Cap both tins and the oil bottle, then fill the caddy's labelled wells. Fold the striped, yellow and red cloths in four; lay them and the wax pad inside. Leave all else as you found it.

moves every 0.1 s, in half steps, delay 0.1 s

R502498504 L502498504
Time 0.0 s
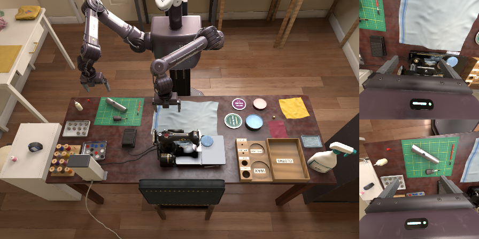C558 R372768463500600500600500498110e377688539 L472764423500600500600500499110e527692478

R502496504 L502496504
R501488502e499490494 L504488503e495492498
R503476501e499478494 L504478503e496480497
R504468503e499468494 L504468503e496472497
R504460503e502462495 L502460504e493466499
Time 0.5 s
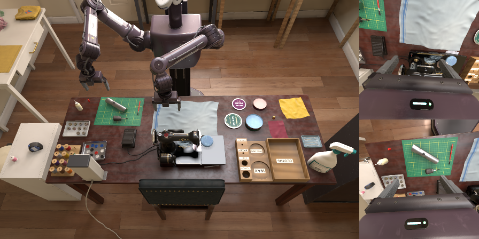C558 R372763463500600500600500498110e377683539 L472759423500600500600500499110e527688478

R501450502e503456494 L501452502e490460503
R501446502e503454494 L501448502e489458504
R502452504e502456495 L504452503e493460499
R502456504e500458496 L504456503e495462498
R503456501e499458494 L504458503e493462499
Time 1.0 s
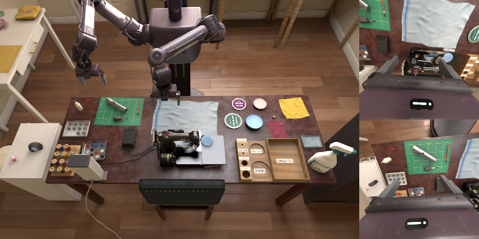C558 R372751464500600500600500498110e378674539 L472747423500600500600500499110e526678479

R503458501e499460494 L502460504e495462498
R502458504e499460494 L502460504e495462498
R502456504e500458496 L504458503e495462498
R502456504e502458495 L504456503e493462499
R504458503e499460494 L502458504e495462498
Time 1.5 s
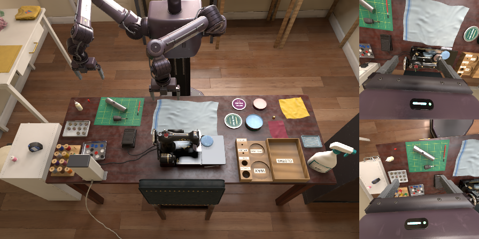C558 R372738463500600500600500498110e378660539 L472734423500600500600500499110e526665479

R503458501e499460494 L502460504e495462498
R501458502e501458493 L502460504e495462498
R502458504e499458494 L504458503e495462498
R504456503e499458494 L504456503e493460499
R504456503e499458494 L504458503e495462498
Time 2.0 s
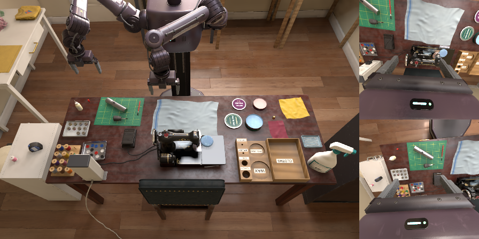C558 R372727463500600500600500498110e378648539 L472723423500600500600500499110e526653479

R502456504e501458493 L502456504e493462499
R502456504e501458493 L502456504e493462499
R501456502e499458494 L504458503e493462499
R501460502e499460494 L504462503e496462497
R504468503e496462493 L502468504e497466495
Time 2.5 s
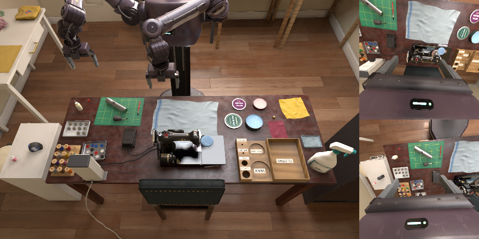C558 R371716463500600500600500498110e378637539 L472712423500600500600500499110e526641479

R504476503e494472494 L502476504e499474494
R504486503e496484493 L504488503e496488497
hold
L502498504
hold
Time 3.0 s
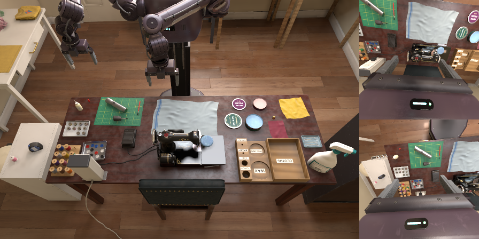C558 R372713463500600500600500498110e377633539 L472709423500600500600500499110e527638478

R502496504
hold
L513504507
L527514512e530494500
L543526520e552492499
L558534528e571498493
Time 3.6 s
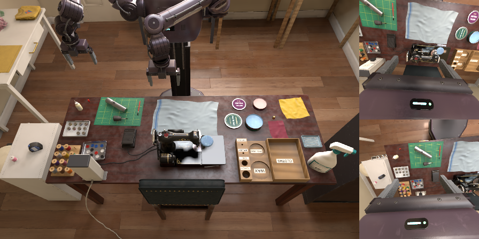C558 R371713463500600500600500498110e377633539 L474710424500600500600500498110e530637478

L567540532e578506489
L569542531e576512493
L566542530e572514498
L566544533e570518499
L567542532e570524499
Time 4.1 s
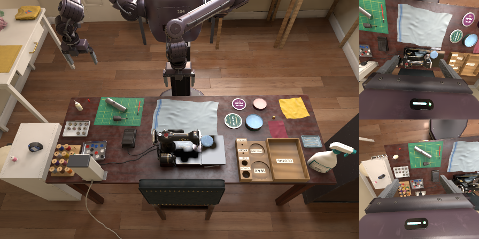C558 R372713463500600500600500498110e377633539 L493723432500600500600500499110e556639477

L566542530e567524502
L568542529500500500500e561522508
L569542531e560520513
L567542532e558520514
L566542530e554522516
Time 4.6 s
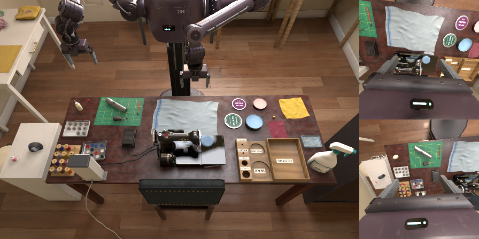C558 R372713463500600500600500498110e377633539 L510734439500600500600500498110e571644479

L566544530e553524519
L566542530e554526523
L566542530e553526526
L566542530e553532526
L566542530500500500500e553540526
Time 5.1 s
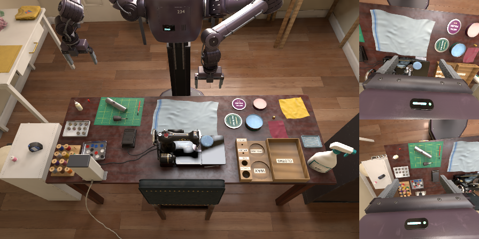C558 R372713463500600500600500498110e377633539 L529747448500600500600500498110e590653487

L566544530e556544531
L568544529e556554536
L569544531
L566542530
L565542528
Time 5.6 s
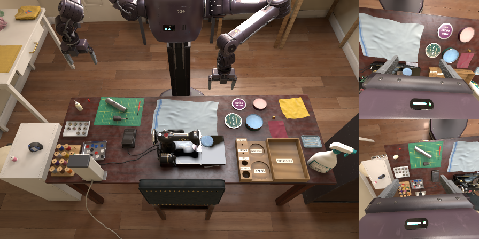C558 R372713463500600500600500498110e377633539 L546759455500600500600500498110e602664496

L565542531e541558555
L565542531e542568564
L560538527e529556557
L545528519e518536542
L525514512
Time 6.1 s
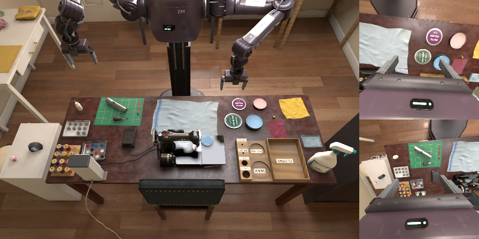C558 R372712463500600500600500498110e377633539 L565771463499600500600501498110e614681514

L510506506
L501500502
hold
hold
hold
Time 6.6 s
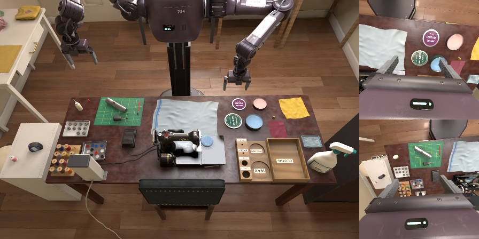C558 R372712463500600500600500498110e377633539 L567772464500600500600500498110e614682515

hold
L500498504
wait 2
L501498502
hold
L501502502
L508516507
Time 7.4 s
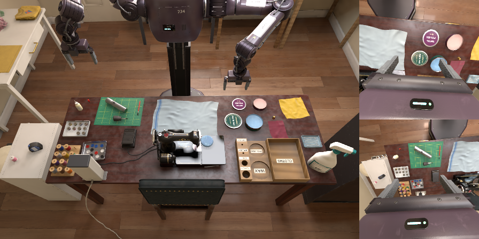C558 R372712463500600500600500498110e377633539 L567772464500600500600500498110e614682516

L517532511
Re499500494 L526550515e504526520
L532564517e507528521
L537570521
L536568519
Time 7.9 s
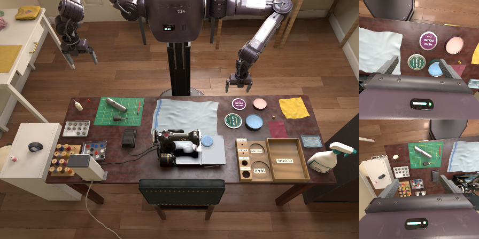C558 R372713463500600500600500498110e377633539 L573785467500600500600500498110e615688520

L533568519
L533566519
L526552515
L517534511
L508516507
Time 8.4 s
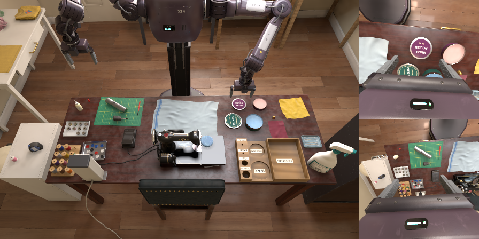C558 R372712463500600500600500498110e377633539 L581802471500600500600500498110e616690521

hold
hold
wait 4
L498500501
hold
hold
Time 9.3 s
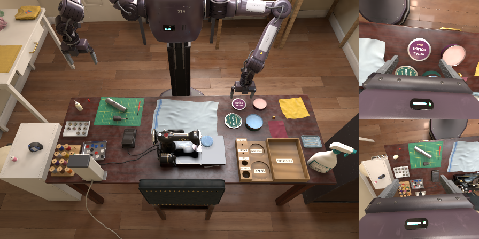C558 R372712463500600500600500498110e377633539 L582804471500600500600500498110e616690521

L501498502
L501504502500500500495
L501514502
L499528503
L499538503
L499544503e494514476
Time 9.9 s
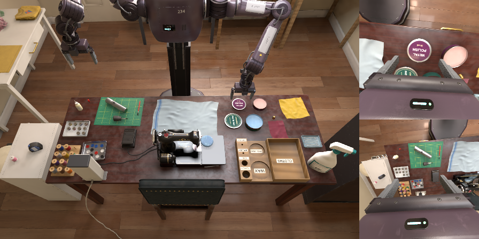C558 R372712463500600500600500498110e377633539 L582808472500600500600500498105e615691517

L499544503e494522481
L500544504e493522479
L501544502
L501538502
L499528503
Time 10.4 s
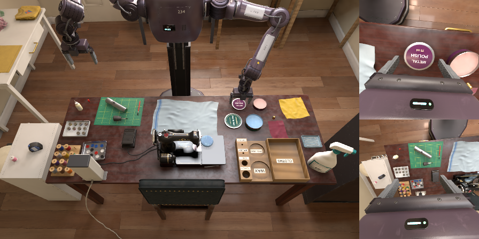C558 R372712463500600500600500498110e377633539 L582821472500600500600500498105e613696511

L499516503
hold
L501500502
hold
hold
L499498503500500500460
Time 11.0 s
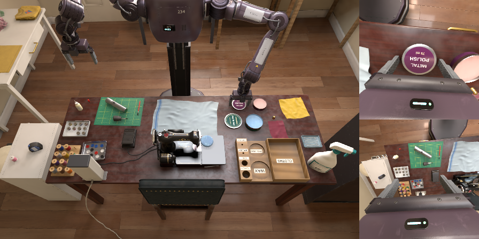C558 R372712463500600500600500498110e377633539 L582824472500600500600500498105e612697510

L499498503500500500460
L500498500498500501460
hold
L499500503500500500460
L499500503500500500490
L499500503500500500490
L501500502500500500490
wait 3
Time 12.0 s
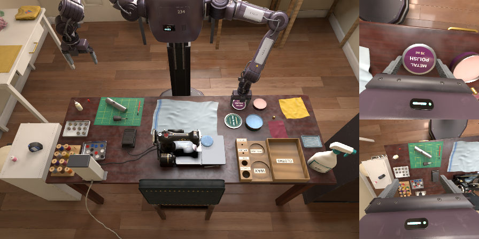C558 R372712463500600500600500498110e377633539 L582824472500600500600500498090e612697510

hold
L501484502
L504466503
L507452501
L516446500
L536462499
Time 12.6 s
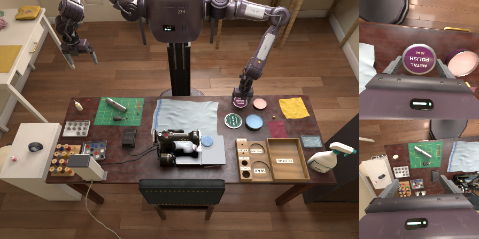C558 R372712463500600500600500498110e377633539 L584815472499600500600501498090e615693517

L555482497
L564496497
L566498496
L566500496
L564500497
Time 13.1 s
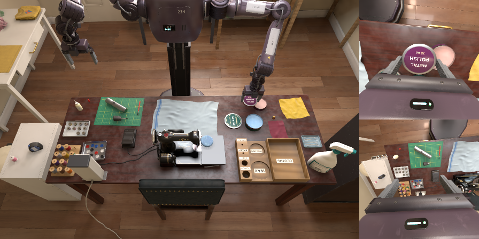C558 R372712463500600500600500498110e377633539 L599813470499600500600501498090e616692523

L563502498499500498500
L560506497
L544514497
L524518498
L508510502
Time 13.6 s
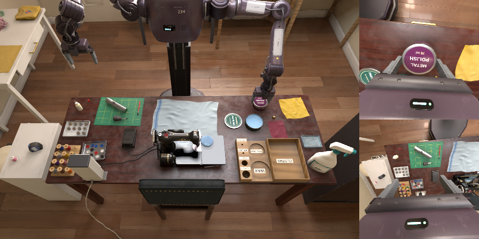C558 R372712463500600500600500498110e377633539 L614816469500600500600500498090e616693522

hold
L499498503
hold
hold
L499500503
L499502503
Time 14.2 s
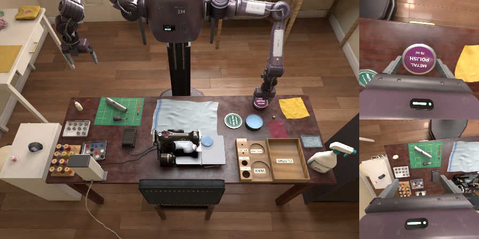C558 R372712463500600500600500498110e377633539 L615816469500600499600500498090e616693522

L498506501
L498506501
L499506503
L499506503
L498506501
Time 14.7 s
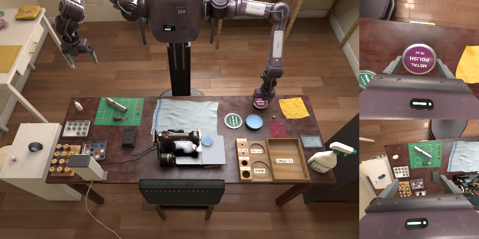C558 R372712463500600500600500498110e377633539 L615818469500600500600500498090e615693521

L500506500
L501508502
L499508503
L499512503
L499516503
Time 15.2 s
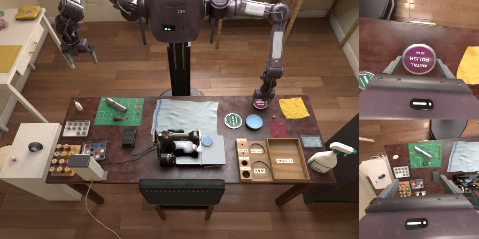C558 R372713464500600500600500498110e377633539 L614819469500600499600500498090e615694520

hold
L501516502
hold
hold
hold
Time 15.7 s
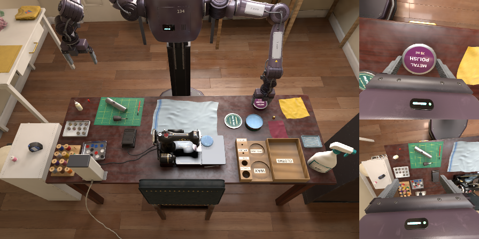C558 R371713464500600500600500498110e377633538 L614819469500600500600500498090e615694519

L499520503
L499522503
L499524503
L499526503
L499526503
hold
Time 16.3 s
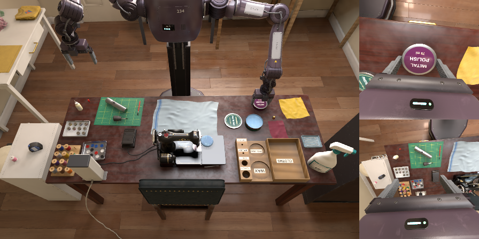C558 R371713464500600500600500498110e377633538 L614820469501600499600499499091e615694519

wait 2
L499518503
L499514503
L499506503
L499500503
L499492503
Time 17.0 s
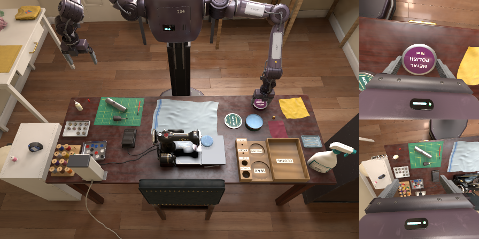C558 R372713463500600500600500498110e378633539 L614820469501600499600499499090e615694519

L499486503
L499484503
L499488503
L498492501
hold
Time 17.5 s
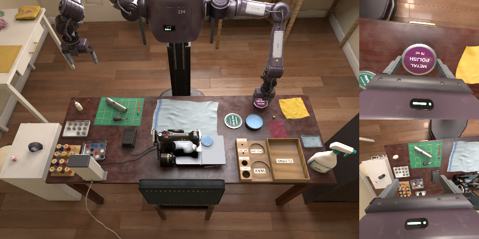C558 R372712464500600500600500498110e378633539 L615818470500600500600500498090e615693521

hold
hold
hold
L498504501
L498510501
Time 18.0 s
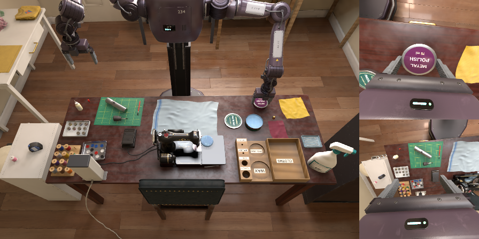C558 R372712463500600500600500498110e377633539 L615818469500600499600500498090e615693521

L499512503
L499510503
hold
hold
hold
L498502501501500502520
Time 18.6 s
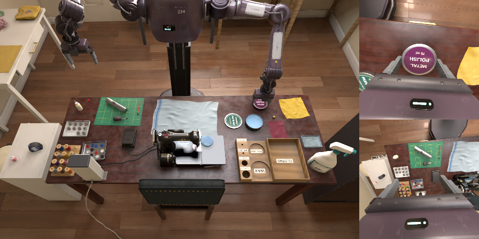C558 R372712463500600500600500498110e377633539 L615820469500600500600500498090e615694519

hold
hold
hold
hold
hold
hold
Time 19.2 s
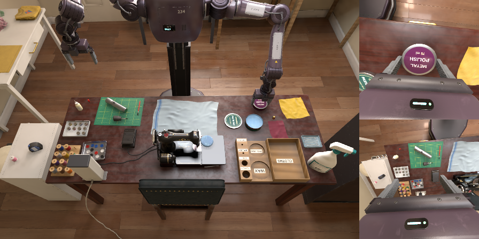C558 R372712463500600500600500498110e377633539 L614820469500600500600500499098e615694519

hold
hold
hold
hold
hold
L501482502
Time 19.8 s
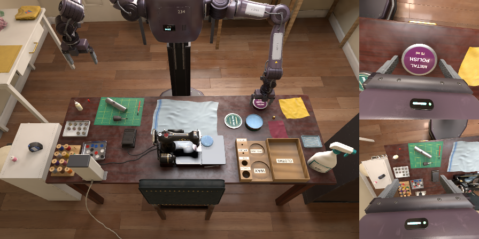C558 R372712463500600500600500498110e377633539 L614820469500600500600500498110e615694519

L498464501
L484454495500494500500
L466454489500486500500
L449468478500482500500
L438486474500478500500
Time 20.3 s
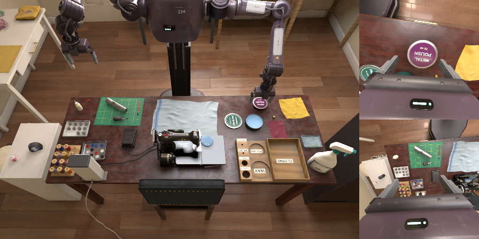C558 R372712463500600500600500498110e377633539 L611812468500600500600500504110e616692523

L433492473500476500500
L435494472500476500500e492502456
L435494472500476500500
L435494472500476500500
L434500475500476500500
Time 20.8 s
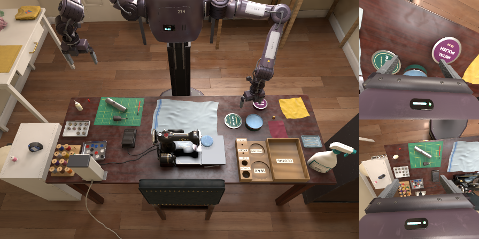C558 R372712463500600500600500498110e377633539 L592809459500600500596500528110e613693512

L436504471500478500500
L439514472501482502500
L440522469500486500500
L441526471500488500500e470516441
L445526471500488500500
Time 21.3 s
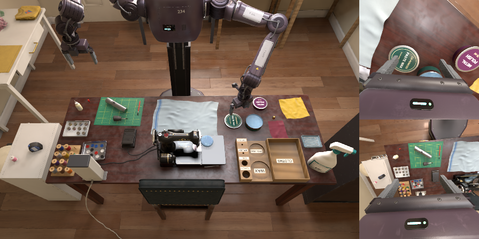C558 R372712463500600500600500498110e377633539 L574813450500600500589500545110e607698497

L457520476498490501500
L469512485498492501500
L485504494
hold
hold
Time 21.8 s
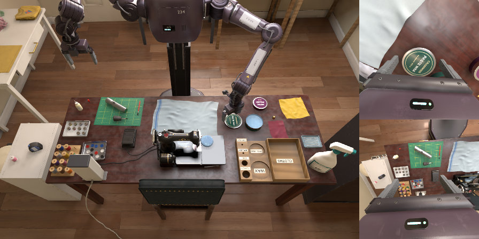C558 R372712463500600500600500498110e377633539 L566817445500600500586500551110e603701491

hold
L501500502
hold
hold
L502500504
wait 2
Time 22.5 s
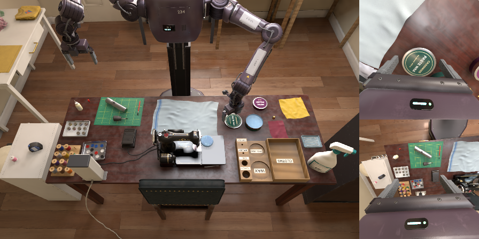C558 R372712463500600500600500498110e377633539 L566817446500600500586500551110e603701491

hold
L501504502
L503510501
L503516501
L501520502
L501520502
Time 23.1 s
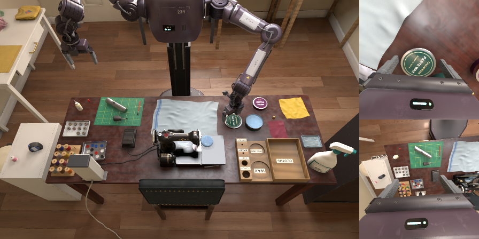C558 R372712463500600500600500498110e377633539 L566819446500600500586500551110e602702491

L502518499500500500500
L506514494
L509508488
L509502484
L509500484
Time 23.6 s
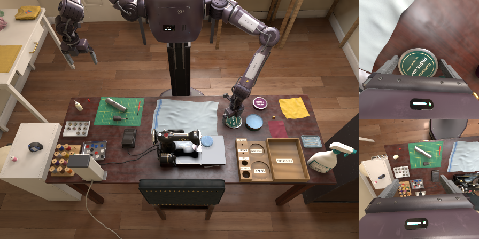C558 R372712463500600500600500498110e377633539 L568824444500600500586500551110e600704489

L509500488
L507500492
L503498496
hold
hold
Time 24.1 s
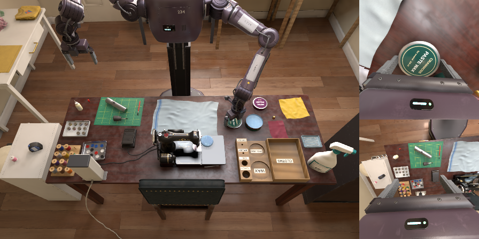C558 R372712463500600500600500498110e377633539 L569824441500600500586500551110e599705488

hold
L501500502500500500460
L501500502500500500460
L501498502500500500460
L501498502
L501498502500500500490
L501500502500500500490
L499500503500500500490
L499498503
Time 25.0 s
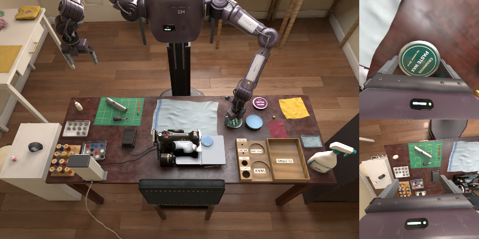C558 R372712463500600500600500498110e377633539 L569824441500600500586500551107e599705488

hold
hold
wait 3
L501484502
L503466501e505482502
L503448501e510474506
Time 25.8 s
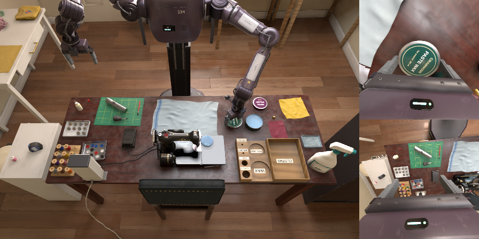C558 R372712463500600500600500498110e377633539 L570821441500600500586500551107e600703489

L505440502e517470514
L525450500
L543466495
L556484490
L565494490
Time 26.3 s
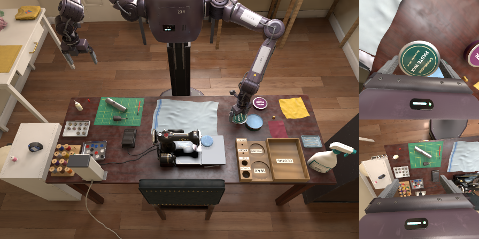C558 R372712463500600500600500498110e377633539 L578810439500600500586500551107e605697494

L568498491
L565500490
L565500490
L563502491e497498495
L545510494499500498500
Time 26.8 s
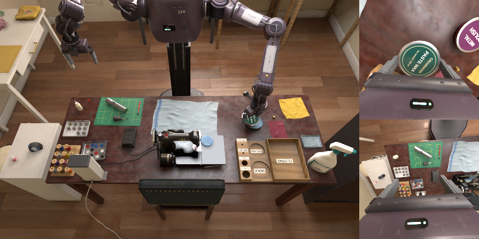C558 R372712463500600500600500498110e377633539 L596810436499600500586500551107e606697495

L526514497
L510510501
hold
hold
L499498503
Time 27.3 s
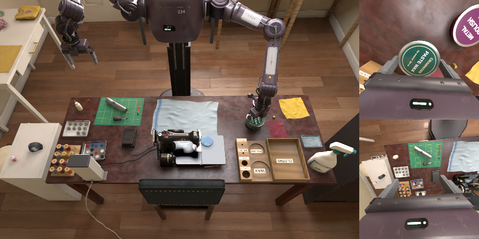C558 R372712463500600500600500498110e377633539 L599812435500600500586500551107e605697495

hold
hold
L499498503
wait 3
L498500501
L498502501
L498504501
L498506501
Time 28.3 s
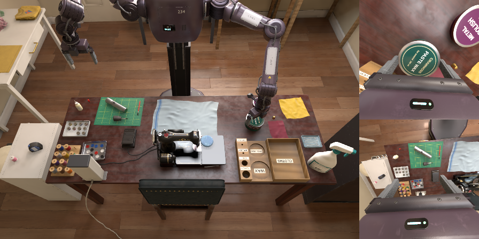C558 R372712463500600500600500498110e377633539 L599813435500600500586500551107e605698494

L498506501
L498506501
L501506502
L501508502
L501508502
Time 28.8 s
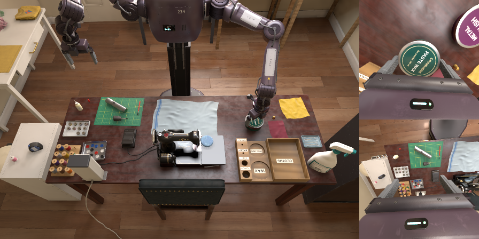C558 R372712463500600500600500498110e377633539 L599815435500600500586500551107e605699494

L499508503
L499506503
L499506503
L499510503
L499514503
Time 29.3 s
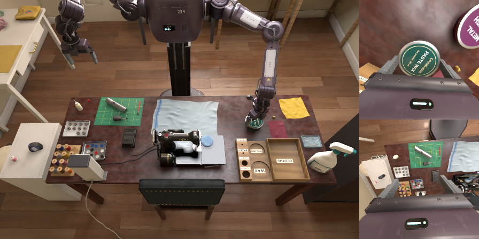C558 R372712464500600500600500498110e377633539 L599817435500600500586500551107e604700493

L499516503
L499518503
L499520503
L499522503
hold
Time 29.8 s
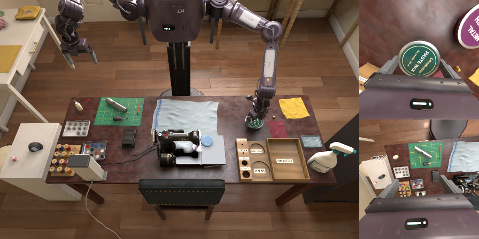C558 R371713464500600500600500499110e377633538 L599817435500600500586500551107e604700492

hold
L499524503
L499526503
L499528503
hold
L499526503
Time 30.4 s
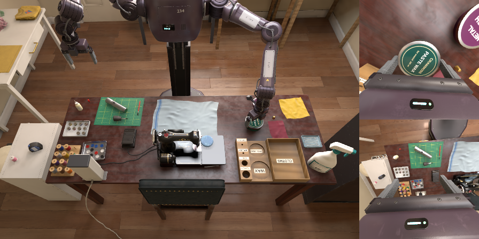C558 R371713464500600500600500498110e377633538 L599818435501600500586499551107e603701492

hold
hold
L499518503
L499514503
L499506503
L499498503
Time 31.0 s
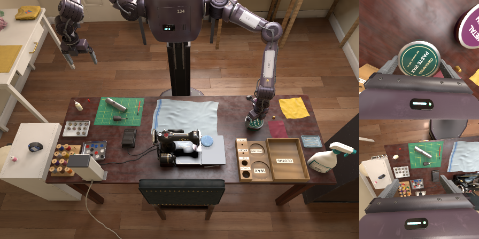C558 R372713463500600500600500498110e377633538 L599818435501600500586499551107e603701492

L499490503
L499484503
L499482503
L497486504
hold
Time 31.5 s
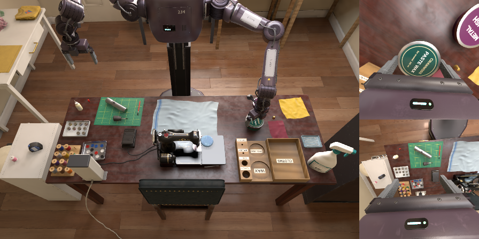C558 R372712463500600500600500498110e377633539 L599815435500600500586500551107e605699494

L498496501
hold
L501496502
hold
R494510506500502500460
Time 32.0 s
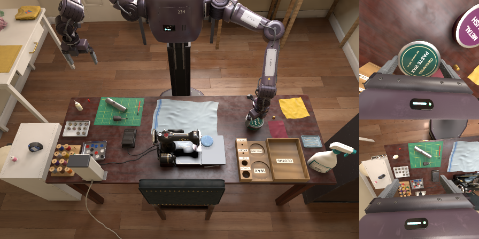C558 R372712463500600500600500498110e377633539 L599815435500600500586500551107e605699494

R485528510500504500460
R475546516500508500460
R466564521500512500500
R461574524498512501460
R461576524498512501460
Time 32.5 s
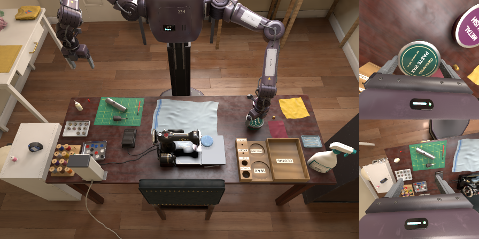C558 R365726467500600500600500490072e371640541 L599815435500600500586500551107e605699494

R461574524500512500473
R461574524500514500500e480528497
R462574523498514501500e482526496
R462574523498512501500e481528494
R461576524500512500500
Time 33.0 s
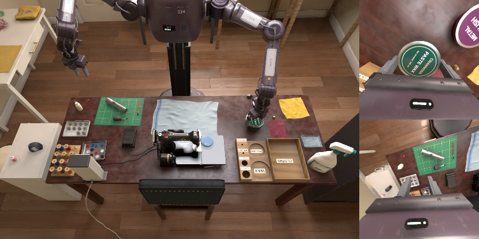C558 R356745472500600500598500479045e366647542 L599815435500600500586500551107e605699494

R461576524500514500500
R461574524498514501500
R461574524498512501500
R462574523499512503500
R463574525501512502500
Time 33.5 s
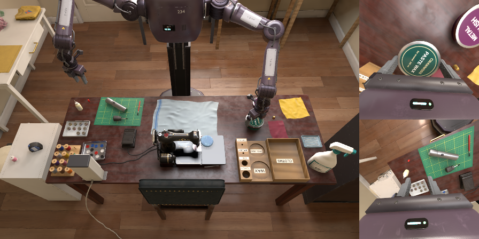C558 R344769478500600500594500466045e360657540 L599815435500600500586500551107e605699494

R469564522500512500500
R475548516498510501500
R485528510
hold
R499498503500500500500
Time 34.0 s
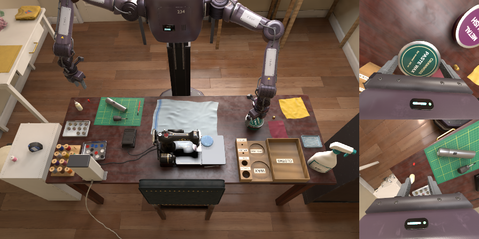C558 R338780482500600500592500460045e358663538 L599815435500600500586500551107e605699494

hold
hold
R502500504
R502502504
R496518505500502500500
R490540507500504500500
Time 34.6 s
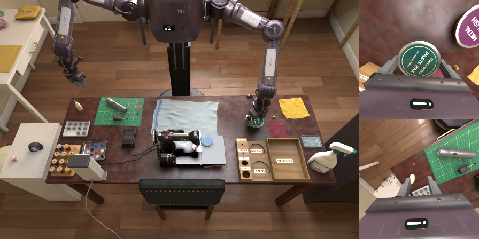C558 R338780482500600500592500460045e358663538 L599815435500600500586500551107e605699494

R487564509500506500500
R482580510500508500500
R482586512500510500500
R483582511498510501500
R488564511
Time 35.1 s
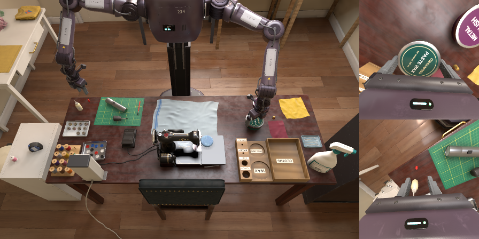C558 R333801484501600500588499453045e354680534 L599815435500600500586500551107e605699494

R493542508498504501500 L501498502
R496518505
R499504503
hold
hold
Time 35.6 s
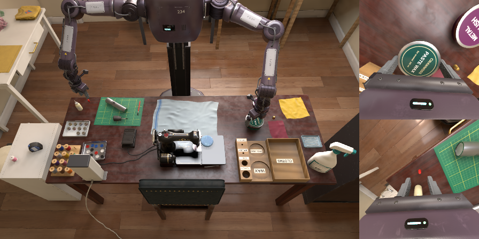C558 R332809485500600499587499451045e354685533 L599815435500600500586500551107e605699494

hold
hold
hold
R501496502
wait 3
R502508504500500500480
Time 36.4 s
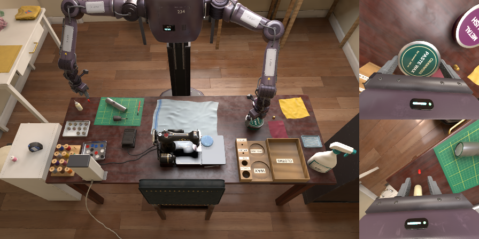C558 R332808485500600499587499451045e354684533 L599815435500600500586500551107e605699494

R503520505
R503534505503500501500
R502540504
R504542503
R502540504
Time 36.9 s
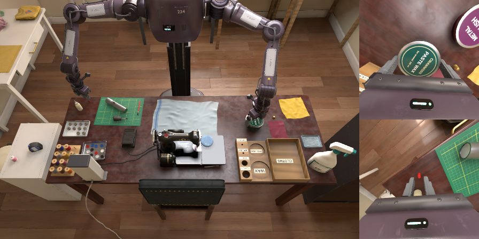C558 R332818485500600501587500451025e354693532 L599815435500600500586500551107e605699494

R502532504
R502522504
R502510504
R501502502
hold
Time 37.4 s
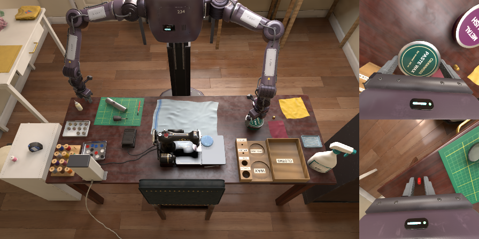C558 R333823486500600501587500451025e354698531 L599815435500600500586500551107e605699494

hold
R501498502500500500476
hold
hold
hold
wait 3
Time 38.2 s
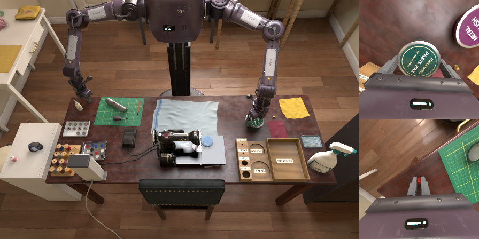C558 R333823486500600501587500451009e354698531 L599815435500600500586500551107e605699494

hold
R501484502
R498468501
R498452501
R501442502
R500438500
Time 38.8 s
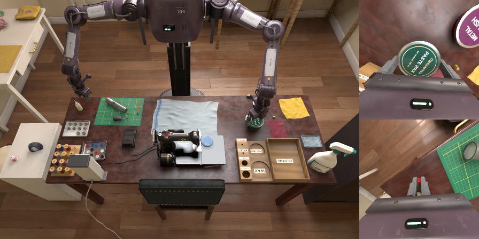C558 R332816485500600501587500451009e354689532 L599815435500600500586500551107e605699494

R500438500
R500438500
R497438499
R493442495
R487450484
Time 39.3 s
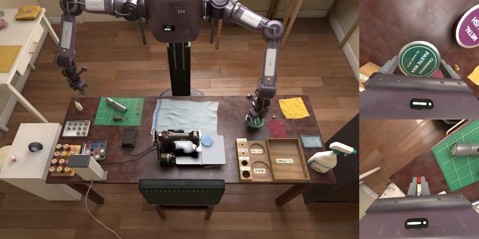C558 R332799485500600501587501451009e355676534 L599815435500600500586500551107e605699494

R477470469
R465488460
R462500455
R464504458
R476510472
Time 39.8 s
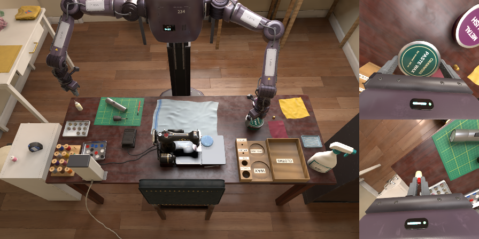C558 R323794474500600501587500451009e354690531 L599815435500600500586500551107e605699494

R488512486
R495506496
R500500500
hold
hold
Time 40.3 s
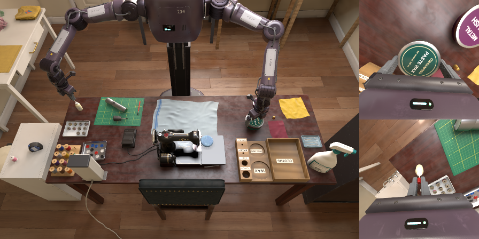C558 R321796471500600501587500451009e354696529 L599815435500600500586500551107e605699494

hold
hold
hold
hold
R503498505
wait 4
R502502504
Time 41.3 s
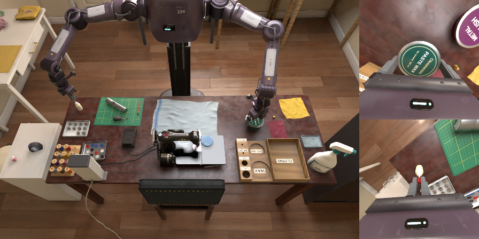C558 R321796471500600501587500451009e354696529 L599815435500600500586500551107e605699494

R502504504
R502506504
R502506504
R502506504
R502506504
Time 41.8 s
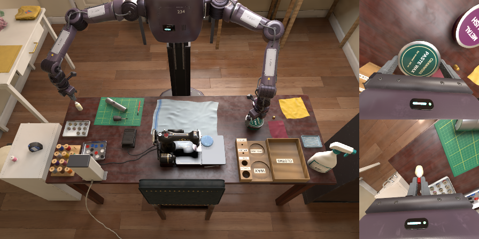C558 R321798471500600501587500451009e354697529 L599815435500600500586500551107e605699494

R502506504
R502504504
R502502504
hold
hold
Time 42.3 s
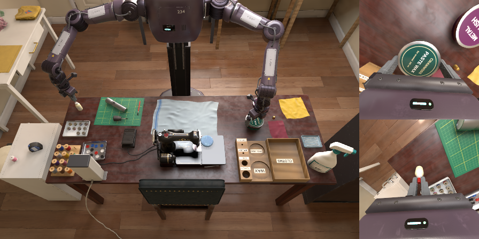C558 R321799471500600501587500451009e355698529 L599815435500600500586500551107e605699494

hold
R501500502
R501502502
R502504504
R502506504
R502506504
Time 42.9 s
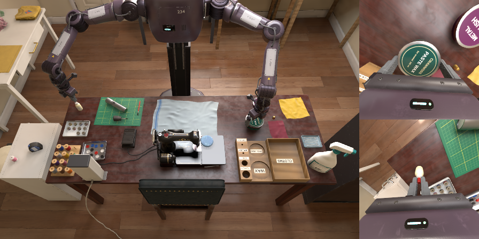C558 R321801471500600501587500451009e355699528 L599815435500600500586500551107e605699494

R502504504
R502504504
R502506504
R499506503
R502510504
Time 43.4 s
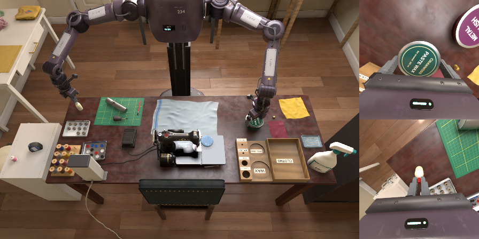C558 R321802471500600501587500451009e355700528 L599815435500600500586500551107e605699494

R502512504
hold
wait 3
R502504504
R502496504
R500488504
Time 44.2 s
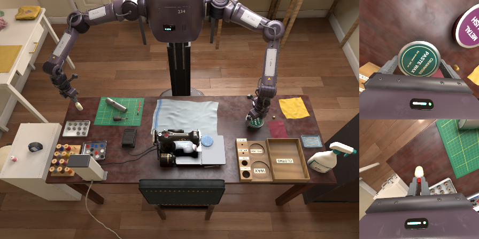C558 R321802471500600501587501451009e355700528 L599815435500600500586500551107e605699494

R500482504
R502484504
hold
hold
hold
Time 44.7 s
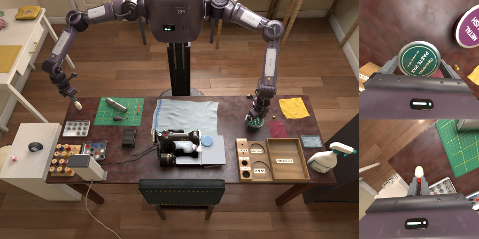C558 R321800471500600501587500451009e355698529 L599815435500600500586500551107e605699494

hold
hold
R502502504
R502508504
R502512504
R502510504
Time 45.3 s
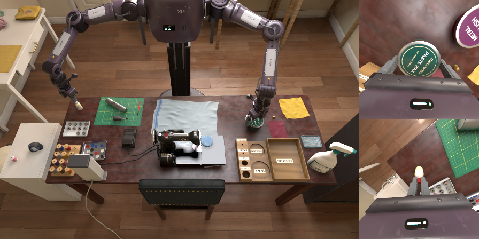C558 R321801471500600501587500451009e355699528 L599815435500600500586500551107e605699494

hold
hold
hold
R499500503500500500526
hold
hold
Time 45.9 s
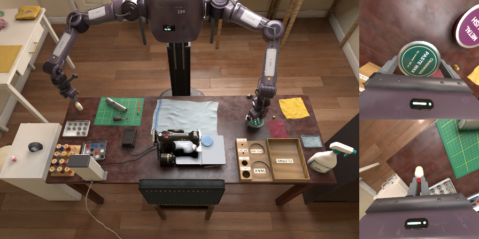C558 R321802471500600501587500451009e355701528 L599815435500600500586500551107e605699494

hold
hold
R502500504
hold
hold
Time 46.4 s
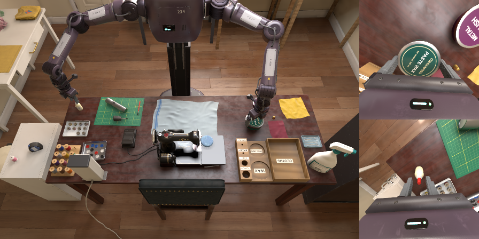C558 R321802471500600501587500451035e355701528 L599815435500600500586500551107e605699494

hold
hold
R496500502492502507500
R496502502485500510500
R501504502479500511500
R502506499473500513500
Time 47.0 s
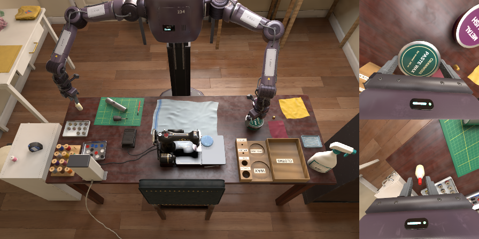C558 R320803471495600494587501451035e354695531 L599815435500600500586500551107e605699494

R504506498469498514500
R504506498470498516500
R500506500470500516500
R497506499470500516500
R499506498470500516500
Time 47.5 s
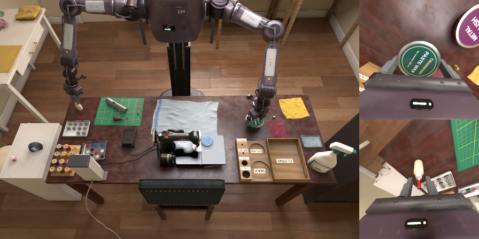C558 R320806470480592465587501451035e354679532 L599815435500600500586500551107e605699494

R500504500470500516500
R500504500470500516500
R497504499472500515500
R500504500477500512500
R501502502484500509500
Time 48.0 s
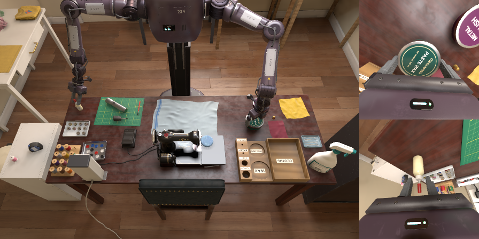C558 R320807470468576444587500451035e354683533 L599815435500600500586500551107e605699494

R501500502491500505500
hold
hold
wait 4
R498498501
hold
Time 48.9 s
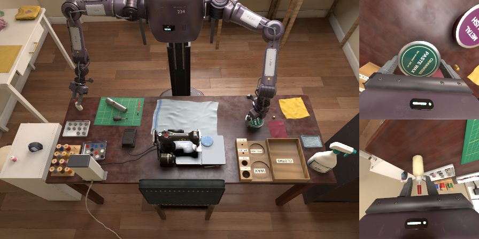C558 R320808470466574441587500451035e354684533 L599815435500600500586500551107e605699494

hold
hold
R500496500500500500465
R499496498
R497496499
hold
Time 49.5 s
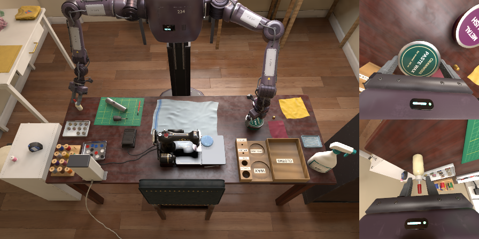C558 R320807469466574441587500451035e354684533 L599815435500600500586500551107e605699494

hold
hold
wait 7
R503494501
R503488501
R502478499
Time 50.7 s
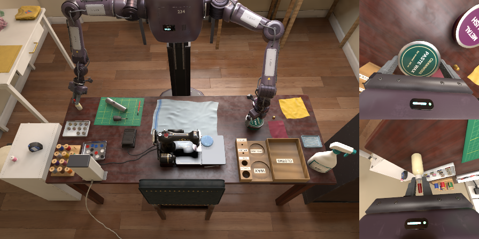C558 R320806469466574441587500451016e354683533 L599815435500600500586500551107e605699494

R503474501
R503470501
R504472500
R503478501
R501486502
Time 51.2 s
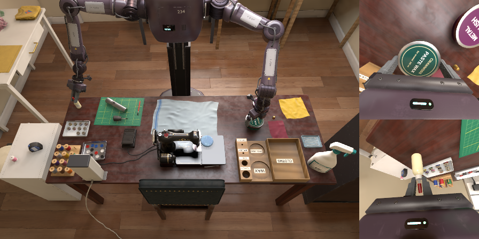C558 R320800469466574441587500451016e354677532 L599815435500600500586500551107e605699494

R501492502
hold
hold
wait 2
R511480496 L499486503500506500500
R522460490497500499500 L499474503500512500500
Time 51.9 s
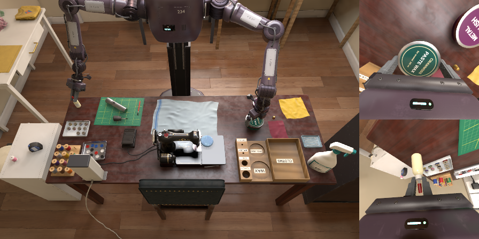C558 R321798469466574441587500451016e355674532 L599815435500600500586500550107e605699494

R534444484496500497500e513446491 L503462501500516500500
R544434481498498496500e518438488 L503456501500522500500e507474505
R555436472498496496500e519442494 L501456502498524501500
R562446468498496496500e517454498 L501460502500524500500
R569460465498494496500e512472500 L500470500500524500500
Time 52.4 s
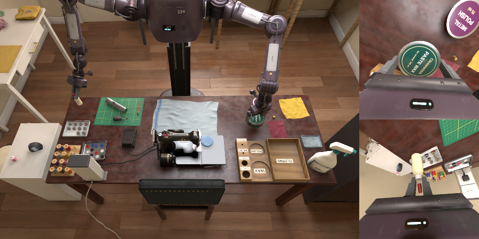C558 R332782462469573439588497452016e360659530 L599805435500600500594500533107e607693497

R575474462499492498500e506488499 L499478498500524500500
R578488460499492498500 L499488498500524500500
R580496459500490500500 L500494496500524500500
R580498459500488500500 L500498496500522500500
R578500460499490498500 L498496496500524500500
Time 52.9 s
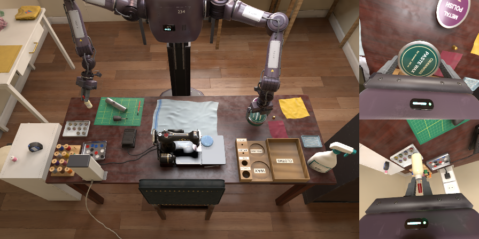C558 R353778451475573437591496459016e359660530 L599801434500600500599500510107e607692497

R579500461499490498500 L498496496500524500500
R582498462500488500500 L500496496500524500500
R582498462498488501500 L500498496500524500500
R582500467500488500500 L500498496500524500500
R585500472500486500500 L498496496500522500500
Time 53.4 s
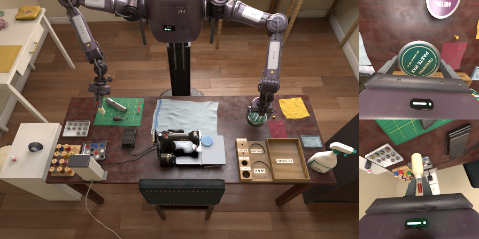C558 R376778440482573434595496469016e355674531 L599801432500600500599500487107e606691495

R587500476499484498500 L498496496500522500500
R587502480499482498500 L501498497500524500500
R588502482500480500500 L500498496498524501500
R591502483500480500500 L498496496498524501500
R591502483500482500500 L499496498500524500500
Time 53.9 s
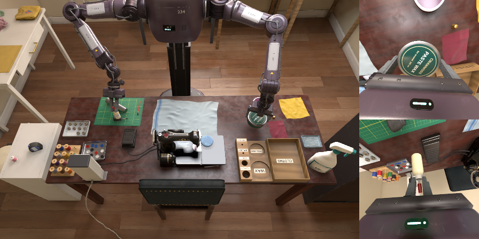C558 R400779433493573432599496485016e354698531 L599801431499600500594500465107e605691493

R589502484500482500500 L499496498499524498500
R589504484499482498500 L498498496499524498500e492494486
R587504484499482498500 L500496496500524500500
R588502486500482500500 L500496496500524500500
R590502490500482500500 L498498496500522500500
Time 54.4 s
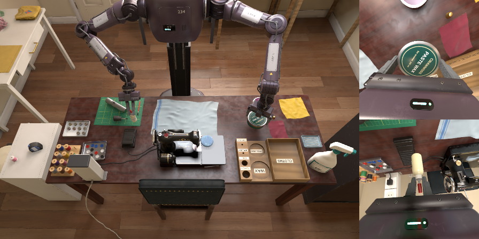C558 R425780427505573432600495502016e363722527 L599801429500600500583500444107e604690491

R591502492500482500500 L498496496500522500500
R589502497499482498500 L500496496500524500500
R590502503499484498500 L498496496500524500500e493506492
R589502509500484500500 L498496496500524500500
R588502511500486500500 L499496498500524500500
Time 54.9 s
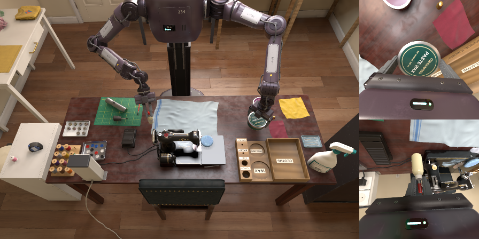C558 R451781426516573434598495519016e374737518 L599801427500600500568500427107e603690490

R587502514499486498500 L498496496500524500500
R588502516499486498500 L498496496499524498500
R588504516500486500500 L496496497499524498500
R587502514500486500500 L496496497500524500500
R587502514499486498500e550518462 L498496496498524501500
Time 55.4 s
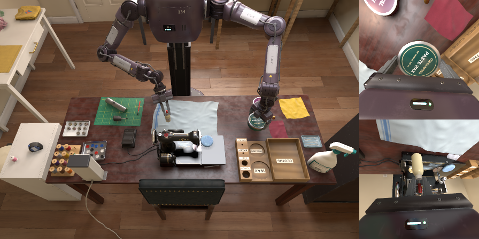C558 R476782429525573437595495532016e387745510 L599801426500600500549500413107e602690488

R588502516499484498500e550514459 L497494495498522501500e495508496
R588502516500484500500e555514463 L498494496500522500500
R586502515500486500500 L499496498500522500500
R566500512499490498500 L496496497500518500500
R544500510499492498500 L497496499500514500500
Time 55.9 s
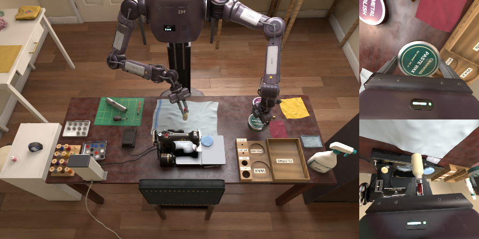C558 R500783432533573440590495544016e400748501 L599801424499600500530500405107e601690487

R520498507
hold
hold
hold
R498500501
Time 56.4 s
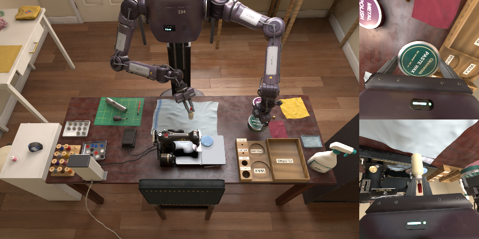C558 R504783433535573441588495547016e402749500 L599801424499600500525500403107e601690487

hold
hold
L496496505
L494496506 B501501500
L491496505 B502503500
L491496505 B502504500
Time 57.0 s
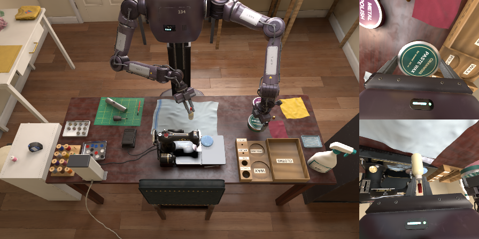C558 R504783432535573441588495547016e402749500 L598801424500600500526500403107e602690487

R500498500501500502500 L490496507 B502505500
R499498503 L487496509 B503506500
L485496510 B504507500
L483496511 B504507500
L481496511 B505508500
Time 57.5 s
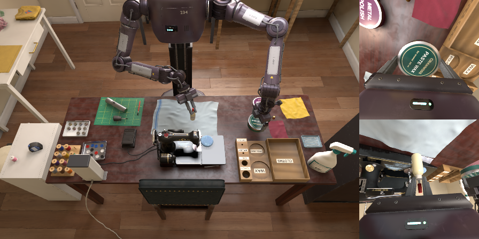C558 R508783431535573441588496546016e406749498 L599801424500600500526500403107e606690487

L479496511 B505509500
L478496514 B506510500
L478496514 B506511500
L476496515 B507512500
L475496516 B507512500
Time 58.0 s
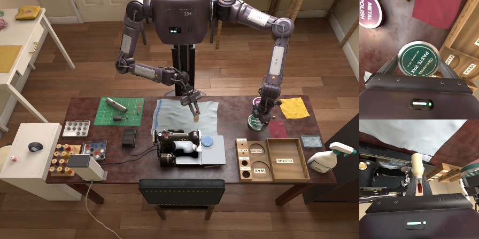C558 R513783427535573441588495546016e412749495 L599801424500600500525500403107e613690485

L473496517 B507512500
L471496518 B507513500
L469496519 B507514500
L471496518 B508514500
L471496518 B508514500
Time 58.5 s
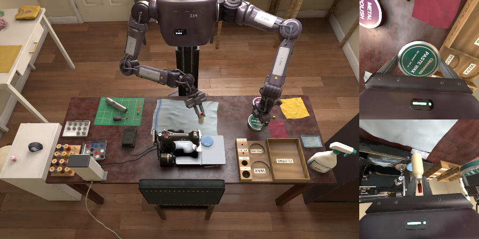C558 R520783423535573441588495546016e419749491 L598801424500600500526500403107e621690482

L469496519 B508514500
L469496519 B508515500
L469496519 B508515500
L469496519 B508514500
L469496519 B508514500
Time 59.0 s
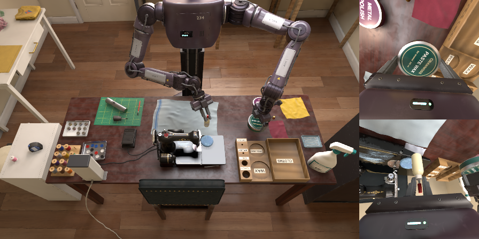C558 R527783419535573441588495546016e426749487 L598801424500600500525500403107e628690479

L468496517 B509515500
L470496516 B508514500
L473498517 B508514500
L471496518 B508514500
L471496518 B507513500
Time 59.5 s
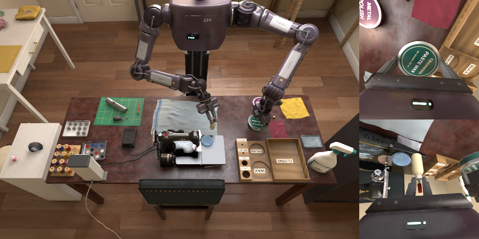C558 R536783414535573441588495546016e435749481 L599801424500600500525500403107e637691473

L473498517e494494489 B507512500
L475496516 B507512500
L475494513 B506511500
L478496514 B506510500
L480498513 B506510500
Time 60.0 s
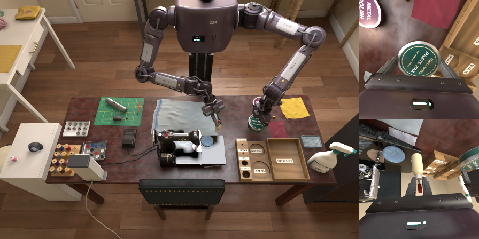C558 R542783410535573441588495546016e441750478 L598801424500600500525500403107e642690468

L480496513 B505509500
L483496511 B504508500
L483496511 B504507500
L484496509 B503507500
L488496507 B503506500
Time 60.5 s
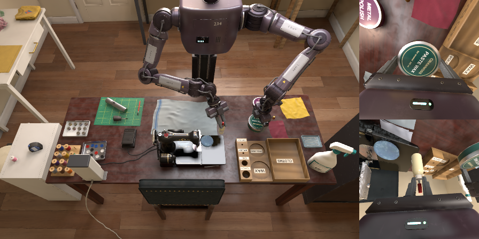C558 R547783408535573441588495546016e446750475 L598801424499600500525500403107e646691465

L490498507 B503504500
L492498507 B502503500
L493496504
B501501500
L497496504
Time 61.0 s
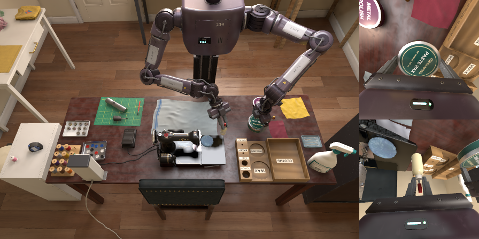C558 R549783406535573441588495546016e447750474 L599801424499600500525500403107e647691463

hold
hold
hold
hold
hold
Re506514503 Le500506500
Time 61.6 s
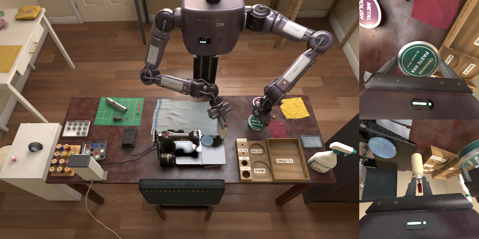C558 R549783406535573441588495546016e447750474 L599801424499600500525500403107e647691463

R499496503e510528506 Le502512504
Re515538506 Le505518504
Re518544508 L498494501e506520506
Re522550511 Le504522507
Re527554512 Le504524507
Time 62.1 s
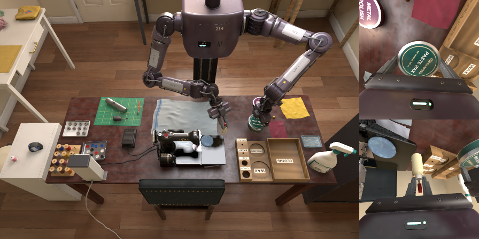C558 R549783407535573442588495547016e451760476 L599801424499600500525500403107e649696465

Re532556512 Le504526507
Re535554515 Le503524505
R498498501e537550514 Le503524505
R496500502e534544513 Le502522504
Re528534510 L498498501e501516502
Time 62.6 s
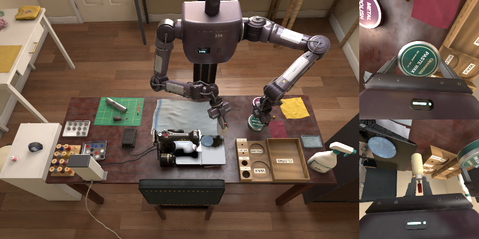C558 R549783406535573441588495547016e458772480 L599801424499600500525500403107e650702467

Re522524506 Le499512498
hold
R499500503
hold
hold
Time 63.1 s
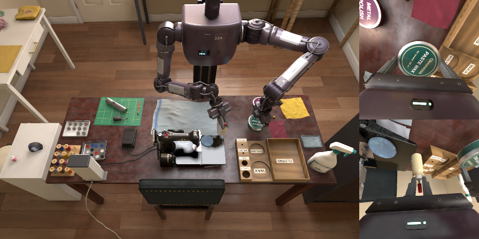C558 R549783407535573441588495546016e462777482 L599801424499600500525500403107e650704468

hold
L498498483500502500500
L497498461500506500500
L494496439500508500500
L494496426499510498500
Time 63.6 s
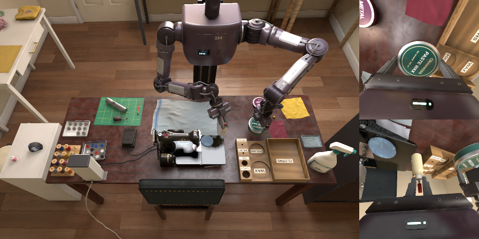C558 R549783407534573441588496546016e462777481 L598801415499600500522501402107e647704463

L495498421499512498500
L495496421497512499500
L495496421497510499500e450492450
L495496421500510500500
L495494419498510501500
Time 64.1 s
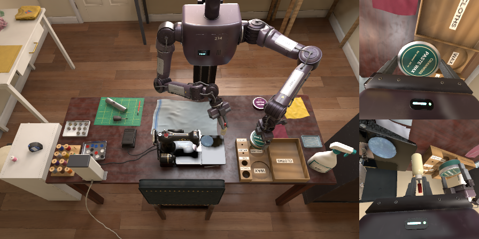C558 R549783407535573441588495546016e462777482 L597801393500600501511501401107e635703449

L495496421497510499500
L497496420499510498500
L495496421499512498500
L495500421497510499500
L497502424497508499500
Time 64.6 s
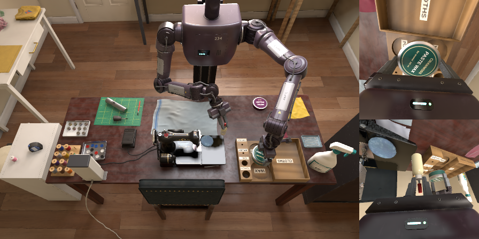C558 R549783406534573441588495546016e462777482 L596801372500600501502501400107e620705440

L498506442499506498500
L498506462
L499502482497500499500
hold
hold
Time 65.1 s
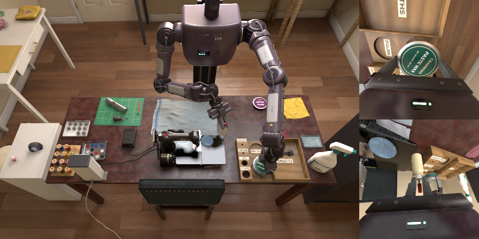C558 R549783406535573441588495546016e462777482 L596803359500600500498500400107e599712432

hold
hold
hold
L499500510
L499506510
L499512510
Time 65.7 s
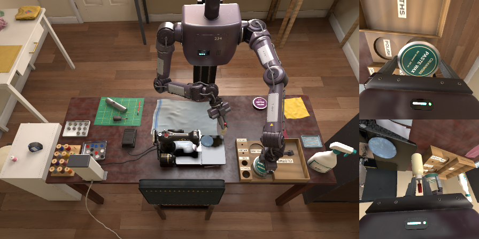C558 R549783406535573441588495546016e462777482 L596804360500600500498500400107e599712433

L499514510
L499516507
L498516505
L498516505
L499516507
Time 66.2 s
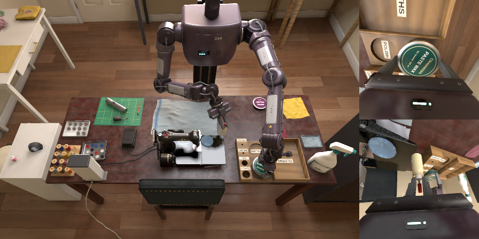C558 R549783406535573441588495546016e462777482 L596809360500600500498500400107e598716433

L498510505
L498506505
hold
hold
hold
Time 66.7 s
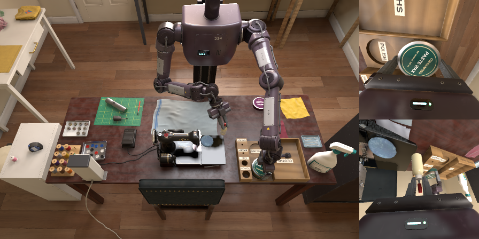C558 R549783406535573441588495546016e462777482 L596812360500600500498500400107e596718433

hold
L498496508
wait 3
L499498507
L499500507
L499504507
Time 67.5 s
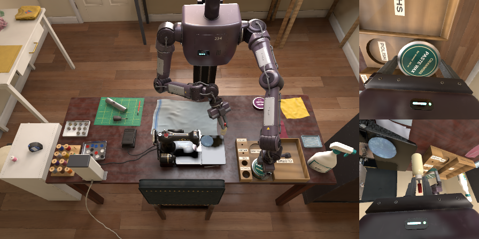C558 R549783407535573441588495546016e462777482 L596813360500600500498500400107e596719433

L499504507
L498506508e488512500
L497506506e487510500
L497506506
L499504507
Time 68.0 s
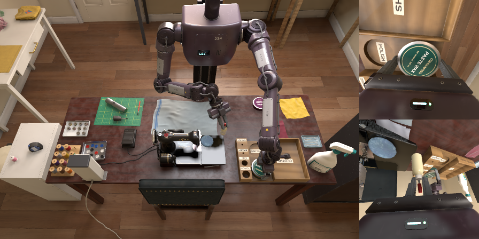C558 R549783407535573441588495546016e462777482 L596815360500600500498500400107e594720433

L499504507
hold
L500502509
hold
hold
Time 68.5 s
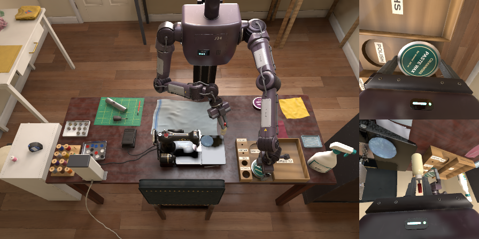C558 R549783407535573441588495546016e462777481 L596816360500600499498499400107e594721433

hold
L500500509502500499510
L499496507
L499496507500500500500
hold
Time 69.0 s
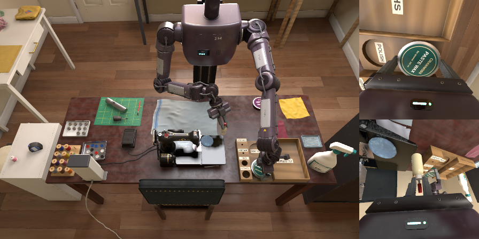C558 R549783406535573441588495546016e462777481 L596816360500600500498500400110e593721433

L500496509
hold
hold
hold
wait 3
L499496510
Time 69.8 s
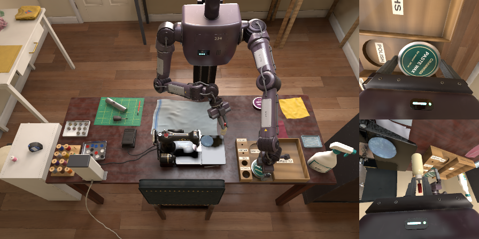C558 R549783407535573441588495546016e462777482 L596816360500600500498500400110e594721433

L500496512
hold
hold
L498496508
hold
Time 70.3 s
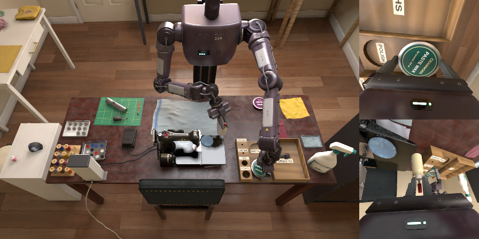C558 R549783407535573441588495546016e462777482 L596816361500600500498500400110e596720433

L499494507
L499488507
L498482508
L497476506
L498474505
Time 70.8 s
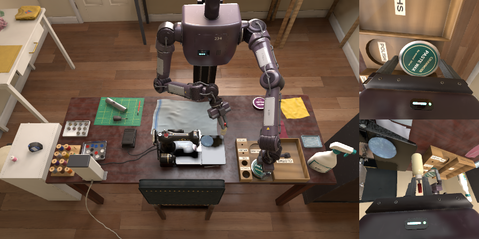C558 R549783406535573441588495546016e462777482 L596813361500600500498500400110e598717433

L499474507
L499478507
L500484504
L498492505
hold
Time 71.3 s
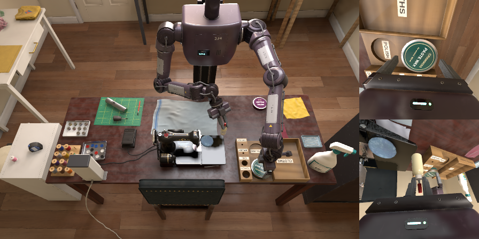C558 R549783407535573441588495546016e462777482 L596808361500600500498500400110e600714433

hold
L501484522
L504472541
L509464559500496500500
L511466574500492500500
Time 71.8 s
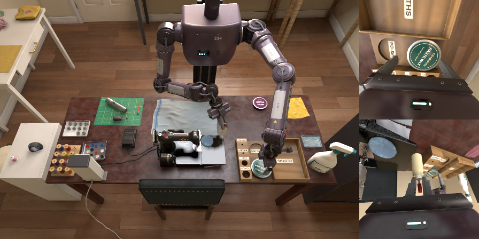C558 R549783406535573441588495547016e462777482 L597805366500600500499500400110e608710435

L511478583500486500500
L511492587501484502500
L513498586501482502500e567496548
L513500586500480500500e554496546
Re502500499 L513502586502480499500
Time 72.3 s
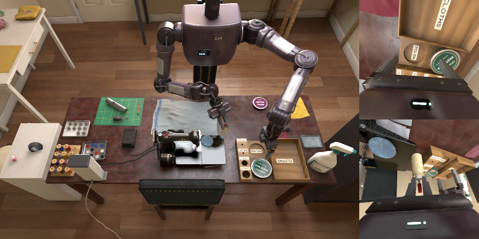C558 R549783407535573441588495546016e462777481 L601801391500600499515499401110e636705451

L513502586503480501500
L514502588501482502500
L513500586500482500500
L513502586502480499500e535500552
L513502586502480499500
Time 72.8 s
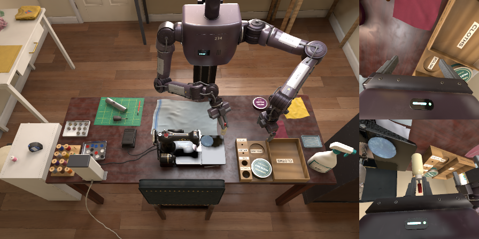C558 R549783407535573441588495547016e462777482 L605802414500600499533499406110e650706467

L514502584500482500500
L515502585501482502500
L516502587501480502500
L513502586500480500500
L512504585502484499500
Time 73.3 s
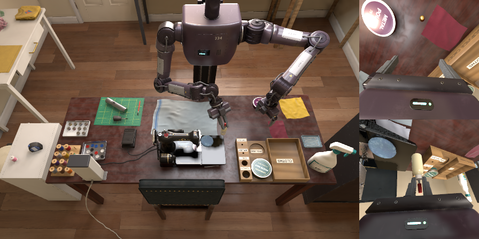C558 R549783407535573441588495547016e462777482 L610803437500600499550499414110e658709487

L512510585502488499500
L511516583
L509520584500498500500
L509522584
L507522580e497504582
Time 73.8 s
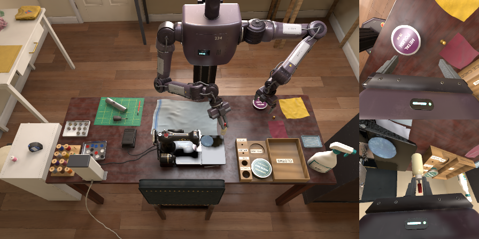C558 R549783407535573441588495547016e462777482 L613808460500600500555500417110e661710509

L505516563
L502510542
L502504524
L499500507
hold
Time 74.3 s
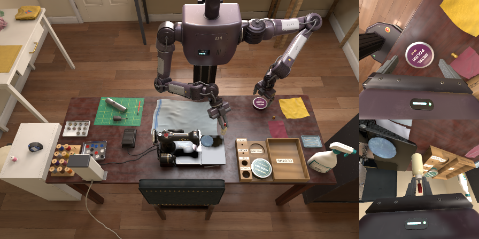C558 R549783407535573441588495546016e463778482 L614811470500600500555500417110e660710520

hold
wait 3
L498500501
L498500496
hold
hold
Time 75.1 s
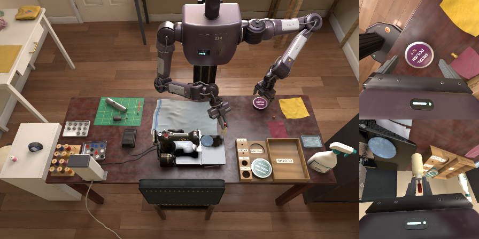C558 R549783407535573441588495546016e462778482 L614811470500600500555500417110e660710519

hold
L499506503500500500491
L499514503
L498520501
L498522501
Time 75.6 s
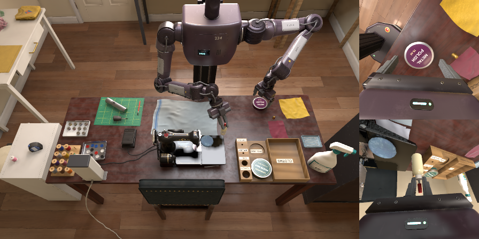C558 R549783407535573441588495546016e462778482 L614813470500600500555500417101e660710517

L498524501
L498524501
L499518503
L499512503
hold
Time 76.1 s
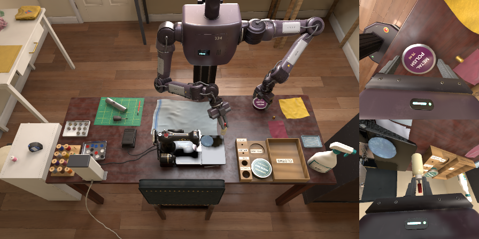C558 R549783406535573441588495546016e462778482 L614819470500600500555500417101e661710513

hold
hold
L496500502500500500460
L498500501500500500460
L499498503500500500460
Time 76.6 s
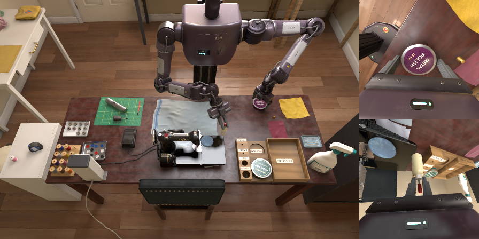C558 R549783407535573441588495546016e462778482 L614820470500600500555500416101e661710512

L499498503500500500460
L498498501500500500490
L498498501499500498490
L498498501499500498490
hold
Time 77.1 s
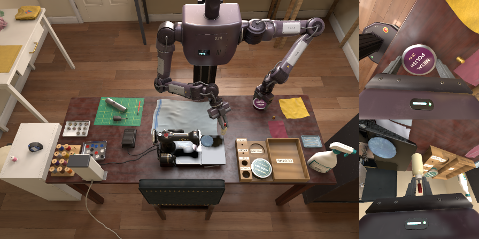C558 R549783407535573441588495546016e462778482 L614820470500600500555500417090e661710512

hold
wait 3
L497480495
L495460487
L492446473
L489442458
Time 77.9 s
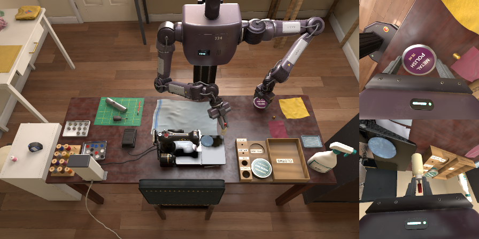C558 R549783407535573441588495546016e462778482 L614813466500600500555500417090e661710512

L484458441500500500500
L479476427
L476484422
L475486425
L475486425
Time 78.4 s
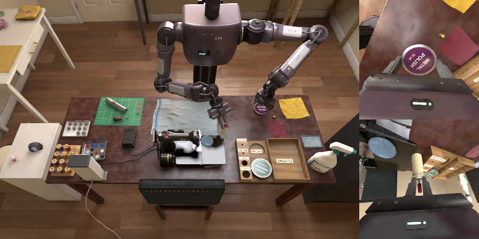C558 R549783406535573441588495546016e462778482 L608806447500600500555500417090e660710492

R497498504 L477486424
L477486424
L477488424e472492428
L479490423e469488430
L481492424
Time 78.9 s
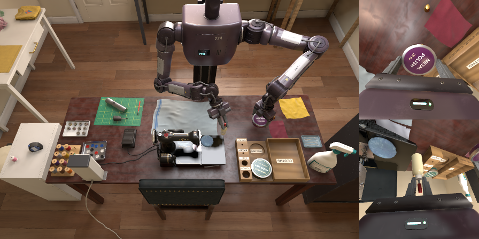C558 R549783406535573441588495546016e462777482 L602803425500600500555500417090e653708472

L483494423
L483496423
L485496422
L485498422
L485502422e450498445
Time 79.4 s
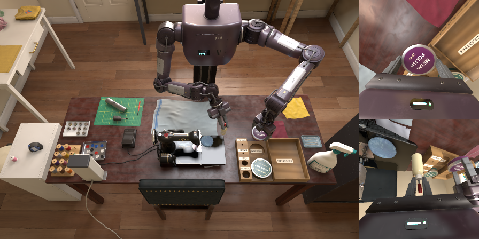C558 R549783406534573441588495546016e462777482 L599803405500600500555500417090e644708459

L487506425e448498446
L491512446
L494516469
L498510488
hold
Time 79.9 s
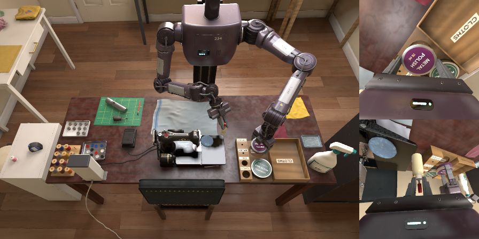C558 R549783406535573441588495546016e462777482 L596807390500600500555500417090e633709448

hold
hold
hold
L498504501
L498510501
L498516501
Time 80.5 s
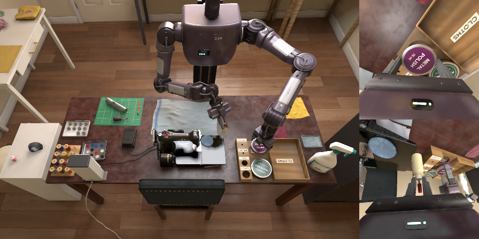C558 R549783406535573441588495546016e462777482 L596808390500600500555500417090e633710448

L498518501
L499520503
L499520503
L498516501
L498510501
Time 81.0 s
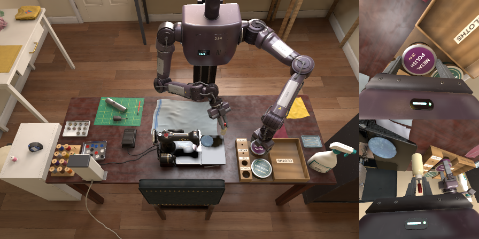C558 R549783406535573441588495546016e462777482 L596813389500600500555500417090e632713447

hold
L497498504
hold
hold
L499500503
L499502503
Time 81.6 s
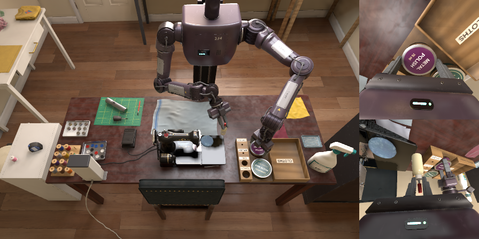C558 R549783406535573441588495546016e462777482 L596815389500600500555500417090e631714447

L497504504
L497506504
L499506503
L498506501
L498506501
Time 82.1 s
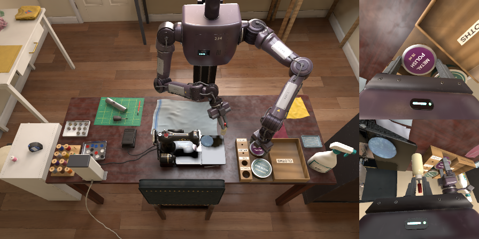C558 R549783406535573441588495546016e462777482 L596817390500600500555500417090e631715446

L499506503
L499504503
L499502503
hold
hold
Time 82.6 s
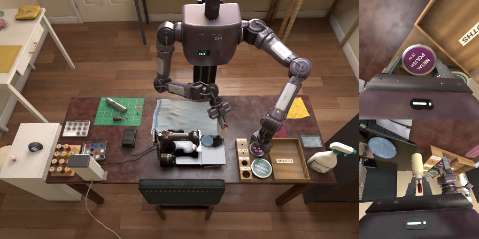C558 R549783407535573441588495546016e462777482 L596819389500600500555500417090e630715446

hold
L498500501500500500510
L498496501500500500507
hold
hold
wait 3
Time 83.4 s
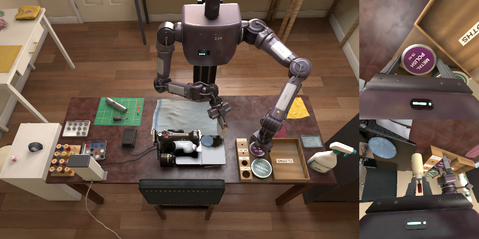C558 R549783406535573441588495546016e462777482 L596818389500600500555500417097e630715446

L499484503
L499468503
L499452503
L504444503499502503500
L515448503494510510500
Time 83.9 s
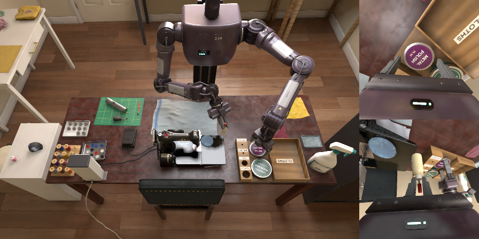C558 R549783406535573441588495546016e462777482 L596811389499600500555500416097e632713447

L530458504493516517500
L539464504493518520500e543482541
L542466502491518521500
L540468503490518524500
L539468504490520524500
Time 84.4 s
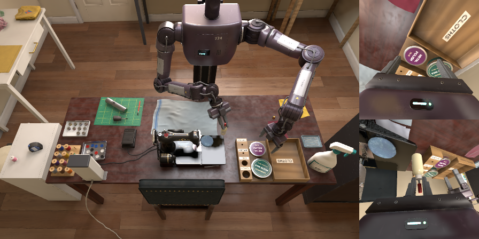C558 R549783407535573441588495546016e462777482 L606800390482598494541502409097e643708458

L540468506491520521500
L540468503491518521500
L539466504492518523500
L539468504491518521500
L530474504493514517500
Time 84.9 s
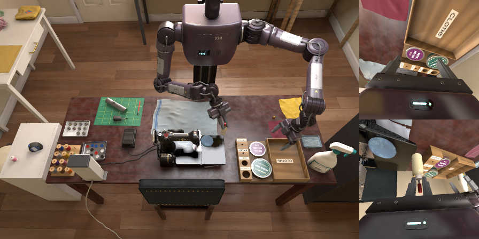C558 R549783406535573441588495546016e462777482 L619791390458590491522500402097e651707470

L520482503495510512500
L508490502
hold
L497498504500500500500
hold
L499498503
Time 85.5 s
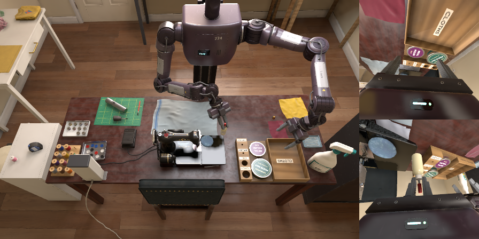C558 R549783407535573441588495546016e462777482 L621789391453588491517499402097e652707470

hold
R500498500
R508498486
R518500470500502500500
R530500454500504500500
R537500443499504498500
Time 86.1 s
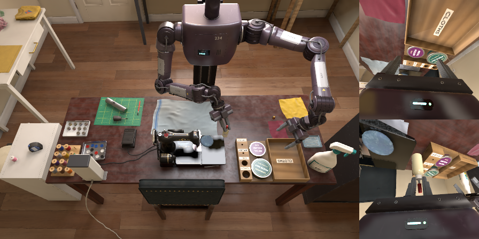C558 R553784400533574441589496545016e465775476 L622789391453588491518499402097e652707470

R541500437499504498500
R541500437499504498500
R539498438497504499500
R541498437497504499500
R541500437499504498500
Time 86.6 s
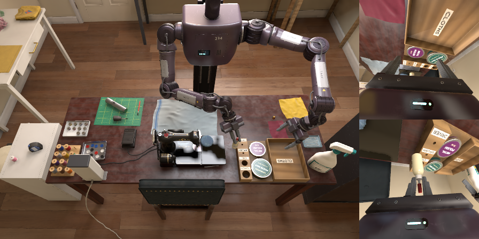C558 R565784382531573439591495542016e475767461 L622789391453588491517499402097e652707470

R539502438500504500500
R536514441
R533526448499502498500
R523530463
R512524480
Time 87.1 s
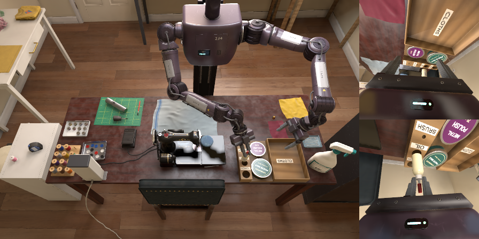C558 R574789367530573439592495539016e484759454 L622789391453588491518499402097e652707471

R502512492
R500502500
hold
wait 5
R496498505
hold
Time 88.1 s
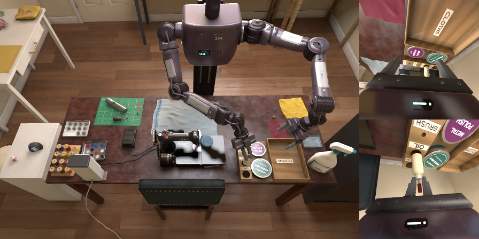C558 R575792365530573438592495539016e486757453 L622789391453588491517499402097e652707471

R496498502
hold
hold
R499498503499500503500
R497500504
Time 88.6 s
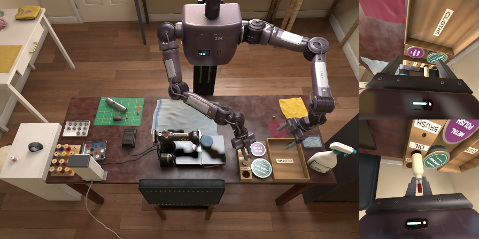C558 R575792365530573438592496539016e486757453 L622789391453588491517499402097e652707471

R496504502499500503500
R496506502
R498504501
R497506504
R497506504
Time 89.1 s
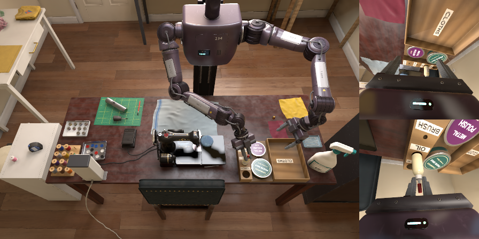C558 R575794365529573438592497539016e486757453 L622789391453588491517499402097e652707471

R496506502
R496504502
hold
R499500503
hold
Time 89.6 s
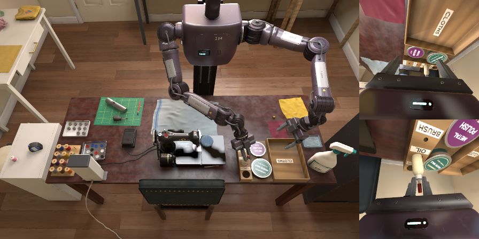C558 R575795365529573438592497539016e486757453 L622789391453588491517499402097e652707471

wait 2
R497500504
R497504504e503492494
R499508503
R498510501
R499514503
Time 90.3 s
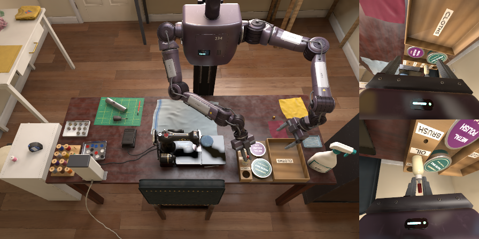C558 R575797365529573438592497539016e486756452 L622789391453588491517499402097e652706471

R497514504
R497512504
R496510502500500500500
R498508501
R499506503
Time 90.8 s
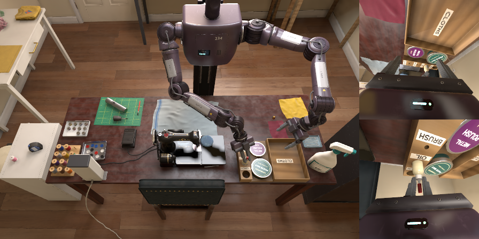C558 R575801365529573438592497539016e487757453 L622789391453588491517499402097e652706471

hold
hold
hold
R496500502
R496502502
R497504504
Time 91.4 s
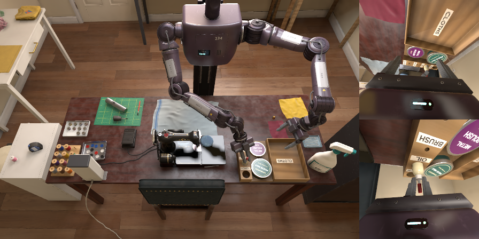C558 R575802365529573438592497539016e487757453 L622789391453588491517499402097e652706471

R499506503
R498506501
R498504501
R496506502
R497506504
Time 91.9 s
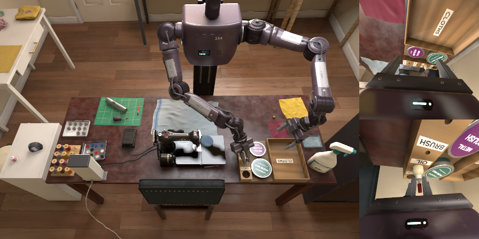C558 R575804365529573438592497539016e487757453 L622789391453588491517499402097e652706471

R497504504
R499502503
hold
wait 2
R496500502500500500540
R496500502500500500540
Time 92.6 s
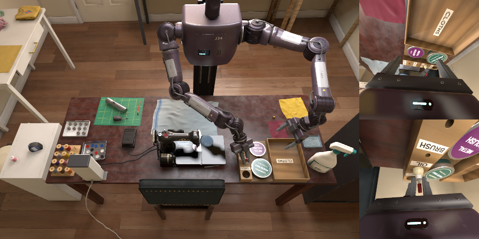C558 R575805365529573438592497539016e487757453 L622789391453588491517499402097e652706471

R496498502500500500540
R496498502500500500540
R498498501500500500529
R499498503
hold
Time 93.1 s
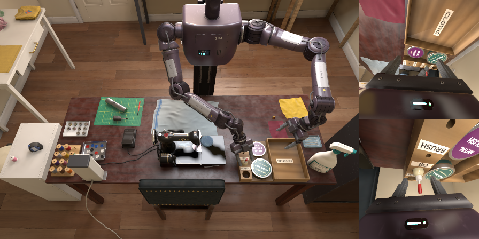C558 R575806365529573438592497539064e487757453 L621789391453588491517499402097e652706470

hold
hold
hold
R495490507
R493480513
R489474517
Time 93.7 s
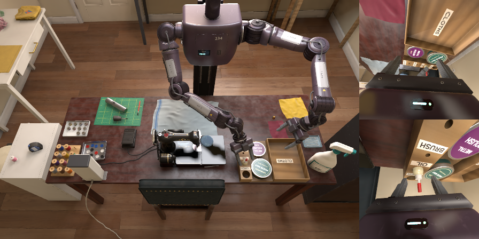C558 R575804366528573438592497539064e486758454 L622789391453588491517499402097e652706471

R488468520
R487466523
R490466524
R491474516
R493482513
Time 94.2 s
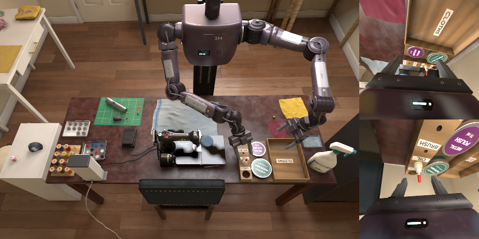C558 R572796372529573438592497539064e481761455 L622789391453588491517499402097e652706471

hold
hold
hold
R495498523495494496500
R488498550493488492500
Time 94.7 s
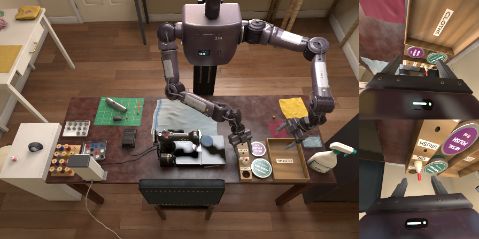C558 R572795374530572438591497541064e479762456 L622789391453588491517499402097e652706470

R482498576492484489500e432526526
R479496591490482485500e417524531
R474498598492480486500e412520539
R469498599494478485500
R466500596495478487500
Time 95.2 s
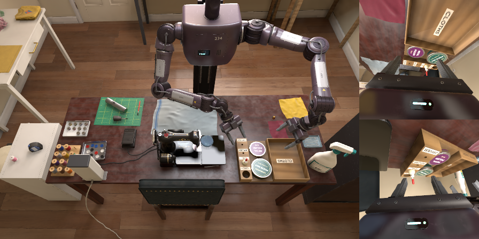C558 R567794395547564439583491555064e461767464 L621789391453588491517499402097e652707471

R458502594497480486500
R449504587498480488500
R441508580499478489500e409476550
R430512568500478491500e407462546
R421518556501480493500e409452547
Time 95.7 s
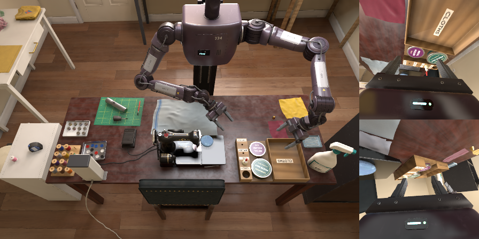C558 R551796421567556451568483572064e430763481 L621789391453588491517499402097e652707470

R413522545500482496500e416444546
R407522535501484497500e424436541
R406522528499484498500e434432538
R406520524500486500500
R404516520501488502500
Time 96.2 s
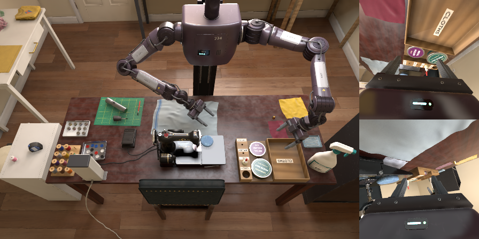C558 R526802430575554462555481581064e410745493 L621789391453588491517499402097e652707470

R402514521501488502500
R401512522501490502500
R400510520500492504500
R400506520500492504500
R401502522501492506500
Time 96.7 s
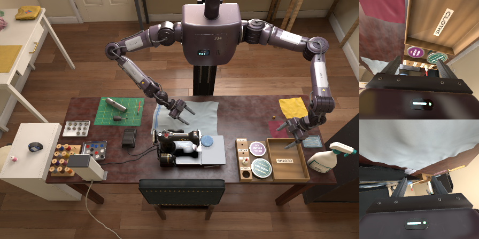C558 R499805436576557469548482586064e400724502 L621789391453588491517499402097e652707470

R401500524501494506500
R401498524501496506500
R402496526501496506500
R403494527501496506500
R403494527500498509500
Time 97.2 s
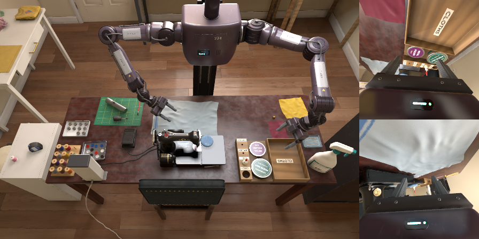C558 R471804442574562473545484588064e398703508 L621789391453588491517499402097e652707470

R403494527500500509500
R402492528500500509500
R402490528500500509500
R403490530500500509500e510462518
R404490532500502509500e510468515
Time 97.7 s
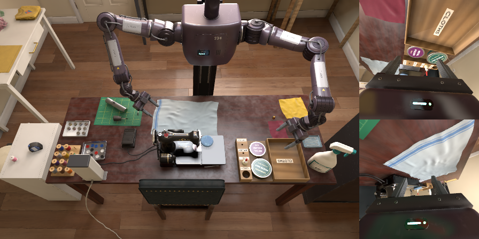C558 R444802450568568474547488588064e401688512 L621789391453588491518499402097e652707470

R404492532500502509500
R404492534500502509500
R404492534499504510500
R405494535500504512500
R405496535500504512500
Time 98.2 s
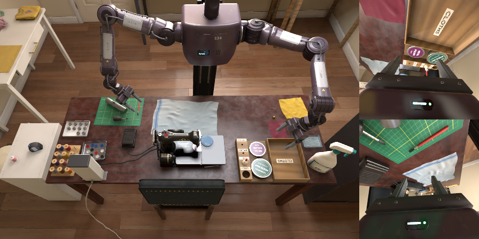C558 R418800459560574471550493586064e404680515 L621789391453588491517499402097e652707470

R404498536502504512500
R405500538502504512500
R406506540500504513500
R407512542501504515500
R410516540504502516500
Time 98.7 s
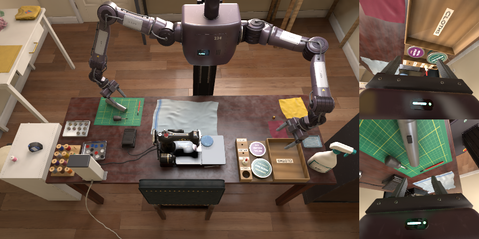C558 R391801469550582470554498584064e404681515 L621789391453588491517499402097e652707470

R430514534504502511500
R453512523502502508500
R477506512
hold
R501498502501500502500
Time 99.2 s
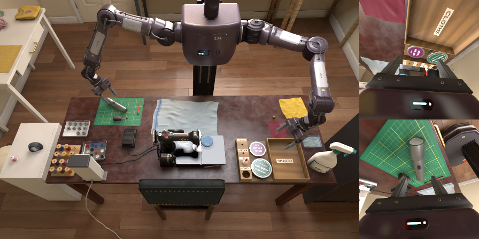C558 R379804474544585472555500584064e403684514 L621789391453588491518499402097e652707470

hold
hold
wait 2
R504498503
R505498502
hold
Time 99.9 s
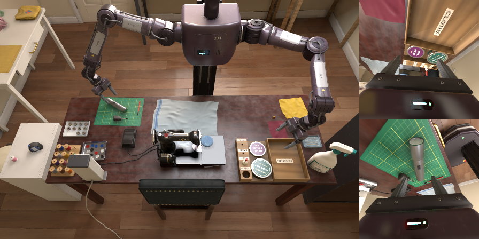C558 R380804474544586472555499584064e403683514 L621789391453588491517499402097e652707470

hold
hold
R501508502
R500520504
R500530504
R499536503498500501500
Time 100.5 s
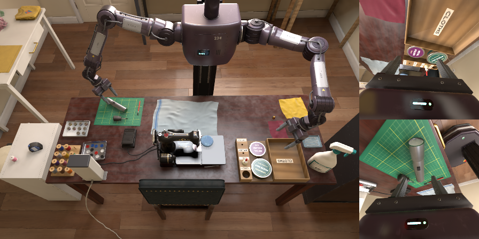C558 R380806475544586472555499584064e402685514 L621789391453588491518499402097e652707470

R499540503
R500540504
R500538504
R499536503
R501530502
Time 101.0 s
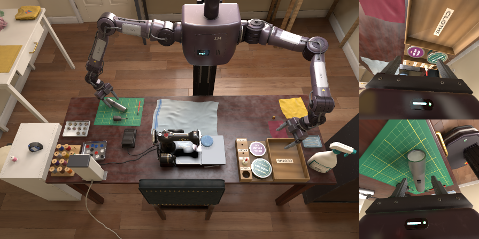C558 R379818475544585472555500584064e399696512 L621789391453588491517499402097e652707470

R501520502
R501510502
hold
hold
hold
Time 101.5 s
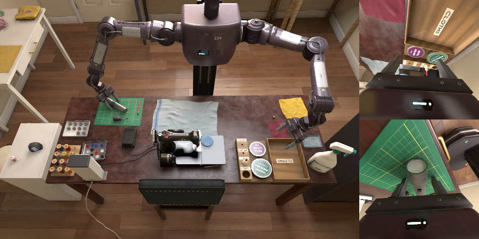C558 R379822475543586472555500584064e399698512 L621789391453588491517499402097e652707470

R501498502500500500460
R501498502500500500460
R501498502500500500460
hold
R501498502498500501460
R501498502498500501463
hold
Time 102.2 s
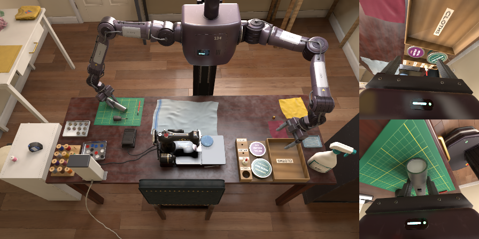C558 R379822475543585471555501584037e399698512 L621789391453588491518499402097e652707470

hold
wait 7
R504478500
R508454498
R520436491497498499500
R537430484495494498500
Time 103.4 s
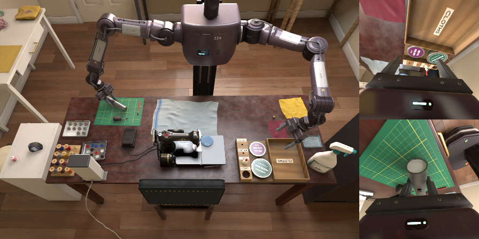C558 R381814474543585471554501584037e400691513 L621789391453588491517499402097e652707470

R558446473490488499500
R574468464487484498500
R581478461485482497500
R581478461485480497500
R582480462486480499500
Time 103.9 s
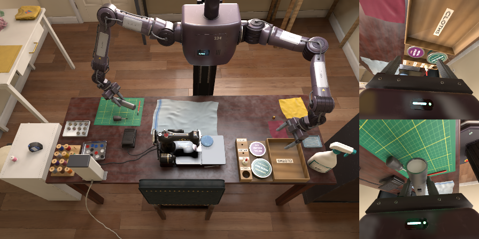C558 R401805464549581468541511590037e404681514 L621789391453588491518499402097e652707470

R582484462484480500500
R583486464484480500500
R583490464484480500500
R584496466486480499500
R586500469486482499500
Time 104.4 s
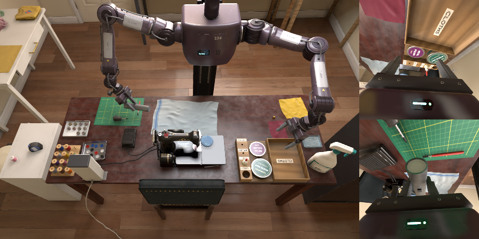C558 R423802453555577467523524594037e404680513 L621789391453588491518499402097e652707470

R586500469486482499500
R586502469486482499500
R587504471484482500500
R586504474484482500500
R587504476487482500500
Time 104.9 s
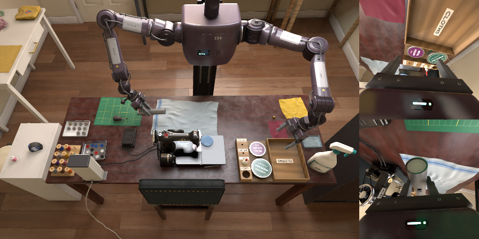C558 R447804445561572467507537593037e401688510 L621789391453588491517499402097e652707470

R587504476487482500500
R587502476487484500500
R588502477485484501500
R587502480485484501500
R588500482485484501500
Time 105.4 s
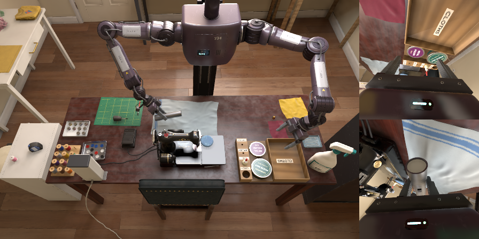C558 R471805438565569468491549587037e398704507 L621789391453588491518499402097e652707470

R587498480484484504500
R588498482484484504500
R587498484484484504500
R588496486483486507500
R588494486481486508500
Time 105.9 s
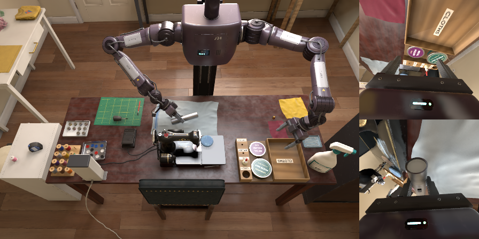C558 R496806432567567468476561576037e401725502 L621789391453588491518499402097e652707470

R587494489480486509500
R587492489479486511500
R587488489480488513500
R585486488478490514500
R580482488476490515500
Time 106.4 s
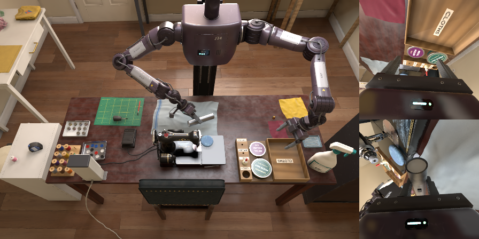C558 R520804428563568462459570559037e411747493 L621789391453588491518499402097e652707470

R572478486475492516500
R563476486475494513500
R537482493486498508500
R509492500495500503500
hold
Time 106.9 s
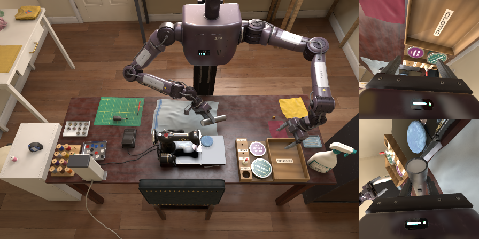C558 R534800425557568454449573545037e421757486 L622789391453588491517499402097e652707470

hold
hold
hold
R498498501
R496500500
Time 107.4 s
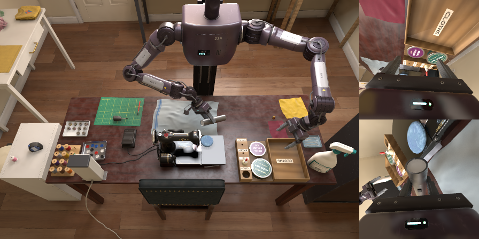C558 R534800425557568454449574545037e421757486 L622789391453588491518499402097e652707470

hold
hold
hold
R522484490489498506500
R542470477478498514500
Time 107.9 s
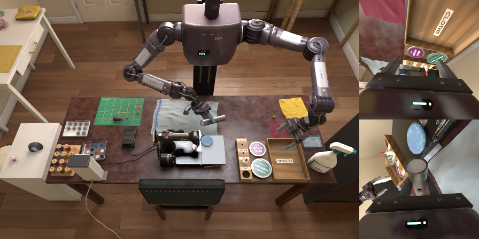C558 R535799424556567452448574542037e422758485 L621789391453588491517499402097e652707470

R548462467476498518500
R542462464476498518500
R535462460474500519500
R530460459474500519500
R525462454476500518500
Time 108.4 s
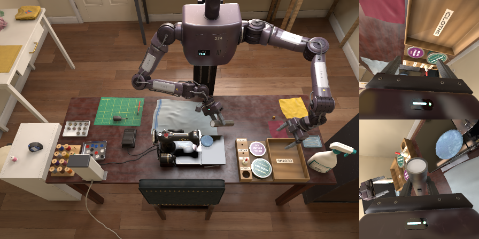C558 R546789413545563437434571524037e435761472 L622789391453588491517499402097e652707470

R523462451477500520500
R520464448477500521500
R518466449480500522500
R513472449481500524500
R508476448481498524500
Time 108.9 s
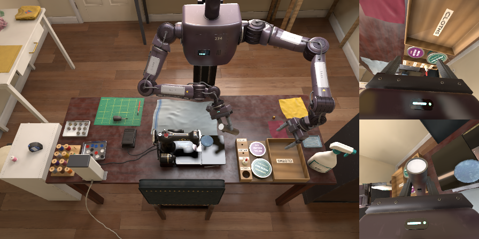C558 R552781400533558426421560512037e444756459 L622789391453588491517499402097e652707470

R505478447484496525500
R504480448487496526500
R502484449487496526500
R499486448488496527500
R496488447488494527500
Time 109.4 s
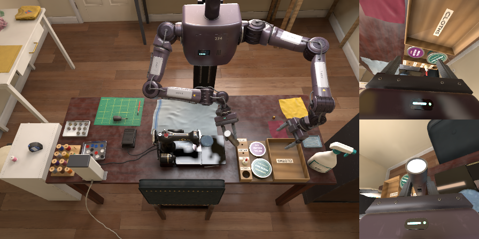C558 R554776383520554418407537501037e454748447 L622789391453588491518499402097e652707471

R496490447488492527500
R498492446490492528500
R500492445492490527500
R505492443492488527500
R510496440494484526500
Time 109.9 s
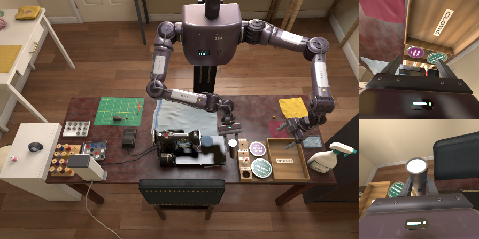C558 R554775366514550415401510490037e461739441 L622789391453588491518499402097e652707471

R522500440496480523500
R535500442496478518500
R550504450500474512500
R565508460502472504500
R570520473503472496500
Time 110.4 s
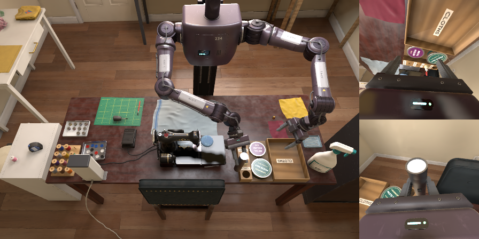C558 R566777351525552418405496469037e474732437 L622789391453588491518499402097e652707471

R564530488502476492500
R538534498503486494500
R511534503
R498520505
hold
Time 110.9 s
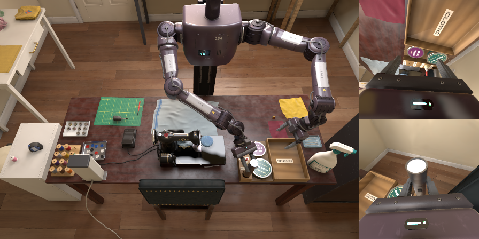C558 R575785349535553423409499458037e481733438 L622789391453588491518499402097e652707471

hold
hold
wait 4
R496496505
hold
hold
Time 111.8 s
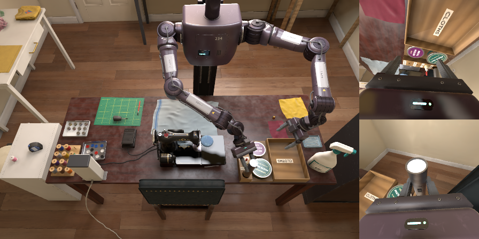C558 R575785349535553423409500458037e481734438 L622789391453588491517499402097e652707471

hold
R497498504
R498502505
R498506505
R497508504497500499500
R497508504
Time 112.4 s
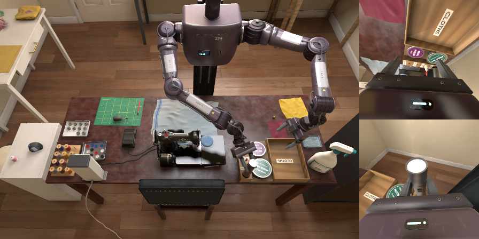C558 R575787349536552422409499458037e481734438 L622789391453588491517499402097e652707471

R497508504
R497508504
R497510504
R497508504
R497502504
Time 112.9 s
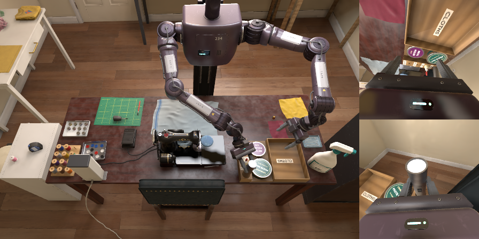C558 R575791349536552422409499458037e482735439 L622789391453588491517499402097e652707471

R497498504
hold
hold
R497500504
R497506504
R499510503
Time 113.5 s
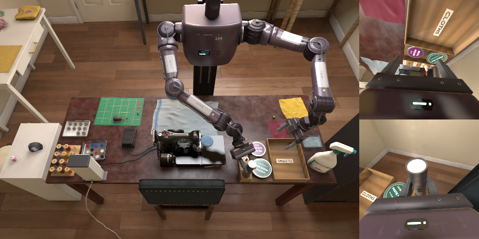C558 R575792349536552422409499458037e482736439 L622789391453588491517499402097e652707471

R498512501
R497512504
R496512505
R497512504
R496514502
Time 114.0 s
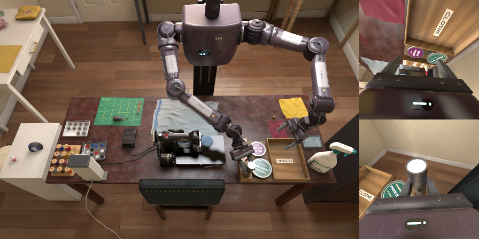C558 R575796349536552422409499458037e484737440 L622789391453588491517499402097e652707471

R497514504
R497512504
R499508503
R497504504
R497500504
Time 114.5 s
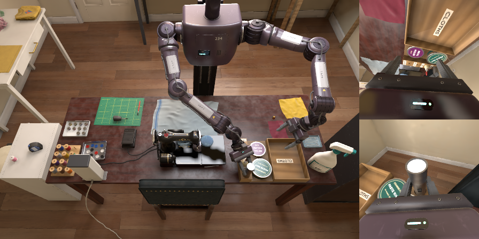C558 R575800349536552422409499458037e485739441 L622789391453588491517499402097e652707471

hold
hold
R496500502500500500521
hold
hold
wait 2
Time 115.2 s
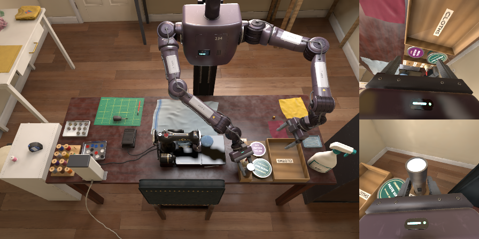C558 R575800349536552422409499458057e485739441 L622789391453588491517499402097e652707471

hold
hold
R497496504
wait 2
R494488510
R490478519
R486468528
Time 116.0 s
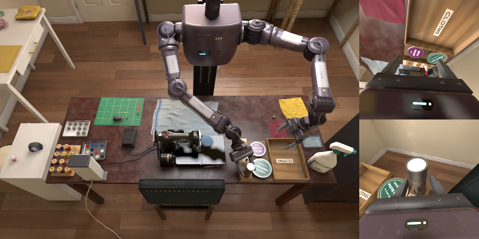C558 R574799351536552422409499458058e482738440 L622789391453588491518499402097e652707471

R482462535
R482460535
R484462534
R488470527
R490480519
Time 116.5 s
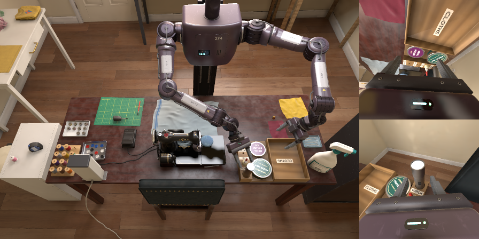C558 R570789359536552422409500458058e471736439 L622789391453588491518499402097e652707471

R494488510
hold
hold
hold
hold
Re502520508
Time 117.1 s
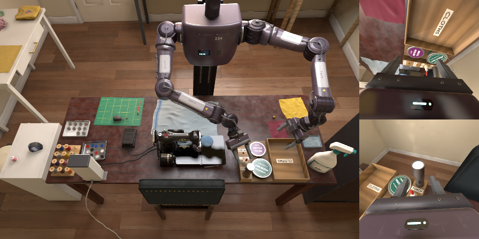C558 R570787361536552422409499458058e470736438 L622789391453588491517499402097e652707471

Re502542520
Re503552526
Re506554528
Re512552530
R499498503e515550533
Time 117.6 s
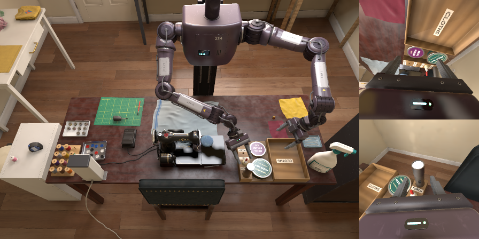C558 R570787361536552422409499458058e470749445 L622789391453588491517499402097e652707471

R500498512502498499470e513544532
R498500533506496494500e496534527
R495500557511494492500
R493504583518492490500
R490506599521490489500
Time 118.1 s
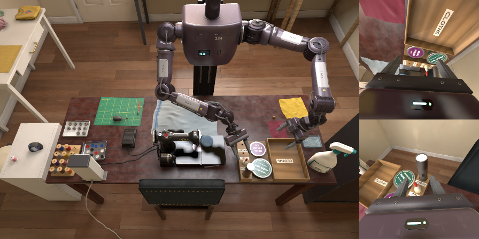C558 R569788370541556427411506455054e468757452 L622789391453588491517499402097e652707471

R487508602521490489500
R485508602520490491500
R479510600520490491500
R475514600522490490500
R469516599522488490500
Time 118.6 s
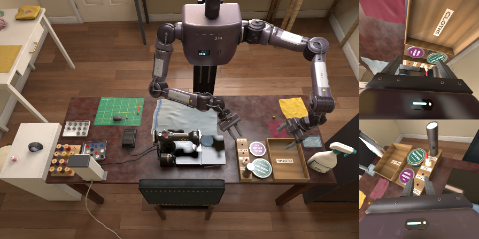C558 R564791400554564445418526449028e455768468 L622789391453588491517499402097e652707470

R460516594523488492500
R451518590524490494500
R446520584522490495500
R436524576522490495500
R424526566523490497500
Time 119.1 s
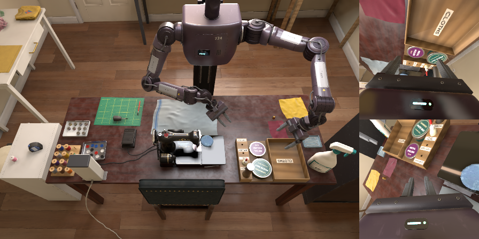C558 R551796423562570464425541449028e442771482 L622789391453588491517499402097e652707470

R418526558522490499500
R414524551522492499500
R411522546522494499500
R408522541521496500500
R405518535520498503500
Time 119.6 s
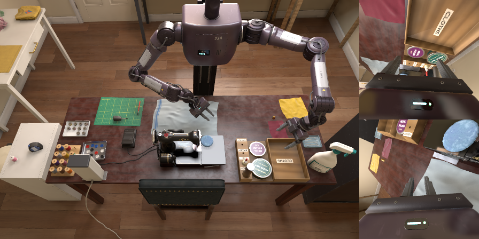C558 R528802436565574483428552453028e423761492 L621789391453588491517499402097e652707470

R404516532520500503500
R403512527520502503500e453450530
R404510525521504505500
R403508523519506506500
R401506522518508508500
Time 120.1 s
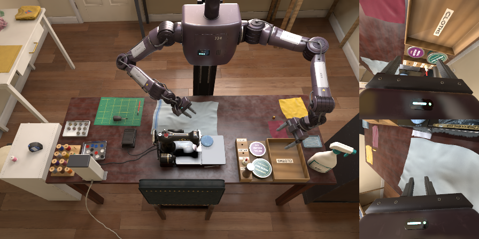C558 R501805443561579495425556465028e408745501 L621789391453588491517499402097e652707470

R401502522517508511500
R401502524517508511500
R400504525517510514500
R401504527516510516500
R401502527517510518500
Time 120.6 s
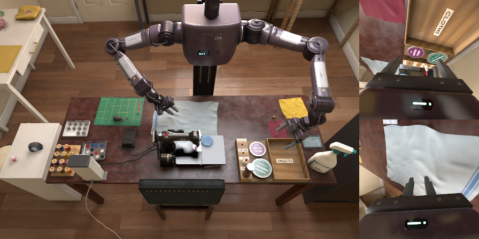C558 R474807450551586504416551481028e400721506 L621789391453588491517499402097e652707470

R400502529517510523500
R399504532518510524500
R400504534518508524500
R401502536519508526500
R403502535520508528500
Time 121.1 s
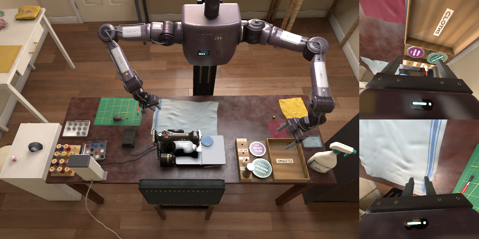C558 R446808458532594515406533497028e399701504 L621789391453588491518499402097e652707470

R407502535521506530500e501502493
R409502534521504530500e498506492
R412500534521504530500e500506487
R421500531519502526500e502498478
R443500524513500520500e506482469
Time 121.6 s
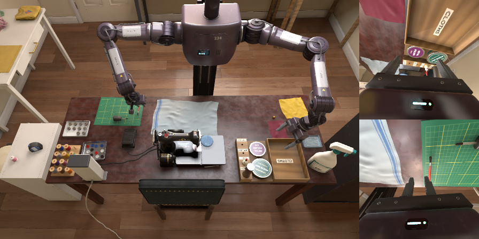C558 R422808466508594532400507505028e399699500 L621789391453588491517499402097e652707470

R466498516508500514500e507472471
R484496509504500507500
hold
hold
hold
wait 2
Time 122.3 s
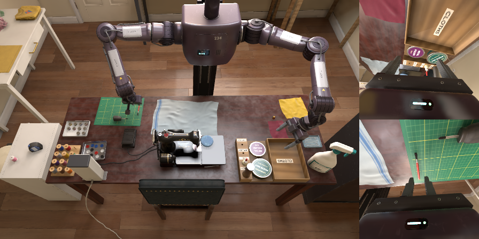C558 R418808467502593536400500505028e400696496 L621789391453588491518499402097e652706470

hold
R502498504
hold
R500498504
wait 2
R500506504500500500492e504496486
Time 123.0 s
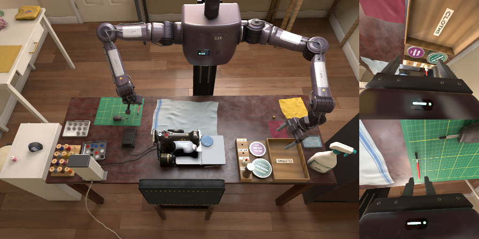C558 R418808467502593536400500505028e400696497 L621789391453588491518499402097e652706470

R500516504e505494479
R500524504e507492471
R502528504e508496468
R502530504
R502532504
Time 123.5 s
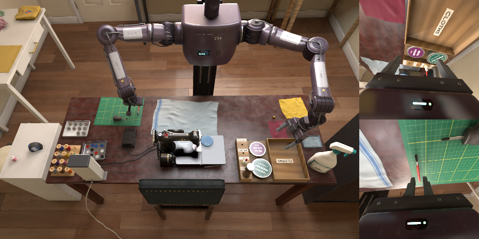C558 R418814468502593537400500505020e402695490 L621789391453588491517499402097e652707470

R502532504
R502530504
R501522502
R500514500
R501508502
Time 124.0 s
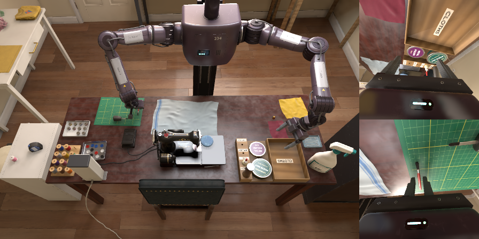C558 R419822468502593536400500505020e403698485 L621789391453588491517499402097e652707470

hold
hold
R499498503500500500481
hold
hold
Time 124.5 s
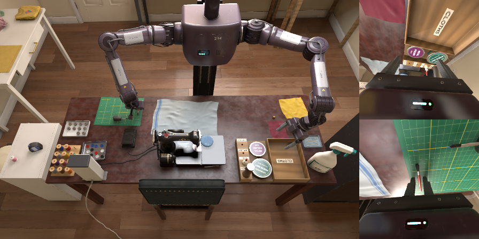C558 R419823468502593536400500505019e403698484 L621789391453588491518499402097e652707470

hold
hold
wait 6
R500478500
R505456497499500498500
R531446490494500489500
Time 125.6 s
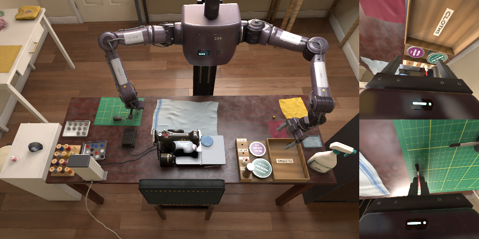C558 R419820468502593536400500505007e402696488 L621789391453588491517499402097e652707470

R556448481489498481500
R571460475487498475500
R576472472485498472500
R578480471482498471500
R578484471479498470500
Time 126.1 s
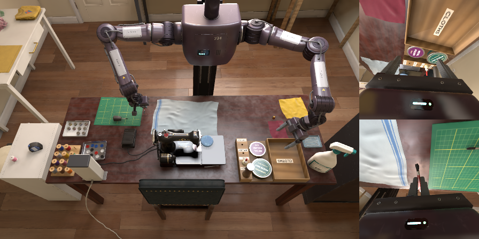C558 R436809461521595525402521502007e399700500 L621789391453588491518499402097e652707470

R580486472479498470500
R580486470480498472500
R582488471478498473500
R582492471478498473500
R586492469478498471500
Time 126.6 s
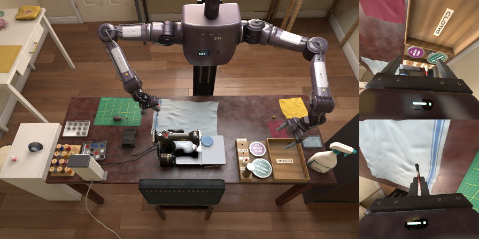C558 R458806452545589508411545493007e399704503 L621789391453588491518499402097e652707470

R588492468478500471500
R589492467477500474500
R592492468478498476500
R591490471479498477500
R591490471478500480500
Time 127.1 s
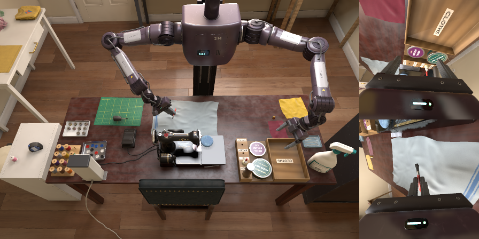C558 R483804443566575492425564481007e401726508 L621789391453588491517499402097e652707470

R591492471477502483500
R589490472477502483500
R590488474476502486500
R589488475476502490500
R588486473477504492500
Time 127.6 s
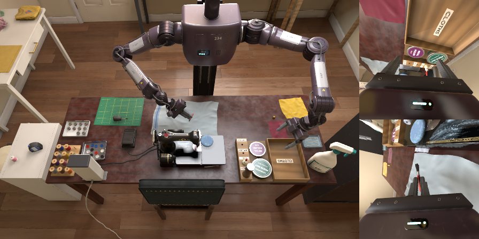C558 R509802434576560476435568467007e410748508 L621789391453588491518499402097e652707470

R588484473478506494500
R586480474479506495500
R582476471478508498500
R581474469479510500500e567560489
R580472468479510500500
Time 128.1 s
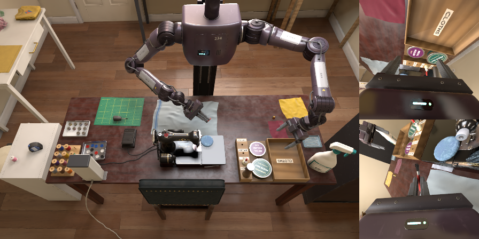C558 R533797426576551460436563457007e426766504 L621789391453588491518499402097e652707470

R578472464480510502500
R577470461480510504500
R571470455479510507500
R565470449475510509500
R561474440474510512500
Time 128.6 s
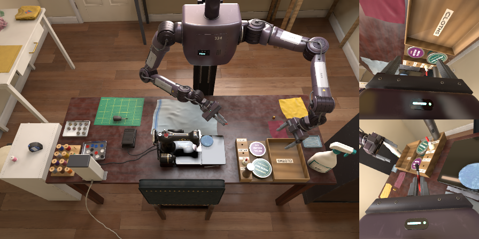C558 R555789414570545444429551452007e445777496 L622789391453588491518499402097e652707470

R554478432474512514500
R546486430474512519500
R540496431475510521500e562496443
R532506433476510522500e559492445
R526514438477510524500
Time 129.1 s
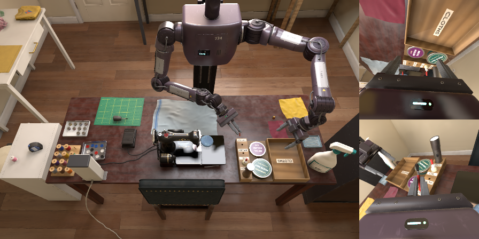C558 R569786395557540428418526449007e463777480 L622789391453588491517499402097e652707470

R520520444477510524500
R515524448478510523500e539476447
R509530466484506518500e525476454
R500532484491502509500e514486476
R498520496e508496493
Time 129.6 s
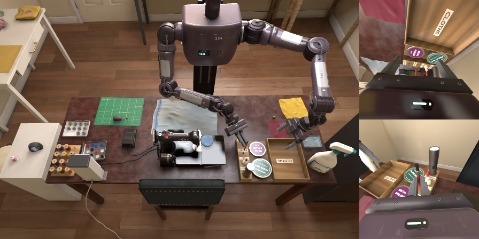C558 R574793382544537418412501453007e471772469 L622789391453588491518499402097e652707470

R496506502
hold
hold
hold
hold
hold
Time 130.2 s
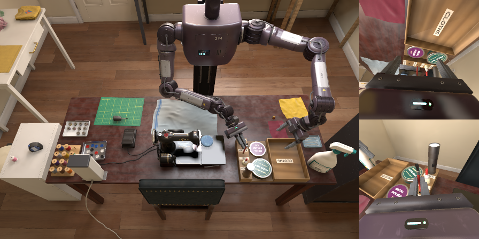C558 R574795382544536418412500453007e471772469 L622789391453588491517499402097e652707470

R498498501
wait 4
R499500503
R499504503498500501500
R499506503
R499506503
R499506503
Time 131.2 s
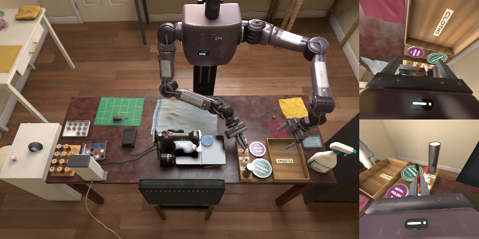C558 R574796382544536418412499453007e471772469 L622789391453588491517499402097e652707470

R498506501
R498506501
R496506502
R496506502
R498504501
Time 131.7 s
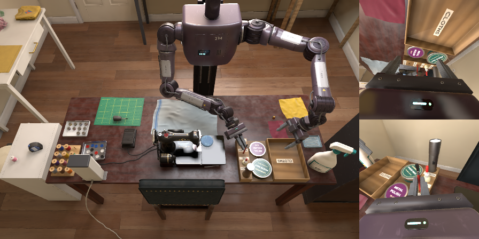C558 R574798382544536418412499453007e472772469 L622789391453588491518499402097e652707470

R499502503
hold
hold
R498498501
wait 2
R498500501
R498504501
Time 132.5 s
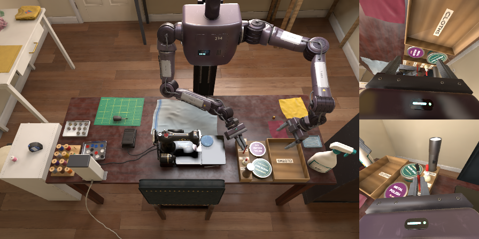C558 R575799382544536418412499453007e472772469 L622789391453588491517499402097e652707470

R498508501
R498510501
R498512501
R496512502
R496510502
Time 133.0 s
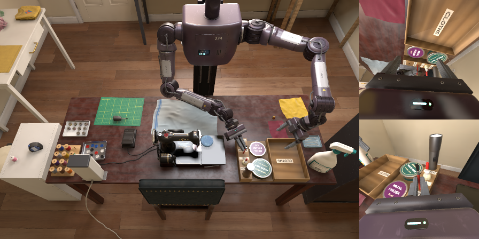C558 R575802382544536418412500453007e473773470 L622789391453588491518499402097e652707470

R499510503
R499508503
R499506503
hold
hold
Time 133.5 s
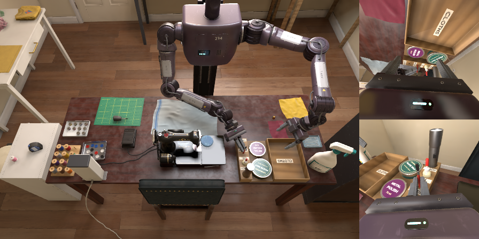C558 R575805382544536418412499453007e473773470 L622789391453588491517499402097e652707470

hold
R498500501
R498502501
R498504501
R499508503
R498508501
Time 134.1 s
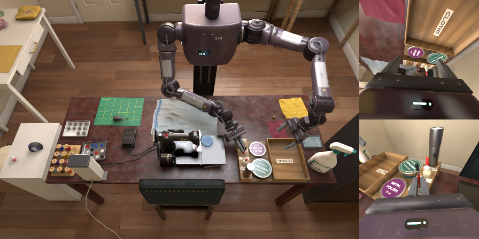C558 R575806382544536418412499453007e473773470 L622789391453588491517499402097e652707470

R496508502
R496506502
R496504502
R499500503
R499500503
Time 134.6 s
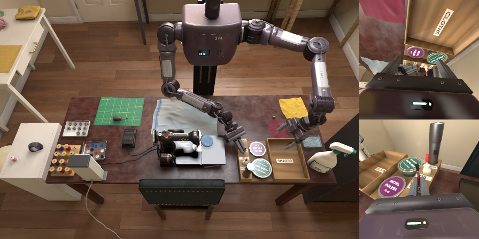C558 R574808382544536418412500453007e474773471 L622789391453588491518499402097e652707470

hold
hold
hold
R498498501500500500526
hold
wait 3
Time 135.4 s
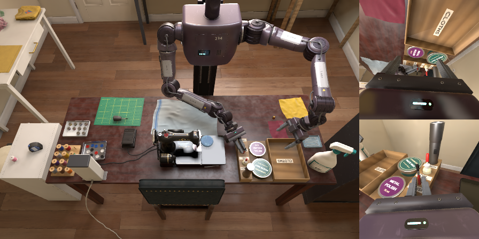C558 R575808382544536418412499453027e474773470 L622789391453588491517499402097e652707470

hold
hold
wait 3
R497490506
R494482510
R492476514
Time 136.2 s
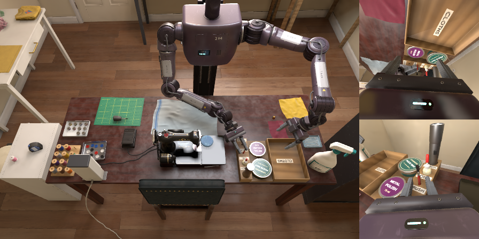C558 R574806382544536418412499453033e473773471 L622789391453588491517499402097e652707470

R491472516
R490470519
R491470516
R492476514
R494482510
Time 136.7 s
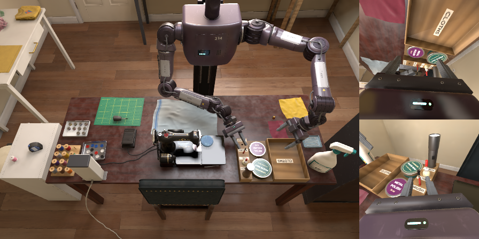C558 R572800386544536418412499453033e469773471 L622789391453588491517499402097e652707470

hold
hold
R498498501
hold
R496496505499500498528
R490494515502500492500
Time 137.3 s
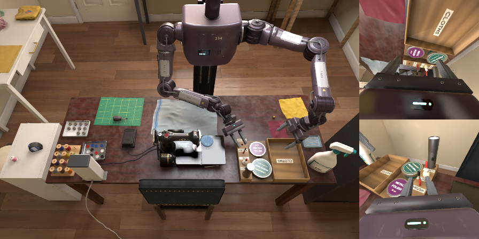C558 R572798387544536418412499453033e468773471 L622789391453588491517499402097e652707470

R483490527508500485500
R475484541510498476500
R467480552512496468500
R460480556513496466500
R458480557514496467500
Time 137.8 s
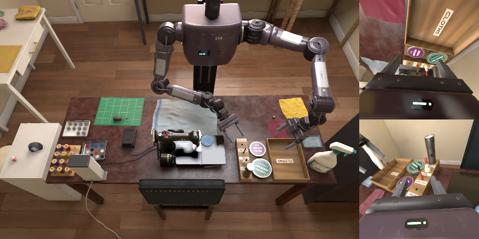C558 R564794398554532422416525452061e455775480 L621789391453588491517499402097e652707470

R454484557517496468500e436498551
R448486555520496469500e433490552
R440490553520496471500
R431494549520496471500
R420500546524494473500
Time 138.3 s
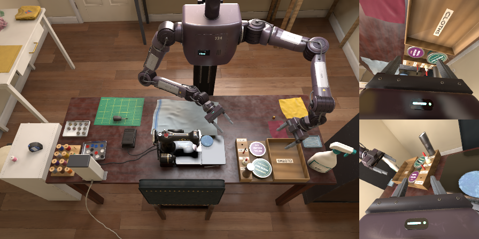C558 R551791412564529429428554457061e439773492 L622789391453588491518499402097e652707470

R414504542525494475500
R410512535527496478500
R407516530529498482500
R404518525529498486500
R401520519529498491500
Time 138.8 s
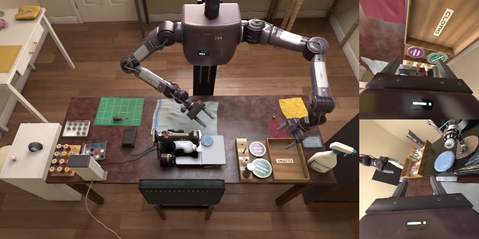C558 R524795422573533440443578474061e412750503 L621789391453588491517499402097e652707470

R401520515530500493500
R400520513531502494500
R399516512531504499500
R397514511532506501500
R397512511533508502500
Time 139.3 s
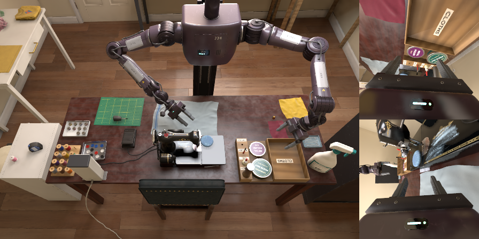C558 R499799426573545449446584497061e402730505 L621789391453588491517499402097e652707470

R398508510531508503500
R398506510532510505500
R397504511532512505500
R398500512531512506500
R398498512532514508500
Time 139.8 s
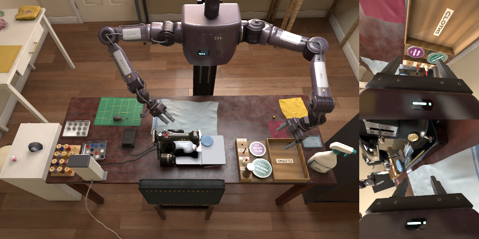C558 R468801429566564460444577531061e398703506 L621789391453588491517499402097e652707470

R399496512532516508500
R400496513532518508500
R403496514529518507500
R406496515529518507500
R409496517529520507500
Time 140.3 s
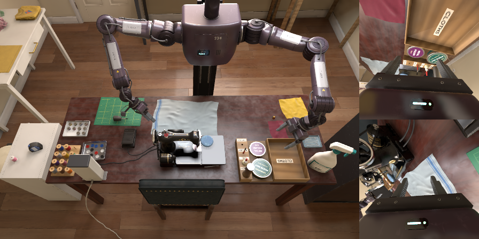C558 R443800432556577470447562558061e400692507 L621789391453588491517499402097e652707470

R409494517529522507500
R410496519526522506500
R413498520526524506500
R416500521526524506500
R418502522526524506500
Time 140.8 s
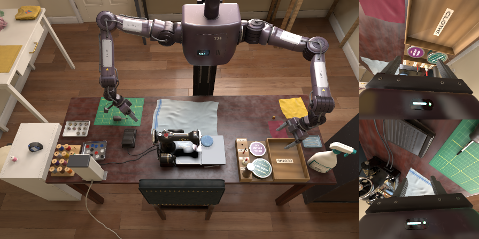C558 R416800437545587482461538584061e401687507 L621789391453588491518499402097e652707470

R421504522525526505500
R425508525525526505500
R428512528523526505500
R431514528523526505500
R434514529525526505500
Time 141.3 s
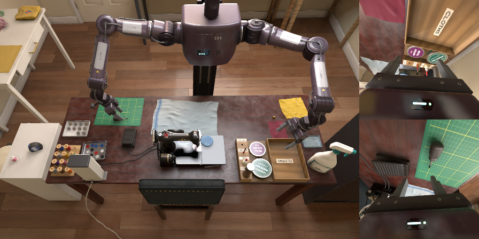C558 R395802443538592492483515597061e400691503 L621789391453588491517499402097e652707470

R444514531523526504500
R457510526518520504500
R471506518513514502500
R486502512
hold
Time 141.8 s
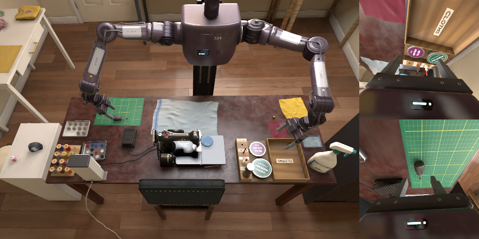C558 R384806448536593500499500600061e400695499 L621789391453588491517499402097e652707470

R501496502501500502500
hold
R502498504
hold
hold
hold
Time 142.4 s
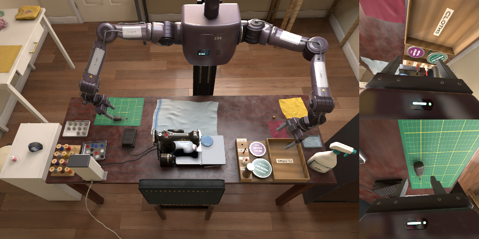C558 R384806448535593501499500600061e400695498 L621789391453588491518499402097e652707470

hold
hold
R505496504
hold
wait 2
R504506503
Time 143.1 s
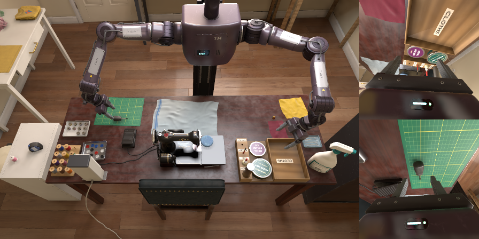C558 R385805448535593501499500600061e400695498 L621789391453588491517499402097e652707470

R505516504
R505526504
R506532503
R507536505
R506536503498500501500
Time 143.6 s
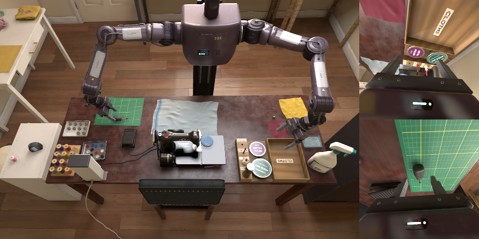C558 R386813448536593501499499600061e400699496 L621789391453588491517499402097e652707470

R504536503
R502534504
R501526502
R503516501
R503506501
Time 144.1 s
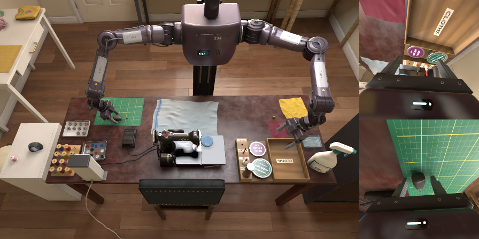C558 R386822449535594500499500600061e400702492 L621789391453588491517499402097e652707470

R501500502
hold
hold
R501498502500500500460
R501498502500500500460
R501496502500500500460
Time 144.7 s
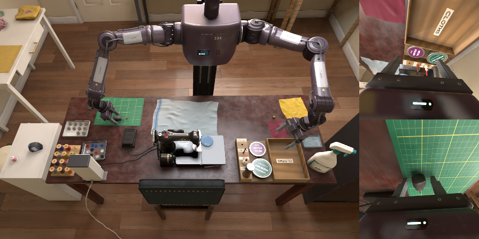C558 R386822448535594500499500600061e400702492 L621789391453588491518499402097e652707470

R502496504
R502498504500500500460
R502498504500500500490
R502498504500500500490
R502498504500500500490
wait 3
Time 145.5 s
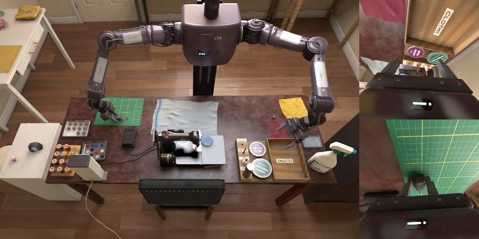C558 R386822448536593500499500600035e400702492 L621789391453588491517499402097e652707470

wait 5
R503474501
R510450501500498500500
R534446500498488496500
R560454506495478491500e497492529
R576468506494472489500
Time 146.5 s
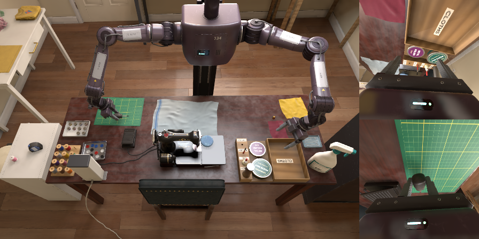C558 R391814448537593501493501600035e400700497 L621789391453588491517499402097e652707470

R585480506492468489500
R586486508489468488500
R587488505486470487500
R585490502483470486500
R584490495480472488500
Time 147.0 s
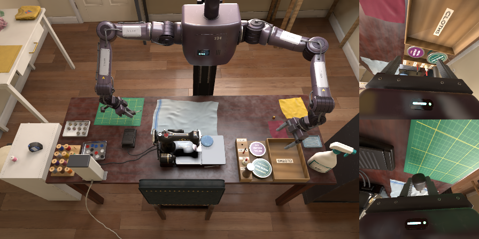C558 R414810449546589505465513593035e399696501 L621789391453588491517499402097e652707470

R586490490478474489500
R586492487475476488500
R584494486473478488500
R584492484471480488500
R584492482472480490500
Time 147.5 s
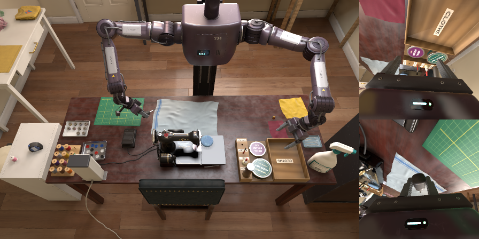C558 R439808445556583496446540574035e400695504 L621789391453588491517499402097e652707470

R585492481470480491500
R585494481469482489500
R587492480469484489500
R589492479467486490500
R589492479466488491500
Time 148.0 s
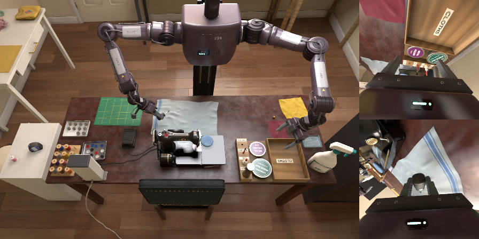C558 R463806438564575483440563549035e399703505 L621789391453588491517499402097e652707470

R591492478467488493500
R593492479467488493500
R595490478467490493500
R590490481468492495500
R555492488480496497500
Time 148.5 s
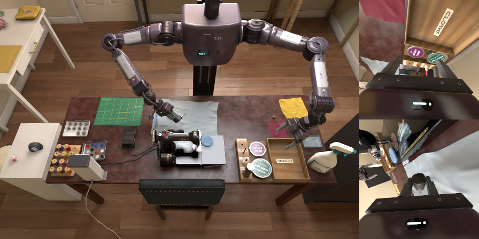C558 R487805433571564469441577523035e399718506 L621789391453588491517499402097e652707470

R519496497
R499500503499500498500
R497500504
hold
hold
hold
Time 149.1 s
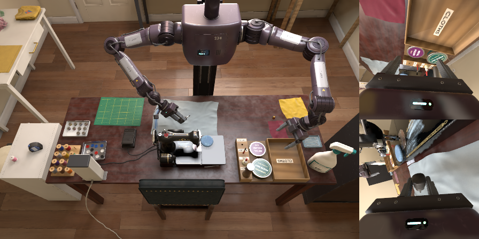C558 R491804431572561466441579518035e400725507 L621789391453588491518499402097e652707470

R496500502
hold
hold
hold
R541494491486498499500
R585488481472494499500
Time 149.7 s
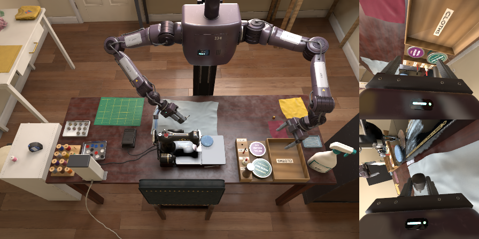C558 R494804431572559464442580514035e401728507 L621789391453588491517499402097e652707470

R601482477466494500500
R598478479467496502500
R595474478468498504500
R594472476469496506500
R593468474471496509500
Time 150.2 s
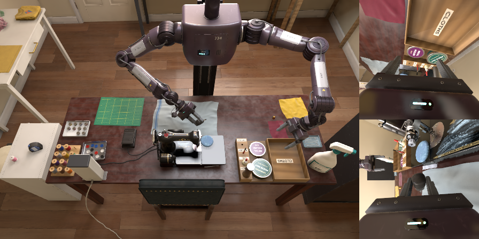C558 R522799423573549451439578487035e413752505 L621789391453588491518499402097e652707470

R590466474470498512500
R589464472471498514500
R586464469472498515500
R581464465471500518500
R580468463471500522500
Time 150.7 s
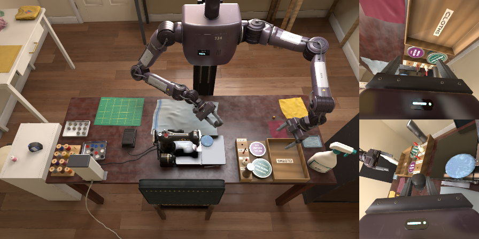C558 R547789414567544440429562466035e433770495 L622789391453588491518499402097e652707470

R575474462474500523500
R568478458475500525500
R559486459476500527500
R552492462477500529500
R546500464480502529500
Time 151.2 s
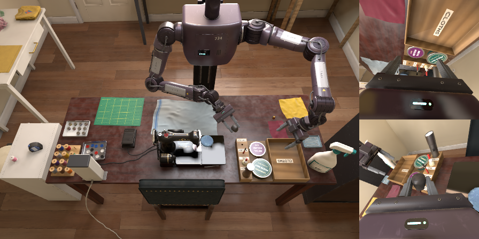C558 R565785403556544430417532454035e453774478 L622789391453588491517499402097e652707470

R542504464482502530500
R535510465483502532500
R530514468484502529500
R521522480488502520500e542488473
R509528491492500511500
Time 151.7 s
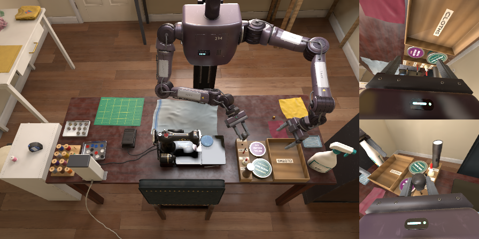C558 R575789393542546422411502454035e467769464 L622789391453588491518499402097e652707470

R502518499
R498504501
R497498504500500500500
hold
hold
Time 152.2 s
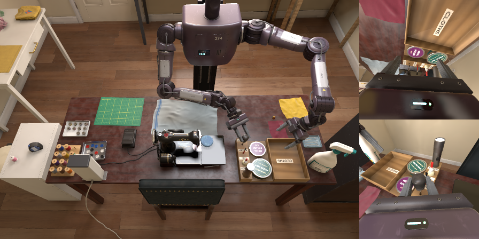C558 R576792393541546421412500453035e468769464 L621789391453588491518499402097e652707470

hold
R498498501
R499500503
R498504505501500502500
R497506506
R497506504
R496506502
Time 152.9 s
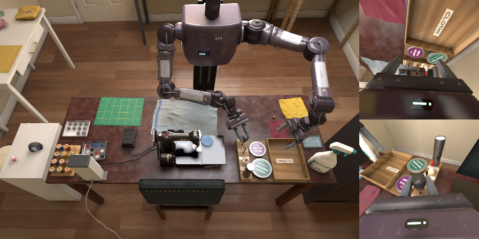C558 R576793393541547422412499453035e468769464 L622789391453588491517499402097e652707470

R498506501
R498506501
R499504503
R497504504
R497506504
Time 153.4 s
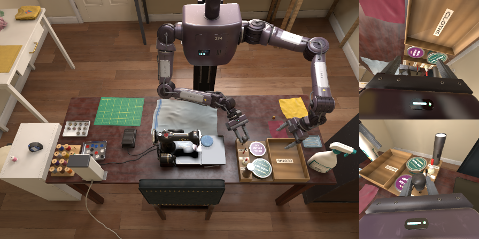C558 R576795393541547422412499453035e468769465 L622789391453588491517499402097e652707470

R499506503
R499504503
hold
R496500502
hold
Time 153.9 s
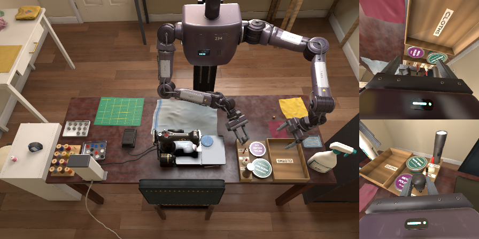C558 R576797393541547422412499453035e468769465 L622789391453588491517499402097e652707470

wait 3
R499500503
R499504503
R498510501
R498512501
R499512503
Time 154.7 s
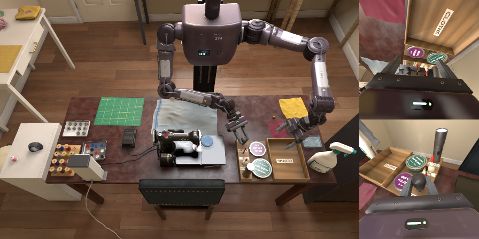C558 R575799393541547422412499453035e469769465 L622789391453588491517499402097e652707470

R497512504
R497512504
R496512502
R499512503
R499512503
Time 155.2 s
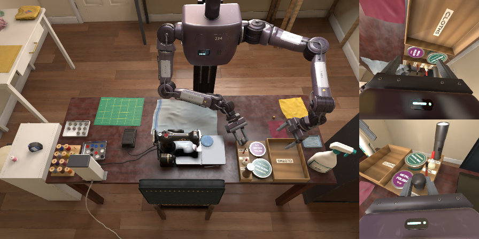C558 R575803393541547422412499453035e469770466 L622789391453588491517499402097e652707470

R499510503
R496506502
hold
hold
hold
hold
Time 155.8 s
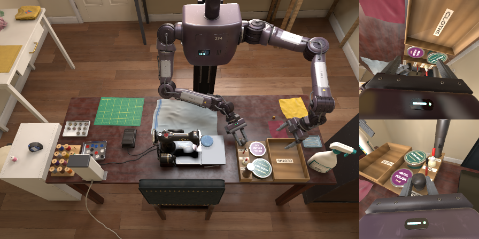C558 R575805393541547422412499453035e469770466 L622789391453588491517499402097e652707470

hold
R498496501
hold
hold
hold
R499498503502500499520
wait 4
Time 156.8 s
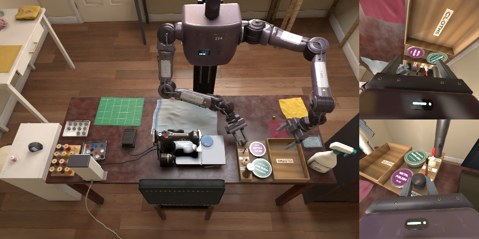C558 R576805393541547422412500453046e469770466 L622789391453588491517499402097e652707470

R496498502
hold
hold
hold
R494488510
R490476519
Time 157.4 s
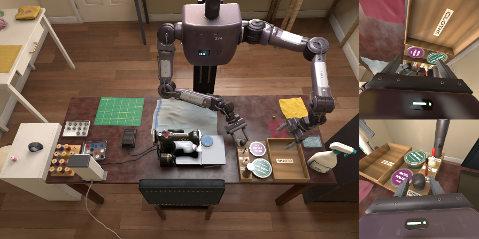C558 R575805393541547422412500453055e469770466 L622789391453588491518499402097e652707470

R485466526
R482460530e484500504
R481458533
R483460532
R487466526
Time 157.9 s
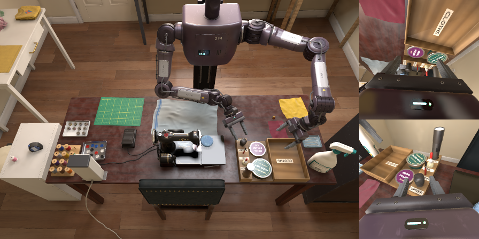C558 R571795401541548422412500453055e463769466 L621789391453588491517499402097e652707470

R490476519
R494488510
hold
hold
hold
hold
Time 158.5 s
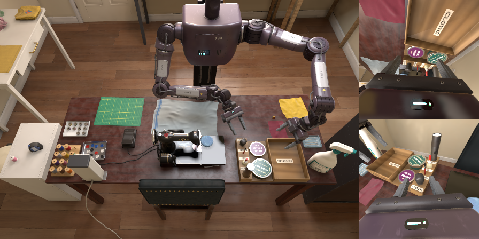C558 R570791404541547422412500453055e461769466 L622789391453588491517499402097e652707470

B497498500
B490492500
B479484500
B469476501
B460469501
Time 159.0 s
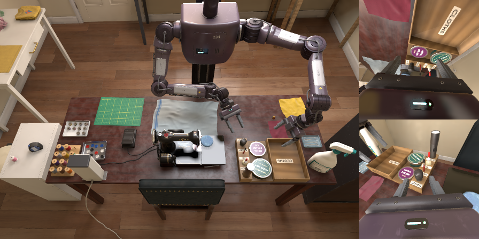C558 R564791412541548422412500453055e455769474 L616789399453588491518500402097e646706479

B455465500
B452463500
B453464501
B457467501
B464472500
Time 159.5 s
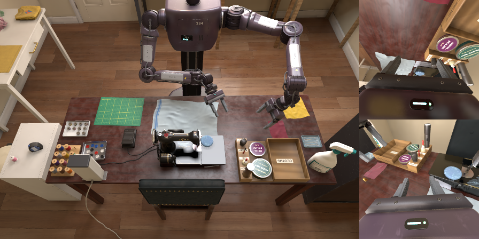C558 R546791436541547422412500453055e440769495 L598788423453588491518499402097e630707500

B471478500
B481485500
B492494500
hold
hold
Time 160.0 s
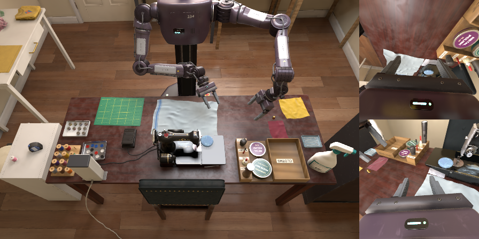C558 R538791447541547422412500453055e430769509 L590789434453588491518499402097e620707513

hold
hold
hold
hold
hold
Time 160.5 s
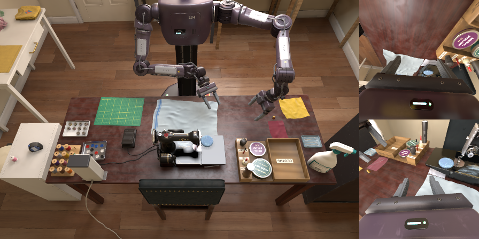C558 R538791447541547422412500453055e430769508 L590788434453588491518499402097e620707514

hold
hold
hold
R497488504e503492501 L497488504e497492495
R496474502e503476501 L496472502e497476495
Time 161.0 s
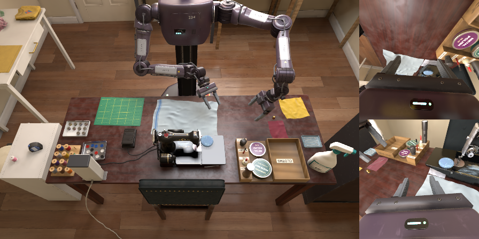C558 R538790447541548422412500453055e430768508 L590788434453588491518499402097e620706514

R498458501e503462501 L498458501e496462493
R499450503e502456499 L499448503e497456495
R499446503e502456499 L497446504e497456495
R497450504e502458499 L496450502e497456495
R496462502e503462501 L498462501e496460493
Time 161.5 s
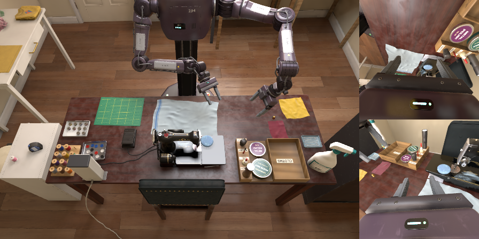C558 R538777447541547422412500453055e430756508 L590775434453588491518499402097e620694514

R498478501e503470505 L498476501e495470491
hold
hold
hold
L497496504
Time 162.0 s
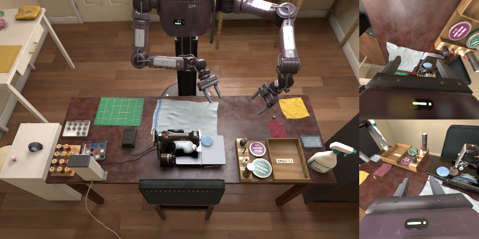C558 R538775447541547422412500453055e430753508 L590773434453588491518499402097e620690513

hold
R492500502504504498486 L494500501500500500460
R481504499508508493500 L488504500502498499460
R470508496514514488500 L480508497503496496460
R462512493519520485500 L474510494503494496500
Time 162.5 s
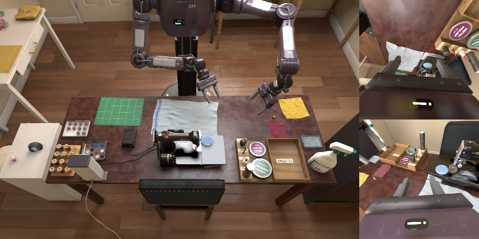C558 R535776446539550423409507458048e428754511 L588774433454588491519500402086e620691512

R455514493523524483500 L469512494504494498460
R452514492523526483500 L470514496504494495469
R453514494523526483500 L471514497506492494500
R453512494521526484500 L469512497506492494500
R453514494521526484500 L469512497506494494500
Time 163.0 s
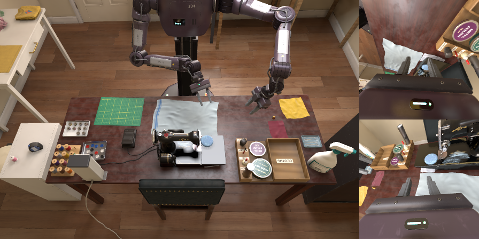C558 R524780444531560426405527482041e426758518 L581778431457590493525504403040e618692509

R453514494521528484500e509518538 L469512497506494494500
R451514495519530485500e512516534 L470512498506492494500
R452512496519530485500 L470512498506492494500
R452512496519528485500 L470512500505492493500
R451512497516530484500 L470510498505494493500
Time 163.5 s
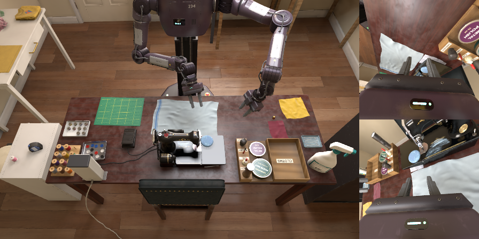C558 R510784441521571433411542517041e428763530 L572782430464593495533508406040e613694503

R449514498515532485500 L470510498506494494500
R451514497516530487500 L470512498506492494500
R451512497517530486500 L469512501505492493500
R452512499516532487500 L470512500505492493500
R453512501514534488500 L470512498505492493500
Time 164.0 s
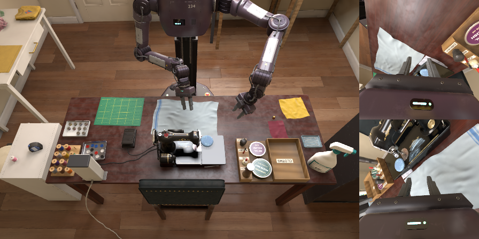C558 R497788440512579439427548549041e430764536 L564786429470595499540511409040e608695497

R450514500514532488500 L470512498505492493500
R450514500516532487500 L468512499505492493500
R451512502513534486500 L470512498505492493500
R454512502511534487500 L470512498503492494500e471502477
R453512501512534489500 L471514497502492492500e470502478
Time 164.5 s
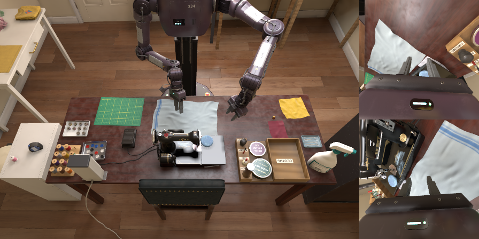C558 R484792440504585448453548574041e432765539 L556790428476597501548513413040e602697491

R453512501512534489500 L471514497502492492500e468506474
R453512501512534489500 L472516499503492494500
R454512502512534489500 L473516496503494494500
R454512502510534490500 L473516496502494492500
R454514502510534490500 L475518495502492492500
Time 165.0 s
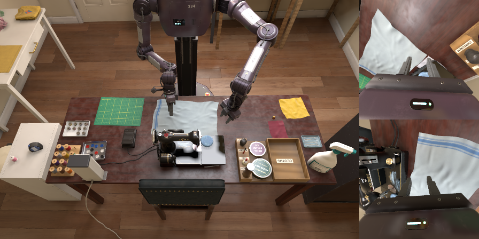C558 R471796440498590457485542590041e433765539 L549795426483598503554512417040e594699486

R453512501510536490500 L477520495501492493500
R456512499510536490500 L477520495501492493500
R458512498510534490500 L477522492500492491500
R458512498510534490500 L479524491500492491500
R460514497510536490500 L482522492498492492500
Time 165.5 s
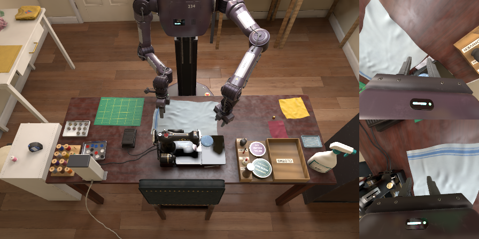C558 R459800439495595468520532592041e435765537 L543801424490599503562508422040e584702481

R463514495511536492500 L484520491498492492500
R464512492511534492500e514492463 L486522492498492492500
R466514487511534492500 L486522492498492492500
R471514484513534491500 L486520492498492492500
R474516478516534491500 L489520492498494492500
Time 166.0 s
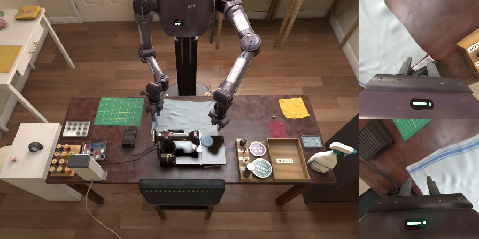C558 R450804436495598481553519583041e438763528 L539808421498600501568502427040e575706478

R476516468518532490500 L494524497499496494500
R484520463519528492500 L497528499
R492530461521522493500 L498530501
R498538471516514496500 L500528504
R501542490508506498500 L500520504
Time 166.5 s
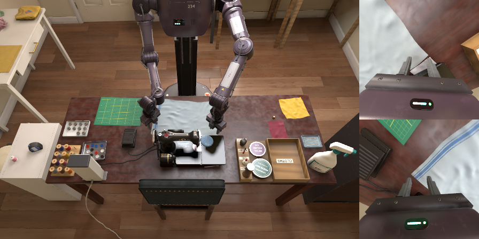C558 R446813426500600499572501570041e446755511 L538816420500600500569500428040e568711478

R499534503 L500510504
R500514504 L500500504
hold
L501498502500498500500
L501498502
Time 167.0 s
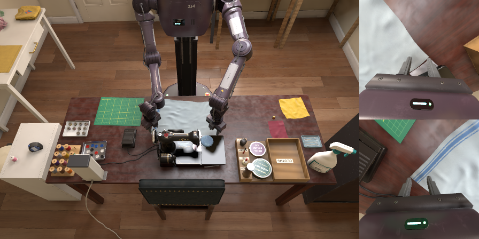C558 R446817426500600500572500569041e449755511 L538817420500600500570500428040e567712478

hold
hold
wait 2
L501496506
R500498504
hold
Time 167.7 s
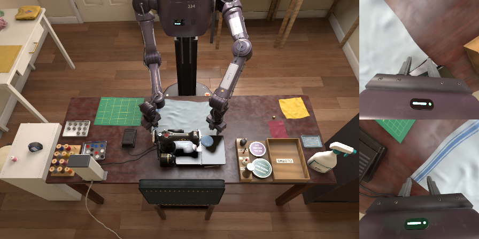C558 R446817426500600500572500569041e449755511 L538817420500600500570500428040e568712478

hold
hold
R499502503 L500504504
R501508502 L500510504
R502516504 L499516503
R502518504 L499520503
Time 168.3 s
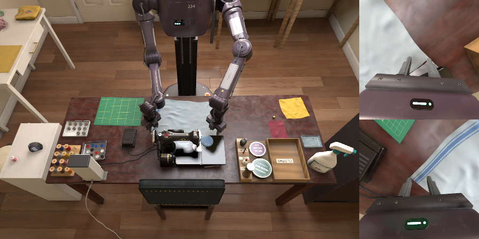C558 R446819426500600500572500570041e450755511 L538819420500600500570500428040e567713478

R500520504 L500522504
R502520504 L500520504
R502516504 L499514503
R501508502 L500510504
hold
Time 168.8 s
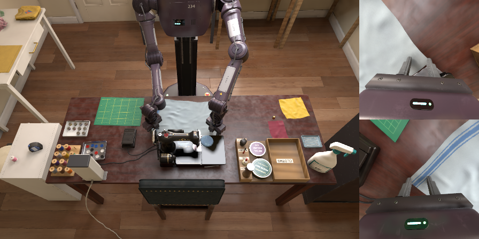C558 R447824426500600500572500569041e452755511 L538824420500600500570500428040e563716479

R499500503
hold
hold
R500500504500500500497 L499502507500500500497
R504500507 L498502508
R505500509 L494502510
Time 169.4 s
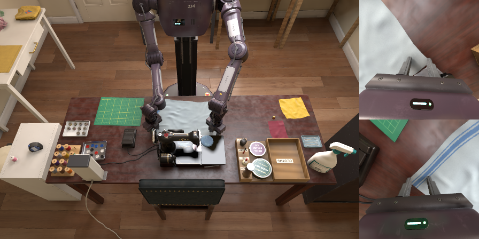C558 R447824427500600500572500569041e452755512 L538824420500600500570500428040e564716479

R505500509 L495502512
R504500507500500500497 L495502512500500500497
R504500507 L494502510
R504500507500500500497 L494502510500500500497
R507500508 L494502510
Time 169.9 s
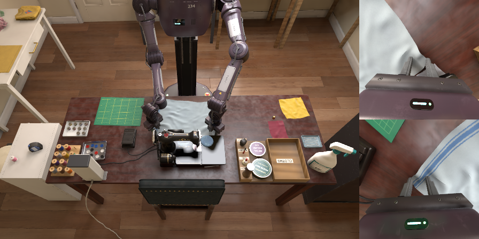C558 R448824428500600500572500570032e452756513 L537824421501600499570499428031e565716479

R507500508500500500497 L494502510501500502497
R504500507 L494502510
R501500506500500500497 L496502509500500500497
hold
R499500503500500500497 L498502505500500500497
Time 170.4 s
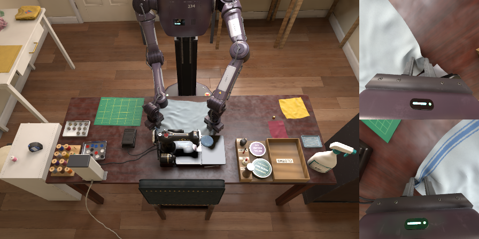C558 R449824429500600500572501570026e452756514 L536824422500600499570499428025e566716479

L500502504
R498500501500500500497 L500502504500500500497
hold
R498500501500500500497 L500502504500500500497
hold
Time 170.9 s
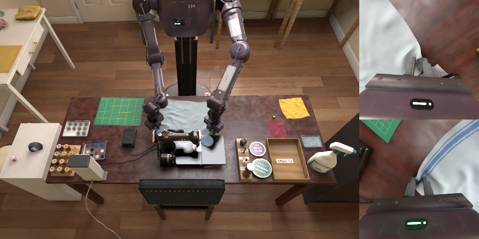C558 R449824429500600500572500570018e452756514 L535824423500600499570499428017e566716479

R499500503500500500497 L502502504500500500497
hold
R499500503500500500497 L500502504502500499497
R499500503500500500495 L500502504502500499495
R501500502500500500496 L500502504500500500496
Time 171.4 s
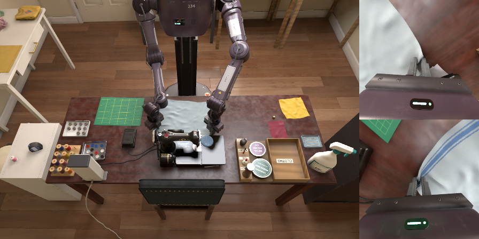C558 R449824429500600500572500570009e452756514 L536824422501600500570500428009e565716479

R501500502500500500497 L499502507500502500497
R502500504500500500497 L498502508500502500497
R503500505
L498502505
hold
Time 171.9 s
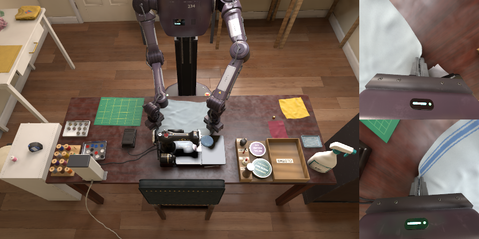C558 R450824430500600500572500570003e452757514 L535824423500600500569499428002e566716479

R499500503500500500497 L498502505501500502504
hold
L498502505500500500500
R499500503500500500504
hold
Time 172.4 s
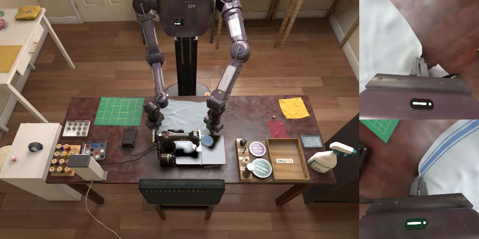C558 R450824430500600500572500570003e452757515 L535824423500600500569500428003e566716479

L500502504
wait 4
R500494504500498500500 L499494507500502500500
R499486507500496500500 L501486511500504500500
R500478512499492498500 L502478512500508500500e511482496
R500472516499488498500 L502474517500512500500
R503470521500484500500 L503470521500516500500
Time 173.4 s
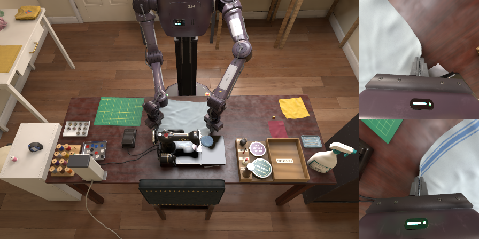C558 R450821431500600499568500573003e449758517 L535821425500600500566500425002e571713479

R501470522500482500500 L502470524500518500500
R502468524500480500500 L503468526500520500500
R503468526500478500500 L504468528500522500500
R503468530498476501500 L505466529499524498500
R501468531495476503500 L504468532495524496500
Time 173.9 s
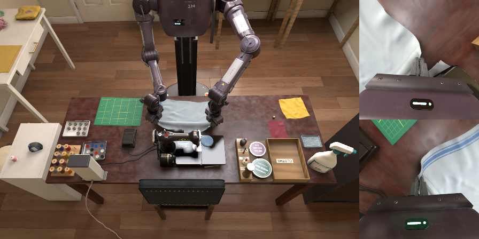C558 R451813437500600499553501585003e441762524 L536813431500600499551499414002e580706480

R501470531491476505500e465508524 L504470532491524496500
R504474532488474507500 L504472532488526495500
R504478532486474508500 L503476530485526494500
R503480530485474506500 L503480530484526495500e526478511
R503482530486474503500 L504484532484526495500
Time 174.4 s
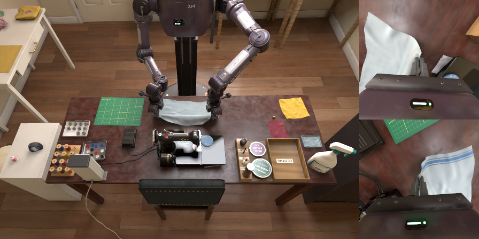C558 R452806446496599488531513594003e432764535 L537806439503599488528488405002e590700484

R504486532486476503500 L504486532485526497500
R503492530486476503500 L503490530487524498500
R503494526486478503500 L503492526486522499500
R502496524488480502500 L503496523486520499500
R501498522489482501500 L503498521488518500500
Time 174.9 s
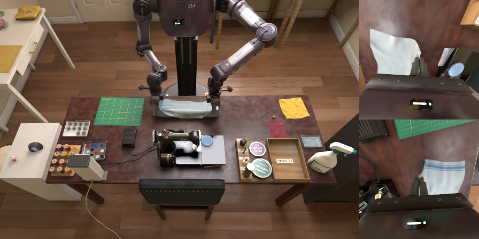C558 R453803453498597474509526596003e432766550 L538803447501596474505474404002e598698489

R500500513493490499500 L501500515
hold
R498500501498500501500
R498500501
hold
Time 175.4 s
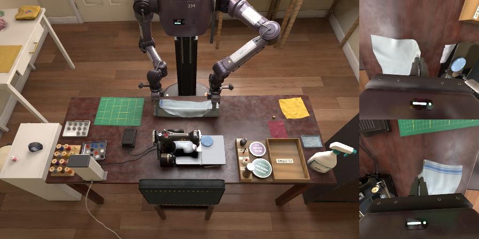C558 R453803455499595469502531595003e435766555 L538803449499595470500470405002e600698490

hold
hold
hold
hold
Re497502506
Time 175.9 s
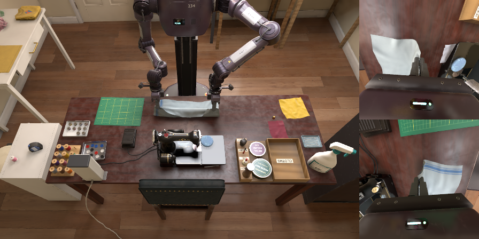C558 R453803456499595469503531595003e435766555 L538803449499595470500470405002e599698490

Re496500514
Re501500515
hold
Re506500511 L501498502499502498500
hold
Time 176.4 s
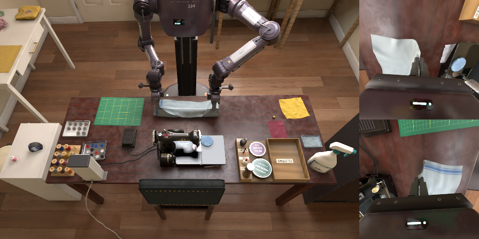C558 R453803455499595469503531595003e434766558 L538803449500595470499470405002e600698490

hold
Re507500505
hold
hold
hold
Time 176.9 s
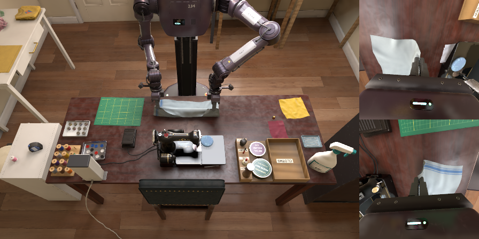C558 R453803456500595469503531595003e434766560 L538803449500595470499470405002e599698490

Re509502488
hold
R498500508498496501500 L500500504497504499500
R499502514493484499500 L500500513491514500500
R501502522488474500500e497496529 L503502521488524502500e525494521
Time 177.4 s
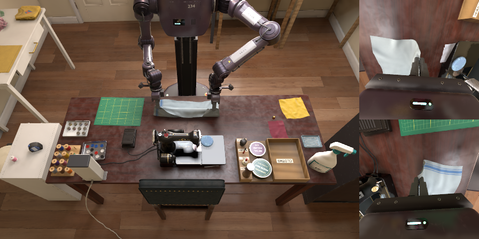C558 R453803456501594467497533594003e435766561 L538803450498595467494467406002e601698491

R504504528486472499500e489492534 L504506528488528502500
R503508526487472498500e482490537 L501508527488528502500
R503512526487472498500e474486537 L500510525486528503500e538516541
R503514526487472498500e467486536 L501514527486528503500e544526551
R504516528486472496500e469484535 L502516529487528505500e543528554
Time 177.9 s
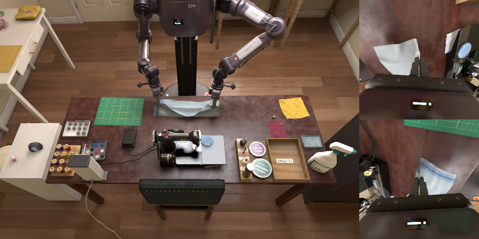C558 R454806463513590457474544586003e428762572 L539806457486590458471456415002e611700501

R504518528487472493500e470482532 L503516526488528507500e538524552
R504520528487472493500e471482530 L503518526488528507500e532522551
R503522526487472493500 L500520525486528508500e526522547
R502524524487472493500 L500522525486528508500e521522543
R502522524489472492500 L503520521488528507500e517520539
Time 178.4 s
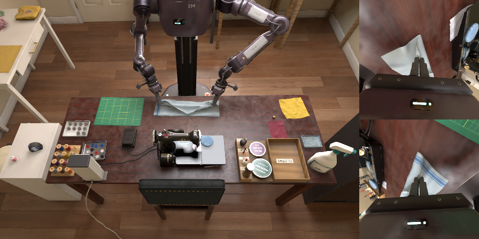C558 R455812470530583453455556570003e420757581 L539812464469583454454445431002e619706514

R502520520489474492500 L502520520489530508500e514516534
R502518517489472492500 L502518517490530510500e509510525
R501518515491472491500 L501516515490528510500e504510516
R500514512493476490500 L500512512490522507500
R499506507 L499506507496512505500
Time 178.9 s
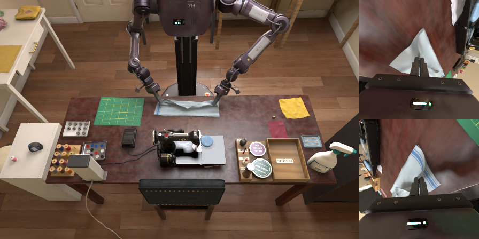C558 R456817475548576455445566552003e414755580 L540817468451576456443435450002e621709520

hold
L500500504
hold
hold
hold
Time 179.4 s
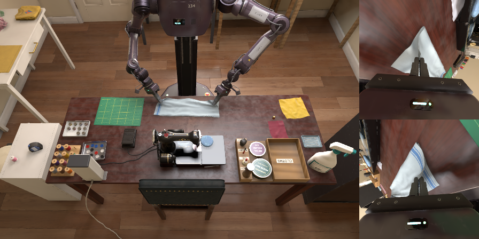C558 R456817475549575456445566551003e414755580 L540817468450575457443434451002e621709520

hold
hold
R500502500 L497500499
hold
R500500500 L499500498
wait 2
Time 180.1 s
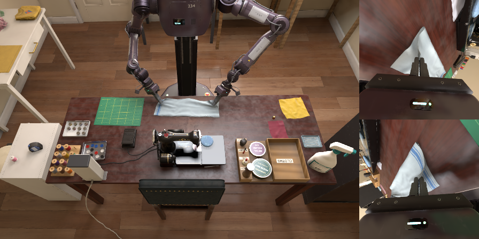C558 R456817474549575456445566551003e414755580 L540818468450575457443434451002e621709520

R502502504 L500502509
R503506505 L502506512
R503510505 L503508514
R503510505 L504508511
R503508505 L504508511e501510511
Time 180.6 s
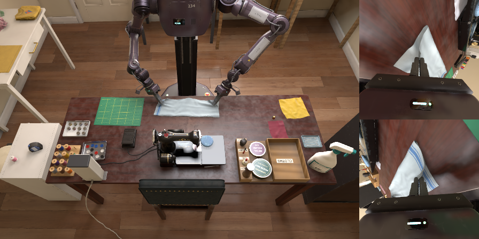C558 R457819475549575456445566551003e415755580 L541819470450575457443434451002e621710520

R503508505 L504508511
L502504508
hold
hold
R500498500498498501520 L498498501500500500520
R502496499 L497496499
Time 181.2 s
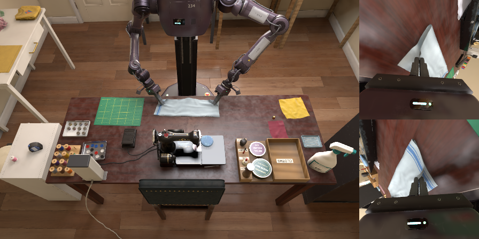C558 R457821476549575456445566551003e415755581 L541821471450575457443434451002e621711522

R503496501500500500500 L497494499
R503496501 L497494499
R502496499 L497496499
R502496499 L497496499
hold
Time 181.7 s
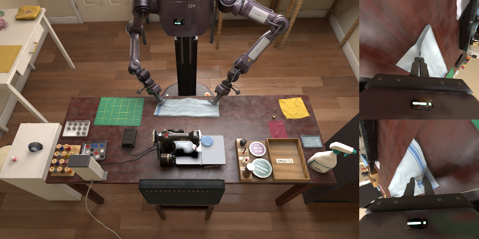C558 R458820475549575456444566551023e415755580 L541820471450575457443434451002e621711522

L498498501
hold
hold
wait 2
R492498507 L507498508
R487498514 L512498514
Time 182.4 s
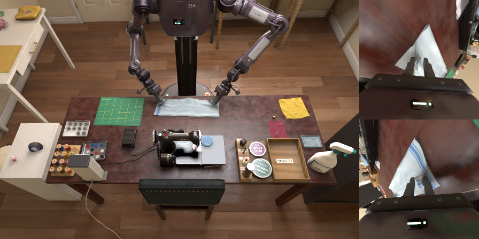C558 R458820475549575456444566551023e415755581 L540820471450575457443434451022e622711522

R479498520 L520498521
R474498523 L525500525
R473500526 L528500526
R473498526 L527498524
R474492523 L524490523
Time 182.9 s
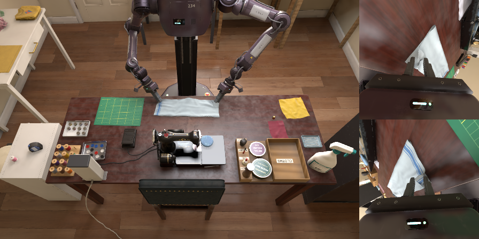C558 R452820481549575456444566551023e412751586 L547820476450575457443434451022e624708528

R477482521 L520482521
R482474517 L518474516
R484470513 L514470513
R490476510 L509474509
R495482507 L504482507
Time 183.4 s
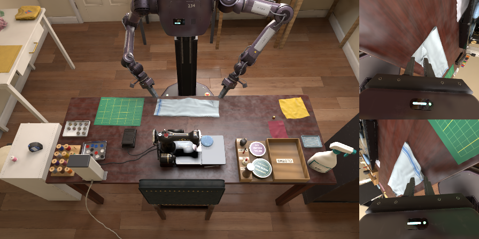C558 R447814485549575455444566550023e409747590 L552814481450575457443434451022e627702536

L502490504
hold
R498500501
hold
hold
hold
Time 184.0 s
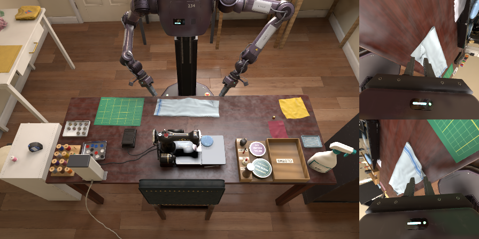C558 R446812486549575456444566551023e408746590 L553812481450575457443434451022e628701538

R488492500504506503500 L494498497503500494478
R476486497507514505500 L487496493509502488500
R465480494511520508500e499500498 L483494489516502482500
R459474492515522510500e495502491 L481494485518502479500
R457472492516524512500e487502484 L480494484519500476500
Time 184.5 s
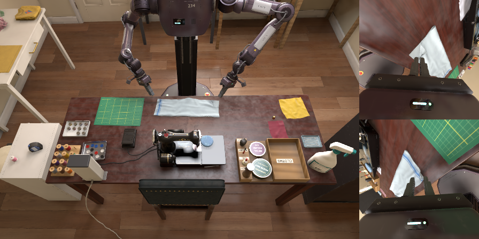C558 R440808485538581456449558563023e408746590 L550811479459585466435447446000e626702532

R454474491516526512500 L480494484521500475500
R455474493517526511500 L480494484521502475500
R455472493517526511500 L480492484519502476500
R458474493515526510500e455494454 L481496485519502476500
R459474492515526508500e439480447 L482500487521502475500e444506410
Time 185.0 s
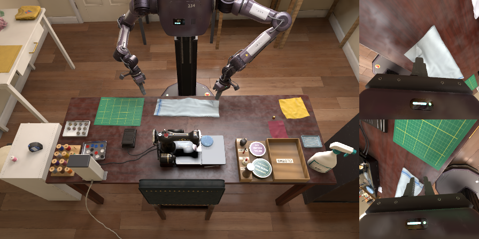C558 R427801482519591462461542582023e399746581 L544810474480596483425473439000e618705512

R461476491516526505500e433472439 L484504488521500475500e437504409
R463480491515528503500e439468438 L484508488519500476500
R466482491514530501500e444466439 L484510491519502476500
R467480490514530501500e445460437 L484508491521502475500
R467480490514528501500e450458438 L484506491521502475500
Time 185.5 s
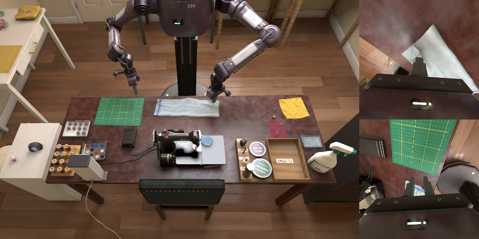C558 R417795479507596472484529595023e383737565 L540812470502600502422503438000e599707491

R467480490514528501500e456452440 L483506489519500476500
R467480490514530501500e458440439 L484508491519500476500e406504449
R469480489514530501500e459432441 L486514492517502477500e402498453
R467480490514530501500e466430441 L492528493510502485500e420500471
R468478492512528500500e476434447 L497540499505500493500e448508487
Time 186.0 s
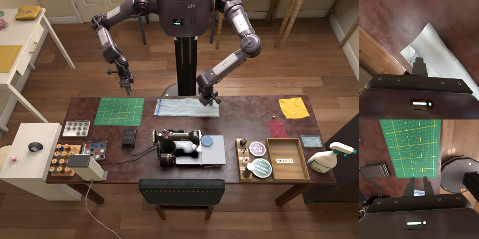C558 R408790475500599484511515598023e372720549 L535816467523596518425529441000e575708479

R477480496510522501500e483450461 L503536501e470512496
R486486499507516501500e492470473 L503526501
R493492499e499488485
Re502502495
hold
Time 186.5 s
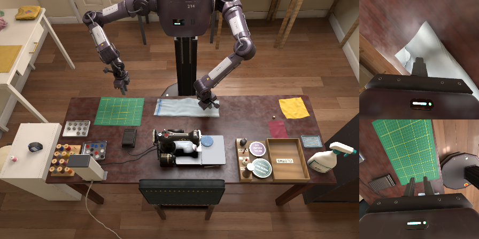C558 R404788474498599490523510597023e369711544 L535822467524595518425530441000e571710478

L501500502
hold
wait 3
R502498504 L504498503
R503496505 L505498504
hold
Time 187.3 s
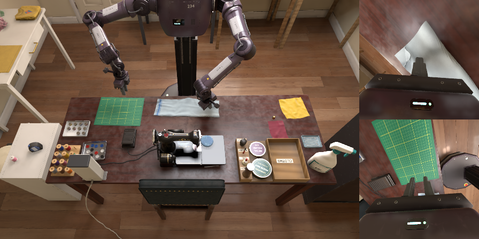C558 R404788474498599490523510597023e369711544 L535822467524595518425530441000e571710478

hold
hold
L506500503
L511500508
L516500512
L518500513
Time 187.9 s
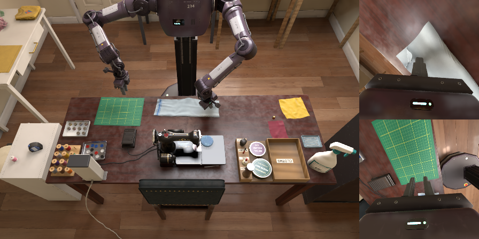C558 R404787474498599490523510597023e369710544 L537823468524595518425530441000e573710479

L519500515
L519500515
L518500516
L519500515498500501500
L519500515497500504500
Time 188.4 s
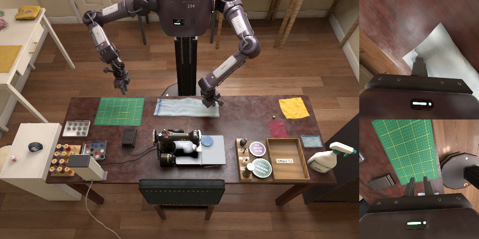C558 R404787474498599490523510597023e369710544 L542823472523596518425529441000e578709480

L518500513495500507500
L517498514493500508500
L517498514494500510500
L516500512494500510500
L516500512491500509500
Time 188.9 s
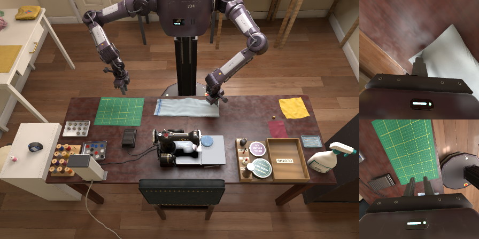C558 R404787474498599490523510597023e369710544 L546823475516598513423520440000e589708485

L513498511493500508500
L509498509496500505500
hold
hold
hold
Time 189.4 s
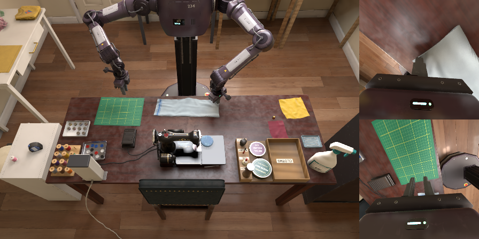C558 R404787474498599490523510597023e369710544 L548823476512599509422515439000e594707487

hold
hold
L507488505
L512472509499502503500
L515456508497504506500
L515446508495508507500
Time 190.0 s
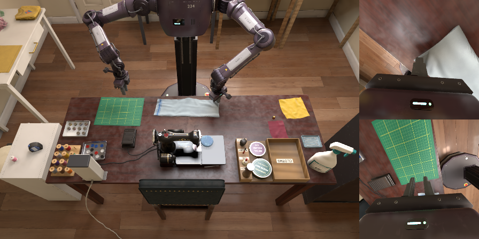C558 R404787474498599490523510597023e369710544 L550819477511599508421514440000e599703490

L514442504493510508500e539460526
L513442502494510510500e540460531
R501500502 L513442502496510509500
L514442504495510507500
R501498502 L511454503495508507500
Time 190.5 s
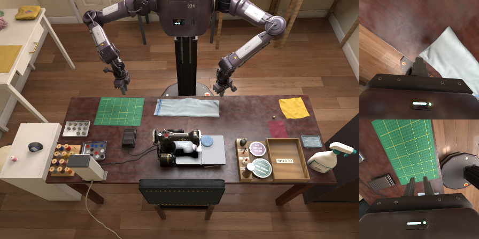C558 R404788474498599490523510597023e369711544 L553803478503600502415504447000e611693500

L505470502497506506500
L503484501
hold
hold
hold
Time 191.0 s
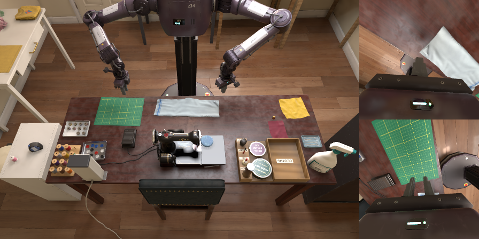C558 R404787474498599490523510597023e369711544 L554797478500600500414500450000e614692503

hold
B500506500
B501516500
B502527499
L510502501 B502537500
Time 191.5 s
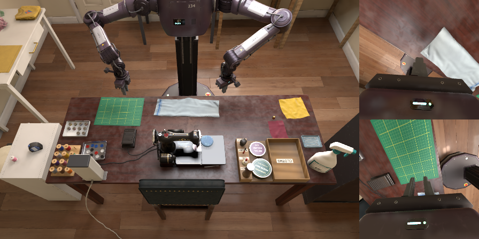C558 R407788474498599490523510597023e376711544 L557797478501600500413500450000e620692503

B502546500
B503554499
B503559499
B503561499
B503562500
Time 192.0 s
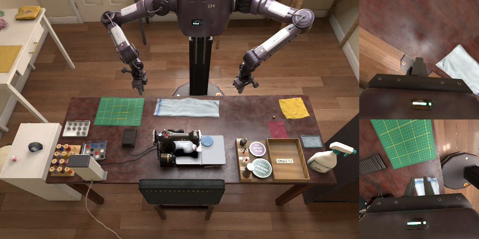C558 R436787472498599490523510597023e405711542 L586797476500600500413500450000e649692501

B504562500
B503559499
B503554499
B503548500
B502539500
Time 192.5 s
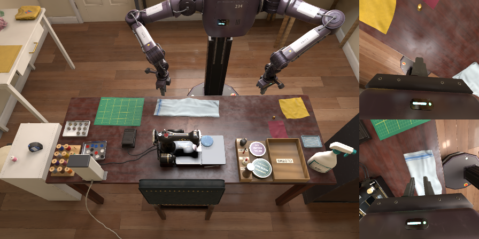C558 R466787471498599490524510597023e431711541 L616797473500600500413500450000e675692499

B501529499
B501519499
hold
hold
hold
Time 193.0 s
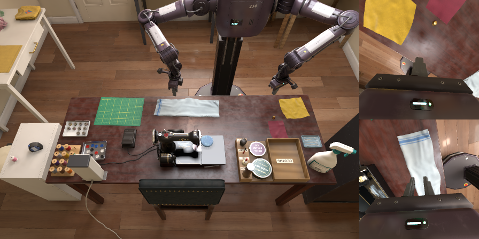C558 R480787470497599490524510597023e445710540 L630797472500600500413500450000e689692497

hold
hold
hold
R497502504500492500514e497490499
R489508504500482500500e494476501
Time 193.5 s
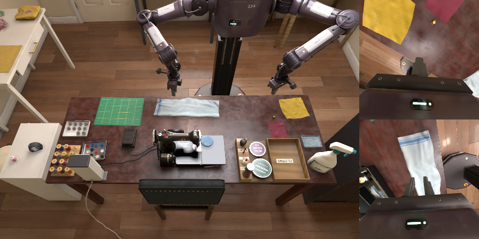C558 R479787470498599490523510597023e445709540 L629797472500600500413500450000e689692497

R481512503500474500500e494470501
R478514505500468500500
R478514505500466500500
R480516504500464500500
R480516504501464502500
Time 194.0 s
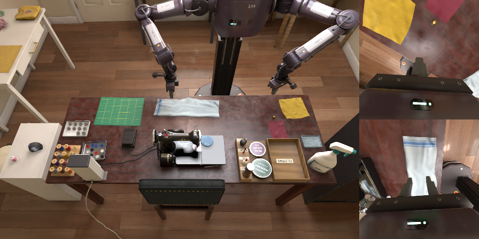C558 R474792470501600490496510599037e443702541 L629797472500600500413500450000e689692497

R480514504500466500500
R480516504500466500500
R478516505500464500500
R480514504498464501500
R478514505499466503500
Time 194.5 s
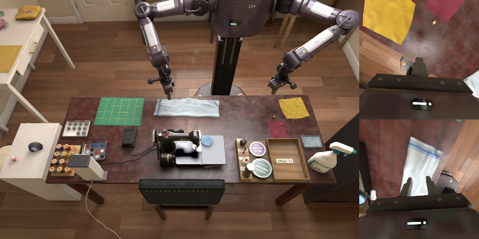C558 R468796471504600491462509592037e443700542 L629797472500600500413500450000e689692497

R479516507501466502500
R480516504500464500500
R480516504500464500500
R478516505500466500500
R478514505500466500500
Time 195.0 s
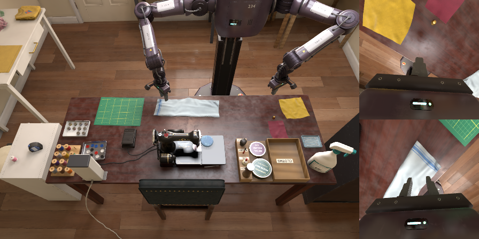C558 R462801471506600493434509574037e443701542 L629797472500600500413500450000e689692497

R480516504501464502500
R480518504501464502500
R481522503500466500500
R483528502500466500500
R484536504500464500500
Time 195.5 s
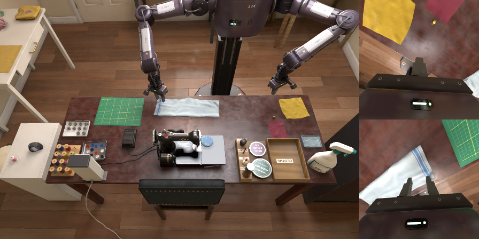C558 R455807472507600496413508548037e444707541 L629797472500600500413500450000e689692497

R484538504498464501500
R485536501498466501500
R489528501500474500500
R495520503500482500500
R497510504
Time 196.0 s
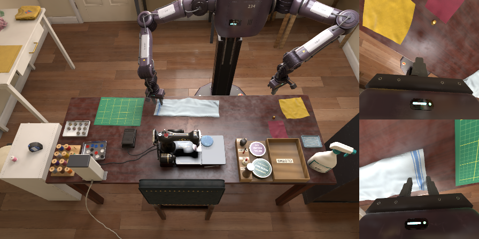C558 R451817472509600498403509521037e446713539 L629797472500600500413500450000e689692497

hold
hold
hold
hold
R503500501500500500506
R503504501
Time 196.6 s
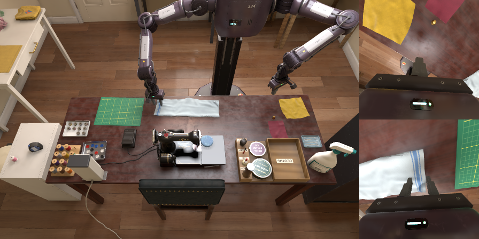C558 R451818472508600499402509519037e446714539 L629797472500600500413500450000e689692497

R503510501
R501512502
R501514502499500503500
R501514502
R504512503
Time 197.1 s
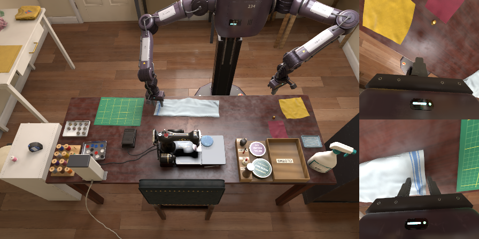C558 R451822472507600499402508519043e447716538 L629797472500600500413500450000e689692497

R503512501
R501510502
R501506502
hold
hold
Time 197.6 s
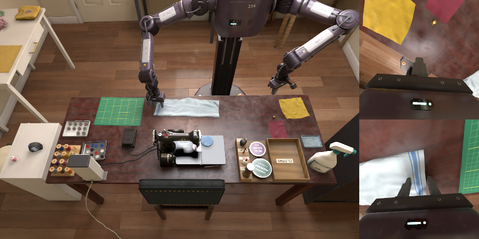C558 R451824472507600498402507519042e448718537 L629797472500600500413500450000e689692497

hold
R503502501501500502497
R504500500
R505500502
R507500501
R507500501499498498497
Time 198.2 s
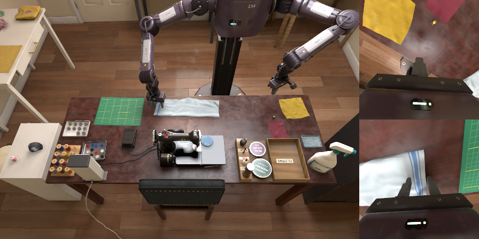C558 R451824472506600499402506519040e448718537 L629797472500600500413500450000e689692497

R508500502
R508500502499500498497
R508500502500500496500
R509500500500500496497
R510500501
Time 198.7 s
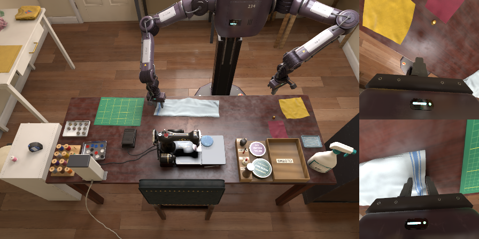C558 R452824472508600499402508518032e448718537 L629797472500600500413500450000e689692497

R510500501498500496497
R507500501
R507500501500500496497
R509500500499500494500
R508500502500500496497
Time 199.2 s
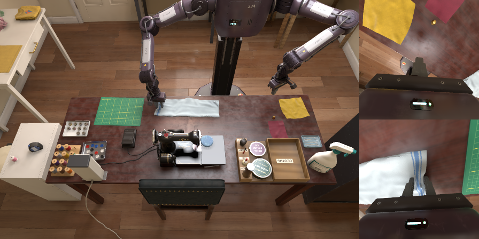C558 R453824472509600498402510519027e448718537 L629797472500600500413500450000e689692497

R510502501498500496500
R508502502498500496497
R510502501500498496500
R507502501500500496497
R510502501
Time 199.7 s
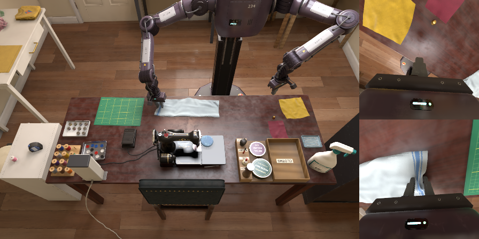C558 R454824471512599498402513518019e448718537 L629797472500600500413500450000e689692497

R507502501499500498497
R510502501
R509502500499500498497
R510502501
R507500501500500500497
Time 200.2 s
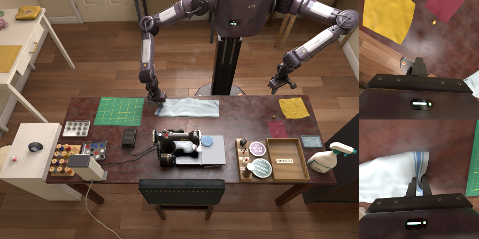C558 R455824471513599497403513519015e448718538 L629797472500600500413500450000e689692497

hold
R505500502499500498497
hold
R501500502500500500497
hold
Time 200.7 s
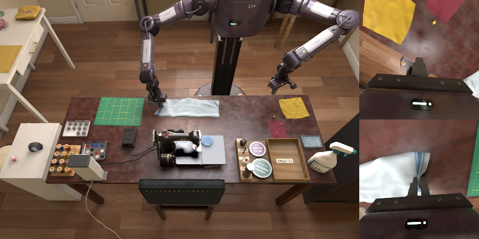C558 R456824471513599497403514519008e448718537 L629797472500600500413500450000e689692497

hold
R502500504500500500497
hold
R499500503
R499500503500500500504
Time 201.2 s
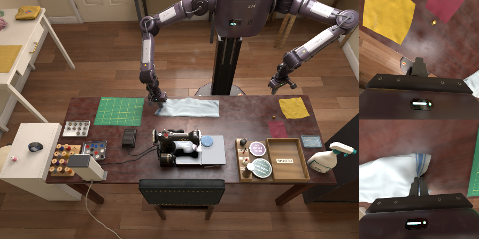C558 R456824471514599497403514518003e448719537 L629797472500600500413500450000e689692497

hold
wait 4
R504492503
R510482501501500502500
R513472500500498504500
R518468499500498504500
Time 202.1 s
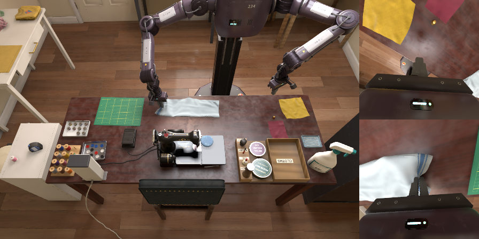C558 R457822471513599498403513518003e448718538 L629797472500600500413500450000e689692497

R523464501500500504500
R526460502501500506500
R529458503501498506500
R530462500501498506500
R519476501
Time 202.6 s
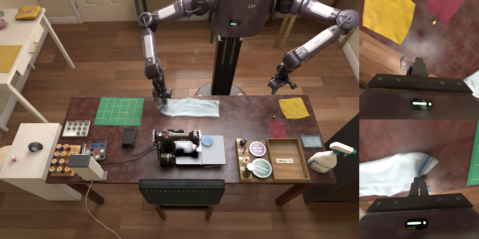C558 R465811470507600498402507517003e446713538 L629797472500600500413500450000e689692497

hold
hold
hold
hold
hold
R519480501501500502500
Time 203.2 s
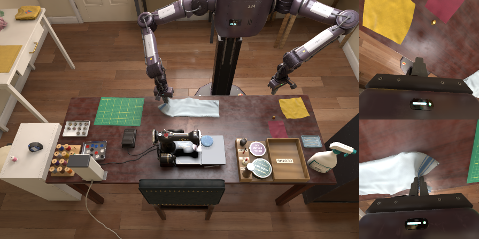C558 R465810470507600499402507517003e446713538 L629797472500600500413500450000e689692497

R537460501501500506500
R547448499502498508500
R555446500501498506500e503500480
R559448500500498504500e505502475
R564452500501498506500e506502465
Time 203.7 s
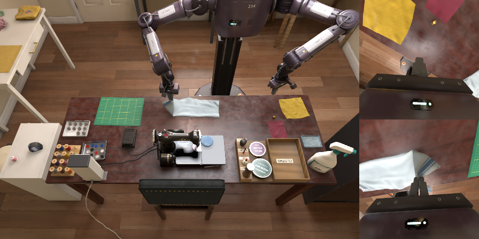C558 R476799470502600499401502516003e446712535 L629797472500600500413500450000e689692497

R561462499501496506500e506490453
R556468499e506474449
R556474499502498504500e508468443
R561478499501498506500e513470436
R566484500502498508500e522474427
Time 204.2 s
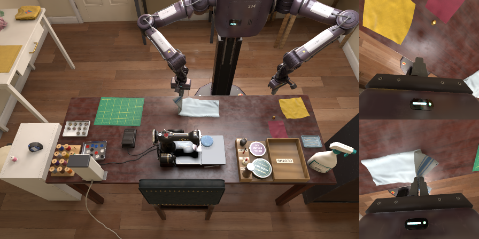C558 R493790469497600500401497514003e448705521 L629797472500600500413500450000e689692497

R568494499501496511500e536472412
R570504499503496514500e548478404
R570514499501498515500e565482398
R570524499501498515500e575488403
R566530500501496515500e581490410
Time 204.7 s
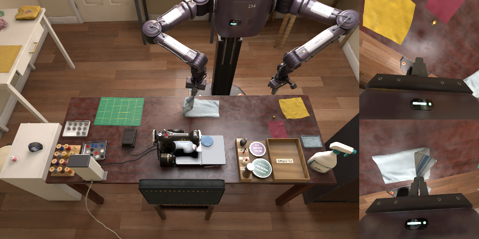C558 R511791468485599502402485511003e462700495 L629797472500600500413500450000e689692497

R563536502500496513500e590492419
R559540500500498512500e590492431
R555542500500498509500e594496442
R550544500501498506500e589498454
R544544501500498504500e577498465
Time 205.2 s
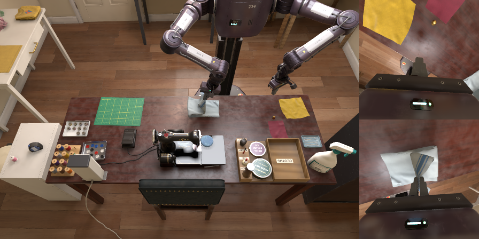C558 R526801468475597502404474508003e482698480 L630797472500600500413500450000e689692497

R537540501e561514478
R530530500e542520489
R515516503500498500500
hold
hold
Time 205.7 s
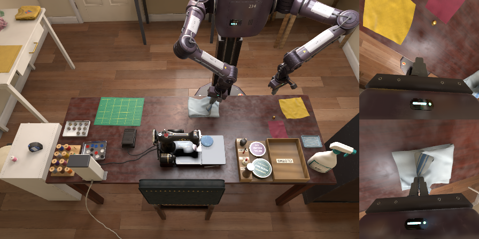C558 R536810467472596502404472507003e497700474 L630797472500600500413500450000e689692497

hold
hold
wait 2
R496500500
R494500501
hold
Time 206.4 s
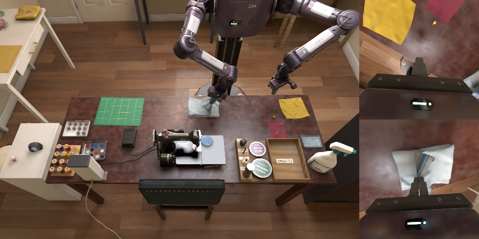C558 R535811467472596502404472507003e496700474 L630797472500600500413500450000e689692497

hold
hold
R500504500500500504500
R504508500501500511500
R509514500501500515500
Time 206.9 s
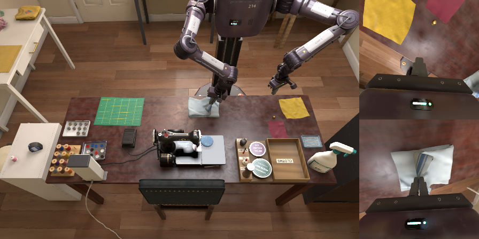C558 R536812467469595503405469507003e500702474 L630797472500600500413500450000e689692497

R512518500501500518500e576516488
R513520500500498521500e584508491
R511518499500498521500e585518497
R507518501501500522500e580520504
R506520499500500521500e584520509
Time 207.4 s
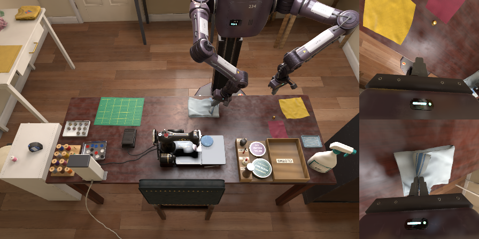C558 R539817467451587503413451506003e521706472 L630797472500600500413500450000e689692497

R506516499500500516500e568518511
R504510500501500511500
hold
hold
hold
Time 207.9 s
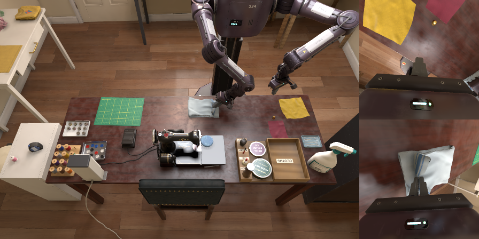C558 R540820466443582504418443505003e531709474 L630797472500600500413500450000e689692497

hold
hold
R499500503500500496524
R499500503499500489500
R499500503498500483500
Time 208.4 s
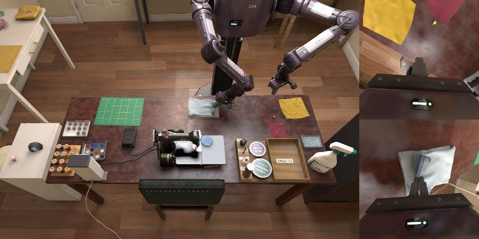C558 R540820466447584504416446505006e528708473 L630797472500600500413500450000e689692497

R501502502497500479500
R503500501498500476500
R503500501497500474500
R504500503498500476500
R505500504500500475500e438496504
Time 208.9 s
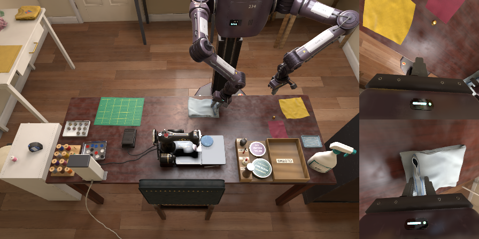C558 R541820466466594502406466506027e513703472 L630797472500600500413500450000e689692497

R507502501498500476500e432508509
R510504501498500476500e431518515
R513504502498500476500e433518518
R512502500498500476500e443510517
R512502500499500478500
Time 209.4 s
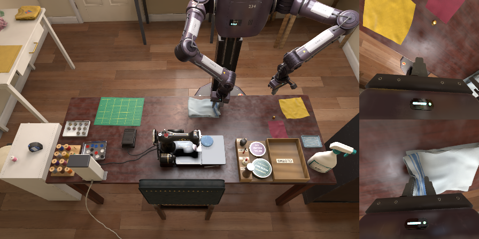C558 R544821466488599501401488506027e495706476 L630797472500600500413500450000e689692497

R514500501499500482500
R517500502499500489500
R519500501499500494500
R518500499
R518500499501500497500
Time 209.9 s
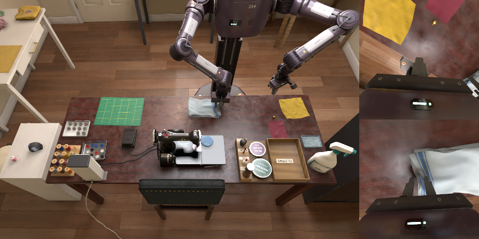C558 R549822466498600500400498506027e492707477 L630797472500600500413500450000e689692497

R514500501
R508500502499500498500
R504500503
hold
hold
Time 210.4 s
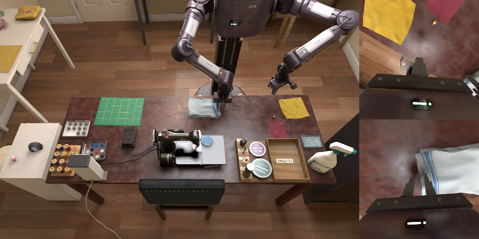C558 R551822466499600500400499507027e493708476 L630797472500600500413500450000e689692497

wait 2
R501478502 L506502499500504500526
R500454504499502498500 L515506494500506500500
R486436508500504496500 L525510491499510498500
R468426513500506491500 L530514488499512498500
R455424518499510489500 L531514486500514500500
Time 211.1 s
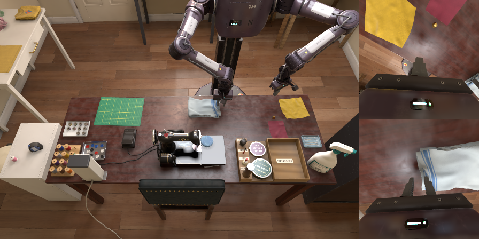C558 R550811466502600500400502509027e484700479 L634799470500600500410500456000e691692500

R445432521499512489500 L532514487502514499500
R435446519499514489500e413464558 L532514487501514497500
R425458520499516489500 L533514485499512498500
R417470520498518492500 L533514485499512498500e508514511
R413478520499520494500 L534516488499514498500
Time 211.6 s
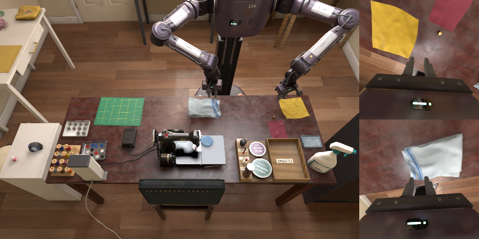C558 R532796472512599497403512522027e460692498 L643804466501600501405502467026e693694502

R415482519498520492500 L533520489499514498500
R415482519496520493500 L528522489499514498500
R413482520497520495500 L523528492501512497500
R413482520499520494500 L518534495501512497500
R414482517498520492500 L514536497499512498500
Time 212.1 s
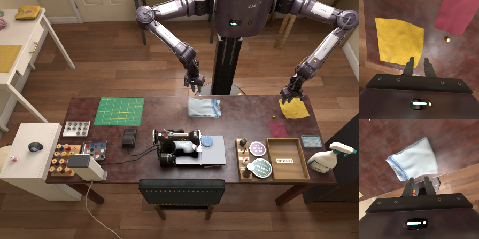C558 R509791476517598491410519539027e444692530 L651811463503600501402504480026e692697502

R418482517497520495500 L512536500499510498500
R435486515498516496500 L507528501499506498500e495520496
R456490510498510496500 L505520502500504500500e498520501
R478494505 L503510501500502500500
hold
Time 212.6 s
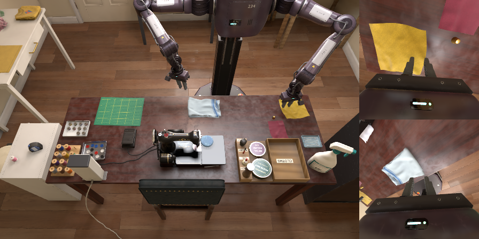C558 R491787480521597487418525551027e442694550 L653818462505600501401505487026e691701501

hold
L501498502
hold
hold
hold
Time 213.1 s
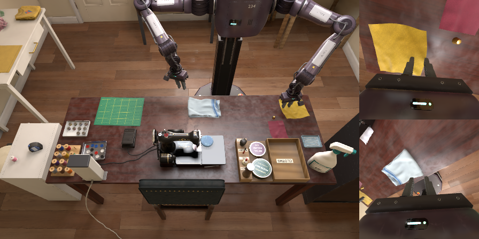C558 R491787480521597487417524551027e442694550 L653818462505600501401505487026e691701501

hold
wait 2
L498500501
hold
R503498501
L501498502
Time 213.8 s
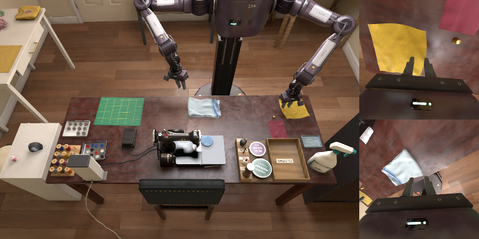C558 R491787480521597487417524551027e442694550 L653819462505600501401505487026e691701501

hold
hold
L499504503
L496508502
L492512502
L492516502
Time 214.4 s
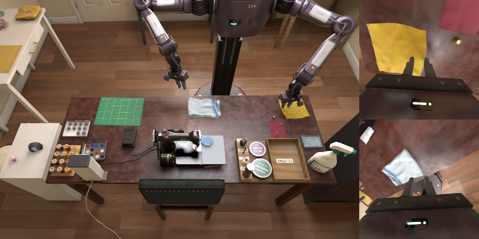C558 R491787480521597487417524551027e442694550 L652820462505600501401505487026e690702500

L492518502
L492516502
L496512500
L499510503
hold
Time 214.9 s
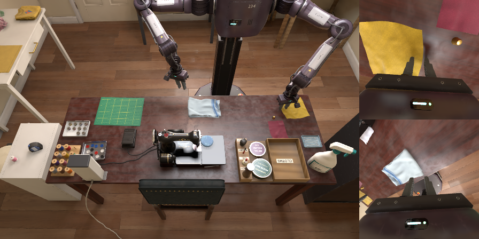C558 R491787480521597487417524551027e442694550 L650824462505600501401505487026e688704498

hold
hold
L503500501500500500497
L504500503
L505500502
L505500502501500497500
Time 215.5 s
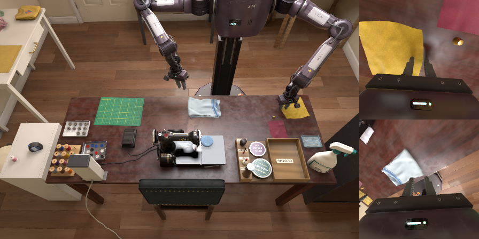C558 R491787480521597487417524551027e442694550 L650824462504600501401504487025e689704498

L505500502
L505500502501500497497
L505500502500500496500
L505502502500500496497
L505502502
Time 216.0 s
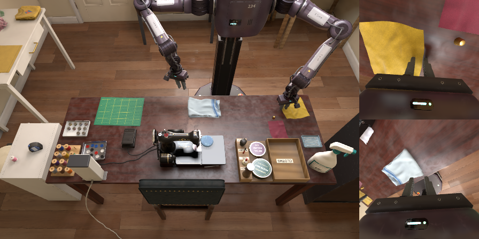C558 R491787480521597487417524551027e442694550 L651824462507600501401508487018e688704497

L505502502501500497497
L506502503
L506502503501500497497
hold
L506502503499500498497
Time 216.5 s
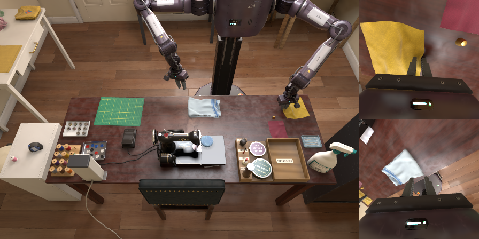C558 R491787480521597487417524551027e442694549 L652824462509600502401509487013e687704497

hold
L506502503500500500497
hold
L504500503500500500497
hold
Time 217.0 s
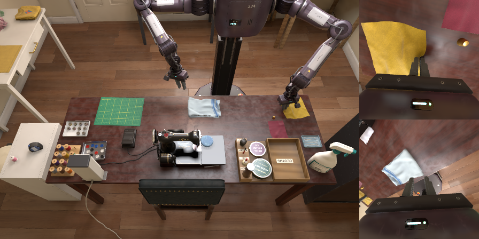C558 R491787480521597487417524551027e442694549 L653824463509600501401509487002e688704498

hold
hold
hold
L501500502500500500505
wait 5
L504496503
L505488502499500503500
L510482501499500507500
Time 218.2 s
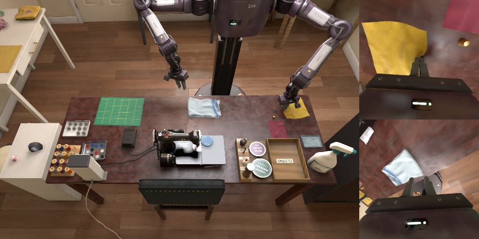C558 R491787480521597487417524551027e442694550 L653824463509600501401509487002e689703499

L515476503499500510500
L520472503498500513500
L523472504498500517500
L525472505496500523500
L527472504496500527500
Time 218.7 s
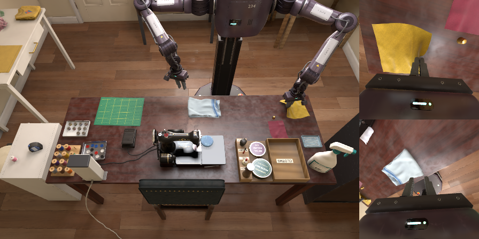C558 R491787480521597487417524551027e442694550 L657818463499600500401499487002e695700507

L530476504496500530500
L531480503496500530500
L530486504497500531500
L530492504495500532500
L530498504495500532500
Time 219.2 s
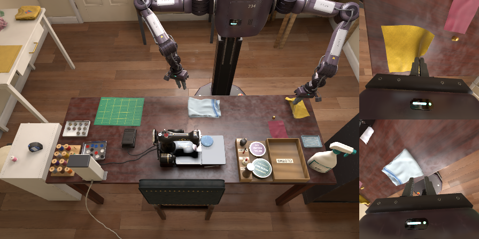C558 R491787480520597487417524551027e442694549 L666812464469595496406468488002e702697523

R499500503 L528502505495500532500
L525506505497500531500
L524508503497500529500
L515506503498500517500
hold
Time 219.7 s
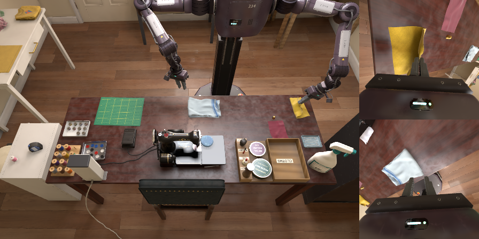C558 R491787480520597487417524551027e442694549 L674813465443582493419443489002e702700523

hold
hold
hold
hold
hold
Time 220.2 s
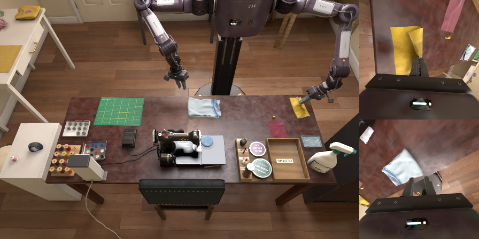C558 R491787480520597487417524551027e442694550 L674814465443582493419442489002e702700523

hold
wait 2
L513506502498500513500
L524514503496500523500
L529520503495500525500
L526522502496500523500
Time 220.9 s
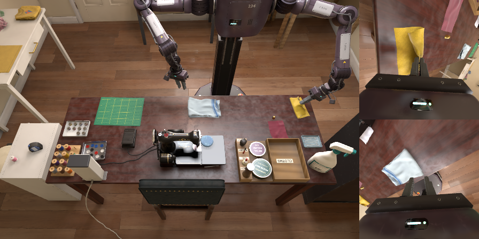C558 R491787480520597487417524551027e442694550 L677816465434575492426434490002e700704519

L522520502498500517500
L514518504498500513500
L506514503
L502510504
L501504502
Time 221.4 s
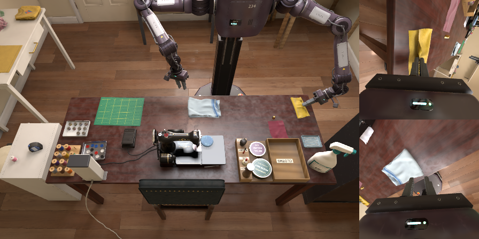C558 R491787480520597487417524551027e442694550 L681821465425566491435425491002e697712516

hold
hold
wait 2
L500498504498492501500
L503498505498486501500
L505496509500484500500
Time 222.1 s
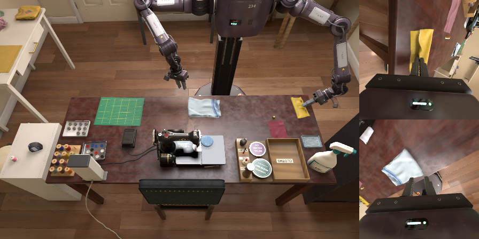C558 R491787480520597487417524551027e442694550 L682822465426566488435425489002e698712519

L504496507500486500500
L502498504500490500500
hold
hold
hold
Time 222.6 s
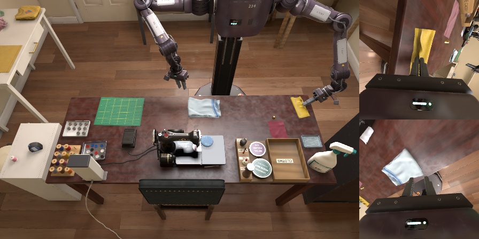C558 R491787480520597487417524551027e442694549 L682821466427566481436425483002e699711522

hold
L501498502502500495519
L501498502502500487500
L501498502505500479500
L504498503506500474500
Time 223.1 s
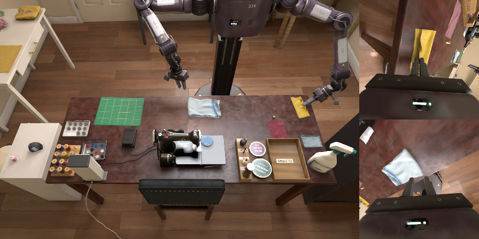C558 R491787480520597487417524551027e442694549 L683821466430569482433428483002e700709523

L504496503508502473500
L505498504508500473500
L505500502506500474500
L509502504506500474500e503484496
L508502502508500473500
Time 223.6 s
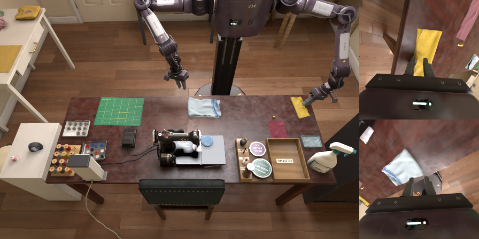C558 R491787480520597487417524551027e442694549 L684821466452587487416450478021e702701525

L508500502508500473500
L509502504506502474500
L512502505505500472500
L515502503507500471500
L518502504506500474500
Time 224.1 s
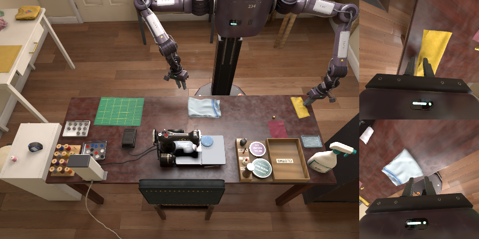C558 R491787480520597487417524551027e442694550 L687822467476597494406475476021e702700524

L515500503505500479500
L509500504504500486500
L504500503503500494500
L501500502501500497500
hold
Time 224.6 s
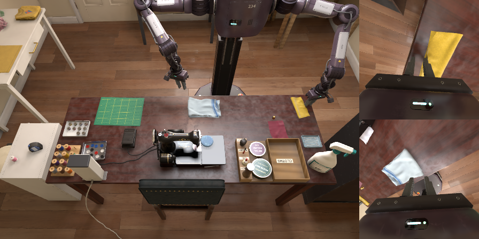C558 R491787480520597487417524551027e442694550 L690823468490599498404489475021e701700522

hold
L504488503501492497509
L506478503502484495500
L504476498502476492500
L497480490503470494500
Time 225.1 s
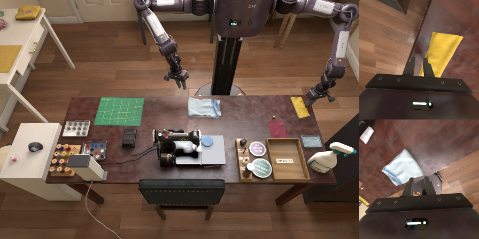C558 R491787480520597487417524551027e442694550 L691821468492600498405492470026e702699523

L493484483503466496500
L490488482502466499500
L489490483502466499500
L489490483502466499500
L489490483502466499500
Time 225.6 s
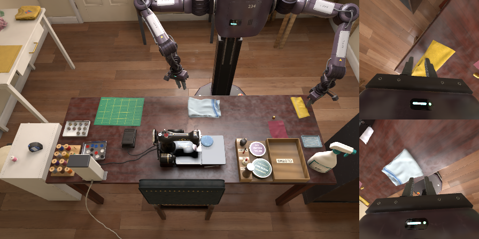C558 R491787480520597487417524551027e442694550 L689816463497600498421496439030e701699521

L489490483501466497500
L488490482501466497500
L489490483502466499500
L488490482502466499500
L489492483502466499500e490498473
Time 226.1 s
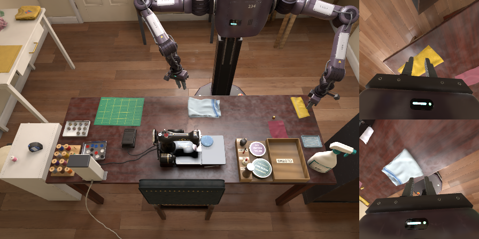C558 R491787480520597487417524551027e442694550 L686814458498600499445498416030e700700517

L489492483502466499500e490498478
L489492483501466497500
L489500488502466499500
L489504488500466500500
L492508489500466500500
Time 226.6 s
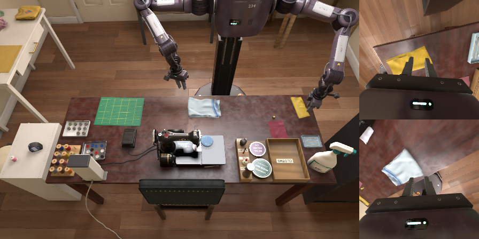C558 R491787480520597487417524551027e442694549 L683813453500600500475500403030e697701512

L490508490500466500500
L490508490500466500500
L490508490500466500500
L492506493500474500500
L495502496500482500500
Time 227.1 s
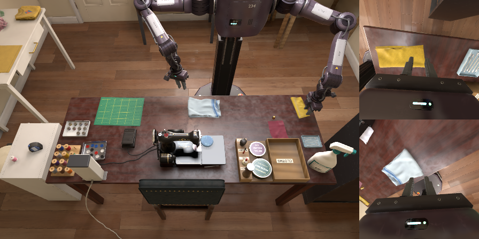C558 R491787480520597487417524551027e442694550 L680816450500600500507500400030e695704509

hold
hold
hold
hold
hold
L500504500502496499500
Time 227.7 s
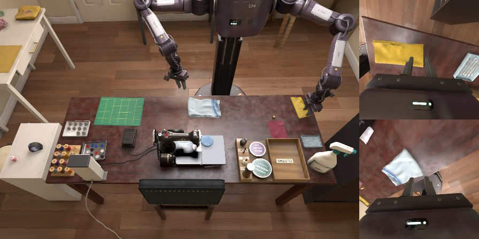C558 R491787480520597487417524551027e442694550 L680816449500600500513500401030e695704508

L499508498504492500500
L498514496505490502500
L498516496508488502500
L498518496507490501500
L496518497504492500500
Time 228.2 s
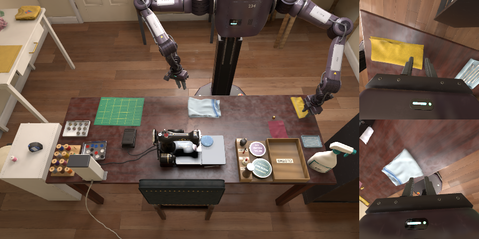C558 R491787480520597487417524551027e442694550 L679820448498600506522506403030e691707503

L498518501503496501500
L501516502
L501514502
L501510502
hold
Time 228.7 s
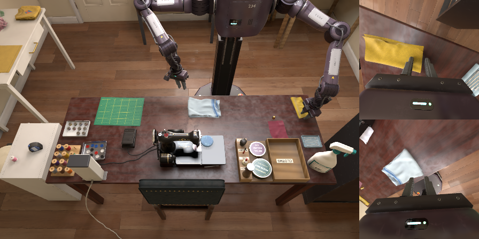C558 R491787480521597487417524551027e442694550 L679824448498600507523508403030e689710501

hold
hold
L500504504500500500497
hold
L499504507503500501500
L500502509505500502497
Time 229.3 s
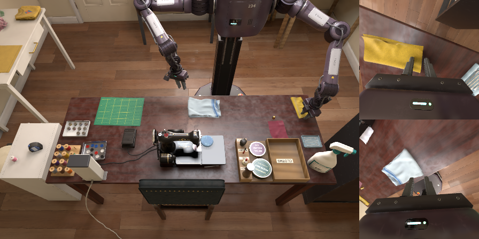C558 R491787480521597487417524551027e442694549 L679824447498600507523507403027e689710501

hold
L499504510503500501497
L500504512504500500500
L500504512505500502497
L498504513505500502500
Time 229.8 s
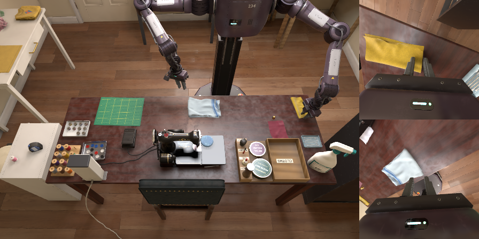C558 R491787480521597487417524551027e442694550 L679824448498600509524510403020e688710500

L498504513505500502497
L498504513505500502500
L500504512505500502497
L499504514508500502500
L498504513507500501497
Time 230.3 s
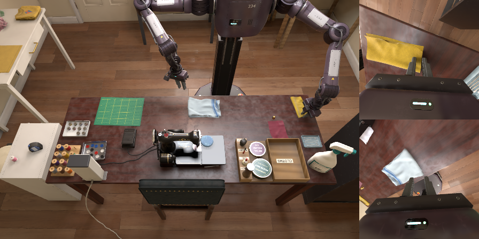C558 R491787480521597487417524551027e442694550 L679824449497599512523513404015e687710499

L499504514
L500504512503500501497
L500504512
L500504512503500501497
hold
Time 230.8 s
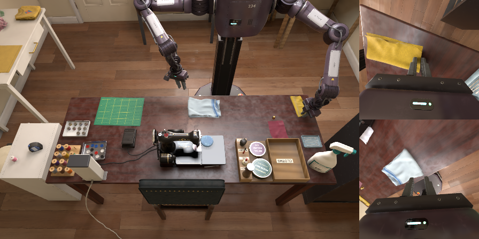C558 R491787480521597487417524551027e442694550 L679824450497599514524514404006e687711499

L499504507503500501497
hold
L501504506500500500500
hold
hold
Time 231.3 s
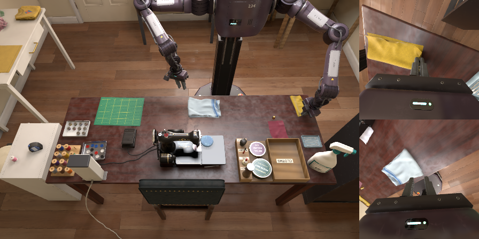C558 R491787480521597487417524551027e442694550 L679824450497599514523515404002e687711499

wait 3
L500500504497500499523
L499498503495500498500
L501494502493500499500e509490504
L501492502
L500494500496500500500
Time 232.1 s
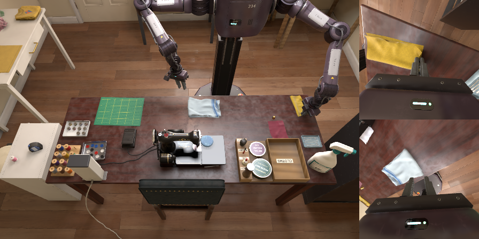C558 R491787480520597487417524551027e442694550 L679824450497599511523511403002e690709501

hold
hold
hold
L499494503497500499500
L500488504495502498500
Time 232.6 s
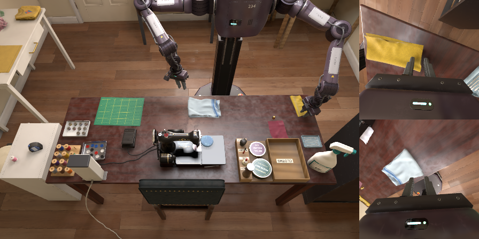C558 R491787480520597487417524551027e442694550 L679823450497600509523509403025e691708502

L501484506492504498500
L500484509492504498500
L501490515492504498500
L501496518493504499500
L500498516496504500500
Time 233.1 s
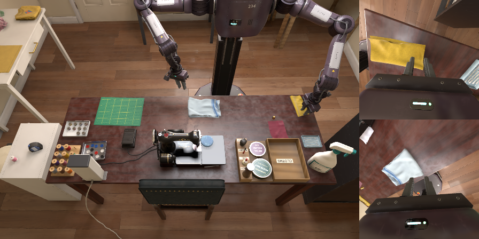C558 R491787480521597487417524551027e442694550 L679820453499600502520502402025e695705509

L501498511496502500500
L499500507497502499500
hold
hold
hold
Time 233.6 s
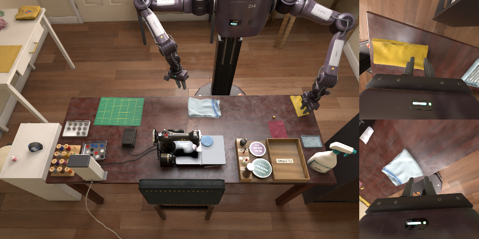C558 R491787480520597487417524551027e442694550 L679820455500600500518500402025e696705511

L501498502
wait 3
L501508502
L501516502
L498518501
L500516500
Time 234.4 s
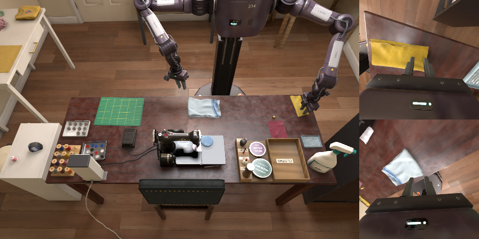C558 R491787480520597487417524551027e442694550 L679823455500600500518500402025e695706510

L501510502
L499502503
hold
hold
L499500503500500500497
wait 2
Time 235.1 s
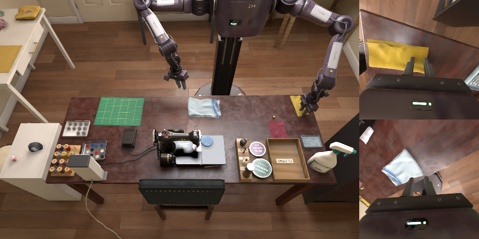C558 R491787480520597487417524551027e442694550 L679824454500600500518500402025e695707510

L501500502500500500497
hold
L501500502500500500497
hold
L499500503500500500497
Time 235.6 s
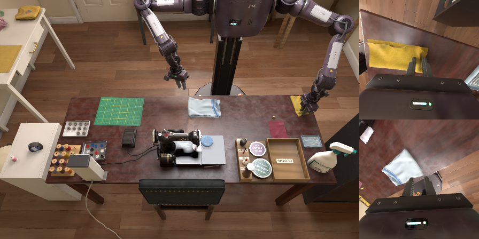C558 R491787480520597487417524551027e442694550 L679824454500600500518500402016e695707510

hold
L501500502500500500497
hold
L501500502500500500497
hold
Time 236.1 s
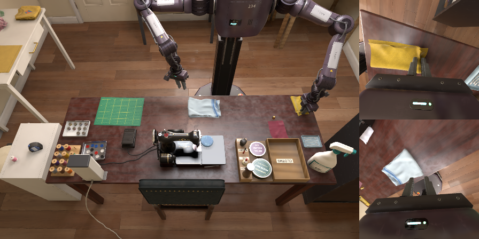C558 R491787480521597487417524551027e442694550 L679824455500600500518500402007e695707510

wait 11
L499500503500500500497
hold
hold
L501500502500500500506
L500500500500500500506
hold
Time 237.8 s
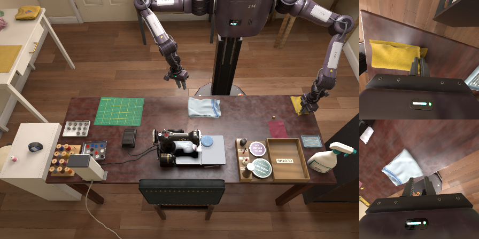C558 R491787480521597487417524551027e442694550 L679824455500600500518500402005e695707510

hold
hold
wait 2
L500496504
L499490507498500501500
L500484512497502499500
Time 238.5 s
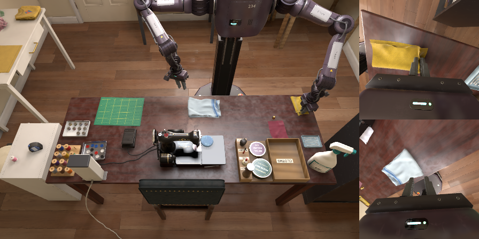C558 R491787480520597487417524551027e442694550 L679823455500600500518500402005e696706510

L500480516496502500500
L499478519496502500500
L498478522495502498500
L499478523490504499500
L497480524486504499500
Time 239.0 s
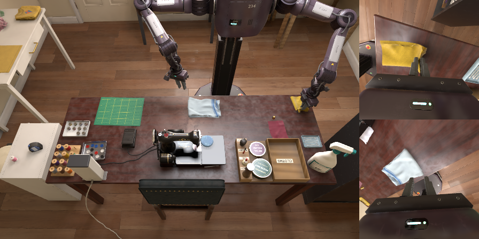C558 R491787480520597487417524551027e442694550 L678819459501600495516495401005e699703516

L498484526483504498500
L498488526480504497500
L498490526478504498500
L498494526476504497500
L498500526471504497500
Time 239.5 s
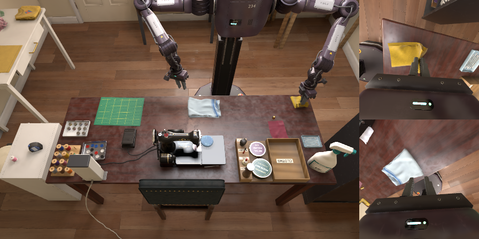C558 R491787480520597487417524551027e442694550 L678815467503597475511475404005e704697534

L497502524471502497500
L500500516481500499500
L501498506493500499500
L499500503
hold
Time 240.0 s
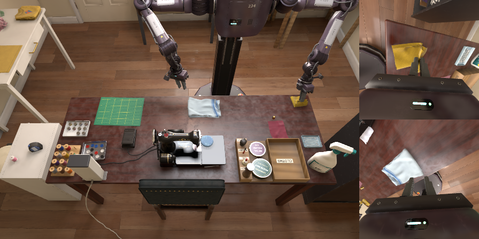C558 R491787480520597487417524551027e442694549 L678815470504592462510461408005e705695540

hold
hold
L499502510486502499500
L496506518474504498500
L499510523469502497500
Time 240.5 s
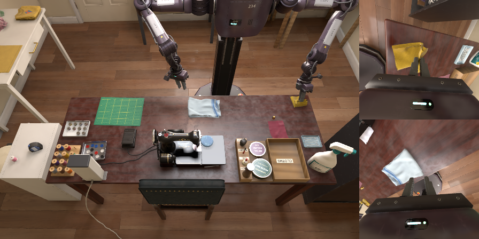C558 R491787480520597487417524551027e442694549 L677816472504588453508453412005e705694542

L499512523469502497500
L500512521474502498506
L500512516478502498506
L500512512483502498500
L500510512486502499500
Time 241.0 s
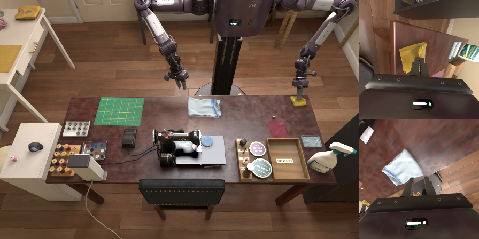C558 R491787480520597487417524551027e442694549 L677820476505576435505434425002e704699538

hold
hold
L499500503
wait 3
L500496500500500500534
L501494497
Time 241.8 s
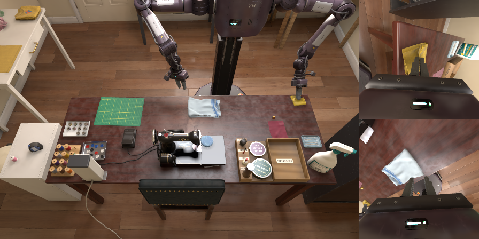C558 R491787480520597487417524551027e442694549 L677821477504573432505432427002e704701537

L499494494510500501500
L499494494522500502500
L500494496526500502500
L499498498526500502500
L500500500526500502500
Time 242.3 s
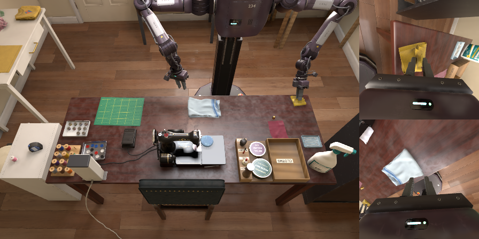C558 R491787480520597487417524551027e442694549 L677819476503583444506444417032e705696541

L500500500526500502500
hold
L501500502504500500500
hold
hold
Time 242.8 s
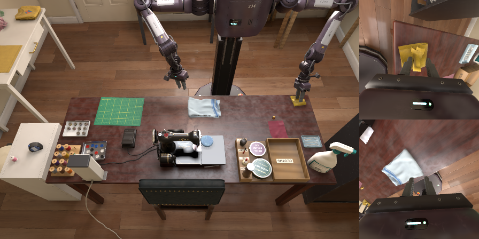C558 R491787480520597487417524551027e442694549 L677820475503590456506456410036e705695541

hold
L498500501507502501500
L498500501514502501500
L498500501521500500500
L498500501526500502500
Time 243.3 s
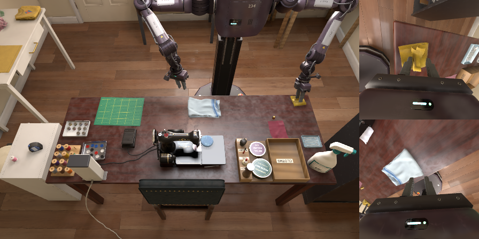C558 R491787480520597487417524551027e442694549 L677820475502593463506463407036e705696539

L500500500529500503500
L501500502528500501500
L498502505528500501500
L498502505529500503500
L498502505529500503500
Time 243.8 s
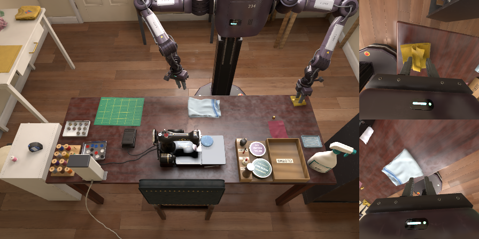C558 R491787480520597487417524551027e442694549 L677820476500599489506489401036e703700530

L498502505528500501500
L499502510523500501500
L498500513516500500500
L499500519512500500500
L498500522509500500500
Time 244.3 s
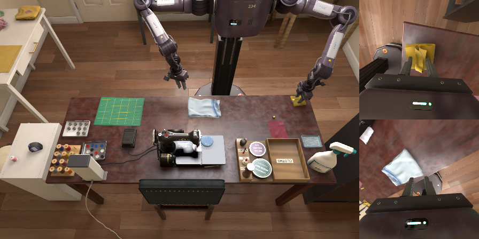C558 R491787480520597487417524551027e442694550 L676821478499600510506510401036e701703522

L498500522507500501500
L497500520
L499502519
L499502519497500499500
L499502519
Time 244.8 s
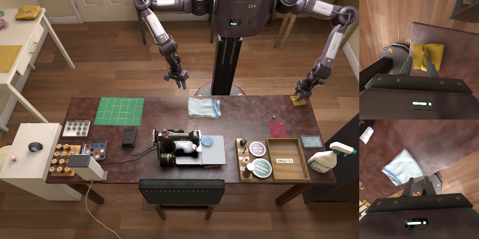C558 R491787480520597487417524551027e442694550 L676821483499599514506514401036e701703524

L501502518496500500500
L499502519496500500500
L498502517496500500500
L498504517493500499500
L500504516493500499500
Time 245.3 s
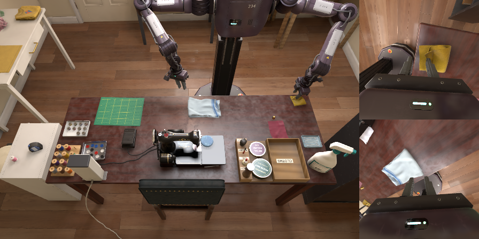C558 R491787480520597487417524551027e442694549 L676822487499600509506509401036e703701528

L500502513493500499500
L499500510
hold
hold
hold
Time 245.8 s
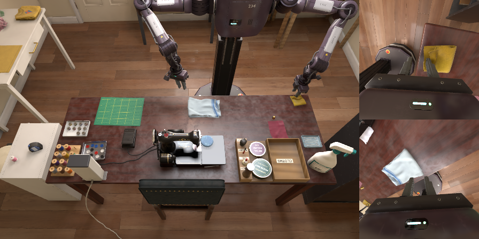C558 R491787480520597487417524551027e442694549 L675823490499600506506506400036e703700531

hold
hold
hold
hold
hold
L501486502497508499485
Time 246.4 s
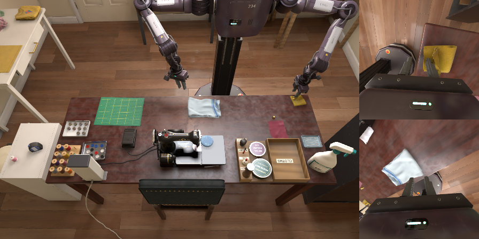C558 R491787480520597487417524551027e442694549 L675823490499600506506506400036e703700531

L501472502496516500500
L499462503496524500500
L500460500498532501500
L501472493498536501500
L500486487498536501500
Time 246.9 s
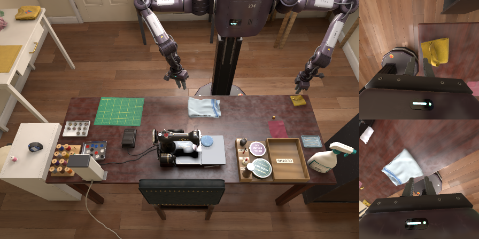C558 R491787480520597487417524551027e442694549 L676814489500600503481502402021e705696536

L500492484498536501500
L500492484498538501500
L501490486498538501500
L500490487498538501500
L500492487497536499500
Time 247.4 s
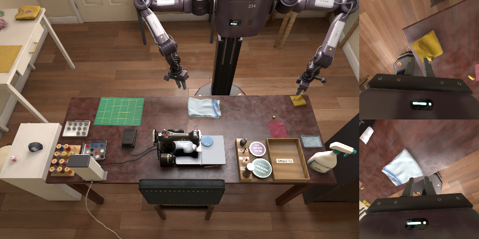C558 R491787480520597487417524551027e442694549 L676812485500600501451501413021e704696535

L499492485497536499500
L500492484500538500500
L501494486500538500500
L500498487498536501500
L499502485498536501500
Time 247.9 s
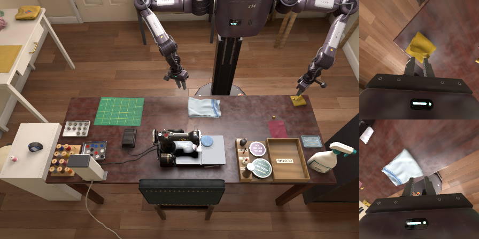C558 R491787480520597487417524551027e442694549 L676811480500600500421500438021e704697533

L500504484500538500500
L500506484500538500500
L499506485500536500500e497502477
L500506487500536500500
L500504484498536501500
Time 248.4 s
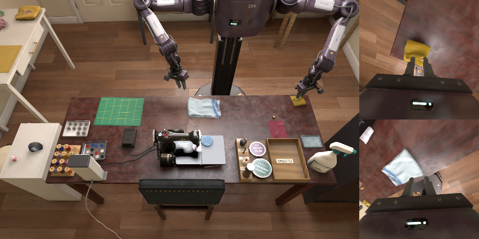C558 R491787480520597487417524551027e442694549 L676812475500600500405500470021e703698528

L500508487500536500500
L499518489500530500500
L499528494500522500500
L499530498
L500524500
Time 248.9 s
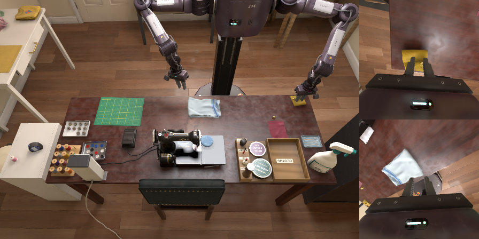C558 R491787480520597487417524551027e442694550 L675818472500600501400500493021e702701523

L499514503
hold
hold
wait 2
L500500504
L499500507
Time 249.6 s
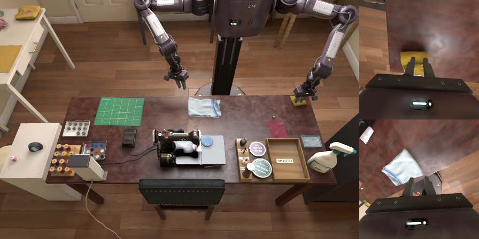C558 R491787480520597487417524551027e442694550 L675820472500600500400500493021e701702522

L498502513
L498502517
L496502518
L496502518
L498502517
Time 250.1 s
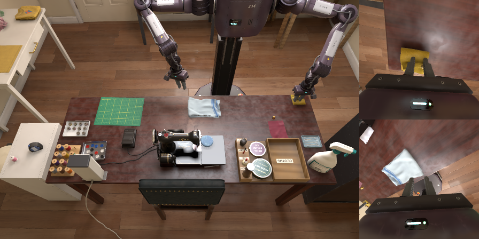C558 R491787480520597487417524551027e442694550 L674821476500600501400500493021e702702525

L500502516
L499504514
L499506514
L499508514
L499510510
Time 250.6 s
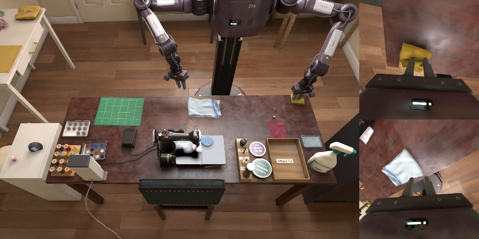C558 R491787480520597487417524551027e442694549 L674823480500600501400500493021e702701526

L500510504
L501508502
hold
hold
hold
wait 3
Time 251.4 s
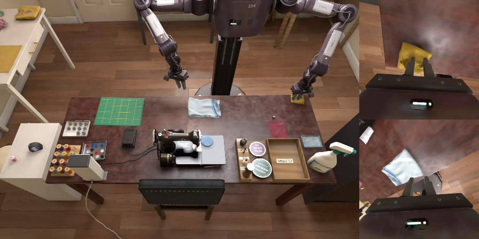C558 R491787480521597487417524551027e442694549 L674824480500600501400500493021e702702526

hold
L501496502
L500490500
L500484500
L500482500
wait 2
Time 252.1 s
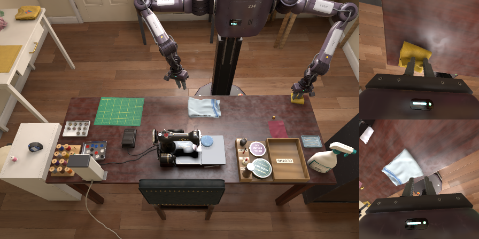C558 R491787480520597487417524551027e442694549 L674821480500600500400500493021e703701527

hold
L500492500500494500479
L499482498499484498500
L497474495499474498500
L496472493501468497500
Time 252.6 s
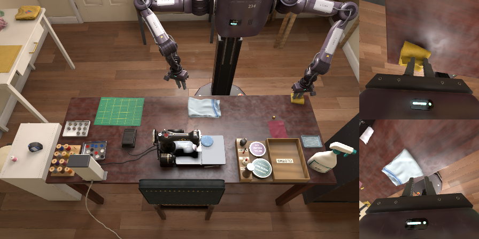C558 R491787480520597487417524551027e442694549 L674819479500600500401500485021e703700528

L497478495501468497500
L498484496501468497500
L498490496502466499500
L497496499504466498500
L497498499503466496500
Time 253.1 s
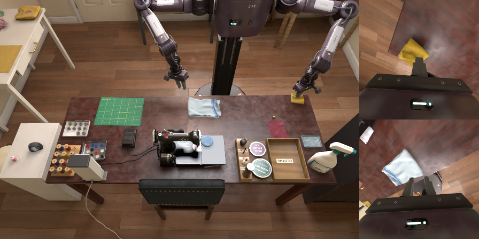C558 R491787480520597487417524551027e442694549 L673814478502600502411503455000e703700527

L497498499501466497500
L497498499502466499500
L498498501502466499500
L497496499501466497500
L497496499501468497500
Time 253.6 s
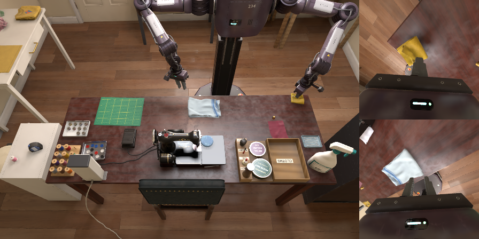C558 R491787480520597487417524551027e442694550 L673814477503600504431505428000e702701525

L497498499502468499500
L497498499504466498500
L497502499504466498500e495502482
L496508502502466499500
L497514504502466499500
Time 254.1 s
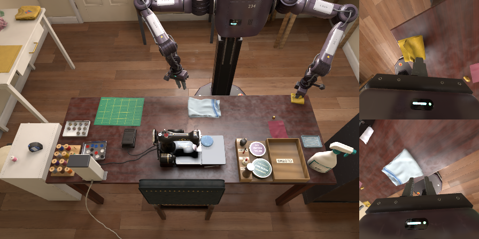C558 R491787480520597487417524551027e442694550 L672814476503600508457508410000e701702523

L498520505502468499500
L499518503502476499500
L499512503502484499500
L499506503
L499502503500498500500
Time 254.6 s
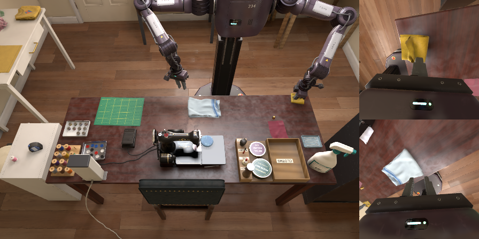C558 R491787480520597487417524551027e442694550 L671818477502599510479510403000e700704521

hold
L500498500
hold
hold
hold
L499502503
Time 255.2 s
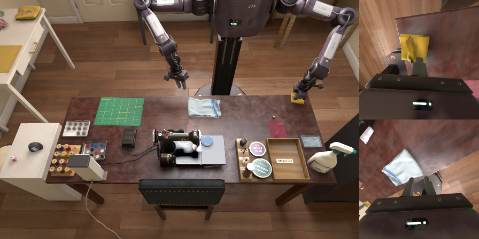C558 R491787480520597487417524551027e442694550 L671818477502599510479510403000e700704520

L500508504
L500512504
L500516504
L498516505
L500516504
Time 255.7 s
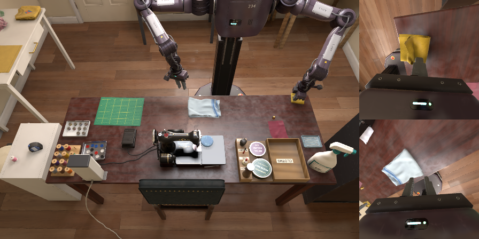C558 R491787480520597487417524551027e442694550 L671822477502599510479510403000e700705520

L500512504
L499508503
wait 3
L501500502500500500518
hold
hold
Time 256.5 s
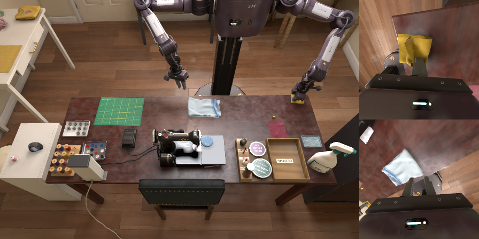C558 R491787480520597487417524551027e442694549 L671824478502599510479510403000e699706519

hold
hold
hold
hold
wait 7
L498500501498500501514
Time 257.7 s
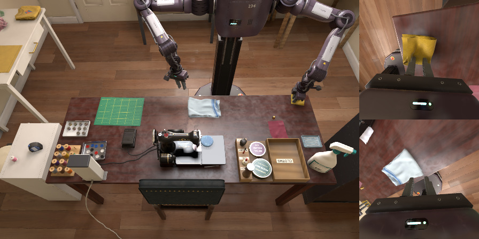C558 R491787480521597487417524551027e442694549 L671824478502599510479510403018e699706519

L498500501496500500500
L501500502
hold
hold
hold
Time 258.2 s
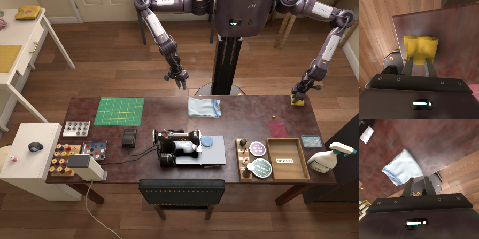C558 R491787480521597487417524551027e442694549 L671824478502600508479508403032e700706520

hold
L501500502498500501510
L501500502496500502500
L499502503
hold
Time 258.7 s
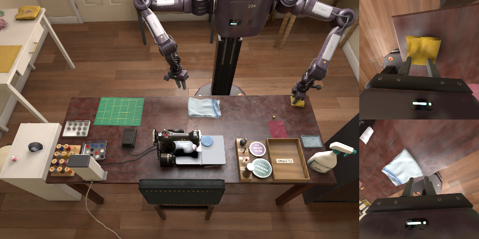C558 R491787480520597487417524551027e442694549 L671824478501600506479507402042e700705521

hold
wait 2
L501502502496500500500
L501504502490500503500
L499504503490500503500
L501504502494500501500
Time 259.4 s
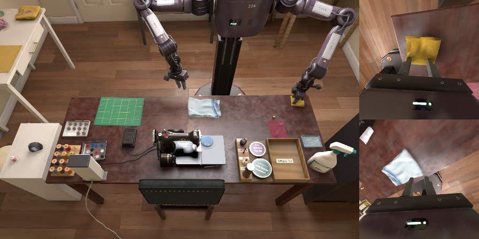C558 R491787480521597487417524551027e442694549 L671824478500600502479502402041e701704524

hold
hold
hold
hold
hold
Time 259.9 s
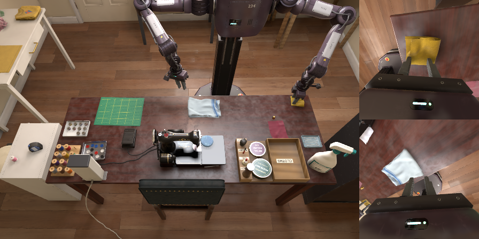C558 R491787480521597487417524551027e442694549 L671824478500600501479500402041e701704524

R501498502 L499494503
L499484503
L499474498498502501500
L498466496498508501500
L493466492500518500500
L491470487500524500500
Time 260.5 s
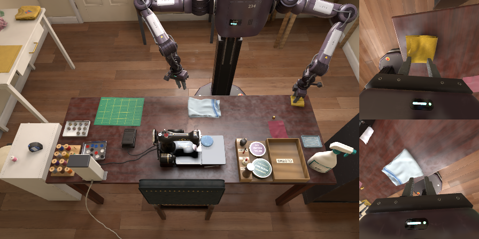C558 R491787480520597487417524551027e442694549 L671818477500600500475500403042e702701526

L488472486500528500500
L491474487500528500500
L492480489500522500500
L493486492500514500500
hold
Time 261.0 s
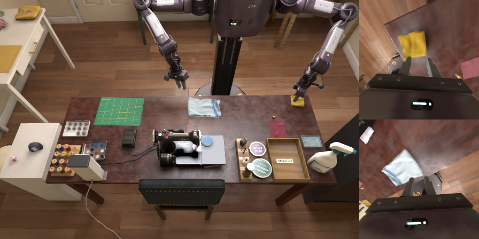C558 R491787480520597487417524551027e442694549 L668812474499600500454500411042e702701525

L501498502500502500500
hold
hold
hold
L487496489499508498480
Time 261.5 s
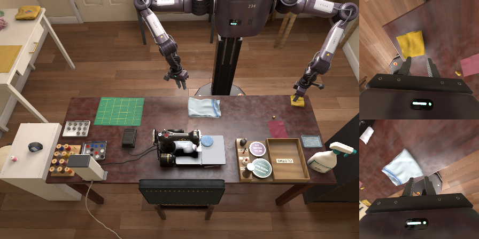C558 R491787480520597487417524551027e442694549 L668811473499600500452500413042e702701525

L473496471499518498500
L460494456500526500500e479514445
L453492446502530499500e473514433
L448492442501534497500e469512430
L448492442500534500500
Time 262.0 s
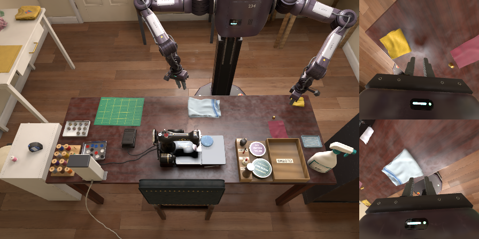C558 R491787480520597487417524551027e442694549 L657810461501600501431501427022e696704511

L449492444500534500500
L448492442499534498500
L448492442501534497500
L448492442502534499500
L449492444500534500500
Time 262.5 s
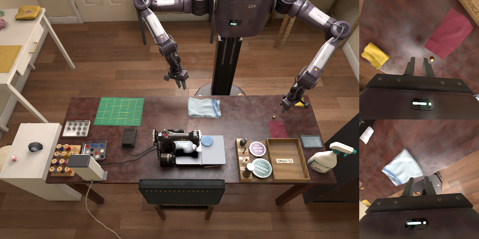C558 R491787480520597487417524551027e442694550 L642808444502600501412502453022e684707494

L451492443500534500500
L451502443499534498500
L450518445499534498500
L454538450499530498500
L461552457500526500500
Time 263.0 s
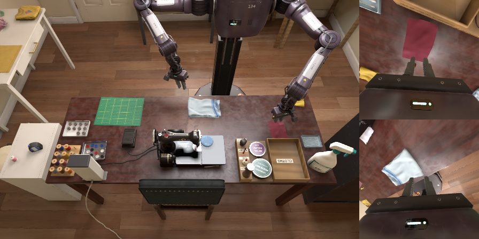C558 R491787480521597487417524551027e442694550 L629812428503600501401503483022e666710480

L473548471500518500500
L483532482497512499500
L493516492497506499500
L500504500
hold
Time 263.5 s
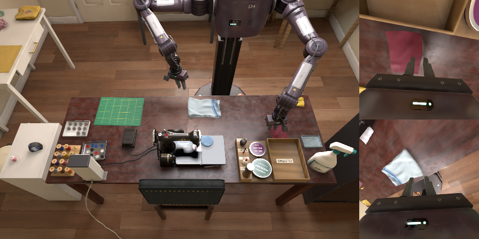C558 R491787480521597487417524551027e442694550 L624820423504600500400504494022e657714477

hold
hold
L502508504
L502518504499500503500
L502524504
L504522503
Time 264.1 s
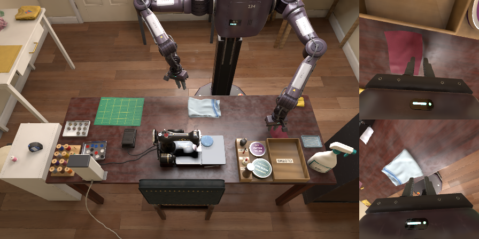C558 R491787480521597487417524551027e442694550 L624822423503600500400503494022e656715477

hold
L502502504
hold
L502502504
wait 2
L504502503500500500497
hold
L505502504
L506502503
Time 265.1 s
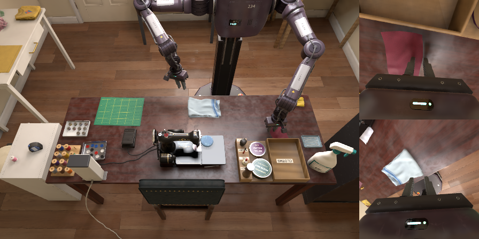C558 R491787480521597487417524551027e442694550 L624824423503600500400503494021e655716477

L506502503502500499500
L506502503502500499497
L506502503499500498500
L506502503499500498497
hold
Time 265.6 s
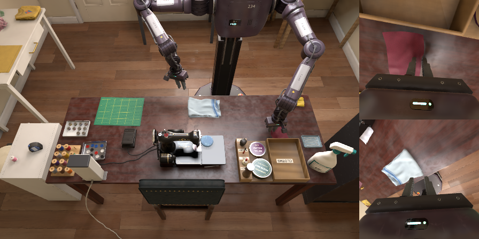C558 R491787480521597487417524551027e442694550 L625824423504600500400504494012e655716477

L505502504502500499497
L506502503
L506502503499500498497
hold
L505502504500500500497
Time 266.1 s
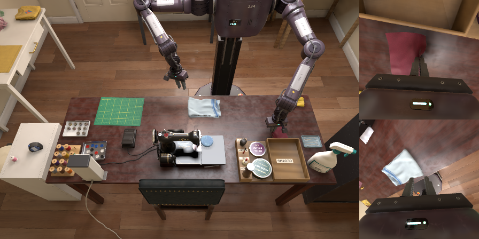C558 R491787480521597487417524551027e442694550 L626824423505600500400505494002e655716477

hold
hold
L504502503500498500507
hold
L504502503500500500500
hold
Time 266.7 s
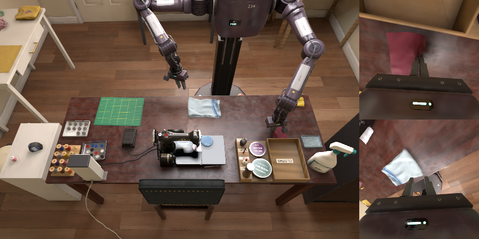C558 R491787480521597487417524551027e442694550 L626824423505600500400505494002e655716477

hold
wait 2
L504498503
L506492503499500503500
L510486501499500507500
L513482502499498510500
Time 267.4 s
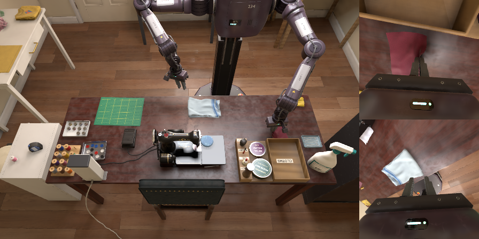C558 R491787480521597487417524551027e442694550 L627824423504600500400504494002e658715478

L518480504500498516500
L521480505499500523500
L523482504497500529500
L525484505498498533500
L525488505499498535500
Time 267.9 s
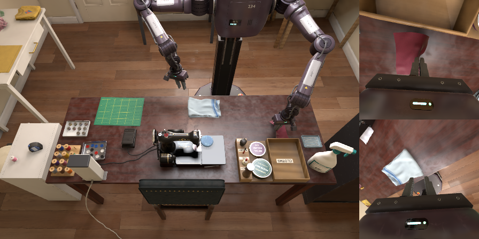C558 R491787480521597487417524551027e442694550 L632819424484599499402484493002e671713485

L525494505497500536500
L524498503495500537500
L524500503496498539500
L523504504498498538500
L523508504498498533500
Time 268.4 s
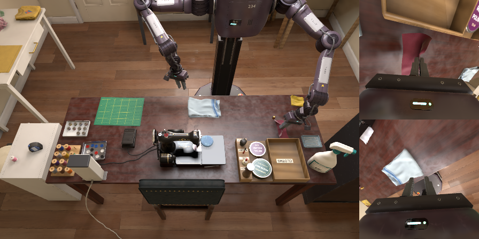C558 R491787480521597487417524551027e442694550 L638818424451587496413451493002e678717492

L518510504496500527500
L516510505498500522500
L514510504498498517500
L511510503498498513500
L505506502
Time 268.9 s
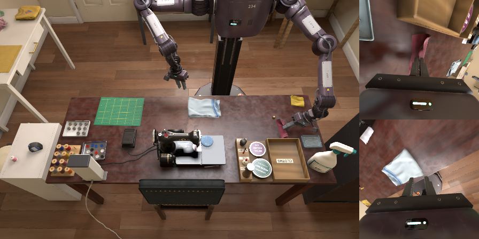C558 R491787480521597487417524551027e442694550 L643821425433574494426433493002e674722491

hold
L500500504500500500500
hold
hold
hold
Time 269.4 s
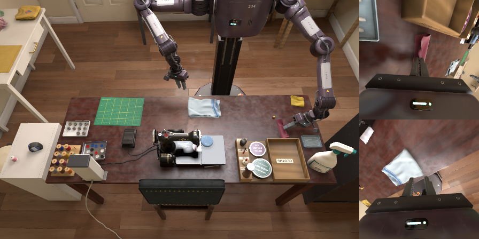C558 R491787480521597487417524551027e442694550 L643822425432573493427432493002e673723491

hold
hold
L499496503
hold
hold
L500498504
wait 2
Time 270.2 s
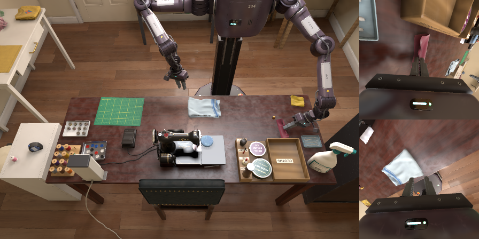C558 R491787480521597487417524551027e442694550 L643822425432573493427432493002e674722491

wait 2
L499500503501500486517
L501498502503500471500
L503496501503500469500
L504496503503500469500
L504498503503500469500
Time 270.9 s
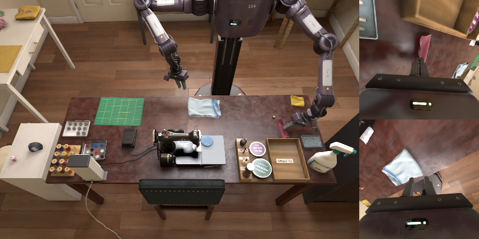C558 R491787480521597487417524551027e442694550 L644822425445583495417445492002e677719492

L505500502503500469500
L505500502503500469500
L504500503503500471500
L502498504501500481500
Le493492490
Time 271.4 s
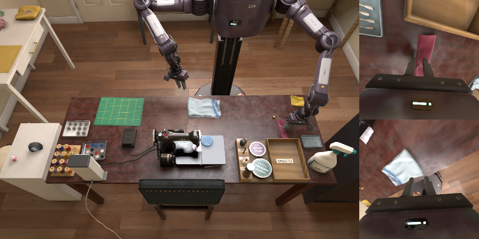C558 R491787480521597487417524551027e442694550 L645822425473596497404473491019e676715489

hold
hold
hold
L499504503501500486500
L502508504504500473500
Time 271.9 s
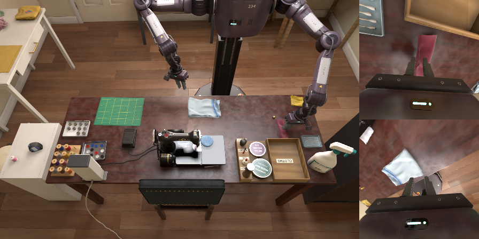C558 R491787480520597487417524551027e442694550 L645822425476597498403476490019e675714488

L504508503503502469500
L510506501502500470500
L514502501501500477500
L518502504501500486500
L514502504501500493500
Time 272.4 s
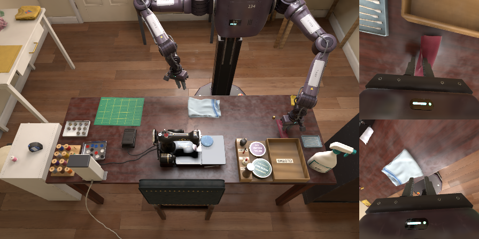C558 R491787480521597487417524551027e442694550 L647824425501600500400501491019e669713483

L506502503
hold
hold
hold
L502494504
L504486503
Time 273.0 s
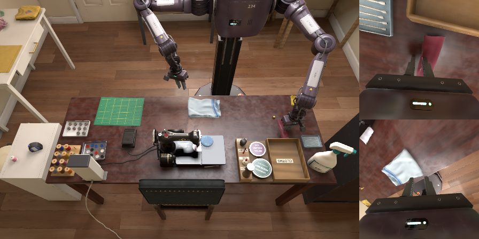C558 R491787480521597487417524551027e442694550 L648824425503600500400503490019e668714483

L503480501499500503500
L501480502
L501488502
L501496502
hold
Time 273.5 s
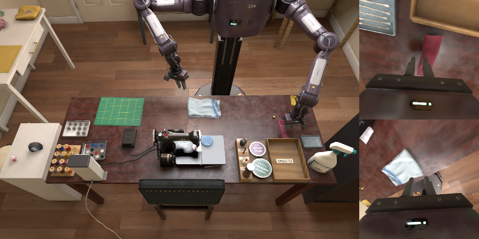C558 R491787480521597487417524551027e442694550 L649820425502600500400502491019e671712484

hold
L499498503500492500505
L498496501500482500500
L496494502500474500500
L495492503498468501500
L494492501499464503500
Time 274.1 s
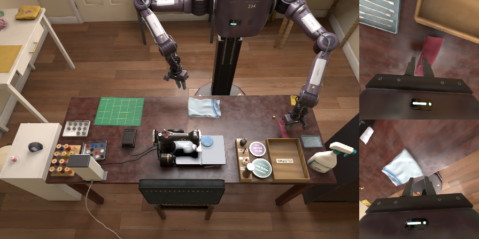C558 R491787480521597487417524551027e442694550 L648820425502600500403502476021e671712484

L496492500501464502500
L496492500500464500500
L494492501500464500500
L495494503498464501500
L496492500498464501500
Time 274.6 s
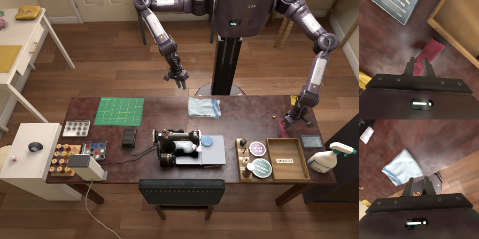C558 R491787480521597487417524551027e442694550 L646818425501600500417501444024e672714485

L496492502501464502500
L494494501501464502500
L494496501500464500500
L495496503500466500500
L496498500500466500500
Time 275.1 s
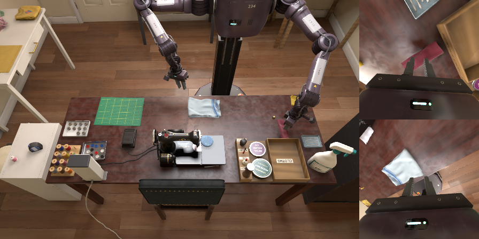C558 R491787480521597487417524551027e442694550 L645817424500600500439500421024e671715486

L496502502500464500500
L495502503500464500500
L495502503500464500500
L496500500498464501500
L496502502500466500500
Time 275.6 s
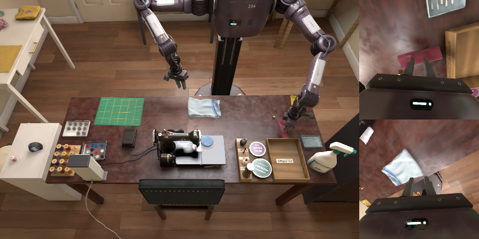C558 R491787480521597487417524551027e442694550 L643817424500600500473500404024e671718486

L496502502500466500500
L494502501500466500500
L496500502500472500500
L499500503500482500500
L501500502500490500500
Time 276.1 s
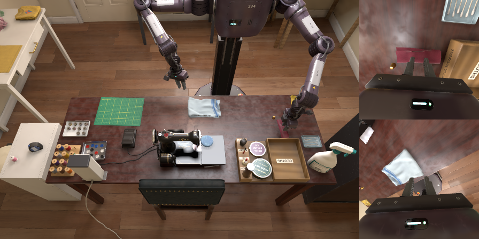C558 R491787480521597487417524551027e442694550 L642818424500600500502500400024e670720486

hold
hold
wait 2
L499504503
L499508503
L502514504
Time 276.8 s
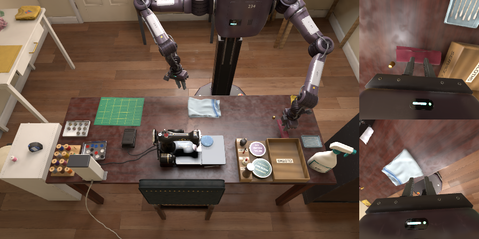C558 R491787480521597487417524551027e442694550 L642819424500600500505500400024e669720486

L502516504
L500518504
L500518504
L502514504
L501508502
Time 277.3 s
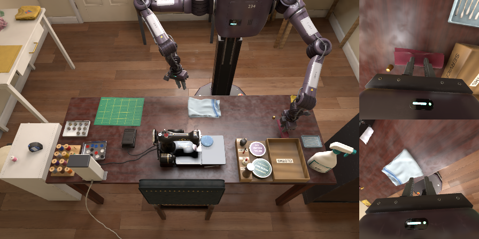C558 R491787480521597487417524551027e442694550 L642824425500600500505500400024e667722486

L501504502
hold
hold
L501502502500500500497
hold
hold
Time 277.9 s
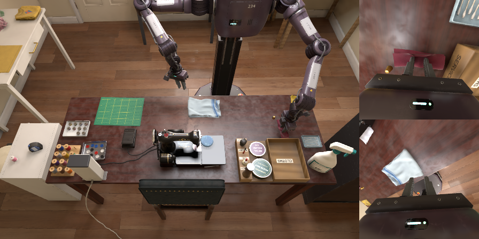C558 R491787480521597487417524551027e442694550 L642824425500600500505500400024e667722486

hold
L500502504500500500497
hold
L502502504500500500497
hold
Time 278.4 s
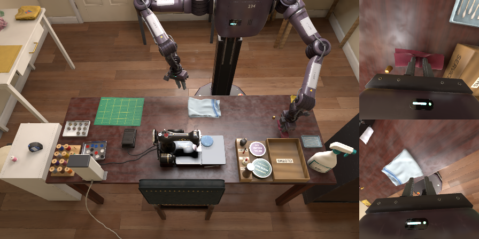C558 R491787480521597487417524551027e442694550 L642824425500600500505500400016e667722486

L501502502500500500497
hold
L502502504500500500497
hold
L502502504501500502497
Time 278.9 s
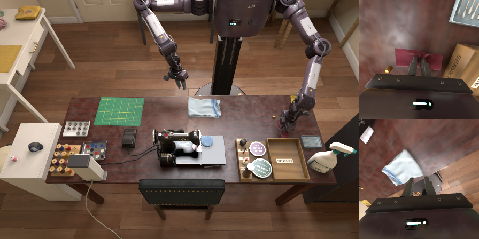C558 R491787480521597487417524551027e442694550 L642824425500600500505500400010e667722486

hold
L501502502500502500497
hold
L500502504
hold
hold
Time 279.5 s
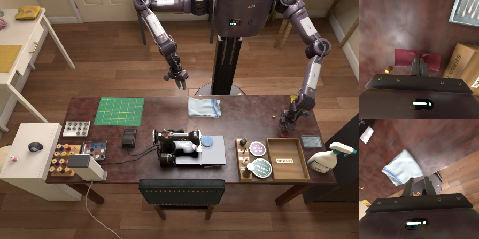C558 R491787480521597487417524551027e442694550 L642824425500600500504500400002e667722486

L502502504500500500508
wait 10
L502502504500500500507
hold
hold
hold
hold
hold
L500500504500500500522
hold
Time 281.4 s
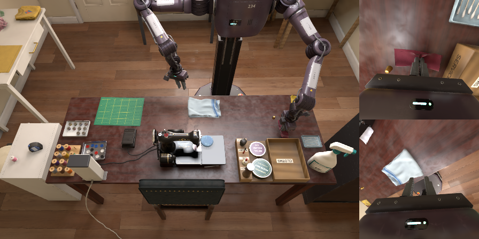C558 R491787480521597487417524551027e442694550 L642824425500600500504500400002e667722486

hold
hold
hold
hold
hold
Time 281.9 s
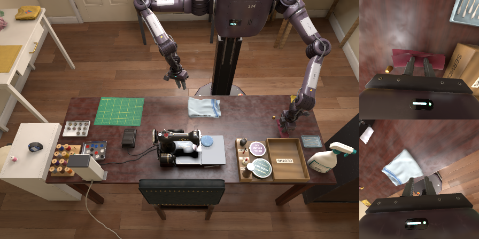C558 R491787480521597487417524551027e442694550 L642824425500600500504500400024e667722486

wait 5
L503496501
L501492502e499490494
L499486503
L496484502
L494488501
L489492501
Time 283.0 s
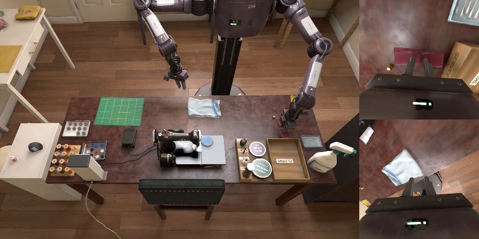C558 R491787480521597487417524551027e442694550 L641822425500600500504500400024e668720486

L488496502
L492498502
L496498502
L499498503
hold
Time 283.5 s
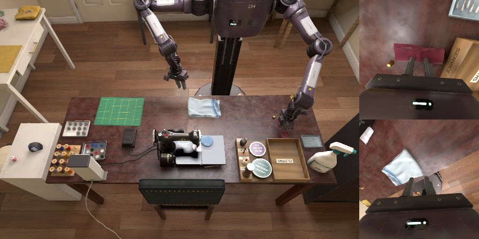C558 R491787480521597487417524551027e442694550 L639821425500600500504500400024e668721485

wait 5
L504500503
hold
hold
hold
L497504504500500500504
L495510503
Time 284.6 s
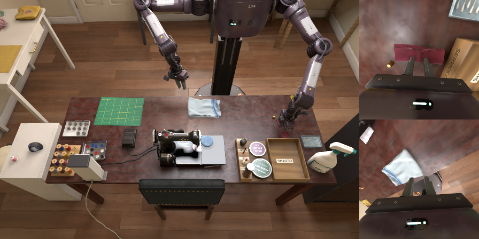C558 R491787480521597487417524551027e442694550 L639822425500600500504500400024e667721485

L496514505
L499512503
L501508502
hold
hold
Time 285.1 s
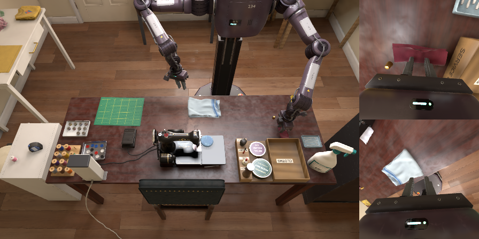C558 R491787480521597487417524551027e442694550 L638824425500600500504500400028e666722485

L502500504500500500497
hold
hold
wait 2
L501500502498500501497
hold
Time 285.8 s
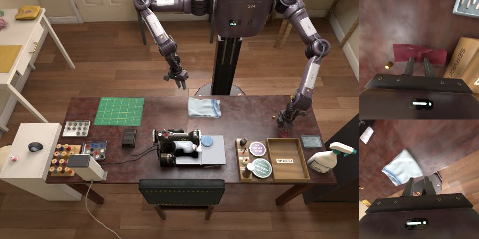C558 R491787480521597487417524551027e442694550 L638824425500600500504500400022e666722485

L501500502500500500497
hold
L501500502501500502497
hold
L501500502500500500497
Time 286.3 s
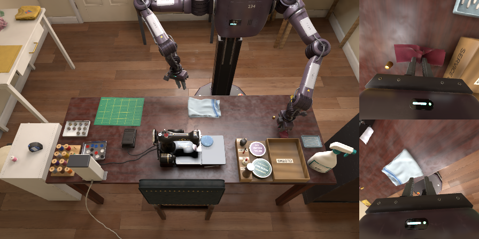C558 R491787480521597487417524551027e442694550 L638824425499600500504500400016e666722485

hold
L502500504500500500497
hold
L501500502500500500497
hold
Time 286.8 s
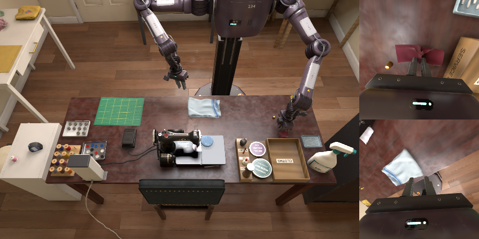C558 R491787480521597487417524551027e442694550 L638824425500600500504500400006e666722485

L501500502500500500497
hold
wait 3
L502500504498500501508
hold
hold
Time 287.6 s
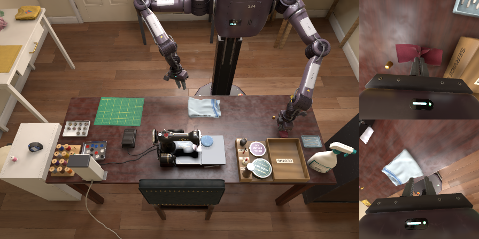C558 R491787480521597487417524551027e442694550 L638824425500600500504500400002e667722486

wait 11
L501500502500500500505
hold
hold
hold
hold
hold
hold
L503494501
L503484501
L503474501
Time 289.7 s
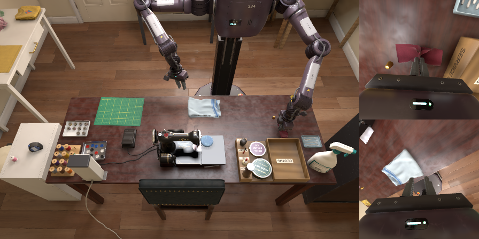C558 R491787480521597487417524551027e442694550 L638824425500600500504500400003e667721486

L504470503
L504468503
L505468502
L508468502
L508468502
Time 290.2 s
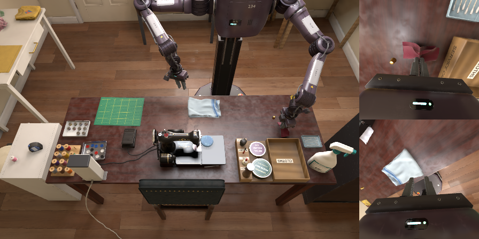C558 R491787480521597487417524551027e442694550 L639815425500600500504500400003e671718486

L508468502
L508470502
L508476502
L505484502
L503492501
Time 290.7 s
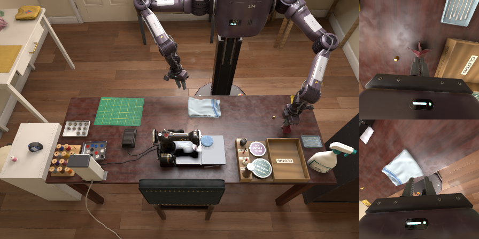C558 R491787480521597487417524551027e442694550 L641808425500600500504500400003e673715487

L501496502
hold
hold
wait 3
L496500500493498499500
L490500499484498500500
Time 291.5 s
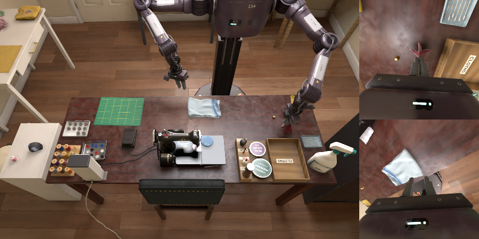C558 R491787480521597487417524551027e442694550 L641807425500600499504499400003e674715488

L487498498476500497500
L482498496471500497500
L479498495468498499500
L479498495468498499500
L477498496468498499500
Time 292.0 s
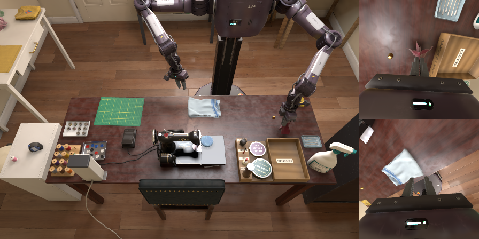C558 R491787480521597487417524551027e442694550 L637807423502597478505477403003e681716494

L477498496468498499500
L479496495467498498500
L479496495467498498500
L479496495468500499500
L477494496468500499500e505502509
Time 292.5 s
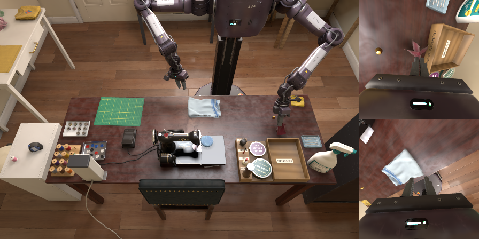C558 R491787480521597487417524551027e442694550 L630807422504586449506449414003e686718501

L479496500470498498500
L479498503470498498500
L477508512478500498500
L476514522488500500500
L476520527494500501500
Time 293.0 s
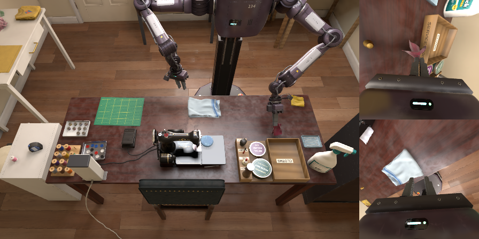C558 R491787480521597487417524551027e442694550 L623808423506570428506428431003e685721502

L476522527496500500500
L478522526496500500500
L477522529496500500500
L477520529
L477520529497500499500
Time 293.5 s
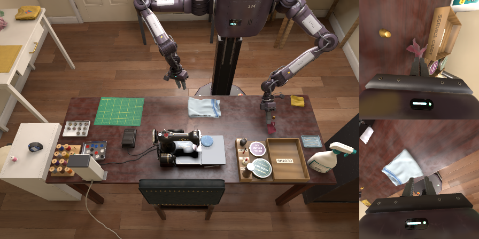C558 R491787480521597487417524551027e442694550 L617813429506567426506426433003e681724500

L478520530
L480520531
L480520529
L480518529e476512486
L484514525
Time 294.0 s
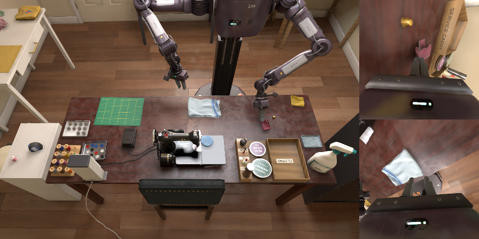C558 R491787480521597487417524551027e442694550 L610820438506566425506425434003e675729496

L491510516
L497506511
hold
hold
hold
hold
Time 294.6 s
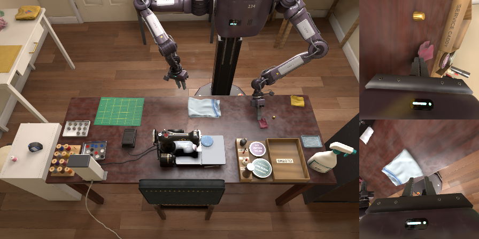C558 R491787480521597487417524551027e442694550 L608822441506566425506425434003e673730495

L503498501500500500513
L502496499
L502494499
L502494499
L502496499
hold
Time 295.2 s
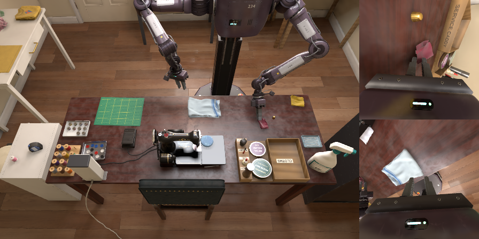C558 R491787480521597487417524551027e442694550 L608821440506566425506425434016e673729495

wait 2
L501498506
L500496513
L500494521
L500494525501500502500
L497490524507500501500
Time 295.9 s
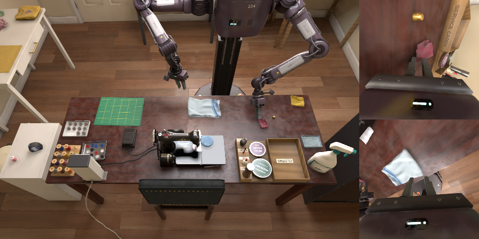C558 R491787480521597487417524551027e442694550 L608820443506566425505425434016e674729495

L497484520512500500500
L498482517514500501500
L499480514515500503500
L500482512513500502500
L500488509509500500500
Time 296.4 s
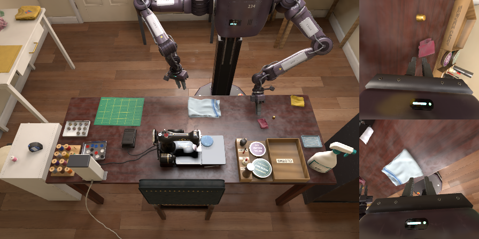C558 R491787480521597487417524551027e442694550 L607816447505575434507433426016e681729503

hold
L502498504
hold
hold
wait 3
R505506497501496502513 L507488512507504501514
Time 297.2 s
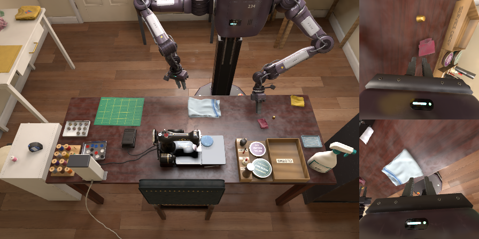C558 R491787480521597487417524551027e442694550 L607815448505577436506436424016e681730504

R510514493502490504500 L513474525514506501500
R516522487502486504500 L522464536519510501500
R516526484501484506500 L526458543523514501500e529496548
R518528483501482506500 L530456547525514500500
R517530482501480506500 L537460551527514499500
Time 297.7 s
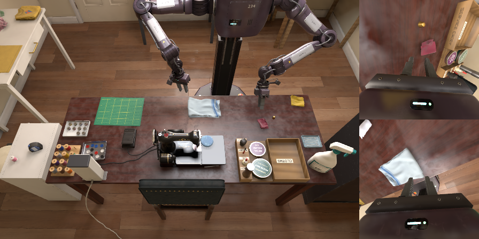C558 R494793476518598491411520541040e443693536 L611806456499586449499449414030e689729516

R517530482503480505500 L547472552528518496500
R520530482503480505500 L553484551527520495500
R520530482501480506500 L555492550527520495500
R518530483501480506500 L555494550526520493500
R516532484501480506500 L553492551526520493500
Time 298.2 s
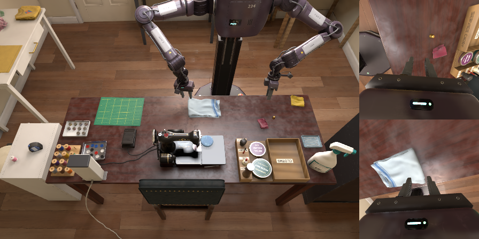C558 R499802471514599496404515524040e447694519 L625800470496596472482471406030e696720521

R513536486501480506500 L553492551525520496500
R510540490501480506500 L555492550525520496500
R508542493500482504500 L553492551524520494500
R504536495499484503500 L544492542519518494500
R502526499499488503500 L531494528514512497500
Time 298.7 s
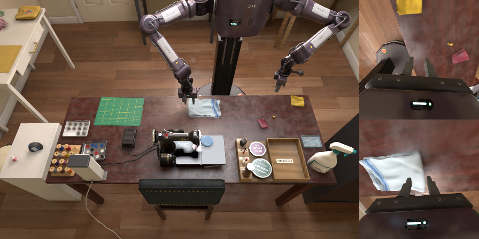C558 R502812467510600500401510507040e452697509 L638798482498600493465493407030e700712526

R502514499 L516496516508506498500
R500504500 L507498508
hold
hold
hold
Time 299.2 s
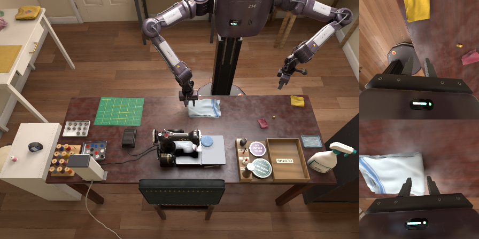C558 R502816467509600500400509502040e454699506 L643797486500600500459500409030e701709527

hold
hold
L498500501
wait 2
R501504502
R501508502
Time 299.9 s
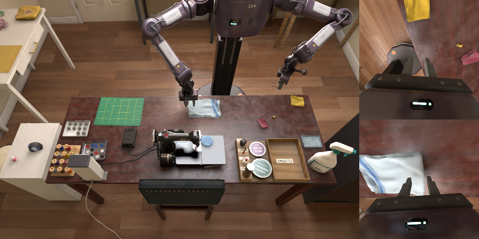C558 R502816467509600500400509502040e454699506 L642798486500600500459500409030e701710527

R499514503
R499518503
R501518502
R501518502
R501518502
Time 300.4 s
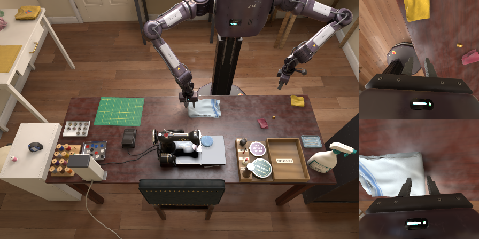C558 R502821467508600500400508502040e455701505 L642798486500600500459500409030e701710527

R501516502e505518497
R499512503e503516501
R497510504
hold
R501500502
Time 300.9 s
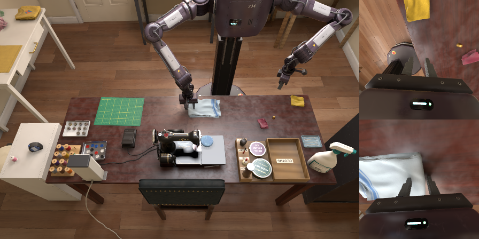C558 R502824467508600500400508502040e456704505 L642798486500600500459500409030e701710527

hold
hold
R503500501500500500497
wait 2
R504500503
R505500502499500498500
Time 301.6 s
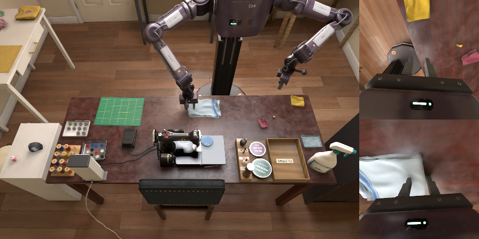C558 R503824467508600500400508502040e456704504 L642798486500600500459500409030e701710527

R505500502499500498497
R505500502501500497500
R504500503501500497497
R503500501
R503500501499500498497
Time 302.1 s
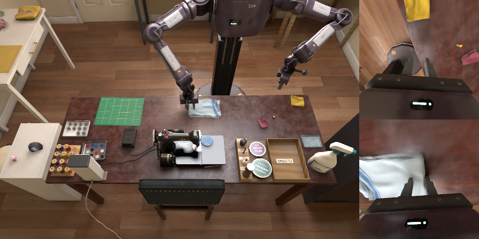C558 R504824467509600500400509502032e456704504 L642798486500600500459500409030e701710527

R505500502500500496500
R504500503500500496497
R504500503
R504500503499498498497
R505500502
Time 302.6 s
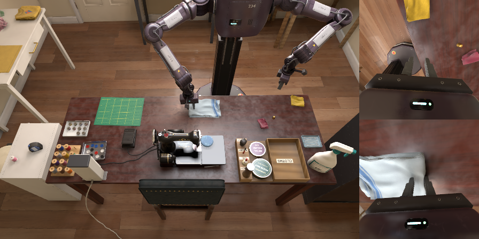C558 R505824467512599500401512502024e456704505 L642798486500600500459500409030e701710527

R504500503501500497497
R504500503
R503500501499500498497
hold
R503500501500500500497
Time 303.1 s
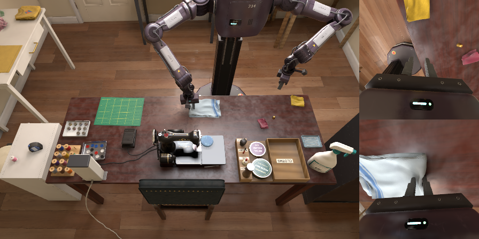C558 R506824467513599500401513501018e456705505 L642798486500600500459500409030e701710527

R504500503
R504500503500500500497
hold
R501500502500500500497
hold
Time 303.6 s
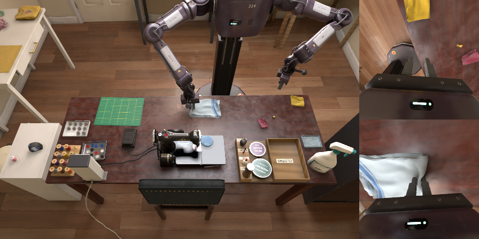C558 R506824467513599500401513501013e456705505 L642798486500600500459500409030e701710527

R501502502500500500497
hold
hold
R498502501
R498502501500500500497
hold
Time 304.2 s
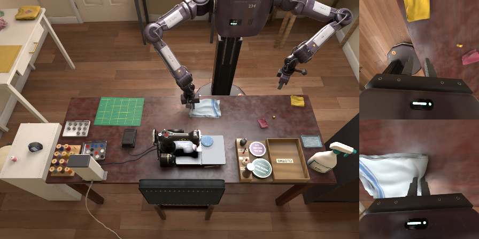C558 R506824467514599500401514501007e456704505 L642798486500600500459500409030e701710527

hold
hold
hold
R505492502500500500497
R513476502499500503504
R522462499499500503504
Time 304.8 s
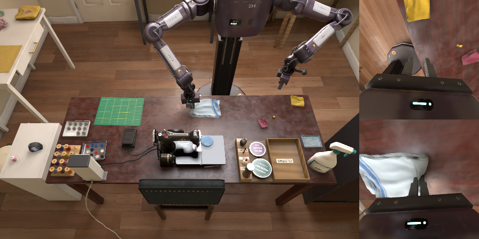C558 R508821467513599500401513501005e456704505 L642798486500600500459500409030e701710527

R530450500
R534446500500502500500
R538448498
R539452497501502497500
R541454496500502496500
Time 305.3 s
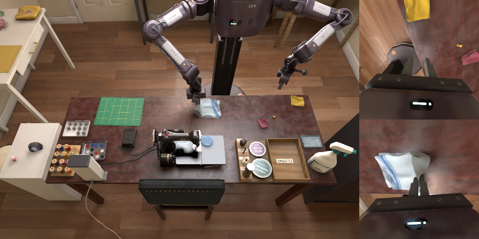C558 R517808466513599499401513503005e456700503 L642798486500600500459500409030e701710527

R542454498500504496500
R544454497500504496500e511486483
R544454497500502496500e514482479
R543454495500502496500
R543454495502506495500
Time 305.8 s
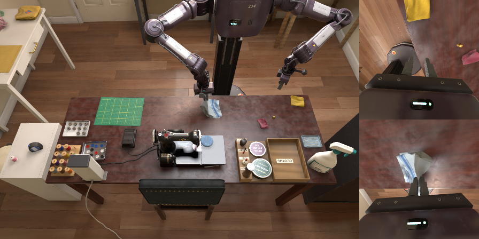C558 R529795465517598499402517505005e459696499 L642798486500600500459500409030e701710527

R545454494499510494500
R544454492498516492500
R542456489497522490500
R542456486496524489500
R544454485496526489500
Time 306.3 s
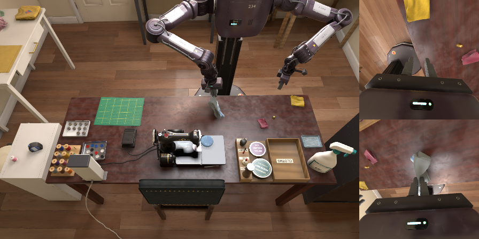C558 R540784462523597494405524519005e460694497 L642798486500600500459499409030e701710527

R544454485498528488500
R542458486497530490500
R538464486495530491500
R534470486493532492500
R526480488494532494500e514494483
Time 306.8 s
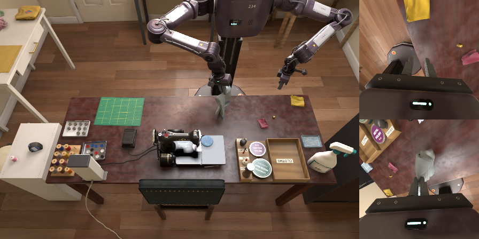C558 R552773457529594483416534543005e463693494 L642798486500600500459500409030e701710527

R522488490493532495500e516496482
R519492489493532495500e518498483
R519492489494532497500e524502478
R518490490492532498500
R518490490492532498500
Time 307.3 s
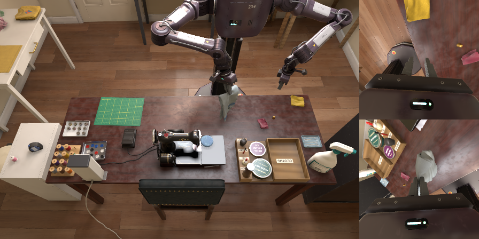C558 R558770453525591467437541566005e469692488 L642797486500600499459499409030e701710527

R519492492492532498500
R518490490492532498500
R516490491494532497500
R516490491494532497500 L498498501
R518490490492532498500e558480468
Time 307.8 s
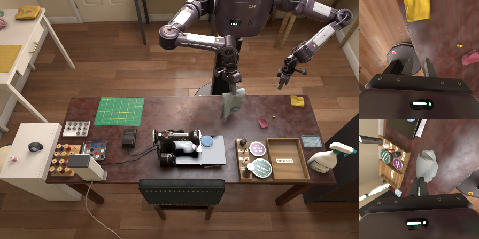C558 R563768450516588455460547579005e480692480 L642798486500600500459500409030e701710527

R518490490491532496500e564464467
R516490491491534496500e567462473
R515490494494534497500e570462478
R515490494494532497500e575462482
R515492494494532497500e573464488
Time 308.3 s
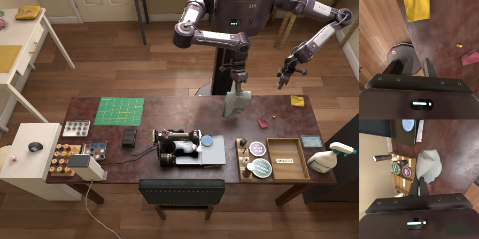C558 R568766448503584446487554583005e499682474 L642798486500600500459500409030e701710527

R514490492494532497500e573464492
R514490492492532498500e578468496
R515490494492534498500e575470500
R513490495494532497500e569472506
R510492497494524497500e551480506
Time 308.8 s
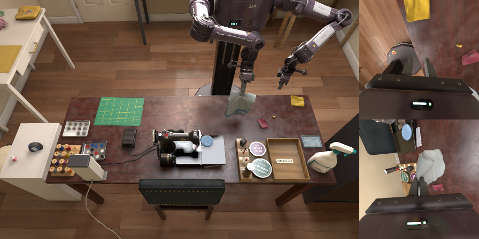C558 R573763445487581442514559579005e519672473 L643798486500600500459500409030e701710527

R506494499496516497500e534492504
R500496500497508499500
R498498501
hold
hold
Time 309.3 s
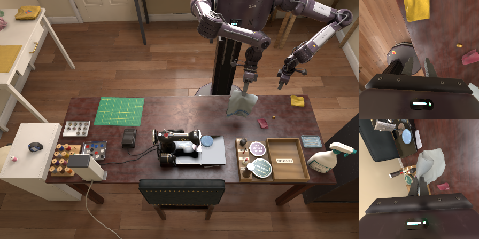C558 R574763444484579441520561577005e524671474 L642798486500600500459500409030e701710526

hold
hold
hold
R495500503
hold
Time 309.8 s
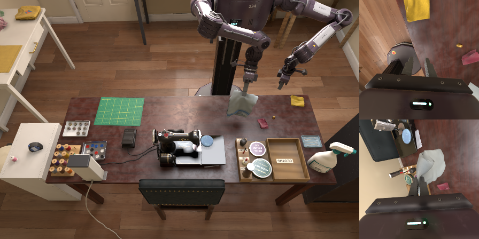C558 R574763444484579441520561577005e524671474 L642798486500600500459499409030e701710526

R496498502502502499500
hold
hold
hold
hold
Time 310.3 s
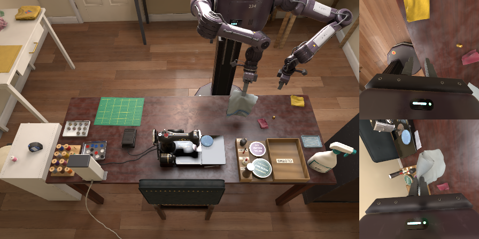C558 R574763444483580442521560577005e523671474 L642798486500600500459499409030e701710526

hold
hold
hold
hold
hold
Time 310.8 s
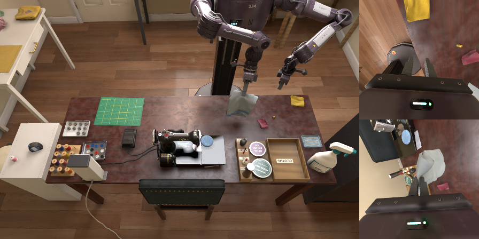C558 R574763444484580442521560577005e523671474 L642798486500600500459499409030e701710526

hold
hold
hold
B501500501
B507503508
B518509518
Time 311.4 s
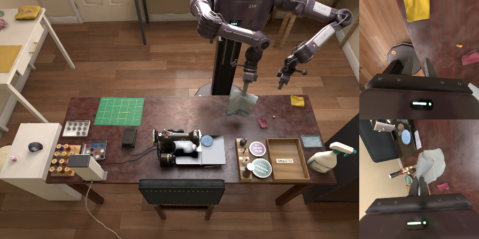C558 R574763444484580442521560577005e525671472 L643797486500600499459499409030e701710527

B529516528
B537521536
B542524542
B543525545
R498496508 L498498505500500500500 B542524544
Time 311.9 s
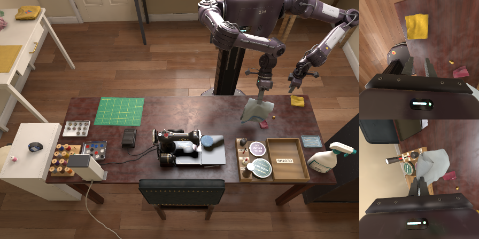C558 R600763426491580441511560579005e549671446 L663798476500600500471500404030e717710525

B538521539
B531517532
B521512522
B511506511
hold
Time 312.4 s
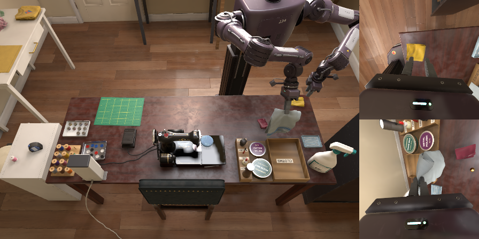C558 R626763414498580440501560580005e570671430 L682798471499600500483500401030e728710525

hold
hold
hold
hold
hold
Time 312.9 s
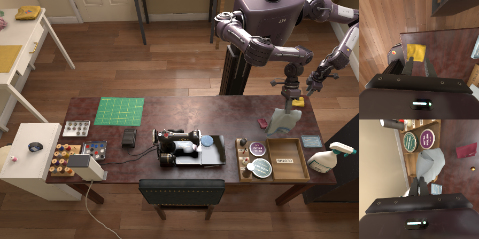C558 R625763414499580440501560580005e570671430 L682798472500600500483500401030e728710525

hold
hold
hold
hold
hold
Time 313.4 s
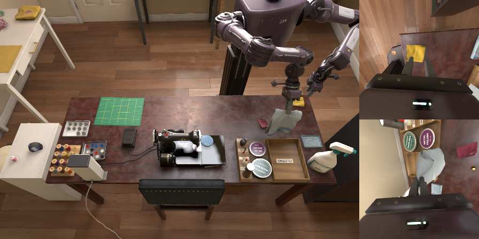C558 R626763414499580440501560580005e570671430 L682798471500600500483500401030e728710525

hold
hold
hold
hold
hold
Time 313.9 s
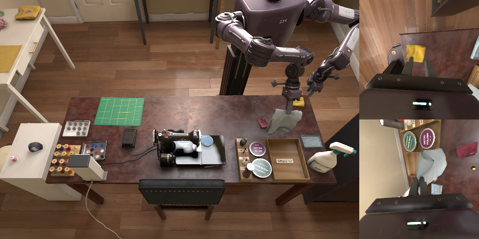C558 R626763414499580440501560580005e570671430 L682798471500600500483500401030e728710525

hold
hold
hold
hold
hold
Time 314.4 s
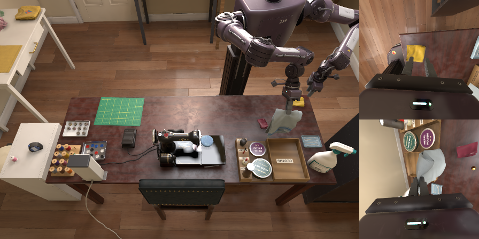C558 R626763414499580440501560580005e570671430 L682798471500600500483500401030e728710525

hold
hold
hold
hold
hold
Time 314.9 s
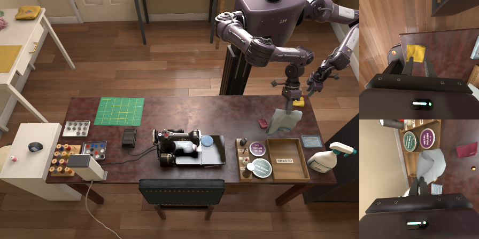C558 R626763414499580440501560580005e570671430 L682798471500600500483500401030e728710525

hold
hold
hold
hold
hold
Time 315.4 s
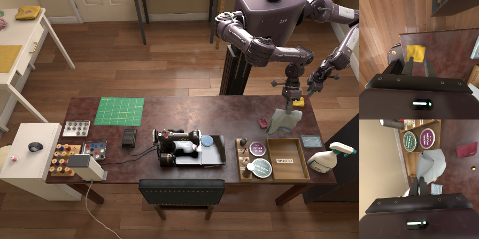C558 R626763414499580440501560580005e570671430 L682798471500600500483500401030e728710525

R502496487e506488506
R507492471497502499500e508474511
R510488456497504499500e514466517
R513486445497504499500e517460523
R514486438495504498500e518470520
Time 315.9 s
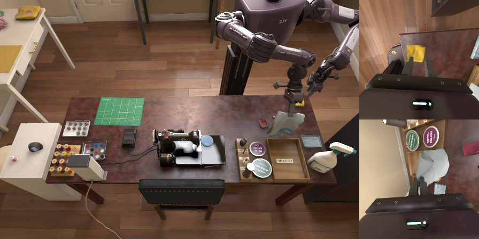C558 R628761406497579439502561579005e572664434 L682798471500600500483500401030e728710525

R511486437495506498500e512490509
R507492437497506499500e504504500
R502496437499504498500e502514495
R501498438497504499500e499524489
R502498437497504499500
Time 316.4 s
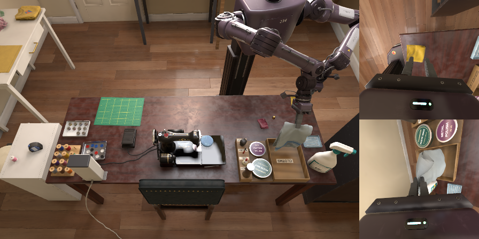C558 R631759389495577437506563577005e573665434 L682798471500600500483500401030e728710525

R502500437498506501500
R502500437497506499500
R503502439497504499500e504536491
R499506439499504498500e506540490
R497518440499504498500e512544493
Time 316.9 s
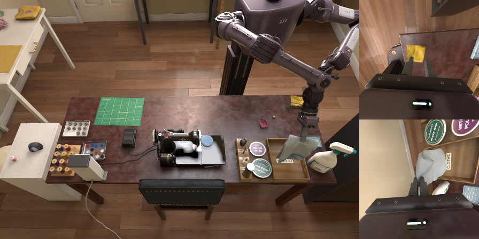C558 R632760371491577436510564576005e575673431 L682798471500600500483500401030e728710525

R498524446e516554491
R500522462498502501500e514550497
R497514474e509536500
R499506489
hold
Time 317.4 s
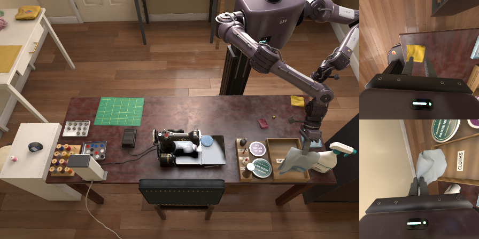C558 R632766359490576436511564576005e577682430 L682798471500600500483500401030e728710525

hold
hold
hold
hold
R496498502
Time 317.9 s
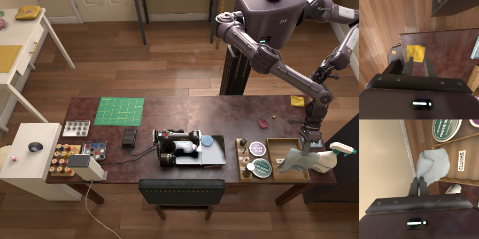C558 R632766359490576436512565575005e577682430 L682798471500600500483500401030e728710525

hold
hold
hold
hold
hold
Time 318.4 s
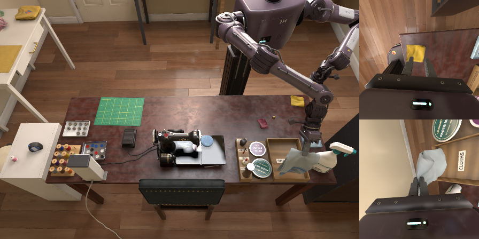C558 R632766359490576436512565575005e577682430 L682798471500600500483500401030e728710525

hold
hold
hold
hold
hold
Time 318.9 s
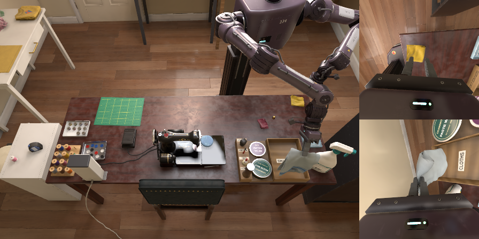C558 R632766359490576436512565575005e577682430 L682798471500600500483500401030e728710525

hold
hold
hold
hold
R496494493496500500500
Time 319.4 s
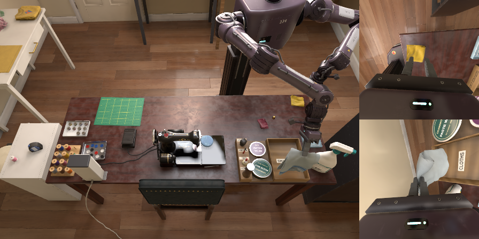C558 R632766359490576436512565575005e577682430 L682798471500600500483500401030e728710525

R495490482491500500500
R493486474488498500500
R494484467485496501500e495518496
R492484464483496502500
R492488464485498501500
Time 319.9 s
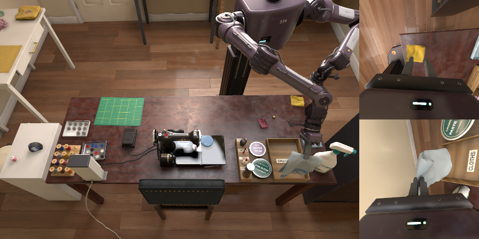C558 R632763352490570429509572569005e576684430 L682798471500600500483500401030e728710525

R496492463485498501500
R497502465485496501500e502532499
R497512470487496500500e498540496
R494520476488498500500e498542496
R496526493493496499500e498530501
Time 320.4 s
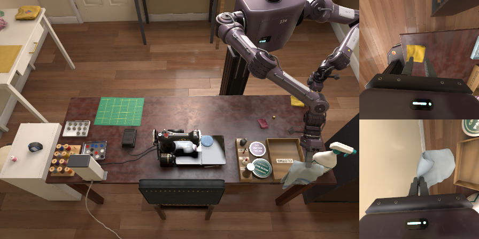C558 R631764342491560420507580559005e576691429 L682798471500600500483500401030e728710525

R497528511
R498524526500496500500
R498518533
R497512536503498501500
R498510538504496500500
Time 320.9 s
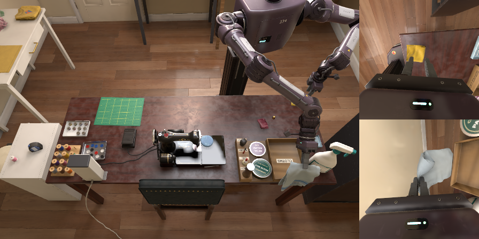C558 R631771346494558419505581558005e573693428 L682798471500600500483500401030e728710525

R498508538
R498508538502498499500
R499510539502498499500
R498510538502498499500
R498512538503498501500
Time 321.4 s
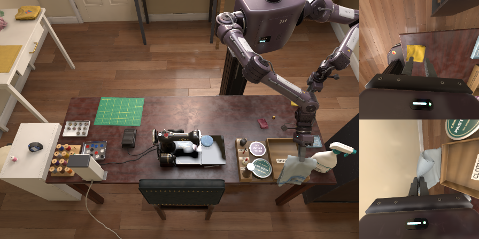C558 R631774356496561421503580561005e570692427 L682798471500600500483500401030e728710525

R498512538
R497514536502498499500e504502500
R499518535e505504502 Le499504498
R499518532500498500500
R498520530
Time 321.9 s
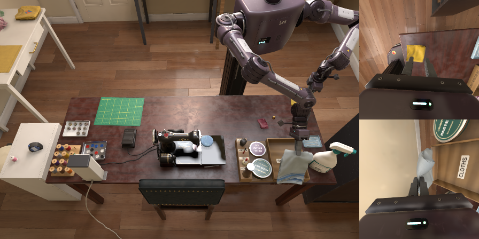C558 R631778365498562422503579562005e570693427 L682798471500600500483500401030e728711525

R498526533500498500500
R498522530500498500500
R499516523
R498510517
R497504511
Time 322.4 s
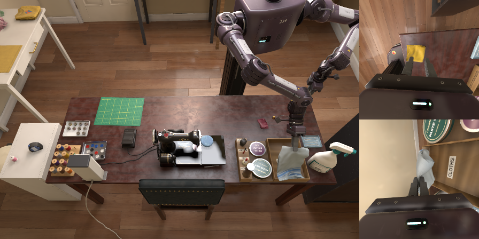C558 R632784373499562422502578562005e571697427 L682798471500600500483500401030e728710525

hold
hold
hold
hold
hold
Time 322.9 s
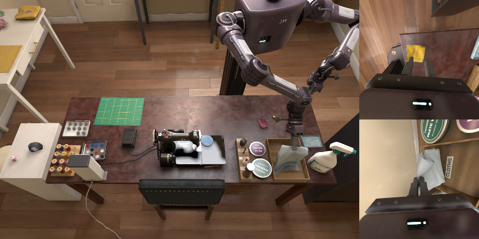C558 R632785374498562422502578562005e571697427 L682798471500600500483500401030e728710525

hold
hold
hold
R498490496
R498482492503500501500
R498474488504500500500
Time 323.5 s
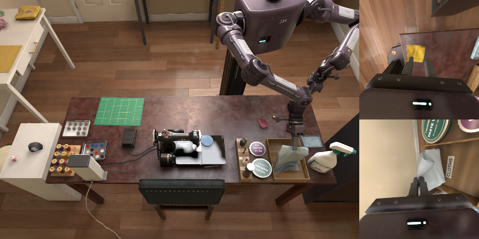C558 R632783372498563422501578563005e570696427 L682798471500600500483500401030e728710525

R499468482504502500500
R499468482504502500500
R499466482504502500500
R497470477504502500500e503482501
R496474472504504500500
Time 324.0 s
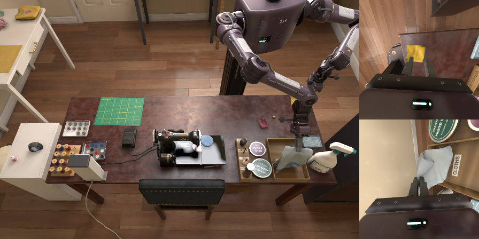C558 R632775367497566425503575566005e569691427 L682798471500600500483500401030e728710525

R498480471506504499500
R496484468506504499500
R497488465
R497492465502502499500
R497498465
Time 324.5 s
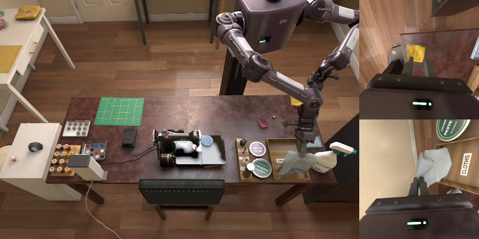C558 R632772357495570428505572569005e570690427 L682798471500600500483500401030e728710525

R497500465500502500500
R496500472
R498498483
R498498492
hold
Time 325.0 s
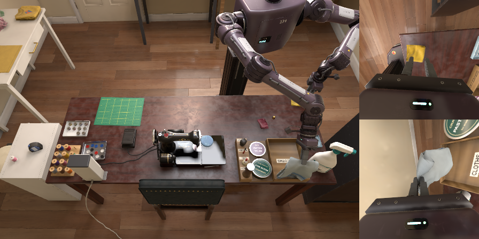C558 R632772350494570429506572569005e573693428 L682798471500600500483500401030e728710525

hold
hold
hold
hold
hold
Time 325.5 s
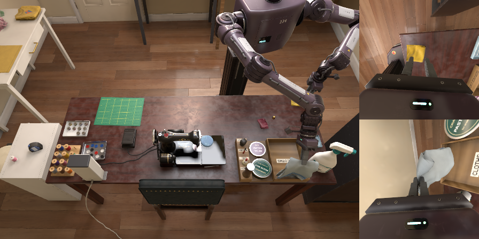C558 R632772350494570428506572569005e573693428 L682798471500600500483500401030e728710525

hold
hold
R497504506
R498510508
R497516511499498498500
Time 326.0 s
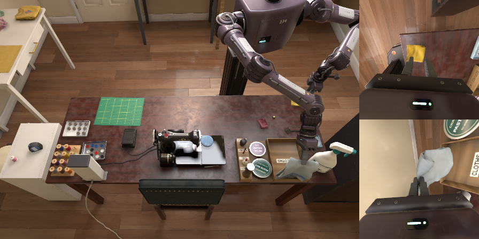C558 R632773351494570428506572569005e573693428 L682798471500600500483500401030e728710525

R497520515500496500500
R496522518500496500500
R498520517
R499518519500498500500e505506502
R497516520500496500500e502500499
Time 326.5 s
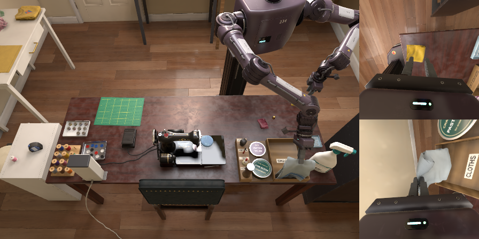C558 R632779355496570428504572569005e572695428 L682798471500600500483500401030e728710525

R498518522
R497518520500498500500
R497516520500498500500
R497518520500498500500
R497518520
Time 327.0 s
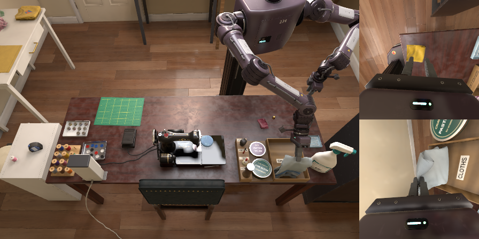C558 R632785360498570428502572570005e571696427 L682798471500600500483500401030e728710525

R497516520500498500500
R497512515
R497508511
R498504505
hold
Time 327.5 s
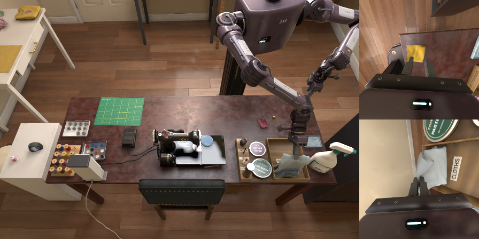C558 R632788363498570428501572570005e571698427 L682798471500600500483500401030e728710525

hold
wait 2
R496504509
R497510515
R498516522
R500518525
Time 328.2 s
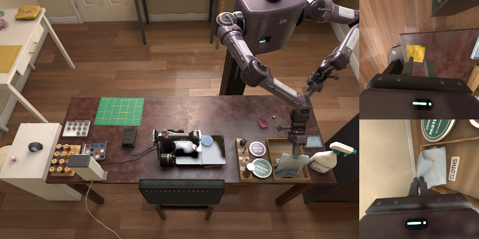C558 R632790365498570428501572570005e571699428 L682798471500600500483500401030e728710525

R498520526
R498522526
R499524528
R499522528
R499520528502500499500
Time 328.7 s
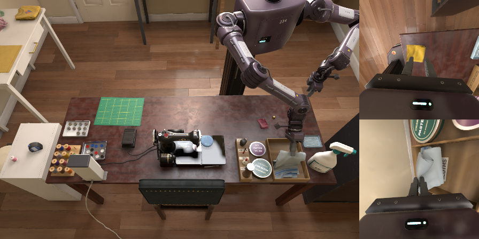C558 R632796371498570428501572570005e571703428 L682798471500600500483500401030e728710525

R497522529506500499500
R499522528506500499500e506506503
R499522528509500500500
R500522530509500500500
R498522530509500500500
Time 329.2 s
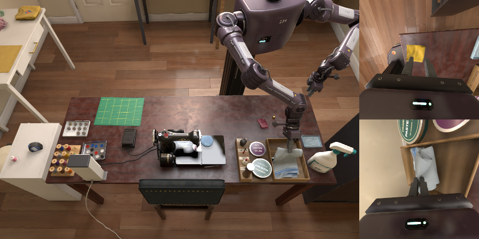C558 R633803379499574433501567574005e572706429 L682798471500600500483500401030e728710525

R498524530509500500500
R497522529509500500500
R497524529511500499500
R497524529513500500500
R497522529513500500500
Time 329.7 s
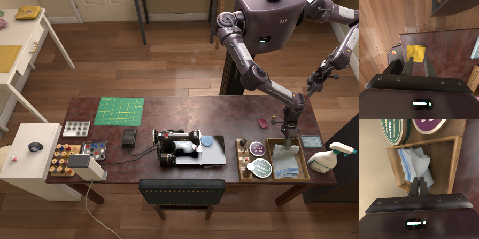C558 R633810387499580440502560580005e572710430 L682798471500600500483500401030e728710525

R499522528513500500500
R499518523509500500500
R498512517506500499500
R499506510504500500500
R497500504
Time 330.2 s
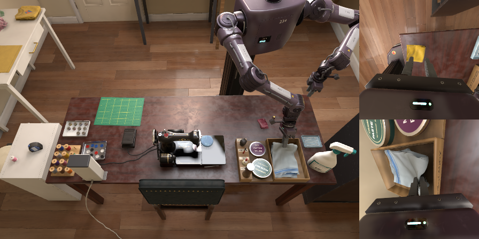C558 R633815392499585447502553585005e571712431 L682798471500600500483500401030e728710525

hold
hold
hold
R499502503504500500514
R499504503511500499500
R499504503513500500500
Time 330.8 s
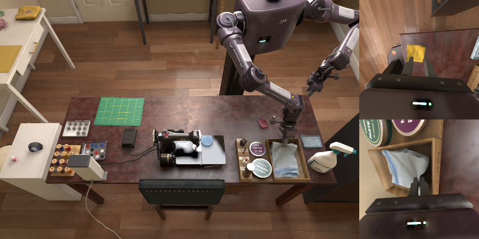C558 R633816393499587451502549587005e571712431 L682798471500600500483500401030e728710525

R496502502513500500500
hold
hold
R498498501
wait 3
R498492505
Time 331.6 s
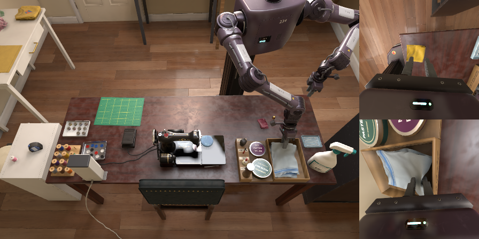C558 R633816393499590456502544590019e571712430 L682798471500600500483500401030e728710525

R498484508
R497476511e500484496
R498472513e499480494
R496470514
R495470516
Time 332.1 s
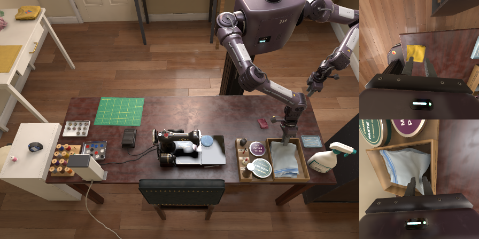C558 R633810396499590456502544590019e570708429 L682798471500600500483500401030e728711525

R493470517
R491472516
R489474517
R485476519
R481480519
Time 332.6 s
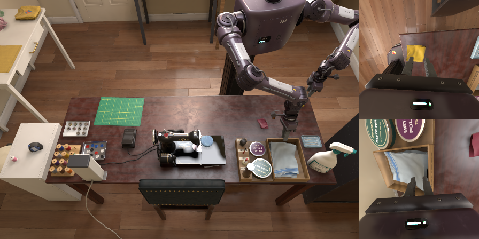C558 R631803400499590456502544590019e566705427 L682798471500600500483500401030e728711525

R478480519
R481480519
R481480519
R486484517
R488488511
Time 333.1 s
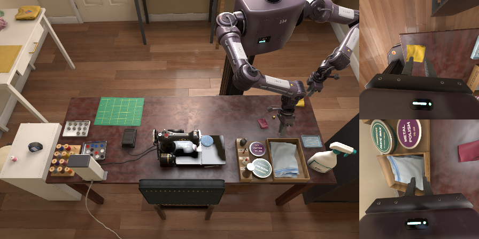C558 R626798405499590456502544590019e561702425 L682798471500600500483500401030e728711525

hold
hold
hold
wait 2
R478492510505496504540 L496502500500500500497
R457482517507492510540e476480493 L496508500
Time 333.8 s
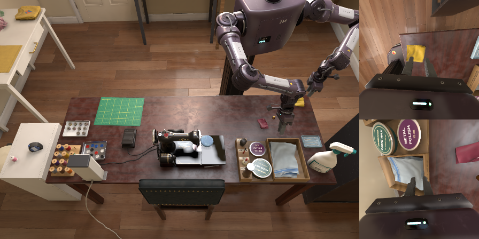C558 R626797405499590456502544590019e561702425 L682798471500600500483500401030e728711525

R441474521511490512540e473458492 L493512499502500499500
R427470528513490516540e476434493 L490514499e499510489
R418468529514488517540e470432496 L492516498502500499500e495518487
R418468529514488517540e468436499 L493516499
R416474525515488519540e467444502 L491516500502500499500
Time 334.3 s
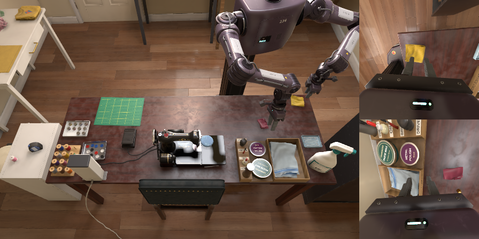C558 R607790412491594467486532594053e551686423 L680802471500600501483501401027e727714523

R411480521514486522534e470462503 L493516499
R408490516513486525500e467478502 L493516499502500499500
R407498509512486526500e471488502 L490516499e496510484
R408500507509486525500e477488503 L490516499502500499500e497508481
R407502505509486525500e489474506 L494514497502500499500e495508482
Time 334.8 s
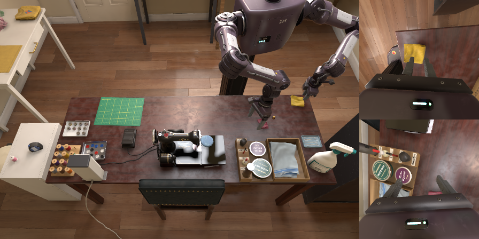C558 R583787416474593476469516594093e542678424 L678807470500600503483503401027e726717519

R407502505509486525500e494474506 L492514498e494510485
R408502502509486525500e486488503 L493516499502500499500
R410508497504488520500e476502502 L493516499
R413516486501488515500e474502503 L491516500
R417522477500488512500e462516502 L490516499502500499500
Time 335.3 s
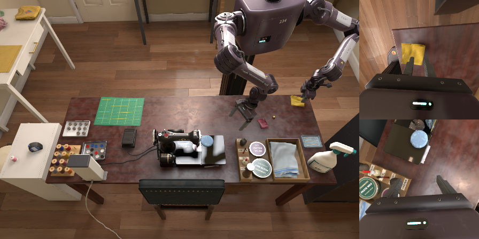C558 R559789416458588477455502589093e537675425 L677812469501600505483505402027e724720517

R421524472496490509500e452520503 L492516498
R420526471495490507500e451522506 L492516498502500499500
R425526470495490507500e439528510 L493516499
R441520480497492506500e440534512 L493512499
R458512486497496504500e454530511 L494508501
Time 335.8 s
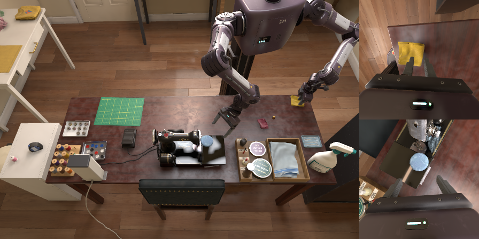C558 R537796408453583470446500584093e521682428 L675816468502600506483506402027e722724514

R480504493
R496500500
R501498502
hold
hold
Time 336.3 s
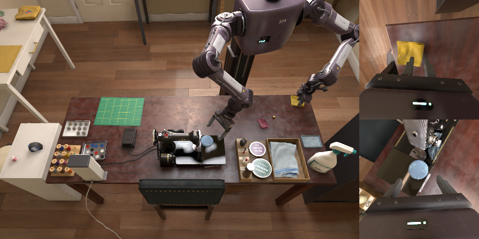C558 R534797407453583469445500584093e518684429 L675817468501600506483506402027e722724514

hold
hold
hold
R504500503
hold
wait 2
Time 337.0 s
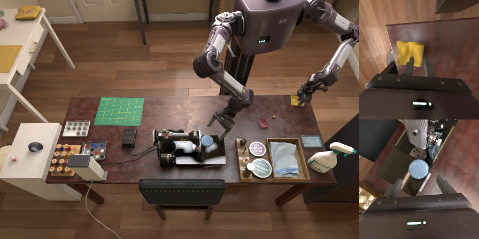C558 R534797407453583469445500584093e519684428 L675817468501600506483506402027e722724514

L501504502500502500504
L501510502
L502516504
L502520504
L502520504
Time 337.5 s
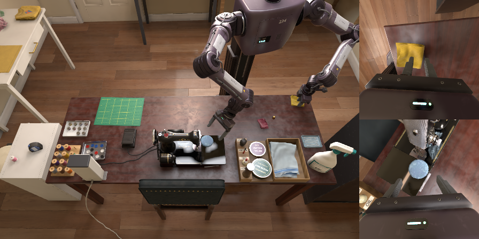C558 R534797407453583469445500584093e519684428 L675821469501600506482507402031e722725515

L501520502
L499516503
L499510503
L498504501
hold
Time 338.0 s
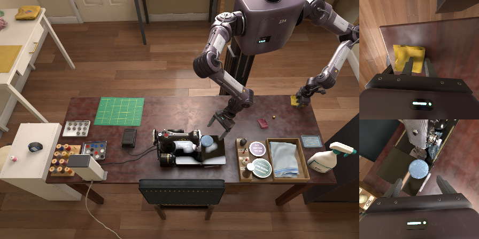C558 R534797407453583469445500584093e519684428 L675824469502600506482506402031e721726515

hold
hold
L499502503
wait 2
L499502503500500500497
L500502504
hold
L499502507
L499500507502500499497
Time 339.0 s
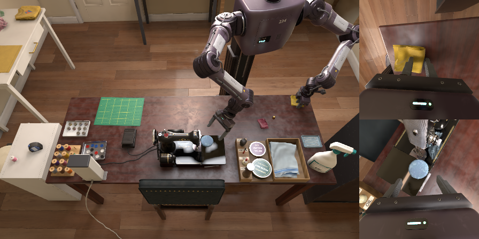C558 R534797407453583469445500584093e519684428 L675824469501600506482506402028e721726515

hold
L500502504503500501497
L501500506
L501500506502500499497
hold
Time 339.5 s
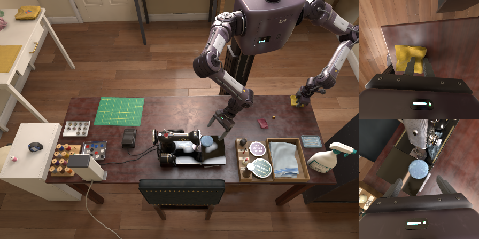C558 R534797407453583469445500584093e519684428 L676824470501600508482508402019e721726515

L500500504502500499497
hold
L500500504503500501497
L501500506
L500500504502500499497
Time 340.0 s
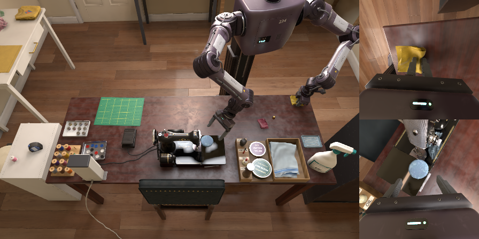C558 R534797407453583469445500584093e519684428 L676824471501600510482510402014e721726514

L500500504
L500500504500500500497
hold
L500502504500500500497
hold
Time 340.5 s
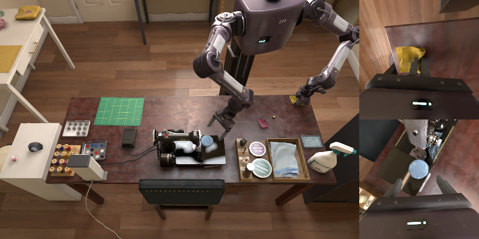C558 R534797407453583469445500584093e519684428 L676824471502599510482510402004e721726515

L499502503
hold
hold
L499502503500500500507
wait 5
L499488503496500500505
L500470504494500501500
L499452498492498502500
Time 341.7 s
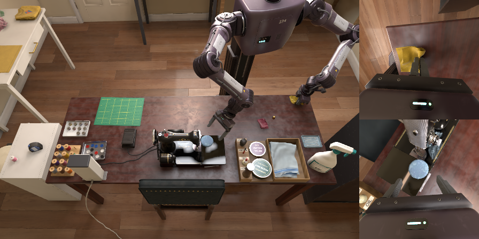C558 R534797407453583469445500584093e519684428 L676822472502600509482509402003e722726515

L494440489491496500500
L492440481493496499500
L490442473494496501500e503484480
L487444468496496502500e505478468
L485448465496496502500e502476458
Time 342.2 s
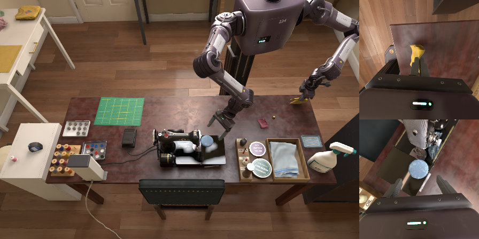C558 R534797407453583469445500584093e519684428 L674805466500600501486501401003e725718514

L480458459496496500500e497482449
L474470453496496500500e491486441
L470478448496496500500e485488435
L468484445496496500500e484484433
L469486446496496500500e481482435
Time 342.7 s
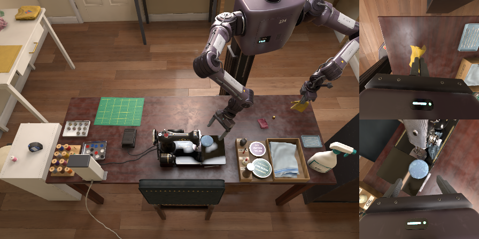C558 R534797407453583469445500584093e519684428 L667798454500600498489498401003e723714502

L469486446496498500500e479476436
L469486446496498500500e474472435
L468486445496496500500e476468440
L468486445494496501500e471466443
L469486446e467464443
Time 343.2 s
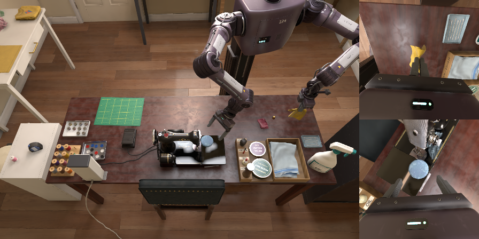C558 R534797407453583469445500584093e519684428 L658794436500600493493493400003e716705482

L469486446496498500500e463466445
L471486447496496500500
L477488458
L484492475496498502500
L493496488
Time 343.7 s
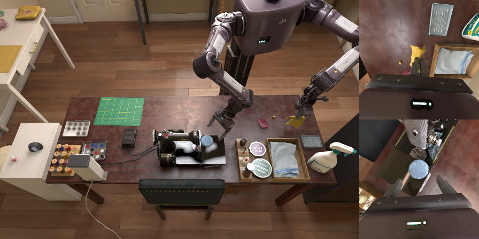C558 R534797407453583469445500584093e519684428 L651791424500600490495490401003e708701472

L499498498
hold
hold
hold
hold
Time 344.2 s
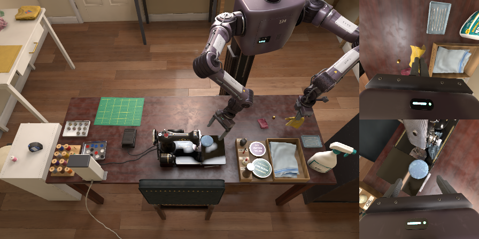C558 R534797407453583469445500584093e519684428 L651791423499599490496490401003e708701472

hold
hold
hold
L502498504
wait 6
L487498475488500500500
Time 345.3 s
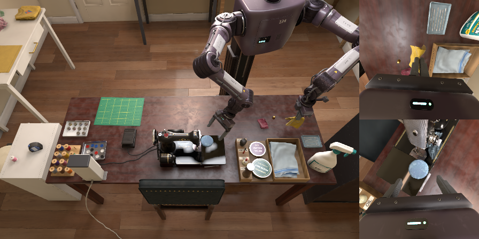C558 R534797407453583469445500584093e519684428 L651791423499599490496490401003e708701472

L474498448477498499500
L469498439473498501500
L469496439471498502500
L469496439471498502500
L470496441471498502500
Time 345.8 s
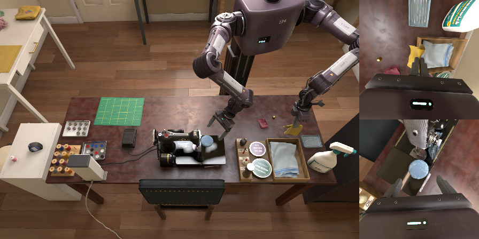C558 R534797407453583469445500584093e519684428 L643791407499594467497467406003e704703468

L472494440470498500500
L472494440472498499500e477508483
L475500441475500500500e477506483
L480502438476500502500e479508486
L484504438479500503500e477512487
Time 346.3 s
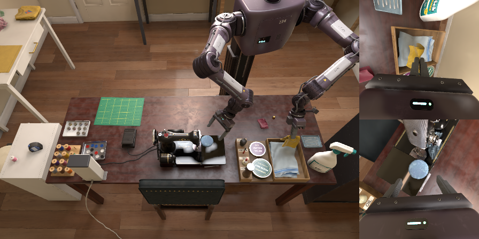C558 R534797407453583469445500584093e519684428 L636791390500583445499445417003e698705464

L487506439480500502500e476510486
L489506438479500500500
L487506439479500500500
L487506439480502502500
L490508439482502501500
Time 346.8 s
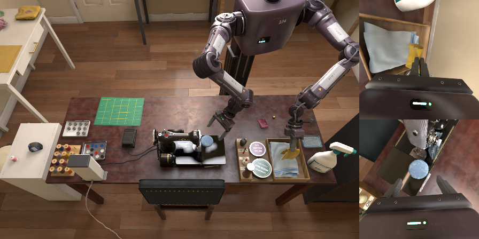C558 R534797407453583469445500584093e519684428 L632793373500573432499432427003e692708461

L492514443485500501500
L492524447489500501500
L496532450493500499500
L499536457
L502530478
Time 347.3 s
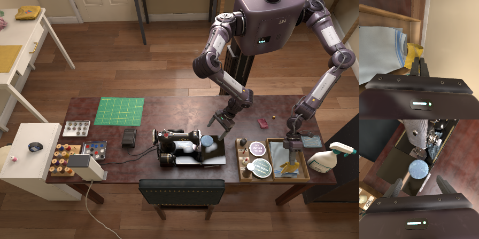C558 R534797407453583469445500584093e519684428 L630800356500566425499425434003e679715457

L502520499
L502520508e486508499
L503522510
L500522513503500501500
L500524516505500502500
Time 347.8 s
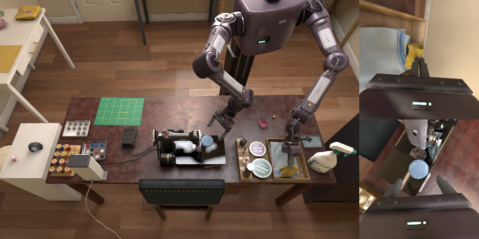C558 R534797407453583469445500584093e519684428 L630806357499566425499425434003e676717457

L501522518507500501500
L503522523509500500500
L503520526509500500500
L502518524509500500500
L503516526512500500500
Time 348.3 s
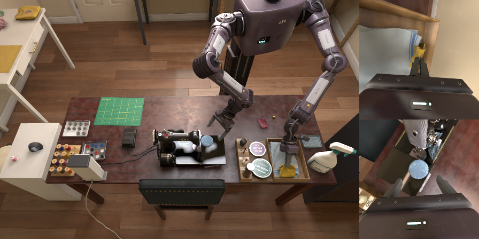C558 R534797407453583469445500584093e519684428 L630813362499572431499431428003e676720458

L501514527513500500500
L501512522511500499500
L500508516507500501500
L500504509
hold
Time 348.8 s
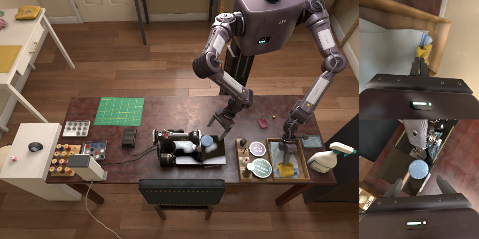C558 R534797407453583469445500584093e519684428 L630816367499578437499437422003e676721458

hold
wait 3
L503494505
L505490509502500499500
L506486511
L505484513504500500500
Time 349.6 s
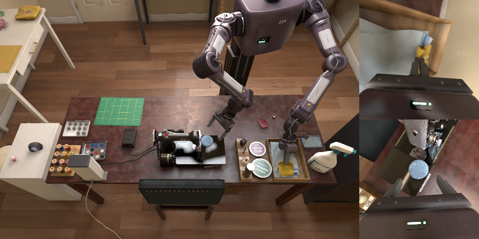C558 R534797407453583469445500584093e519684428 L631815368500578438499438422003e678720458

L505490518
L505496522504500500500
L506502524504500500500
L507502521505500502500e501494497
L503504523509500500500e499492498
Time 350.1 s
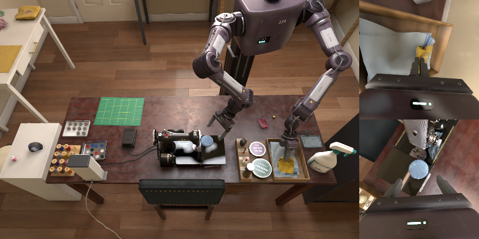C558 R534797407453583469445500584093e519684428 L632814373499581441499441419003e681718459

L503506521511500499500
L502506520509500500500
L502504512507500501500
L502502508
hold
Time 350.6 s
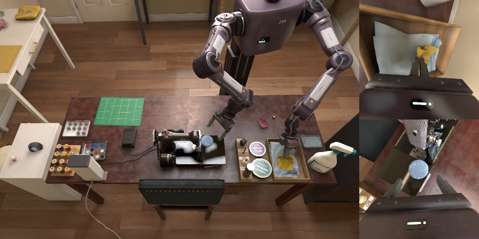C558 R534797407453583469445500584093e519684428 L632816376500585447499447415003e681718459

hold
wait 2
L501502506503500501500
L501506511507500501500
L500508513507500501500
L502506512504500500500
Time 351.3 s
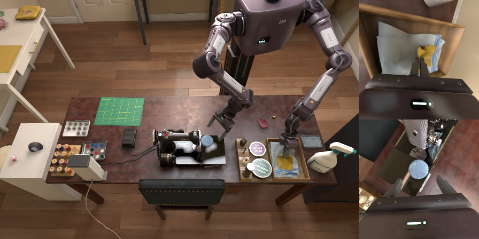C558 R534797407453583469445500584093e519684428 L632817378499587451499451413003e680718459

hold
L502500504502500499500
hold
L499498503
L501496502500500500516
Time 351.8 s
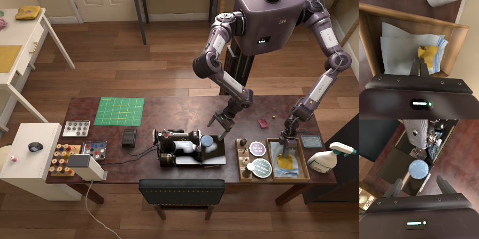C558 R534797407453583469445500584093e519684428 L632818379500588452499452412003e680718459

hold
L502496499
hold
hold
hold
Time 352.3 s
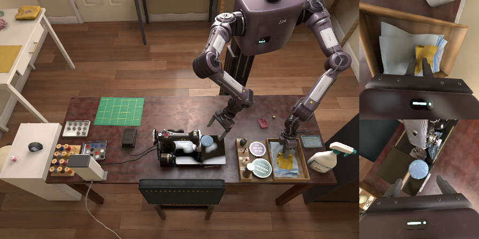C558 R534797407453583469445500584093e519684428 L632818378500588452499452412019e680718458

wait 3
L502496508
L501492515
L502486520
L503484521
L502482520501500502500
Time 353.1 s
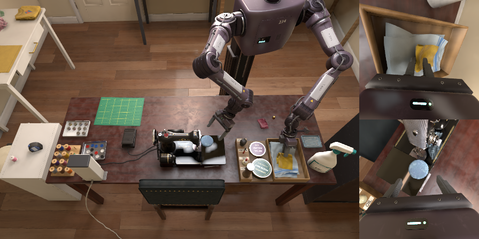C558 R534797407453583469445500584093e519684428 L632816381500588452498452412019e683717459

L501478518503500501500
L501476515504500500500
L500476513506500499500
L500476513507500501500
L500476513507500501500
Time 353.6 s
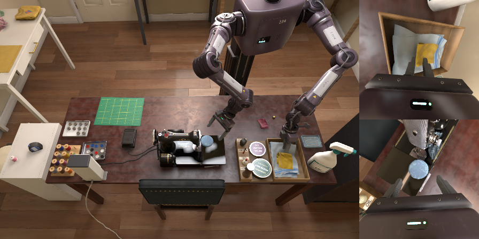C558 R534797407453583469445500584093e519684428 L632810385500590456499456410019e686714460

L502482512506500499500
L502486508
L500492504
hold
hold
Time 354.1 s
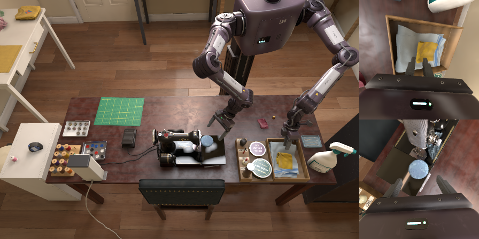C558 R534797407453583469445500584093e519684428 L632806387500591459498459409019e687713459

hold
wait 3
R504498503500498500500 L505498504 B500500499
R509498500 L511498508501498502500 B501500496
R515498499498496501500 L518498513500496500500 B502500491
R521498497498494501500 L525500516500494500500 B504500487
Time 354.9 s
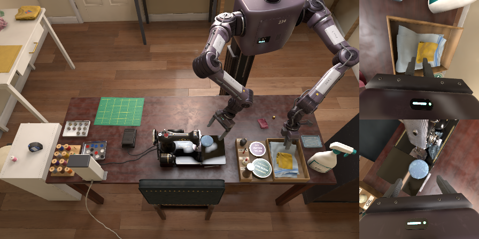C558 R534797407453583469445500583093e519684429 L633806387500591459499459409019e688713459

R526498497500494500500 L531500520500494500500 B505500484
R530498497500492500500 L535498522500494500500e525494512 B505500482
R532498496500492500500 L536498524500492500500e525492512 B505500480
R533498498500492500500 L536498524500492500500 B506500480
R530498497500492500500 L535498522500492500500 B506500481
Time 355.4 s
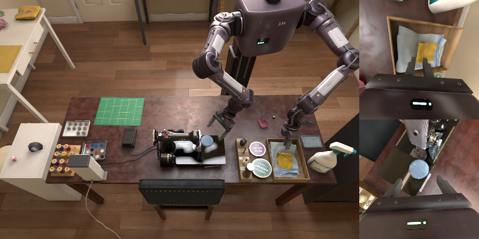C558 R534797407453583469445500583093e518684429 L633806387500591459499459409019e690712454

R526498497500494500500 L531500520500492500500 B505500484
R521498497500494500500 L525498516 B504500486
R516498500 L518498513500496500500 B502500490
R508498502 L509498509 B501500494
hold
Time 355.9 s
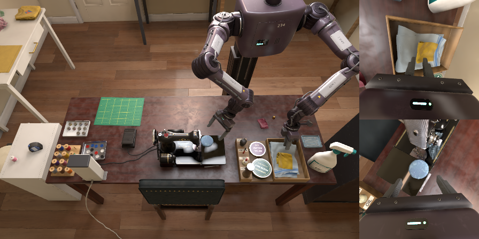C558 R534797407453583469445500584093e518685429 L632807387500591459499459409019e693711450

R501498502
hold
hold
L501498502
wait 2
L500502500507500501513
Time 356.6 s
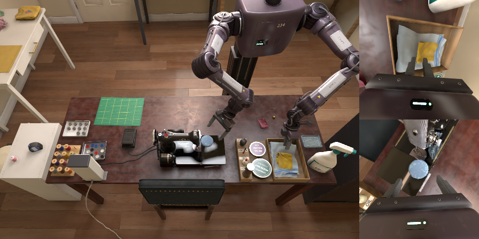C558 R534797407453583469445500584093e518685429 L633807387500591459499459409019e693711450

L500508496515500499500
L499512494522500499500
L499514494528500501500
L498514492530500500500
L498512492530500500500
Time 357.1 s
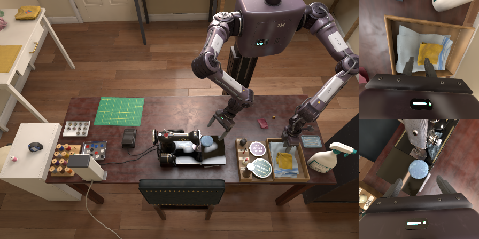C558 R534797407453583469445500584093e518685429 L632810385500598480499480402032e683712445

L499512494530500500500
L499512494530500500500
L500508496522500499500
L500502500513500500500
L502500504507500501500
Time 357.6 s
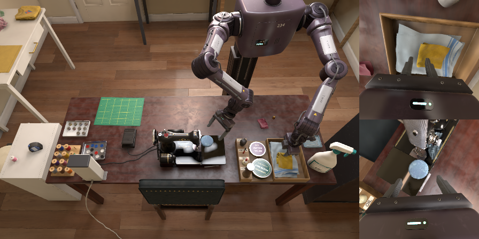C558 R534797407453583469445500584093e518685429 L632813383500600503498503400032e664713440

hold
L504498503
hold
hold
hold
L502502504499500498497
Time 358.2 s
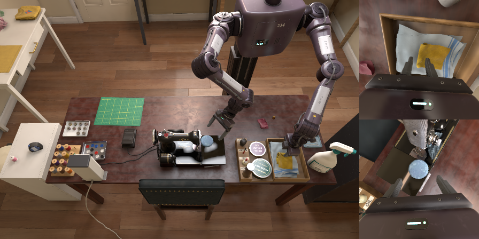C558 R534797407453583469445500584093e518685429 L632813382500600504499504400032e663714440

L501508502
L501514502
L503518501
L503520501
L501520502
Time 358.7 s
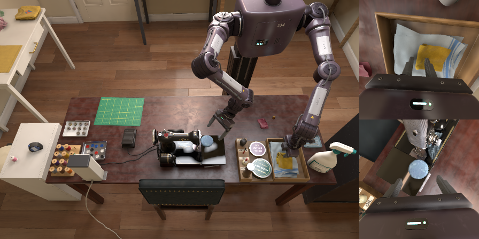C558 R534797407453583469445500584093e518685429 L632817382500600504498504400029e658716441

L500514504
L503508505
hold
hold
hold
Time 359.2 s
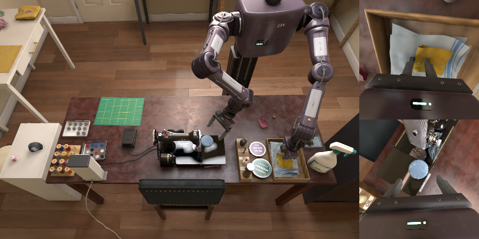C558 R534797407453583469445500584093e518685429 L632820381500600504499504400029e654718441

hold
hold
L501498506
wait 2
L503500505
L503502505
L502502508
hold
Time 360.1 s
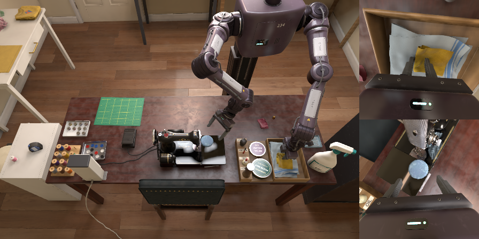C558 R534797407453583469445500584093e518685429 L632821381500600504499504400029e654718441

hold
hold
L503498505
hold
L502498508
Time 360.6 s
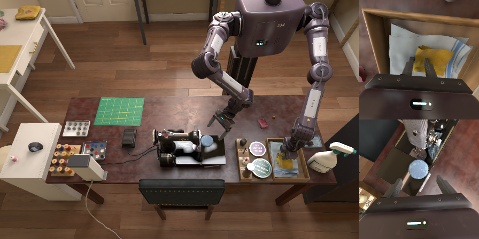C558 R534797407453583469445500584093e518685429 L632821381500600504499504400029e653718442

L503496510
L502496512
L503498514
L503498514
L503498514
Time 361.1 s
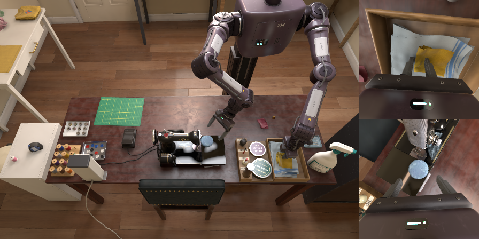C558 R534797407453583469445500584093e518685429 L632821383500600504499504400029e658718441

L502498512
L503498510
hold
hold
L501498506
hold
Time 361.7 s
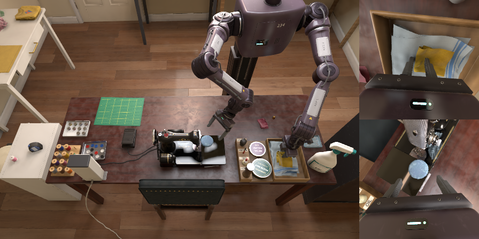C558 R534797407453583469445500584093e518685429 L632821384500600504499504400029e660718442

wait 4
L501498506
hold
L503498505
hold
hold
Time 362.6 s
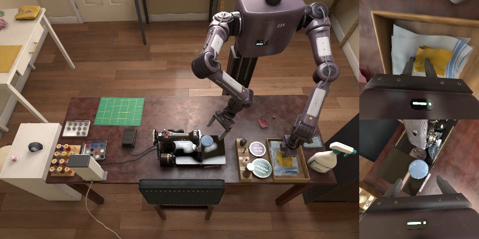C558 R534797407453583469445500584093e518685429 L632821384500600504499504400029e661718442

L502498504500500500497
L503498501
hold
L501498502
L502498499500500500497
L502498499
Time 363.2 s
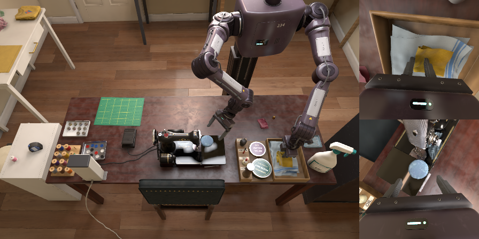C558 R534797407453583469445500584093e518685429 L632821384500600504498504400023e658718441

L501498502500500500497
L501498502
L501498502500500500497
L503498501
L503498501498500501497
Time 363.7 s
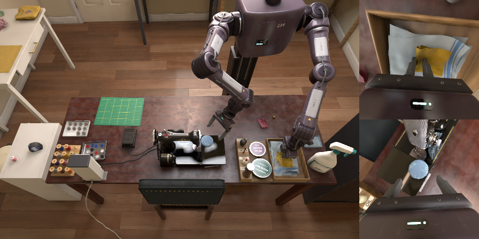C558 R534797407453583469445500584093e518685429 L632821382500600504499504400017e655718441

L502498499
L503498501500500500497
L501498502
L501496502500500500497
L501496502
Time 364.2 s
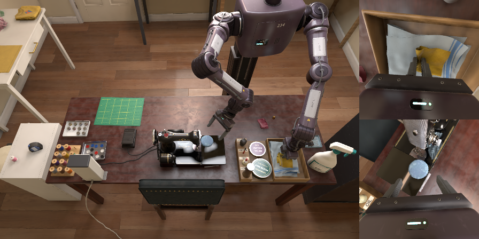C558 R534797407453583469445500584093e518685429 L632821381500600504499504400008e651719442

L503498505500500500497
hold
hold
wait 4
L504500511496500500500
L504492507487500500500
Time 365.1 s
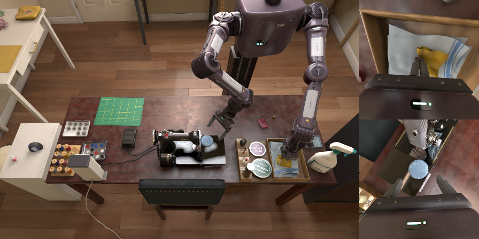C558 R534797407453583469445500584093e518685429 L632821380500600504499504400003e649719442

L505482504480500502500
L503478501476500502500
L503480501473500501500
L504482503473500501500
L506482503473500501500
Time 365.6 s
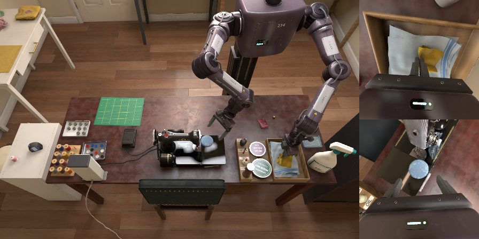C558 R534797407453583469445500584093e518685429 L633818380500599486499486401003e675717444

L506484503475500500500
L507484505475500500500
L506484503474500503500
L506482503474500503500
L507482505475500500500
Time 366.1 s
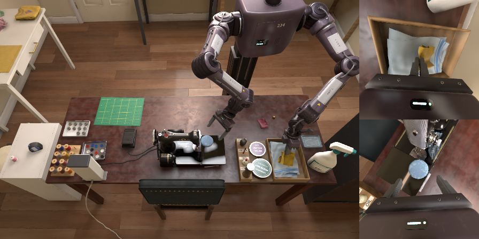C558 R534797407453583469445500584093e518685429 L635813381499591460499460409003e692716451

L506486503479500500500
L504490503487500500500
hold
L501498502
hold
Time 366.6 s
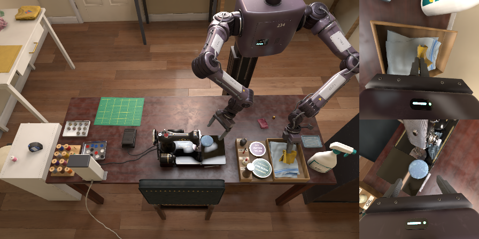C558 R534797407453583469445500584093e518685429 L636811381499586448499448414003e696716453

hold
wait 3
L497498499
hold
hold
hold
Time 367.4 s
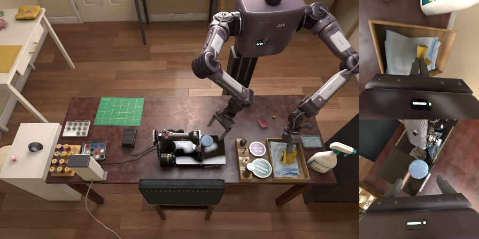C558 R534797407453583469445500584093e518685429 L635811381499586448499448414003e695716453

L501494497497500499500
L500488491496500500500
L498484483496500500500
L497482479496500500500
L497482477494500501500
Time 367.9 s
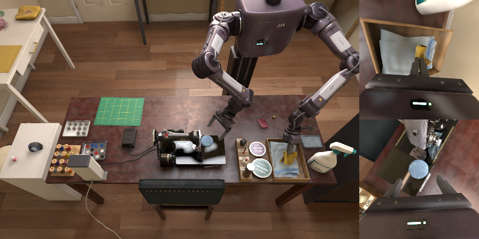C558 R534797407453583469445500584093e518685429 L635808378499584446499446416003e695715453

L496484475493500499500
L496490475
L496494472496500500500
L496496472
L499498473496500500500
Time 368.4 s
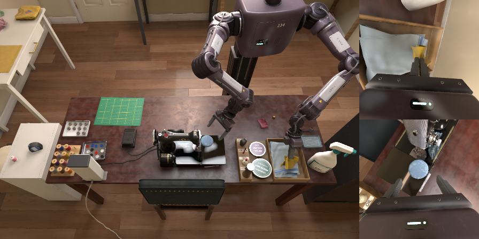C558 R534797407453583469445500584093e518685429 L634806369499582442499442419003e692715450

L497500474496500500500
L498502476494500501500
L501506481491500500500
L505512493490500499500
L507510508493500499500
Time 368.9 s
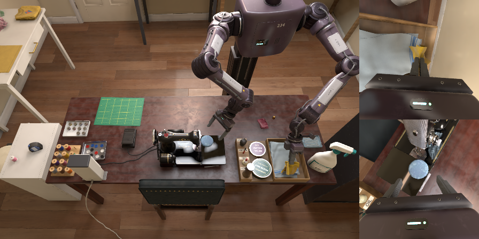C558 R534797407453583469445500584093e518685429 L634808363499578437499437422003e689717449

L509508520496500500500
L508508527
L507508530
L507508530
L506510528e510498506
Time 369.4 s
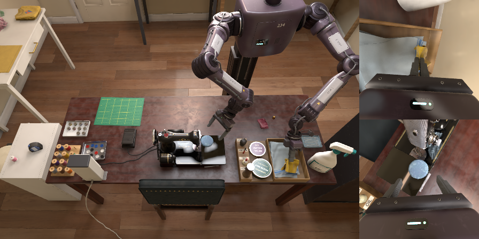C558 R534797407453583469445500584093e518685429 L636810369499576436499436424003e692717452

L506510528e506498503
L505508527
L505508522
L504506516
hold
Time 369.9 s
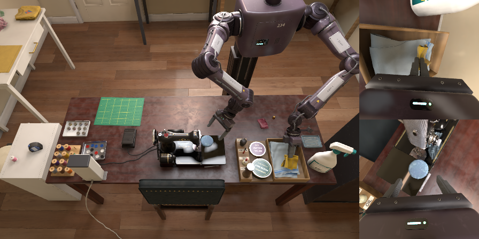C558 R534797407453583469445500584093e518685429 L637813376499576436499436424003e696717454

hold
L499498503
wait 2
L501500506
L501504511
L502508517
L503508521
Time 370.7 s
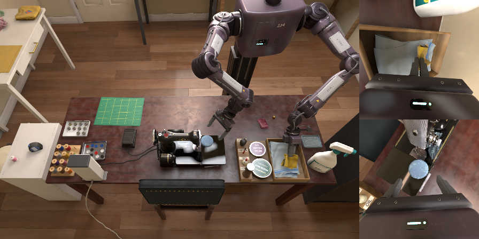C558 R534797407453583469445500584093e518685429 L637814377499577436499436423003e696718455

L503508521
L503508521
L503510521
L503510521
L501510522
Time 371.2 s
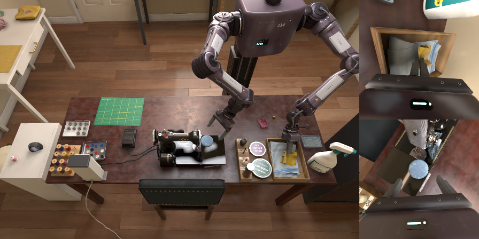C558 R534797407453583469445500584093e518685429 L638817383499577436499436423003e698719456

L500508521
L501506518
L502504512
hold
hold
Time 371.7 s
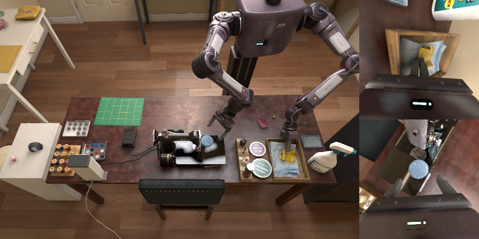C558 R534797407453583469445500584093e518685429 L638819387499576436499436424003e699719458

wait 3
L498496501500500500517
L499496498
L501494497
L501494497
L501494497
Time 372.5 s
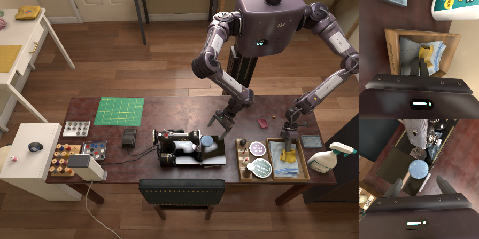C558 R534797407453583469445500584093e518685429 L638818386499577436499436423010e699719457

L501494497
hold
hold
L500496504
L499490507
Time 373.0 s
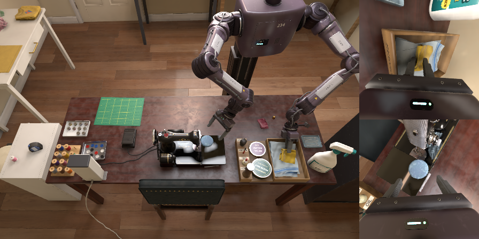C558 R534797407453583469445500584093e518685429 L638818386499577436499436423020e699719457

L500486512
L500482516
L500478521e511488503
L501474522e514484504
L500470525
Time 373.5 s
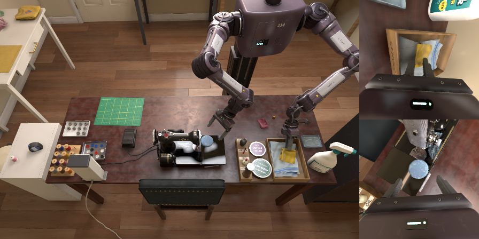C558 R534797407453583469445500584093e518685429 L638813389499577436499436423020e702716459

L501470527
L500474525
L501478518
L500486509
L500494504
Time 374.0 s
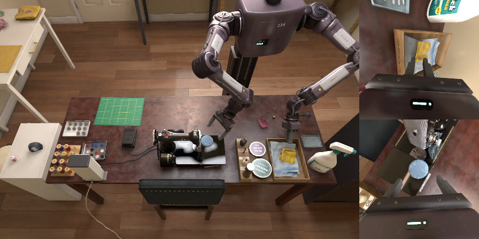C558 R534797407453583469445500584093e518685429 L638806395499576436499436424020e706714461

hold
hold
L492498515507500501507
L483496532514498501500
L476492547521496500500
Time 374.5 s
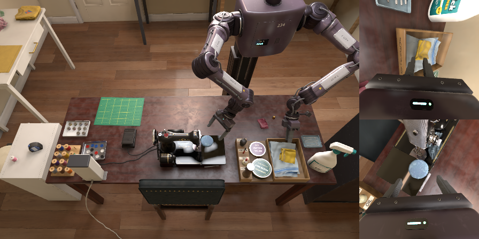C558 R534797407453583469445500584093e518685429 L637806398499580440500440420020e706715462

L470490557525494500500e476518486
L467488561528494501500
L464488560530494500500
L467494561530494500500
L468502563530494502500
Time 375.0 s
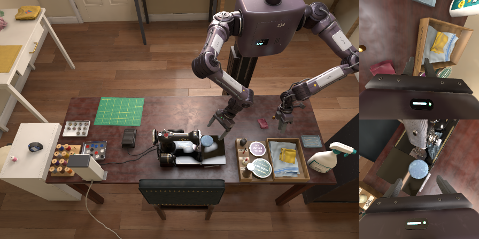C558 R534797407453583469445500584093e518685429 L628803414501592462504462408027e699720458

L466512564530494502500e458506473
L466518564530494502500e459492466
L468520563530494502500e461484466
L469522560530494502500e462480468
L467522561530496504500e461480471
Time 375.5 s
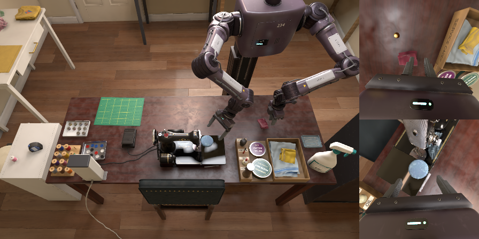C558 R534797407453583469445500584093e518685429 L619808431501599490510490401027e688718450

L471520559529496503500e464484476
L478514548522496502500e472496486
L486510533515498503500
L493506520
L497500506503500501500
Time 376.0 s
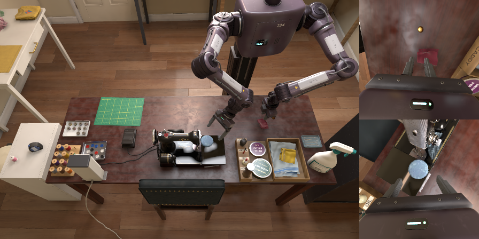C558 R534797407453583469445500584093e518685429 L614812441499600507513508401027e683717447

hold
hold
hold
L501504502497500499500
L501510502495500498500
L499516503490500499500
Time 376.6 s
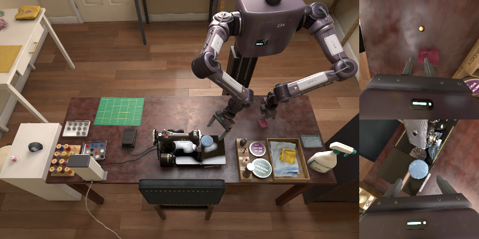C558 R534797407453583469445500584093e518685429 L613813442499600507513507401027e682718447

L496518505488500500500
L497520506488500500500
L498520505488500500500
L497520504490500499500
L499522503
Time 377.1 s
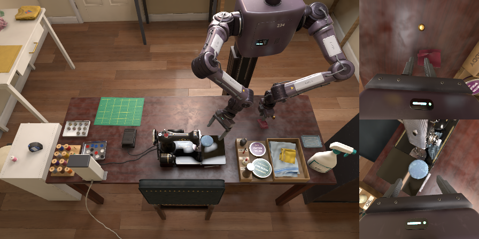C558 R534797407453583469445500584093e518685429 L613819442500600497513497401027e681721447

L499522503
L501520502
L500516500498500501500
L501512502
hold
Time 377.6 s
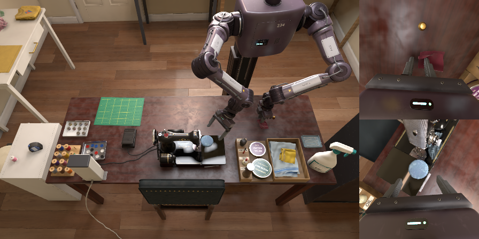C558 R534797407453583469445500584093e518685429 L612824442501600495513495401027e679724448

hold
L501502502
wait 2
L501502502500500500497
hold
L502502499
hold
L502502499
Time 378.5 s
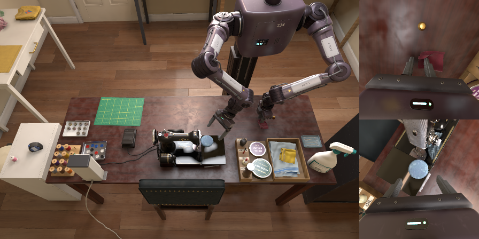C558 R534797407453583469445500584093e518685429 L612824442501600494513494401027e679724448

L502502499
L503502496
L502502499501500502497
L502502499
L502502499502500499497
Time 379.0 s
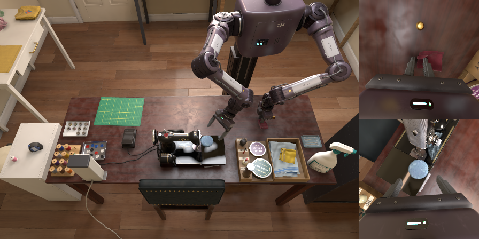C558 R534797407453583469445500584093e518685429 L612824441500600495513495401021e680724448

hold
L502502499500500500497
hold
L502502499500498500497
L504502498
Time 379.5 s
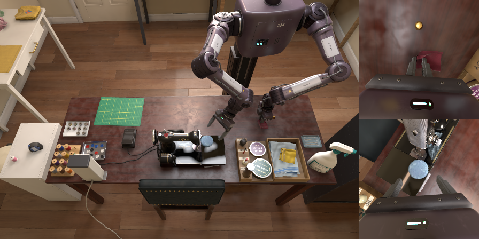C558 R534797407453583469445500584093e518685429 L612824440501600495513495401012e679724448

L502502499501500502497
hold
L503502501500500500500
hold
L501502502500500500497
L501502502500500500508
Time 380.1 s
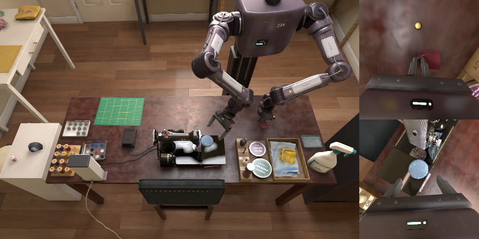C558 R534797407453583469445500584093e518685429 L612824440501600495513495401006e679723448

L503504501500500500497
hold
L501502502500500500497
L501502502
hold
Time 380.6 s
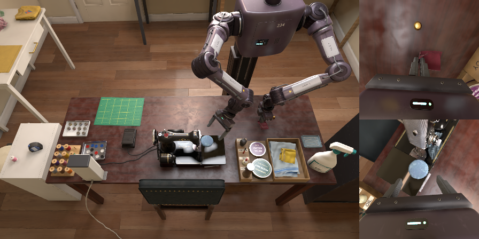C558 R534797407453583469445500584093e518685429 L612824440501600495513495401003e679723448

hold
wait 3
L503488501494500501500
L502474499486500499500
L503460496478500498500e500478491
L501448493474500498500
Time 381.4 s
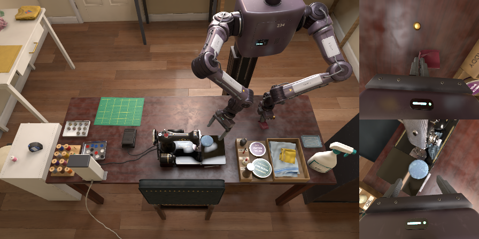C558 R534797407453583469445500584093e518685429 L613822439501599490513490401003e680723448

L504444486473502496500
L506446481472504495500
L506448478473504496500
L509448475473504496500e490462482
L511452466473504496500e486450478
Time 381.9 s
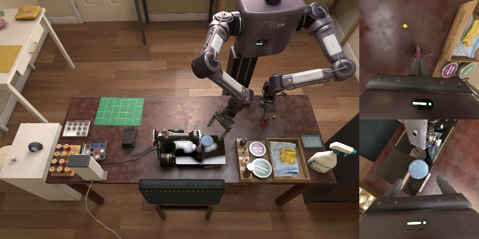C558 R534797407453583469445500584093e518685429 L614806434503593463510463408003e679714444

L511456458473506496500e494458485
L512464450476506497500e509470495
L513472445479504500500
L512480443484504500500e529484507
L512484443486504499500
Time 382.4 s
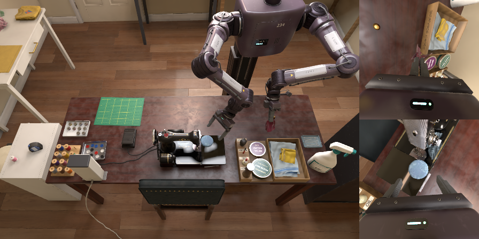C558 R534797407453583469445500584093e518685429 L617796420503582443505443418003e681706443

L510486440488504500500
L507492442491504500500
L505496443496504500500
L505500443497504499500e500474496
L505502443498504501500
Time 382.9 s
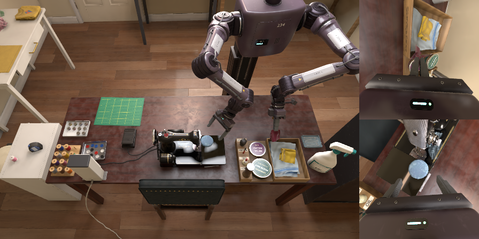C558 R534797407453583469445500584093e518685429 L619794404501578437501437422003e685699443

L503502444498504501500
L503500444
L503502444498502501500
L503506444e485496494
L504510445500502500500e484496491
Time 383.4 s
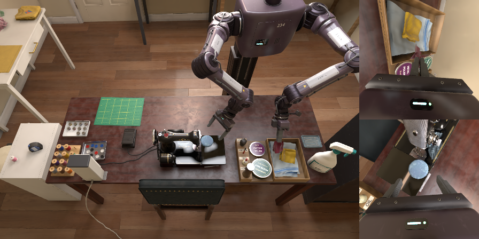C558 R534797407453583469445500584093e518685429 L620795387500577436500436423003e683697442

L502512444
L502516444498502501500
L501518447
L502518449
L501518447
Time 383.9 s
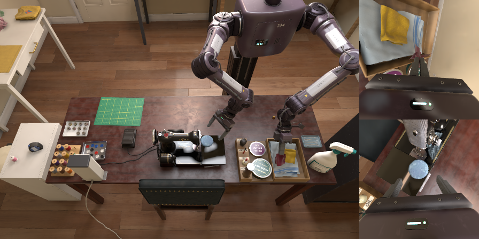C558 R534797407453583469445500584093e518685429 L620800371499577436499436423003e677700440

L502518449e464518492
L501514461
L502506474
L501502490
hold
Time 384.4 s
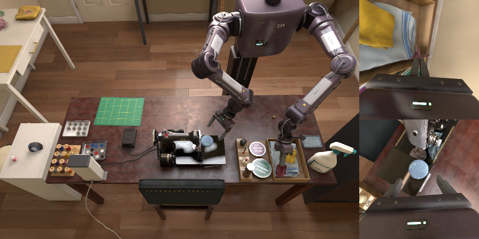C558 R534797407453583469445500584093e518685430 L620804359499577436499436423003e671704439

hold
hold
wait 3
L503498501
L507502501
L512504500
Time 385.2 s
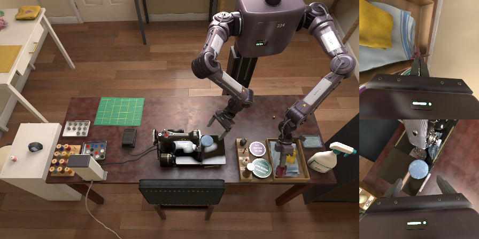C558 R534797407453583469445500584093e518685430 L621804359499576436499436424003e672704439

L516506500
L521508500
L522512502
L518512504
L507512510
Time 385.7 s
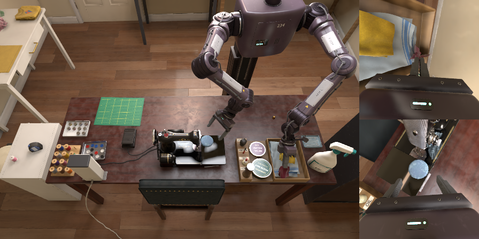C558 R534797407453583469445500584093e518685430 L625808359499576436499436424003e674705440

L500514516
L493512520e500520504
L490508519e500522504
L488504520e499514503
L487504523
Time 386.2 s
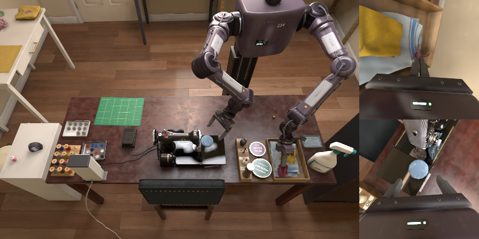C558 R534797407453583469445500584093e518685429 L623811363499577436499436424003e675708441

L489502522
L492504523
L492504523
L494504522
L494502519
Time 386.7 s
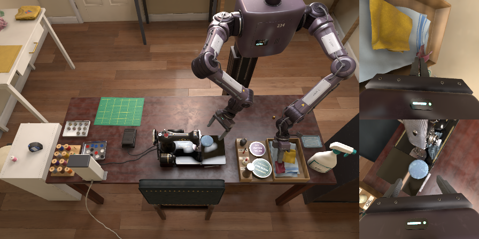C558 R534797407453583469445500584093e518685429 L621812369499576436499436424003e675709442

L498500513
L499500507
hold
hold
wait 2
L501500506502500499500
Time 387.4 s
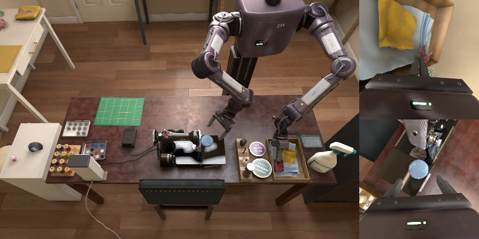C558 R534797407453583469445500584093e518685429 L620813371499576436499436424003e676710442

L500502512
L499506514503500501500
L500508516504500500500
L501508518506500499500
L499508519507500501500
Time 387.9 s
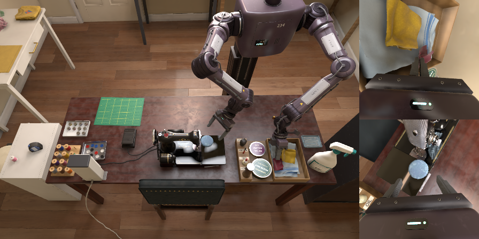C558 R534797407453583469445500584093e518685429 L620814373499579438498438422003e676710442

L501508518507500501500
L500508516507500501500
L500508516507500501500
L500508516506500499500
L500508513504500500500
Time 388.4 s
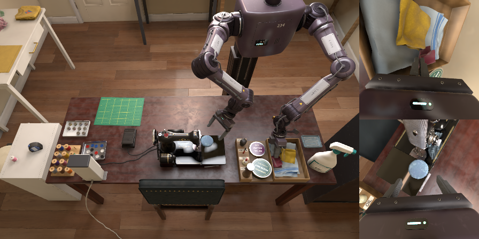C558 R534797407453583469445500584093e518685429 L619817378499583444498444417003e676712442

L501506511
hold
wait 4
L501498502500500500515
L501496502
L500496500
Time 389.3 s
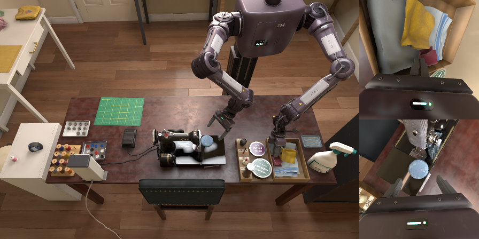C558 R534797407453583469445500584093e518685429 L619818379499584445498445416003e676712442

hold
hold
hold
hold
hold
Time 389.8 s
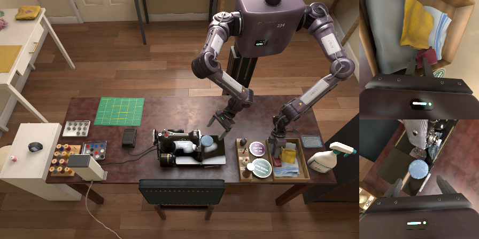C558 R534797407453583469445500584093e518685429 L619818379499584445498445416018e676712442

hold
L502498499
L502496499
L502494499
L502496499
L500498500
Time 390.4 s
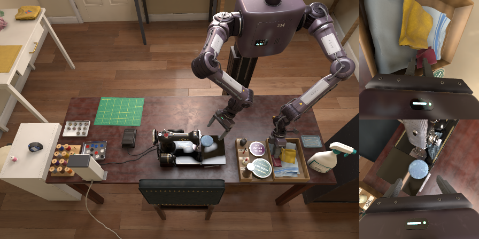C558 R534797407453583469445500584093e518685429 L620817378499584445498445416018e676712442

L499496503
L501494506e494494497
L501488511
L501484515
L502480517
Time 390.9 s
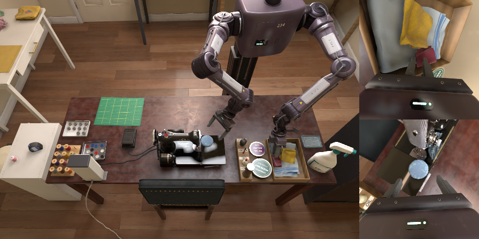C558 R534797407453583469445500584093e518685429 L619816380499584445498445416018e677710442

L502476520
L501472522
L502470520
L501474518
L501480515
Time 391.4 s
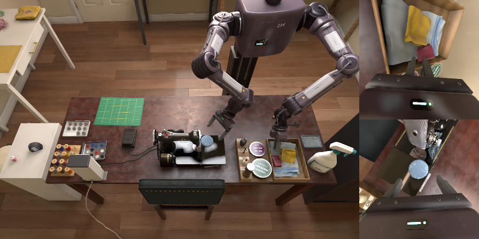C558 R534797407453583469445500584093e518685429 L619809385499583445498445417018e681706443

L501486511
hold
hold
hold
L510498501504500500497
L522498502507500501500
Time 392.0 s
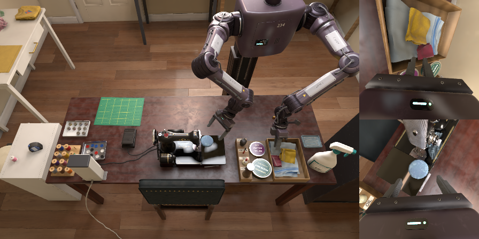C558 R534797407453583469445500584093e518685429 L620807386499584446498446416018e682705443

L533496502509500500500
L540496503513500500500
L542496502513500500497e516484505
L542498502513500500500
L543500499516500500497
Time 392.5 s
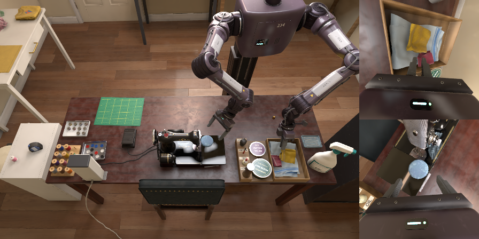C558 R534797407453583469445500584093e518685429 L629807386499589455498455411012e688702445

L543504499518500499500
L540508499518500499497
L540512499518498499500
L538514498518500499500
L535514497518500499500
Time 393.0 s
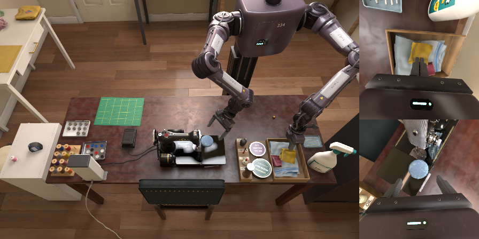C558 R534797407453583469445500584093e518685429 L640808385499595469499469405001e690701446

L528512496514500501500
L520508498509500500500
L510502501504500500500
hold
hold
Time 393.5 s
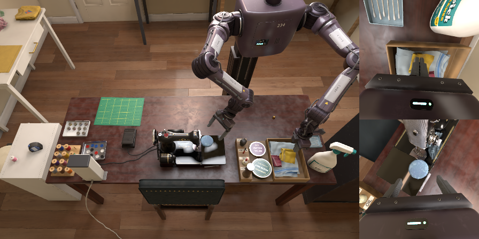C558 R534797407453583469445500584093e518685429 L646812384499598480499480402001e689703445

hold
hold
L501504502
L500508500
L498512501
L499516503
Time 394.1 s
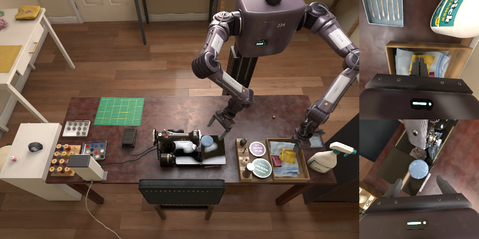C558 R534797407453583469445500584093e518685429 L646813384499598480499480402001e688704445

L499518503
L499516503
L499516503
L499516503
L499516503
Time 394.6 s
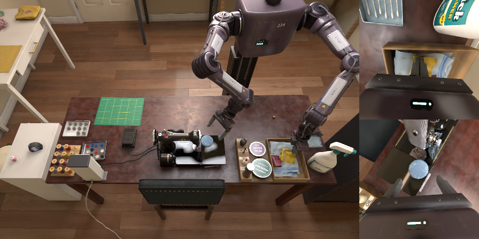C558 R534797407453583469445500584093e518685429 L646818384499598480499480402001e686707445

L501516502e482508492
L502512504e488504495
L501506502
L499504503
hold
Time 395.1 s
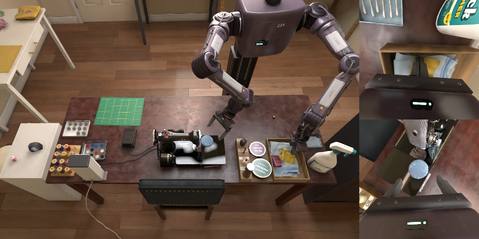C558 R534797407453583469445500584093e518685429 L646821384499598480499480402001e685708444

hold
R498502501500500500496 L500488504502500499540
R496504497 L501468506500500500540
R494504497 L500448504500500500540
R492506498 L502436508500500500540
R491508496 L506434519500500500540
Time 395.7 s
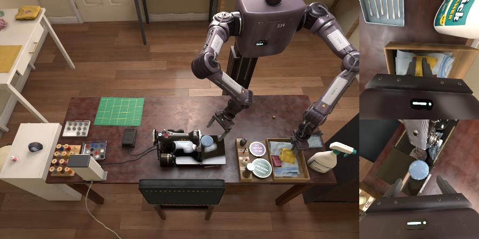C558 R533798406453583469445500584089e517686430 L646813385499598480498480402029e689702445

R491508496 L510440531500500500529
R491506496 L516450542
R491506496e490512503 L521456550e537468523
R491508496e483518507 L522460554
R491508496e485518506 L520460553
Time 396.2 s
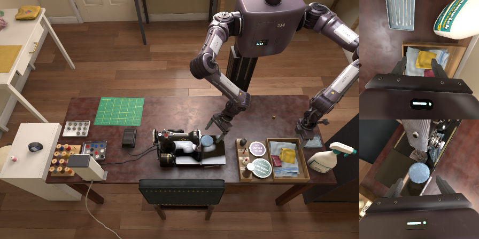C558 R531801404453583469445500584089e514688431 L650799395499598480498480402066e701693452

R490508494e492512502 L522466557502498499500
R491506496e494508501 L525472559502494499500
R491506496e491510505 L530482559503490501500
R491508496e489514504 L531488561503488501500
R491508496e491514505 L532492562503488501500
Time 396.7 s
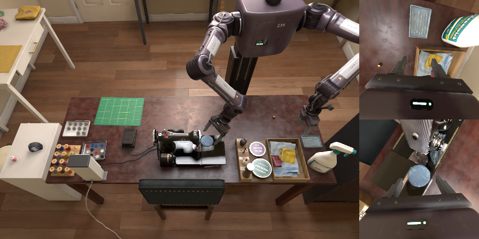C558 R528803402453583469445500584089e511691432 L657791410500598481504481402066e712689462

R491510496e491516505 L533494564503488501500
R493508495e489516504 L532492562502486499500
R493508495e487516505 L531490561502486499500
R491510496e488518507 L530492563504488500500
R491510496e491514505 L530492563503488501500
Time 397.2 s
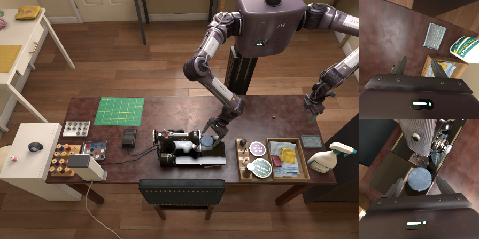C558 R526806400453583469445500584089e507696434 L665789427502598483516483403066e721689476

R492510498e492518507 L533492564503486501500
R495510498e494518506 L531492561502486499500
R496510500e493514504 L524494548502490499500
R497506499e496514505 L515496533503494501500
L507496517
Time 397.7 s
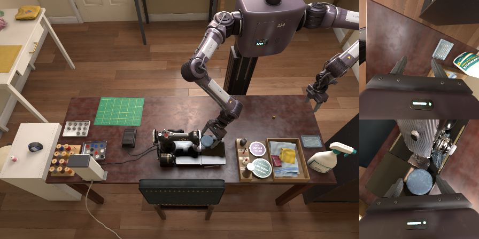C558 R524809400453583469445500584089e505699436 L673787442504599485527485405066e727690491

hold
hold
hold
hold
R499500503500498500497
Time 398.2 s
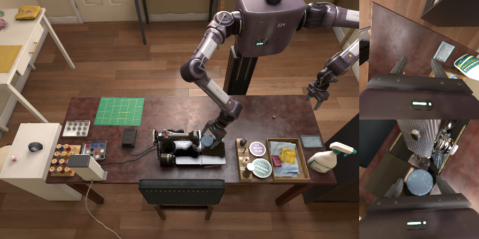C558 R524809399453583469445500584089e505700436 L674787443504599486528485405066e727690491

hold
hold
R499500503
R499500503500500500497
hold
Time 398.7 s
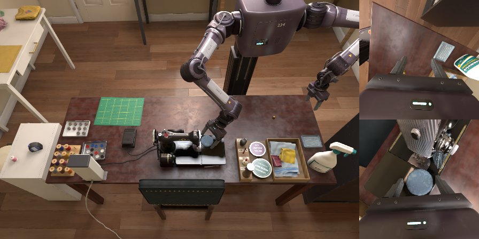C558 R524809399453583469445500583084e505700436 L674787443504599486527485405066e727690491

R499500503500500500497
hold
R501498502500500500497
hold
R498500501500500500497
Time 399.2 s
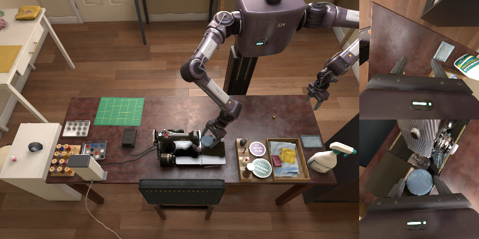C558 R524809399453583469445500583078e505700436 L674787443504599486527485405066e727690491

R498500501
R498500501500500500497
hold
R499500503500500500497
hold
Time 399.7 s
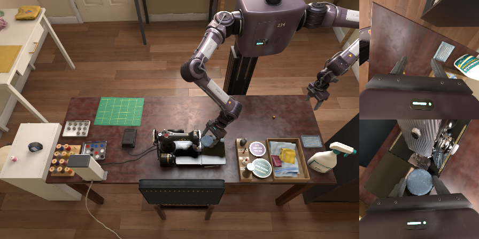C558 R524809399453583469444500583069e505700436 L674787443504599486527485405066e727690491

R499498503500500500497
hold
R498500501500500500497
hold
R498500501500500500497
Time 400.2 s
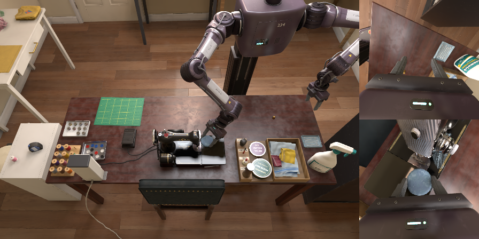C558 R524809399453583469444500583063e505700436 L674787443504599486527485405066e727690491

hold
R499498503500500500497
hold
R498500501500500500497
hold
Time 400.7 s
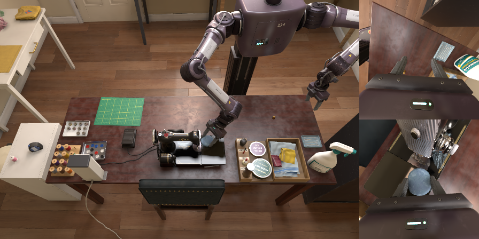C558 R524809399453583469444500583055e505700436 L674787443504599486527485405066e727690491

R499500503500502500497
hold
R499500503500500500497
hold
R498500501500500500497
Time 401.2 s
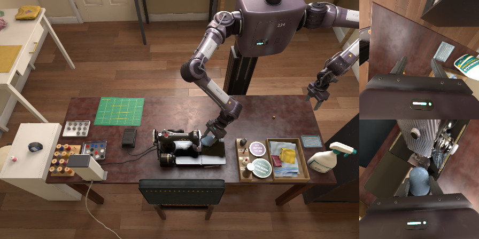C558 R524809399453583469445500583050e505700436 L674787443504599486527485405066e727690491

hold
R498500501500500500497
hold
R499500503500500500497
hold
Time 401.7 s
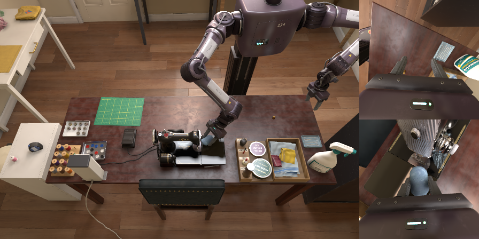C558 R524809399453583469445500583043e505700436 L674787443504599486527485405066e727690491

R499500503500500500497
hold
R498500501500500500497
hold
R498500501500500500497
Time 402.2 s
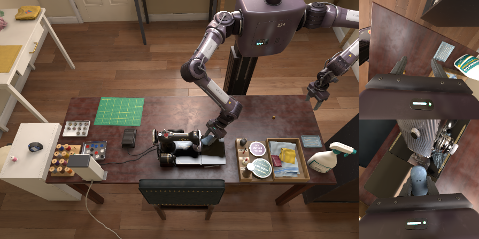C558 R524809399453582469445500583038e505700436 L674787443504599486527485405066e727690491

hold
R499500503500500500497
hold
R499500503500500500497
hold
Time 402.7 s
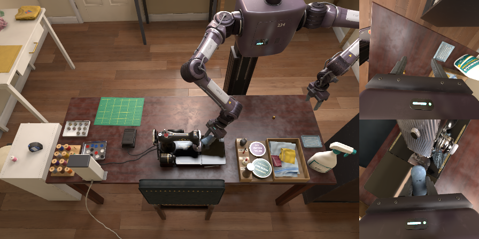C558 R524809399453582469445500583030e505700436 L674787443504599486527485405066e727690491

R498500501500500500497
hold
R498500501500500500497
hold
R498500501500500500497
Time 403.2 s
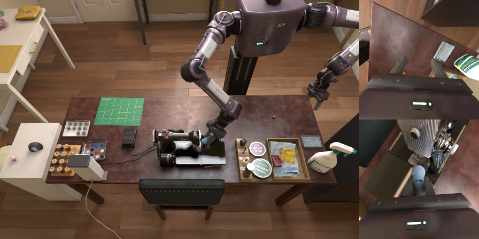C558 R524809399453582469445500583026e505700436 L674787443504599486527485405066e727690491

hold
R499500503500500500497
hold
R499500503500500500497
hold
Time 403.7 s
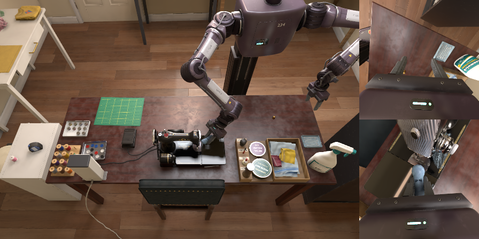C558 R524809399453582469445500583019e505700436 L674787443504599486527485405066e727690491

R498500501500500500497
hold
R498500501500500500497
hold
hold
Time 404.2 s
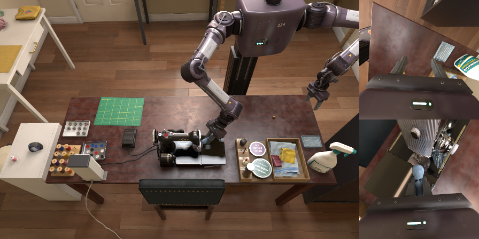C558 R524809399453582469445500583016e505700436 L674787443504599486527485405066e727690491

hold
R499500503500500500497
R499500503500500500496
hold
hold
hold
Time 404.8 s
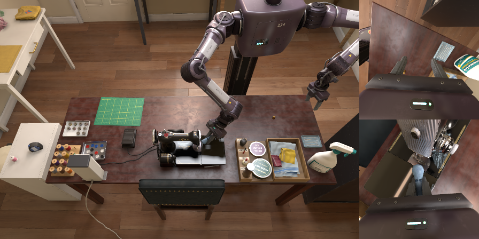C558 R524809399453582469445500583013e505700436 L674787443504599486527485405066e727690491

hold
R509488509
R522476515
R537462523500498500500
R548456529500496500500e524484485
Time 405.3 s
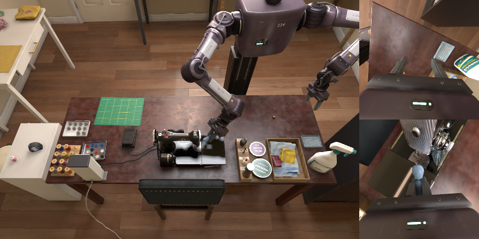C558 R527806401453582469445500583013e506699435 L674787443504599486527485405066e727690491

R555456529500494500500e539472476
R556458528500492500500e553460471
R558460528500490500500e564452472
R561464524500490500500e577450474
R565470519500484500500e580452479
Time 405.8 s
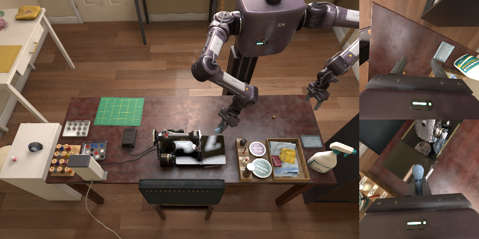C558 R545794409456583464437501578013e522687428 L674787443504599486527485405066e727690491

R569476515501478502500e581456486
R573480508498474501500e584462491
R574488503498470501500e582468496
R575490500500468500500e572472502
R577490499500468500500e556482503
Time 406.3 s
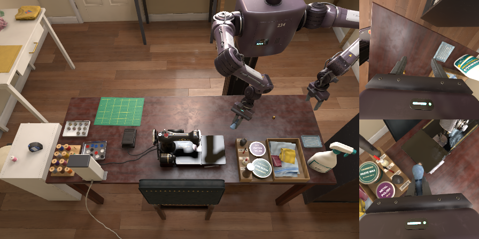C558 R566789411466582454419500559013e544677426 L674787443504599486527485405066e727690491

R576490502500468500500e548492504
R578488501500468500500
R578490496497468499500
R576494488497468499500
R571498480497472499500
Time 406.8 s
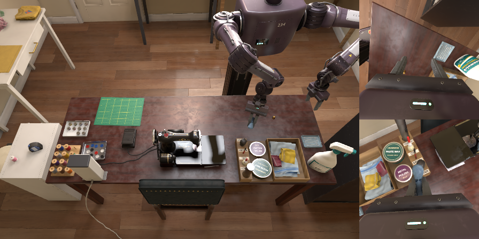C558 R587787409481581445405500532013e555676427 L674787443504599486527485405066e727690491

R567502468497474499500e516514500
R565504460497476499500
R561504458497478499500
R561504458497478499500
R561506458496478500500e508526498
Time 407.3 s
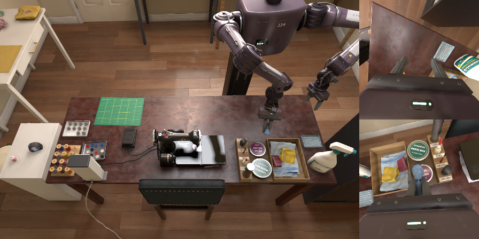C558 R606788398494580440401500510013e560678428 L674787443504599486527485405066e727690491

R561506458496480500500e505532497
R561506458497480499500e505532497
R559508454496480497500e504530498
R551514452496480497500e503534496
R544520447496484497500e504540498
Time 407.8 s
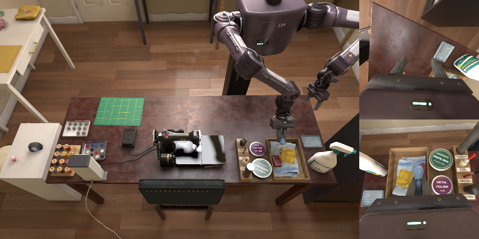C558 R623791385505578437400500491013e562687427 L674787443504599486527485405066e727690491

R536526444497486499500e503548501
R533528443497488499500e501558502
R530530443496488497500e503562505
R526534443496490497500e512558509
R527538444496490497500e522560515
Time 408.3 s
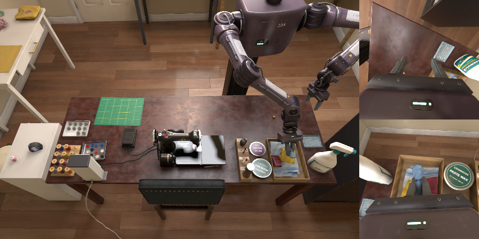C558 R632799368513576436402500480013e563701428 L674787443504599486527485405066e727690491

R523544451497492499500e526568522
R517546456497494499500e529572528
R509542470e527562529
R504530482e523548526
R500516496
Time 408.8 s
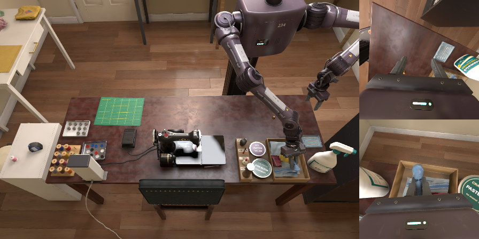C558 R637810358515575436403499476013e569715433 L674787443504599486527485405066e727690491

R496504502
hold
hold
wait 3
R495498503
hold
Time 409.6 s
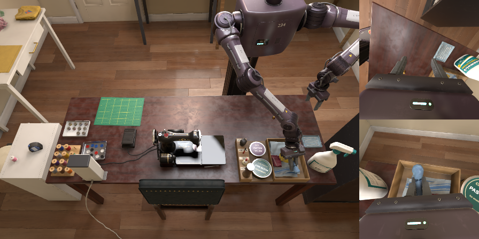C558 R637812357516575436403500476013e570718435 L674787443504599486527485405066e727690491

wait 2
R496500502
R496506502
R496512502
R498516501
R498516501
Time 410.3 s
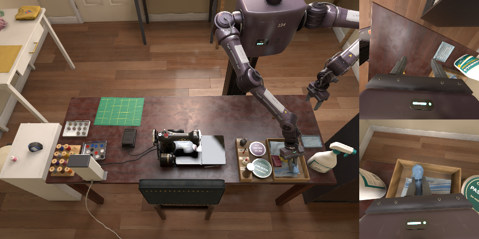C558 R636814357516575436403500476013e571720436 L674787443504599486527485405066e727690491

R498516501
R496510500
R497508504e508518514
hold
hold
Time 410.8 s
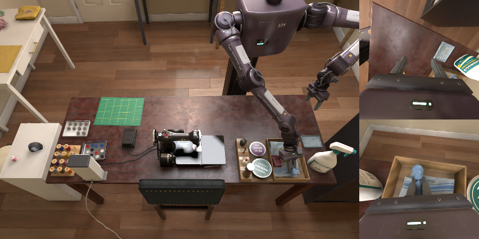C558 R637818356516575436403500476013e573724439 L674787443504599486528485405066e727690491

hold
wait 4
R495496503
hold
hold
R498496505
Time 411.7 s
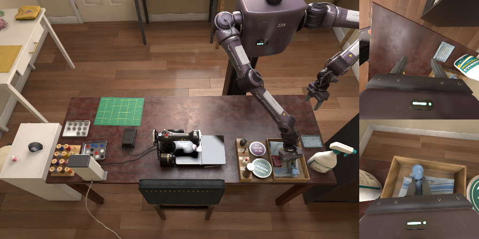C558 R636818356516575436403500476013e573724439 L674787443504599486527485405066e727690491

hold
R497496504500500500540
R496498502500500500540
R497498504500500500540
R497496504500500500540
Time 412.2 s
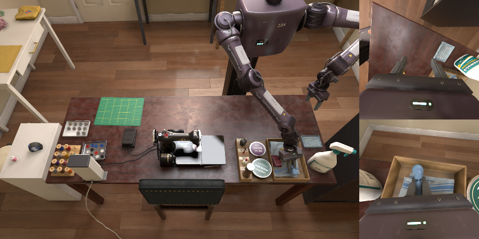C558 R637818356516575436403500476028e573724439 L674787443504599486527485405066e727690491

R496496505500500500540
R495496503500500500539
hold
hold
hold
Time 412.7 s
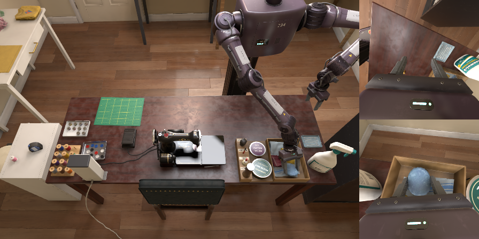C558 R636818356516575436403500476073e573724439 L674787443504599486527485405066e727690491

hold
hold
hold
hold
hold
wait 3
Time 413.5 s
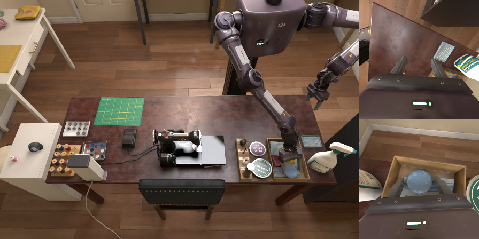C558 R637818356516575436403500476081e573724439 L674787443504599486527485405066e727690491

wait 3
R495482512
R494462522
R487446530
R483438541500502500500
R478440548502504499500
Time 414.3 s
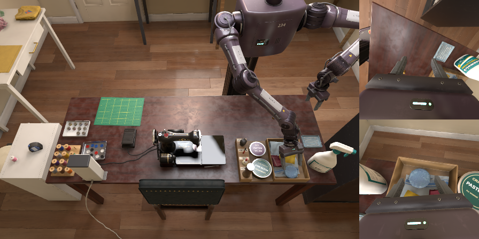C558 R635808363515575436403500476081e561715431 L674787443504599486527485405066e727690491

R475446555502506499500
R470452557500506500500
R468454558501506502500
R468456558503508501500
R467458561503508501500
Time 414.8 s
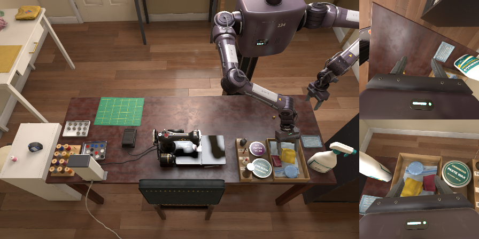C558 R627794378512576436402500482081e548709427 L674787443504599486528485405066e727690491

R465462562503508501500
R464466563503508501500
R460474565503510501500
R457480567505510502500e488508502
R458482569505508502500e498488496
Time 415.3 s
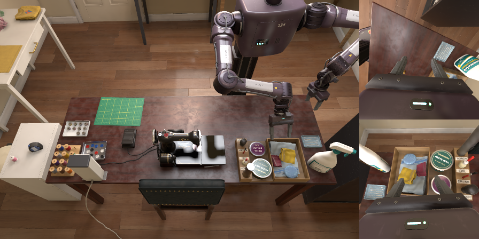C558 R617786395507578437401501489081e540711427 L674787443504599486527485405066e727690491

R457482567505508502500e508470493
R458484569505510502500e519452489
R456484570505510502500e534418488
R456486570505510502500e545404491
R456486565504510503500e548412501
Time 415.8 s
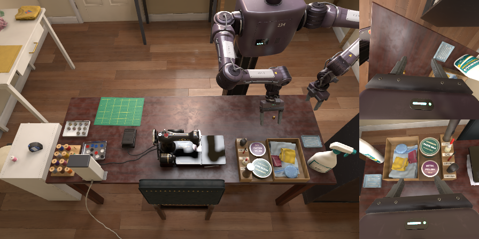C558 R606781414503580440400501496081e546694425 L674787443504599486527485405066e727690491

R462488552504508503500e539436504
R472492536504506503500e525462505
R483496518e508482502
R492498507e503492501
hold
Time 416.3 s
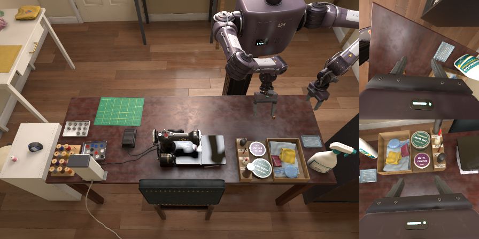C558 R601779422500581442400500500081e552684426 L674787443504599486527485405066e727690491

hold
hold
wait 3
R501500502
hold
R499500503
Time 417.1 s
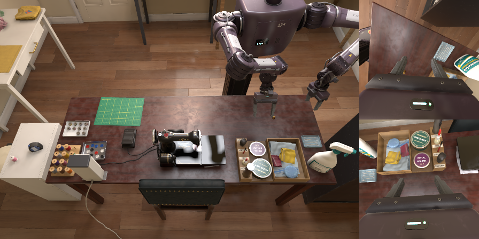C558 R601780422499581442400500501081e552684426 L674787443504599486527485405066e727690491

hold
hold
hold
hold
hold
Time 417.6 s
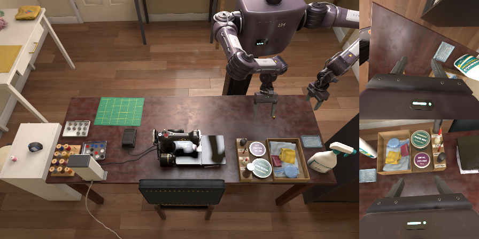C558 R601780422499581442400500501081e552684426 L674787443504599486527485405066e727690491

hold
hold
hold
hold
hold
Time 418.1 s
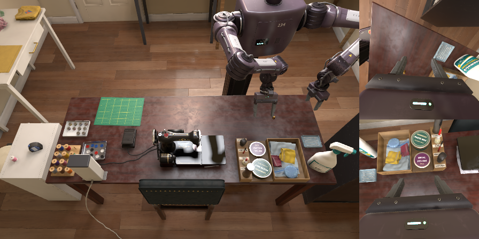C558 R601780422499581442400500501081e552684426 L674787443504599486527485405066e727690491

done
